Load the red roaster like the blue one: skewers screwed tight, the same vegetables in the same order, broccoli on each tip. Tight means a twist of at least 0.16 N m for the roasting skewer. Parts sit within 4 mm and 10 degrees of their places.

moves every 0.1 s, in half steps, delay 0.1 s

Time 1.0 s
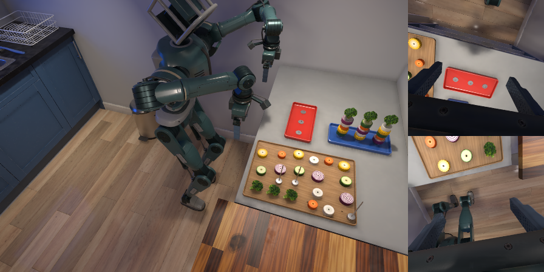C548 R526680422499600500466500406110e454622402 L564682505500600500533500594110e565640579

hold
B500499499
B501496495
B503492489
B504487483
B505482478
B505479473
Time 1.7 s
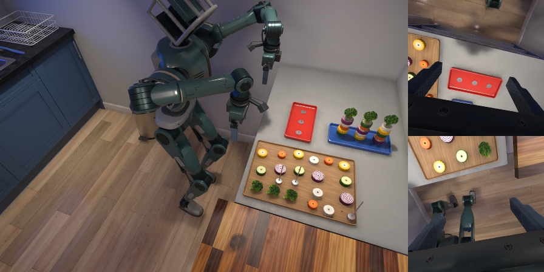C548 R522680416499600500463500407110e448622397 L563682497500600499537501593110e568640569

B506475468
B507472464
B508469460
B509467456
B509465454
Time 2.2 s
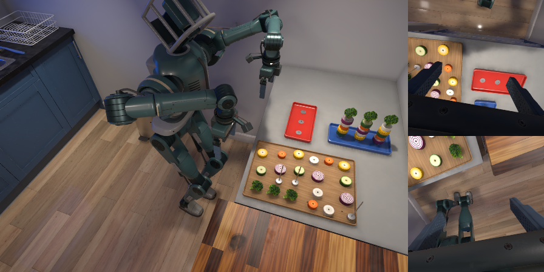C548 R503680391499600500450500413110e429622385 L556682466500600500550500587110e571640538

B509463452
B510461450
B510460448
B510460448
B510460449
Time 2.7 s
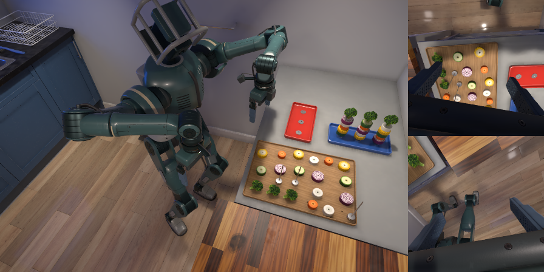C548 R479680368499600500436500423110e401622372 L543682433500600500563500577110e569640498

B510460449
B509462451
B509464453
B508466456
B508468459
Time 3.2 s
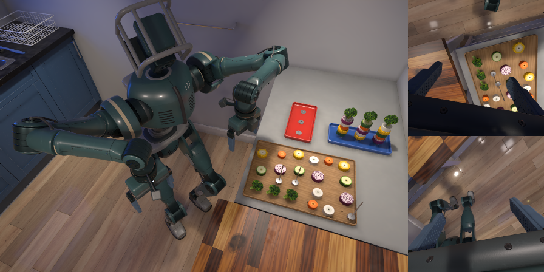C548 R447680347500600500424500435110e372622365 L522682399500600500576500565110e559640459

B507471462
B507475467
B506478471
B505482477
B504486482
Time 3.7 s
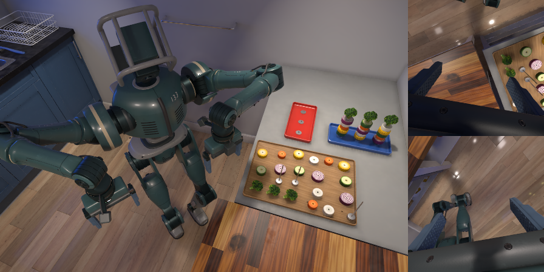C548 R424680336500600501416500445110e353622364 L504682379500600500584500555110e550640435

B503490487
B502495493
hold
hold
L519496505
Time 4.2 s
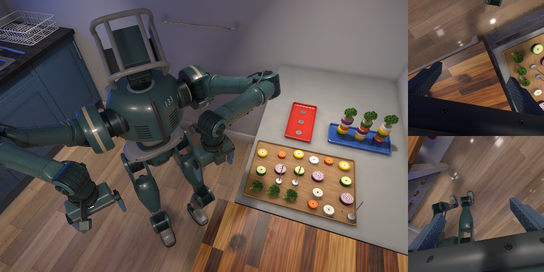C548 R418680334500600501414500448110e349622364 L500682374500600500585500552110e548640430

L541492511500496500500
L560498517500476500500
L570508520500454500500
L572514521500440500500
L568516520500436500500
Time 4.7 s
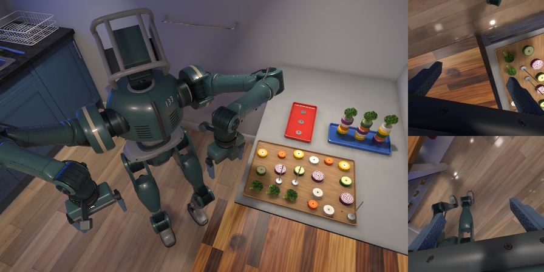C548 R418680334499600500414500448110e349622364 L514682378499600500568501573110e554642440

L566518518500434498500e520504546
L562516517500436498460
L558514516500438500460
L558516516500436500460
L556518516500436500460
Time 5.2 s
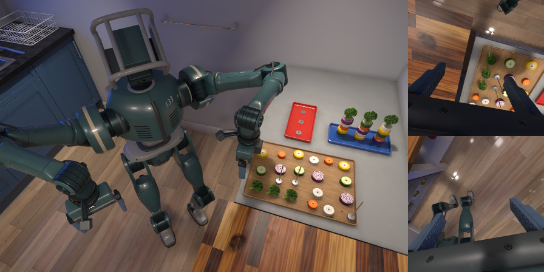C548 R418680334499600500414500448110e349622364 L529686382500600500521500598091e559644451

L554516516500436500460
L552516515500436500460
L552516515500436498460e507504530
L552518515500436498465e505502527
L551516513500436500500
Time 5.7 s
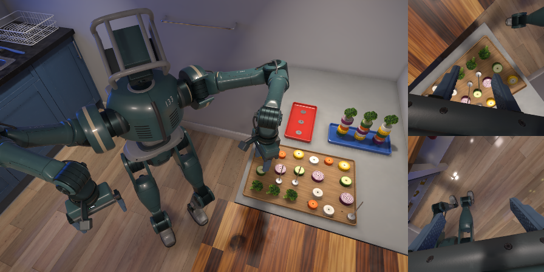C548 R418680334499600500414500448110e349622364 L543691386500600500463500593046e561646459

L550518515500436500500
L552518515500436500500
L552518515500436500500
L552518515500436500500
L552520515500438498500
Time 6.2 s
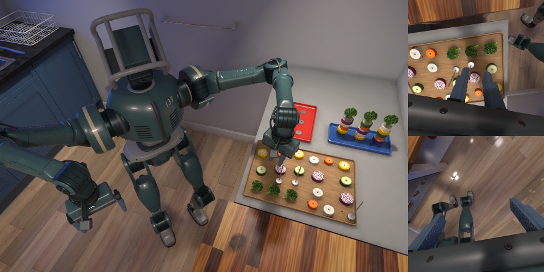C548 R418680334499600500414500448110e349622364 L557695390499600500418500557024e563650464

L552520515500436498500
L553522513500436500500e502504514
L556522514500436500500
L558522516500438500500
L558526518500436498500
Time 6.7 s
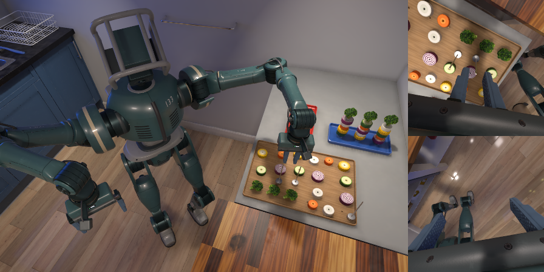C548 R418680334499600500414500448110e349622364 L571701393500600500400500502024e563652468

L560530519500436498500
L560532517500438500500
L552532515500448500500
L539530511500460498500
L521518506498478498500
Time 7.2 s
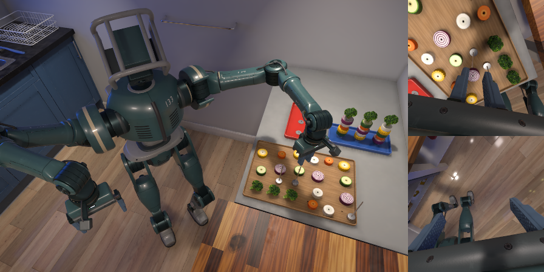C548 R418680334499600500414500448110e349622364 L586709398500600501413500451024e564655469

hold
L500498500500500500500
hold
hold
hold
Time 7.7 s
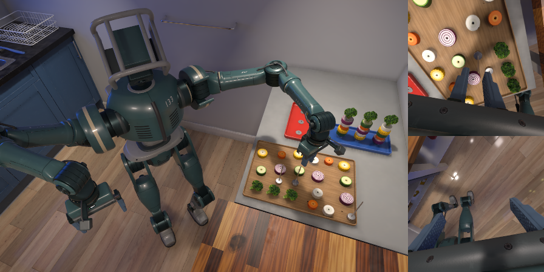C548 R418680334499600500414500448110e349622364 L588710398500600500416500446024e564656469

L500500500
L500500498
hold
hold
L498500500
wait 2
L489518506
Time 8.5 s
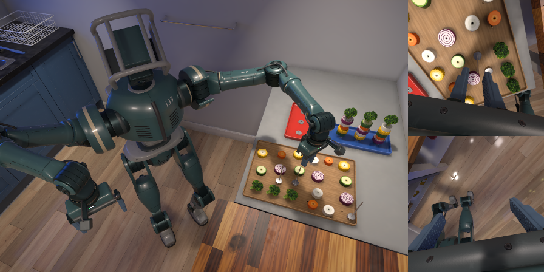C548 R418680334499600500414500448110e349622364 L587710398500600500416500446024e564655469

L480538513
L484554511e501510516
L493558505500500500491
L498562502
L500566500
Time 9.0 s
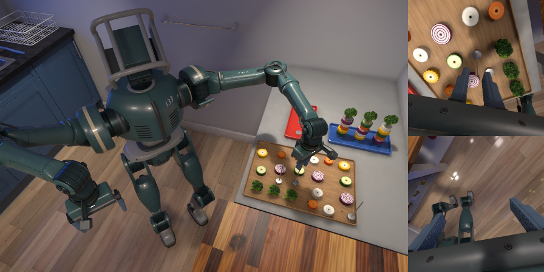C548 R418680334499600500414500448110e349622364 L584721399500600500416500446015e565659471

L500560500498500500500
L500550500
L500530500
hold
hold
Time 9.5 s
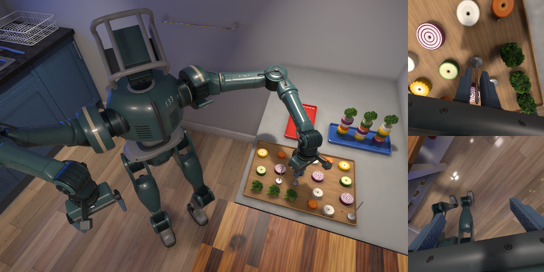C548 R418680334499600500414500448110e349622364 L584734400500600500416500446015e565662470

hold
L500500500500500500485
hold
hold
hold
hold
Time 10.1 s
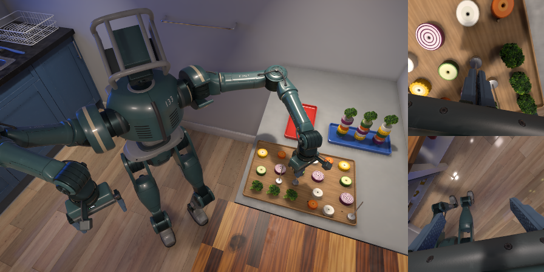C548 R418680334499600500414500448110e349622364 L584734400500600500416500446004e565662470

hold
L500496500
L500488500
L502474502
L501462506
L507456528500492500500
L518456558500480500500
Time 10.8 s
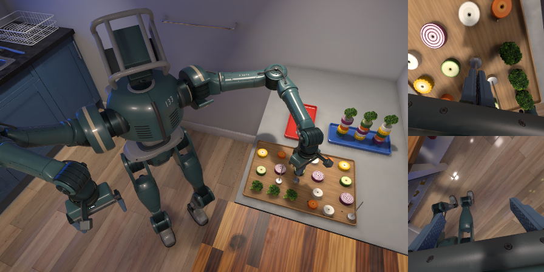C548 R418680333499600501414500448110e349622364 L585727402500600500417500445004e565661474

L526462582500462500500
L529468592500444500500
L529474590500432500500
L528476586500426500500
L524480581502424502500
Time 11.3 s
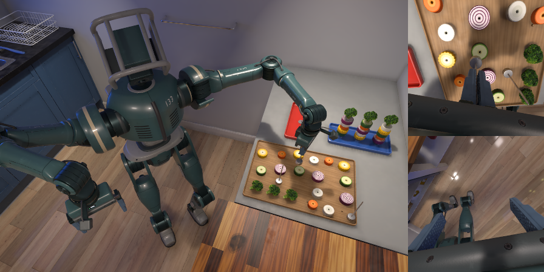C548 R418680334499600501414500448110e349622364 L591719422501600499448499414004e562662493

L525480579502426502500
L525482577500426500500
L523484575500426500500
L522486573502426500500
L522488571502426500500
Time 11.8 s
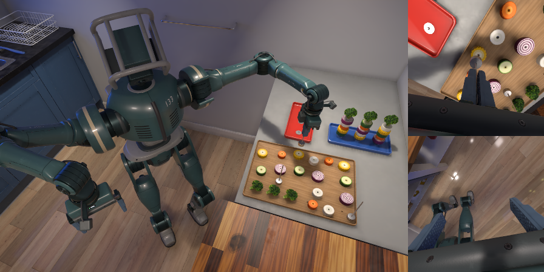C548 R418680334499600500414500448110e349622364 L599714444500600500520500402004e557666506

L522488571500426500500
L522488571500426500500
Re500500500 L522488569500426500500e483518527
L520490571500426500500
L520490571500426500500
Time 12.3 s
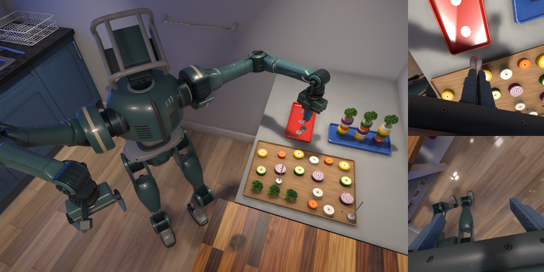C548 R418680334499600500414500448110e349622364 L605711462500600499577499437004e552670514

L522492571502426500500
L522492571502426500500
L522494571500428500500
L522496573500426500500e490512512
L523496575500426500500e492512509
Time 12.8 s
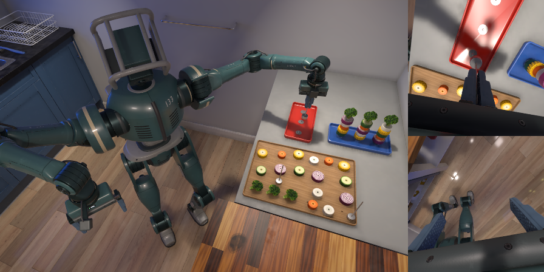C548 R418680334499600500414500448110e349622364 L611709481500600499600500499004e548673519

L525498577500426500500e493512507
L525502579500426500500
L526508584502426500500
L527516588502426502500
L523526577500434500500
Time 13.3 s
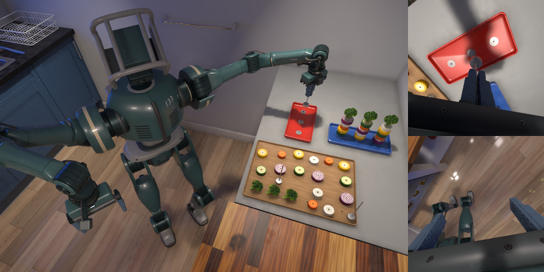C548 R418680334499600500414500448110e349622364 L617710501500600499582500557004e547674520

L517538556502448500500
L511534532502466500500
L506516511500484498500
L502502502500496498500
hold
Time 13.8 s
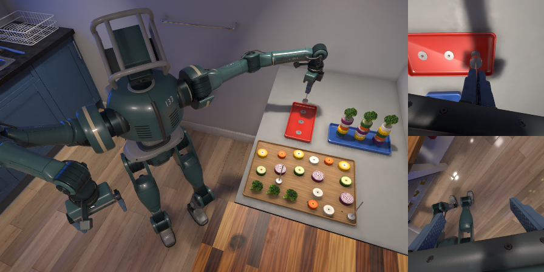C548 R418680334499600500414500448110e349622364 L621716511500600500558500581004e547674521

hold
L503526496
L507552495e503510496
L507562497
L505554497500502500500
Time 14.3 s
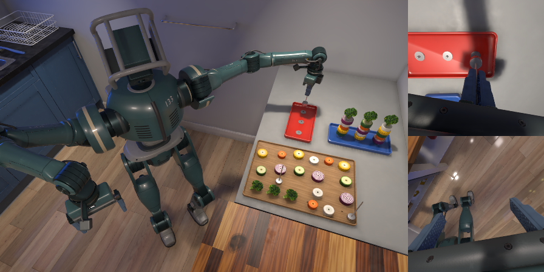C548 R418680334499600500414500448110e349622364 L621724511500600500558500581004e547675520

L500538498
L500522498
L500510500
hold
hold
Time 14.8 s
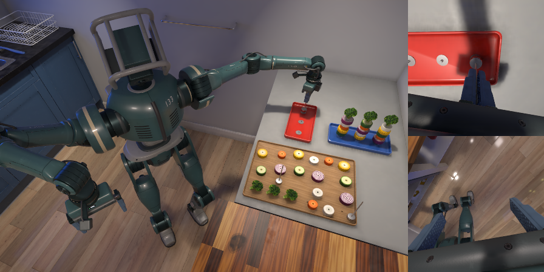C548 R418680334499600500414500448110e349622364 L621731510500600500559500581004e547676520

hold
L500500500
L500506500
L500510500
L502510502
L500500500
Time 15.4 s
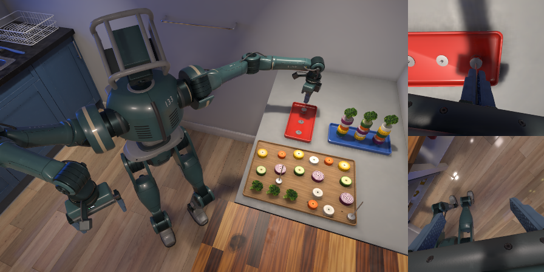C548 R417680334500600500414500448110e349622364 L621732510500600500559500581004e547675520

hold
hold
hold
hold
hold
L500500500500548500500
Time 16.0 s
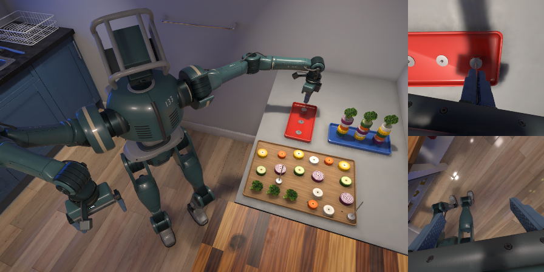C548 R418680334499600500414500448110e349622364 L621732510500600500561500579004e547676520

L500500500500596500500
L502500500500618500500e502498498
L502500500498618500500
L502500500498620500500
L502500500500620500500e502498498
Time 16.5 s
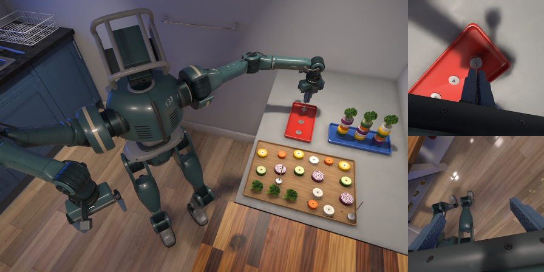C548 R418680334499600500414500448110e349622364 L622732510500600500600500497004e547674520

L502500500500620500500
L502500500500618500500
L502500500500620500500e505502497
L502500498500618500500
L502500498500620500500
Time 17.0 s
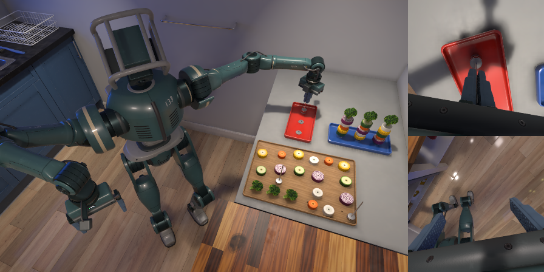C548 R418680334499600500414500448110e349622364 L622732510500600500535500406004e547675520

L502500498500620500500
L502500498500618500500e505502497
L502500498500620500500
L502500498500618500500
L502500498500618500500
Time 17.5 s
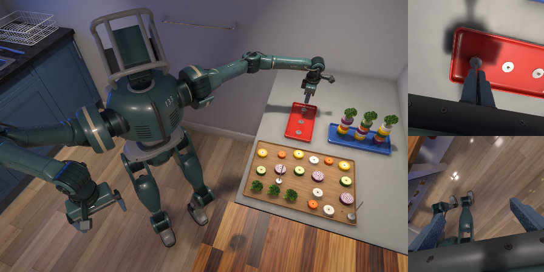C548 R418680334499600500414500448110e349622364 L622732510501600500443500418004e547674520

L500500498500620500500e504500499
L500500498500622500500
L500500498500620500500
L500500498500620500500e502504498
L500500498500620500500
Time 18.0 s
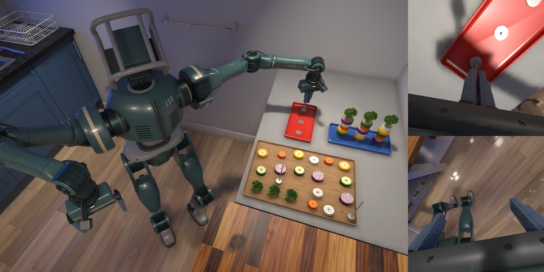C548 R418680334499600500414500448110e349622364 L622732510501600500401501512004e547674521

L500500498500620500500
L500500498500620500500
L500500500500620500500e500504500
L500500500500620500500
L500500500500612500500
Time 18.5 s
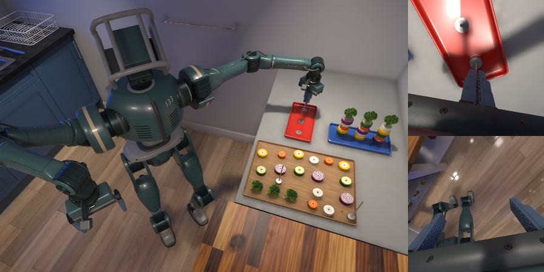C548 R418680334499600500414500448110e349622364 L621732510501600500463500593004e547674521

L500500498500572500500
hold
L500500498500506502500
hold
hold
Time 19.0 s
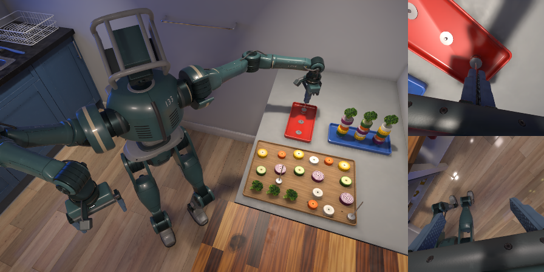C548 R418680334499600500414500448110e349622364 L621732510500600500495500600004e547673521

L500500498500498500510
hold
hold
L500500502500500502500
L500500502500492502500
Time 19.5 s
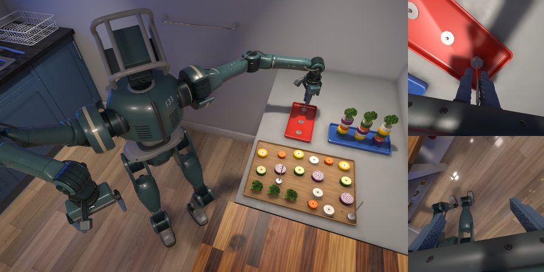C548 R418680334499600500414500448110e349622364 L622732510500600500495500600014e547673521

L500500500500450500500
L502500500500406500500e500508498
L502500500500382500500
L500500500500378500500
L500500500500376500500
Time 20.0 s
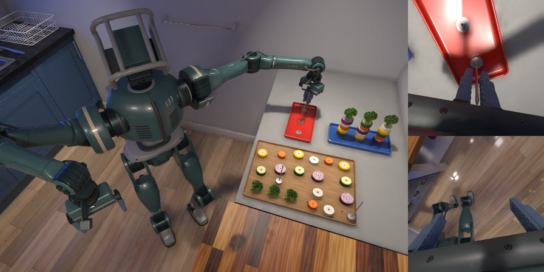C548 R418680334499600500414500448110e349622364 L622732510500600500426500567014e547674520

L500500500500376500500e500502500
L500500500500378500500
L500500500500378500500
L500500500500378500500e500504500
L500500500500378500500
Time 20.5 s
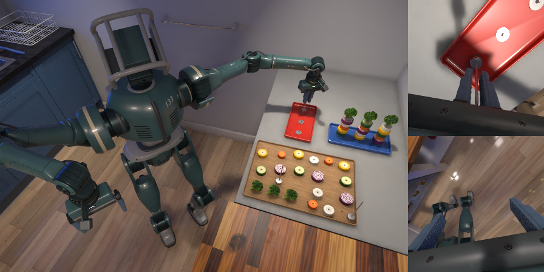C548 R418680334499600500414500448110e349622364 L622732510501600500412500453014e547674520

L500500500500378502500
L500500500502378502500e501502496
L500500500502376500500
L500500500500378500500
L500500500500376500500
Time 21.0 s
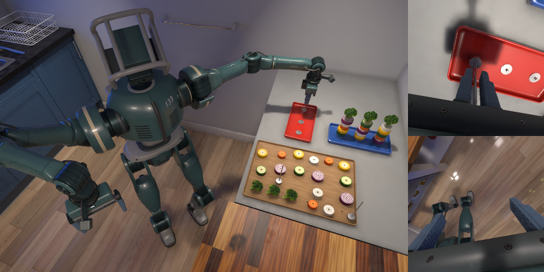C548 R418680334499600500414500448110e349622364 L622732510500600500491500400014e547674520

L500500500500378500500e500506500
L500500500502378500500
L500500500502376500500
L500500500502376500500
L500500500500378500500e498508500
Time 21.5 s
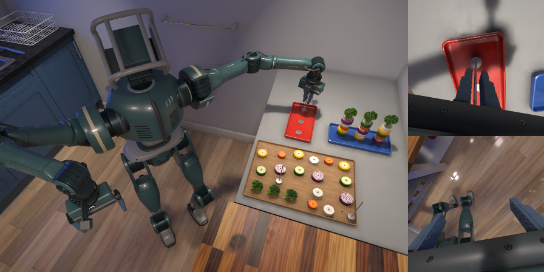C548 R418680334499600500414500448110e349622364 L622732510500600500590500457014e547674520

L500500500500376500500
L500500500500376500500
L500500500500378500500
L500500500500378500500e500504500
L500500500500378500500
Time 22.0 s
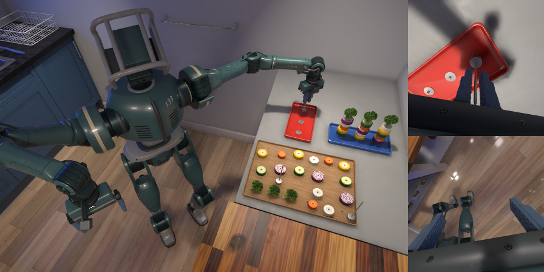C548 R418680334499600500414500448110e349622364 L622732510501600500585500552014e547675520

L500500500500384502487
L498500500500426502500
L500500500500470500500
L500500500
L500500500500508500500
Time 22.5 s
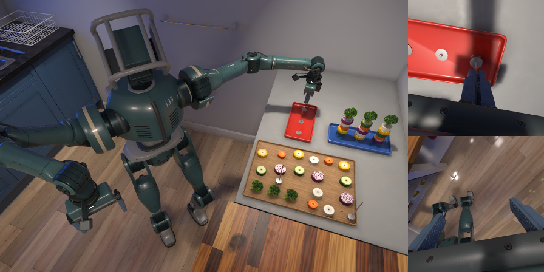C548 R418680334499600500414500448110e349622364 L622732510500600500544500590004e547675520

L500500500500550500500e498506500
L500500500498594500500
L500500500498618500500
L500500500498622500500e500500500
L500500500498622500500
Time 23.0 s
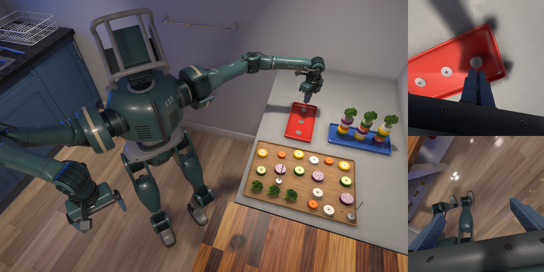C548 R418680334499600500414500448110e349622364 L622732510500600500598500521004e547675520

L500500500498622500500
L500500500500622500500e504500499
L502500500500624500500
L502500500498622502500
L502500500500622502500e501500496
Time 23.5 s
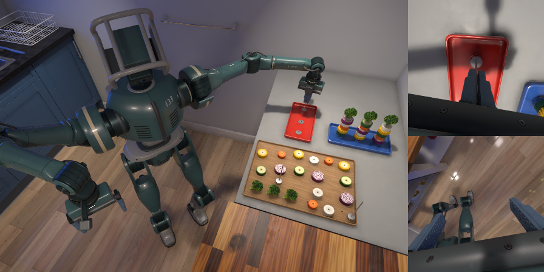C548 R417680334499600500414500448110e349622364 L621732510500600500563500422003e547674520

L502500500500624500500
L502500500500624500500
L502500500500622500500
L502500498500624500500e505502497
L502500498500622500500
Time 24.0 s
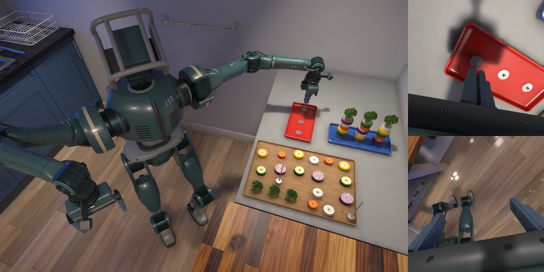C548 R418680334499600500414500448110e349622364 L621732510500600500468500405003e547674520

L502500498500622500500
L502500498500624500500
L502500498498624500500e502498498
L502500498498622500500
L503500496498624500500
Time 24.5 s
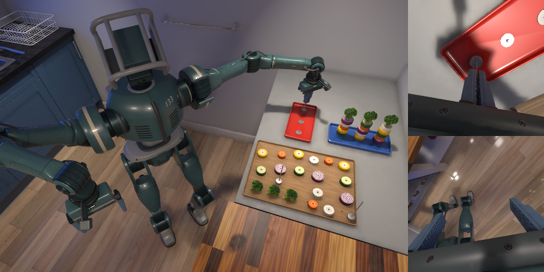C548 R418680334499600500414500448110e349622364 L622732510500600500401501486003e547674520

L501500496498622500500e502502498
L501500496498624500500
L501500496498622500500
L500500498500624500500e504498499
L500500498500622502500
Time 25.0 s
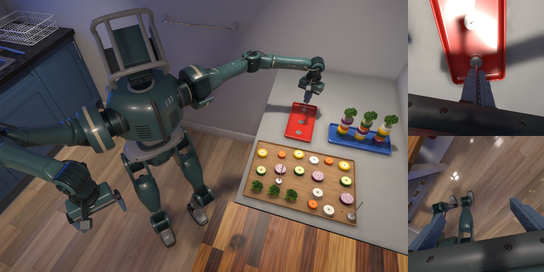C548 R418680334499600500414500448110e349622364 L622732510501600500443500582003e547673520

L500500498498614502500e501506496
L498500498500574500500
L498500498500530500500
hold
hold
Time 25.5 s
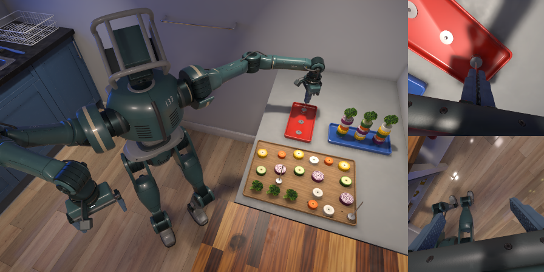C548 R418680334499600500414500448110e349622364 L622732510501600500495500600003e547674520

L500500498500498502510
hold
hold
hold
L500500502500492500500
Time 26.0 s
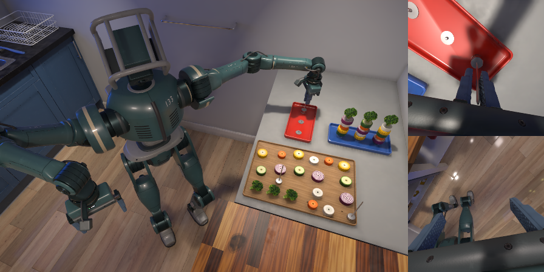C548 R418680334499600500414500448110e349622364 L622732510500600500494500600013e548674520

L500500502500452500500
L500500500500406500500
L500500500500382500500
L500500500500378500500e498504502
L500500500500378500500
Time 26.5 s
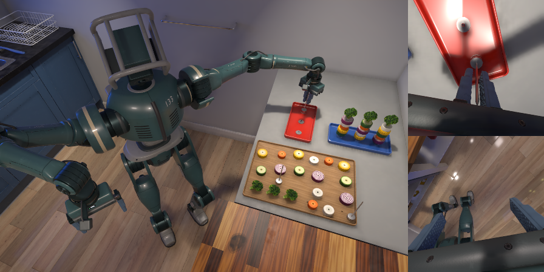C548 R418680334499600500414500448110e349622364 L622732510500600500426500567013e547673520

L500500500502378500500
L500500500502378500500e498504500
L500500500500376500500
L500500500500378500500
L500500500500378500500
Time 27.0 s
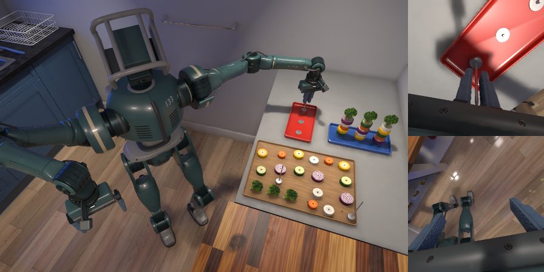C548 R418680334499600500414500448110e349622364 L622732510500600500412500453013e547674520

L500500500500376500500e500506500
L500500500500378500500
L500500500502378500500
L500500502502378500500
L500500500500378500500e500504500
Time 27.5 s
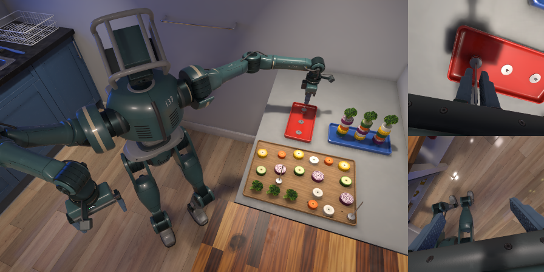C548 R418680334499600500414500448110e349622364 L622732510500600500502500400013e547674520

L500500500500378500500
L500500500500376500500
L500500500500376500500e500502500
L500500500500376500500
L500500500500376500500
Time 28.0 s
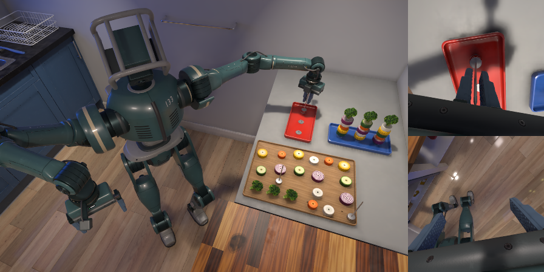C548 R418680334499600500414500448110e349622364 L622732510501600500591499458013e547675520

L500500500502378502500e501504496
L500500498500378502500
L500500498500376500500
L498500502502378500500
L500500502500378500500e498504502
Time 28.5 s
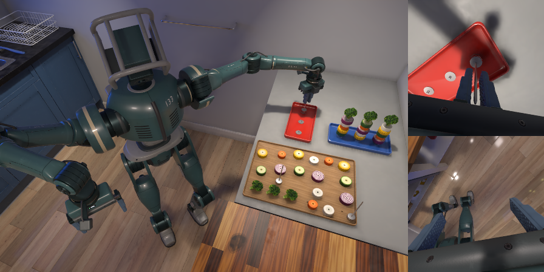C548 R418680334499600500414500448110e349622364 L622732510500600500585500553013e547674520

L500500500500384500487
L500500500500426500500
hold
L500500500500496500500
L500500500500508500500
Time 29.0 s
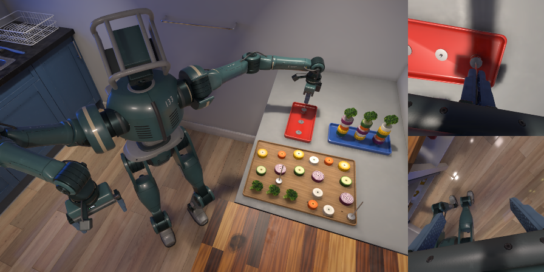C548 R418680334499600500414500448110e349622364 L622732510500600500545500589003e547675520

L500500500500550500500
L500500500498594500500e504502499
L500500500500618500500
L500500500500622500500
L500500500500624500500e504500499
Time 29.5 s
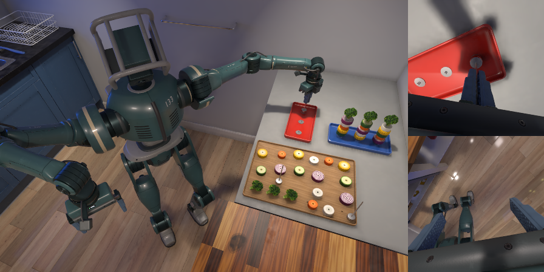C548 R418680334499600500414500448110e349622364 L622732510501600500595499533003e547674520

L500500500500624500500
L500500500500622500500
L500500500500624502500e503498496
L502500500500624502500
L502500500500624500500
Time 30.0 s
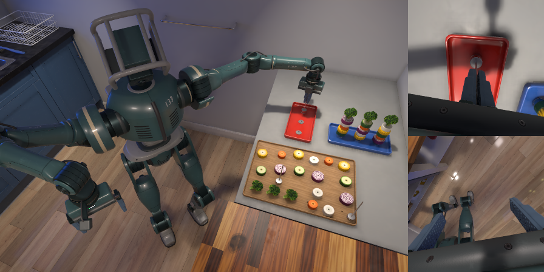C548 R418680334499600500414500448110e349622364 L622732510500600500571500430003e547674520

L502500500500622500500e498502500
L502500500500622500500
L502500500500624500500
L502500498500622500500e500500498
L502500498500622500500
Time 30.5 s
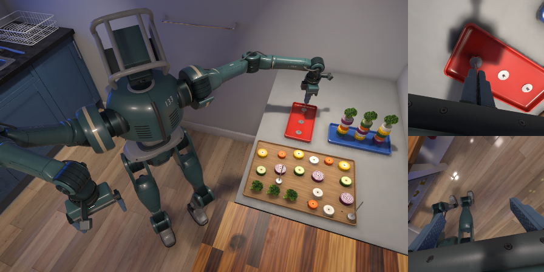C548 R418680334499600500414500448110e349622364 L622732510501600500470500405003e547674520

L502500498500624500500
L502500498500624500500e502498498
L502500498500624500500
L500500498500624500500
L500500498500622500500e502502498
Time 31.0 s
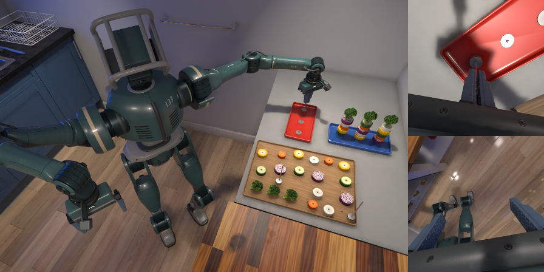C548 R418680334499600500414500448110e349622364 L622732510501600500401501485003e547674521

L500500498500624500500
L500500498500624500500
L500500498500622500500
L500500498500622500500e502504498
L500500498500622500500
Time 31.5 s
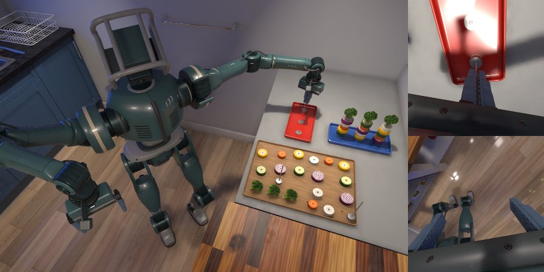C548 R418680334499600500414500448110e349622364 L622732510501600500452500588003e547674520

L500500498498616500500
L500500498500574500500
L500500498500528500500
hold
hold
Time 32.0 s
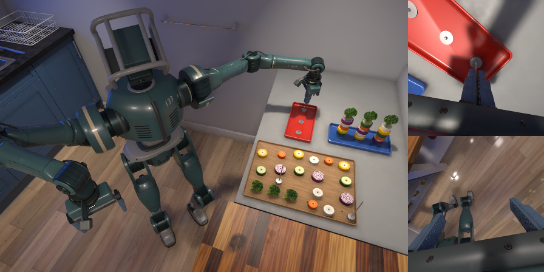C548 R418680334499600500414500448110e349622364 L622732510501600500494500600003e547673520

L500500498500500500510
hold
L500500500
hold
L500500502500492500500
L500500502500450500500
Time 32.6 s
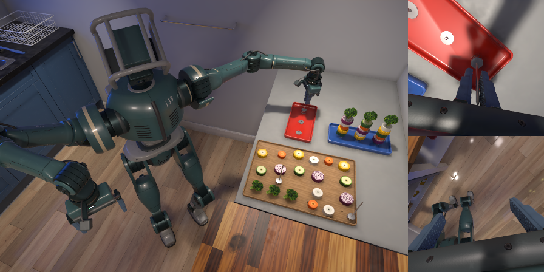C548 R418680334499600500414500448110e349622364 L622732510501600500494500600013e547673520

L500500500500406500500e502508498
L500500500500382500500
L500500500500378500500
L500500500500376500500
L500500500500378500500e500500500
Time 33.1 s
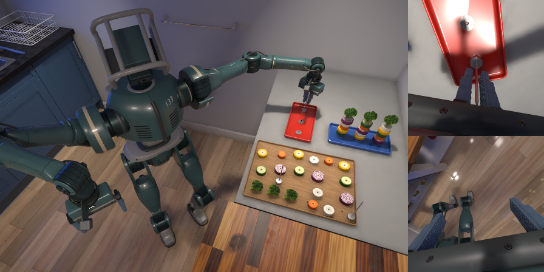C548 R418680334499600500414500448110e349622364 L622732510500600500413500549013e547673520

L500500500500378500500
L500500500500378500500e500504500
L500500500500378500500
L500500500500378500500
L500500500500378500500e500502500
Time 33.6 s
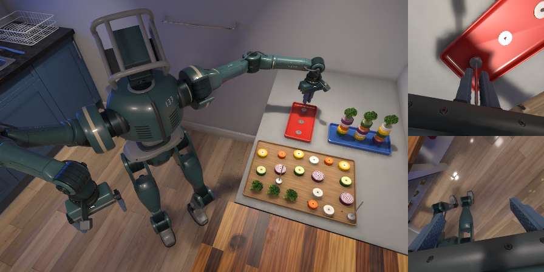C548 R418680334499600500414500448110e349622364 L622732510500600500417500444013e547674520

L500500500500376500500
L500500500500378500500e500506500
L500500500502378500500
L500500500500378500500
L500500500500378500500e500502500
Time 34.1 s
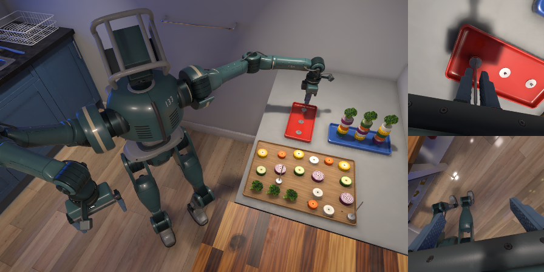C548 R418680334499600500414500448110e349622364 L622732510501600500512500401013e547674520

L500500500500376502500
L500500500500378502500
L500500500502376500500e498504500
L500500500502378500500
L500500500500376500500
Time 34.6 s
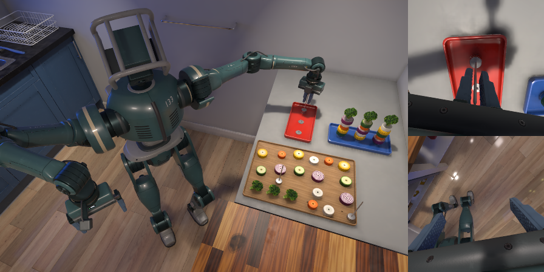C548 R418680334499600500414500448110e349622364 L622732510500600500590500457013e547675520

L500500500500378500500e500504500
L500500500500378500500
L500500500500376500500
L500502500500376500500e502502500
L500500500500386500487
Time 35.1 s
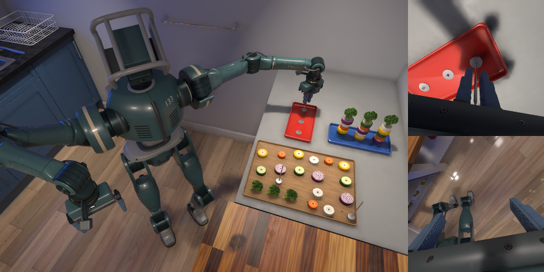C548 R418680334499600500414500448110e349622364 L622732510501600500572500570013e547675520

L500500500500426502500
hold
L500500500500496500500
L500500500500508500500
L500500500500550500500
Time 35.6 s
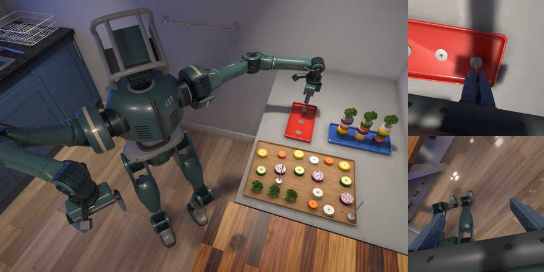C548 R418680334499600500414500448110e349622364 L622732510500600500547500588003e547675520

L500500500500594500500e498506500
L500500500500618500500
L500500500498622500500
L500500500498624500500
L500500500500624500500e504500499
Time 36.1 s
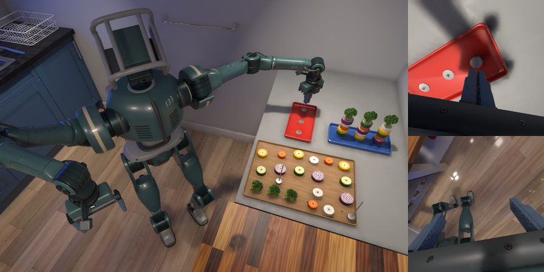C548 R418680334499600500414500448110e349622364 L622732510500600500598499521003e547674520

L500500500500624500500
L500500500498622500500
L502500500500622502500e501498496
L502500500500624502500
L502500500500624500500
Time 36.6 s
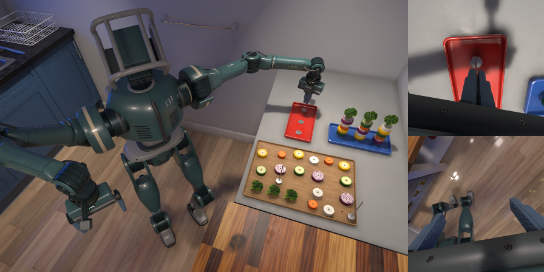C548 R417680334499600501414500448110e349622364 L622732510500600500563500422003e547675520

L502500500500624500500e502500498
L502500500500624500500
L502500500500624500500
L502500498500622500500e502498498
L502500498500622500500
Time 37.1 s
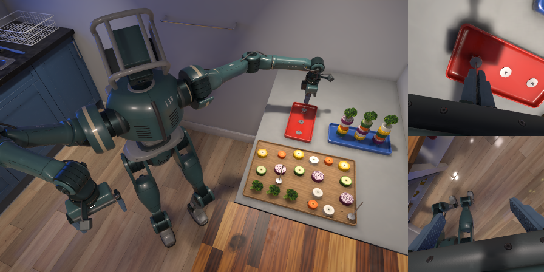C548 R418680334499600500414500448110e349622364 L622732510501600500449500414003e547674520

L502500498500624500500
L500500498500624500500e502502498
L500500498500624500500
L500500498500622500500
L500500498500624500500e504498499
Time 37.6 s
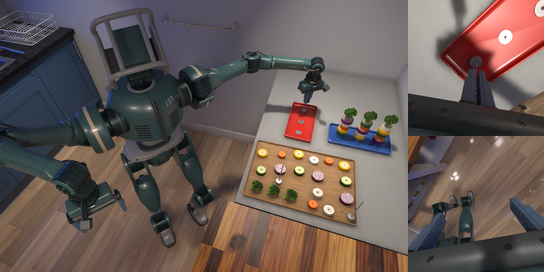C548 R418680334499600500415500448110e349622364 L622732510501600500400501497003e547674520

L500500498500622500500
L500500498498624500500
L500500498500624500500e498502500
L498500498500622500500
L498500498498616502500
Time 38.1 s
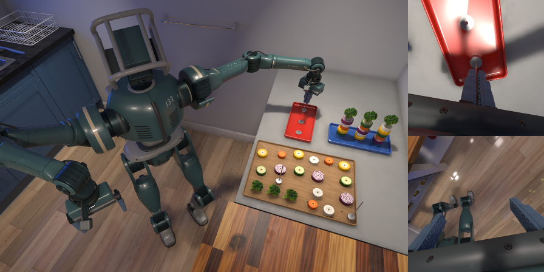C548 R418680334499600500415500448110e349622364 L622733510501600500452500588003e547674520

L498500498500576502500
hold
hold
hold
L498500500500500500510
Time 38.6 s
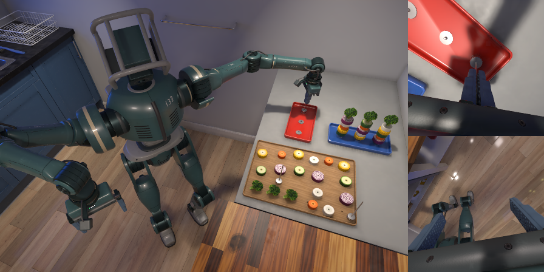C548 R418680334499600500414500448110e349622364 L622733510500600500495500600003e547673520

hold
hold
hold
L500502500500472502500
L500500500500426500500e502508498
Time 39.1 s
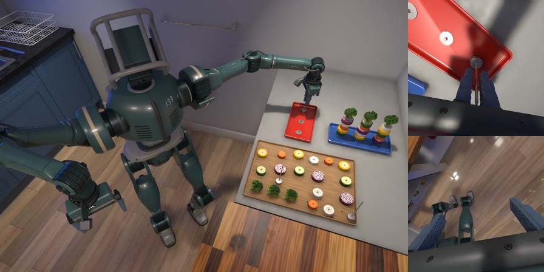C548 R418680334499600500414500448110e349622364 L622733510500600500481500598013e547673520

L500500500500390500500
L500500500500380500500
L500500500500376500500
L500500500500376500500e500506500
L500500500500376500500
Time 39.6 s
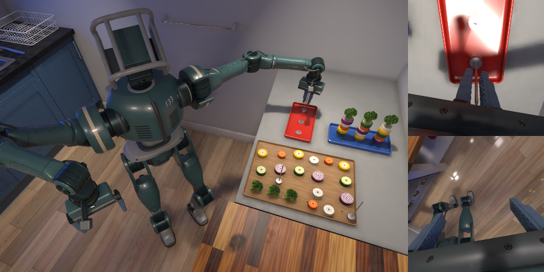C548 R418680334499600500414500448110e349622364 L622733510500600500404500530013e547674520

L500500500500376500500
L500500500500376500500
L500500500500378500500e500506500
L500500500502378500500
L500500500502376500500
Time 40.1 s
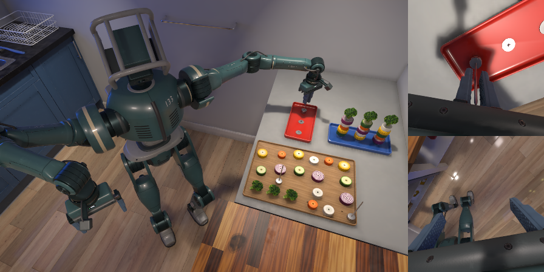C548 R418680334499600500414500448110e349622364 L622733510500600500424500435013e547674520

L500500500500378500500
L500500500500378500500e502504498
L500500500500376500500
L500500500500376500500
L500500500500376500500e500502500
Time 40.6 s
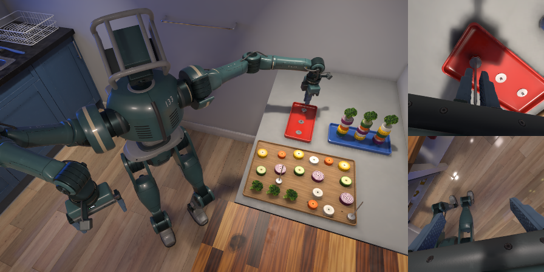C548 R418680334499600500414500448110e349622364 L622733510500600500535500406013e547674520

L500500500500378500500
L500500500500378500500
L500500500502376502500e501504496
L500500500500378502500
L500500500500378500500
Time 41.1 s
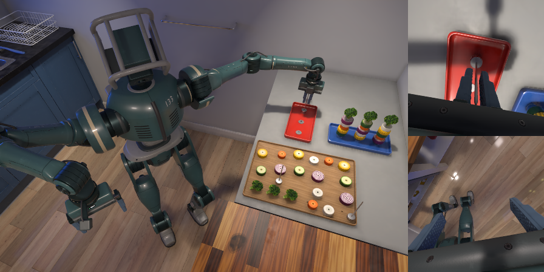C548 R418680334499600500414500448110e349622364 L622733510500600500597500478013e547675520

L500500502502376500500
L500500500502378500500e502502498
L500500498500376500500
L500500500500376500500
L500500502500402500487e500504500
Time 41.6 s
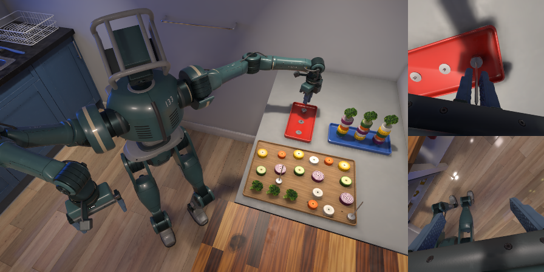C548 R418680334499600500414500448110e349622364 L622733510500600500555500583013e547675520

L500500500500450500500
hold
hold
L500500500500528500500
L500500500500572500500
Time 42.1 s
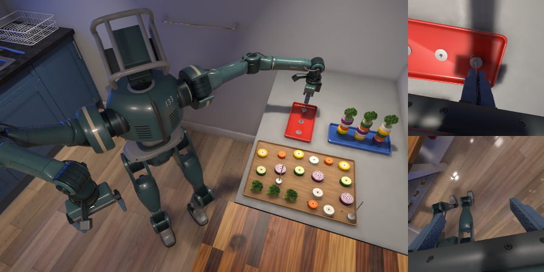C548 R418680334499600500414500448110e349622364 L622733510501600500550500587003e547675520

L500500500500608500500
L500500500500618500500e504498499
L500500500500618502500
L500500500500620500500e500500500
L500500500500620500500
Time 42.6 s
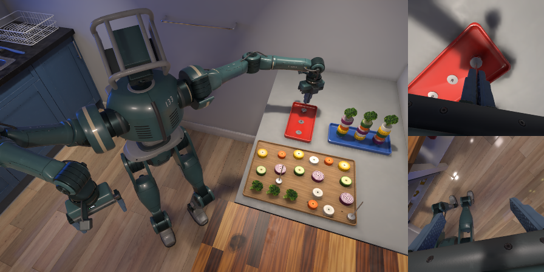C548 R418680334499600500414500448110e349622364 L622733510501600500600499491003e547675520

L500500500500620502500e503500496
L500500500500620502500
L500500500500620500500
L500500500500620500500e500502500
L500500500500622502500
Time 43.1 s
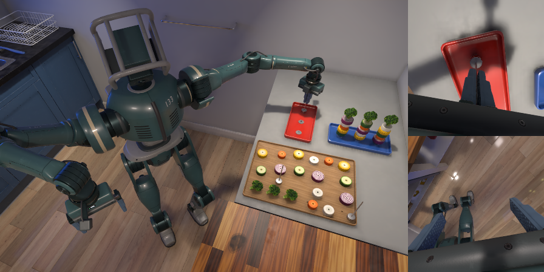C548 R418680334499600500415500448110e349622364 L622733510500600500539500408004e547674520

L500500500500620502500
L500500500500620500500e500500500
L500500498498620500500
L500500498498618500500
L500502498498620500500e500498500
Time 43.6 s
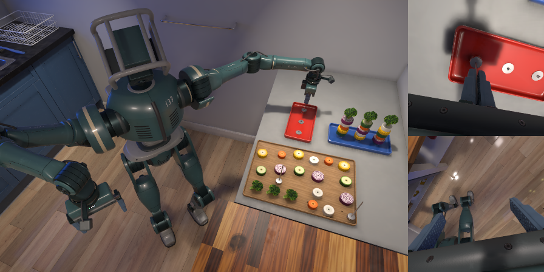C548 R418680334499600500414500448110e349622364 L622733510500600500437500422004e547674520

L500502498498622500500
L500502500498620500500
L500502500500620500500e500504500
L500502500500596500500
L500502500500548500500
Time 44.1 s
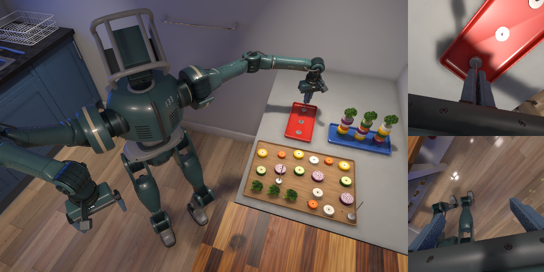C548 R418680334499600500414500448110e349622364 L622733510501600500400501503004e547674520

L500502500500514500500
hold
hold
L500502502500500500539
hold
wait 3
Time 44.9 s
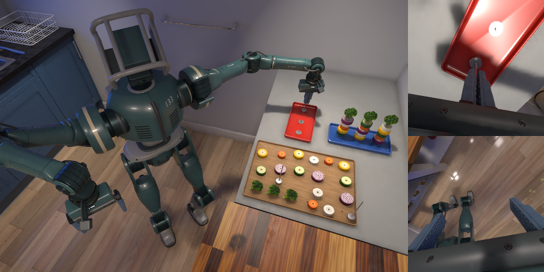C548 R418680334499600500414500448110e349622364 L622733510501600500400500509012e547674520

hold
hold
hold
hold
hold
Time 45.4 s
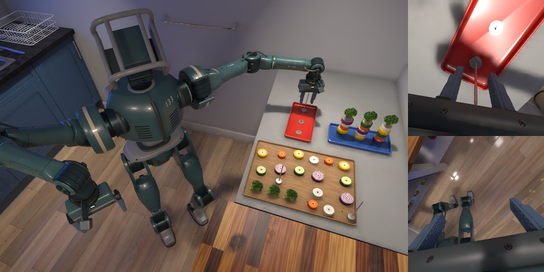C548 R418680334499600500414500448110e349622364 L622733510501600500400501509042e547674520

L500498498500484500500
L500500498500458500500
L500500500498438500500
L500500500496428499500
L500502500490432496500e490512510
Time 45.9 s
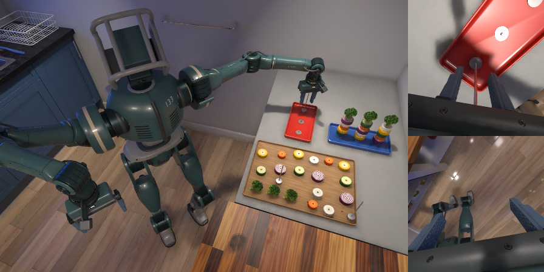C548 R418680334499600500414500448110e349622364 L622733510501600499403501476042e547674521

L500504498483444493500
L500504498480454488500
L500504500480456484500
L502502498481456482500e458532533
L502502500481456480500
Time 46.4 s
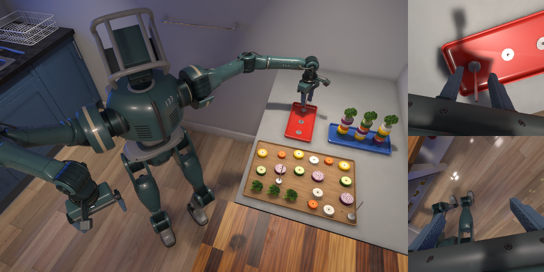C548 R418680334499600500414500448110e349622364 L622734510513598486425501434042e539680528

L504502501481456478500
L504504503483456479500
L504504503487460480500e458530521
L502506502491466482500
L502520502494478487500
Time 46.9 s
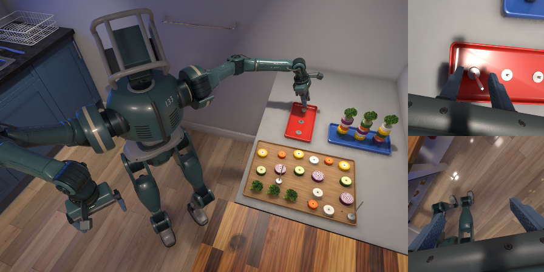C548 R418680334499600500415500448110e349622364 L622734510537591482455500410042e528687534

L500542502497490493500
L500554500
L500556500e499518494
L500542500500500500500e501518494
L500520502
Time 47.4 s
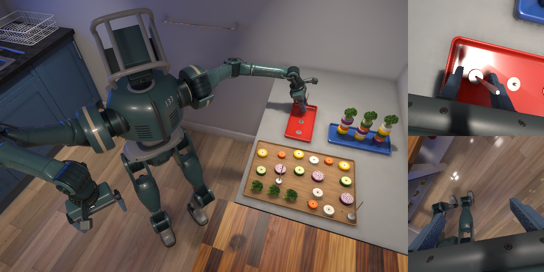C548 R418680334499600500414500448110e349622364 L623746510542589483462500408042e526692534

hold
L500500500
hold
L500500500500500500460
L500498500500500500460
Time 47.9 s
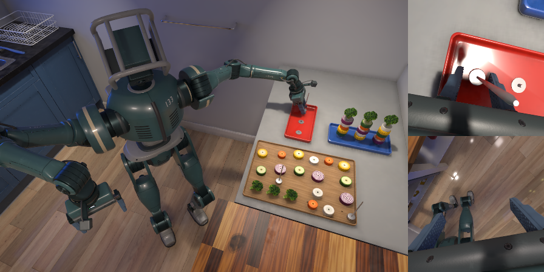C548 R418680334499600500414500448110e349622364 L623747510542589483462500407042e526692534

L500500500500500500460
L500500500500500500466
hold
hold
L502500502500504500500
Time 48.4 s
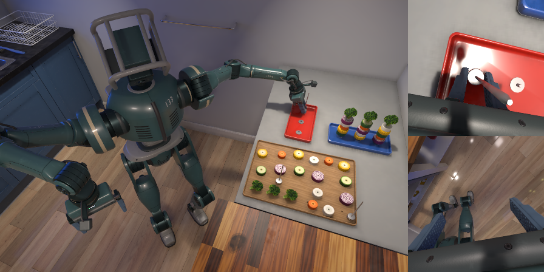C548 R418680334499600500414500448110e349622364 L622747509542589482462500408027e526692534

L502500502500516500500
L502500502500528500500
L502500502500534500500
L500500502502536498500
L500500502502538498500
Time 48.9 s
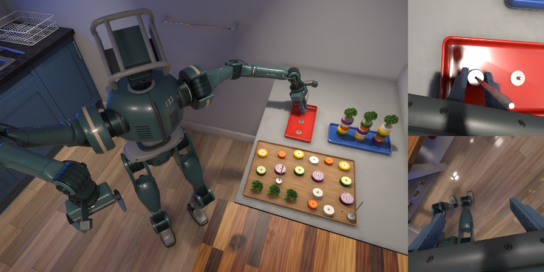C548 R418680334499600500414500448110e349622364 L622747509537589473441500419026e528691533

L500500502500538500500e517504487
L500500502500540500500
L502500502500540498500
L502500502500540498500
L502500502500532498500
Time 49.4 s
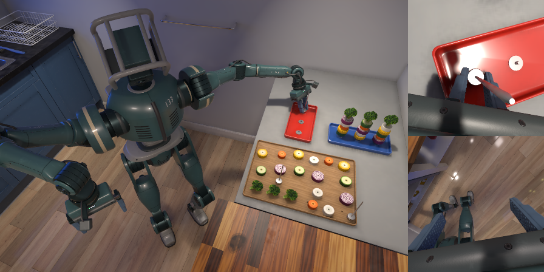C548 R418680334499600500414500448110e349622364 L622747509525589461416500446026e533691529

L502500502502522498500
L502500502502512498500
L502500502502510500500
L500500500500498500500
hold
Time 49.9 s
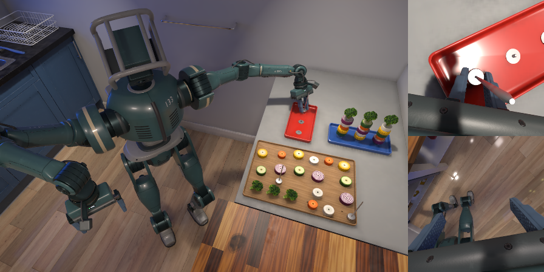C548 R418680334499600500414500448110e349622364 L622747509522589460413500451026e536690528

hold
L500500502500500500500
hold
L500500500500502500500
L500500502500508500500
L500500502500516500500
L500500502500524500500
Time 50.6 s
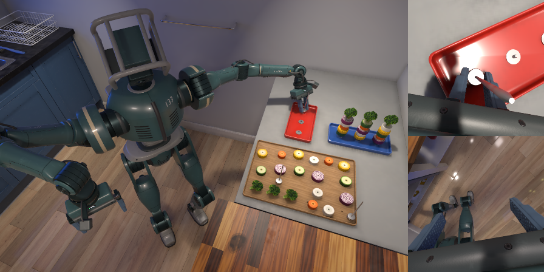C548 R418680334499600500414500448110e349622364 L622747509521589459412500453026e536690527

L502500502500526498500
L502500500502522498500
L502498500502516498500
hold
hold
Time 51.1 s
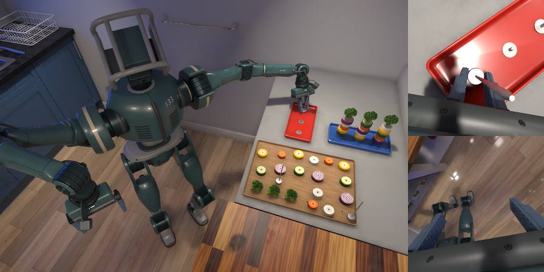C548 R418680334499600500414500448110e349622364 L622747510514589457405500468027e540688524

L500500500500500500500
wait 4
L500500500500500500516
hold
hold
hold
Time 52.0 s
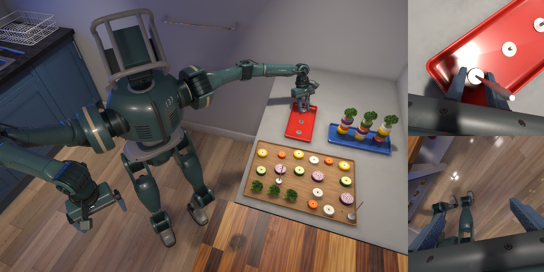C548 R418680334499600500414500448110e349622364 L622747510514589457405500468043e540688524

hold
hold
L500482500500502500500
L502448500
L502416500500502498500
L500396498e498474512
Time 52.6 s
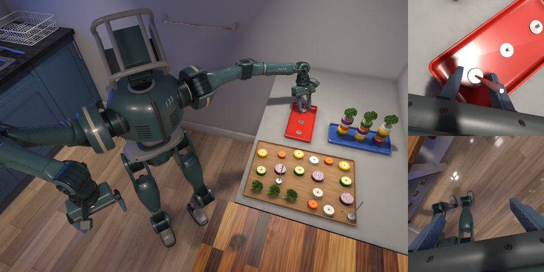C548 R418680334499600500414500448110e349622364 L622740510514589457405500469043e540684526

L495390493e498476510
L493388483e503476507
L485392471e503478507
L479396458e501486504
L471408444500500502500
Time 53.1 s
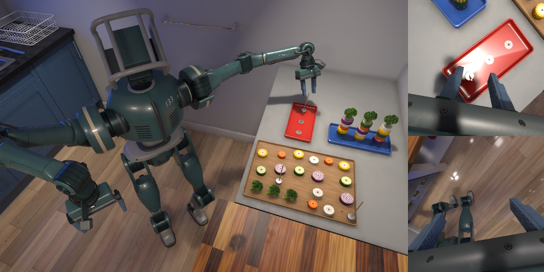C548 R418680334499600500414500448110e349622364 L619709504515589457405501469043e539679528

L466420429
L462436416500502502482
L457450407
L454464403500500500500e503506496
L452474400
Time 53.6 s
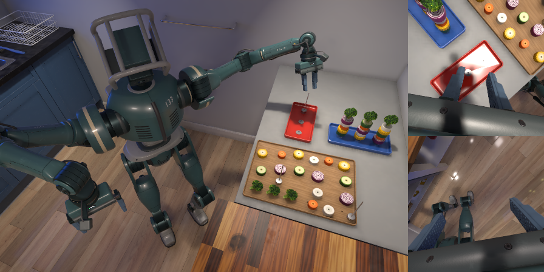C548 R418680334499600500414500448110e349622364 L609693482514589457405500469025e539678529

L455486399502488500500
L455496399506470503500
L456504401511452506500
L456508403512440510500e533478471
L457514407512434512500e544472459
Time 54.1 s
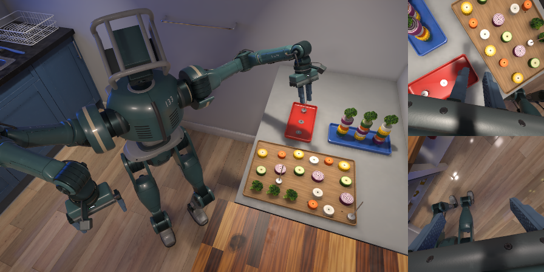C548 R418680334499600500414500448110e349622364 L598691459521592467415501447025e543675525

L459516412512430512500e550468446
L460518418510432514500
L459520420507432516500
L455526419507430517500
L455528419505430517500
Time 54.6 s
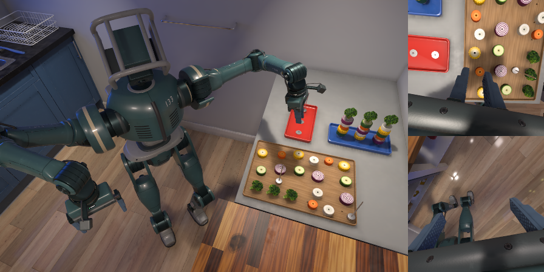C548 R418680334499600500414500448110e349622364 L586696436522597491461500408025e556666508

L455528419503432517500
L456532415499432518500
L454536413497432518500
L453542409495432517500
L456544415495440515500e513492427
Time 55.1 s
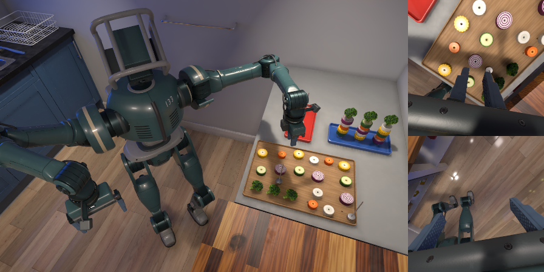C548 R418680334499600500414500448110e349622364 L573706412506600502528500404025e564661485

L465542431494454511500
L479530458495470507500
L491514482
hold
L500500500
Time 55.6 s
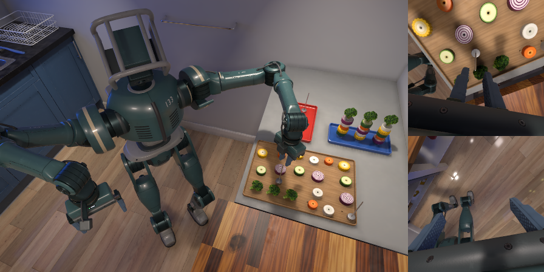C548 R418680334499600500414500448110e349622364 L567713402500600500550500413025e565661477

L500500500
hold
hold
hold
L502500502
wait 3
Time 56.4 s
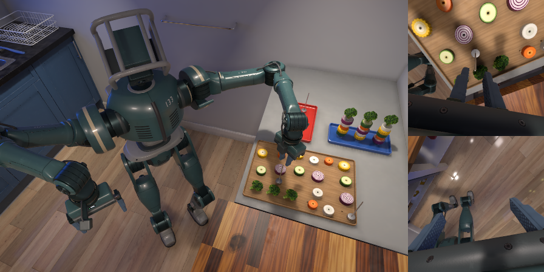C548 R418680334499600500414500448110e349622364 L568713402500600500550500413025e565661477

L498526500
L498554500500500500490
L498572500
L498574500
L498568500
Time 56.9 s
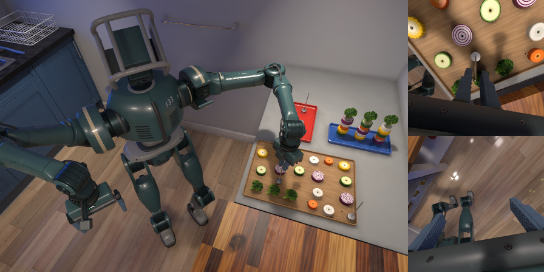C548 R418680334499600500414500448110e349622364 L567728402499600500550500413015e565665477

L498556500
L500534500
hold
L500500500
hold
L500498500500500500486
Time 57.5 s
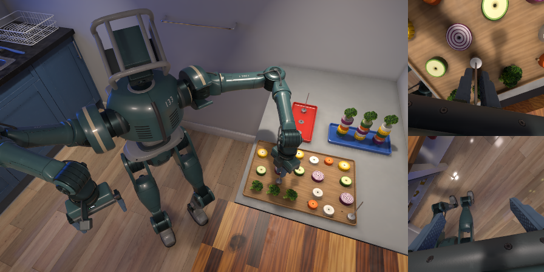C548 R418680334499600500414500448110e349622364 L567734402500600500550500413015e565667477

hold
L500500500
hold
L500500500
L500494500
L500484500
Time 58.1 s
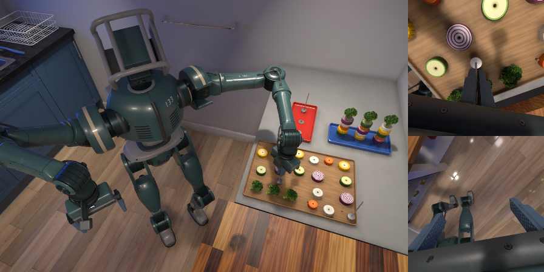C548 R418680334499600500414500448110e349622364 L567733402500600500550500413004e565667477

L502468502
L506458511
L518454536
L532456562
L540460582
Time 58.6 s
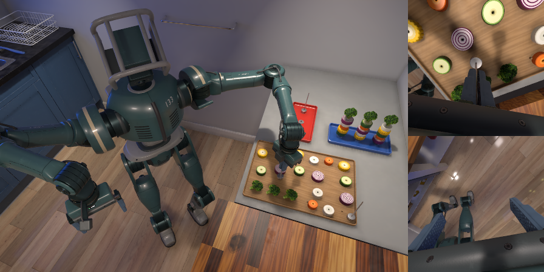C548 R418680333499600501414500448110e349622364 L570724407500600500549500413004e564665484

L545464589
L549468594
L548470596
L548472598
L548476596500496498500
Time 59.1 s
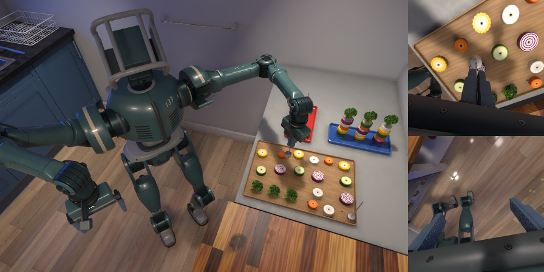C548 R418680334499600501414500448110e349622364 L582715431500600499549500413004e558666504

L547478591500478498500
L546480587500458500500
L541484578502444500500
L535488569502440500500
Re498500500 L531490564500438500500e484512524
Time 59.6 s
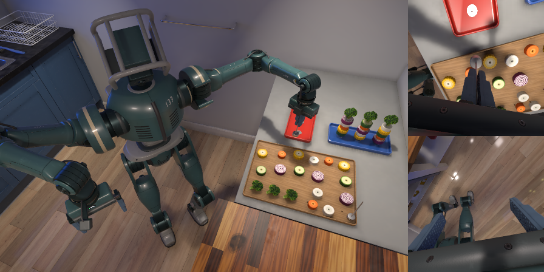C548 R418680334499600500414500448110e349622364 L594710453500600500574499433004e552668515

L531490564500436500500
L532492562500436498500
L530496560500438500500
L528496558500438500500
L530496558500438500500
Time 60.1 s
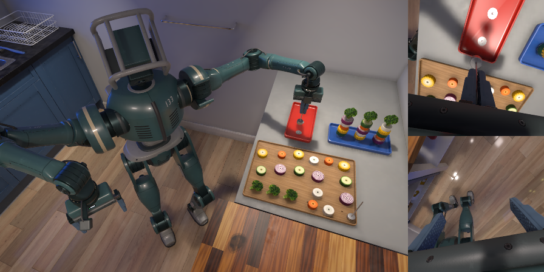C548 R418680334499600500414500448110e349622364 L602709469500600499599499484004e548670520

L530500560500438500500
L532504562500438500500e493508507
L533512565502438498500
L532520562500440498500
L524532549500448500500
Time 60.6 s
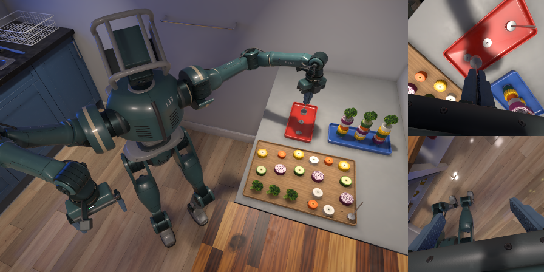C548 R418680334499600500414500448110e349622364 L611710486501600500592499540004e546671522

L517538533500460500500
L509526516500478500500
hold
hold
hold
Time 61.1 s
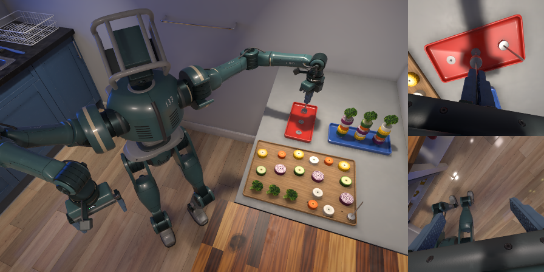C548 R418680334499600500414500448110e349622364 L614716492501600500580499561004e546671522

hold
L500528498
L500554498502500500500
L500564500
L500558500e496510501
L500540500e500508500
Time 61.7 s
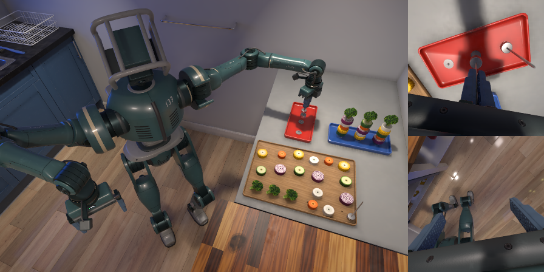C548 R418680334499600500414500448110e349622364 L614728492501600501580499560004e546671523

L500524500
L500510500
hold
hold
L500502500
L500506500
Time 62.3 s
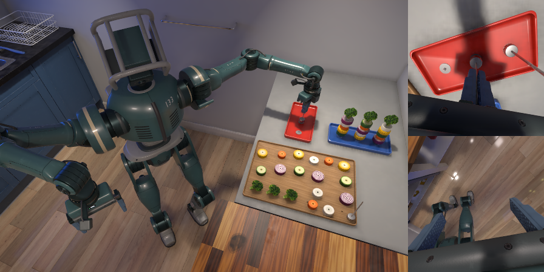C548 R418680334499600500414500448110e349622364 L614731492501600500580499560004e546672523

L500510500500500498500
L500510498
L500500500500500500500
hold
hold
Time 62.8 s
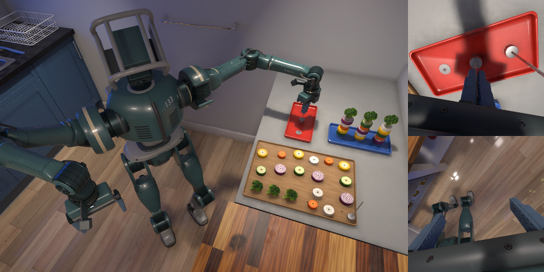C548 R418680334499600500414500448110e349623364 L614732492500600500580500561004e546671523

hold
hold
hold
L502500498500548498500
L502500498500596498500
L502500498502618500500
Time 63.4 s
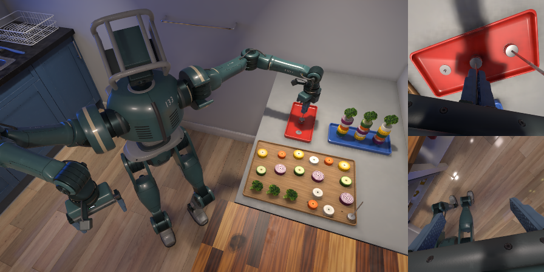C548 R418680334499600500414500448110e349622364 L614732492501600500595499532004e546671523

L502500498502620500500e500502498
L502500498500620498500
L502500498500620500500
L502500498500620500500e500504498
L502500498500620500500
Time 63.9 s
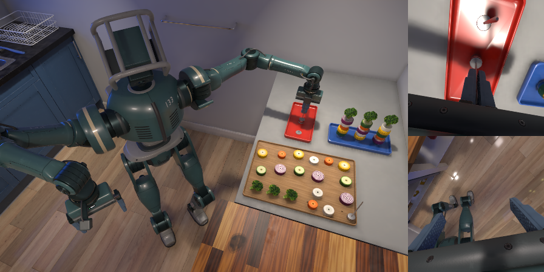C548 R418680334499600500414500448110e349623364 L614732492501600500580500440004e546671523

L502500498500618500500
L502500498502620500500
L502500498502620500500
L502500498502620500500e500502498
L502500498502618500500
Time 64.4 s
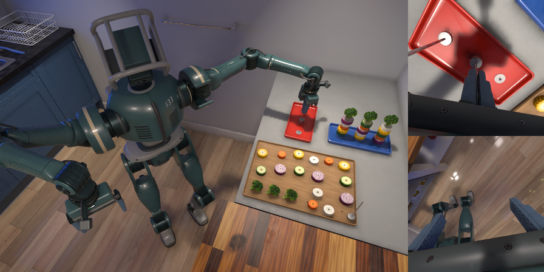C548 R418680334499600500414500448110e349623364 L614732492501600500474500403004e546671523

L502500498502620500500
L502500498502622500500e503502496
L502500498502620500500
L502500498502618500500
L500500498502620500500
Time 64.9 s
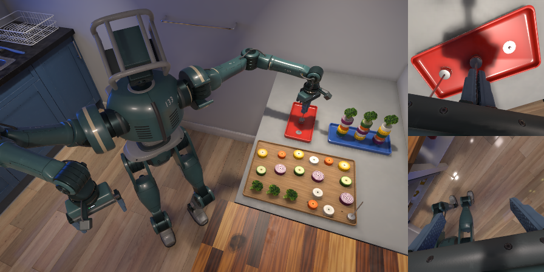C548 R418680334499600500414500448110e349622364 L614732492501600500403500477004e546671523

L500500498502620500500e500502498
L500500498502620498500
L502500498502620498500
L502500498502620500500e503502496
L502500498502620498500
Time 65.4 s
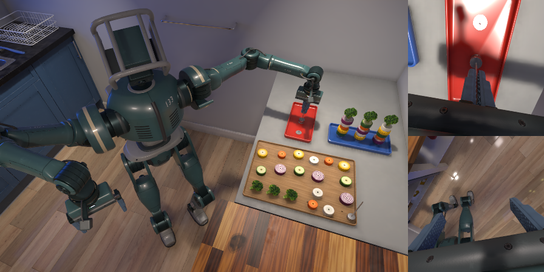C548 R418680334499600500414500448110e349622364 L614732492500600500426500567003e546671522

L500500498502620498500
L500500498502620500500
L500500498502612500500e500502498
L500500498502570500500
L500500498502528500500
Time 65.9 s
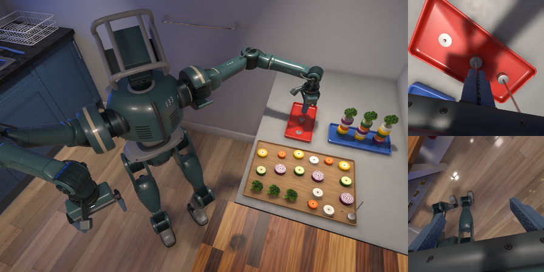C548 R418680334499600500415500448110e349622364 L614732492501600500519500598003e546671523

hold
hold
L500500498502500500510
hold
hold
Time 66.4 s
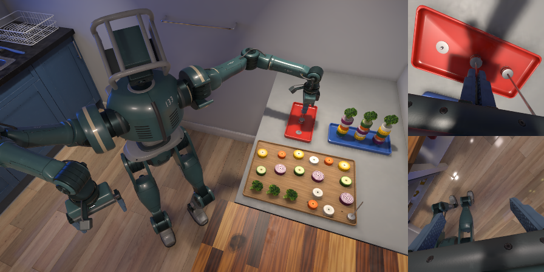C548 R418680334499600500414500448110e349622364 L614732491501600500524499597013e546671522

L500502502500498500500
L500502502500490500500
L500500500500450498500
L502498500500406498500
L502500500498382500500e498506500
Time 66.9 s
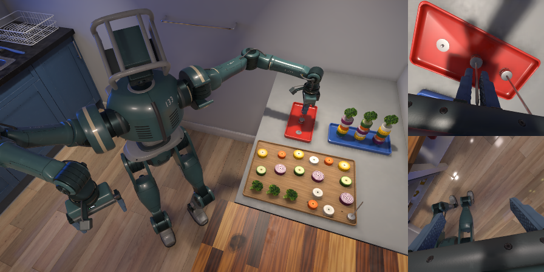C548 R418680334499600500414500448110e349622364 L614732491501600501490499599013e546670522

L500500500498378500500
L500500500500378500500
L500500500500378500500
L500500500500378498500
L500500500500378498500e496506501
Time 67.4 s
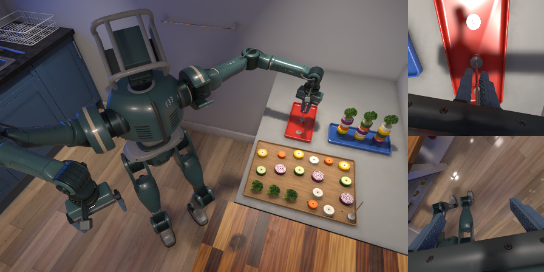C548 R418680334499600500414500448110e349622364 L614732491501600501407500536013e546670522

L500500500498376498500
L500500500498376498500
L500500500500376500500
L500500498500378500500e500502498
L500500500498378500500
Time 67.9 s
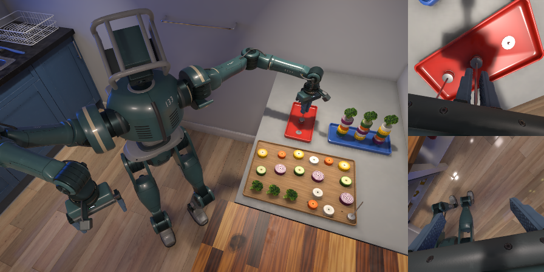C548 R418680334499600500414500448110e349622364 L614732491501600501420501441013e546671522

L500500502498378498500
L500500502500376498500e500502500
L500500498500378500500
L500500498498376500500
L500500500500376500500e498504500
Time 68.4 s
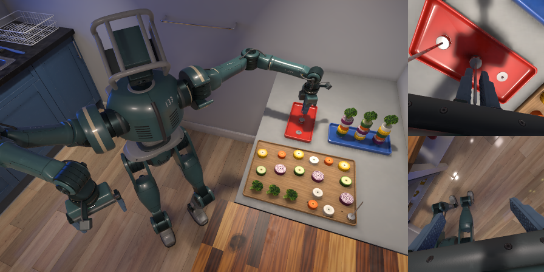C548 R418680334499600500414500448110e349622364 L614732491501600500517500402013e546671522

L500500500500378500500
L500500500500378498500
L500500500500378498500
L500500500498376500500e500502500
L500500500498378500500
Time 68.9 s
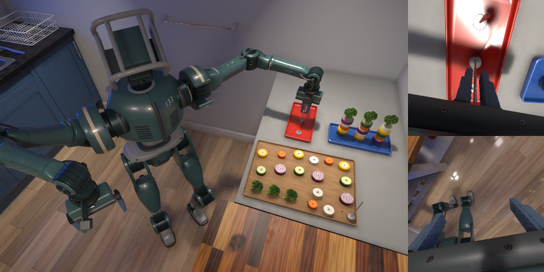C548 R418680334499600500414500448110e349623364 L614732491501600501596499472013e546671523

L500500500500378500500
L500500500500376500500e498500500
L500500500500384498487
L500500500500426500500
L500500500500472500500
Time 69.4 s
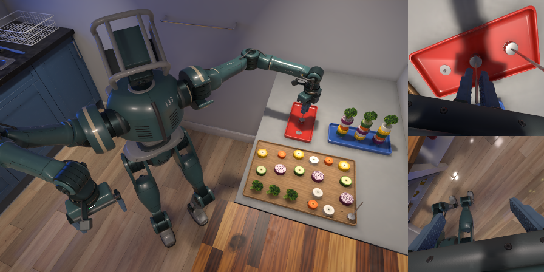C548 R418680334499600500414500448110e349622364 L614732491501600501570499571004e546671522

hold
L500500500500508498500
L500500500500550498500
L500500500500594500500e498502502
L500500500500618500500
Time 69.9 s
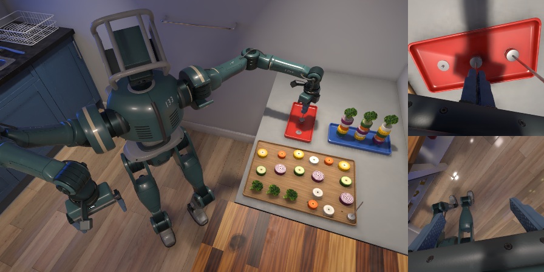C548 R418680334499600500414500448110e349623364 L614732491500600500583499555003e546671522

L500500500500624498500
L502500500500624500500e498502500
L502500500500622500500
L502500500500622500500
L502500500500622500500e498504500
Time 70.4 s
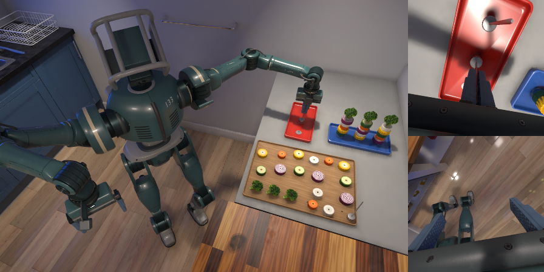C548 R417680334499600500415500448110e349622364 L614732491501600500587500451003e546671522

L502500500500624500500
L502500500502624500500
L504500499502622500500
L504500499502622500500e503504496
L504500499502622500500
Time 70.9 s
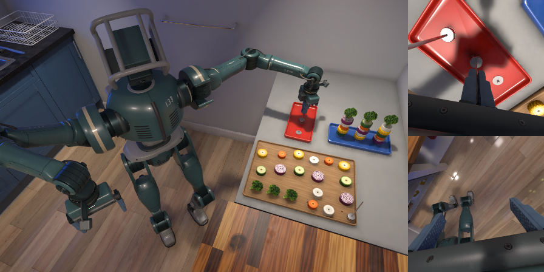C548 R417680334499600500414500448110e349622364 L614732492501600500484500401003e545671523

L504500499502624500500
L502500498502624500500
L503500496502622500500
L503500496502624500500e503500496
L503500496502624500500
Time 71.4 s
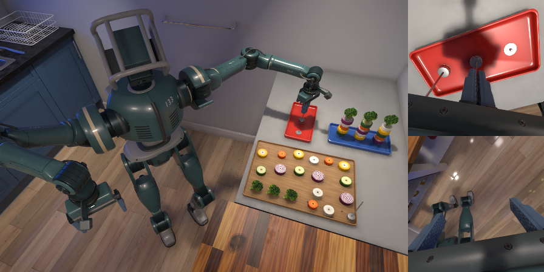C548 R418680334499600500415500448110e349623364 L614732492501600500405501470003e545671523

L503500496502624500500
L503500496502624500500e501502496
L501500496502622498500
L501500496502624498500
L501500496502624500500e500502498
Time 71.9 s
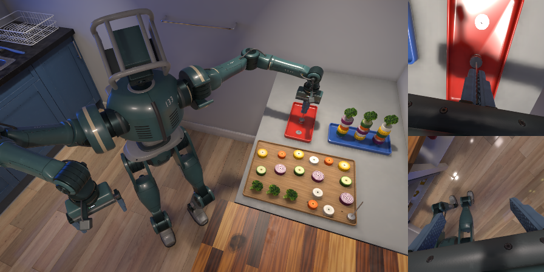C548 R418680334499600500415500448110e349622364 L614732492501600500424501564003e546670523

L501500496502622500500
L501500496502622500500
L500500498502616500500
L498500498502574500500
L498500498502530498500
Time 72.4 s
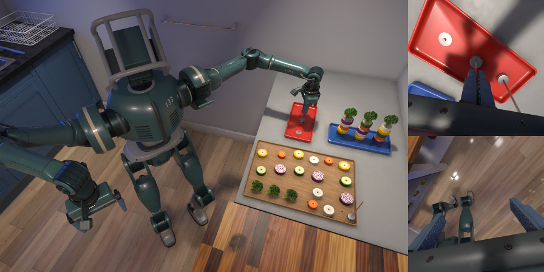C548 R418680334499600500414500448110e349622364 L614732492501600500521500598003e546670522

hold
hold
L500500498502498500510
hold
hold
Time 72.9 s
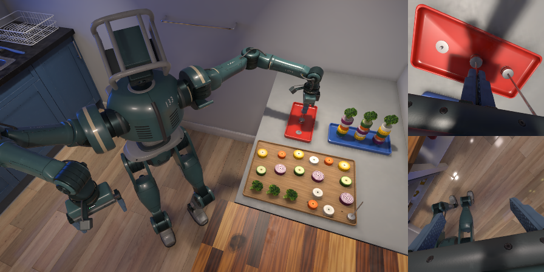C548 R418680334499600500414500448110e349622364 L614732491500600501523499597013e546670522

L500500502500500498500
L500500502500492498500
L500500502500450500500e496508501
L500500500500406500500
L500500500498382500500
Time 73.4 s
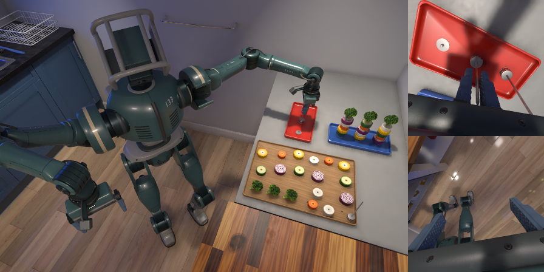C548 R418680334499600500414500448110e349622364 L614732491501600501489499599013e546671522

L500500500498380500500
L500500500500376498500e498506500
L500500500500376498500
L500500498498376498500
L500500500498378500500
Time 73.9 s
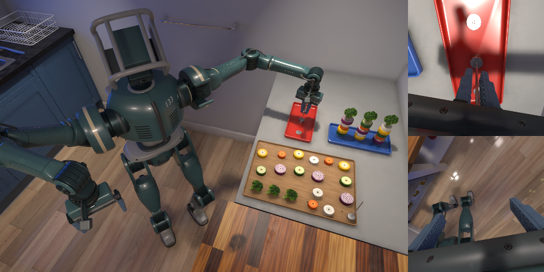C548 R418680334499600500414500448110e349622364 L614732491501600501411501545013e546671523

L500500500498378500500e502502498
L500500500500378500500
L500500500500376500500
L500500500500378500500e498502500
L500500500500378498500
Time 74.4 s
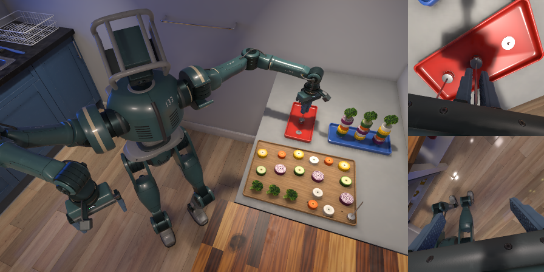C548 R418680334499600500414500448110e349622364 L614732491500600501426501432013e546671522

L500500500500376498500
L500500500498378498500
L500500500498378500500e500502500
L500500500500378500500
L500500500500376500500
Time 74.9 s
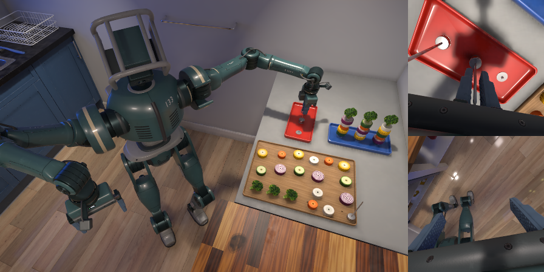C548 R418680334499600500414500448110e349623364 L614732491501600500528500404013e546671522

L500500500500378498500e500502500
L500500500500378498500
L500500500498378500500
L500500500498378500500e498506500
L500500500500376500500
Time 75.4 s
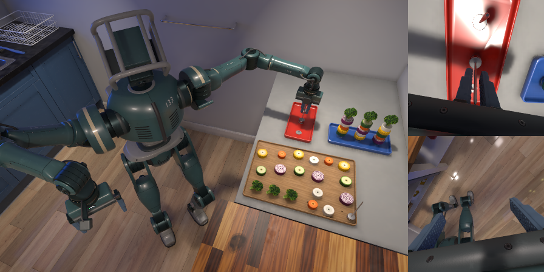C548 R418680334499600500415500448110e349623364 L614732491501600500598499482013e546671523

L500500498500378500500
L500500500500378500500
L500500500500386498487e500502500
L500500500500426498500
L500500500498470500500
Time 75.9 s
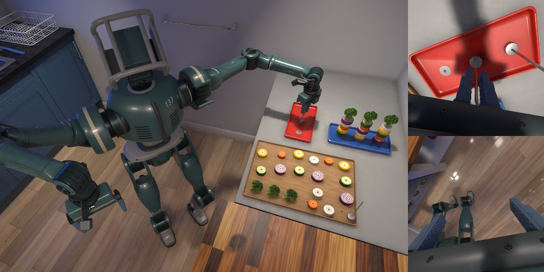C548 R418680334499600501414500448110e349623364 L614732491501600501570498571004e546671522

hold
L500500500500508498500
L500500500502550498500
L500500500502596500500
L500500500502618500500e498502500
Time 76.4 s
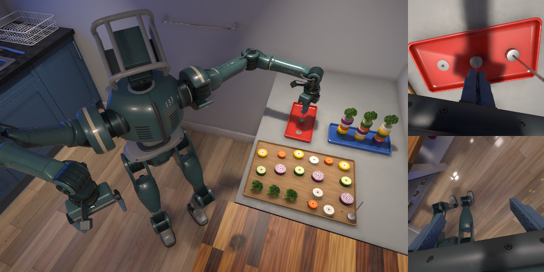C548 R418680334499600500414500448110e349623364 L614732491501600500589500546003e546671522

L500500500502622500500
L500500502502624500500
L502500502500624500500e500500500
L502500500500622500500
L502500500502622498500
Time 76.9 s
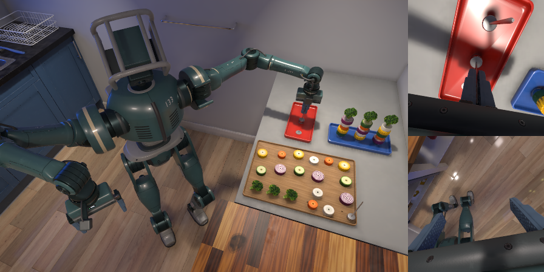C548 R417680334499600501414500448110e349623364 L614732491500600500587500450003e546671523

L504500501502622500500e498502498
L504500501500624500500
L504500499500622500500
L504500499502624500500
L504500499502622500500e500502498
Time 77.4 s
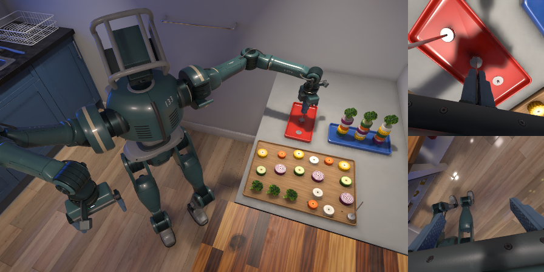C548 R417680334499600500414500448110e349622364 L614732492501600500495500400004e545671523

L502500498502622500500
L502500498502624500500
L503500496502624500500e505500495
L503500496502622500500
L503500496504622501500
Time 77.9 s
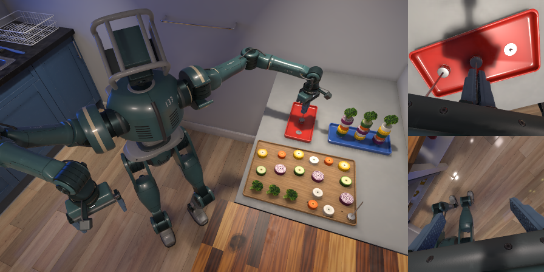C548 R418680334499600500414500448110e349622364 L614732492501600499408500460004e545671523

L503500496504622501500e501502496
L501500496502624500500
L501500496502624500500
L501500496502624500500
L501500496502622500500e498504500
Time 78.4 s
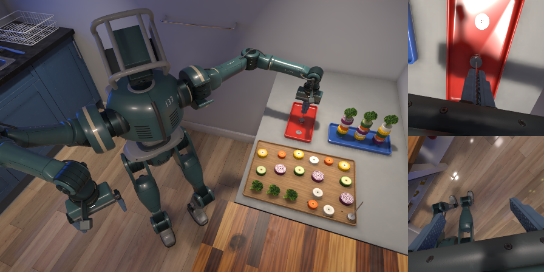C548 R418680334499600500414500448110e349622364 L614732492501600500431500572003e546670522

L499500496502624500500
L499500496502624500500
L498500498502616500500
L498500498502574500500
L498500498502530500500
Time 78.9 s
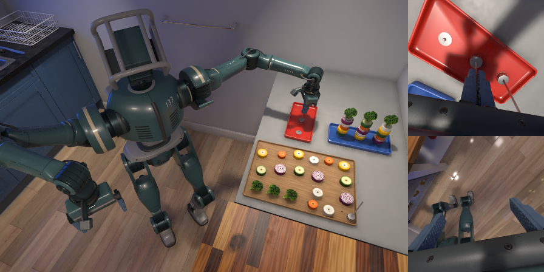C548 R418680334499600500414500448110e349622364 L614732492501600500518500598003e546670522

hold
hold
L498500498502500500510
hold
hold
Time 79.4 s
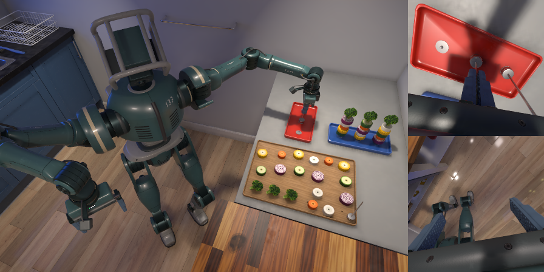C548 R418680334499600500414500448110e349622364 L614732491501600500524500597008e546670522

hold
L500500502500490500500
L500500502500450500500e496508501
L500500500500406498500
L502500498498382498500
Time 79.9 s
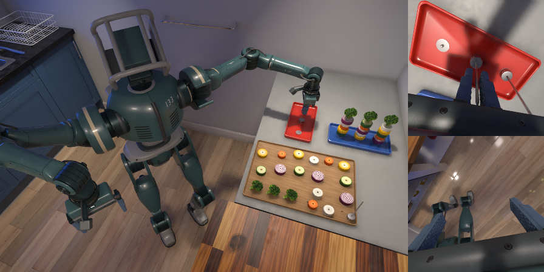C548 R418680334499600500414500448110e349622364 L614732491501600501500499600013e546671522

L500500500498378500500
L500500500498376500500e502502498
L500500500500376500500
L500500500500378498500
L500500500500376498500e500500500
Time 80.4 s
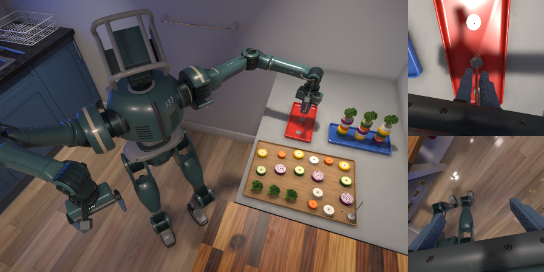C548 R418680334499600501414500448110e349623364 L614733491501600501411500545013e546670522

L500500500498378500500
L500500500498376500500
L500500500500376500500e500502498
L500500500500376498500
L500500500500378498500
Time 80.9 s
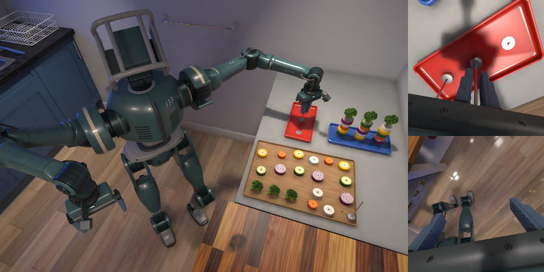C548 R418680334499600500415500448110e349623364 L614732491500600501420501440013e546671522

L500500500500378500500e498502500
L500498500498378500500
L500500500498376498500
L500500500500376498500e500500500
L500500500500378500500
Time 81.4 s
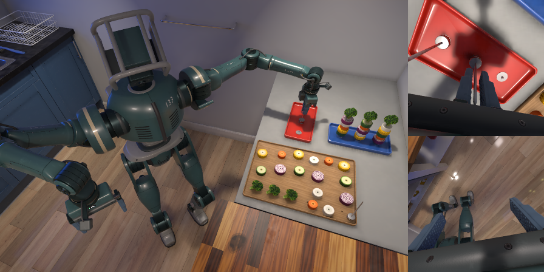C548 R418680334499600500414500448110e349623364 L614732491501600500528500404013e546671523

L500500500500378500500
L500500500500378500500e500502498
L500500500498376498500
L500500500498378498500
L500500500500378500500e500504498
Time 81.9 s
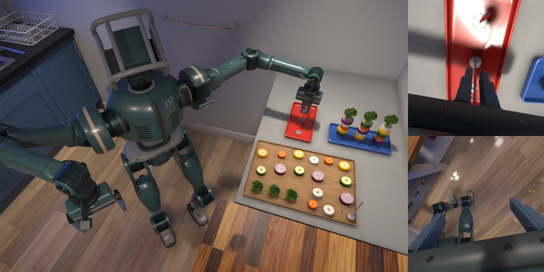C548 R418680334499600500414500448110e349622364 L614732492502600500599499483013e545671523

L500500498500378500500
L500500500498378500500
L500500502498386500487
L500500500500426500500
hold
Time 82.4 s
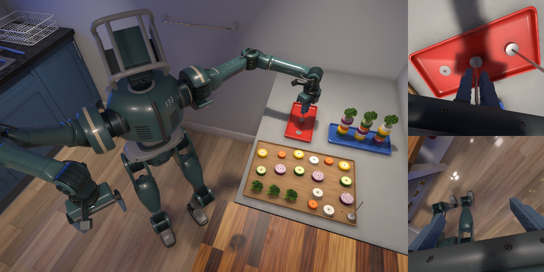C548 R418680334499600500414500448110e349623364 L614732492501600500570499572004e546671522

L500500498500496500500
L500500498500508498500
L500500498500550498500e498508502
L500500498502596500500
L500500498502620500500
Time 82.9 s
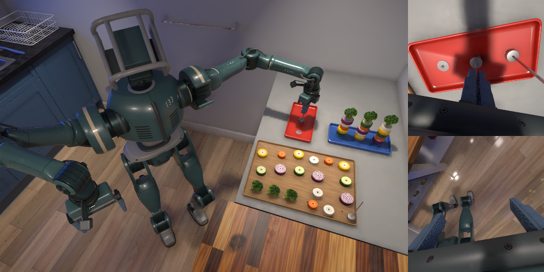C548 R418680334499600500414500448110e349623364 L614732491501600500583499556003e546671522

L500500498500624500500
L500500498500624500500e498506500
L502500498502624500500
L502500498500622500500
L502500498500624500500
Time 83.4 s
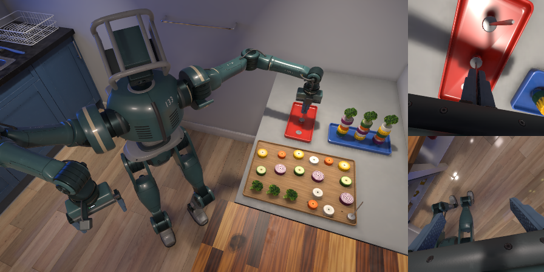C548 R418680334499600500415500448110e349622364 L614732491500600500587500451003e546671522

L502500498502622500500e500504498
L502500498502624500500
L502500498500624500500
L502500498502622500500
L502500498502624500500
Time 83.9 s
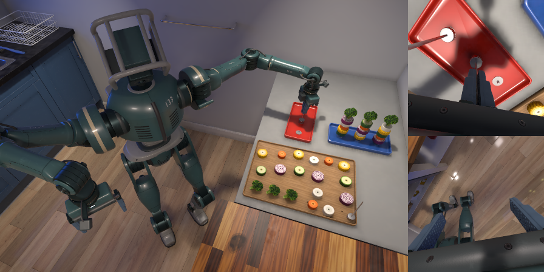C548 R418680334499600500414500448110e349622364 L614733492501600500484500401003e546671523

L502500498502622500500e500502498
L502500498502624500500
L502500498502622500500
L502500498502624500500e503500496
L502500498502624500500
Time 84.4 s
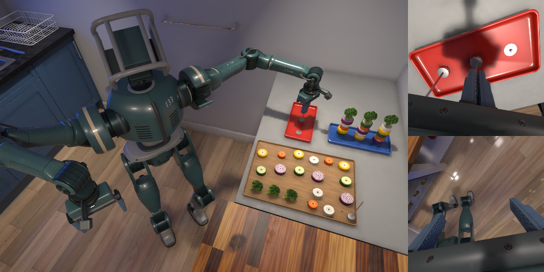C548 R418680334499600500414500448110e349622364 L614733492501600500408501460003e546671523

L502500498502622500500
L500500498502624500500e500502498
L500500498502624498500
L500500498502624500500
L500500498502622500500
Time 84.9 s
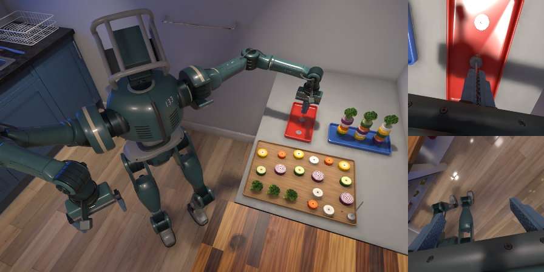C548 R418680334499600500414500448110e349622364 L614733492500600500431500573003e546671522

L500500498502622500500e498504500
L500500498502622500500
L500500498502614500500
L500500498502574500500
L500500498502530500500
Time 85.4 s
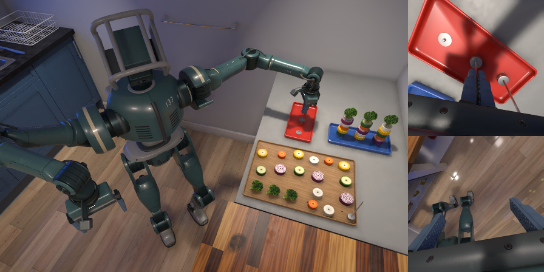C548 R418680334499600500414500448110e349622364 L614733492501600500518500598003e546670522

hold
hold
L500500498502498500510
hold
hold
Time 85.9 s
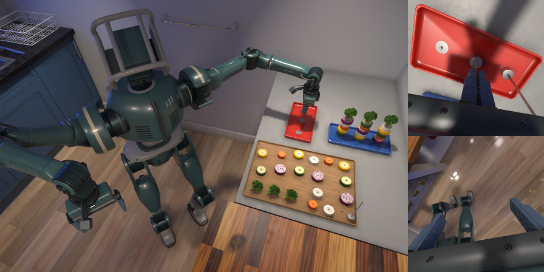C548 R418680334499600500414500448110e349622364 L614733491501600500523500597011e546670522

hold
L500500502500492500500
L500500502500452498500
L500500500500406498500e498504502
L500500500498380500500
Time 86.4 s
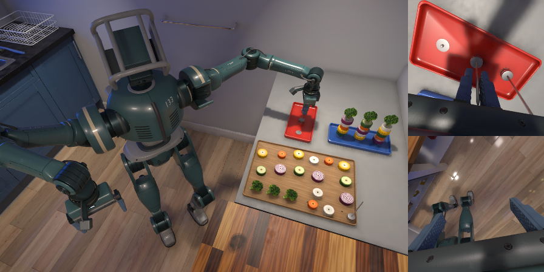C548 R418680334499600500414500448110e349623364 L614733491501600501501499600013e546670522

L500500500498376500500
L500500500500376500500e500500498
L500500500500378500500
L500500500500378498500
L500500500500376498500e496504501
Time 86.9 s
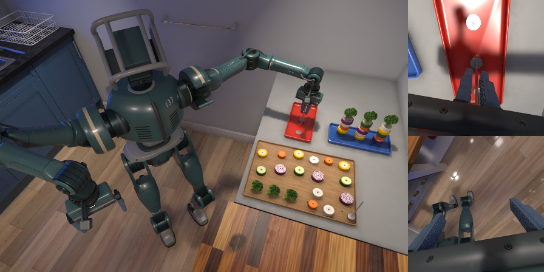C548 R418680334499600500415500448110e349623364 L614733491500600501411500546013e546670522

L500500500498376498500
L500500500498376498500
L500500502500378500500
L500500500498378500500e500502500
L500500500498378500500
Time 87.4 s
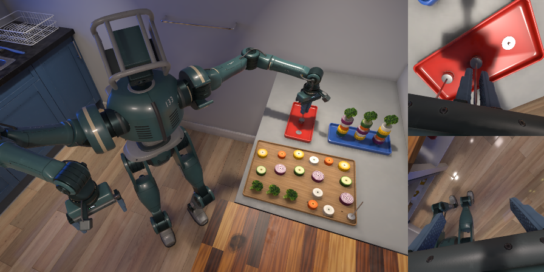C548 R418680334499600500414500448110e349623364 L614733491501600501420501441013e546670522

L500500500500378498500e500504500
L500500500500376498500
L500500498500376500500
L500500500498376500500e498506500
L500500500500378500500
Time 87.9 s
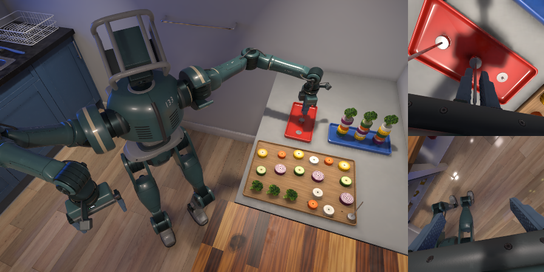C548 R418680334499600500414500448110e349622364 L614733491501600500518500402013e546671522

L500500500500378498500
L500500500500380500500
L500500500498378500500e500502500
L500500500498378500500
L500500500500378498500
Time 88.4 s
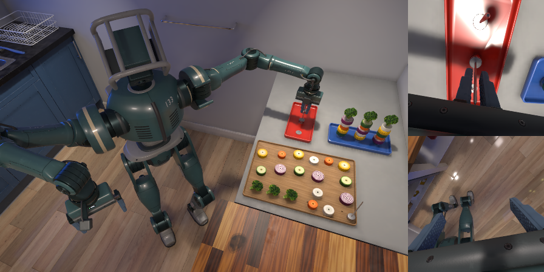C548 R418680334499600501414500448110e349623364 L614733491501600500596499472013e546671522

L500500500500378498500e500502500
L500500500500378500500
L500500500498386500487
L500500500500426500500
L500500500500470500500
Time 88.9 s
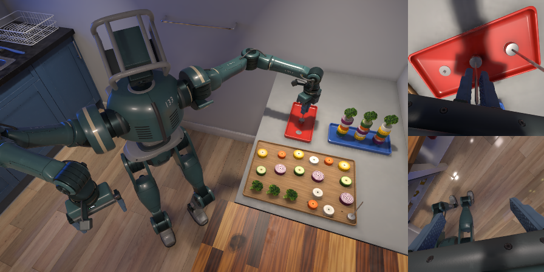C548 R418680334499600500414500448110e349623364 L614733491501600501572499569005e546671522

hold
L500500500500508498500
L500500500500550498500e498506502
L500500500502592500500
L500500500502614500500
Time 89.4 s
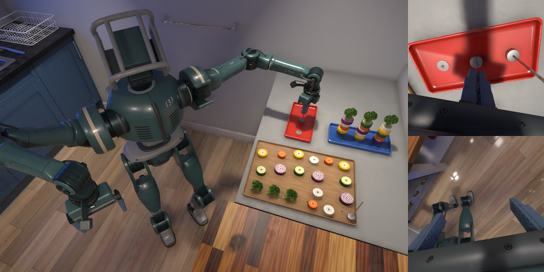C548 R418680334499600500415500448110e349622364 L614733491501600500588499547003e546671522

L500500500502620500500e500500500
L500500500500622500500
L502500500500622500500
L502500500500622500500e498502500
L502500500500622500500
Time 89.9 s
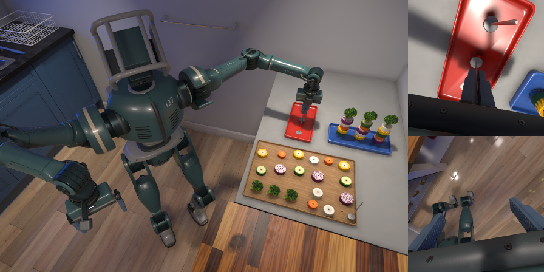C548 R418680334499600500414500448110e349623364 L614733491501600500588500453004e546671522

L502500500500620500500
L502500500500620500500
L502500498502620500500e503504496
L502500498502620500500
L502500498502620500500
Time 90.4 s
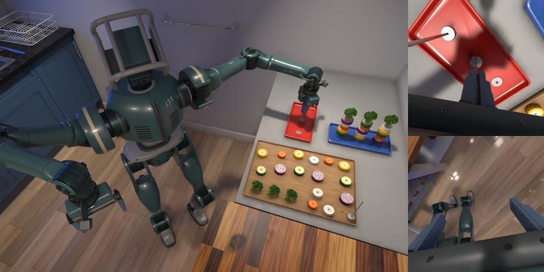C548 R418680334499600500415500448110e349622364 L614733492501600500489500401004e545671523

L502500498502620500500
L502500498502620500500e503502496
L503500496502620500500
L503500496502620500500
L502500498502620500500e503500496
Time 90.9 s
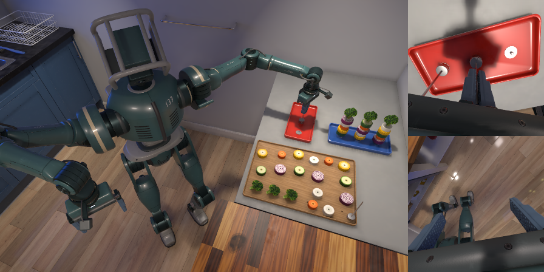C548 R418680334499600500414500448110e349622364 L614733492501600500412500453004e546671523

L500500498502622500500
L500500498502614498500
L502500498502572500500
L502500500500528500500
hold
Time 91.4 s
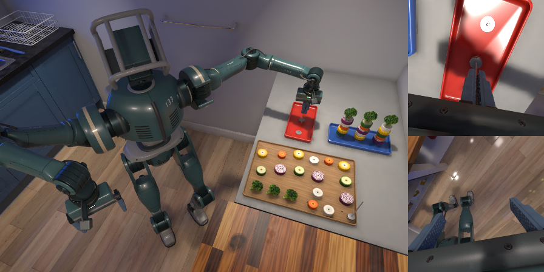C548 R417680334499600500414500448110e349622364 L614733491500600501407500537004e546670522

hold
L502500500500498500539
hold
hold
hold
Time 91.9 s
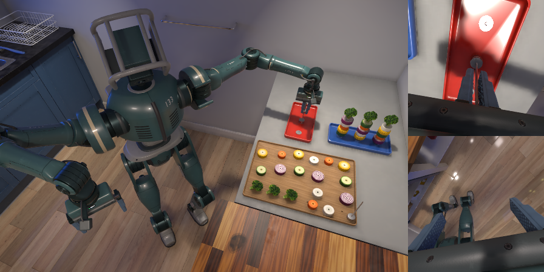C548 R418680334499600500414500448110e349622364 L614733491501600500407500537024e546670522

hold
hold
L500500500500496500500
L500500500500474498500
L500500500500446498500e498506502
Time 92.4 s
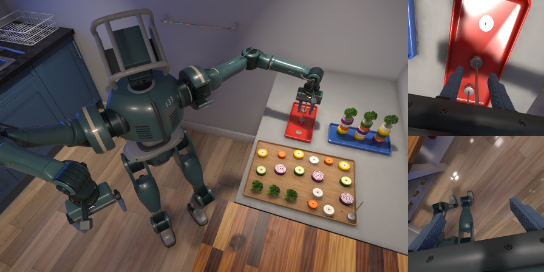C548 R418680334499600500414500448110e349622364 L614733491501600500406500535042e546670522

L500500500500424500500
L500500500500414500500
L500500500500408500500
L500500500498408500500e500502500
L500500500498408498500
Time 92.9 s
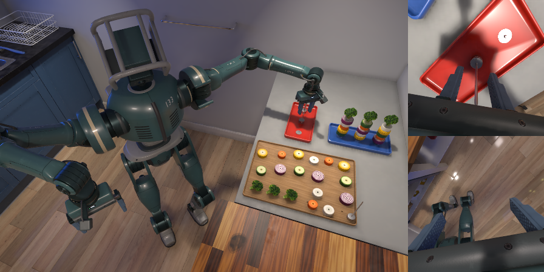C548 R418680334499600500414500448110e349623364 L614733491501600501407501464042e546671522

L500500500498408498500
L500502498497422495500e495506505
L500502498493434491500
L500502498491446484500
L500502500489454480500
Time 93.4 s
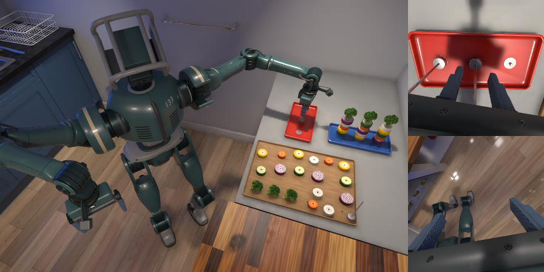C548 R418680334499600500414500448110e349623364 L614733491506600498453501412042e543672526

L502504498492458476500
L504504499494458475500e467512527
L504502501494458475500
L504502501495458473500
L502502502499458473500
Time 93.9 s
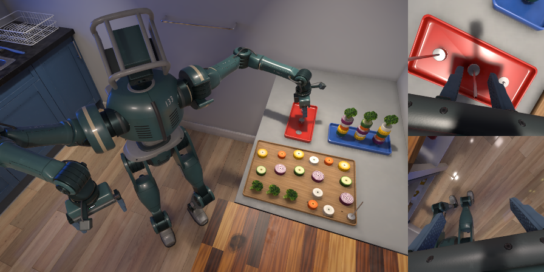C548 R418680334499600500414500448110e349622363 L615734491528596497490500401042e535674532

L502502502501458474500
L502506502501466480500
L500514502502474486500
L500532502501486492500e502506498
L500550502e505506497
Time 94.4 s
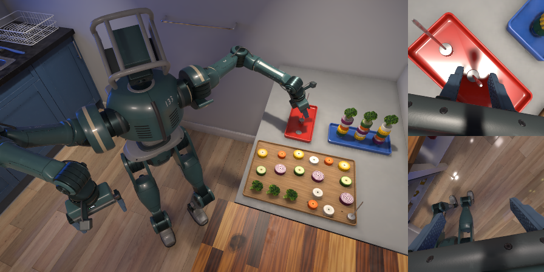C548 R418680334499600500414500448110e349622364 L615736491545589509520500402042e534674533

L500554502e510508492
L500548500
L500530498
L500512500
hold
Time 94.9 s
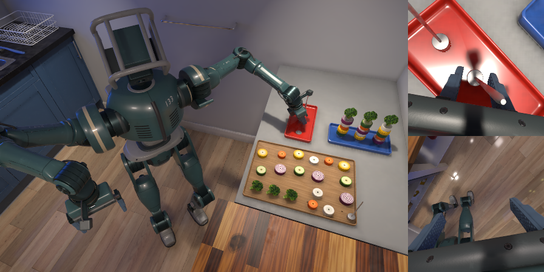C548 R418680334499600500414500448110e349622363 L615747491545589509520500402042e536674532

hold
L500500502500500500460
L500500500500500500460
L500500500500500500461
hold
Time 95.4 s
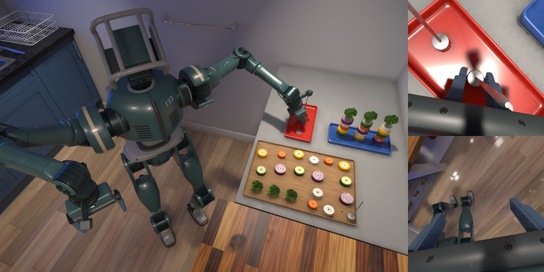C548 R418680334499600500414500448110e349622363 L615747491545589509520500402028e535674532

hold
hold
L500500500500506500500
L500498500500516500500
L500498500500526500500
L502498500500534498500
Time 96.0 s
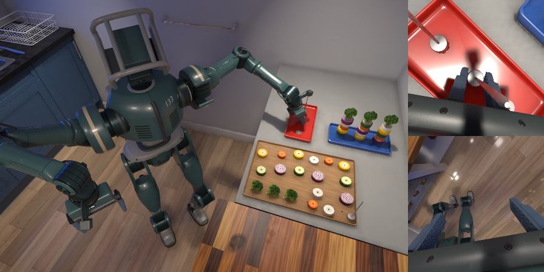C548 R418680334499600500414500448110e349622363 L615747491546589503507500400027e534674533

L500498500500538498500
L500498500502538500500
L500498500502538500500e488502508
L500498502502538500500
L498500502500538500500
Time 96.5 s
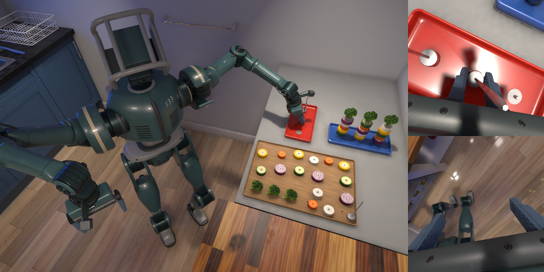C548 R418680334499600501414500448110e349622364 L615747491545589489477500403027e531674535

L498500502502538500500
L498500502502536500500
L499500504502530500500
L499500504502520500500
hold
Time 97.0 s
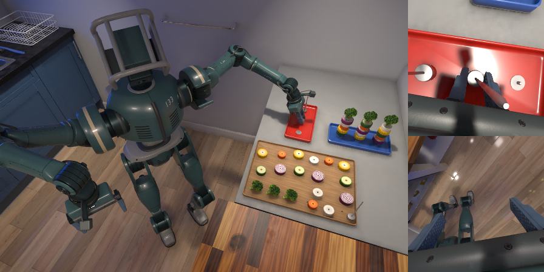C548 R418680333499600500414500448110e349622364 L615747491541589477451500413026e530674536

hold
L500500500500500500500
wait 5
L500500502500508500500
L500500502500516500500
L500500502500522500500
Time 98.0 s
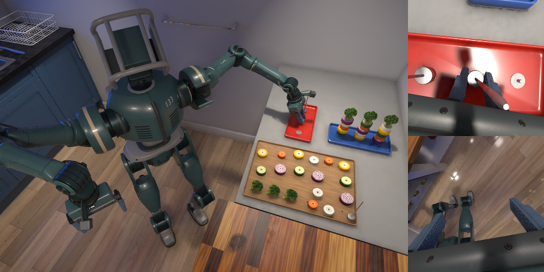C548 R418680334499600500414500448110e349622364 L615747490539589475447500415026e530674536

L497500504502524500500
L497500504502522500500
L499500506502518500500
L499500506
hold
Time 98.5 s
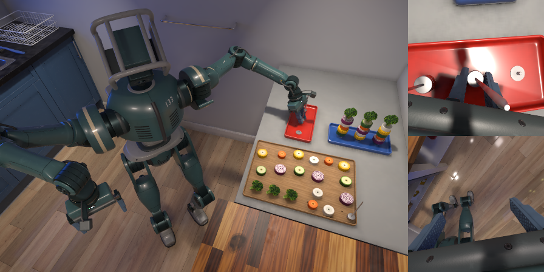C548 R418680333499600501414500448110e349622364 L615747490535589470435500424026e530675536

hold
L500500500500500500500
hold
hold
L500500502
L500500500
hold
hold
hold
L500500500500500500516
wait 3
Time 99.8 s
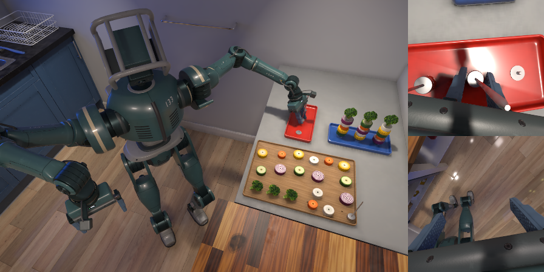C548 R418680334499600500414500448110e349622364 L615747490535589470435500424042e530675536

L500492500
L500464502502502500500
L497434504
L498408502e486490510
L500396498
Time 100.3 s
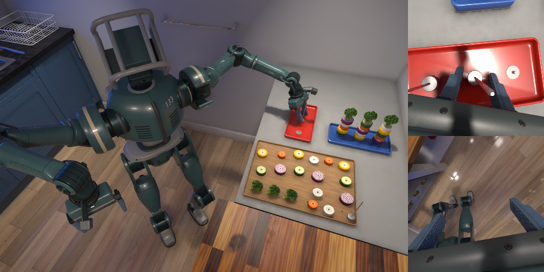C548 R418680334499600500414500448110e349622364 L615735491535589470434501425042e528673537

L502392486498500500500
L502396476498500498500
L505398460497500495500e514492492
L509406449495500495500
L512414429493500495500
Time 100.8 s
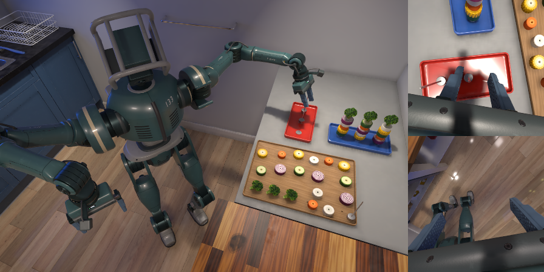C548 R418680334499600500414500448110e349622364 L616707483538587468434501425042e530669536

L512430417495500495500
L513442405495498495500
L514454399495498493503
L516468395493498493500e553498454
L517476393493500493500e551502450
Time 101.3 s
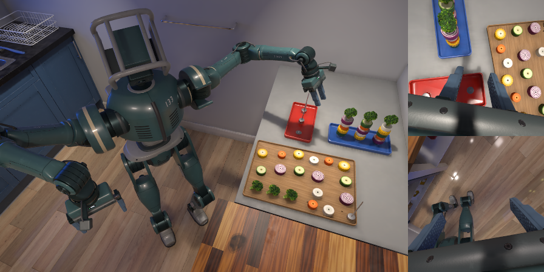C548 R418680334499600500414500448110e349622364 L619693459542583464435500424045e542667527

L517484391493500493500
L515492391493498493500
L515500391493498493500
L515504391493498493500
L517508391493498493500
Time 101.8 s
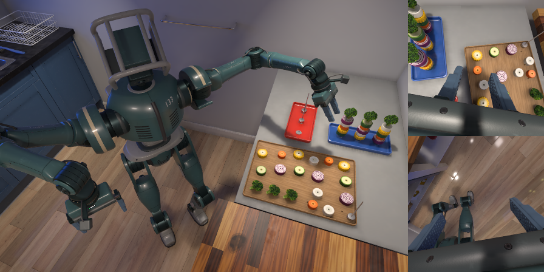C548 R418680334499600500414500448110e349622364 L623691433547579460436500423045e554666511

L515512391493500491500
L515514391493500491500
L515518393495498493500
L515522393495498493500e529504418
L515526393493498493500e523504417
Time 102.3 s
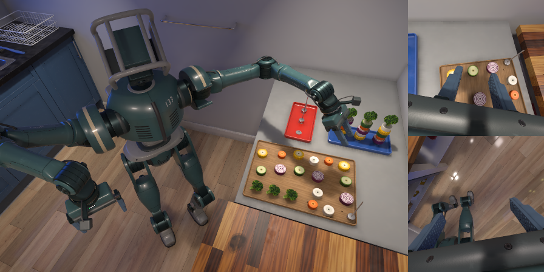C548 R418680334499600500414500448110e349622364 L626695404552574457437500423045e563667490

L517526393493500491500e517504414
L516528397495500493500
L514532397495498493500
L514536399495498493500
L513540401495500493500
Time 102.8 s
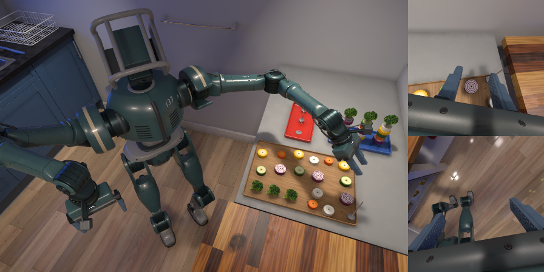C548 R418680334499600500414500448110e349622364 L630703376557568454437500422045e565670466

L515542405495500493500
L511542425
L507534446497498495500
L504520474
hold
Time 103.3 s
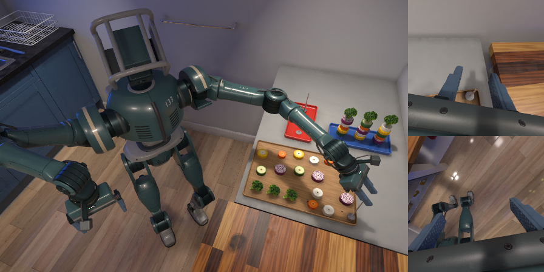C548 R418680334499600500414500448110e349622364 L632713356560564452438499422045e561675447

hold
hold
hold
L502504500
L500524500
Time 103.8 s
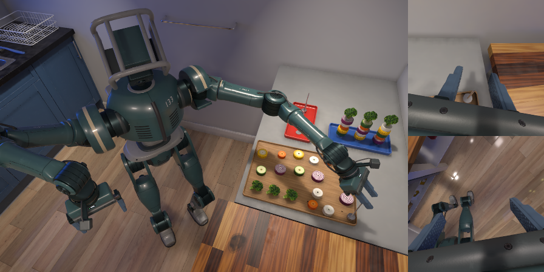C548 R418680334499600500414500448110e349622364 L633713356560564452438500422045e561675447

L498546498
L499562496
L499564496
L498560498
L500550500
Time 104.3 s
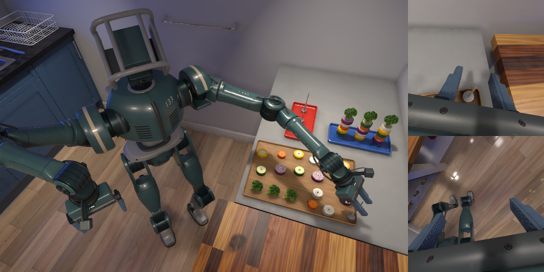C548 R418680334499600500414500448110e349622364 L632728355560564452438499422045e559681444

L500530500
hold
hold
hold
L500498500502500500460
L500500500502500500460
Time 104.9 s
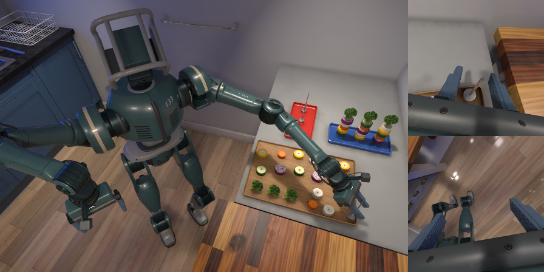C548 R418680334499600500414500448110e349622364 L632731356560564452438500422039e558682443

L500500500500500500460
L500500500500500500465
hold
hold
hold
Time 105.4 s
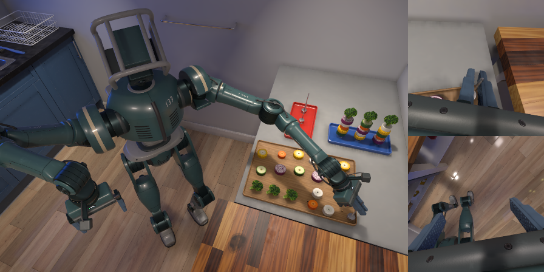C548 R418680334499600500414500448110e349622364 L632731356560564452438500422004e558682443

hold
L500496500
L500490500
L500476502
L499464504
L498460524500498500500
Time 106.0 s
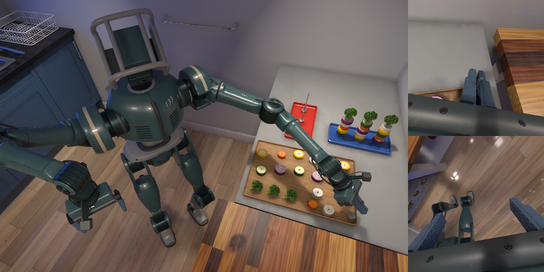C548 R418680334499600500414500448110e349622364 L632728356560564452438500422003e559681445

L493466554498494500500
L489474585498486500500
L486482603500476500500e519482601
L487486609500468500500e513480588
L487488611500462500500
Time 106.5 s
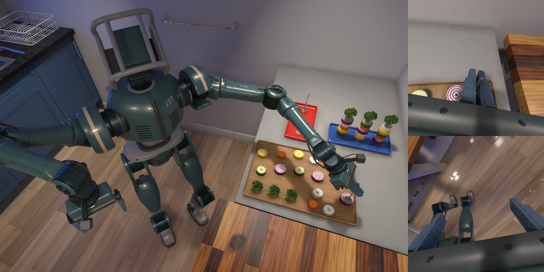C548 R418680334499600501414500448110e349622364 L630721374566564460448500414003e564676467

L487492609502462500500
L487494607502462500500
L488496603500462502500
L487498599500460502500
L487498599500460500500
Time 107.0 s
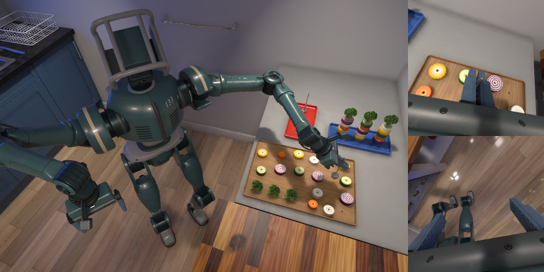C548 R418680334499600500414500448110e349623364 L626719402575564484479499402003e564674483

L485498597500460500500
L485498599502460500500
L485500599502462500500
L484500601500462500500
L484502601500460500500
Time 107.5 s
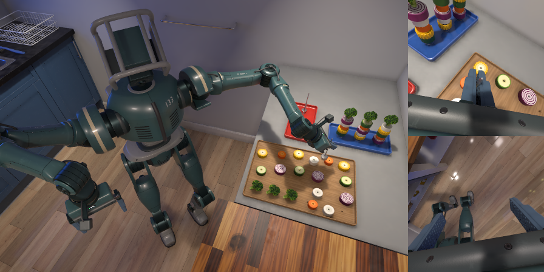C548 R418680334499600500414500448110e349623364 L623718427576564510514500401003e561672495

L482502602502460500500
L482502604502462500500
L479504608500462500500
L478508612500464500500
L480512600500468502500
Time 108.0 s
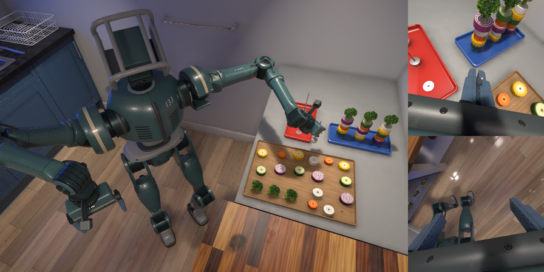C548 R418680334499600500414500448110e349623364 L618719455568564535547499411003e557669507

L486516579500476502500
L492514547500486500500
hold
L499502504500498500500
hold
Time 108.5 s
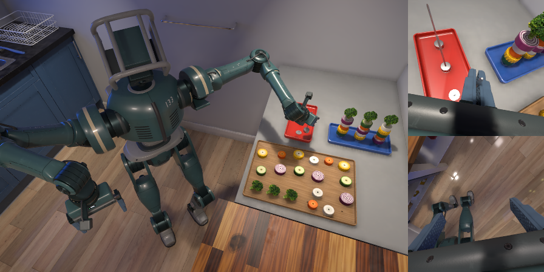C548 R418680334499600500414500448110e349623364 L616722470562564545559500420003e554667511

hold
L485502518
L473508538
L473522538
L483534526
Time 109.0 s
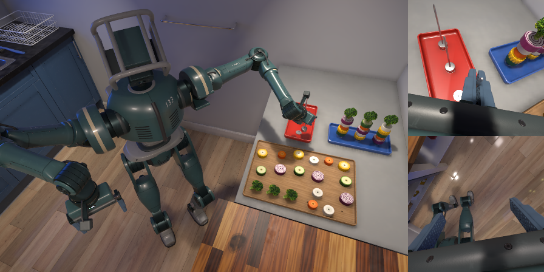C548 R418680334499600500414500448110e349623364 L612723475562564545560500420003e551665516

L492532511502498502500
L497522504
L500510498
hold
L500500500
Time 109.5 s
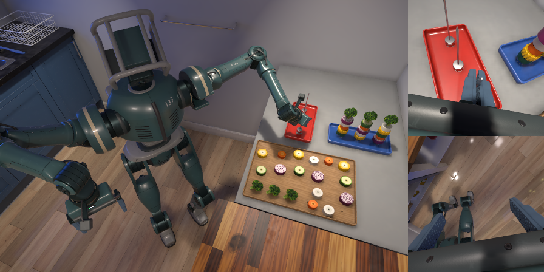C548 R418680334499600500414500448110e349623364 L611729476560565546560501420003e551665515

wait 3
L500502500
L500506500
L500510500
L500512500
L500500500
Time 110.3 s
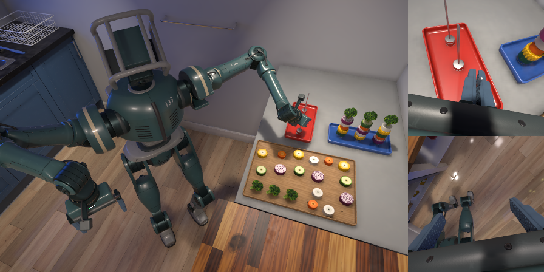C548 R417680334500600500415500448110e349622364 L611730477561565546560500420003e551665515

hold
hold
hold
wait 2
L500500500500500500513
hold
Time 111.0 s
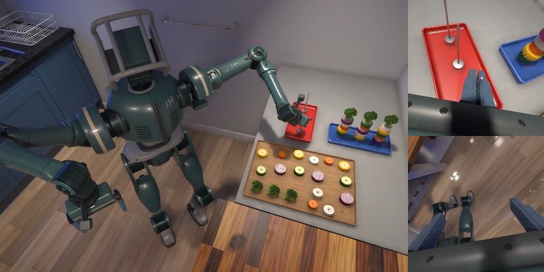C548 R418680334499600500414500448110e349623364 L611730477561565546560500420004e551665515

hold
hold
hold
L498502498495500507500
L496504497487500516500
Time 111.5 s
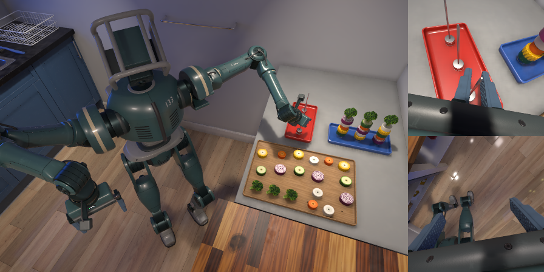C548 R418680334499600500414500448110e349623364 L610730476559567545560500420016e551665516

L496504497481500525500
L497506495479500529500
L495506495476500530500
L493506495476500530500
L493504495474500530500
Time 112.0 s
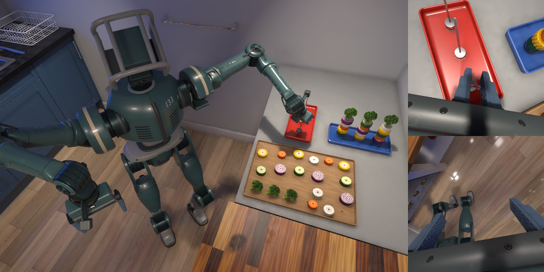C548 R418680334499600500414500448110e349623364 L609732475538588529560500420016e548663519

L493504495474500530500
L493502495476500530500
L493502493477500528500
L493502493477500528500
L493502495477500528500
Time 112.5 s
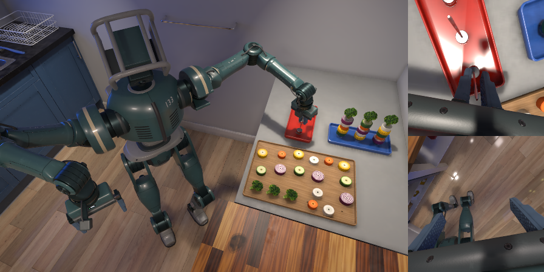C548 R418680334499600500414500448110e349623364 L607732474512599509561500421016e548663520

L493502495479500525500
L495502495484500520500
L496500497492500513500
hold
hold
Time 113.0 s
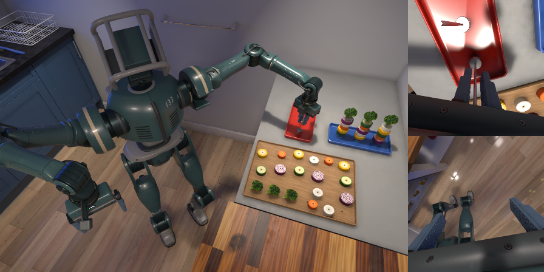C548 R418680334499600500414500448110e349623364 L606732473500600500561500421016e549664519

L500500500500500498497
L500500500500494500500
L500500502500458500500
L500500502500420500500
L500500500500402500500e500504502
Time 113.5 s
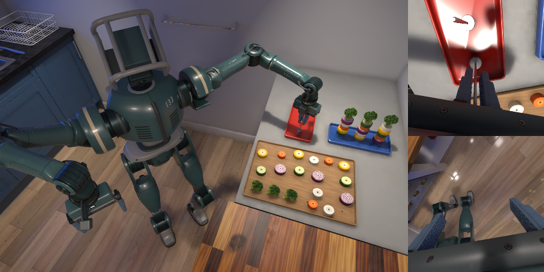C548 R418680334499600500414500448110e349623364 L606732473500600500586500449013e548663519

L500500500500398500500
L500500500500398500500
L500502502500396500500
L500500500500396500500
L500500500500402500487
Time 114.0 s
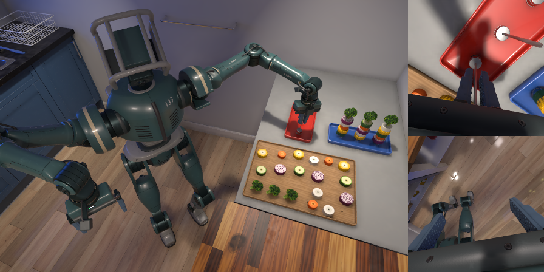C548 R418680334499600500414500448110e349622364 L606732473500600500593500538012e548663519

L500500500500438500500
L500500500500476500500
hold
L502500500500508500500
L502500500500550500500e500508502
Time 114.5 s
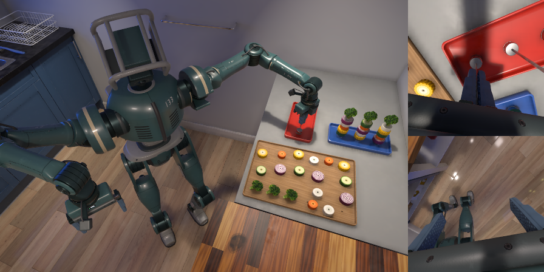C548 R418680334499600500414500448110e349622364 L606732473500600500585500553003e548663519

L502500500500596500500
L502500500500618500500
L502500500500624500500
L502500500500624500500
L502500500500624500500
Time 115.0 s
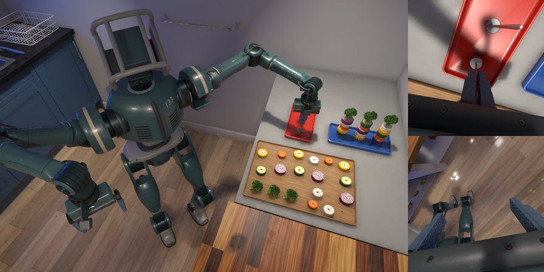C548 R418680334499600500414500448110e349623364 L606732473500600500591500458004e548663519

L502500500500622500500e500504502
L502500500500624500500
L502500500500624500500
L502500500500624500500
L502500500500624500500
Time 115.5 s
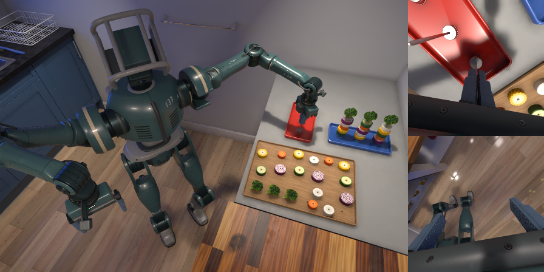C548 R418680334499600500414500448110e349622364 L606732473500600500503500400004e548664519

L502500500500622500500e500506502
L502500500500622500500
L502500500500622500500
L502500500500624500500
L502500500500624500500
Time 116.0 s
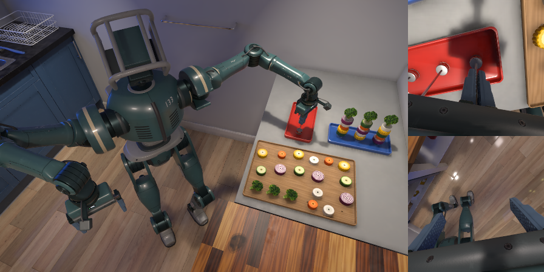C548 R418680334499600500414500448110e349622364 L606732473500600500412500452004e548664519

L502500500500624500500
L502500500500624500500
L502500500500624500500e500506502
L502500500500624500500
L502500500500622500500
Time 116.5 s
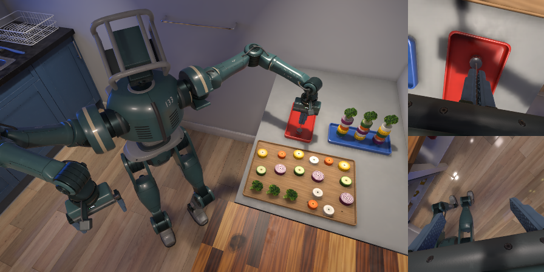C548 R418680334499600500414500448110e349623364 L606732473500600500418500557004e548664519

L502500500500624500500
L502500500500624500500
L502500500500622500500
L502500500500624500500e500506502
L502500500500616500500
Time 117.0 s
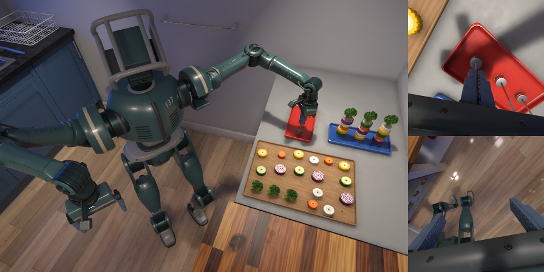C548 R418680334499600500414500448110e349623364 L606732473500600500515500599004e548664519

L502500500500574500500
L502500500500530500500
hold
hold
L502500500500498500510
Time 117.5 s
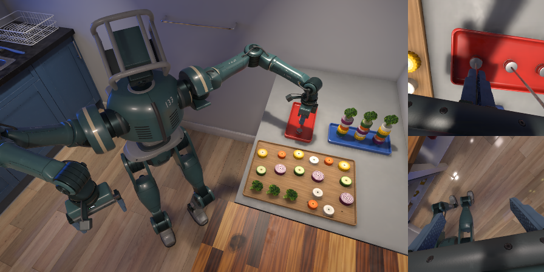C548 R418680334499600500414500448110e349623364 L606732473500600500547500589004e548665519

hold
hold
L500500500500500500500
L500500500500492500500
L500500500500452500500
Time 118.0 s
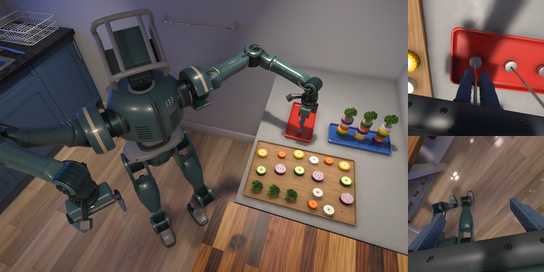C548 R418680334499600500414500448110e349623364 L606732473500600500541500591014e548665519

L500500500500406500500
L500500500500382500500
L500500500500376500500
L500500500500376500500
L500500500500378500500e499508504
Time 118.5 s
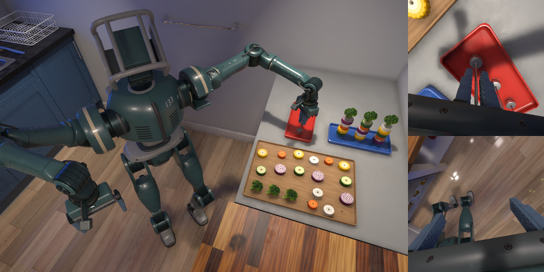C548 R418680334499600500414500448110e349623364 L606732473500600500449500586014e549664519

L500500500500378500500
L500500498500376500500
L498500500500378500500
L500500500500378500500
L500500500500378500500
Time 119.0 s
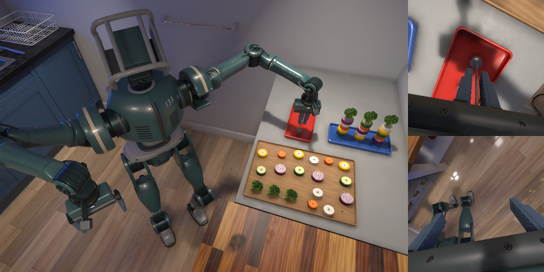C548 R418680334499600500414500448110e349623364 L606732473500600500402500482014e548664519

L500500500500378500500
L500500500500378500500
L500500500500378500500e500504502
L500500500500376500500
L500500500500376500500
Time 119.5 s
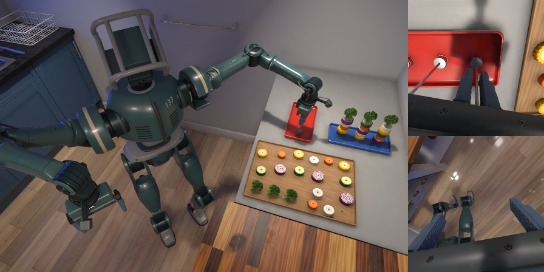C548 R418680334499600500414500448110e349623364 L606732473500600499471499404014e548664519

L500500500502376500500
L500500500502376500500
L500500500500378500500
L500500500500376498500e500502502
L500500500500376500500
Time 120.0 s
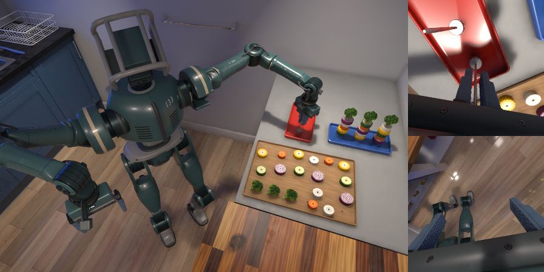C548 R418680334499600500414500448110e349623364 L606732473501600500565500424014e548663519

L500500500500378500500
L500500500500378500500
L500500500500376500500e500504502
L500500500500378500500
L500500500500386500487
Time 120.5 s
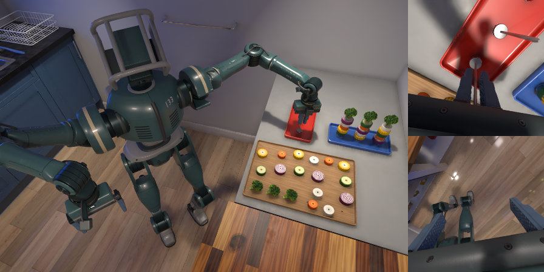C548 R418680334499600500414500448110e349622364 L606732473500600500594500534014e548664519

L500500500500426500500
L500500500500470500500
hold
L502500500500508500500
L502500500500550500500
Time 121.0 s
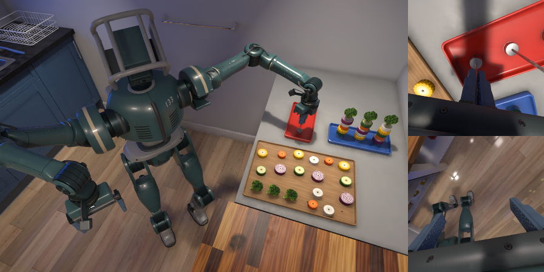C548 R418680334499600500414500448110e349622364 L606733473500600500587500550004e549664519

L502500500500594500500
L502500500500618500500
L502500500500624500500e497504504
L502500500500626500500
L502500500500626500500
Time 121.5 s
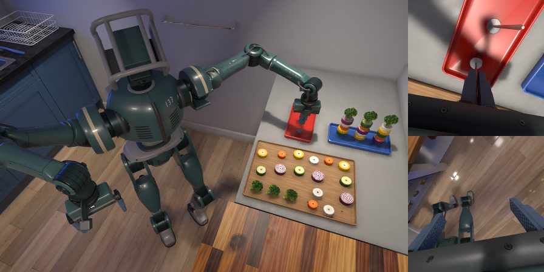C548 R418680334499600501414500448110e349623364 L606733473500600500591500459004e549664519

L502500500500624500500
L502500500500624500500
L502500500500624500500
L502500500500624500500e500506502
L502500500500624500500
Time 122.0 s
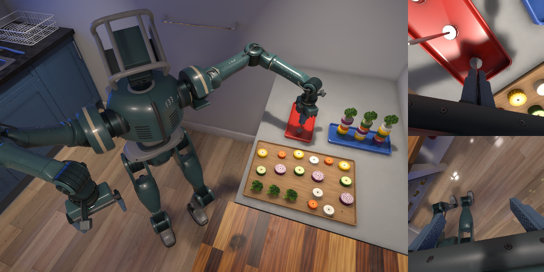C548 R418680334499600500414500448110e349623364 L606733473500600500505500400004e548664519

L502500500500626500500
L502500500500626500500
L502500500500626500500
L502500500500626500500
L502500500500624500500e500506502
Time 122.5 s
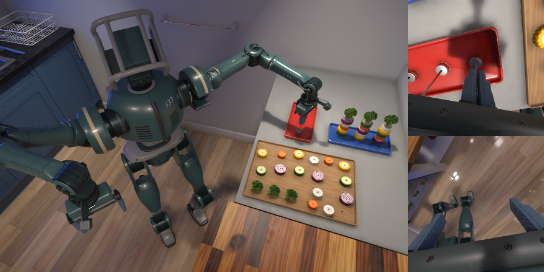C548 R418680334499600500414500448110e349623364 L606733473500600499413500451004e548663519

L502500500500624500500
L502500500500624500500
L502500500500624500500
L502500500500624500500
L502500500500624500500
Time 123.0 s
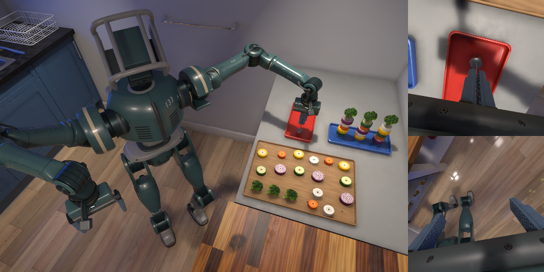C548 R418680334499600500414500448110e349623364 L606733473500600499424500565004e548664519

L502500500500624500500e500506502
L502500500500624500500
L502500500500622500500
L502500500500624498500
L502500500500616498500
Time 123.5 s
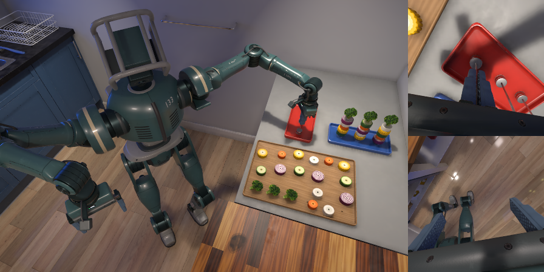C548 R418680334499600500414500448110e349623364 L606733473500600500514500599004e548664519

L502500500500574500500
L502500500500530500500
hold
hold
L502500500500498500510
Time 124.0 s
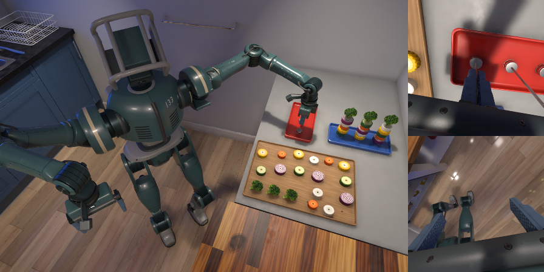C548 R418680334499600500414500448110e349623364 L606733473500600500546500589005e549664519

hold
L500500500
hold
L498500500500492500500
L500500500500452500500
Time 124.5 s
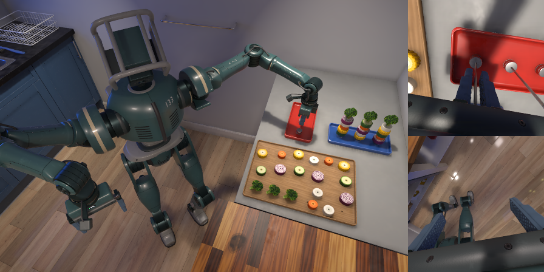C548 R418680334499600500414500448110e349623364 L606733473500600500544500590014e549664519

L500500500500406500500
L500500500500382500500e500504502
L500500500500376500500
L500500500500378500500
L500500500500376500500
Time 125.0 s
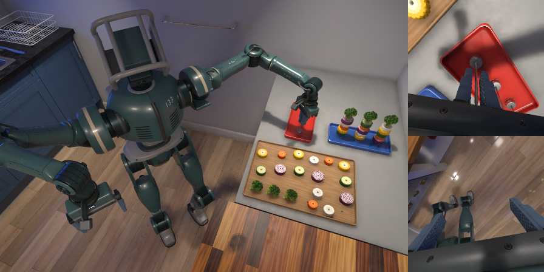C548 R418680334499600500414500448110e349623364 L606733473500600500449500586014e549664519

L500500500500378500500
L500500500500376500500e500504502
L500500500500376500500
L500500500500378500500
L500500500500378500500
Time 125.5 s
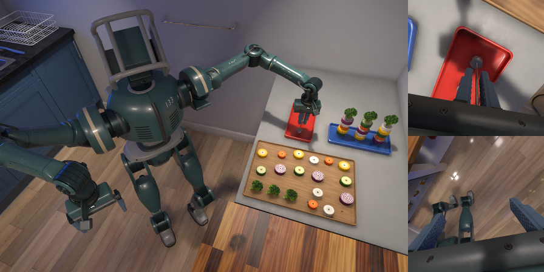C548 R418680334499600500414500448110e349623364 L606733473500600499402500482014e548664519

L500500500500378500500
L500500500500376500500
L500500500500378500500e500504502
L500500500500376500500
L500500500500378500500
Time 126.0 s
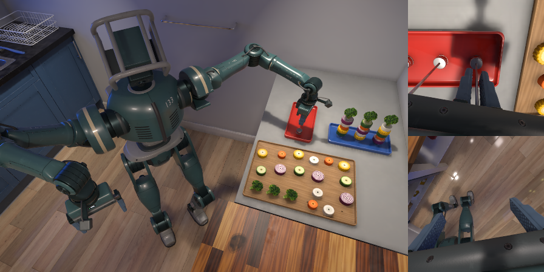C548 R418680334499600500414500448110e349623364 L606733473500600499472499404014e548664519

L500500500502378500500
L500500500500376500500
L500500500500376500500
L500500500500378500500e500504502
L500500500500378500500
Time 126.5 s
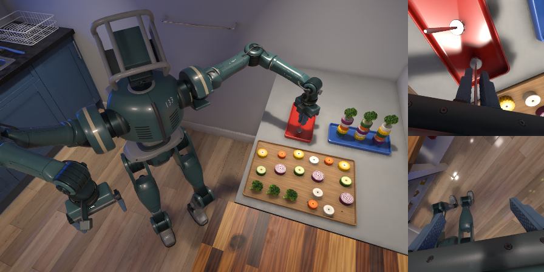C548 R418680334499600500414500448110e349623364 L606733473500600500566499424014e548664519

L500500500500378500500
L500500500500378500500
L500500500500378500500
L500500500500378500500e500504502
L500500500500384500487
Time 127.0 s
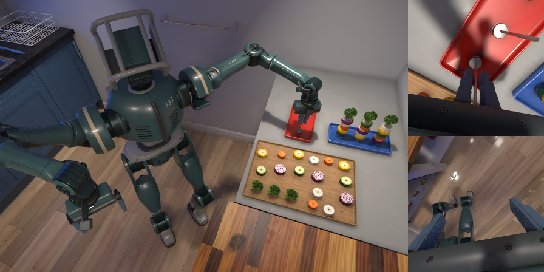C548 R418680334499600500414500448110e349623364 L606733473501600500597499525014e548664519

L500500500500428500500
L500500500500470500500
hold
L502500500500508500500
L502500500500550500500
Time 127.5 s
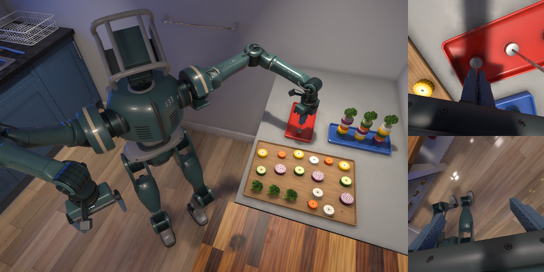C548 R418680334499600500414500448110e349622364 L606733473500600500586500551004e549664519

L502500502500596500500
L502500502500620500500
L502500502500622500500
L502500500500624500500e500506502
L502500500500624500500
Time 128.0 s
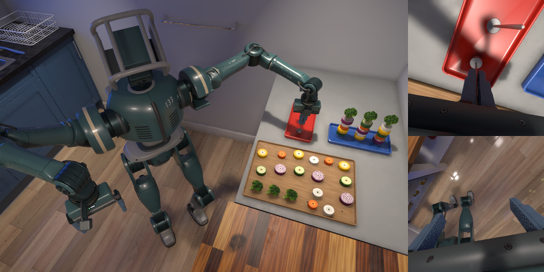C548 R418680334499600500414500448110e349623364 L606733473500600500592500460004e549664519

L502500500500626500500
L502500502500624500500
L502500500500626500500
L502500500500626500500
L502500500500624500500
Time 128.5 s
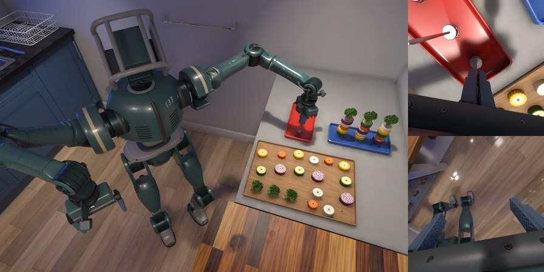C548 R418680334499600500414500448110e349623364 L606733473500600500505500400004e548663519

L502500500500624500500e500506502
L502500500500626500500
L502500500500624500500
L502500500500626500500
L502500500500626500500
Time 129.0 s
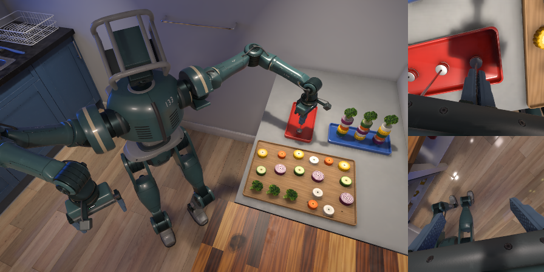C548 R418680334499600500414500448110e349623364 L606733473500600500408500461004e548664519

L502500500500624500500
L502500500500624500500e500506502
L502500500500624500500
L502500500500622500500
L502500500500622500500
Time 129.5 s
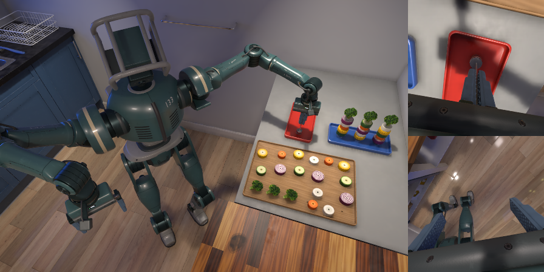C548 R418680334499600500414500448110e349623364 L606733473500600500424500566004e548664519

L502500500500622500500
L502500500500624500500
L502500500500622500500e502506500
L502500500500622500500
L502500500500614500500
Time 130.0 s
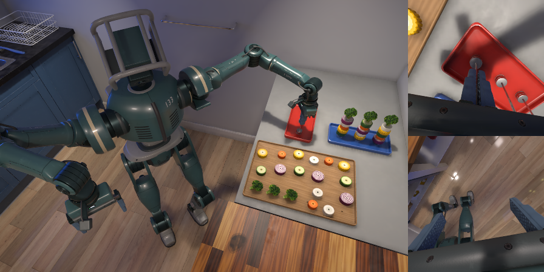C548 R418680334499600500414500448110e349622364 L606733473500600500514500599004e549665519

L502500500500574500500
L502500500500528500500
hold
hold
L502500500500500500510
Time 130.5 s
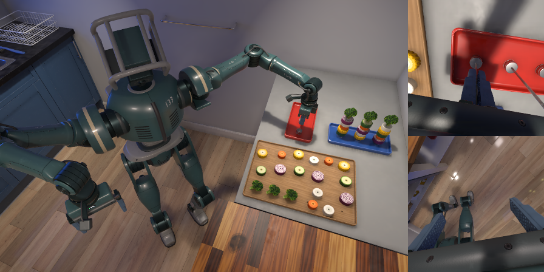C548 R418680334499600500414500448110e349622364 L606733473500600500546500589004e549664519

hold
hold
L498500500
L498500500500490500500
L500500500500450500500
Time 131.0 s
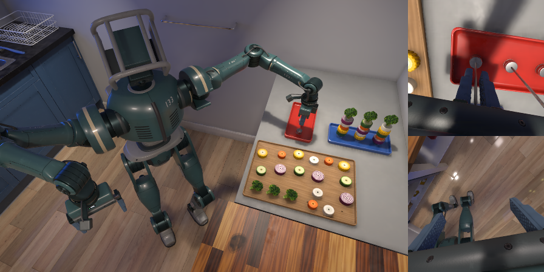C548 R418680334499600500414500448110e349622364 L606733473500600500544500590014e549664519

L500500500500406500500
L500500500500382500500
L500500500500376500500e500504502
L500500500500378500500
L500500500500378500500
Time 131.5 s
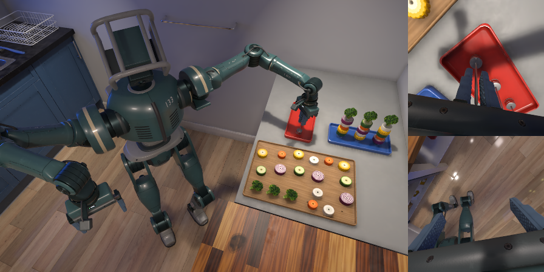C548 R418680334499600500414500448110e349623364 L606733473500600500449500586014e549665519

L500500500500378500500
L500500500500376500500
L500500500500376500500
L500500500500376500500e500504502
L500500500500378500500
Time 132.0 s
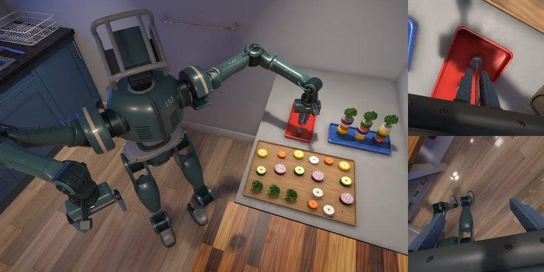C548 R418680334499600500414500448110e349623364 L606733473500600499402500483014e549664519

L500500500500378500500
L500500500500376500500
L500500500500376500500
L500500500500376500500
L500500500500376500500e500504502
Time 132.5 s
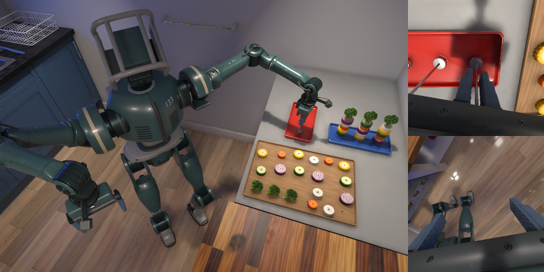C548 R418680334499600500414500448110e349623364 L606733473500600499472499404014e549663519

L500500500500378500500
L500500500500376500500
L500500500502378500500
L500500500500378500500
L500500500500376500500
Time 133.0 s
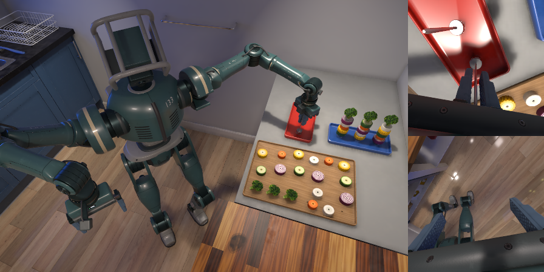C548 R418680334499600500414500448110e349623364 L606733473501600500565499424014e549663519

L500500502500376500500e500504502
L500500500500378500500
L500500500500378500500
L500500500500378500500
L500500500500386500487
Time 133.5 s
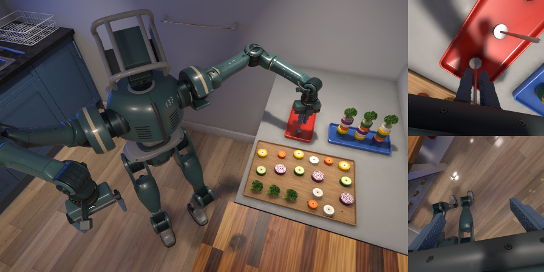C548 R418680334499600500414500448110e349623364 L606733473501600500597499525014e549663519

L500500500500426500500
hold
L502500500
L502500500500508500500
L502500500500550500500
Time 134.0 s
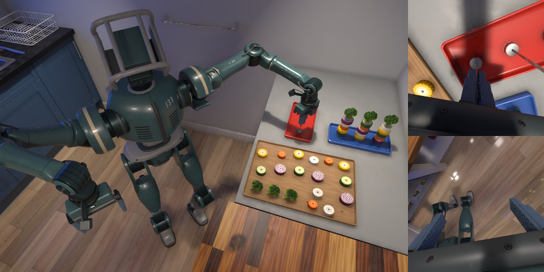C548 R418680334499600500414500448110e349623364 L606733473500600500587500550004e549663519

L502500500500594500500e500506502
L502500500500618500500
L502500500500624500500
L502500500500626500500
L502500500500624500500
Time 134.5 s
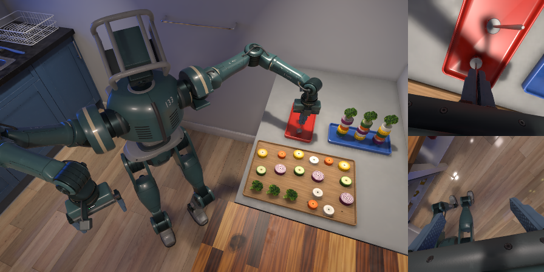C548 R418680334499600500414500448110e349623364 L606733473500600500591500459004e549663519

L502500500500624500500e500504502
L502500500500622500500
L502500500500624500500
L502500500500624500500
L502500500500624500500
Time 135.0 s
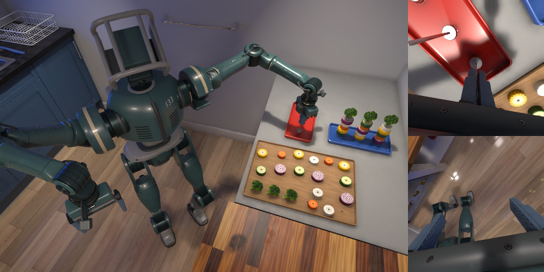C548 R418680334499600500414500448110e349623364 L606733473501600500504500400004e548664519

L502500500500624500500e500506502
L502500500500624500500
L502500500500622500500
L502500500500624500500
L502500500500624500500
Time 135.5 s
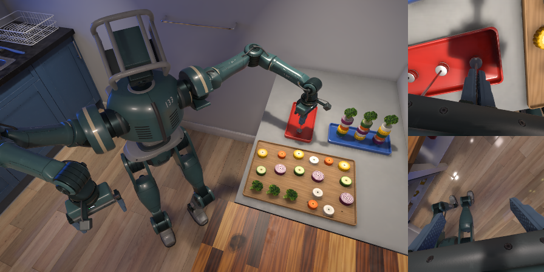C548 R418680334499600500414500448110e349623364 L606733473500600499413500451004e548664519

L502500500500624500500
L502500500500624500500
L502500500502624500500e502508500
L502500500500624500500
L502500500500624500500
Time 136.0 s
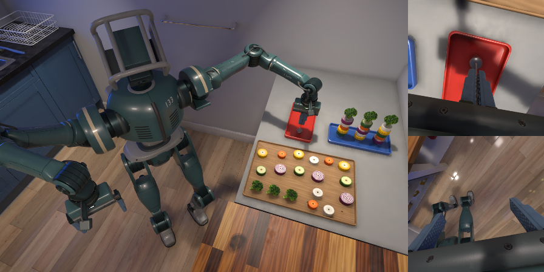C548 R418680334499600500415500448110e349622364 L606733473500600499418500557003e548665519

L502500500500624500500
L502500500500624500500
L502500500500624498500
L502500500500624498500
L502500500500616500500e500506502
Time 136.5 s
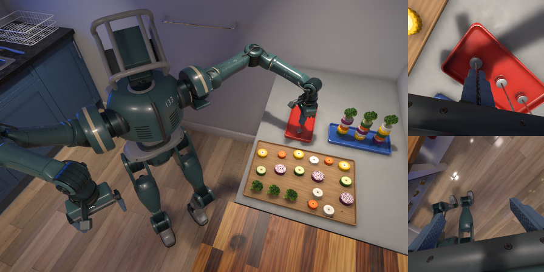C548 R418680334499600500414500448110e349622364 L606733473500600500514500599003e549664519

L502500500500576500500
hold
hold
hold
L502500500500500498510
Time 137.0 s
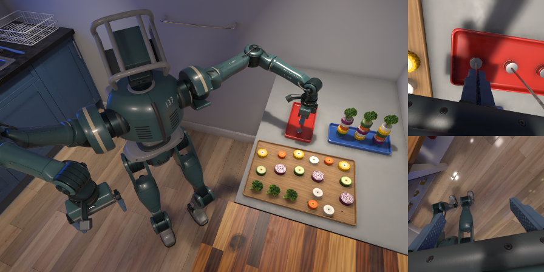C548 R418680334499600500414500448110e349623364 L606733473500600500546500589004e549665519

hold
hold
hold
L500500500500472502500
L500500500500426500500
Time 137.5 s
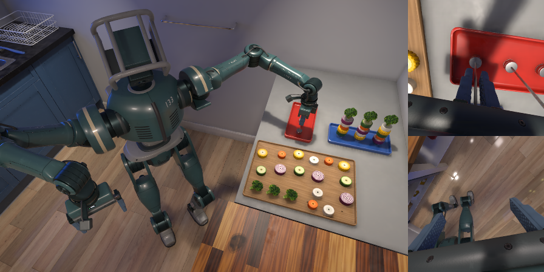C548 R418680334499600500414500448110e349623364 L606733473500600500540500592013e549665519

L500500500500392500500
L500500500500380500500
L500500500500378500500
L500500500500378500500
L500500500500376500500e500504502
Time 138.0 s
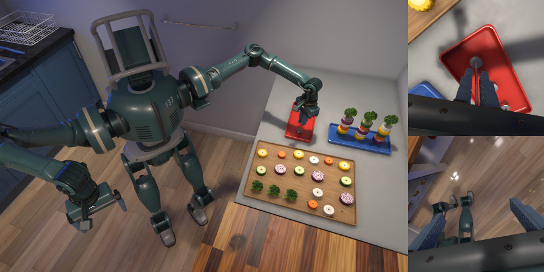C548 R418680334499600500414500448110e349623364 L606733473500600500432500573013e549664519

L500500500500378500500
L500500500500378500500
L500500500500378500500
L500500500500378498500
L500500500500378498500
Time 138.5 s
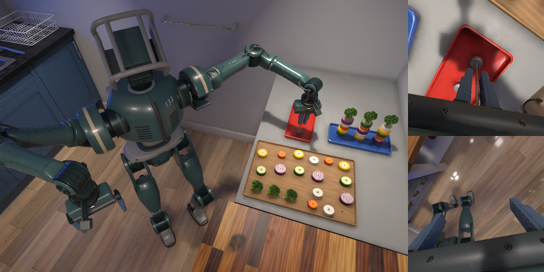C548 R418680334499600500414500448110e349623364 L606733473500600500401500483013e549664519

L500500500500378500500e500504502
L500500500500376500500
L500500500500376500500
L500500500500378500500
L500500500500378500500
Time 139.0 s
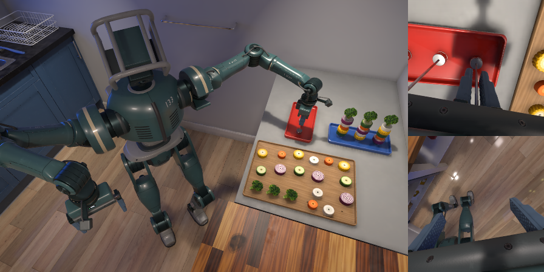C548 R418680334499600500414500448110e349623364 L606733473500600500482500402013e549664519

L500500500500380500500e500504502
L500500500500378500500
L500500500500378500500
L500500500500376500500
L500500500500376500500
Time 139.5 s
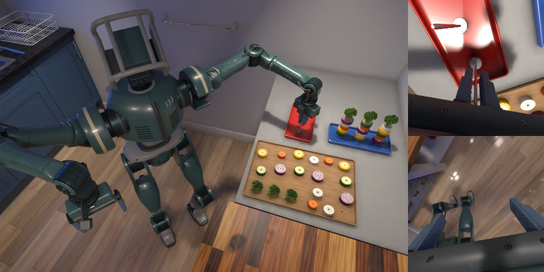C548 R418680334499600500414500448110e349623364 L606733473500600500573499432013e549664519

L500500500500378500500
L500500500500378500500e500504502
L500500500500378500500
L500500500500376500500
L500500500500402500487
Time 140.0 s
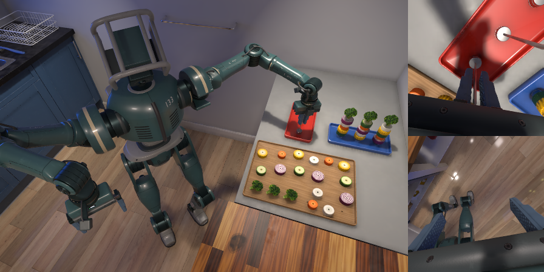C548 R418680334499600500414500448110e349623364 L606733473501600500594500534013e549664519

L500500500500450500500
hold
hold
L502500500500528500500
L502500500500574500500
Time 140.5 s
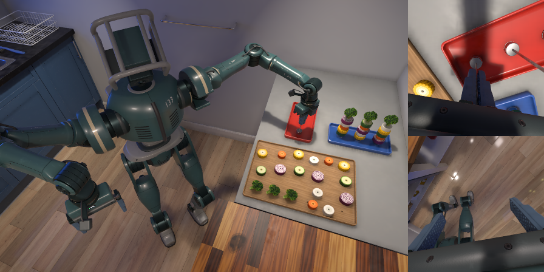C548 R418680334499600500414500448110e349623364 L606733473500600500590500543003e549663519

L502500500500610500500
L502500500500624500500e500506502
L502500500500628500500
L502500500500628500500
L502500500500626500500
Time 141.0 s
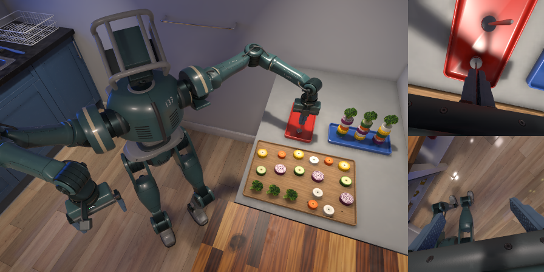C548 R418680334499600500414500448110e349623364 L606733473500600500586500448003e549664519

L502500500500626500500
L502500500500626500500
L502500500500624500500e500506502
L502500500500626500500
L502500500500624500500
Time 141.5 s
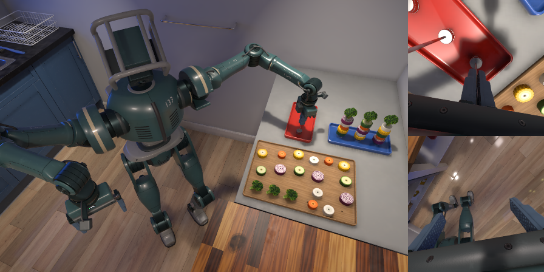C548 R418680334499600500414500448110e349623364 L606733473500600500490500400004e549664519

L500500500500624500500
L500500500500624500500
L500500502500626500500
L500500502500624500500
L500500502500624500500e499508504
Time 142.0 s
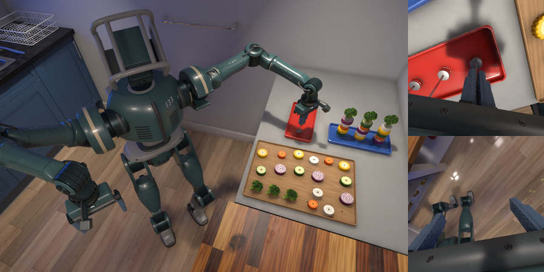C548 R418680334499600500414500448110e349623364 L606733473500600500403500475004e549663519

L502500502500622500500
L502500500500598500500
L502500500500550500500
hold
hold
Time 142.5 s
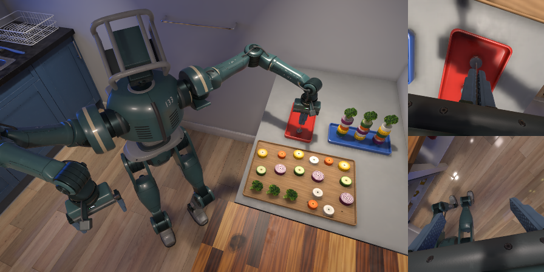C548 R418680334499600500415500448110e349622364 L606733473500600500405500531003e548664519

hold
L502500500500500500539
hold
hold
hold
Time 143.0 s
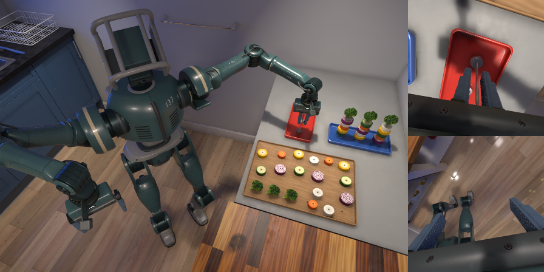C548 R418680334499600500414500448110e349623364 L607733473500600500405500531031e549664519

hold
hold
hold
hold
L500500500500484500500
L500500500500458500500
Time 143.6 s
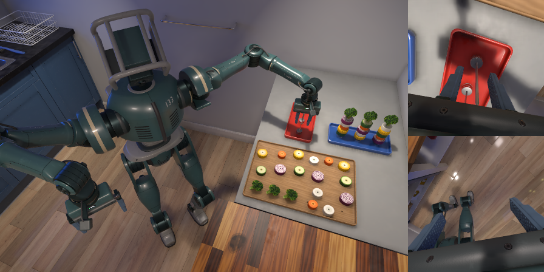C548 R418680334499600500414500448110e349623364 L606733473500600500405500530042e549664519

L500500500500434500500
L500500500500418500500
L500500500500410500500
L500500500500408500500
L500500500500406500500
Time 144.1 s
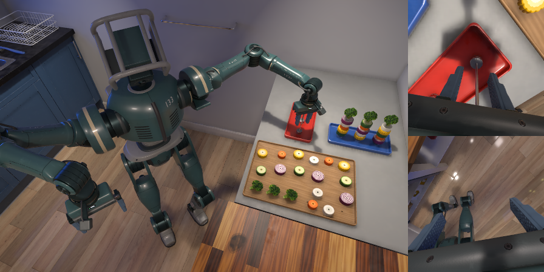C548 R418680334499600500414500448110e349623364 L606733473500600500406500465042e549664519

L500500500500406500500
L500500500498412498500e497504506
L500500498497424493500
L500502498494436489500
L500504498493448483500
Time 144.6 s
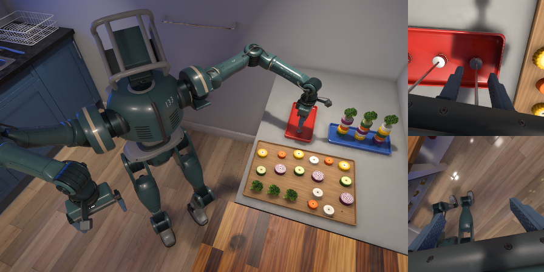C548 R418680334499600500414500448110e349623364 L606733473503600498458500409042e547663521

L502504498494454477500
L502504500496456475500
L502502500497458473500
L502502500499458473500
L504502503501458474500e495502505
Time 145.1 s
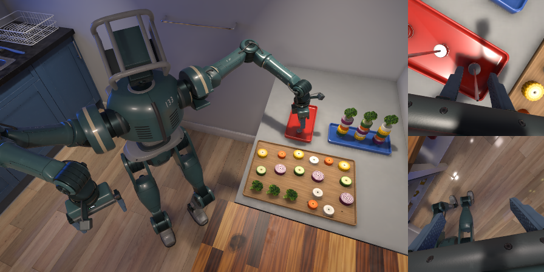C548 R418680334499600500414500448110e349623364 L607734473525597499497500400042e543661525

L504502503503456474500
L502504502504460476500
L500508502505466481500
L500520502504478489500
L500540502501490494500
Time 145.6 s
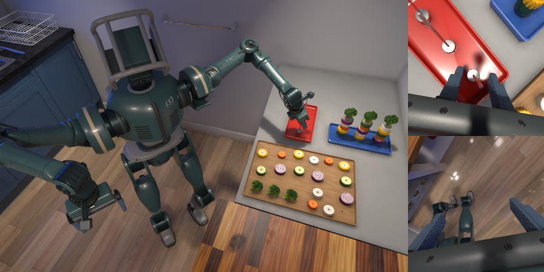C548 R418680334499600500414500448110e349622364 L607736473542590514531500405042e544661524

L500554500
L500554500
L500540500
L498520502
hold
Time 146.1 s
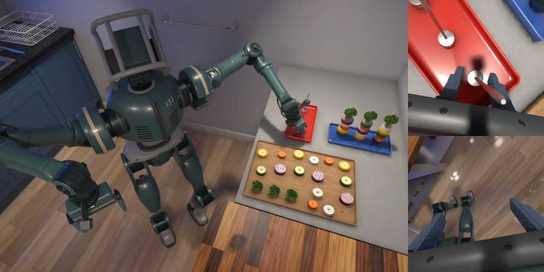C548 R418680334499600500414500448110e349622364 L607747473543589515533499406042e547663521

hold
hold
L500500500500500500460
L500500500500500500460
L500500500500500500460
hold
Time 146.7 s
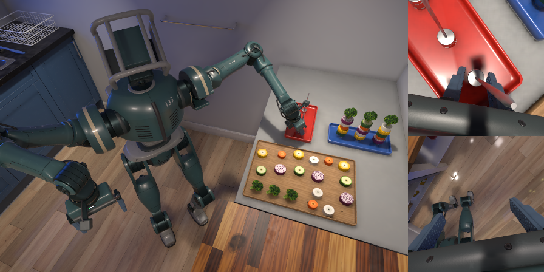C548 R418680334499600500414500448110e349622364 L607747473543589514533499406027e547663521

hold
hold
L500500500502506500500
L502500500502516500500
L502500500500528500500
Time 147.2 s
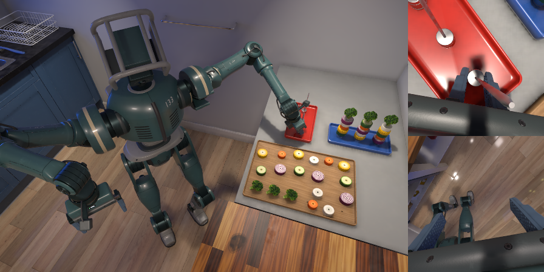C548 R418680334499600500414500448110e349622364 L607747473543589512528499404026e547662521

L502500500500534500500
L502500500502538500500
L502498500502538500500
L502498500502540500500e483494517
L502498500502540500500
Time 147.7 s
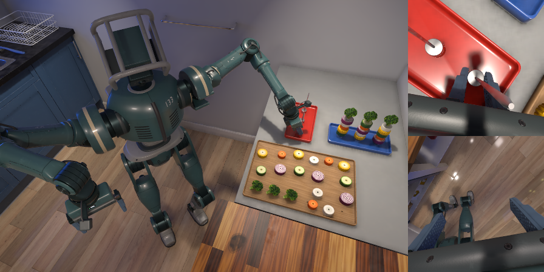C548 R418680334499600500414500448110e349622364 L607747473545589498497499400026e543660525

L502498500500534500500
L502498500500526498500
L500500500500498500500
hold
hold
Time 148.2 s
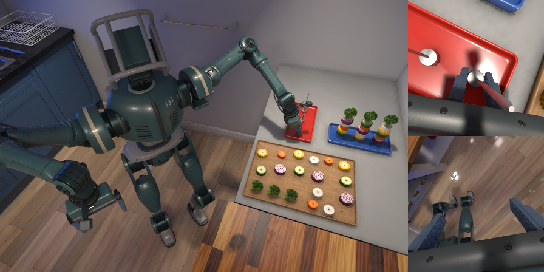C548 R418680334499600500414500448110e349622364 L607747473544589492485499401027e542659526

L500500500500500500500
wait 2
L500500500500506500500
L500500500500512500500
L500500500500520500500
L500500500502526498500
L500500502502526498500
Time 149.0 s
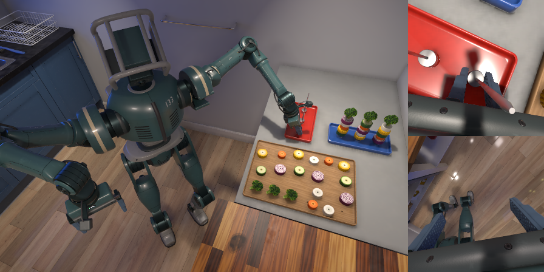C548 R418680334499600500414500448110e349622364 L607747473544589488477499403027e541658527

L500498502502520500500
L500498502500512500500
hold
hold
L499498504502502500515
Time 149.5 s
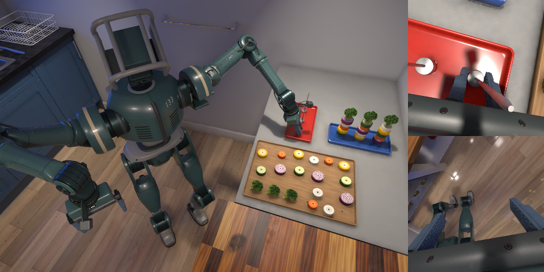C548 R418680334499600500414500448110e349622364 L607747472543589483466499406027e540657527

hold
hold
hold
hold
L500480498
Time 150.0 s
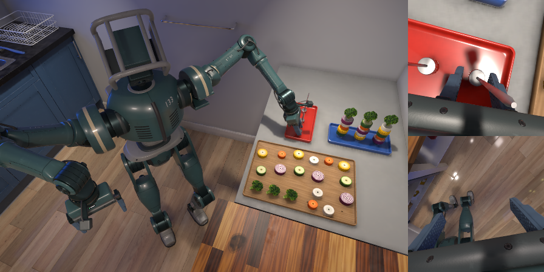C548 R418680334499600500414500448110e349622364 L607747473542589484465500406042e540657527

L500450500
L500420500
L498406500e467488525
L500396498
L500396498
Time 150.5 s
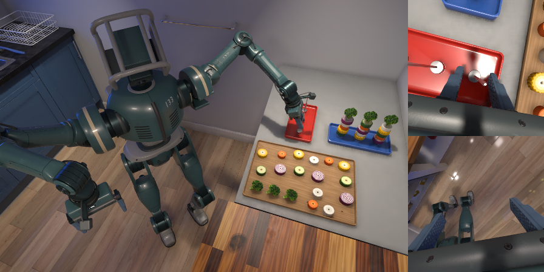C548 R418680334499600500414500448110e349622364 L607730473543589484465500406042e534654532

L500398500
L500398500
L500398500
L500400500e495500503
L500412498498500500500
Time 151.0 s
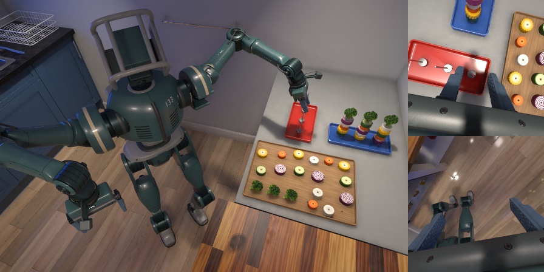C548 R418680334499600500414500448110e349622364 L607700473543589484465500406042e530651534

L500430498
L500458500
hold
hold
hold
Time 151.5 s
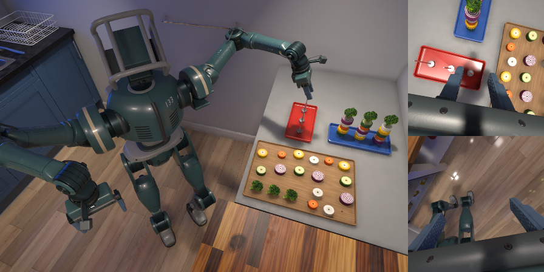C548 R418680334499600500414500448110e349622364 L607690473543589483465500406042e530651534

hold
hold
B500499498
B498494489
B496486475
B494478460
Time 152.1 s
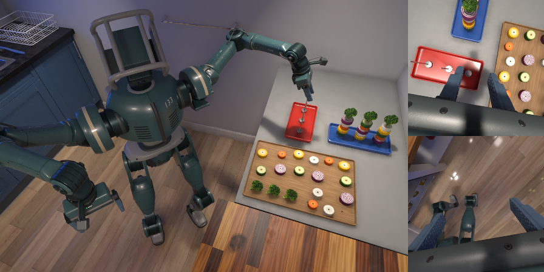C548 R412680334499600500413499451110e344622366 L606691467542589482462499408042e530651530

B492473450
L498498498 B490469444
B490469444
B491473450
B493479459
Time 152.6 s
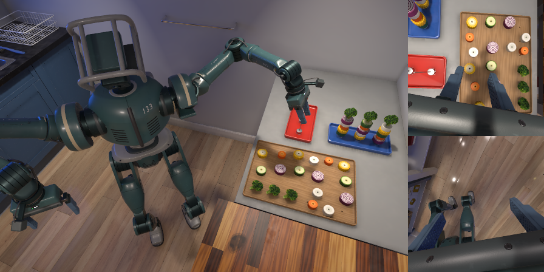C548 R370680337500600501405500470110e313623381 L587690427538589474444500417042e528651507

B496486474
B499494489
hold
hold
hold
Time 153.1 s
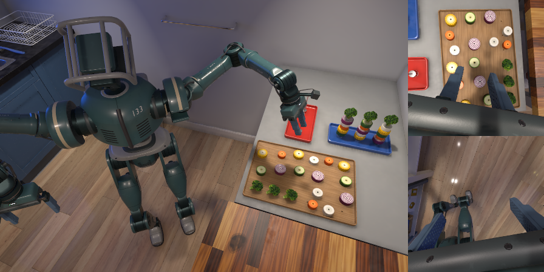C548 R365680338500600501404500473110e307623386 L585690422537589473441500419042e527651501

hold
hold
hold
hold
R500506500 L500506500
R500520500e500518500 L500520500e500518500
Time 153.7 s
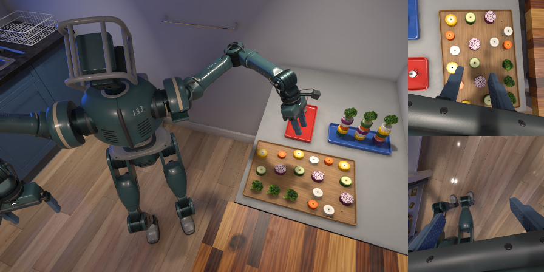C548 R365680338500600501404500473110e307623386 L584690422537589473441500419042e527651501

R500536500e500536500 L500536500e500536500
R500542500e500546500 L500542500e500546500
R500534500e500540502 L500534500e500540500
R500522500e500524502 L500522500e500526500
hold
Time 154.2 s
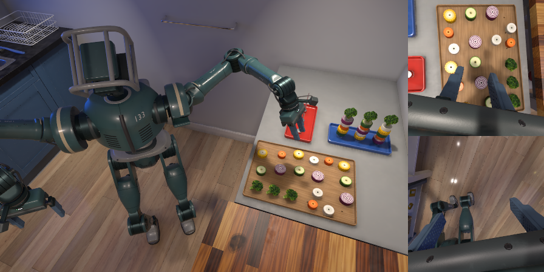C548 R365689338500600501404500473110e307632386 L584699422537589473441500419042e527660501

hold
hold
hold
L492506497500502500500
L485518493500506500519
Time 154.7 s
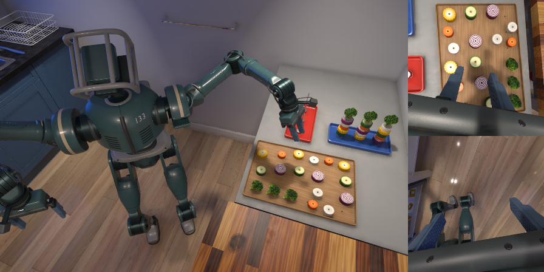C548 R365689338500600501404500473110e307632386 L584699422537589472441500420042e527660501

L477548490500516500500
L472576487500528500500
L470588485500536500500
L470586487500538500500
L472588487502540500500
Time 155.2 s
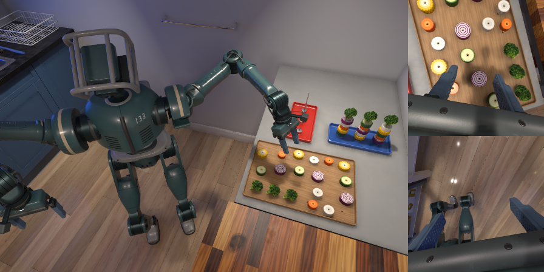C548 R365689338500600501404500473110e307632386 L576720418528589463420500439061e525662504

L473590489502538500500e506520499
L479580490500532500500
L485566493500524500500
L490538496500512500500
L496514499
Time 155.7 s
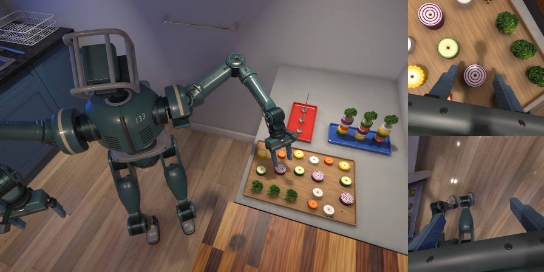C548 R365689338500600501404500473110e307632386 L572736416519589458409500458061e527665502

hold
hold
L502522500
L502546500
L500558500
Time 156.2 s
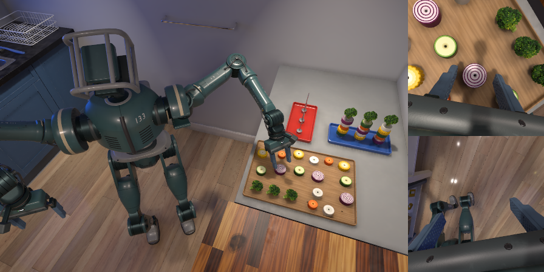C548 R365689338500600501404500473110e307632386 L572742416519589459410500457061e528665501

L498552498
L500530500
L500512500
hold
hold
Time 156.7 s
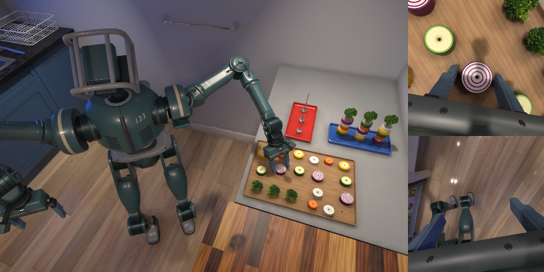C548 R365689338500600501404500473110e307632386 L572748416519589458410500457061e530666499

L500498500500500500481
hold
hold
hold
hold
L500494500
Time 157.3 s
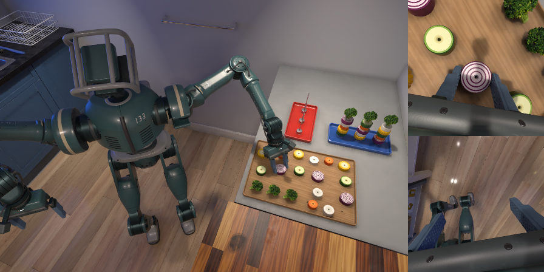C548 R365689338500600501404500473110e307632386 L572747416519589458410500457049e530666499

L500484500500500500492
L501468504
L506456513e482502523
L515448539500496500500e470494533
L527446564500490502500e460490542
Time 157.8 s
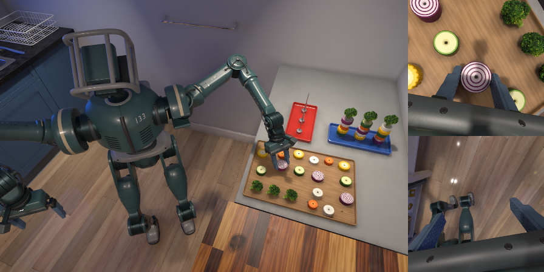C548 R365689338500600501404500473110e307632386 L573739420520589459410500456049e526665503

L536446583500482500500e456486541
L539448590500476500500e455486539
L539450592500472500500e455486535
L540452594500470500500e461488528
L542454597500468500500e463486524
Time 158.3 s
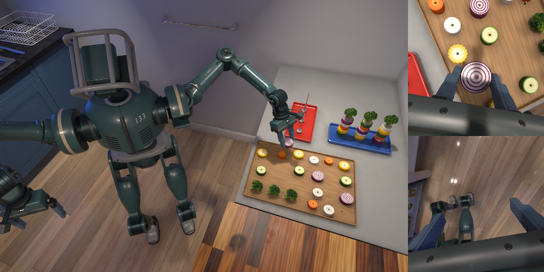C548 R365689338500600501404500473110e307632386 L585724446529589465423500436049e515662513

L542456597500468500500e471488517
L542458597500466500500e473486514
L542460599502464500500e478486510
L542460599502464500500
L542462599500466500500
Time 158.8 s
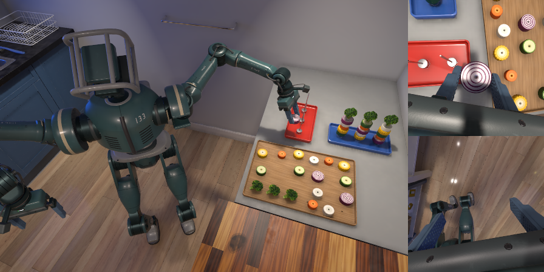C548 R365689338500600501404500473110e307631386 L595714469538589475444500417049e508658517

L543466601500466500500
L543468601500466500500
L541472603500468500500
L541478603502470498500
L541488603502470498500
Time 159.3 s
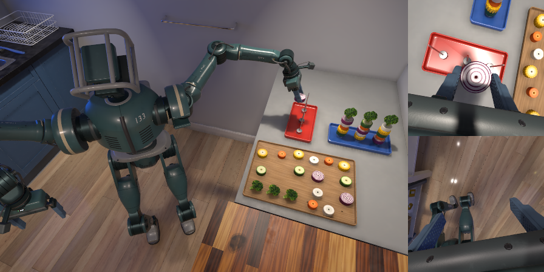C548 R365689338500600501404500473110e307631386 L607706498544589488473500404049e509656516

L540500596500472500500
L530518572500480500500
L519532544502486498500e517524497
L509526520
hold
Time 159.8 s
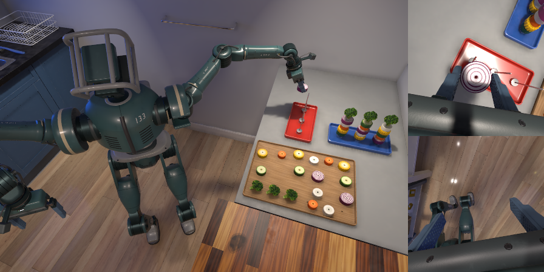C548 R365689338500600501404500473110e307632386 L613710512546589494487500401049e513660514

L500500500500500500500
hold
L504500499
L523500496
L540504493
L544514491
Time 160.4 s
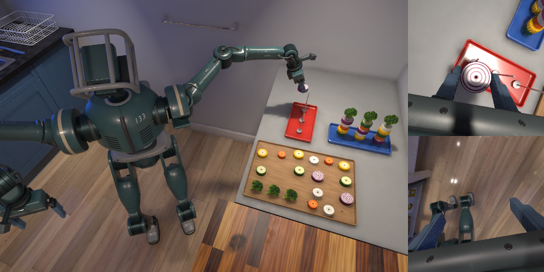C548 R365689338500600501404500473110e307632386 L616710511545589494487500401049e518662511

L538520494
L521522498
L506522499
L500534500
L500550500
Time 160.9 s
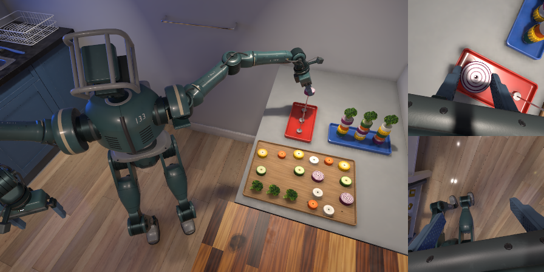C548 R365689338500600501404500473110e307632386 L623716510546589494487500401049e523666507

L500568500
L500578500
L500580500
L500578500
L500564500
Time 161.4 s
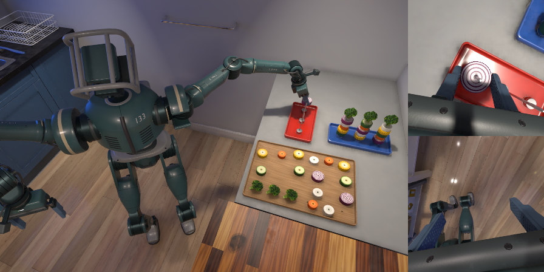C548 R365689338500600501404500473110e307632386 L623737510546589494487500401049e524674507

L500544500
L500522500
hold
hold
hold
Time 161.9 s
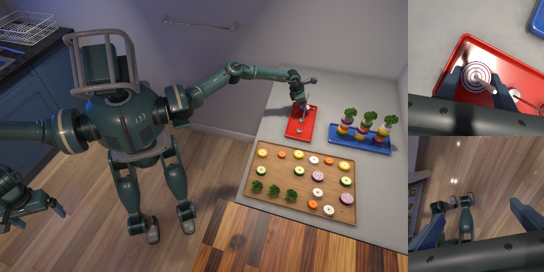C548 R365689338500600501404500473110e307632386 L623743510545589494487500401049e525677506

L500500500500500500512
hold
hold
hold
L500480500
L498448500
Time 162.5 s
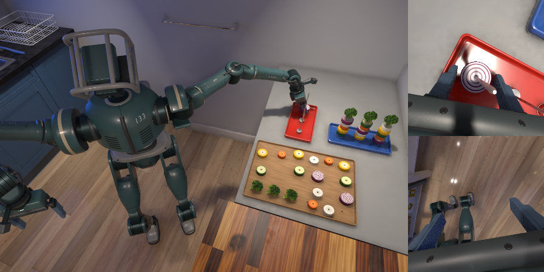C548 R365689338500600501404500473110e307632386 L623743510545589494487500401061e525676506

L496416497500504500500e490468510
L497398493500512500500
L495392483500522500500
L491390470500530500500
L486400451498536500497
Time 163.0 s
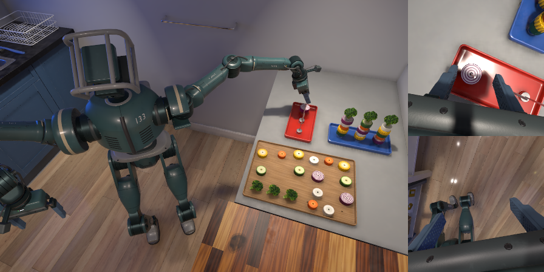C548 R365689338500600501404500473110e307632386 L622719508545589490476501403061e522666508

L479414433498538500500
L474438418500540500500
L470464405500542500500
L469492401500540502500
L468512403498540502500e501514504
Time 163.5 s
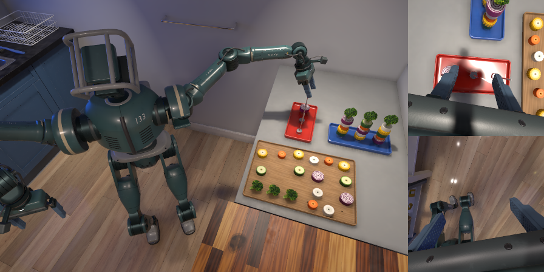C548 R365689338500600501404500473110e307632386 L615702488538589475444501417058e520660508

L470526405498540500500e506520503
L469536407498540500500e508520499
L471544412500538500500e513522494
L470550414500540500500
L470556416500540500500
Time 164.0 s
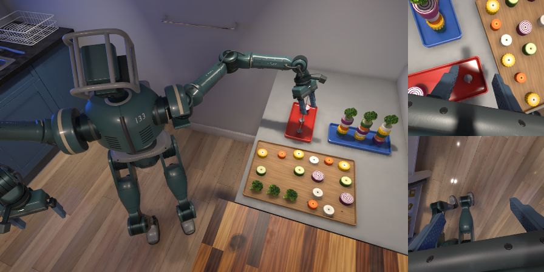C548 R365689338500600501404500473110e307632386 L607711464527589463419500442058e522666508

L470562416500540500500
L470568416500538500500
L470574416500536500500
L474572428500532500500
L481562448500524502500
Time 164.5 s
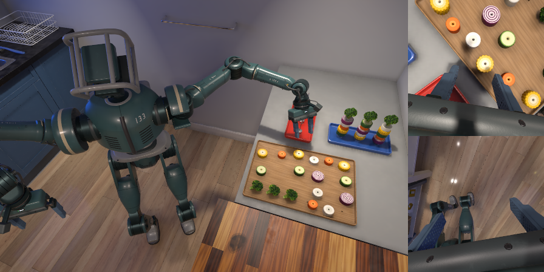C548 R365689338500600501404500473110e307632386 L599728441513589457404501473058e528671502

L487544467498516502500
hold
L498504498
hold
hold
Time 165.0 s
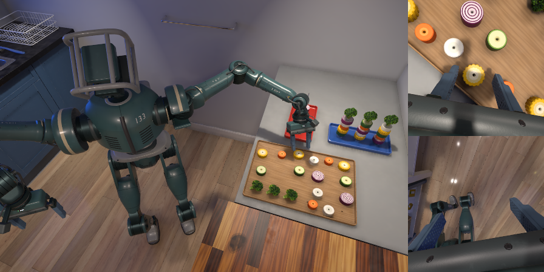C548 R365689338500600501404500473110e307632386 L597736436508589455402500482058e530673500

L502524500
L502548500502500498500e507516493
L502558500
L500550498
L500530500
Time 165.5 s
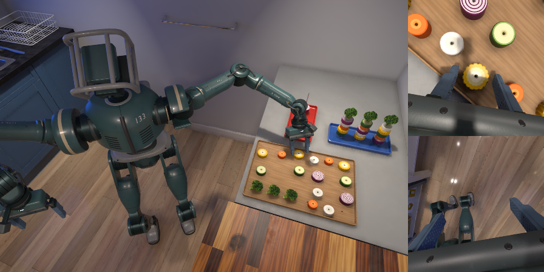C548 R365689338500600501404500473110e307632386 L597747436508589456402500483058e531675498

hold
hold
hold
L500500500500500500481
hold
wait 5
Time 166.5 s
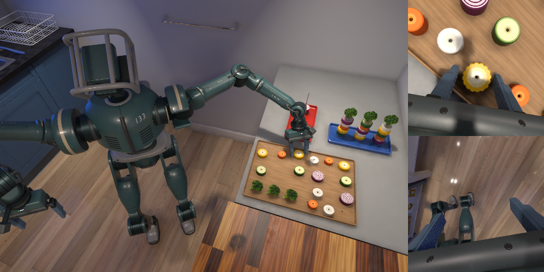C548 R365689338500600501404500473110e307632386 L597748436509589455402501482049e532676498

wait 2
L500500500500500500493
L500496500
L500490500
L500470502
L501442506
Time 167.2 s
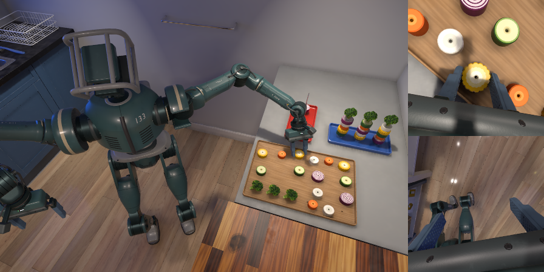C548 R365689338500600501404500473110e307632386 L597746436509589456402501482045e531675499

L502420521500492500500
L506408538500480502500
L510408559500472502500e468480535
L514414573500466500500
L514424582498464500500
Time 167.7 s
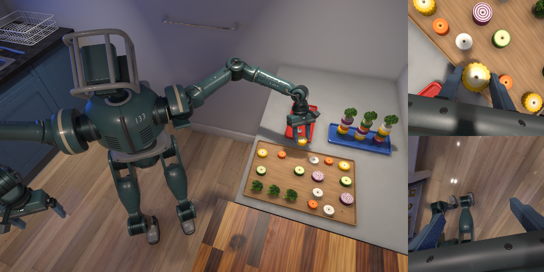C548 R365689338500600501404500473110e307631386 L599725445515589457405500468045e524669506

L515434586500462500500
L516440592500462500500
L516446596500462500500
L515456598500462500500
L516462604500462500500e475486516
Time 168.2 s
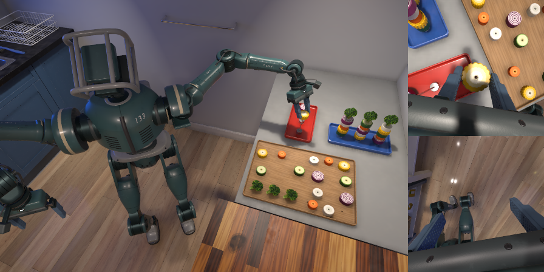C548 R365689338500600501404500473110e307631386 L603708469529589464422500438045e515662513

L518478605500464500500e480494513
L518496607500466500500e482500511
L513518588500472500500e486506510
L508536556500478500500e490512508
L504536525502486500500e495510505
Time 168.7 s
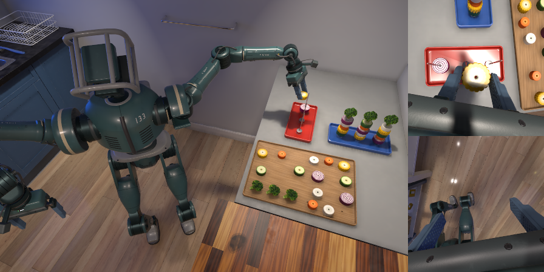C548 R365689338500600501404500473110e307632386 L607708495538589474445500417045e512663516

L503520509
hold
hold
hold
L519500487
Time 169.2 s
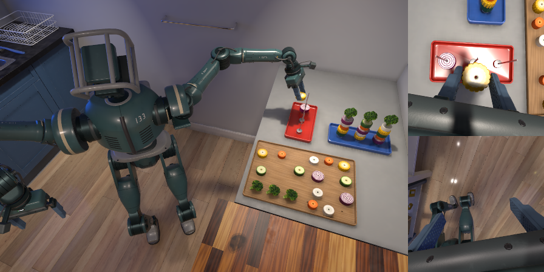C548 R365689338500600501404500473110e307632386 L607710496539589476447500415045e512664516

L537504476
L539514474
L527520482
L514520492498500498500
L504522499
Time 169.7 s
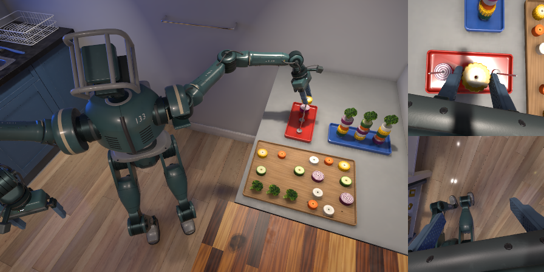C548 R365689338500600501404500473110e307632386 L615714491539589476447500415045e519665511

L500536500
L500552500
L500568500
L500576500
L500580500
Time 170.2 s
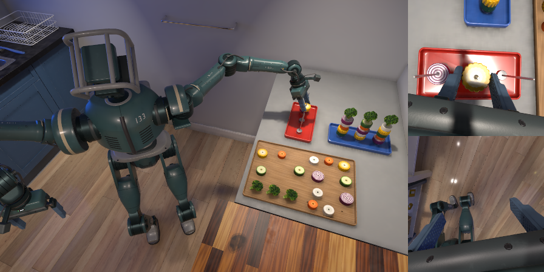C548 R365689338500600501404500473110e307632386 L615729491539589475447500415045e519671511

L500578500
L500564502e507532497
L500544502e504524499
L500522500e501512496
Le502502498
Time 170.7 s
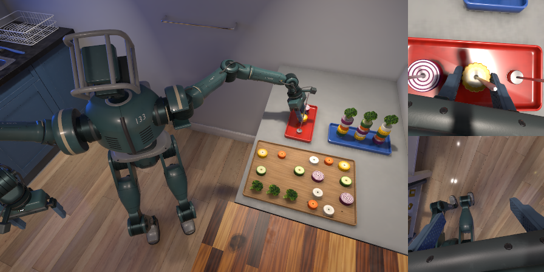C548 R365689338500600501404500473110e307632386 L615743491539589475447500415045e520678510

hold
hold
L500500500500500500513
hold
hold
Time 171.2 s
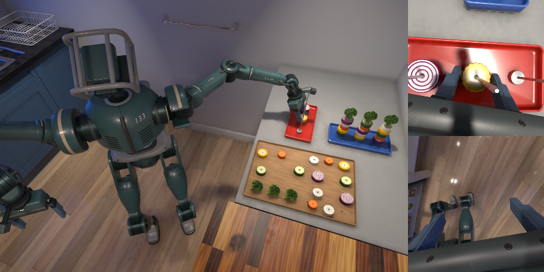C548 R365689338500600501404500473110e307631386 L615743491539589475447500415058e520678510

hold
L500494500
L500466500
L498434500
L497408495500506500500
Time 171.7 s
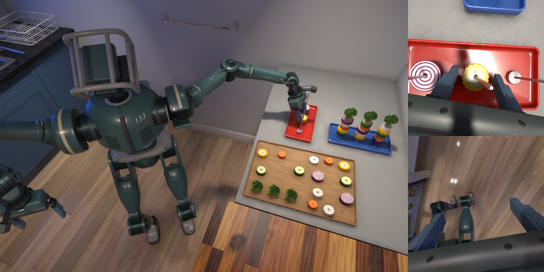C548 R365689338500600501404500473110e307631386 L615734491539589475447500415058e520674511

L496396489500514500500e494464501
L494392477500524500500e501472496
L490394464500530500500
L484406442500536500500
L477424423500538500497
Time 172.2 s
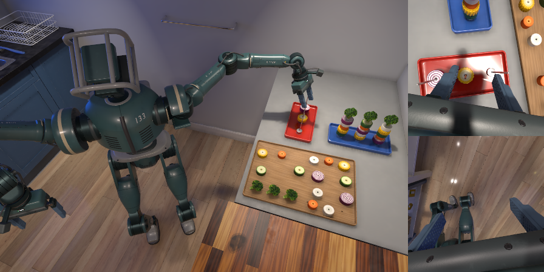C548 R365689338500600501404500473110e307631386 L612707482532589467427501431058e520666510

R500500500 L474450406500538500500
L471474398500536500500
L470500393500534502500
L468518391500530502500
L470534395498520500500e516516489
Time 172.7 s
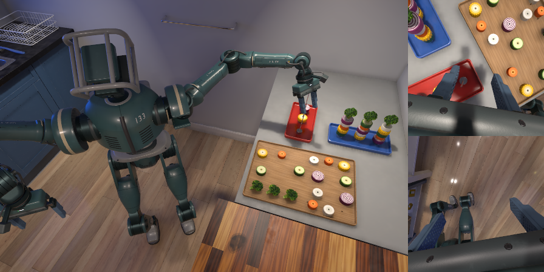C548 R365689338500600501404500473110e307631386 L605704457521589460411500454055e523663506

L473544400
L474550404500502500500
L474558406
L475562408
L479566413
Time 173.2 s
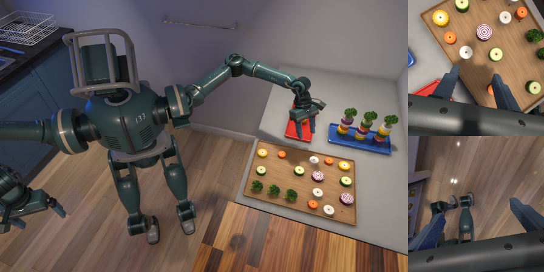C548 R365689338500600501404500473110e307631386 L597719430520589459409500457055e528665501

L478570417
L479570421
L482564438e524518470
L489552458
L494530477
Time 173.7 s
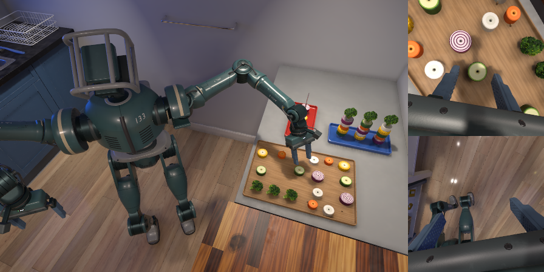C548 R365689338500600501404500473110e307631386 L592735413519589459409500458055e535668493

hold
hold
hold
L502524500
L502548500
L500558500
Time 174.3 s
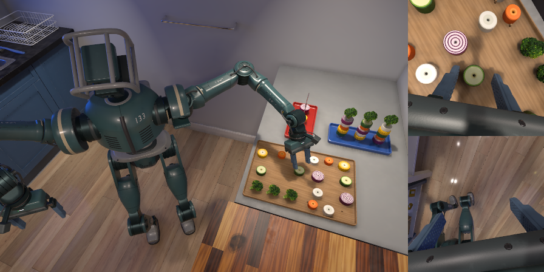C548 R365689338500600501404500473110e307631386 L592739413519589459409500458055e536669491

L502552502
L500532502
hold
hold
hold
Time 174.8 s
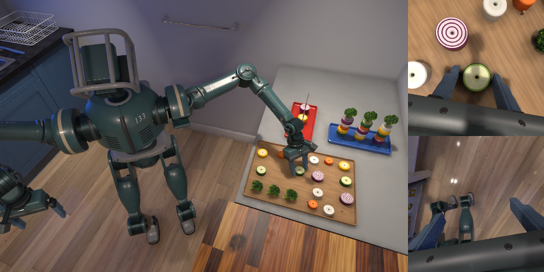C548 R365689338500600501404500473110e307631386 L592748413519589459409500458055e537670489

L500500500500500500482
hold
hold
hold
hold
L500494500500500500492
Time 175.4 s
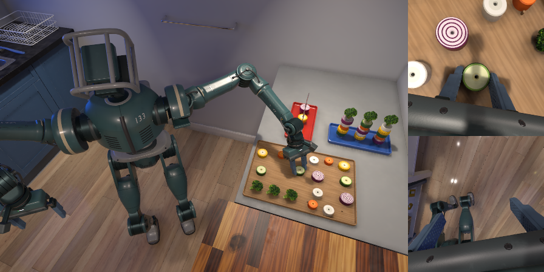C548 R365689338500600501404500473110e307631386 L592748413519589459409500458044e537670489

L500484500
L501470504
L502456511
L504446535498496500500
L506440560498488500500e467486547
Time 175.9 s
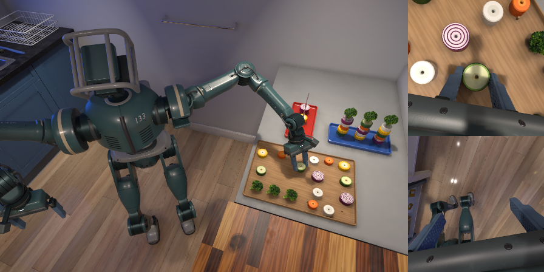C548 R365689338500600501404500473110e307631386 L593737419521589459410500455044e534668493

L508440581500482500500
L511444589500478500500
L512446593500474502500
L510450595500472502500
L512452595500470500500
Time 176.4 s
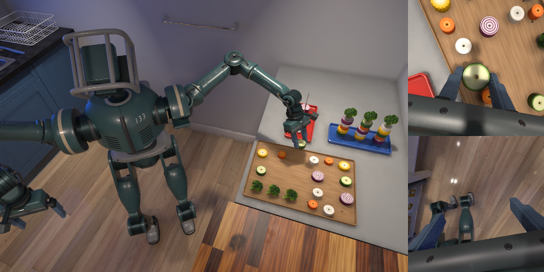C548 R365689338500600501404500473110e307632386 L595724439528589463421499439044e523662506

L511454597500470500500e455482535
L511454597500472500500e458488531
L511456597500474500500e461488528
L511460599502474500500e464486522
L510468595502476500500
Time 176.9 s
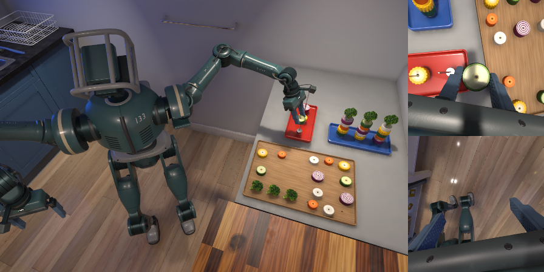C548 R365689338500600501404500473110e307631386 L599713465536589471439500421044e512658514

L507482576500482500500
L507494554500488500500
L503502527
hold
hold
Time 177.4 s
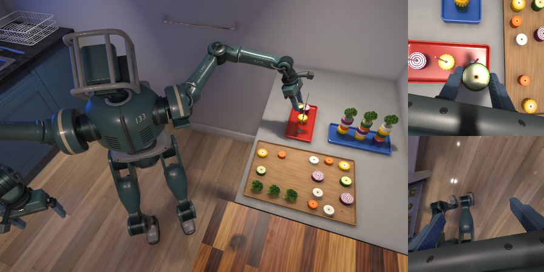C548 R365689338500600501404500473110e307632386 L600710477539589475447500415044e508657516

L500500500
L502500498
L518502489
L534504478
L537514476
L527522482
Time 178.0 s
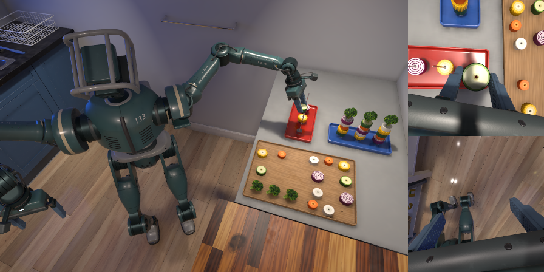C548 R365689338500600501404500473110e307632386 L606712473538589475446500416044e514658513

L514522492
L504524499
L500536500
L500552500
L500568500
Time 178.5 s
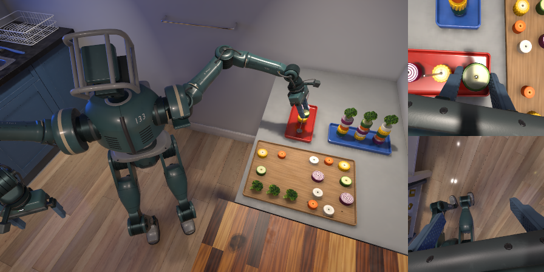C548 R365689338500600501404500473110e307632386 L607723473539589475446500416044e516661512

L500578500e510530500
L500580500
L500576500
L500562500
L500544500
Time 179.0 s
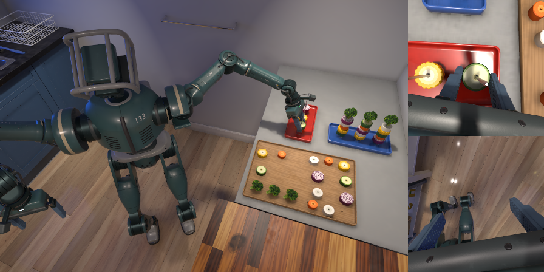C548 R365689338500600501404500473110e307632386 L607741473539589475447500415044e519667511

L500522500
hold
hold
L500500500500500500513
hold
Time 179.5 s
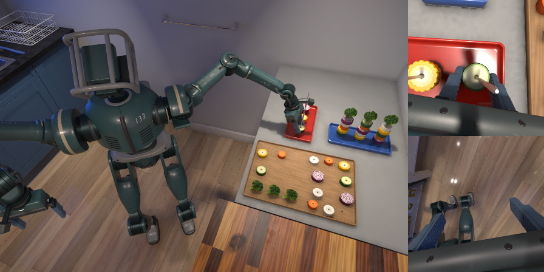C548 R365689338500600501404500473110e307632386 L607743473539589475447500415049e520668510

hold
hold
L500494500
L502466500
L504432501
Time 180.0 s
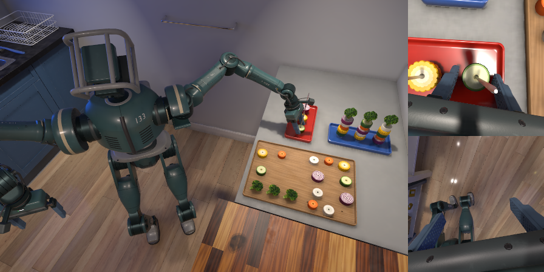C548 R365689338500600501404500473110e307632386 L607740473539589475447500415057e519667511

L508404499500504500500e491480505
L511392494500510500500
L512386488500516500500
L508390479500520500491
L498402465500522500500
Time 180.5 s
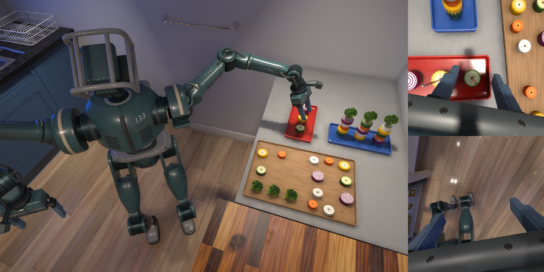C548 R365689338500600501404500473110e307631386 L610713470536589472438500421051e519661510

L486424451500522500500
L471468436500520500500e503496496
L457508423500522500500
L448546424498524500500
L443568429500524500500
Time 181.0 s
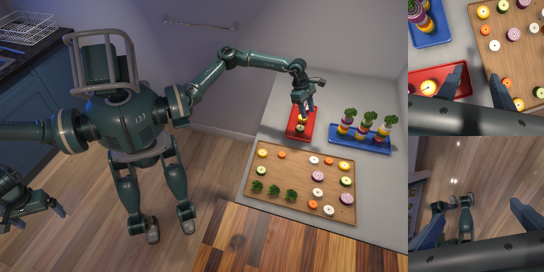C548 R365689338500600501404500473110e307631386 L599709452529589464422500437048e519660509

L442580437500524500500
L443584443500524500500
L438586449498524502500
L437584454500520502500e502516502
L441570467500516500500e497514506
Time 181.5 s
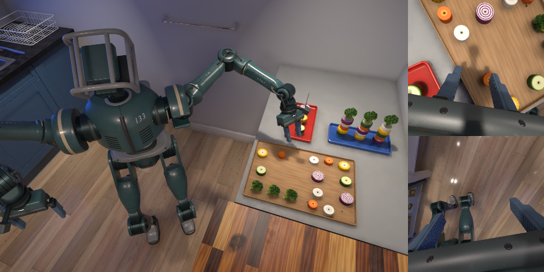C548 R365689338500600501404500473110e307631386 L585729439522589460412500452048e519663510

L451550479500512500500
L471526491
L490508498
hold
L500500500
L500504500
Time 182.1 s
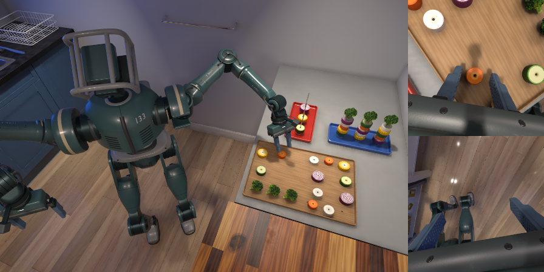C548 R365689338500600501404500473110e307632386 L578736437519589458410500457048e518664511

L500524500
L500544500
L500556500
L498552500
L498532500
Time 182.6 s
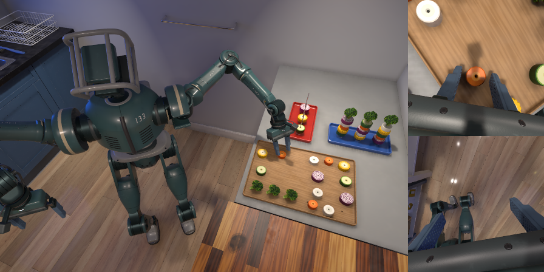C548 R365689338500600501404500473110e307632386 L578745437519589458410499457048e521666509

hold
hold
hold
L500500500500502500481
hold
L500500500500500500500
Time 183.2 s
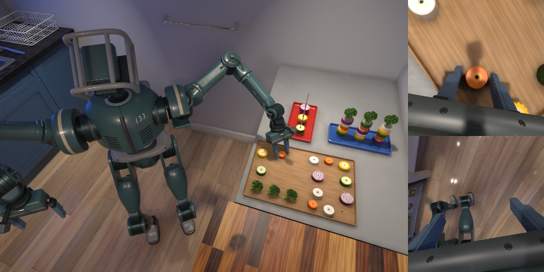C548 R365689338500600501404500473110e307632386 L578748437519589458409500458038e521666509

hold
hold
L500500500500500500493
L500496500
L500488500
L502476502
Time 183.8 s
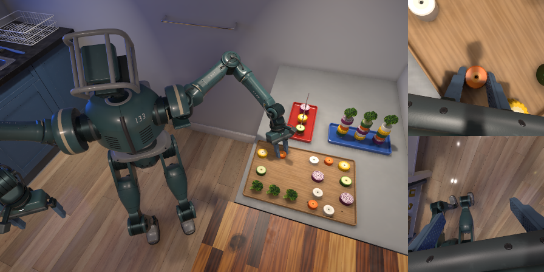C548 R365689338500600501404500473110e307632386 L578746437519589458409500457034e521666509

L503462507500500500504e488498510
L512452526500496500500e476498520
L527446553500488500500
L539446578500480500500
L543448589500472500500
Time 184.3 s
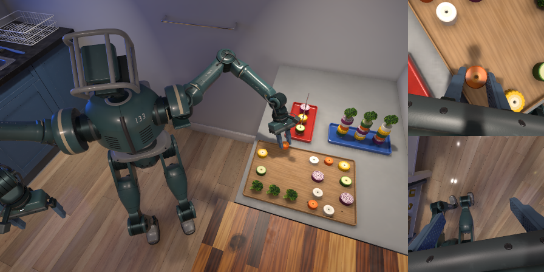C548 R365689338500600501404500473110e307632386 L583734447523589460413500450034e515664514

L547452593500466500500
L549454594500462500500
L547458593500462500500e482490509
L547458593500462500500
L546460595500462500500
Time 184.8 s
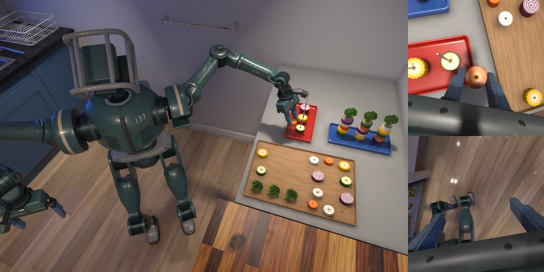C548 R365689338500600501404500473110e307632386 L595723471534589469434499425034e509660517

L546462595500460500500
L546464595500462500500
L546464597502462498500
L548466600502464498500
L548470600500466500500
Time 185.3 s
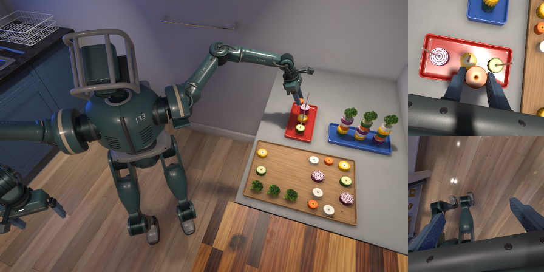C548 R365689338500600501404500473110e307632386 L608713497543589483463500407034e511657515

L542480586500472500500
L533492567502478500500
L519500542502488498500
L507502517
hold
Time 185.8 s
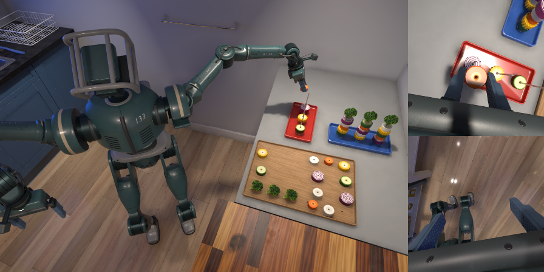C548 R365689338500600501404500473110e307632386 L615710512545589490478500402034e516659511

L500500498500500500500
hold
hold
L523502496
L542506491
L541518489
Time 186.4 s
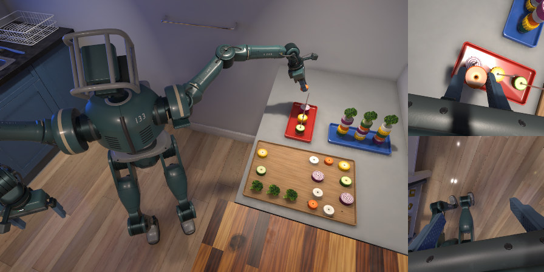C548 R365689338500600501404500473110e307632386 L620711511545589490478500402034e521660508

L523524494
L510526500
L502528500
L500548500
L500568500
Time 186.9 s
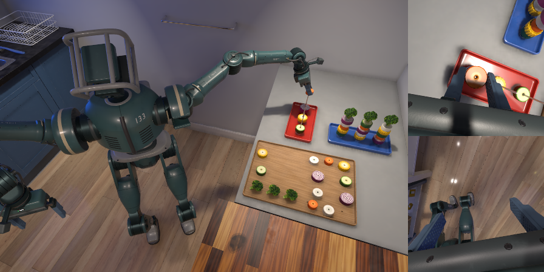C548 R365689338500600501404500473110e307632386 L623717510545589490478500402034e524665506

L500578500e503542505
L500578500
L500566500
L500548500
L500524500
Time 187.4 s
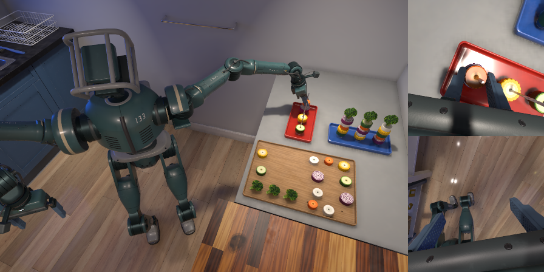C548 R365689338500600501404500473110e307632386 L623736510545589490478500402034e525674506

hold
hold
L500500500500500500513
hold
hold
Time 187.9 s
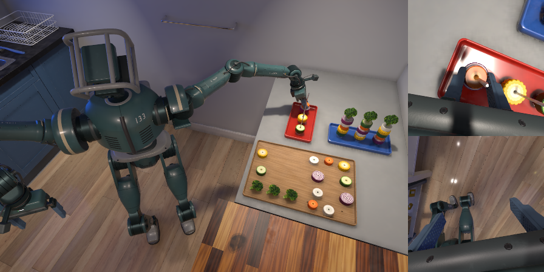C548 R365689338500600501404500473110e307632386 L623738510545589490478500402039e525675506

hold
L500494500
L500466500
L500432500
L499404496
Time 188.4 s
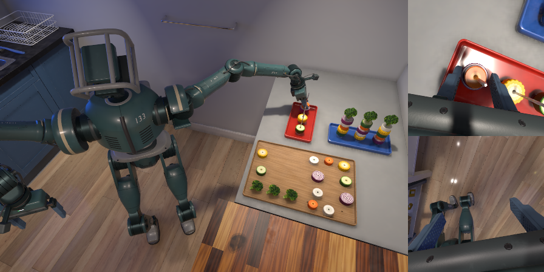C548 R365689338499600501404500473110e307632386 L623731510545589490478500402047e524671506

L498392487
L498388475
L497396461
L495410438
L492430417500500500504e491458492
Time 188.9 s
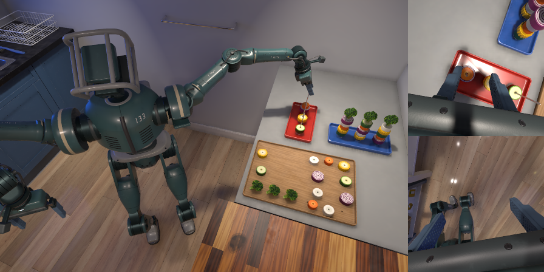C548 R365689338499600501404500473110e307631386 L622704502545589490479500402047e522656505

L489460401
L489486390
L489512386498508500500
L489530388498518500500
L487544390500528502500
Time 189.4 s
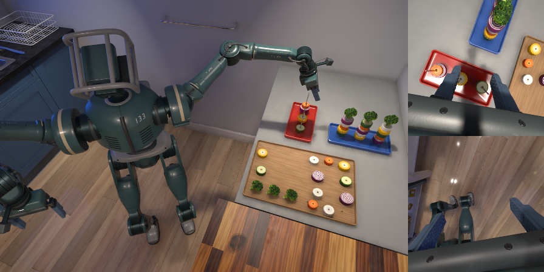C548 R365689338500600501404500473110e307631386 L619700477545589489475500403051e522650502

L488548394500532500500
L488556394500536500500
L487562400500538500500
L488566405498538500500
L488568407498536500500
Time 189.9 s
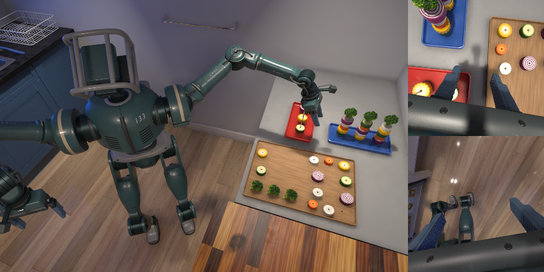C548 R365689338500600501404500473110e307632386 L615715449539589476447500415051e529656497

L488574408500536500500e534544469
L488574415500532500500
L492568432500526500500
L494556454500518500500
L496532477500510500500
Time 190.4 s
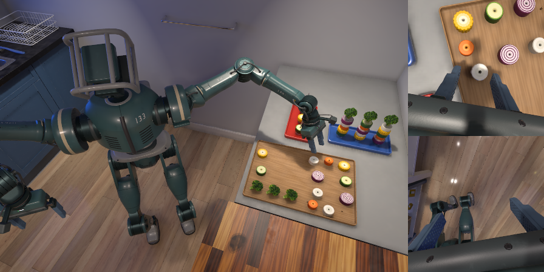C548 R365689338500600501404500473110e307631386 L612735427530589466424500434051e537665488

L499510492
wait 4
L500500502
hold
hold
hold
L500524502
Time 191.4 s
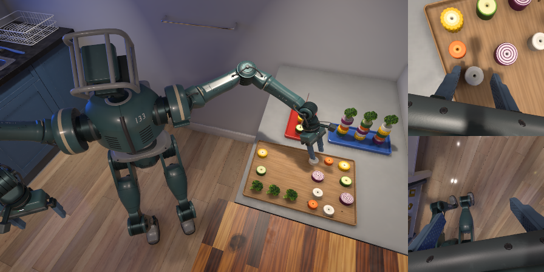C548 R365689338500600501404500473110e307631386 L612736427529589465424500435051e537666487

L500548502
L500558500
L500550498
L500530500
hold
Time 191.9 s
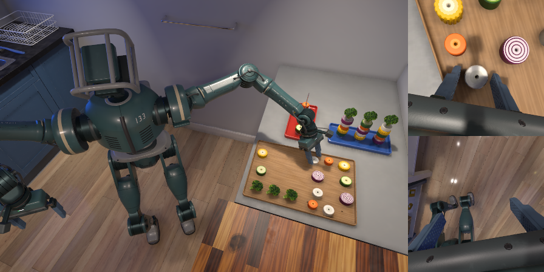C548 R365689338500600501404500473110e307631386 L612747427529589465424500435051e539668484

hold
hold
hold
L500500500500500500481
hold
hold
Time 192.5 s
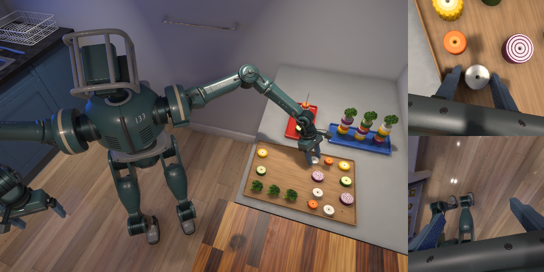C548 R365689338500600501404500473110e307631386 L612747427529589465424500435041e539668484

hold
hold
L500494500
L500484500500500500492
L500460502
L499436508
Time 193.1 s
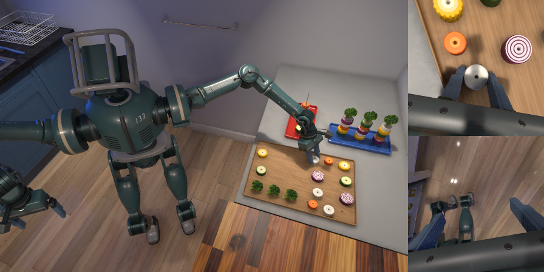C548 R365689338500600501404500473110e307631386 L612745427529589465424500435039e538667486

L497418526500496500500e478478535
L496412546500492500500
L497416564498490500500
L495424576500490500500
L494434582500490502500
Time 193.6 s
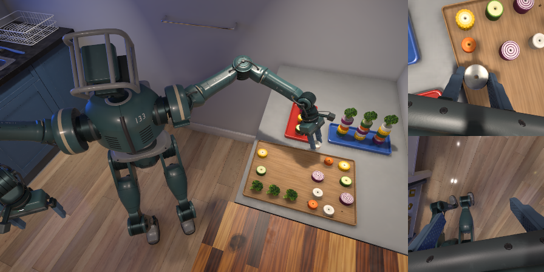C548 R365689338500600501404500473110e307631386 L611724438532589467427500431039e531660496

L495440588500488502500
L496446595500486500500
L494452594500488500500e461488538
L493458598500488500500
L495462601500488500500
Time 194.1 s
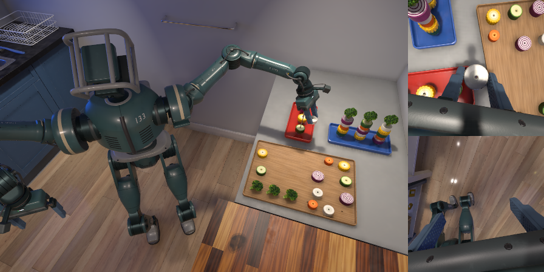C548 R365689338500600501404500473110e307631386 L610709464535589470436500423039e520655506

L492470602500488500500
L492478604500488500500
L492496602500488500500
L493512596502490500500
L497530566502492500500
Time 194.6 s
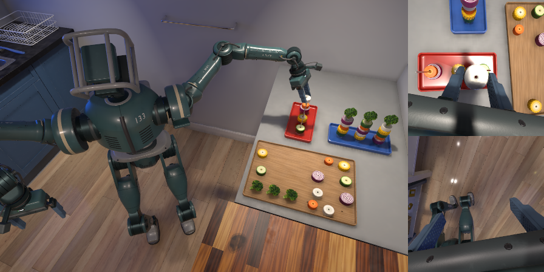C548 R365689338500600501404500473110e307631386 L608705488538589474444500417039e513655513

L500538536500494500500
L500528514
hold
hold
hold
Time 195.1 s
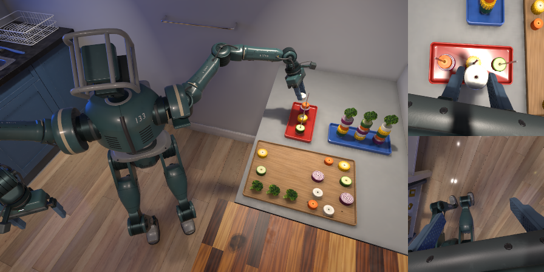C548 R365689338500600501404500473110e307631386 L608710496539589475447500415039e512658514

hold
hold
L520502487
L539506476
L539516476
L525524486
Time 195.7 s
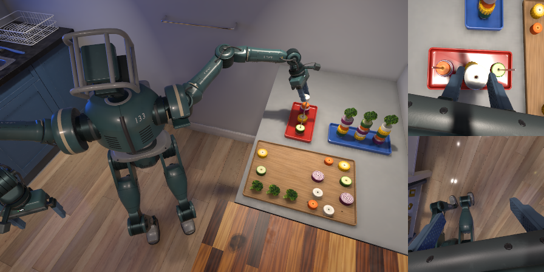C548 R365689338499600501404500473110e307631386 L614713492539589475447500415039e518659510

L509526495
L502528498
L500546500e501524504
L500566500502500500500e506532503
L500582500
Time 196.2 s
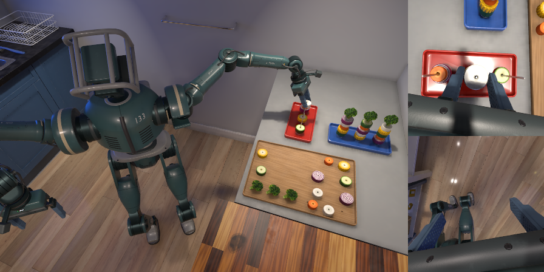C548 R365689338500600501404500473110e307632386 L615723491539589476447500415039e519665510

L500582500
L500568500
L500548502
L500524502
hold
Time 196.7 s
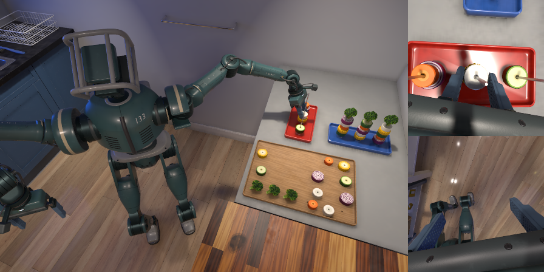C548 R365689338500600501404500473110e307632386 L615738491539589476447500415039e521671510

L502502500
hold
hold
L502502500500500500512
hold
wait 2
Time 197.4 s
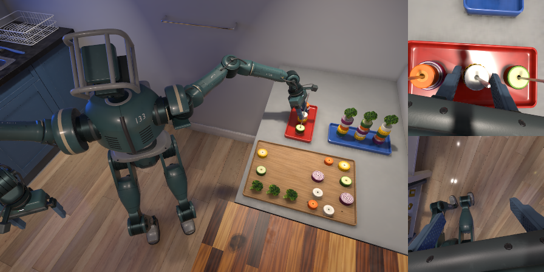C548 R365689338500600501404500473110e307632386 L615738491539589476447500415051e521671509

L498494500
L498466500
L498432500
L491408492
L481400482
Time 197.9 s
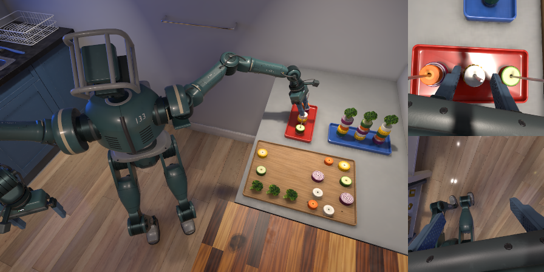C548 R365689338500600501404500473110e307632386 L614724490539589476447500415051e519665510

L463406467e463446516
L445418452500500500507e454448520
L432444437
L425466430
L419486427498498502500
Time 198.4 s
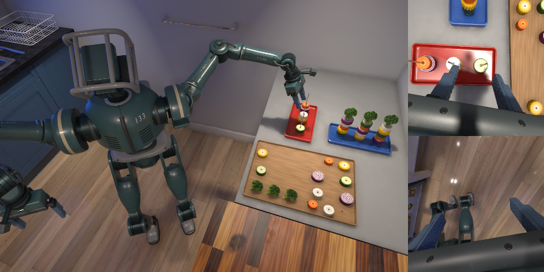C548 R365689338499600501404500473110e307631386 L597707476539589476447501415058e507650514

L418502425498494502500
L416516424498488502500e463464502
L417526427500480502500e476500512
L423534432500474500500e490516512
L425540432498470500500e503496496
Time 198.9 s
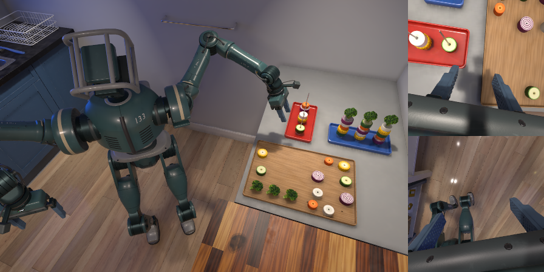C548 R365689338500600501404500473110e307632386 L578712459541589481459500409058e500645516

L426550434498468500500e518476479
L428558437500468502500e538482470
L433568442500470502500e554500471
L442572449498472500500e567520467
L460570465498478500500
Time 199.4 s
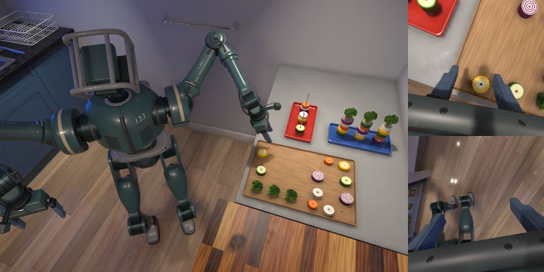C548 R365689338500600501404500473110e307631386 L559728443544589492484499401058e510644509

L475562479500484500500
L489538492
hold
hold
hold
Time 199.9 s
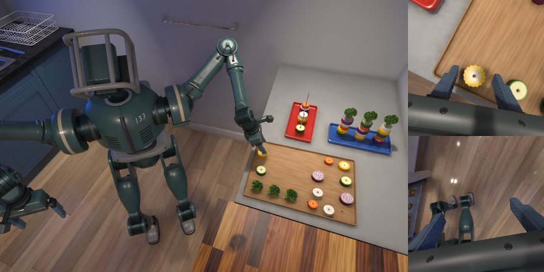C548 R365689338500600501404500473110e307631386 L556736441545589496491500400058e517648505

L500524500
L500548500
L500558498
L500550500
L500530500
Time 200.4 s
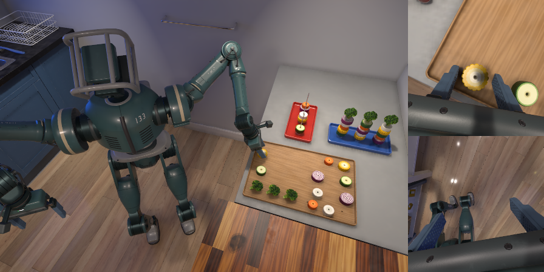C548 R365689338500600501404500473110e307632386 L556746441544590496491500400058e523652502

hold
L500500500
hold
L500500500498500500481
hold
hold
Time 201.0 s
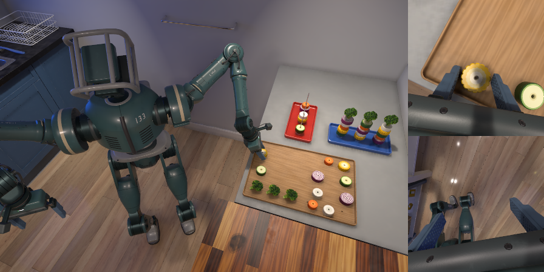C548 R365689338500600501404500473110e307631386 L556748441545589495491499400046e523653502

hold
hold
L500492500500500500492
L500482502
L505464505
L515448509500496500500
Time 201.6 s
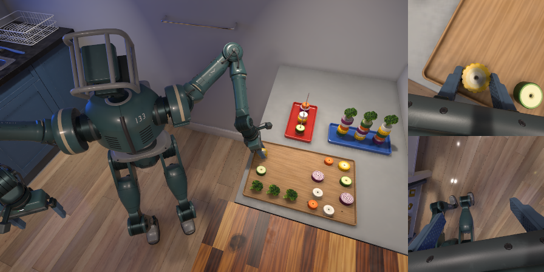C548 R365689338500600501404500473110e307631386 L556744441545589495491499400046e521651504

L537436523500486502500
L559430537500474502500
L571432545500464500500
L573438547500460500500
L569446545500462500500e500498498
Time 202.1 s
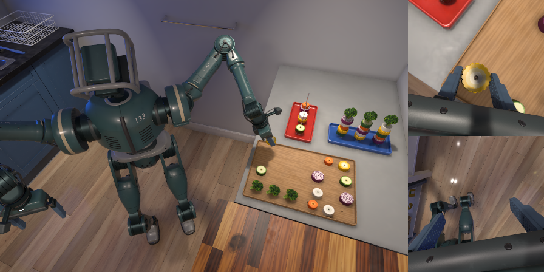C548 R365689338500600501404500473110e307631386 L571727450544590505515499401046e515645506

L569448545500462500500e507502495
L569450545500460500500e514502488
L571452547502460498500e519500483
L575454548502462498500
L577456550500464500500
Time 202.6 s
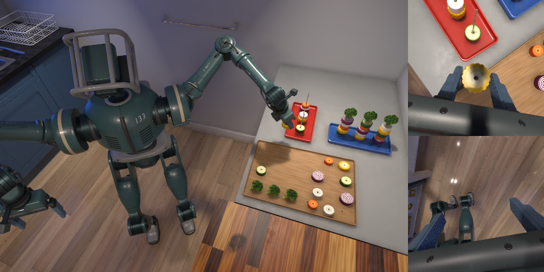C548 R365689338500600501404500473110e307631386 L590714462539589521548499412046e519645503

L562474541500472500500
L544490530500482498500
L524498514500490498500
L509500506
hold
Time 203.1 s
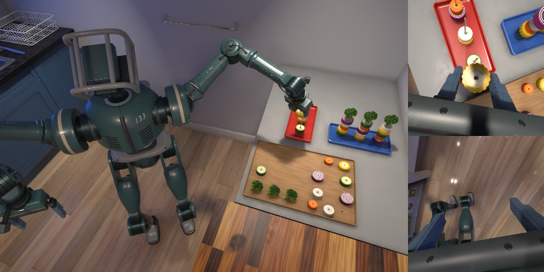C548 R365689338500600501404500473110e307631386 L600711468536590527561499421046e523646499

hold
L518500515
L536504529
L536514529502502500500
L525524519502502498500
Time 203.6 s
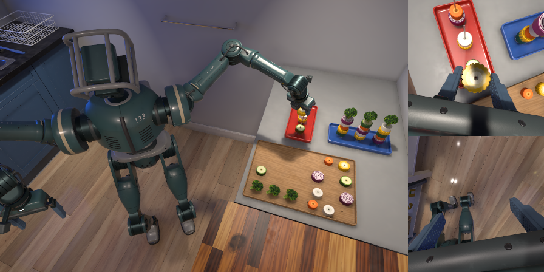C548 R365689338500600501404500473110e307631386 L605711472536590527561499421046e524648498

L513526508
L504528503
L500544500
L500566500
L500580500e517526493
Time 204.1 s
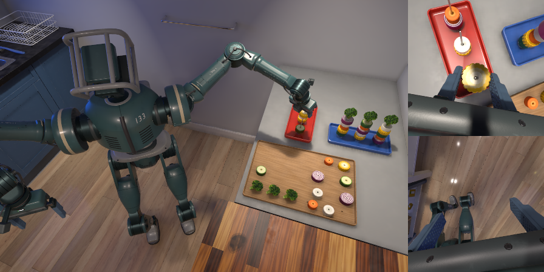C548 R365689338500600501404500473110e307631386 L607723474536589527561499421046e527651497

L500582500e518528491
L500568500e516522491
L500548500
L500526500
hold
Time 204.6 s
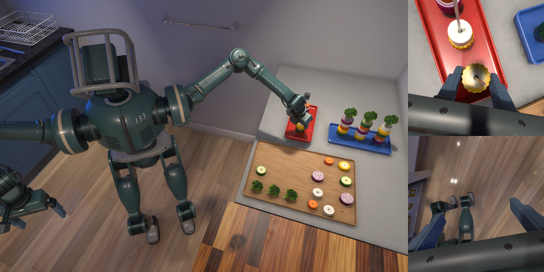C548 R365689338500600501404500473110e307631386 L607738474536589527561499421046e530656495

hold
hold
L500500500500500500512
hold
hold
hold
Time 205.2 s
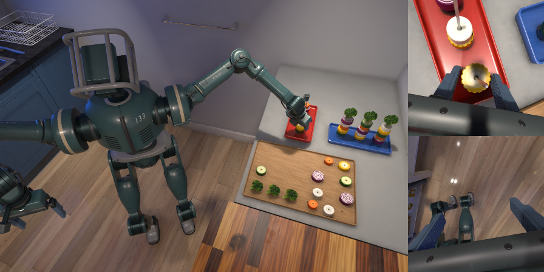C548 R365689338500600501404500473110e307631386 L607738474537589527561499421058e530656495

L500486500
L500464500
L491454492
L476460475
L457474456500502502500
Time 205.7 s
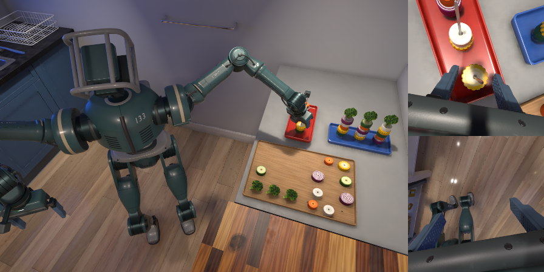C548 R365689338500600501404500473110e307631386 L606731473537589527561499421058e528652496

L438486436500506502500
L428492424500508500500e491490505
L422498421500508500500
L424500422500508500500
L424504422500510500500
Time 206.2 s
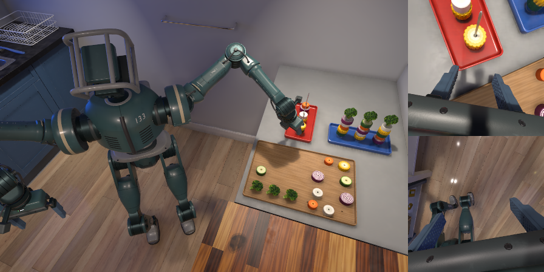C548 R365689338500600501404500473110e307632386 L588728455538589525556499417058e527650496

L423506420500510502500
L425508420500510502500
L424510422500510502500
L424514424500510500500
L424516422500510500500e539546460
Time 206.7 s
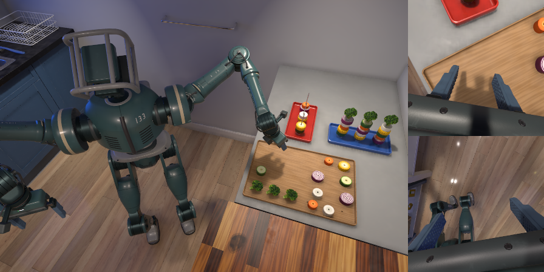C548 R365689338500600501404500473110e307632386 L568730435539589521548500412058e533653490

L424518422500508500500
L433520429500506502500
L450526449500506502500
L469522468
L486510487
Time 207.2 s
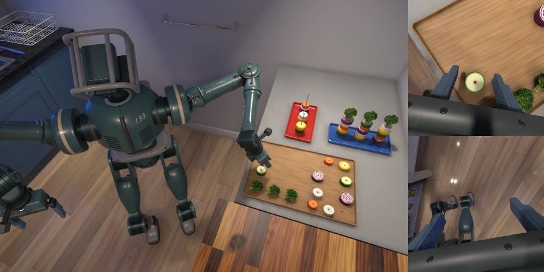C548 R365689338500600501404500473110e307631386 L551736418540590519542500409058e541666478

L496502497
hold
hold
hold
L502524498
L502548498
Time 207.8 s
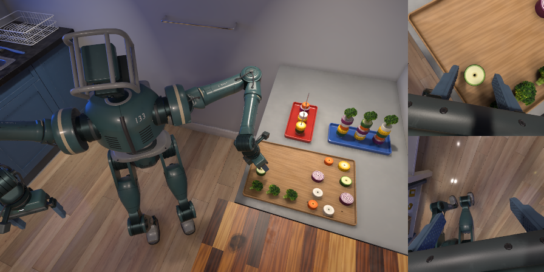C548 R365689338500600501404500473110e307631386 L550738417540590518542500409058e542667478

L502558498
L502552500
L500530500
L500512500
hold
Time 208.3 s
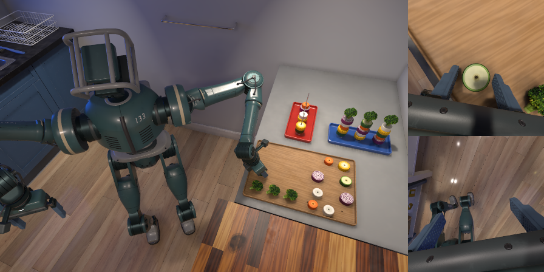C548 R365689338500600501404500473110e307631386 L551748417540590519542500409058e543670475

L500500500
L500500500500500498479
hold
hold
hold
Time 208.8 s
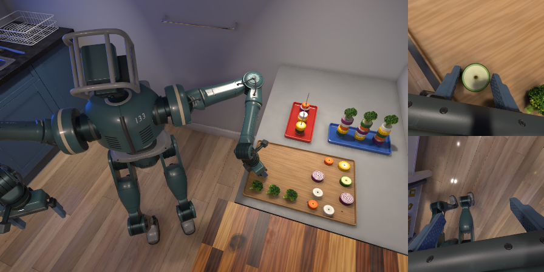C548 R365689338500600501404500473110e307631386 L551748417541589519542500409045e543671475

hold
hold
L500498500500500502492
L500492500
L502484500500500500500
L504472503
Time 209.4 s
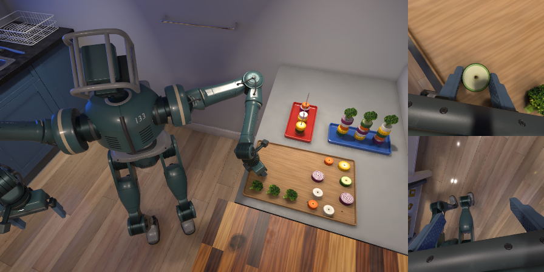C548 R365689338500600501404500473110e307631386 L551747417540590519542500409044e543670475

L506460511
L520456534
L537456555500502500500
L548458571500504500500
L553462580500506500500e444434567
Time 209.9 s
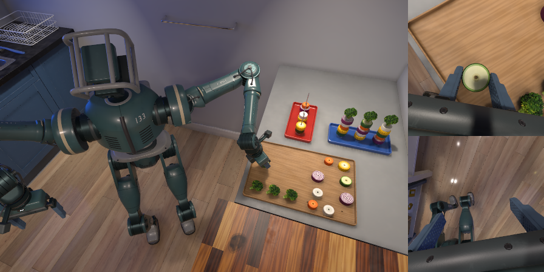C548 R365689338500600501404500473110e307631386 L556737425541589518541500409044e536656486

L556462585500508500500
L556464585500508500500
L556466585500508500500
L557468583500508498500
L558468585500510498500
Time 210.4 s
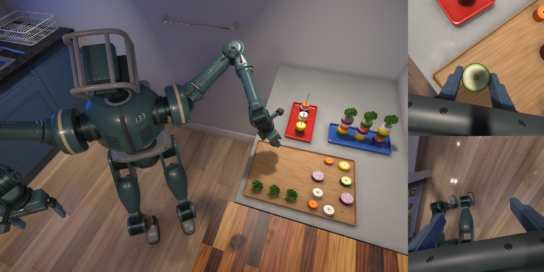C548 R365689338500600501404500473110e307631386 L573727449542589515534499406044e520644501

L558468585500510500500
L558468587500510500500
L556470585502510500500
L556472585502510498500e473510526
L556472585500510498500
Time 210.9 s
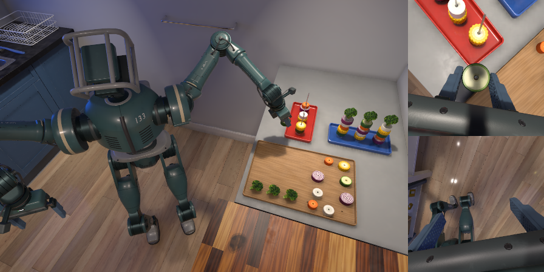C548 R365689338500600501404500473110e307631386 L587720469544589511526499404044e510642509

L556474585500510500500
L558472587500508500500
L556476585502508500500
L556478587502508500500
L556480585500508498500
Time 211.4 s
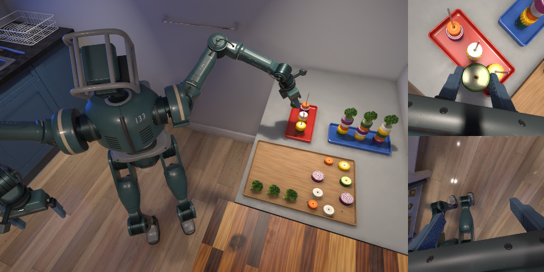C548 R365689338500600501404500473110e307632386 L602713492545589508519499402044e509648512

L557484583500508498500
L545492567502506500500
L531502546502504500500
L516504523
hold
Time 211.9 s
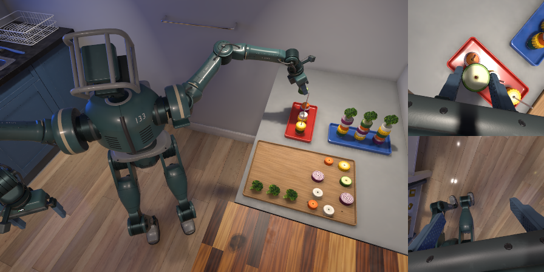C548 R365689338500600501404500473110e307632386 L614711509545589506514500401044e515655511

hold
hold
hold
L522500504
L541502507
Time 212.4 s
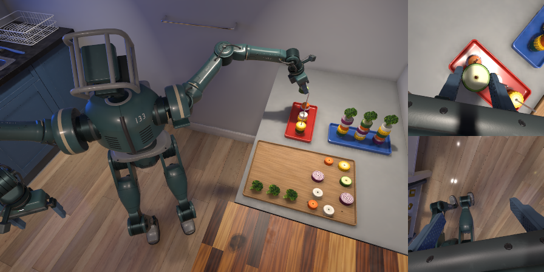C548 R365689338500600501404500473110e307631386 L614711509545589506514500401044e516656510

L544514506
L532522504
L516522503
L506522501e504520501
L502532500e501522504
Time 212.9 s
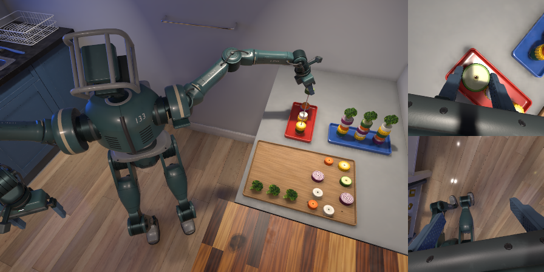C548 R365689338500600501404500473110e307632386 L623715511546589507514500401044e523661506

L500548500e501522504
L500564500e502524502
L500570500e502526500
L500560500500502500500
L500540500
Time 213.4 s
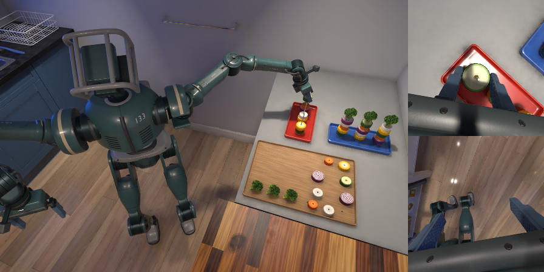C548 R365689338500600501404500473110e307632386 L623731510546589506513500401044e524668506

L500520500
hold
hold
L500500500500500500512
hold
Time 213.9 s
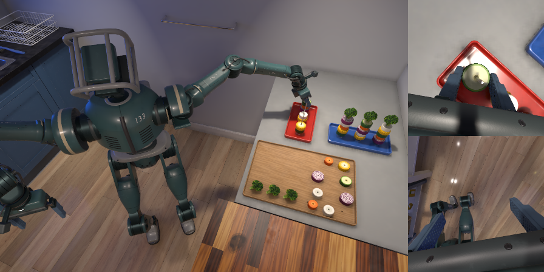C548 R365689338500600501404500473110e307631386 L623733510546589506513500401044e524669506

hold
hold
L500494500
L498468500
L498438498
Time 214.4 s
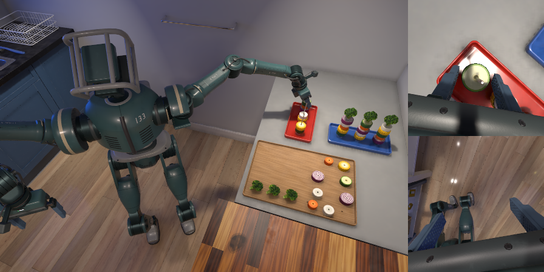C548 R365689338500600501404500473110e307631386 L623731510546589506513500401056e524668506

L498416487500504500500
L497408469500508500500
L496418442500516500500
L493434422500522500500
L491458403500524500500e496484497
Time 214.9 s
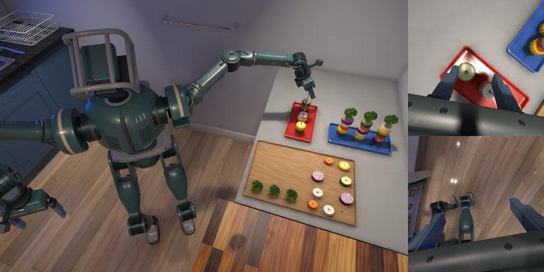C548 R365689338500600501404500473110e307631386 L622711502546589502505500400056e522658506

L490478395498526500505e501492496
L491494391498528500500e508496491
L489506390500530500500e512498488
L489514390500530500500e517508487
L490520393500530500500
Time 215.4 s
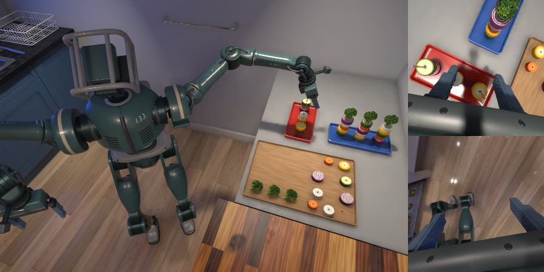C548 R365689338500600501404500473110e307631386 L618708471545589490477500403061e524657504

L488524392500532500500
L488528394500532500500
L488532394498532500500
L488536394498530500500
L489538399500530500500
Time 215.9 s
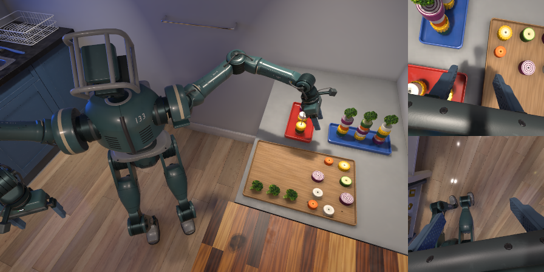C548 R365689338500600501404500473110e307631386 L615715446541589478453500412061e530660497

L487540398500530500500
L489544399500528500500
L489546401500526500500
L489548403500526500500
L490550409500524500500
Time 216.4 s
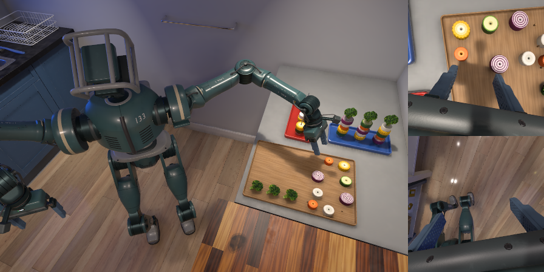C548 R365689338500600501404500473110e307632386 L612726420534589469432500426061e539667484

L490548427500518500500
L494540450500512500500
L497524473
hold
hold
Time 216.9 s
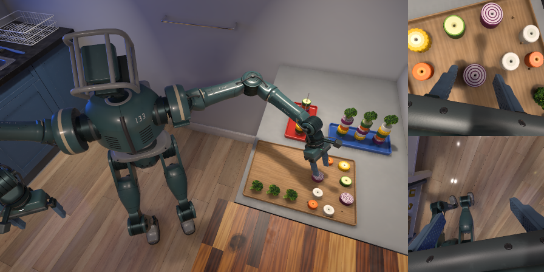C548 R365689338500600501404500473110e307632386 L610736405530589465424500435061e542672477

L500498502498502500500
L500500500
L500500500500500500500
hold
hold
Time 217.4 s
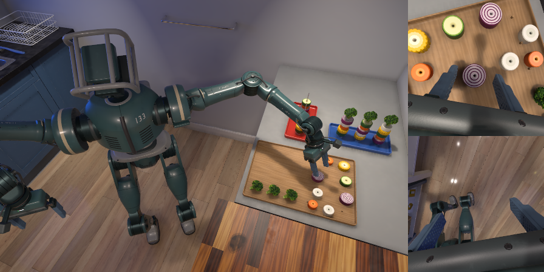C548 R365689338500600501404500473110e307632386 L610736405530589465423500436061e542672477

L500524500
L500548500
L500558500
L500552500
L500530500
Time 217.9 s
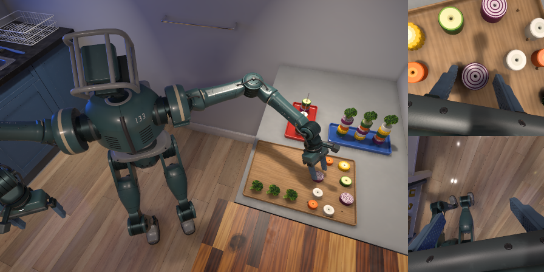C548 R365689338500600501404500473110e307632386 L610746405530589465423500436061e543674475

hold
hold
hold
L500500500500500500481
hold
hold
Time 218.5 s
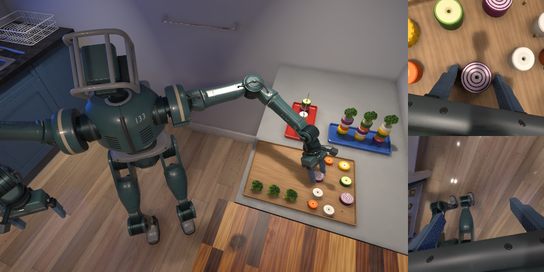C548 R365689338500600501404500473110e307632386 L610747405530589465423500436053e543674474

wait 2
L500500500500500500492
L500498500
L500490500
L500476502
L499462506
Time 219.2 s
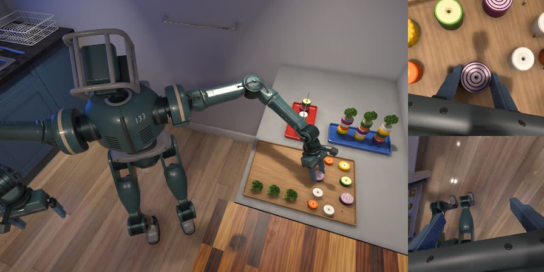C548 R365689338500600501404500473110e307632386 L610745405530589465423500436049e543674475

L498450524500496500500
L499442553500490500500e482478548
L497438577500482500500e473472560
L495440588500474502500e467462561
L494444594500470502500e461456560
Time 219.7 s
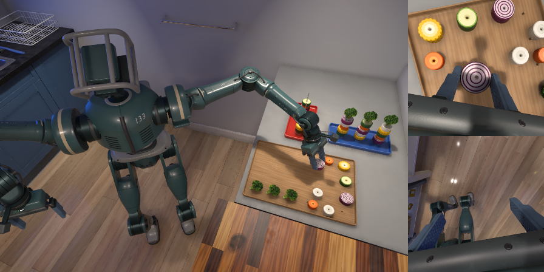C548 R365689338500600501404500473110e307632386 L610732417533589468430500428049e537666487

L496446595500466500500e460456554
L497448597500464500500e459462550
L495452597500464500500e460466544
L495454597500462500500e459466539
L495456597500462500500e457464535
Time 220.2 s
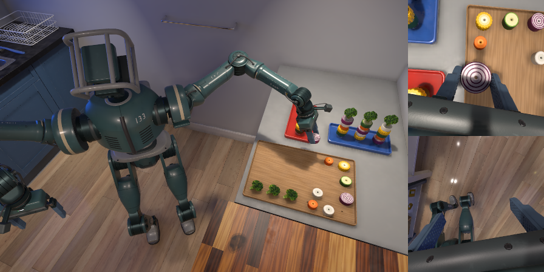C548 R365689338500600501404500473110e307632386 L609719443541589479456500410049e526656500

L494460594500464502500e460470530
L495460601500462502500e461474528
L494464603502462500500e461476526
L494468606502464500500
L492476606500466500500
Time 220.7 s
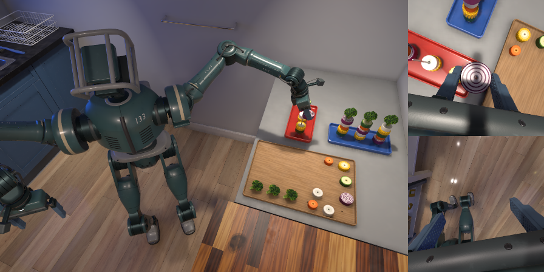C548 R365689338500600501404500473110e307631386 L607707471546589496491500400049e516649508

L492488604500468500500
L493506586500474500500
L496526558500480500500
L499530528502488500500
L500516510
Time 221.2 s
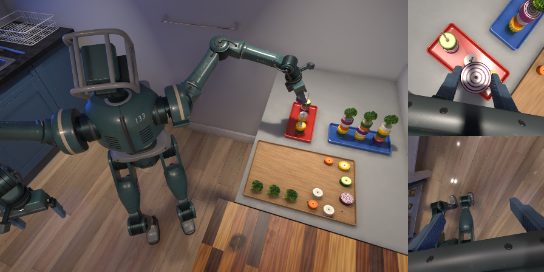C548 R365689338500600501404500473110e307631386 L606709490545589505512499401049e511648511

hold
hold
hold
L522502502
L542504503498500500500
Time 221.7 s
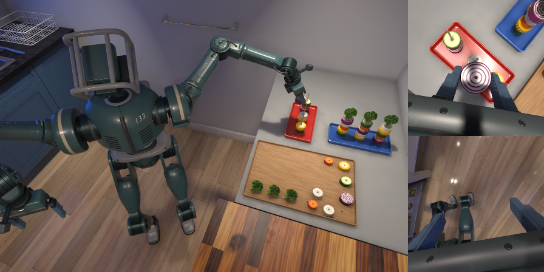C548 R365689338500600501404500473110e307631386 L607710491545589506513500401049e512648510

L546512504
L536518504
L520520503e517520495
L506522501
L500534500
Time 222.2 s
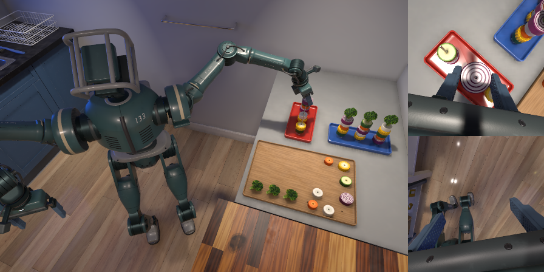C548 R365689338500600501404500473110e307631386 L615715492545589505513499401049e518654508

L500548498
L500564500
L500572502
L500562500
L500542500
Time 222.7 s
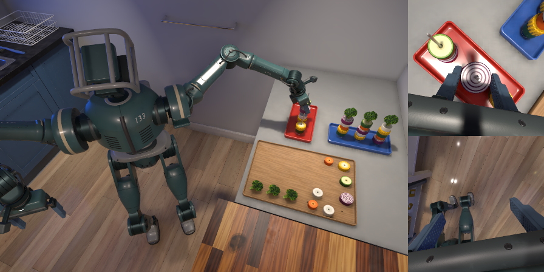C548 R365689338500600501404500473110e307631386 L615730492545589505513499401049e521658507

L500520500
hold
hold
hold
L500502500500500500512
hold
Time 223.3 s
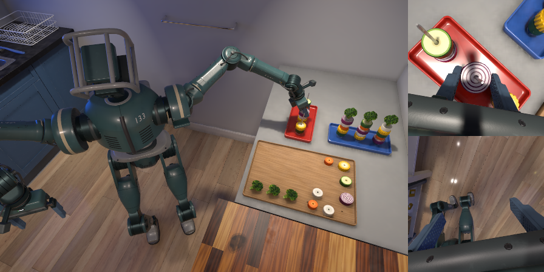C548 R365689338500600501404500473110e307631386 L615733492546589505513499401054e522659506

hold
hold
L500482500e495502505
L500450500
L501420494500498500500
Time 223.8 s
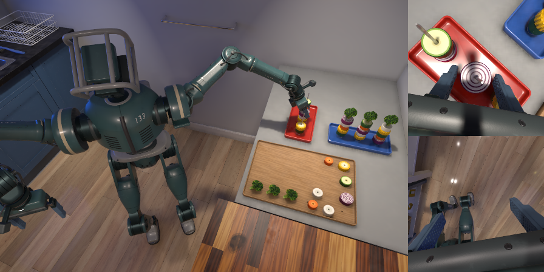C548 R365689338500600501404500473110e307631386 L615731492545589505513499401061e521658507

L503400484500496500500
L507404463500494500500
L513420439500490500500
L519452414500490502486e534486457
L524484399500488502500e545504449
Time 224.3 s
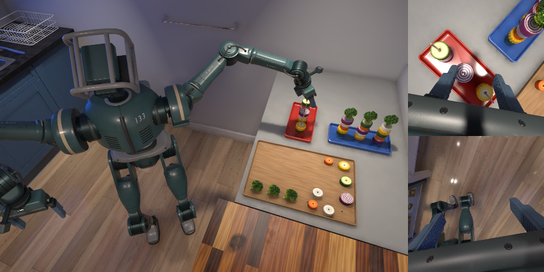C548 R365689338500600501404500473110e307631386 L617708482545589508519499402060e523650501

L524510395500488500500
L522526396500488500500
L520538400500488500500
L521546404500486498500
L521554404500486498500
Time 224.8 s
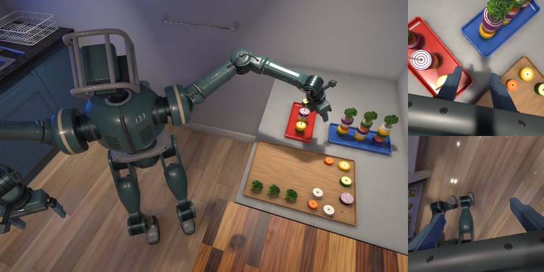C548 R365689338500600501404500473110e307631386 L622713455543589513529499404047e536656485

L520558406500488500500
L520562410500490500500
L519566416500490498500
L515566425500490498500
L510558443500492500500
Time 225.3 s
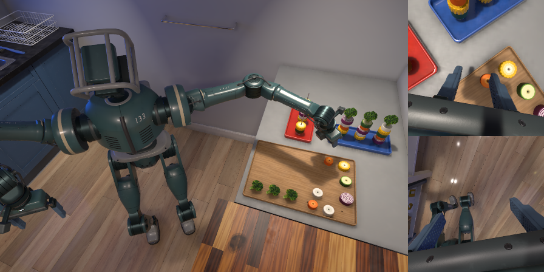C548 R365689338500600501404500473110e307632386 L627729432542589517539500408047e545680466

L506538465
L503518484
hold
hold
hold
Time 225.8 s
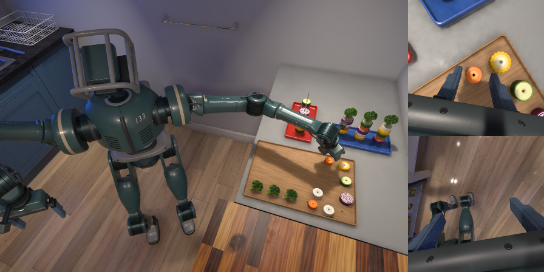C548 R365689338500600501404500473110e307632386 L629735425542589518542499409047e545686460

L502508500500492500500
L502516502500484500500
L500522500500482500500
L500520500500482498500
L500520500500484498500
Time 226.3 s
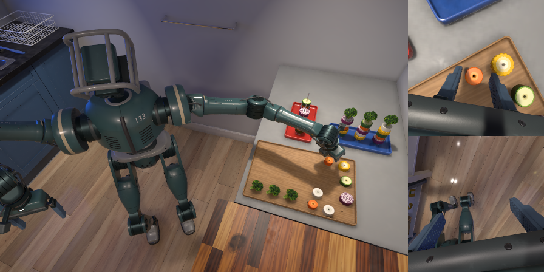C548 R365689338500600501404500473110e307632386 L629739425540589523551499414047e545689455

L500522500500488500500
L500534500500494500500
L500540502
L500528502
hold
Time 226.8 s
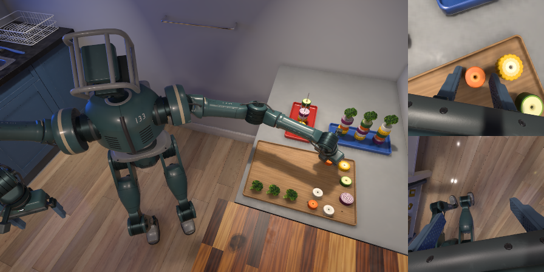C548 R365689338500600501404500473110e307632386 L629747426539589525557499418047e545692452

hold
hold
L500500500500500500481
hold
hold
hold
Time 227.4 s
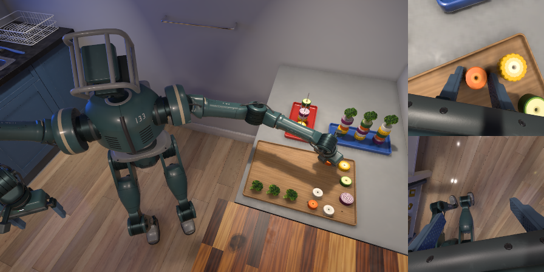C548 R365689338500600501404500473110e307631386 L629747426539589525557499418035e545692452

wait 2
L500500500500500500493
L500494500
L500484500
L498468502
L494452509
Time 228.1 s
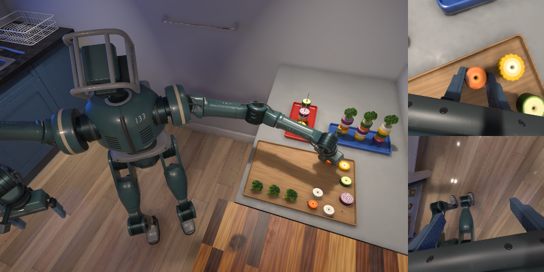C548 R365689338500600501404500473110e307631386 L629744426539589525557499418034e545691453

L483440529
L471434552500498500500
L460432566
L453434571500498502500e477372585
L448438574500496502504
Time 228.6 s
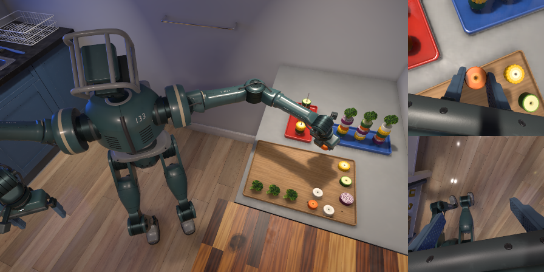C548 R365689338500600501404500473110e307631386 L619726441539588526558499418034e543669473

L450442579
L449446580500496502500
L449446582
L449452580500496502500
L452458577
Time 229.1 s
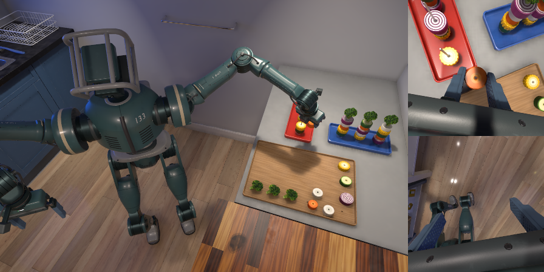C548 R365689338500600501404500473110e307631386 L608713460537589527560499420034e530646490

L461476562500498502500
L472492544e468488531
L486500520
hold
L500500500
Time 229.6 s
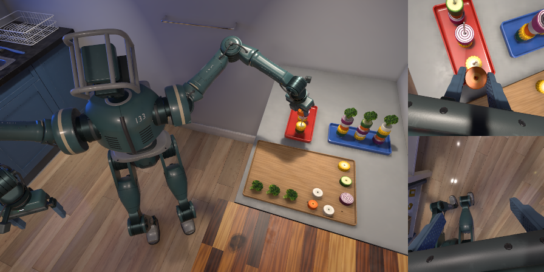C548 R365689338500600501404500473110e307632386 L601710469536589527561499421034e522642496

hold
L504502503
L518502513
L530504524
L528514523
L520522516
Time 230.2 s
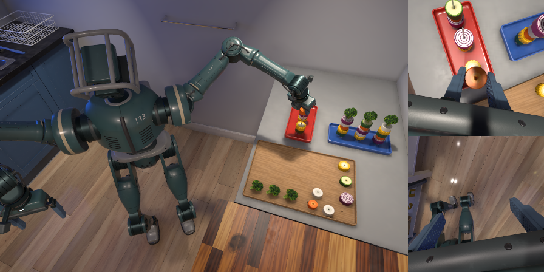C548 R365689338500600501404500473110e307632386 L606711473536589527561500421034e524644496

L509522508
L504522501
L500534500
L500550500
L500566500
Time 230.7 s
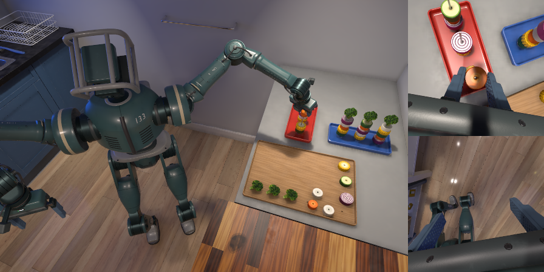C548 R365689338500600501404500473110e307632386 L607719474536589527561500421034e526646495

L500570500
L500558500
L500540500
L500520500
hold
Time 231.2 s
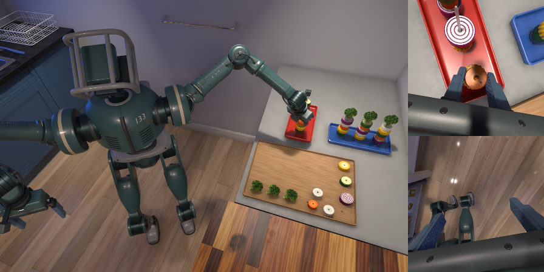C548 R365689338500600501404500473110e307632386 L607733474536589527561499421034e530650493

hold
hold
L500502500500500500513
hold
hold
hold
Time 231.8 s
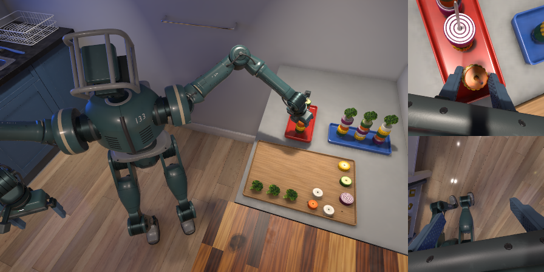C548 R365689338500600501404500473110e307632386 L607733474536589527561499421047e530650493

L500494500
L500468500
L500438498e485486514
L506412491500506498500e481482515
L513404482501512496500
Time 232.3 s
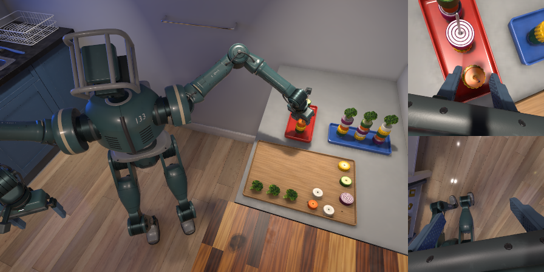C548 R365689338500600501404500473110e307631386 L608722473537589527560499420047e527647495

L527414462503518496500
L539430442505524495511
L550462423505528493500
L558492413503530492500
L561518409503530492500
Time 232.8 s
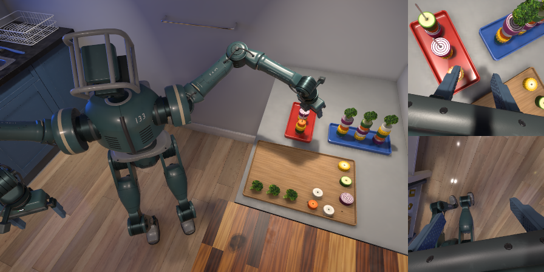C548 R365689338500600501404500473110e307632386 L616707460546586522543499410058e532649488

L558532411504532490500
L556544414502532490500
L554550414502532490500
L553558416502532490500
L551562420502532490500
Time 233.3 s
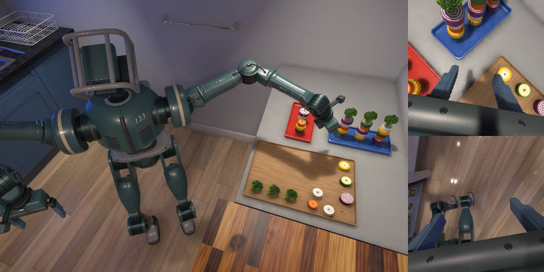C548 R365689338500600501404500473110e307632386 L632718434557582508513500401058e542664476

L548566423500530490500
L545566431500526490500
L534562443499520492500
L523550459499514494500
L512526478499508496500
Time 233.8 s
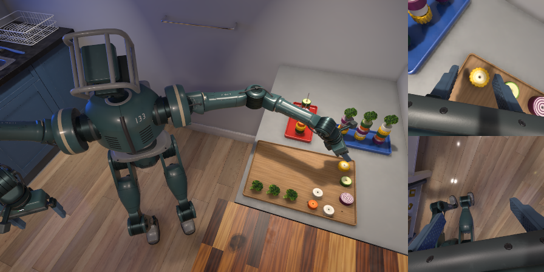C548 R365689338500600501404500473110e307632386 L642733419562578496493500400058e545685463

L506510491
hold
hold
L500506500500494500500
L500514500500486500500
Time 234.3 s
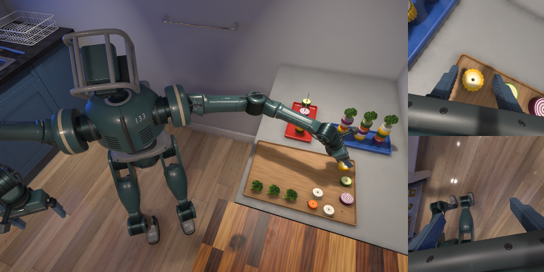C548 R365689338500600501404500473110e307632386 L643735417563577494491499400058e545687461

L500518498500482500500
L500514500500482500500
L500514502500482500500
L500516502500482498500
L500518500500486498500
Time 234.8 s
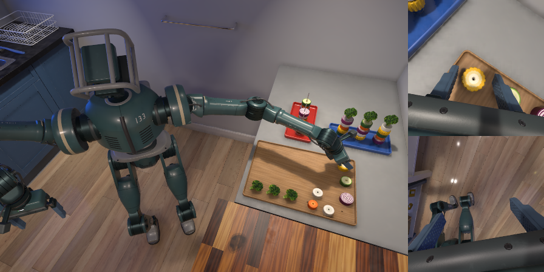C548 R365689338500600501404500473110e307632386 L643739417563577504507499400058e545691455

L500522500500492500500
L500530500
L500536500
L500526500
hold
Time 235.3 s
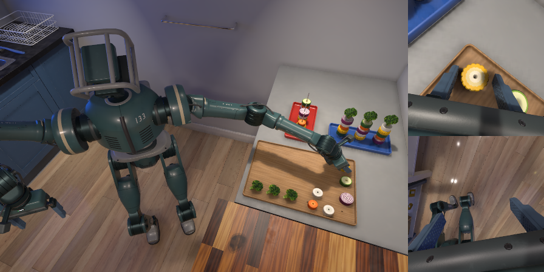C548 R365689338500600501404500473110e307632386 L643746417563577507512499401058e544694452

hold
hold
L500500500500498500481
hold
L500500500500500500500
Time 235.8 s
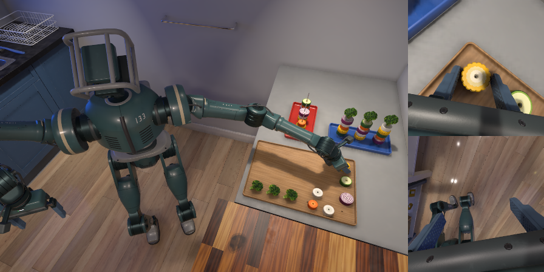C548 R365689338500600501404500473110e307632386 L643747417563577508513499401047e544694451

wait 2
L500500500500500500492
L500496500
L500488500
L499476504
L497460508
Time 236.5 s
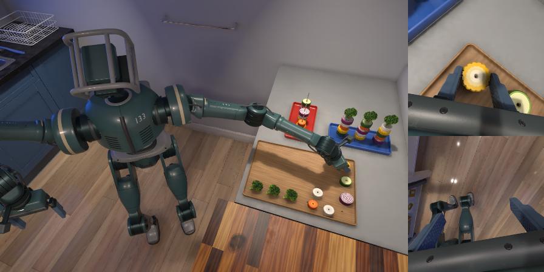C548 R365689338500600501404500473110e307632386 L643743418563577507512499401046e545693453

L491450529
L482442554
L476438577
L471438586e484368582
L466442591e472364568
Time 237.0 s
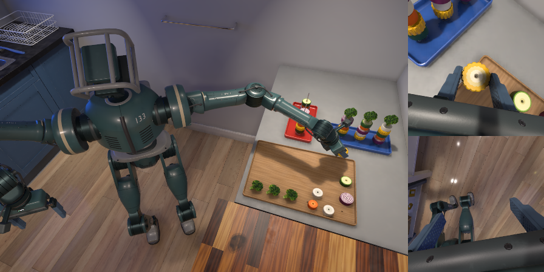C548 R365689338500600501404500473110e307632386 L638730432564577507512500401046e544672471

L465448595e463386559
L466448600
L468452602500496502500
L466452602500490500500
L466454604500482500500
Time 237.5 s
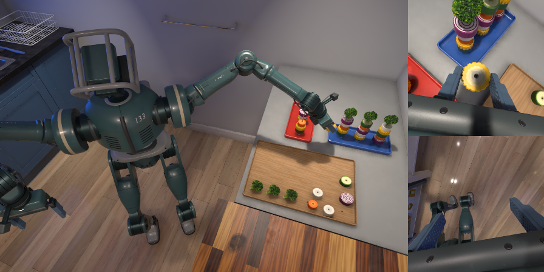C548 R365689338500600501404500473110e307631386 L628716461563577510517499402046e533647485

L466458604500476502500
L466462604502474502500
L466464604502472500500
L463468605500472500500e460474530
L463476607500472500500e462482530
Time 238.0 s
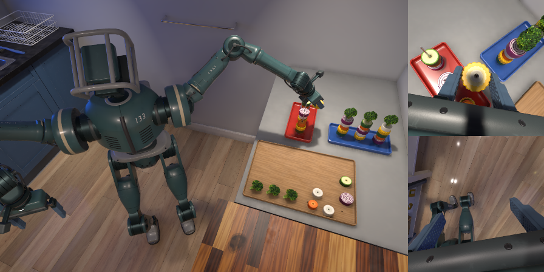C548 R365689338500600501404500473110e307631386 L619706488558577525541499409046e521637493

L463490605500474500500
L470506590500478500500
L479526559500484500500
L491530531502490502500
hold
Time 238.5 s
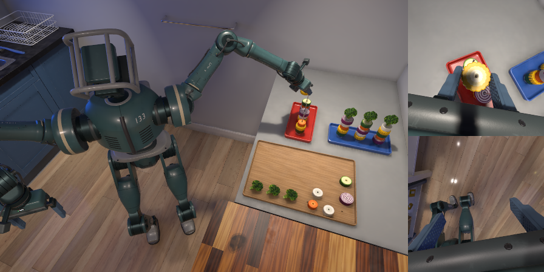C548 R365689338500600501404500473110e307632386 L614710505553578534554500416046e517636498

hold
hold
L500500500
L511502508
L531502520
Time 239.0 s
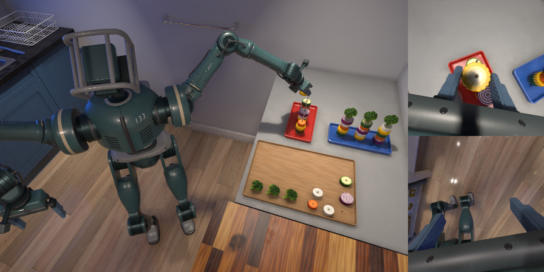C548 R365689338500600501404500473110e307632386 L615710506553578534554500416046e518637497

L542508526
L539518523
L526524515500502498500
L511524508
L502534502
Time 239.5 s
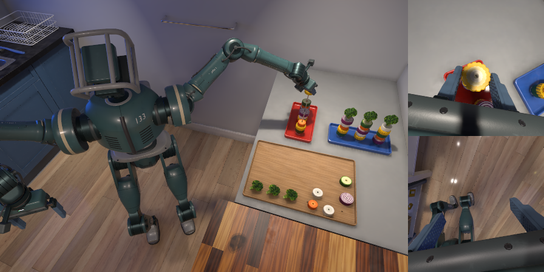C548 R365689338500600501404500473110e307632386 L622715511554578533553500415046e523644497

L500552500
L500562498
L500556500
L500536500
L500516500
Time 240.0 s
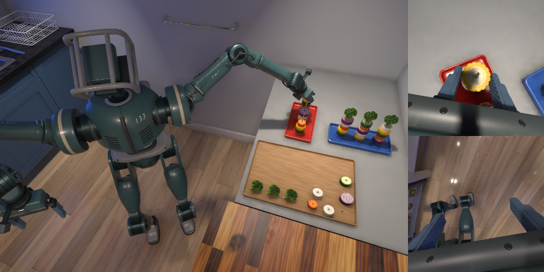C548 R365689338500600501404500473110e307632386 L622728511554577533553499415046e527649495

hold
hold
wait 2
L500502500500500500512
hold
hold
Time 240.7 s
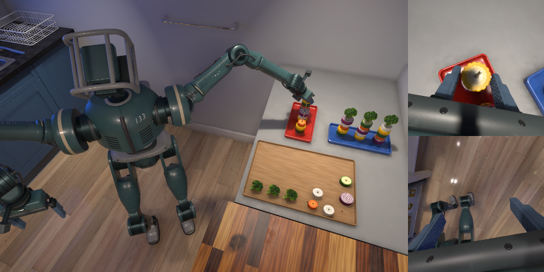C548 R365689338500600501404500473110e307632386 L622728511554578533553499415058e527649495

hold
L500482500e492498509
L500454498
L497434483500504500500
L491430456500514502500
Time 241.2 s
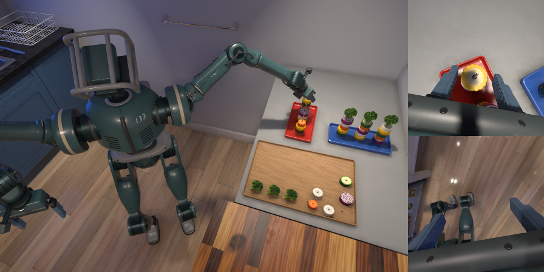C548 R365689338500600501404500473110e307632386 L622720509554577533553499415058e525646496

L489444425497534504500
L489462403497556506500
L488476394497572508500
L486486396499578508500
L485494400501580508500e488552543
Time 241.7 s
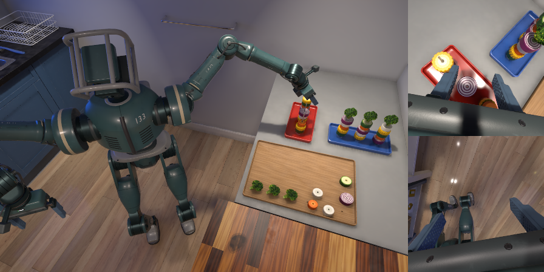C548 R365689338500600501404500473110e307632386 L618710483559581499498500400058e517644503

L484498404501580508500
L482500405501582508500
L481502409503580507500
L479504409505580507489
L477504409505580505500
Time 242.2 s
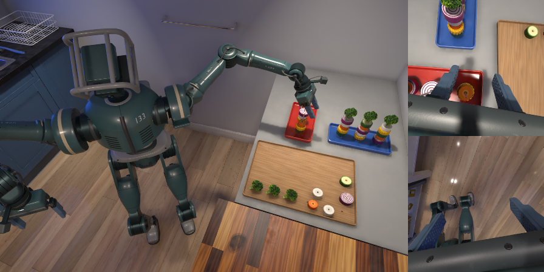C548 R365689338500600501404500473110e307631386 L613711459539585465433500426049e521659507

L477506409505578505500
L476508406506580503500
L474512402508580503500
L475514398508576501500
L475514396506558501500e549528431
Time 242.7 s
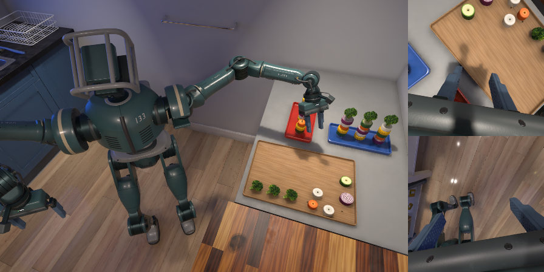C548 R365689338500600501404500473110e307631386 L607713436510588454402501481047e534667493

L478516395504530501500e534524445
L480518391502510500500
L482520391500502500500
L482524391
L482526393
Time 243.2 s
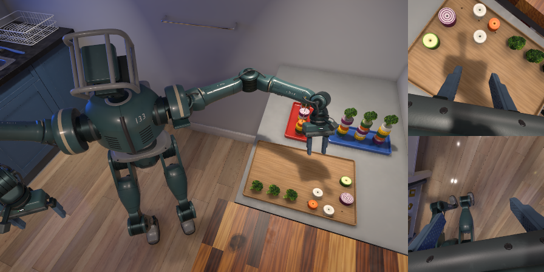C548 R365689338500600501404500473110e307632386 L602718408503589455400500495047e541672479

L482530393
L482532393
L483540398
L485546402
L486552416
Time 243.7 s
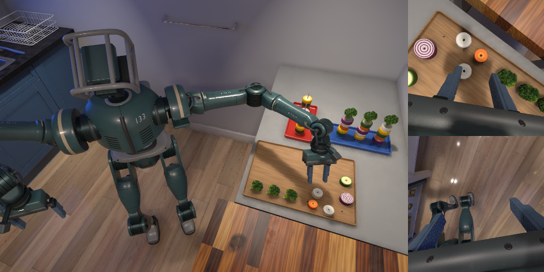C548 R365689338500600501404500473110e307632386 L596729378502589454400500495047e546680462

L490554441
L495542471
L500520490
hold
hold
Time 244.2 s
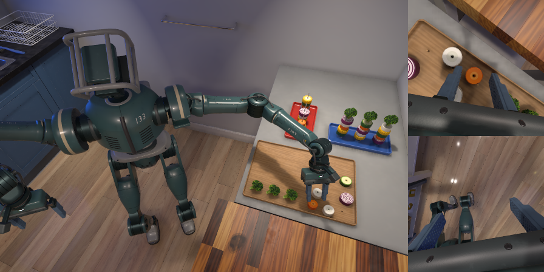C548 R365689338500600501404500473110e307632386 L595736372503589454400501495047e546683455

L500524502
L500548502
L500558502
L502550500e499506492
L502530500
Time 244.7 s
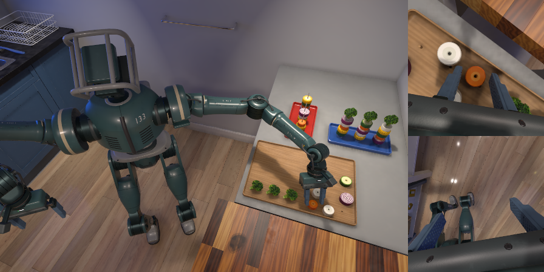C548 R365689338500600501404500473110e307632386 L596746373503589454400501495047e546685454

L500510500
hold
hold
L500500500500500500481
hold
hold
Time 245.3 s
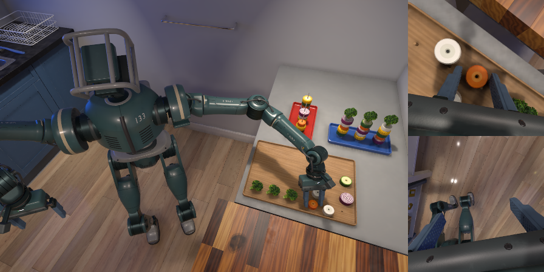C548 R365689338500600501404500473110e307631386 L595747373503589454400501495037e546685454

hold
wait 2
L500498500500500500492
L500492500
L500480500
L502452502
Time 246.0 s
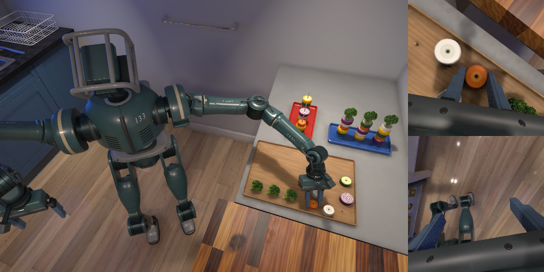C548 R365689338500600501404500473110e307631386 L595746373503589454400501495035e546685454

L500426510500498500500
L503408529500492500500
L506404550500486500500
L510412571500478500500
L512422583500474502500
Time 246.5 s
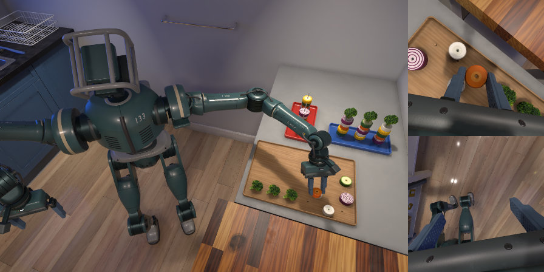C548 R365689338500600501404500473110e307631386 L596726380507589454401501488035e545677465

L512434593500472502500
L511442597500470500500
L512450606502468500500e473474574
L514454608500468502500e470480570
L515462610500468502500
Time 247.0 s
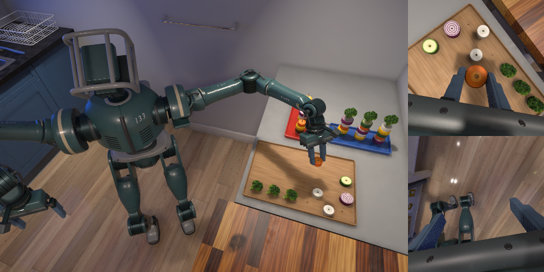C548 R365689338500600501404500473110e307631386 L600710405518589458408500461035e539670485

L513468610500470500500
L513472612502474500500
L513474614500478500500
L512478616500484500500e461494550
L511482614500492500500
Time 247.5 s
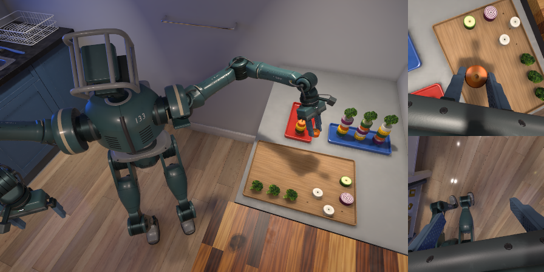C548 R365689338500600501404500473110e307631386 L604702435528589463420500440035e528665501

L511486612
L511490614
L511494614
L512498616
L512506616e487512514
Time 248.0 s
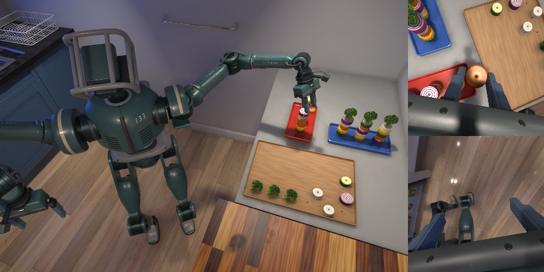C548 R365689338500600501404500473110e307632386 L607699468528589464421500439035e521665509

L511512614e492518511
L509524609
L510536605
L507548576
L504550545
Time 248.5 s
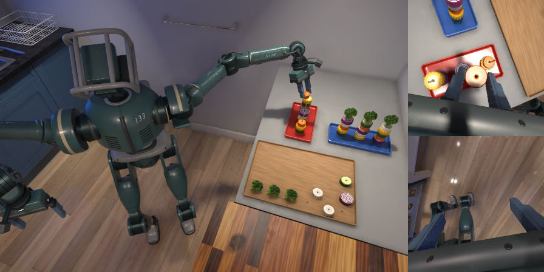C548 R365689338500600501404500473110e307631386 L610706495528589464421500439035e520670510

L503532519
L501512506
hold
hold
hold
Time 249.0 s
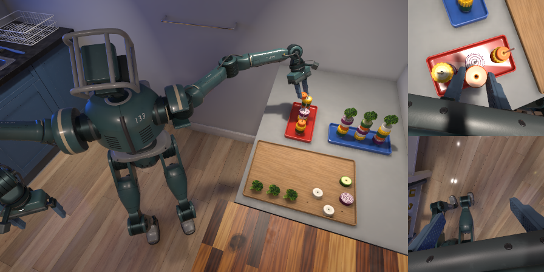C548 R365689338500600501404500473110e307631386 L610711497528589464421501439035e520672510

hold
L515502482
L526506466
L526514466
L516522480
L505526493
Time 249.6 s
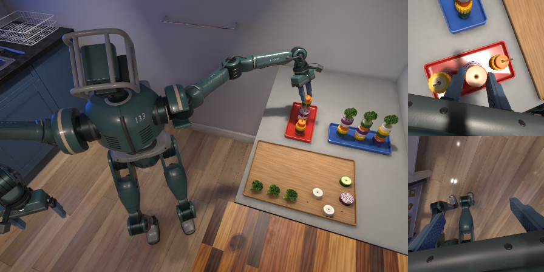C548 R365689338500600501404500473110e307631386 L615713492528589464421501439035e525672506

L502528498
L500544500
L500560500
L500558500
L500542500
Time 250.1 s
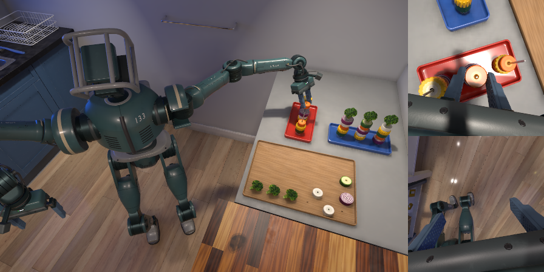C548 R365689338500600501404500473110e307631386 L615725491528589464421500439035e524677507

L500524500
hold
hold
hold
L502502500500500500500
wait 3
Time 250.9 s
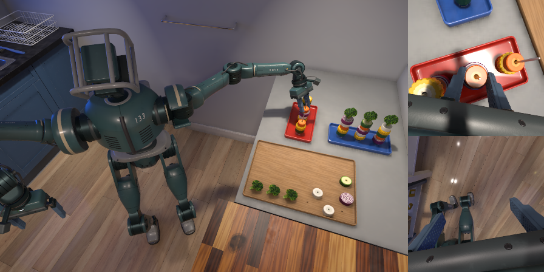C548 R365689338500600501404500473110e307631386 L615728491529589464421501439035e524679507

L500502500500500500512
hold
hold
hold
L500486500
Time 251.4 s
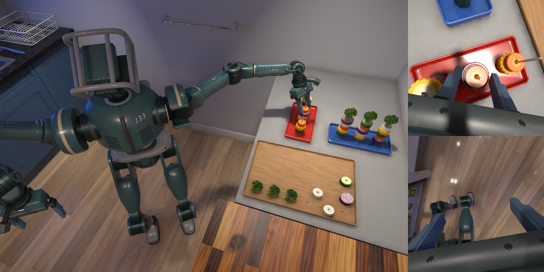C548 R365689338500600501404500473110e307631386 L615728491529589464421501439047e524679507

L500460500
L500438488502502502500
L497432461502504500500
L494446430500510500500
L490466407500518500500
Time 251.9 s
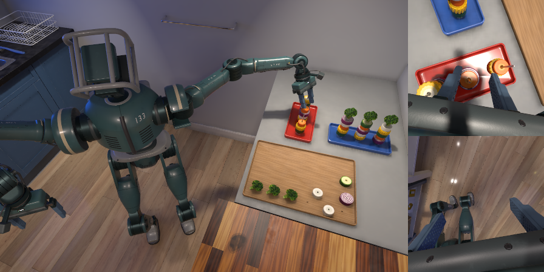C548 R365689338500600501404500473110e307631386 L614715484527589464419501441047e524672506

L489484390500526500500
L488498384500530500500e520506477
L487508386498532500504e528510470
L489512386498532502500e531512463
L487516386500530500500
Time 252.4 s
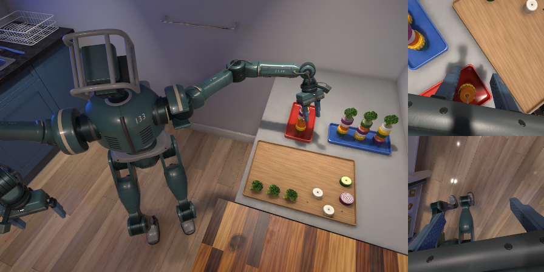C548 R365689338500600501404500473110e307631386 L611714455516589458407500464051e530673500

L487518386500528500500
L489524390500524500500
L491524391500516500500
L491528389500508500500
L491530391
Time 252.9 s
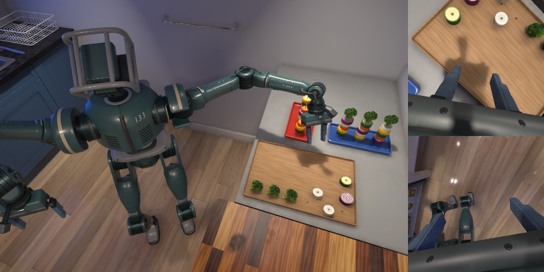C548 R365689338500600501404500473110e306631386 L608720425508589456402500482051e538673487

L491530391
L490532393
L490534393
L492538397
L493540403
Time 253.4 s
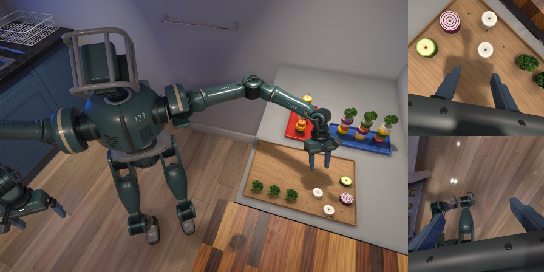C548 R365689338500600501404500473110e307631386 L605729397508589455402500482051e544676471

L495540424
L497532449
L498516475
hold
hold
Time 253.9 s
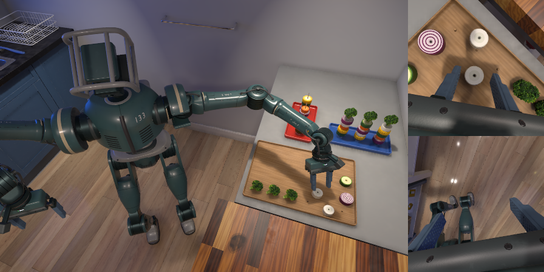C548 R365689338500600501404500473110e306631386 L604736385508589455402500482051e546678461

hold
L500524500
L500548500
L500558502
L502550502
L502530500
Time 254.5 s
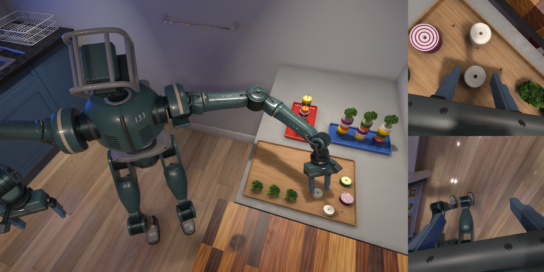C548 R365689338500600501404500473110e306631386 L604745385508589455402500482051e546680460

hold
hold
hold
L500500502500500500481
hold
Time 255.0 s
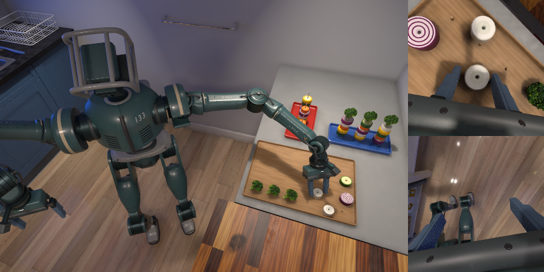C548 R365689338500600501404500473110e306631386 L604747385508589455402500482044e546680459

hold
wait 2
L500500500500500500492
L500496500
L500488500
L500468502
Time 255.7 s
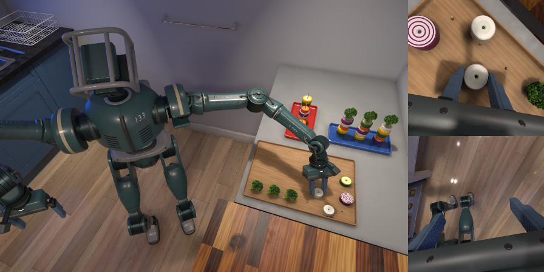C548 R365689338500600501404500473110e306631386 L604746385508589455402500482039e546680460

L499440508
L497418526498494500500
L497412550500486500500
L497418573500478500500e485484576
L495426584500472502500e477490583
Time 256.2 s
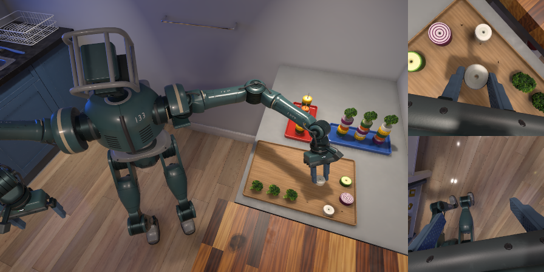C548 R365689338500600501404500473110e307631386 L603727395513589456404501473039e544675472

L496434593500468502500e471494582
L495440599500466502500e468492578
L496446603500466500500e462492577
L496452605500466500500e459494572
L496456607502464500500
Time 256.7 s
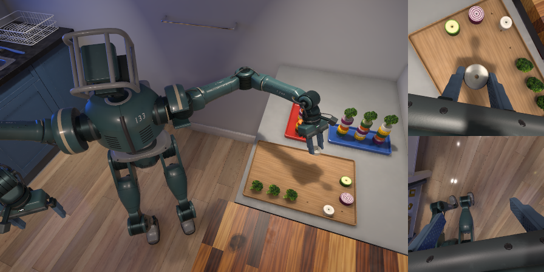C548 R365689338500600501404500473110e307631386 L602711423527588462418500443039e535674493

L493460608500464502500
L493466610500464502500
L495470611500464500500e455492551
L494476615502464500500e451498550
L494482617500466500500
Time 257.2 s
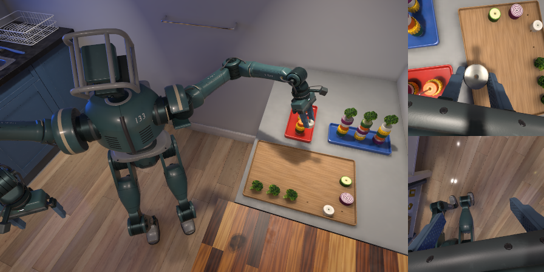C548 R365689338500600501404500473110e307631386 L601702453537589472441500419039e522672508

L492498614500468502500
L493514610500470500500
L496528591502474500500
L498544559502480500500e475516518
L499540528500488500500
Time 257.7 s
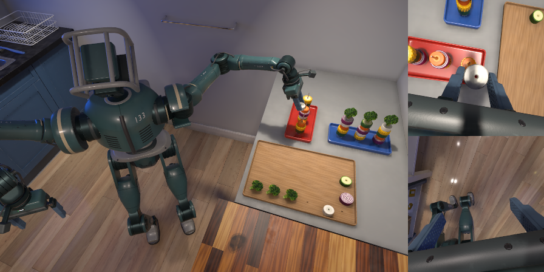C548 R365689338500600501404500473110e306631386 L600708475542589481460500408039e511672518

L498522510
hold
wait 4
L500500498
hold
hold
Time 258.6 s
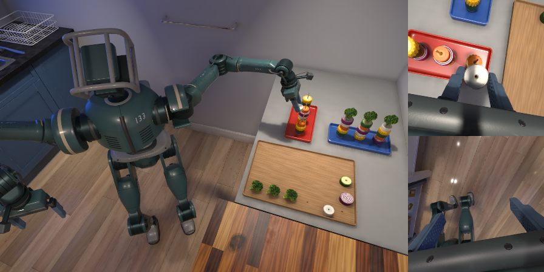C548 R365689338500600501404500473110e307631386 L600710476542589482462499408039e510673518

hold
L520502491
L539504485
L539514485
L526524490
L511526496
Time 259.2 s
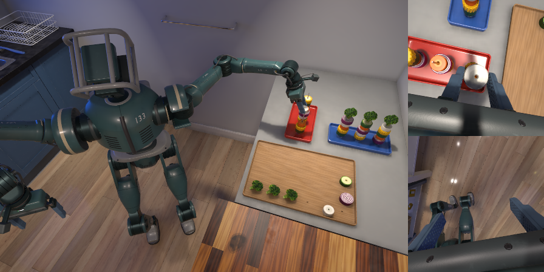C548 R365689338500600501404500473110e307631386 L606713473542589482462499408039e516674514

L502526498
L500542502
L500558502
Re500500500 L500558500e500520500
L500544500e500516500
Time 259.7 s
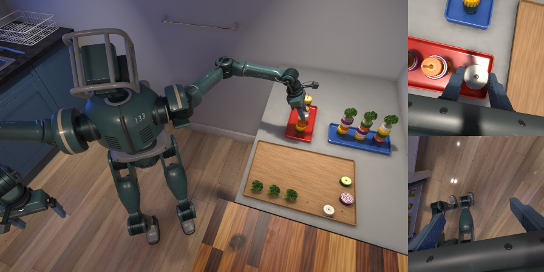C548 R365689338500600501404500473110e307631386 L607725473542589482462499408039e516677514

L500524500e502512498
hold
hold
hold
L500502500500500500512
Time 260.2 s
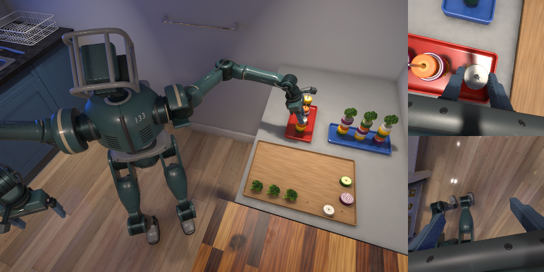C548 R365689338500600501404500473110e307631386 L607728473542589482462499408039e516678514

hold
hold
hold
L500494500
L500468500
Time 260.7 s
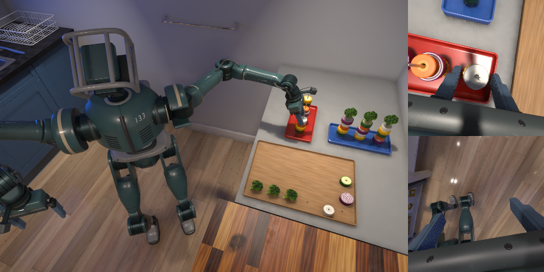C548 R365689338500600501404500473110e307631386 L607728473542589482462499408051e516678514

L499442494
L501432470500504500500
L502440441500508500500
L505460412498516498500e531494473
L504480395499522496500e538502466
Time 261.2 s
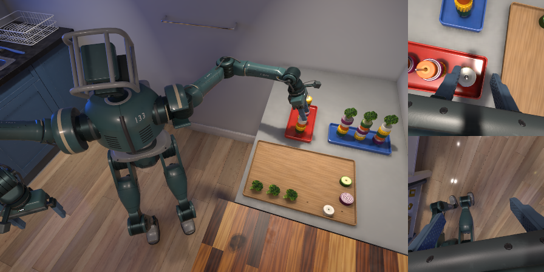C548 R365689338500600501404500473110e307632386 L607714465542589480458499409051e520673511

L506494385497528495500e541510463
L506502383497530493500e542508459
L506512385495532493500
L502518383495534495500
L502518385495534495500
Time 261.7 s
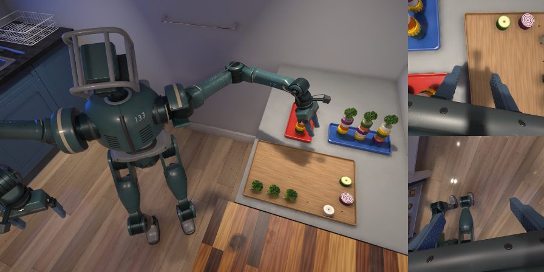C548 R365689338500600501404500473110e307631385 L608714435539586467436499423051e531675499

L502520385495534495500
L503524389493534495500e536508443
L502526387493536495500e538510436
L503528389493534495500e534506431
L502528387493534495500e532502422
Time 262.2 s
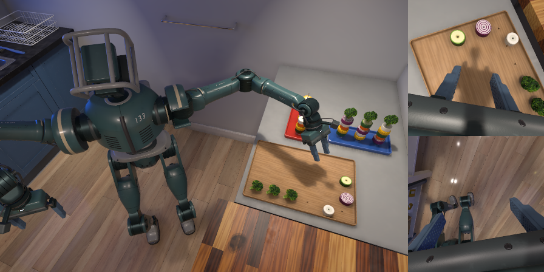C548 R365689338500600501404500473110e307631386 L608720405530582451415499447051e540676483

L501532391494532497500
L500534394494530497500
L500538392494530497500
L501542399494526497500
L501540415494522497500
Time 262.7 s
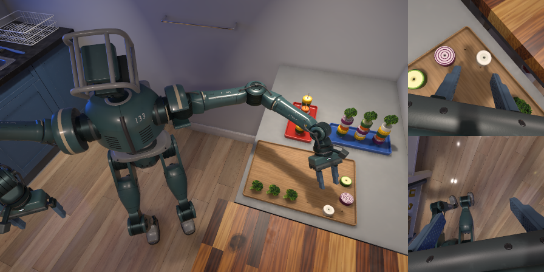C548 R365689338500600501404500473110e307631386 L609730377516579441404500473051e546678458

L500536441496516499500
L501522470498508500500
hold
hold
hold
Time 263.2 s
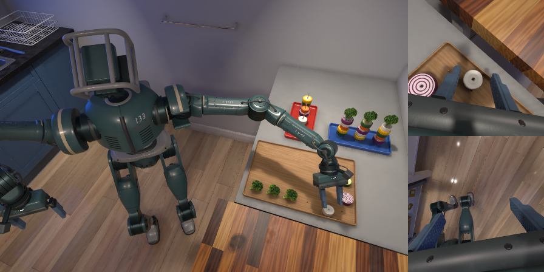C548 R365689338500600501404500473110e307631386 L609736366511578438402500482051e546681448

L502506500500506500500
L502512500500514500500
L500516500500518500500
L500516500500518500500
L500516500500518500500
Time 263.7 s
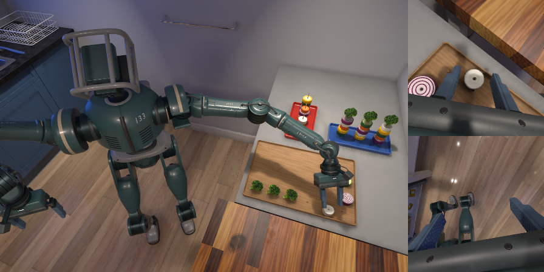C548 R365689338500600501404500473110e307631386 L609738366504578437400500493051e545683442

L498516500500516500500
L498518500500512500500
L498522500500508500500
L498530500
L498536500500502500500e481522458
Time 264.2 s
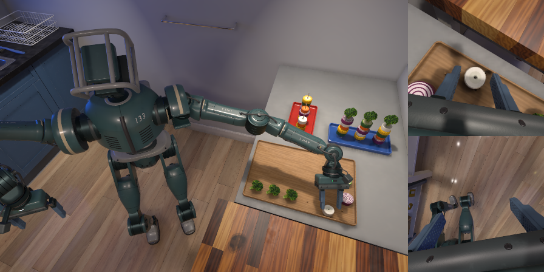C548 R365689338500600501404500473110e307631386 L609744366498578437400500503051e542688431

L498526502e485518467
hold
hold
hold
L500500500500500500481
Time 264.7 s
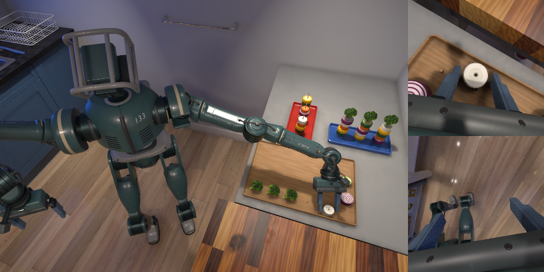C548 R365689338500600501404500473110e307631386 L609747366498578437400500504051e541690427

hold
L502496500e503494509
L502486498e507486519
L502462500e515472539
L500436500500500500492
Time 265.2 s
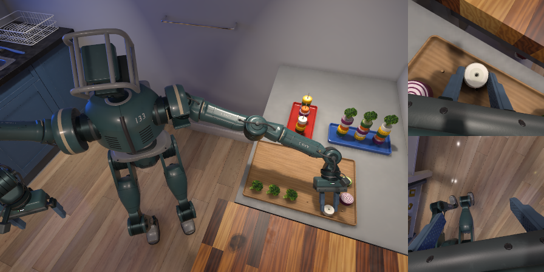C548 R365689338500600501404500473110e307632386 L609745366498578437400500504039e543688431

L502410500
L500402500
L500396500
L498398500
L498414502
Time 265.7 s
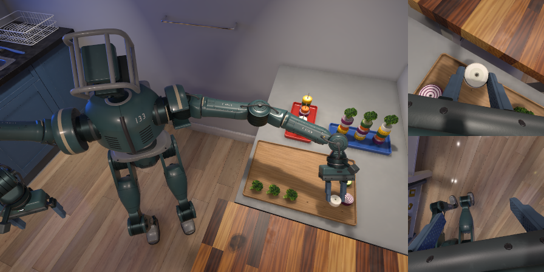C548 R365689338500600501404500473110e307632386 L609719366498578437400500504039e545675439

L500438500
L500466500
hold
hold
hold
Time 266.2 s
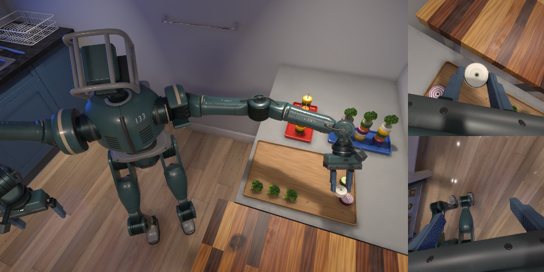C548 R365689338500600501404500473110e307632386 L609710366498578437400500504039e545672438

hold
hold
Le502508498
hold
Le502512498
L500502500
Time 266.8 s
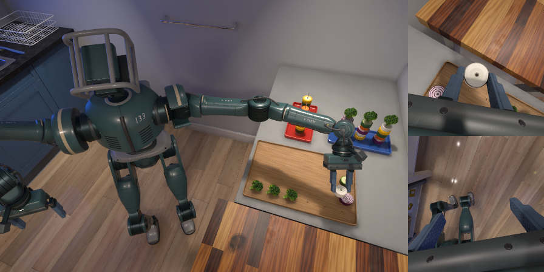C548 R365689338500600501404500473110e307631386 L609710366498577437400500504039e545674438

hold
hold
hold
L500490524
L501482551500498500500
L504480584500492500500
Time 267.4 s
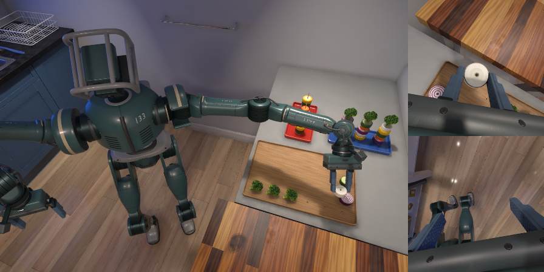C548 R365689338500600501404500473110e307631386 L609709371499578437400501503039e546674445

L501484602500484502500
L501488612500478502500
L502492614500476500500
L504494614500474500500
L504494614500472500500e464494599
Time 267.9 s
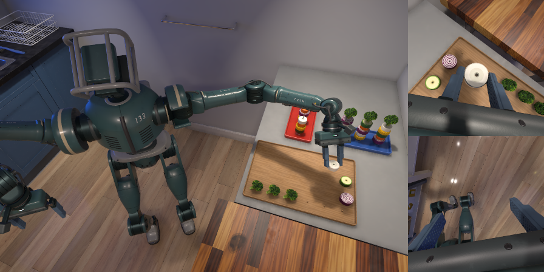C548 R365689338500600501404500473110e307631386 L610706399511577438401500484039e543676476

L504496616500470502500
L504498616500470500500
L504500616500468500500
L504498616500468500500
L504498616500468502500
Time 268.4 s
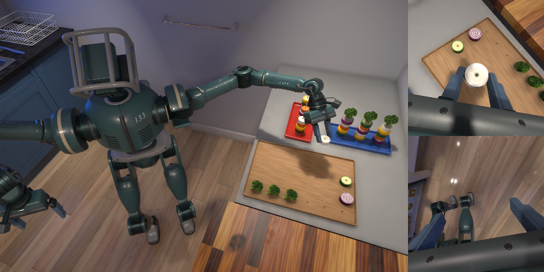C548 R365689338500600501404500473110e307631386 L611705430528577443410500456039e531674498

L504500616500468500500e454498557
L504502618502466500500e448500554
L503502620500466500500e453496547
L504502618500468500500e454496541
L503502620500468500500e455498537
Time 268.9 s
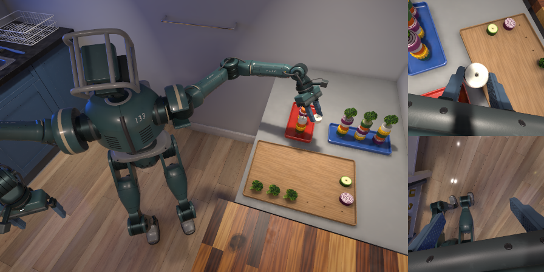C548 R365689338500600501404500473110e307631386 L612705458542577452425500434039e518673512

L504504618500468500500e462500530
L504506618502468500500
L504506618502470500500
L502506618500472500500
L502510618500474500500
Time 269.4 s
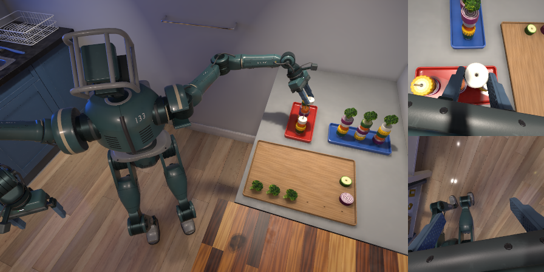C548 R365689338500600501404500473110e307631386 L613706492554577467448500414039e509672519

L501512612500476500500
L500514591500480500500e491512507
L500516569502486500500
L502512537502492500500
hold
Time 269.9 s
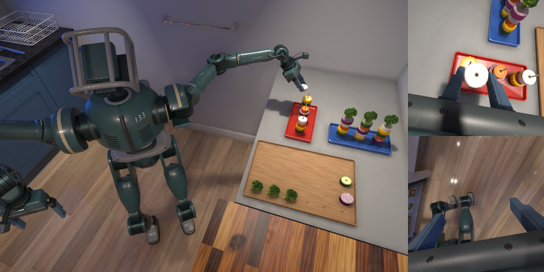C548 R365689338500600501404500473110e306631385 L613710513558578476462500408039e507674520

hold
hold
L520502491
L538504482
L544510479
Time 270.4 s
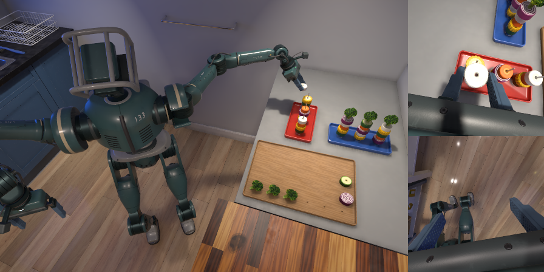C548 R365689338500600501404500473110e306631385 L617710512558578476462500407039e511674518

L535516486
L521520494
L506522499
L500530500
L500536500
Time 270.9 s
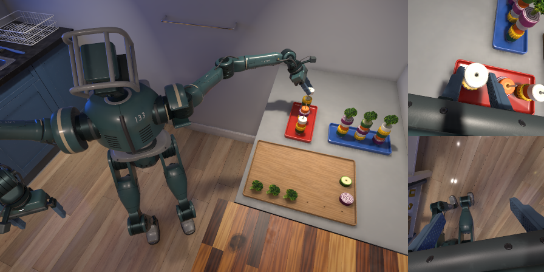C548 R365689338500600501404500473110e306631385 L622715510559578477462500407039e516677514

L500538500
L500534500
L500520500
hold
hold
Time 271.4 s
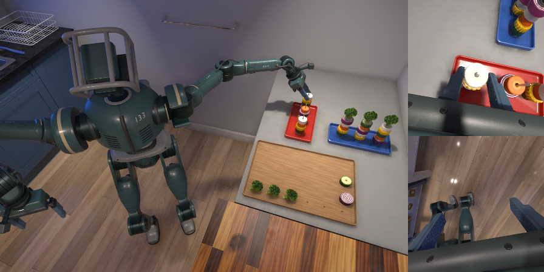C548 R365689338500600501404500473110e306631385 L622722510559577476462500407039e516680514

L500502500500500500513
hold
hold
hold
L500494500
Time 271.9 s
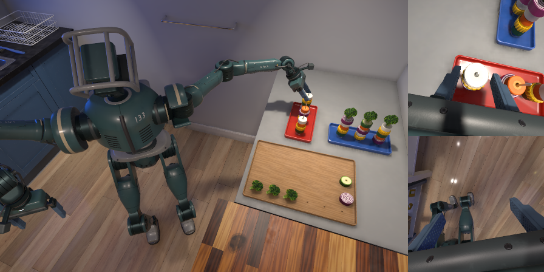C548 R365689338500600501404500473110e306631385 L622723510559577476462500407052e515680514

L500474500
L501456496
L502460478
L506476454
L511492425e511492494
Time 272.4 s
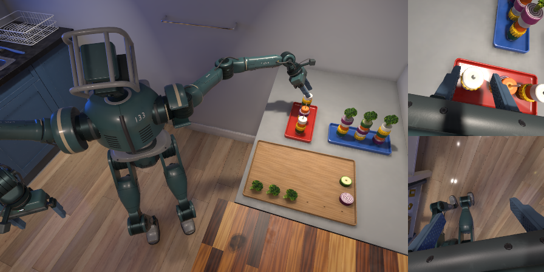C548 R365689338500600501404500473110e306631385 L622715507559577476462500407052e516675514

L515502405e516494489
L517508393e521494483
L517510391500498500504
L515512391
L515516393
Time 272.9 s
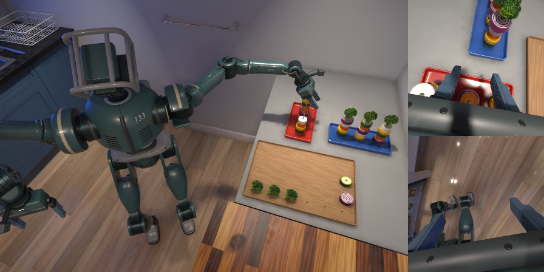C548 R365689338500600501404500473110e307631386 L626717481559577477463500407052e521672509

L515516393
L515516391498498500500e542500457
L517516393
L517518393
L516520395
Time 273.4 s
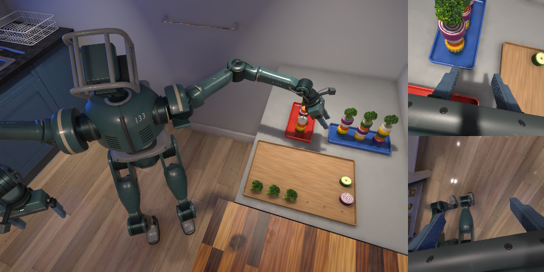C548 R365689338500600501404500473110e307631386 L630721450559577477464499407056e532671497

L515520393500498500500
L515520393
L514522395
L516524395
L517524393500498500500
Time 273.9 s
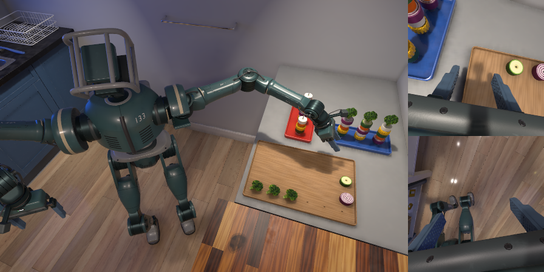C548 R365689338500600501404500473110e307631386 L634727425559578477465499407056e542674479

L514526397
L513528401
L512530421
L508528443
L505516470
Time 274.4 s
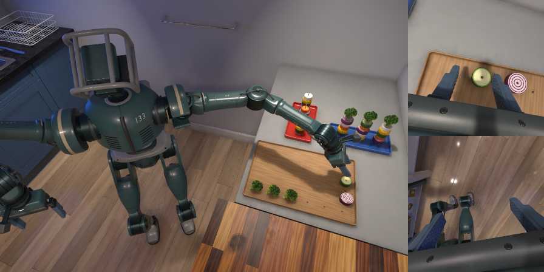C548 R365689338500600501404500473110e307631386 L637734400559578478465499406056e546681457

hold
L500500500
hold
L500504500
L500524500
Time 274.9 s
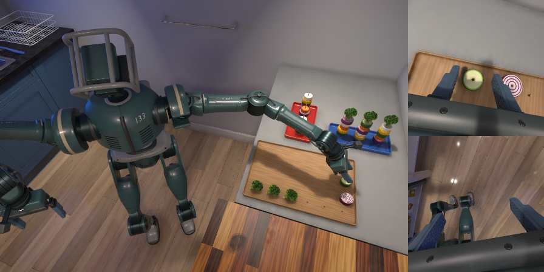C548 R365689338500600501404500473110e307631386 L637736398559577477465499406056e546681455

L500546500
L500556500
L500550500
L500530502
hold
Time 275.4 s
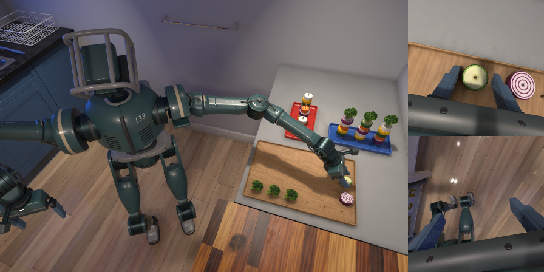C548 R365689338500600501404500473110e307631386 L637747398559577477465499406056e546685452

hold
hold
L500500500500498498481
hold
L500500498500500500500
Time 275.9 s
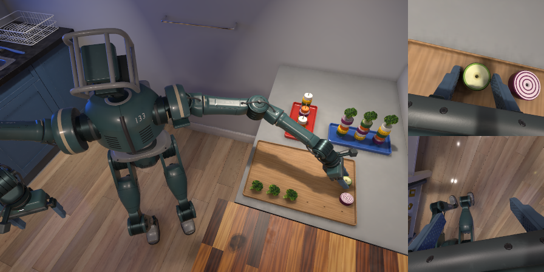C548 R365689338500600501404500473110e307631386 L637747398560577478466500406044e546685453

hold
hold
L500500500500500500493
L500496500500500500504
L500488500
L499474504
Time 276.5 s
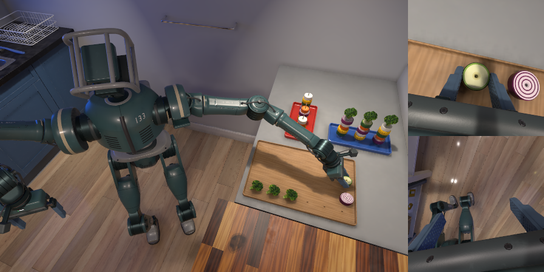C548 R365689338500600501404500473110e307631386 L637745398560577478466499406043e546685453

L496460511
L491450531
L483446560
L477446585
L475448597
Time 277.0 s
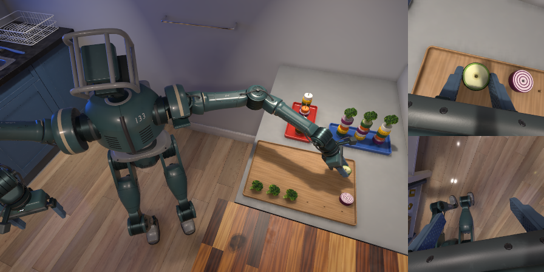C548 R365689338500600501404500473110e307631386 L634732412560577478466499406043e545677468

L472450601e470470600
L472452601e463480595
L472456603
L472458605
L472458605500504502500
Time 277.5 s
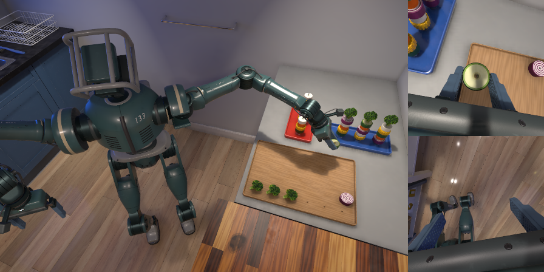C548 R365689338500600501404500473110e307631386 L626720439560577478466499406043e535671493

L470458602500512502500
L470460600500520500500e446504568
L470462602500526500500
L468466602500530500500
L468468602502532500500
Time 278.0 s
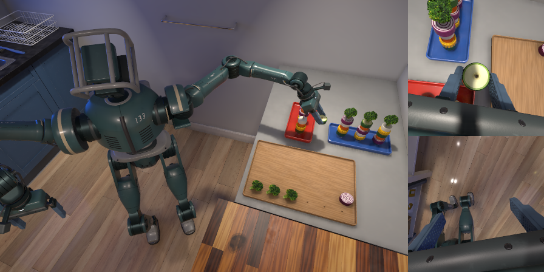C548 R365689338500600501404500473110e307631386 L619711463555577468450499414043e520671510

L468472602502534500500
L468474604500534500500e476530522
L470482604500532500500
L468494604500530500500
L472510589502526500500
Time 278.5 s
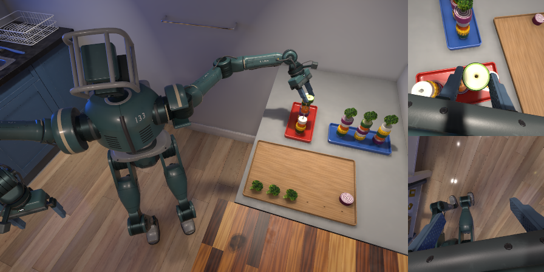C548 R365689338500600501404500473110e307631386 L611706493542577453426500433043e514676516

L481526562502518500500
L490530533502512500500
L496518511
hold
L500500500
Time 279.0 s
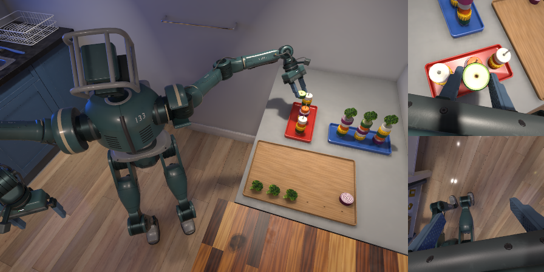C548 R365689338500600501404500473110e307631386 L609710499539578450421500439043e514679516

hold
L508500491
L521502475
L531506463
L531512463
L523518474500498498500
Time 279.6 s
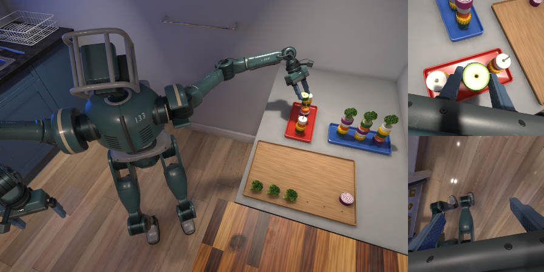C548 R365689338500600501404500473110e307631386 L613711494539578451421500439043e519678512

L510520488
L501526496
L500532500
L500538500
L500538500
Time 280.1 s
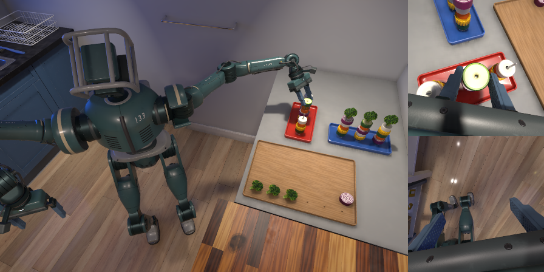C548 R365689338500600501404500473110e307631386 L615719491540578451422501438043e519682512

L500530502
hold
hold
hold
L500502500500500500513
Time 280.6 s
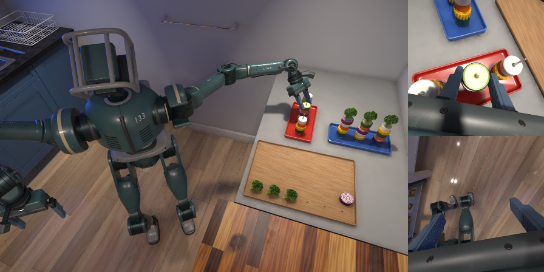C548 R365689338500600501404500473110e307631386 L615723491540577451422501438043e518683512

hold
hold
hold
L500494500
L500468498
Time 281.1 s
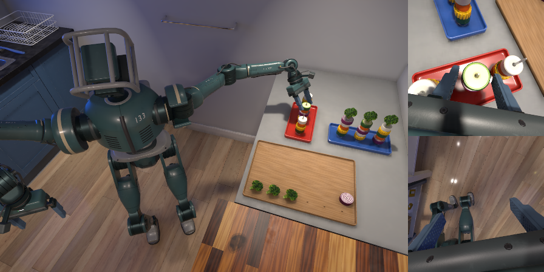C548 R365689338500600501404500473110e307631386 L615722491540577451422501438056e518683512

L501442494
L505434470e509474495
L508444443e514478492
L513464413e519486487
L514484399e521490483
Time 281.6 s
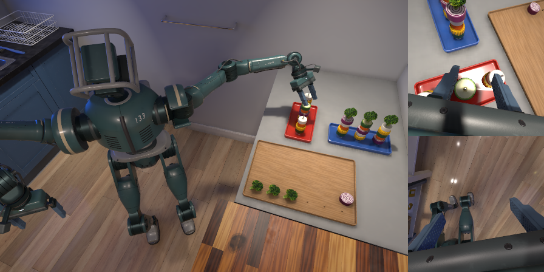C548 R365689338500600501404500473110e307631386 L616709480540578451422501438056e521678510

L515496389e524496478
L515506389500500500505
L515514389
L515516391
L515520389
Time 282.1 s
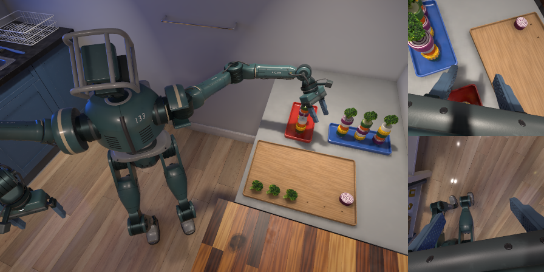C548 R365689338500600501404500473110e307631386 L620711451539578451421501438061e528676503

L515522391500496500500
L515524393500488500500e532498455
L517526393500480500500e533500449
L518528396498474500500
L519530394498472500500
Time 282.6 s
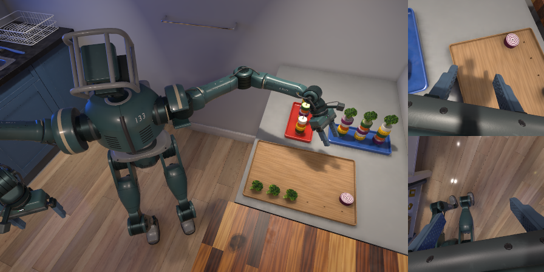C548 R365689338500600501404500473110e307631386 L624717423545577456430500429061e537675489

L516532397500470500500
L518532398500470500500
L518534398500470498500
L518538400500470498500
L515540401500470500500
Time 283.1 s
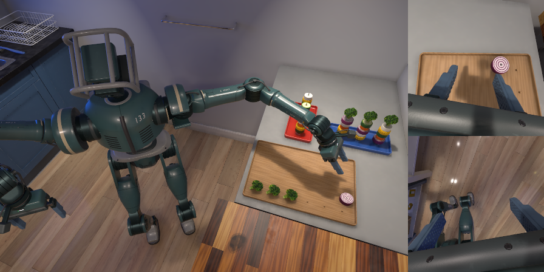C548 R365689338500600501404500473110e307631386 L628726395555577469450500413061e545677466

L515540405500472500500
L512538421500478500500
L510534445500484500500
L507522473
hold
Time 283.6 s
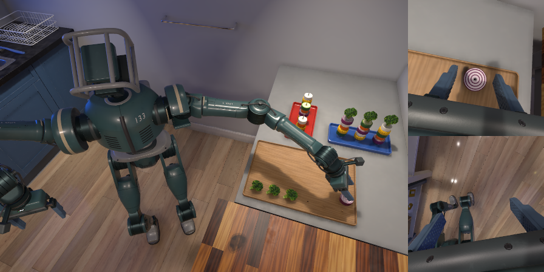C548 R365689338500600501404500473110e307631386 L631735378559578478466500406061e545683442

hold
hold
hold
L500524500
L500546500
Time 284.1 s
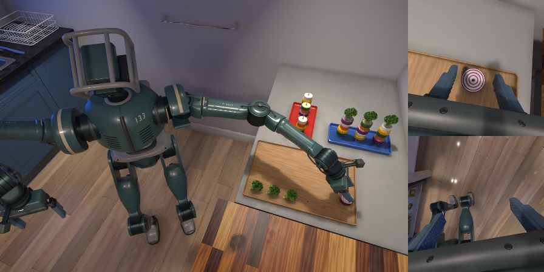C548 R365689338500600501404500473110e307631386 L631739378559577478466500406061e545683441

L498558500
L500550500
L498532500
hold
hold
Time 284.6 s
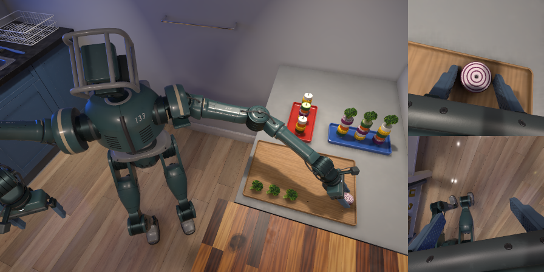C548 R365689338500600501404500473110e307631386 L631747378559577478466500406061e544687439

hold
L500500500500500500481
hold
hold
hold
hold
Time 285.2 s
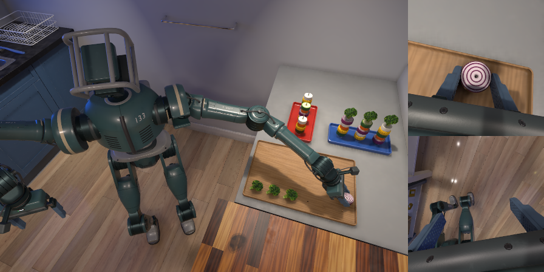C548 R365689338500600501404500473110e307631386 L631747378559577478466500406048e544687439

hold
L500496500500500500493
L500488500
L499476504
L496460510
L491450531498496500500
L479450561498490500500
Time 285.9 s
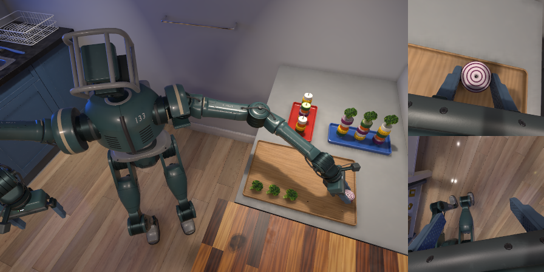C548 R365689338500600501404500473110e307631386 L629738382560577479468499405048e546684445

L470452588500482500500
L464454599500474500500
L462456603500470500500
L461460607500466502500
L463462607500464502500e480484580
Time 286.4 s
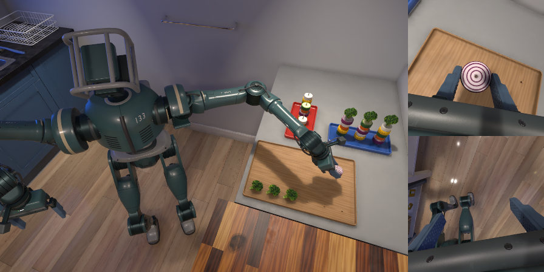C548 R365689338500600501404500473110e307631386 L621728406563577492489499401048e544676471

L463464609502466502500e476490579
L461464609502470500500e468492580
L461466607500478500500
L461466607500486500500
L459468607500492502500
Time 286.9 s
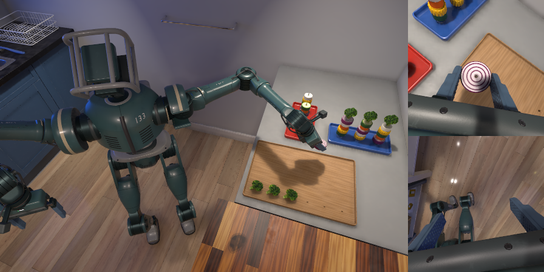C548 R365689338500600501404500473110e307631386 L611719433564577506511498401048e535673493

L459470607e437490584
L461470605e431496579
L461472605e426500574
L459474605
L463484593
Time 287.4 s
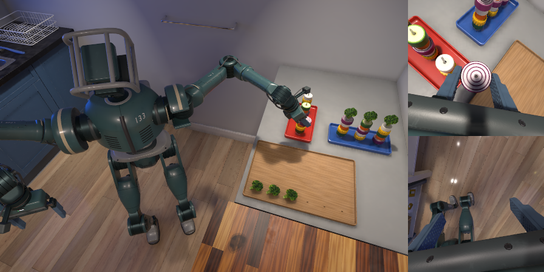C548 R365689338500600501404500473110e307631386 L600711461563577507513498401048e516671513

L473494572
L484502546
hold
hold
L500500500
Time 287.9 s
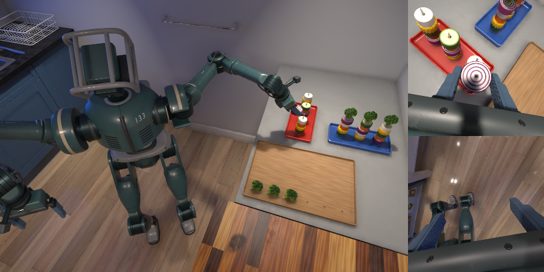C548 R365689338500600501404500473110e307631386 L596710471563578507513498401048e508671519

hold
L512500502
L534502504
L548506506
L550512507502500500500e530508481
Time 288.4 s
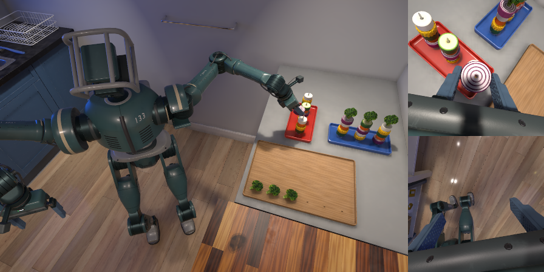C548 R365689338500600501404500473110e307631386 L602711472563578507513499401048e511671517

L537516507
L518520503
L504524501
L500532500
L500538500
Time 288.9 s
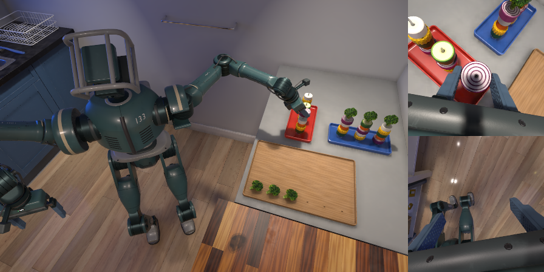C548 R365689338500600501404500473110e307632386 L607718473563578508513499401048e514672515

L500540500
L500530500
hold
L500502500
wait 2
L500502500500502500513
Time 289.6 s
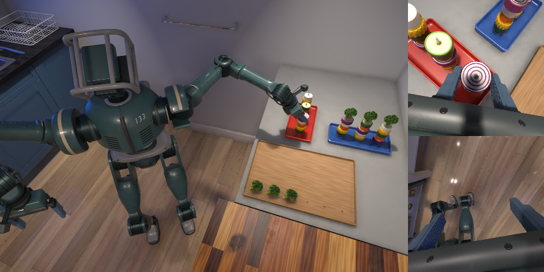C548 R365689338500600501404500473110e307632386 L607723473563578508513499401048e514673515

hold
hold
hold
L500484500
L500454500e498496502
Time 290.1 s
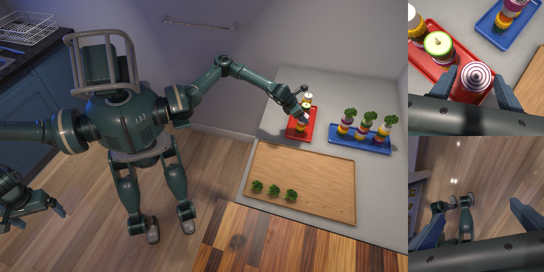C548 R365689338500600501404500473110e307632386 L607722473563578507512499401061e514673515

L500426500e498492502
L500410500
L502410500
L500426500
L500450500
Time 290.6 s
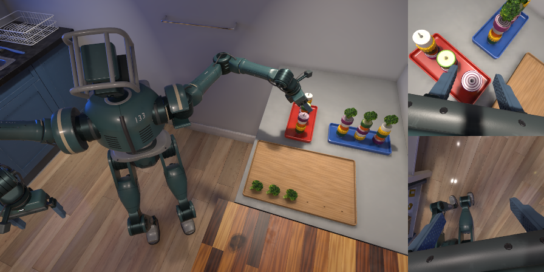C548 R365689338500600501404500473110e307631386 L607701473563577507512500401061e514669515

hold
hold
hold
L500500500
hold
B499505502
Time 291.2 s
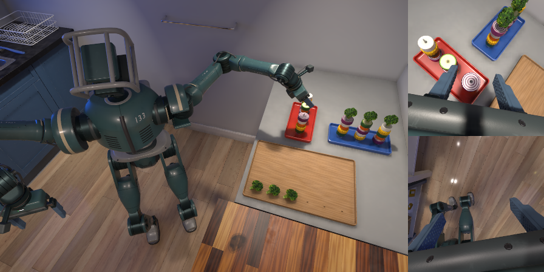C548 R365689338500600501404500473110e307631386 L607699473563577507512500401061e515668515

B497513506
B496522510
B495527512
B494529512
B494526511
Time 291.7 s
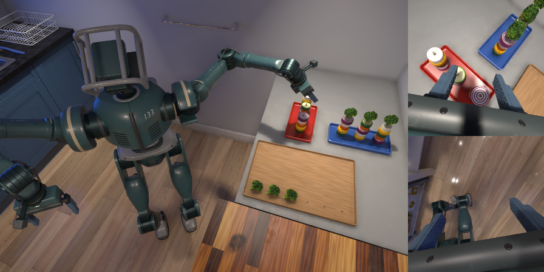C548 R378689342499600501405500470110e319631387 L616699485563577510515500401061e522668523

B495521509
B497512506
hold
hold
hold
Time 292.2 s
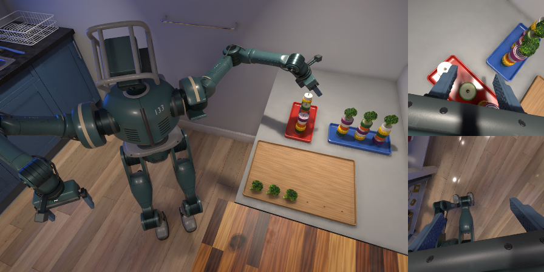C548 R385689344499600501405500468110e325631388 L621698491562577511517500401061e526668528

hold
hold
hold
hold
L492476486
L485454469500506500500
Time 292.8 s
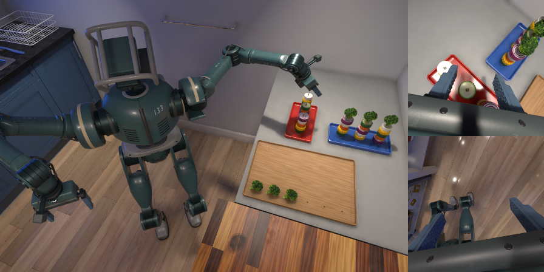C548 R385689344500600501405500468110e325631388 L621698491562577511517500402061e526668528

L471454436500526502500
L461470412499548504500
L454486403499562504500e500516502
L454496403499566504500e502524502
L453506407501568504500e507520497
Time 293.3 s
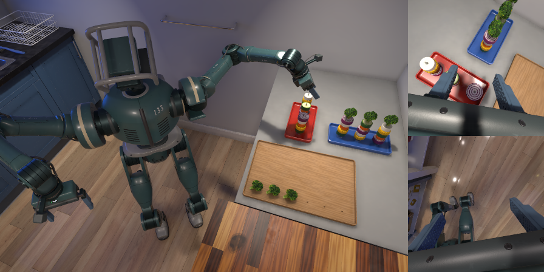C548 R385689344500600501405500468110e325631388 L611690472561579489483500402061e526669528

L455512411501568504504e509518495
L456514415501566504500e514518492
L457514419501564504500e520520487
L457518423504566503500
L458518426502566502500
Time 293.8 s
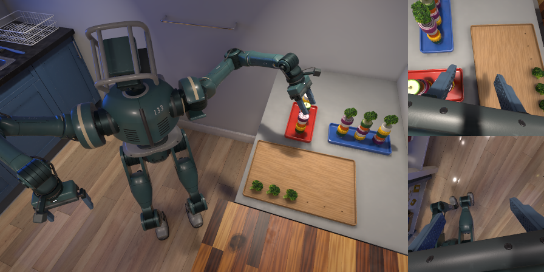C548 R385689344500600501405500468110e325631388 L599693450542581459430500429065e531674525

L457518430502566502500
L457520432504566503500
L457522434506566503500e543510463
L459522434504568501500e544512457
L459524434504568501500
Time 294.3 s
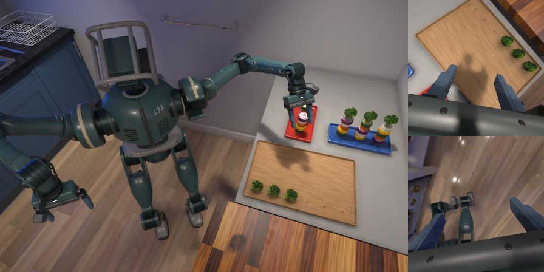C548 R385689344500600501405500468110e325631388 L588698432510584446402500481065e540676517

L458526438504566501500
L456528438504566499500
L458528440504566499500
L460530440504566499500
L460532440504566499500
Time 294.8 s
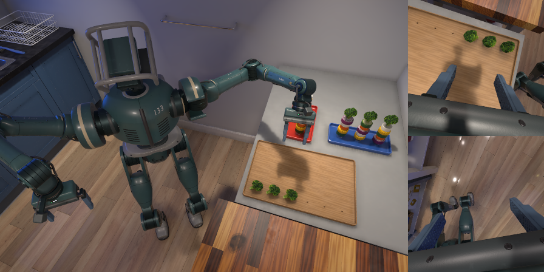C548 R385689344500600501405500468110e325631388 L576706414477586454411500545065e551675502

L460536440503566496500
L462538441503566496500
L462544441503566496500
L462550441503566496500
L463558443501564496500
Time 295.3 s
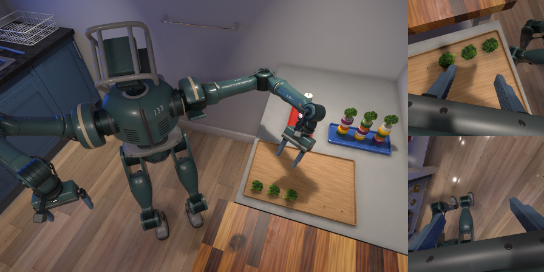C548 R385689344500600501405500468110e325631388 L565717398458588477452500588065e559676480

L467564445501562496500e516508409
L474564461501554496500e507508424
L486556477501540496500e503506448
L493536491500522498500
hold
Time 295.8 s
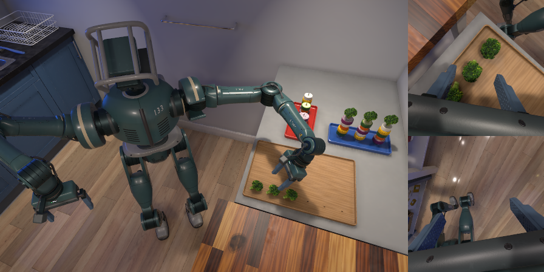C548 R385689344499600501405500468110e325631388 L560731390455589496491500600065e561678463

hold
hold
L498520500
L494540497
L496550497
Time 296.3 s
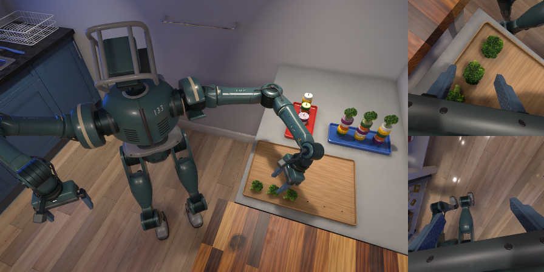C548 R385689344500600501405500468110e325631388 L559737389455589497492500600065e561679462

L498548498
L500546500
L500540500
L500524500
hold
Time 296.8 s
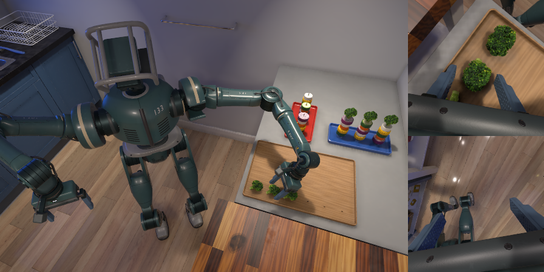C548 R385689344500600501405500468110e325631388 L559746389454589496492500600065e561682461

hold
hold
L500500500500500498460
L500500500500500498460
L500500500500500500460
L500500500500500502460
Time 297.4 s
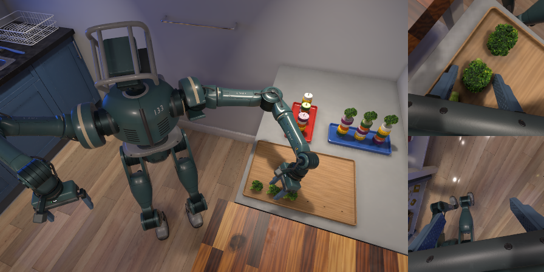C548 R385689344500600501405500468110e325631388 L559746389455589497492500600050e561681461

L500500500500500500460
L500500500500500500490
L500498500500500500490
L500492500500500500490
L500484500
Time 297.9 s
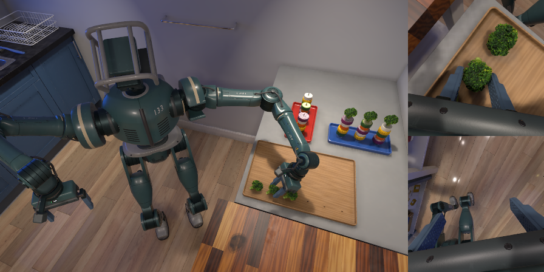C548 R385689344500600501405500468110e325631388 L559746389455589497492500600042e561681461

L503470505
L506458511500498500500
L518452536501492496500
L534452561502482488500
L544456575504466478500
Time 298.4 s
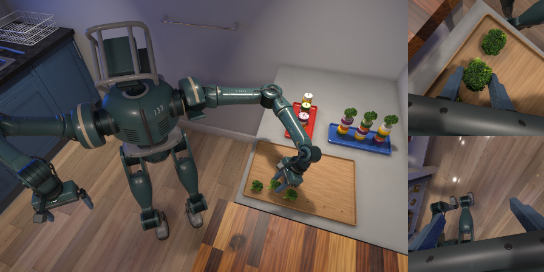C548 R385689344500600501405500468110e325631388 L561737394457590495488500599042e561678470

L547460577507452471500
L548464575512444468500
L546468573516444466500
L544472573520444469500
L544472573523444472500
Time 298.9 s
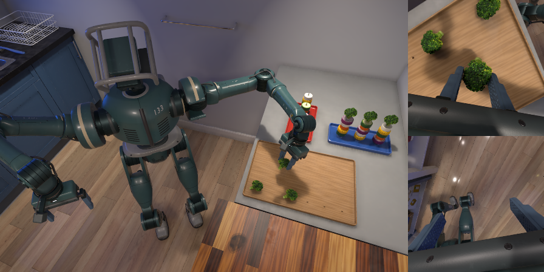C548 R385689344500600501405500468110e325631388 L575726416490599492442501582042e556675491

L542472572525444474500
L538472572528444477500
L536472575530444479500
L535472577532444481500
L532474573531448485500
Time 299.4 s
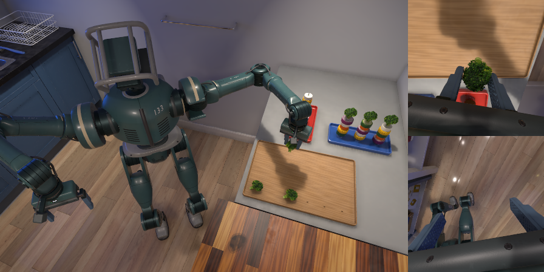C548 R385689344500600501405500468110e325631388 L584719433508599514412501547042e554674495

L529476564528456491500
L525480557525462494500
L518484548521470498500
L514488537514478498500
L513490533512482500500
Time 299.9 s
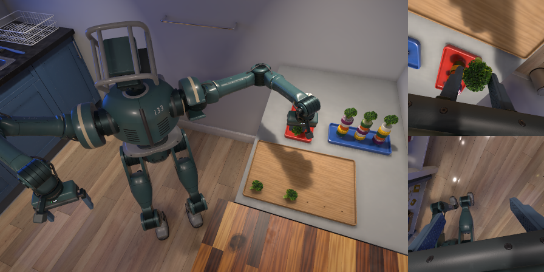C548 R385689344500600501405500468110e325631388 L591714449505592540401500512042e555671494

L513488531511484498500
L513488531513484498500
L516486537510484500500e494460501
L528480560508488499500e484442511
L540472584504492499500e472424520
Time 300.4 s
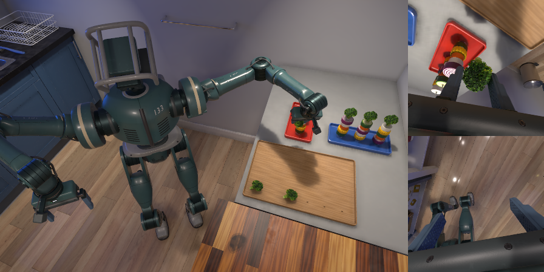C548 R385689344499600501405500468110e325631388 L596710460500587549400501498042e553661494

L548468598e466418518
L550470600500500500500e468426511
L550472598e476452508
L550474598
L550478600
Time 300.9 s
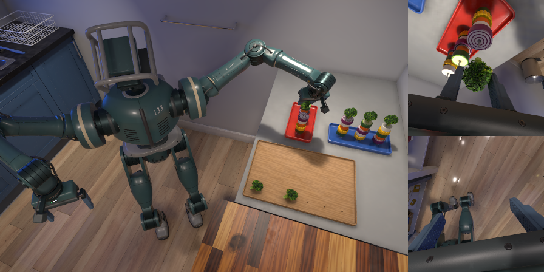C548 R385689344500600501405500468110e325631388 L608703483499587549400501497042e546646498

L550484600
L550492600
L547504593
L534522571
L523532545
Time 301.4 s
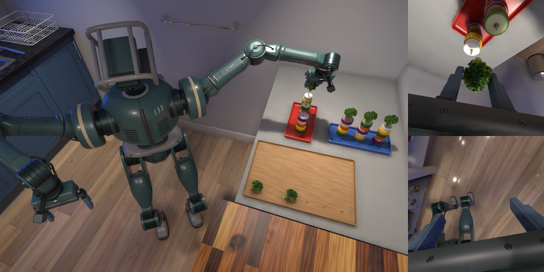C548 R385689344500600501405500468110e325631388 L621700508499587549400501497042e548650497

L511524518
hold
hold
hold
L500508500502500502500
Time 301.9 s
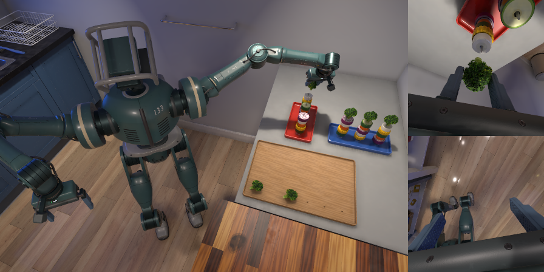C548 R385689344500600501405500468110e325631388 L623704512500587550400501497042e549652497

L498514500504500503500
L498518500503500505500
L498516502
L500510500502500502500
L500504500
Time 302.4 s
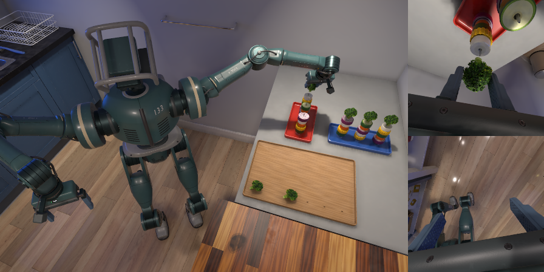C548 R385689344500600501405500468110e325631388 L623708512497586551400499497042e550654496

hold
hold
hold
L500504500
L500508500
L500512500
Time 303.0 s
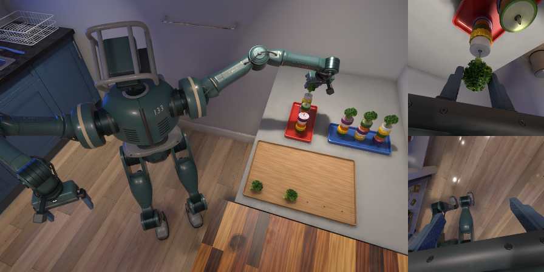C548 R385689344500600501405500468110e325631388 L622709512497586552400498497042e550654496

L500512500
L500512500
L502514500
L502512500
L502498500500500500500
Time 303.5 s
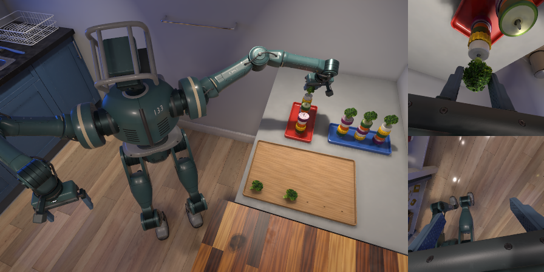C548 R385689344500600501405500468110e325631388 L622711512497586551400498497042e551655496

hold
hold
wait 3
L502500502
L500502502500500498500
L498506500
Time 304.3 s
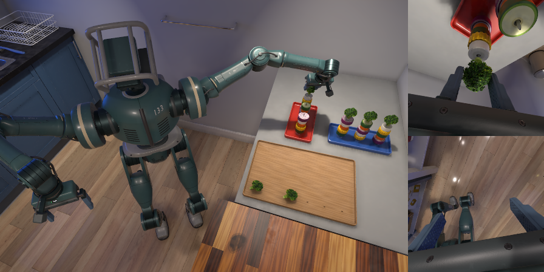C548 R385689344500600501405500468110e325631388 L622711512496586551400498497042e551655496

L500510500
L500512500
L500512500
L500500500
hold
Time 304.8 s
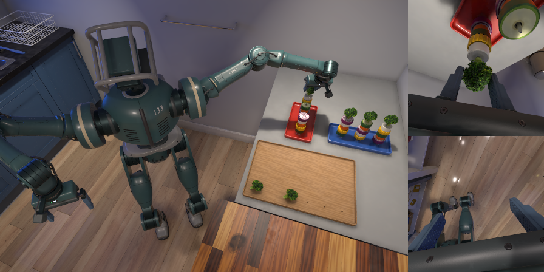C548 R385689344500600501405500468110e325631388 L622712512497586551400499497042e550655496

hold
hold
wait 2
L500500500500500500521
hold
hold
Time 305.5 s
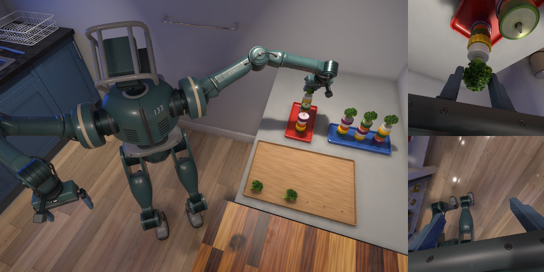C548 R385689344500600501405500468110e325631388 L622712512497586551400498497052e550655496

hold
hold
L500484490
L503458474
L498448465
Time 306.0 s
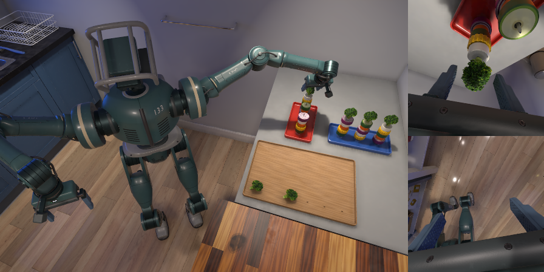C548 R385689344500600501405500468110e325631388 L622710510497586551400498497063e551654495

L492460464
L478480450498504500500
L460496428494512501500
L446506413488520500500
L441514408482526501500
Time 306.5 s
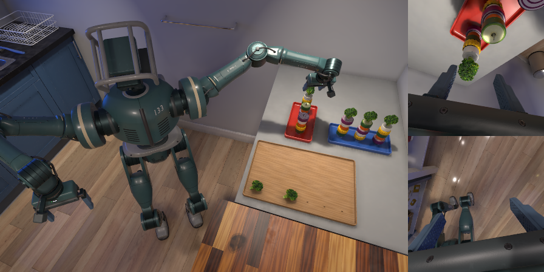C548 R385689344499600501405500468110e325631388 L616703496500587549400498503063e546647499

L442518411477530502500
L446520413477532504500
L448520416477534506500e483504527
L449518418479534506503e490512523
L451518420478534508500
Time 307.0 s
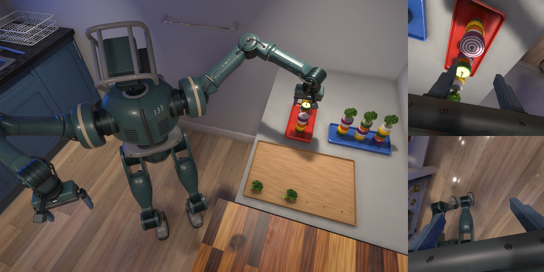C548 R385689344499600501405500468110e325631388 L600708471509595529406499534066e540645506

L451518422478532508500
L452518427480532511500
L452518427480534511500
L452518429481534513500
L452518429481532513500
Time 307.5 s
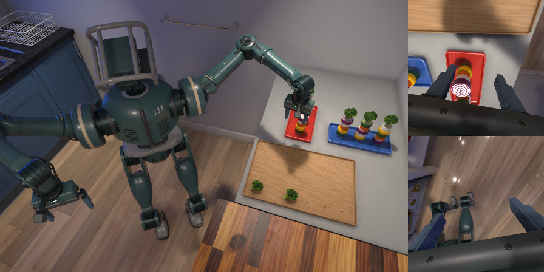C548 R385689344500600501405500468110e325631388 L588712454507599511419499558066e541649508

L451518431483532515500
L451518431485532516500
L451518431485532516500
L449518430485534516500
L449518432487534518500
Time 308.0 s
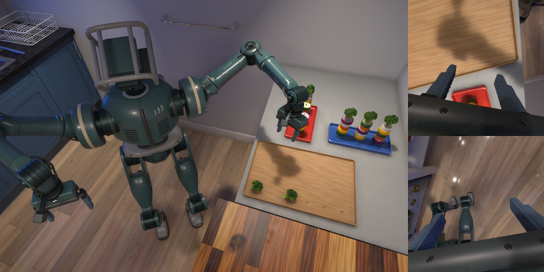C548 R385689344500600501405500468110e325631388 L575717436494600497439499579066e546655504

L449520432489532518500
L447520432489532518500
L445520430491532519500
L443522429490532521500
L444524427492532521500
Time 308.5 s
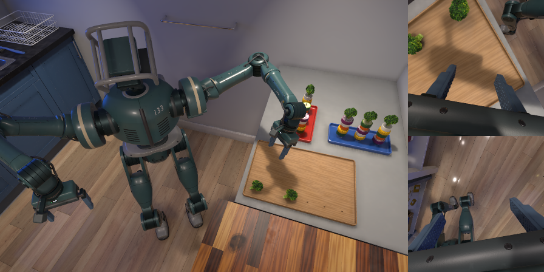C548 R385689344500600501405500468110e325631388 L559723416473596491468500595066e555667493

L440526425495534519500
L437530420497534520500
L443530429497528518500
L455530443497522516500
L473522467498514510500
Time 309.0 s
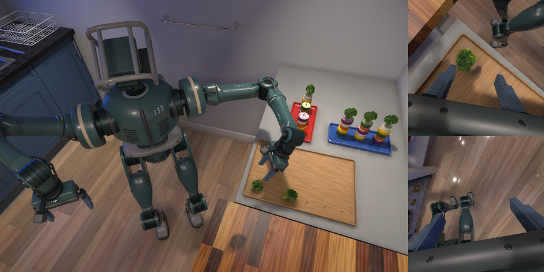C548 R385689344500600501405500468110e325631388 L545729399457590497493500600066e560685473

L488512486
hold
hold
L498518498498496500500
L494538497498492500500
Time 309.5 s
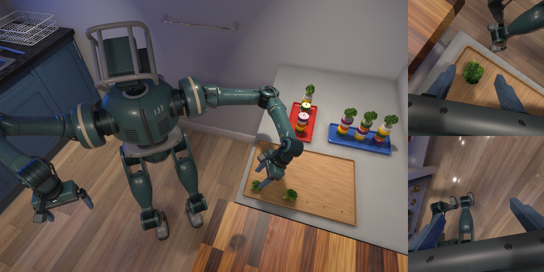C548 R385689344500600501405500468110e325631388 L543733395455589498497500600066e560687471

L496548499
L498548500
L500546500
L500540500e500500500
L500526500e500498498
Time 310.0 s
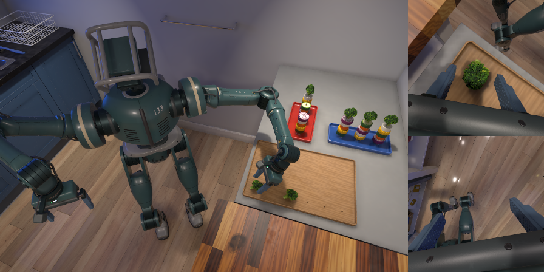C548 R385689344500600501405500468110e325631388 L542744395454589497494501600066e560689471

hold
hold
hold
L500500500500500500460
L500500500500500500460
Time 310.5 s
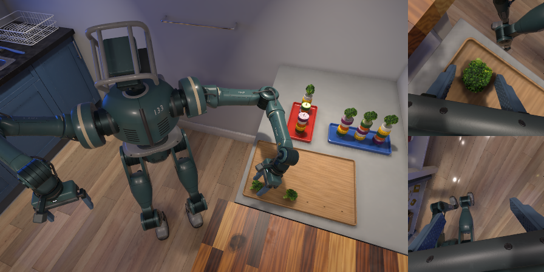C548 R385689344500600501405500468110e325631388 L542746395455589497494501600065e560689471

L500500500500500500460
L500500500500500500460
L500500500500500500460
L500500500500500500490
L500498500500500500490
L500492500500500500490
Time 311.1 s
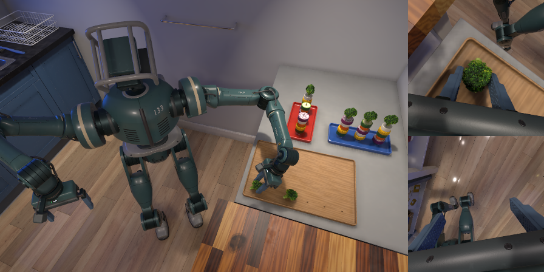C548 R385689344500600501405500468110e325631388 L542746395455589497494501600043e560689471

L500482500
L503468505
L510456512500498498500
L527454533501488494500
L544456552502478486500
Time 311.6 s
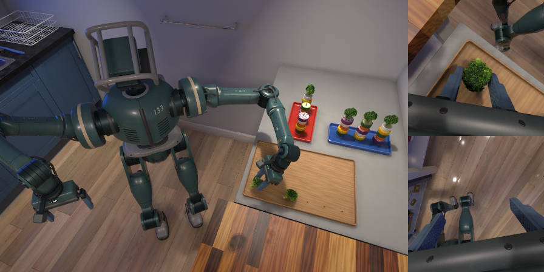C548 R385689344500600501405500468110e325631388 L545738398457590495491501600043e560684475

L554464562506462477500
L554468562509450469500
L552474562512444466500
L551476560516442466500
L549478557520442469500
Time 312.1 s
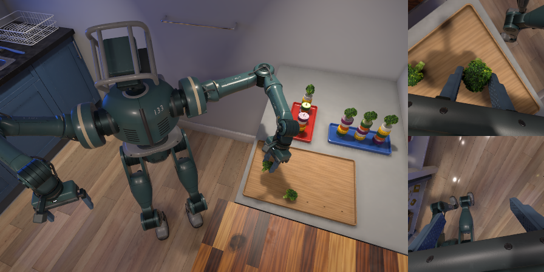C548 R385689344500600501405500468110e325631388 L558730414485598491450500586043e555666493

L549476557524442470500
L547478559527442472500
L544478561528442477500
L542478562532442479500
L542476564533442483500
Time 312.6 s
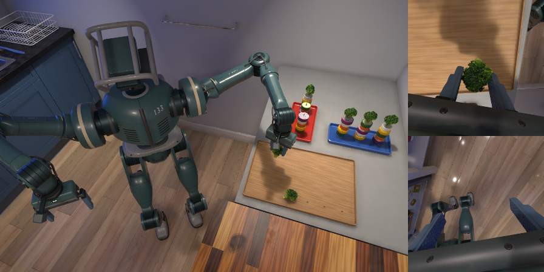C548 R385689344500600501405500468110e325631388 L570724430508599514413500549043e552661495

L541476568535442486500
L542474572536442490500
L543472577536446494500
L547470581533452498500e498472489
L556468587521470498500e482432499
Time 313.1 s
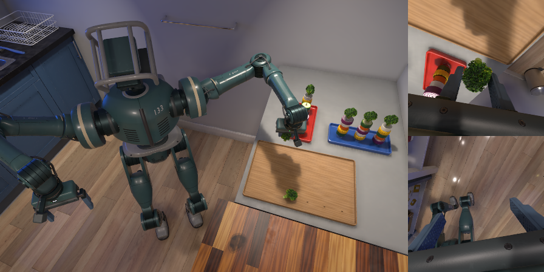C548 R385689344500600501405500468110e325631388 L582717449500589546400500501043e553659492

L562468588e468412507
L564468588e467432515
L566468589
L566472589
L567472591
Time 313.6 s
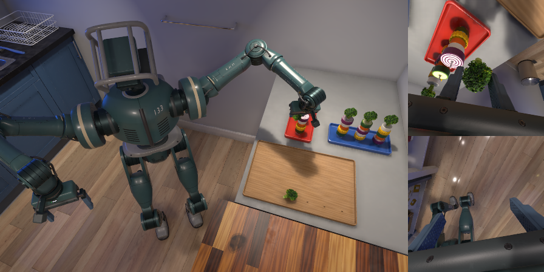C548 R385689344500600501405500468110e325631388 L599708472499587549400501497043e547645496

L565476591
L562480588
L550490572
L538500551
L520504526
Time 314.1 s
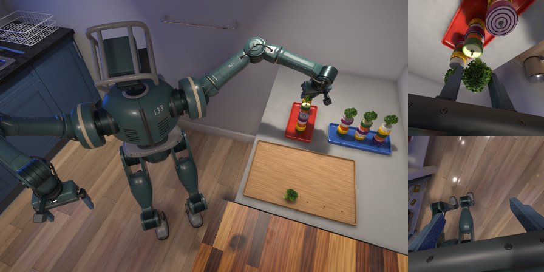C548 R385689344500600501405500468110e325631388 L613704491499587549400501497043e547646496

hold
L500500500
hold
hold
L500508498
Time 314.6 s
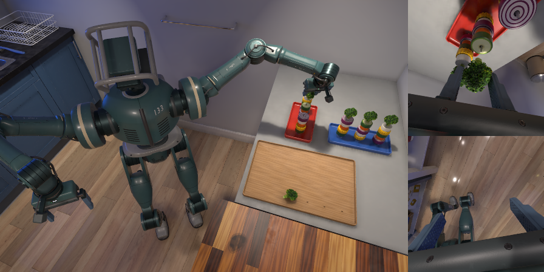C548 R385689344500600501405500468110e325631388 L615704494500587550400501497043e547646496

L498514498500500502500
L498518500
L500516500
L500510500
L500504500
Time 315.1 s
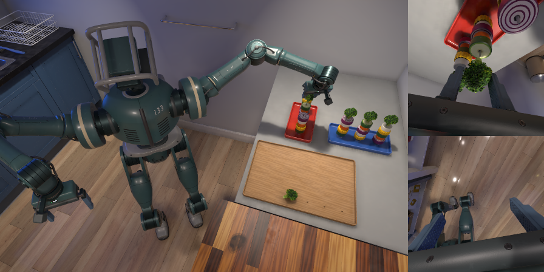C548 R385689344500600501405500468110e325631388 L615708493499587549400500497043e548647496

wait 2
L500502500
L500506500
L500510500
L500512500
L500512500
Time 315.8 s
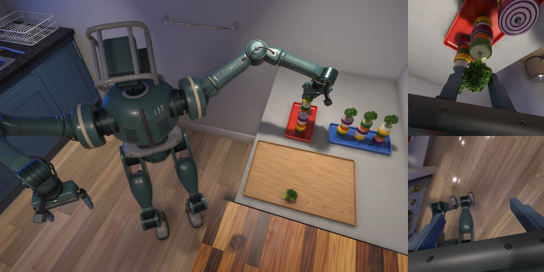C548 R385689344500600501405500468110e325631388 L615710493499587549400500497043e548648496

L500512500
L502514500
L502512500
L502512500
L502512500
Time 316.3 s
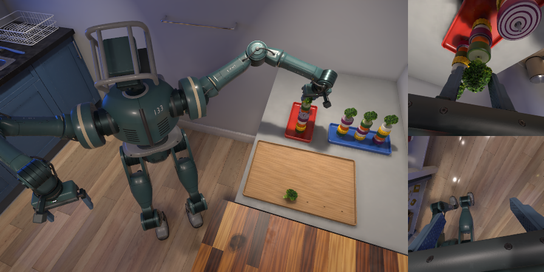C548 R385689344500600501405500468110e325631388 L614712493498587549400500497043e548649496

L502510500
L502500500
hold
hold
hold
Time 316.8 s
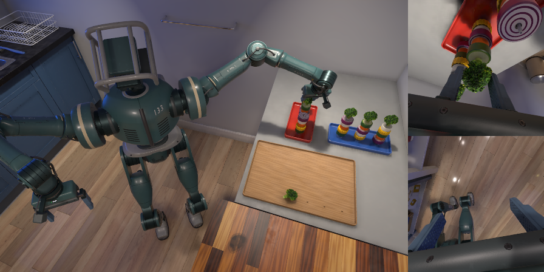C548 R385689344500600501405500468110e325631388 L614713493498587549400500497043e548649496

L502500500500500500500
hold
L502500500500500500521
hold
hold
hold
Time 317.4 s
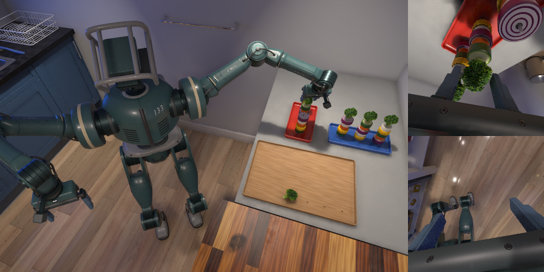C548 R385689344500600501405500468110e325631388 L615713493498587549400499497059e549649496

hold
hold
L501490494
L501464480
L497450473
L488458478
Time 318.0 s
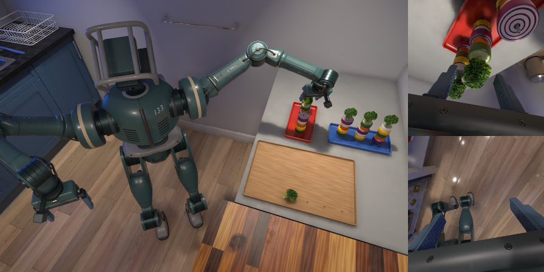C548 R385689344500600501405500468110e325631388 L615707490498587549400500497064e548648495

L472474477496504499500
L450488461488516500500
L439500445480530501500
L442508435473542503500
L454512429466552506500
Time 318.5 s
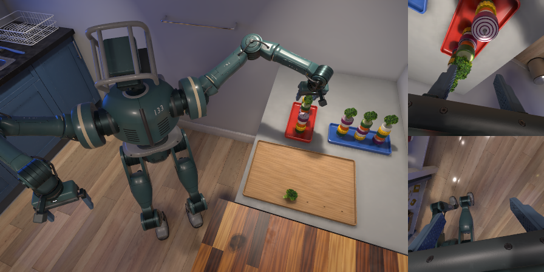C548 R385689344500600501405500468110e325631388 L603704479506593537401500516064e540641503

L462514428463556512500
L463516431465556514500
L465516431466556518500
L467514433470554521500
L467514433472556523500
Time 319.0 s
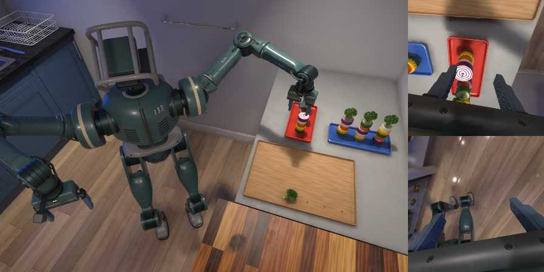C548 R385689344500600501405500468110e325631388 L593707462505600507419500558064e538646510

L467514435473554526500
L467514435477556528500
L465516435480556531500
L465516435482556531500
L463516433486554532500
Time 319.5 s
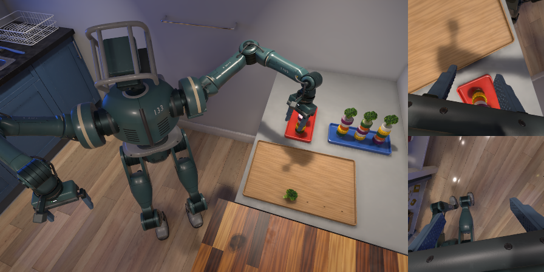C548 R385689344500600501405500468110e325631388 L584712444475596490462500592064e546657505

L462518424490554535500
L464522417495544528500
L468528407497524516500
L469530399
L473532398
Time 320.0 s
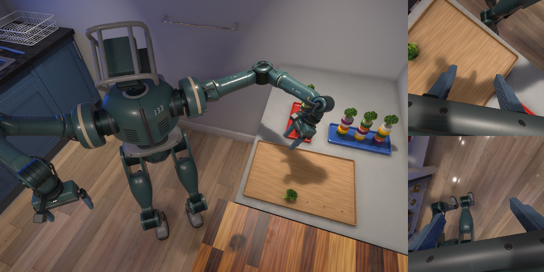C548 R385689344500600501405500468110e325631388 L575717424455589496492500600064e558674485

L480532395
L484534394e512556411
L492536395e505550401
L502538397e498542394
L514540407e492532395
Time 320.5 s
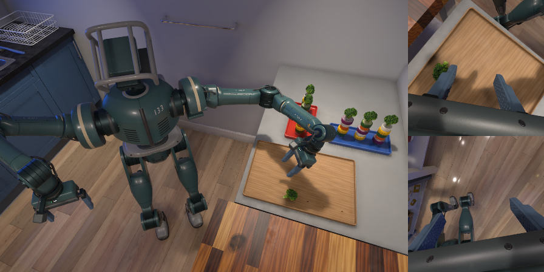C548 R385689344500600500405500468110e325631388 L571725396455589496492500600064e560688460

L530532432
L531522461
L519512485
hold
L504500503
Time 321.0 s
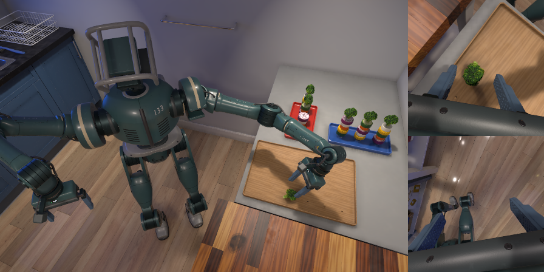C548 R385689344500600501405500468110e325631388 L576732383455589496492500600064e558690447

hold
hold
hold
L498520498500504500500
L497538495500508500500
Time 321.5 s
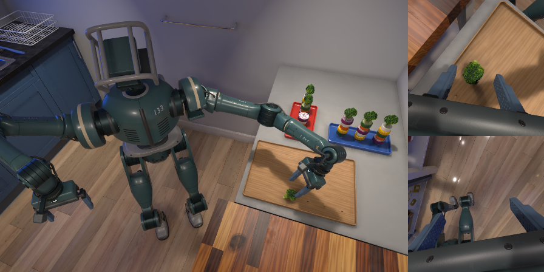C548 R385689344500600501405500468110e325631388 L576733383456590496493501600064e558691447

L496550497
L498550500
L500546500
L500540500
L500524500
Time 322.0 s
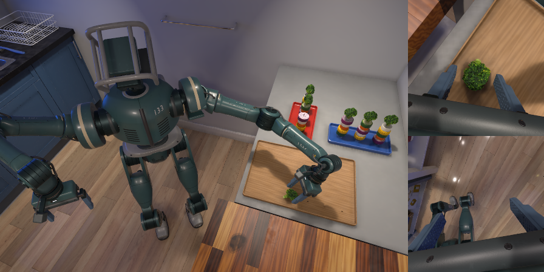C548 R385689344500600501405500468110e325631388 L576746383455589498495500600064e556695445

hold
hold
L500500500500500500460
L500500500500500500460
L500500500500500500460
L500500500500500500460
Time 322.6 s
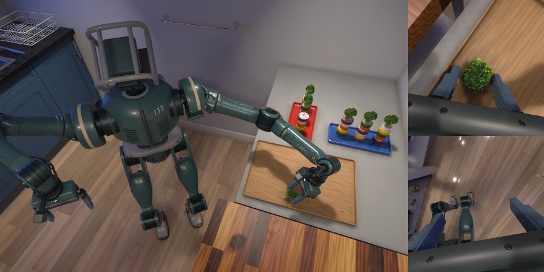C548 R385689344500600501405500468110e325631388 L576746383455589497495501600045e556695445

L500500500500500500460
L500500500500500500490
L500498500500500500490
L500492500500500500490
L500484500
L496474501
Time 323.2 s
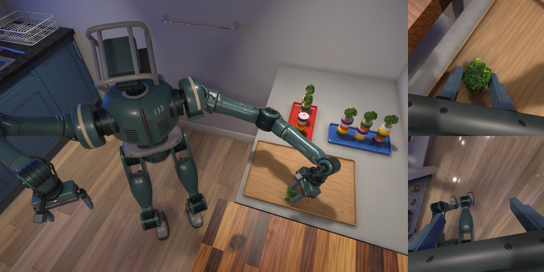C548 R385689344500600501405500468110e325631388 L576744383455589497495500600043e557695446

L488464508
L476458530
L468458557
L473456583
L487452597
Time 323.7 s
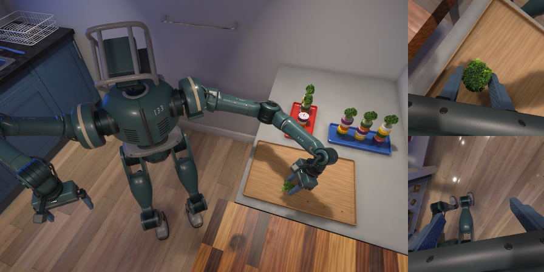C548 R385689344500600501405500468110e325631388 L570734394456590497495501600043e560690462

L500450604
L508452603
L514454606
L520456605502498500500
L528460598502482490500
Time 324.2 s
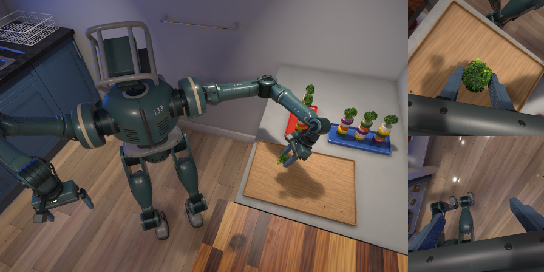C548 R385689344500600501405500468110e325631388 L572722421455589497495500600043e558673486

L531464589504464476500
L533468581507450469500e447420582
L534472573510444467500e445434570
L535478567514444466500
L535478567520444467500
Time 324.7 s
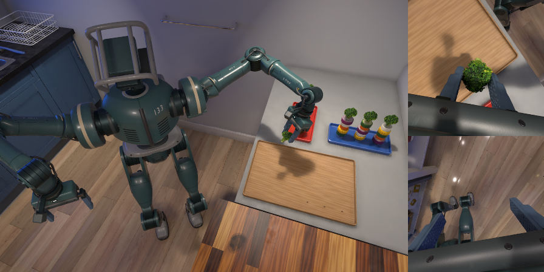C548 R385689344500600501405500468110e325631388 L580715440480597490458500591042e545653506

L535478565522442469500
L536478563523442472500
L535478565527442474500
L535478565530442479500
L539480568532442481500
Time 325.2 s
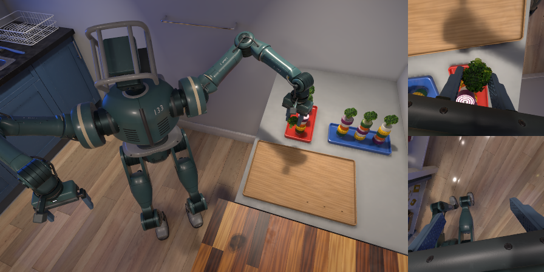C548 R385689344500600501405500468110e325631388 L589709457506599508418500558042e537641507

L541480566533444483500
L547480567537442488500
L552484560536444492500
L554494542531452495500
L549500523525464496500
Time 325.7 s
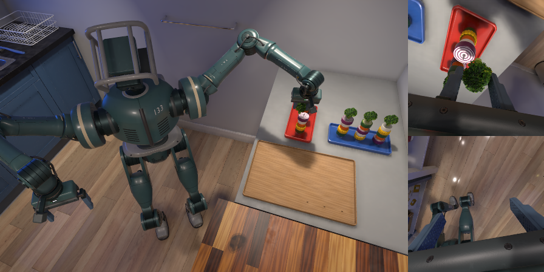C548 R385689344500600501405500468110e325631388 L601704473504591542401500510042e544639495

L529502509514480498500
L510502502
hold
hold
L500508500498500502500
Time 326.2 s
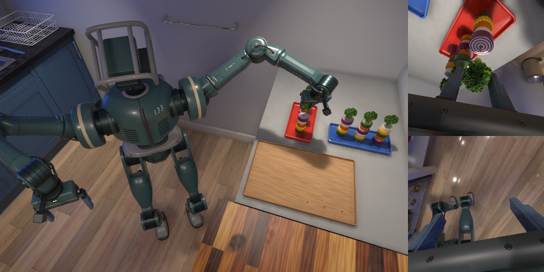C548 R385689344500600501405500468110e325631388 L607705475500587550400501497042e547641491

L500514500
L500518500496500501500
L500516500
L500510500
hold
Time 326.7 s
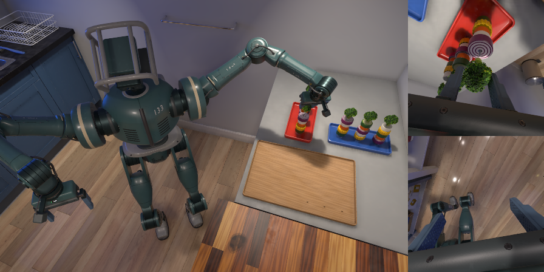C548 R385689344500600501405500468110e325631388 L607708475499588548400500497042e548643491

hold
hold
L500502500
L500506500
L500510500
L500510500
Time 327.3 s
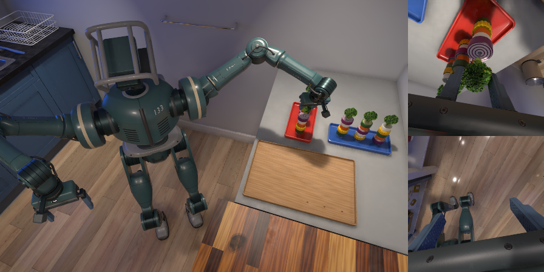C548 R385689344500600501405500468110e325631388 L607710475499588548400500497042e548643491

L500510500
L500512500
L500516500
L502514500
L502496500500500500500
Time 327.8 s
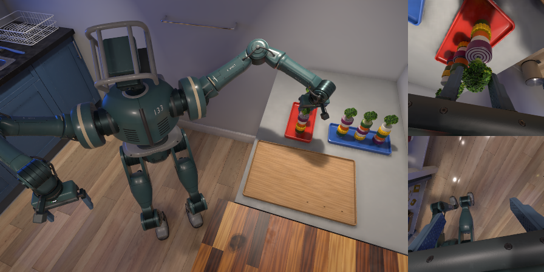C548 R385689344500600501405500468110e325631388 L606712475498588548400500497042e549644491

hold
hold
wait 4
L500502500
L498504500
L498508500
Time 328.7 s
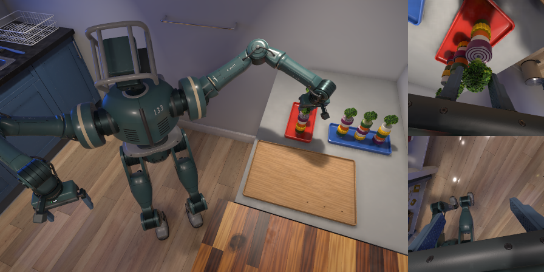C548 R385689344500600501405500468110e325631388 L606712475498588548400500497042e548644491

L500510500
L500512500
L500510500
hold
L500500500
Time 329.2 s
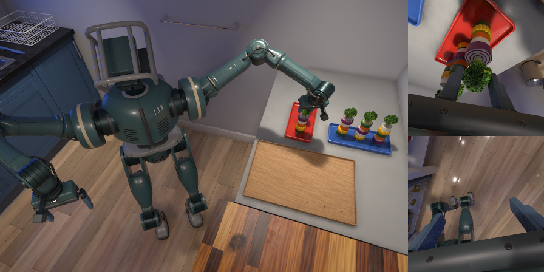C548 R385689344500600501405500468110e325631388 L606713475499588548400500497042e549644491

hold
hold
hold
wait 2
L500500500500500500521
hold
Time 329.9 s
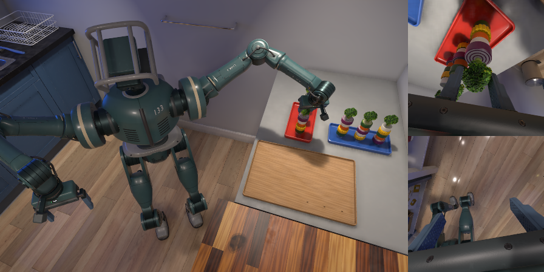C548 R385689344500600501405500468110e325631388 L606713475498588548400500497043e549644491

hold
hold
L501490494
L501466482
L501444472
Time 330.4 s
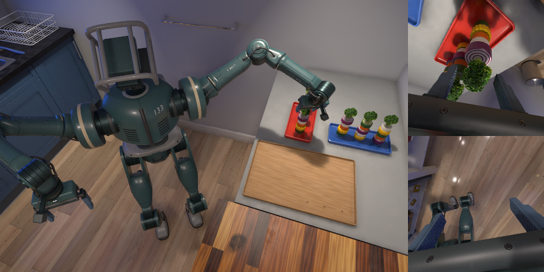C548 R385689344500600501405500468110e325631388 L606711474498588548400500497063e549644490

L497436473
L487432480
L468426488
L450430493e458440507
L443448502e455442514
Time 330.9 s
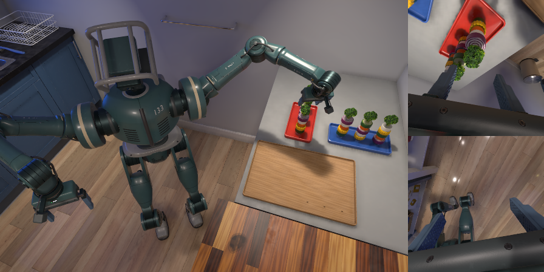C548 R385689344499600501405500468110e325631388 L602694469499588548400500498063e544634490

L451472504e464464518
L473490503
hold
hold
hold
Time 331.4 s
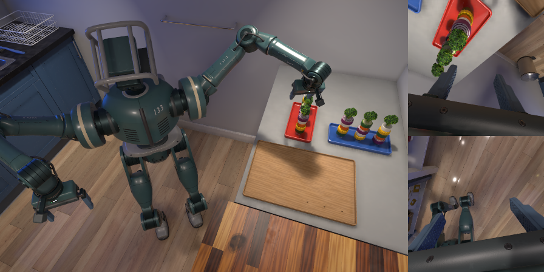C548 R385689344499600501405500468110e325631388 L594688469499588548400500497063e539630492

hold
hold
hold
hold
hold
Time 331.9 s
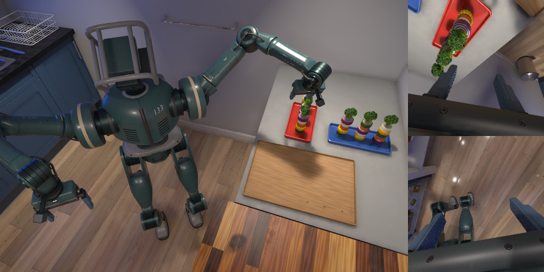C548 R385689344500600501405500468110e325631388 L594688469498588548400500497063e539630492

hold
hold
hold
hold
hold
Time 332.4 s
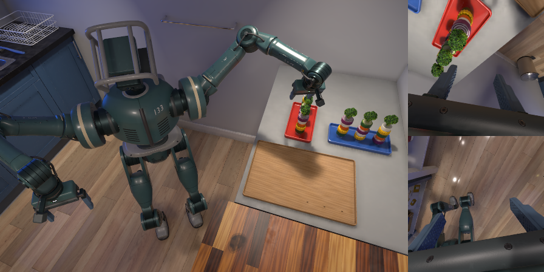C548 R385689344500600501405500468110e325631388 L594688469498588548400500497063e539630492

done
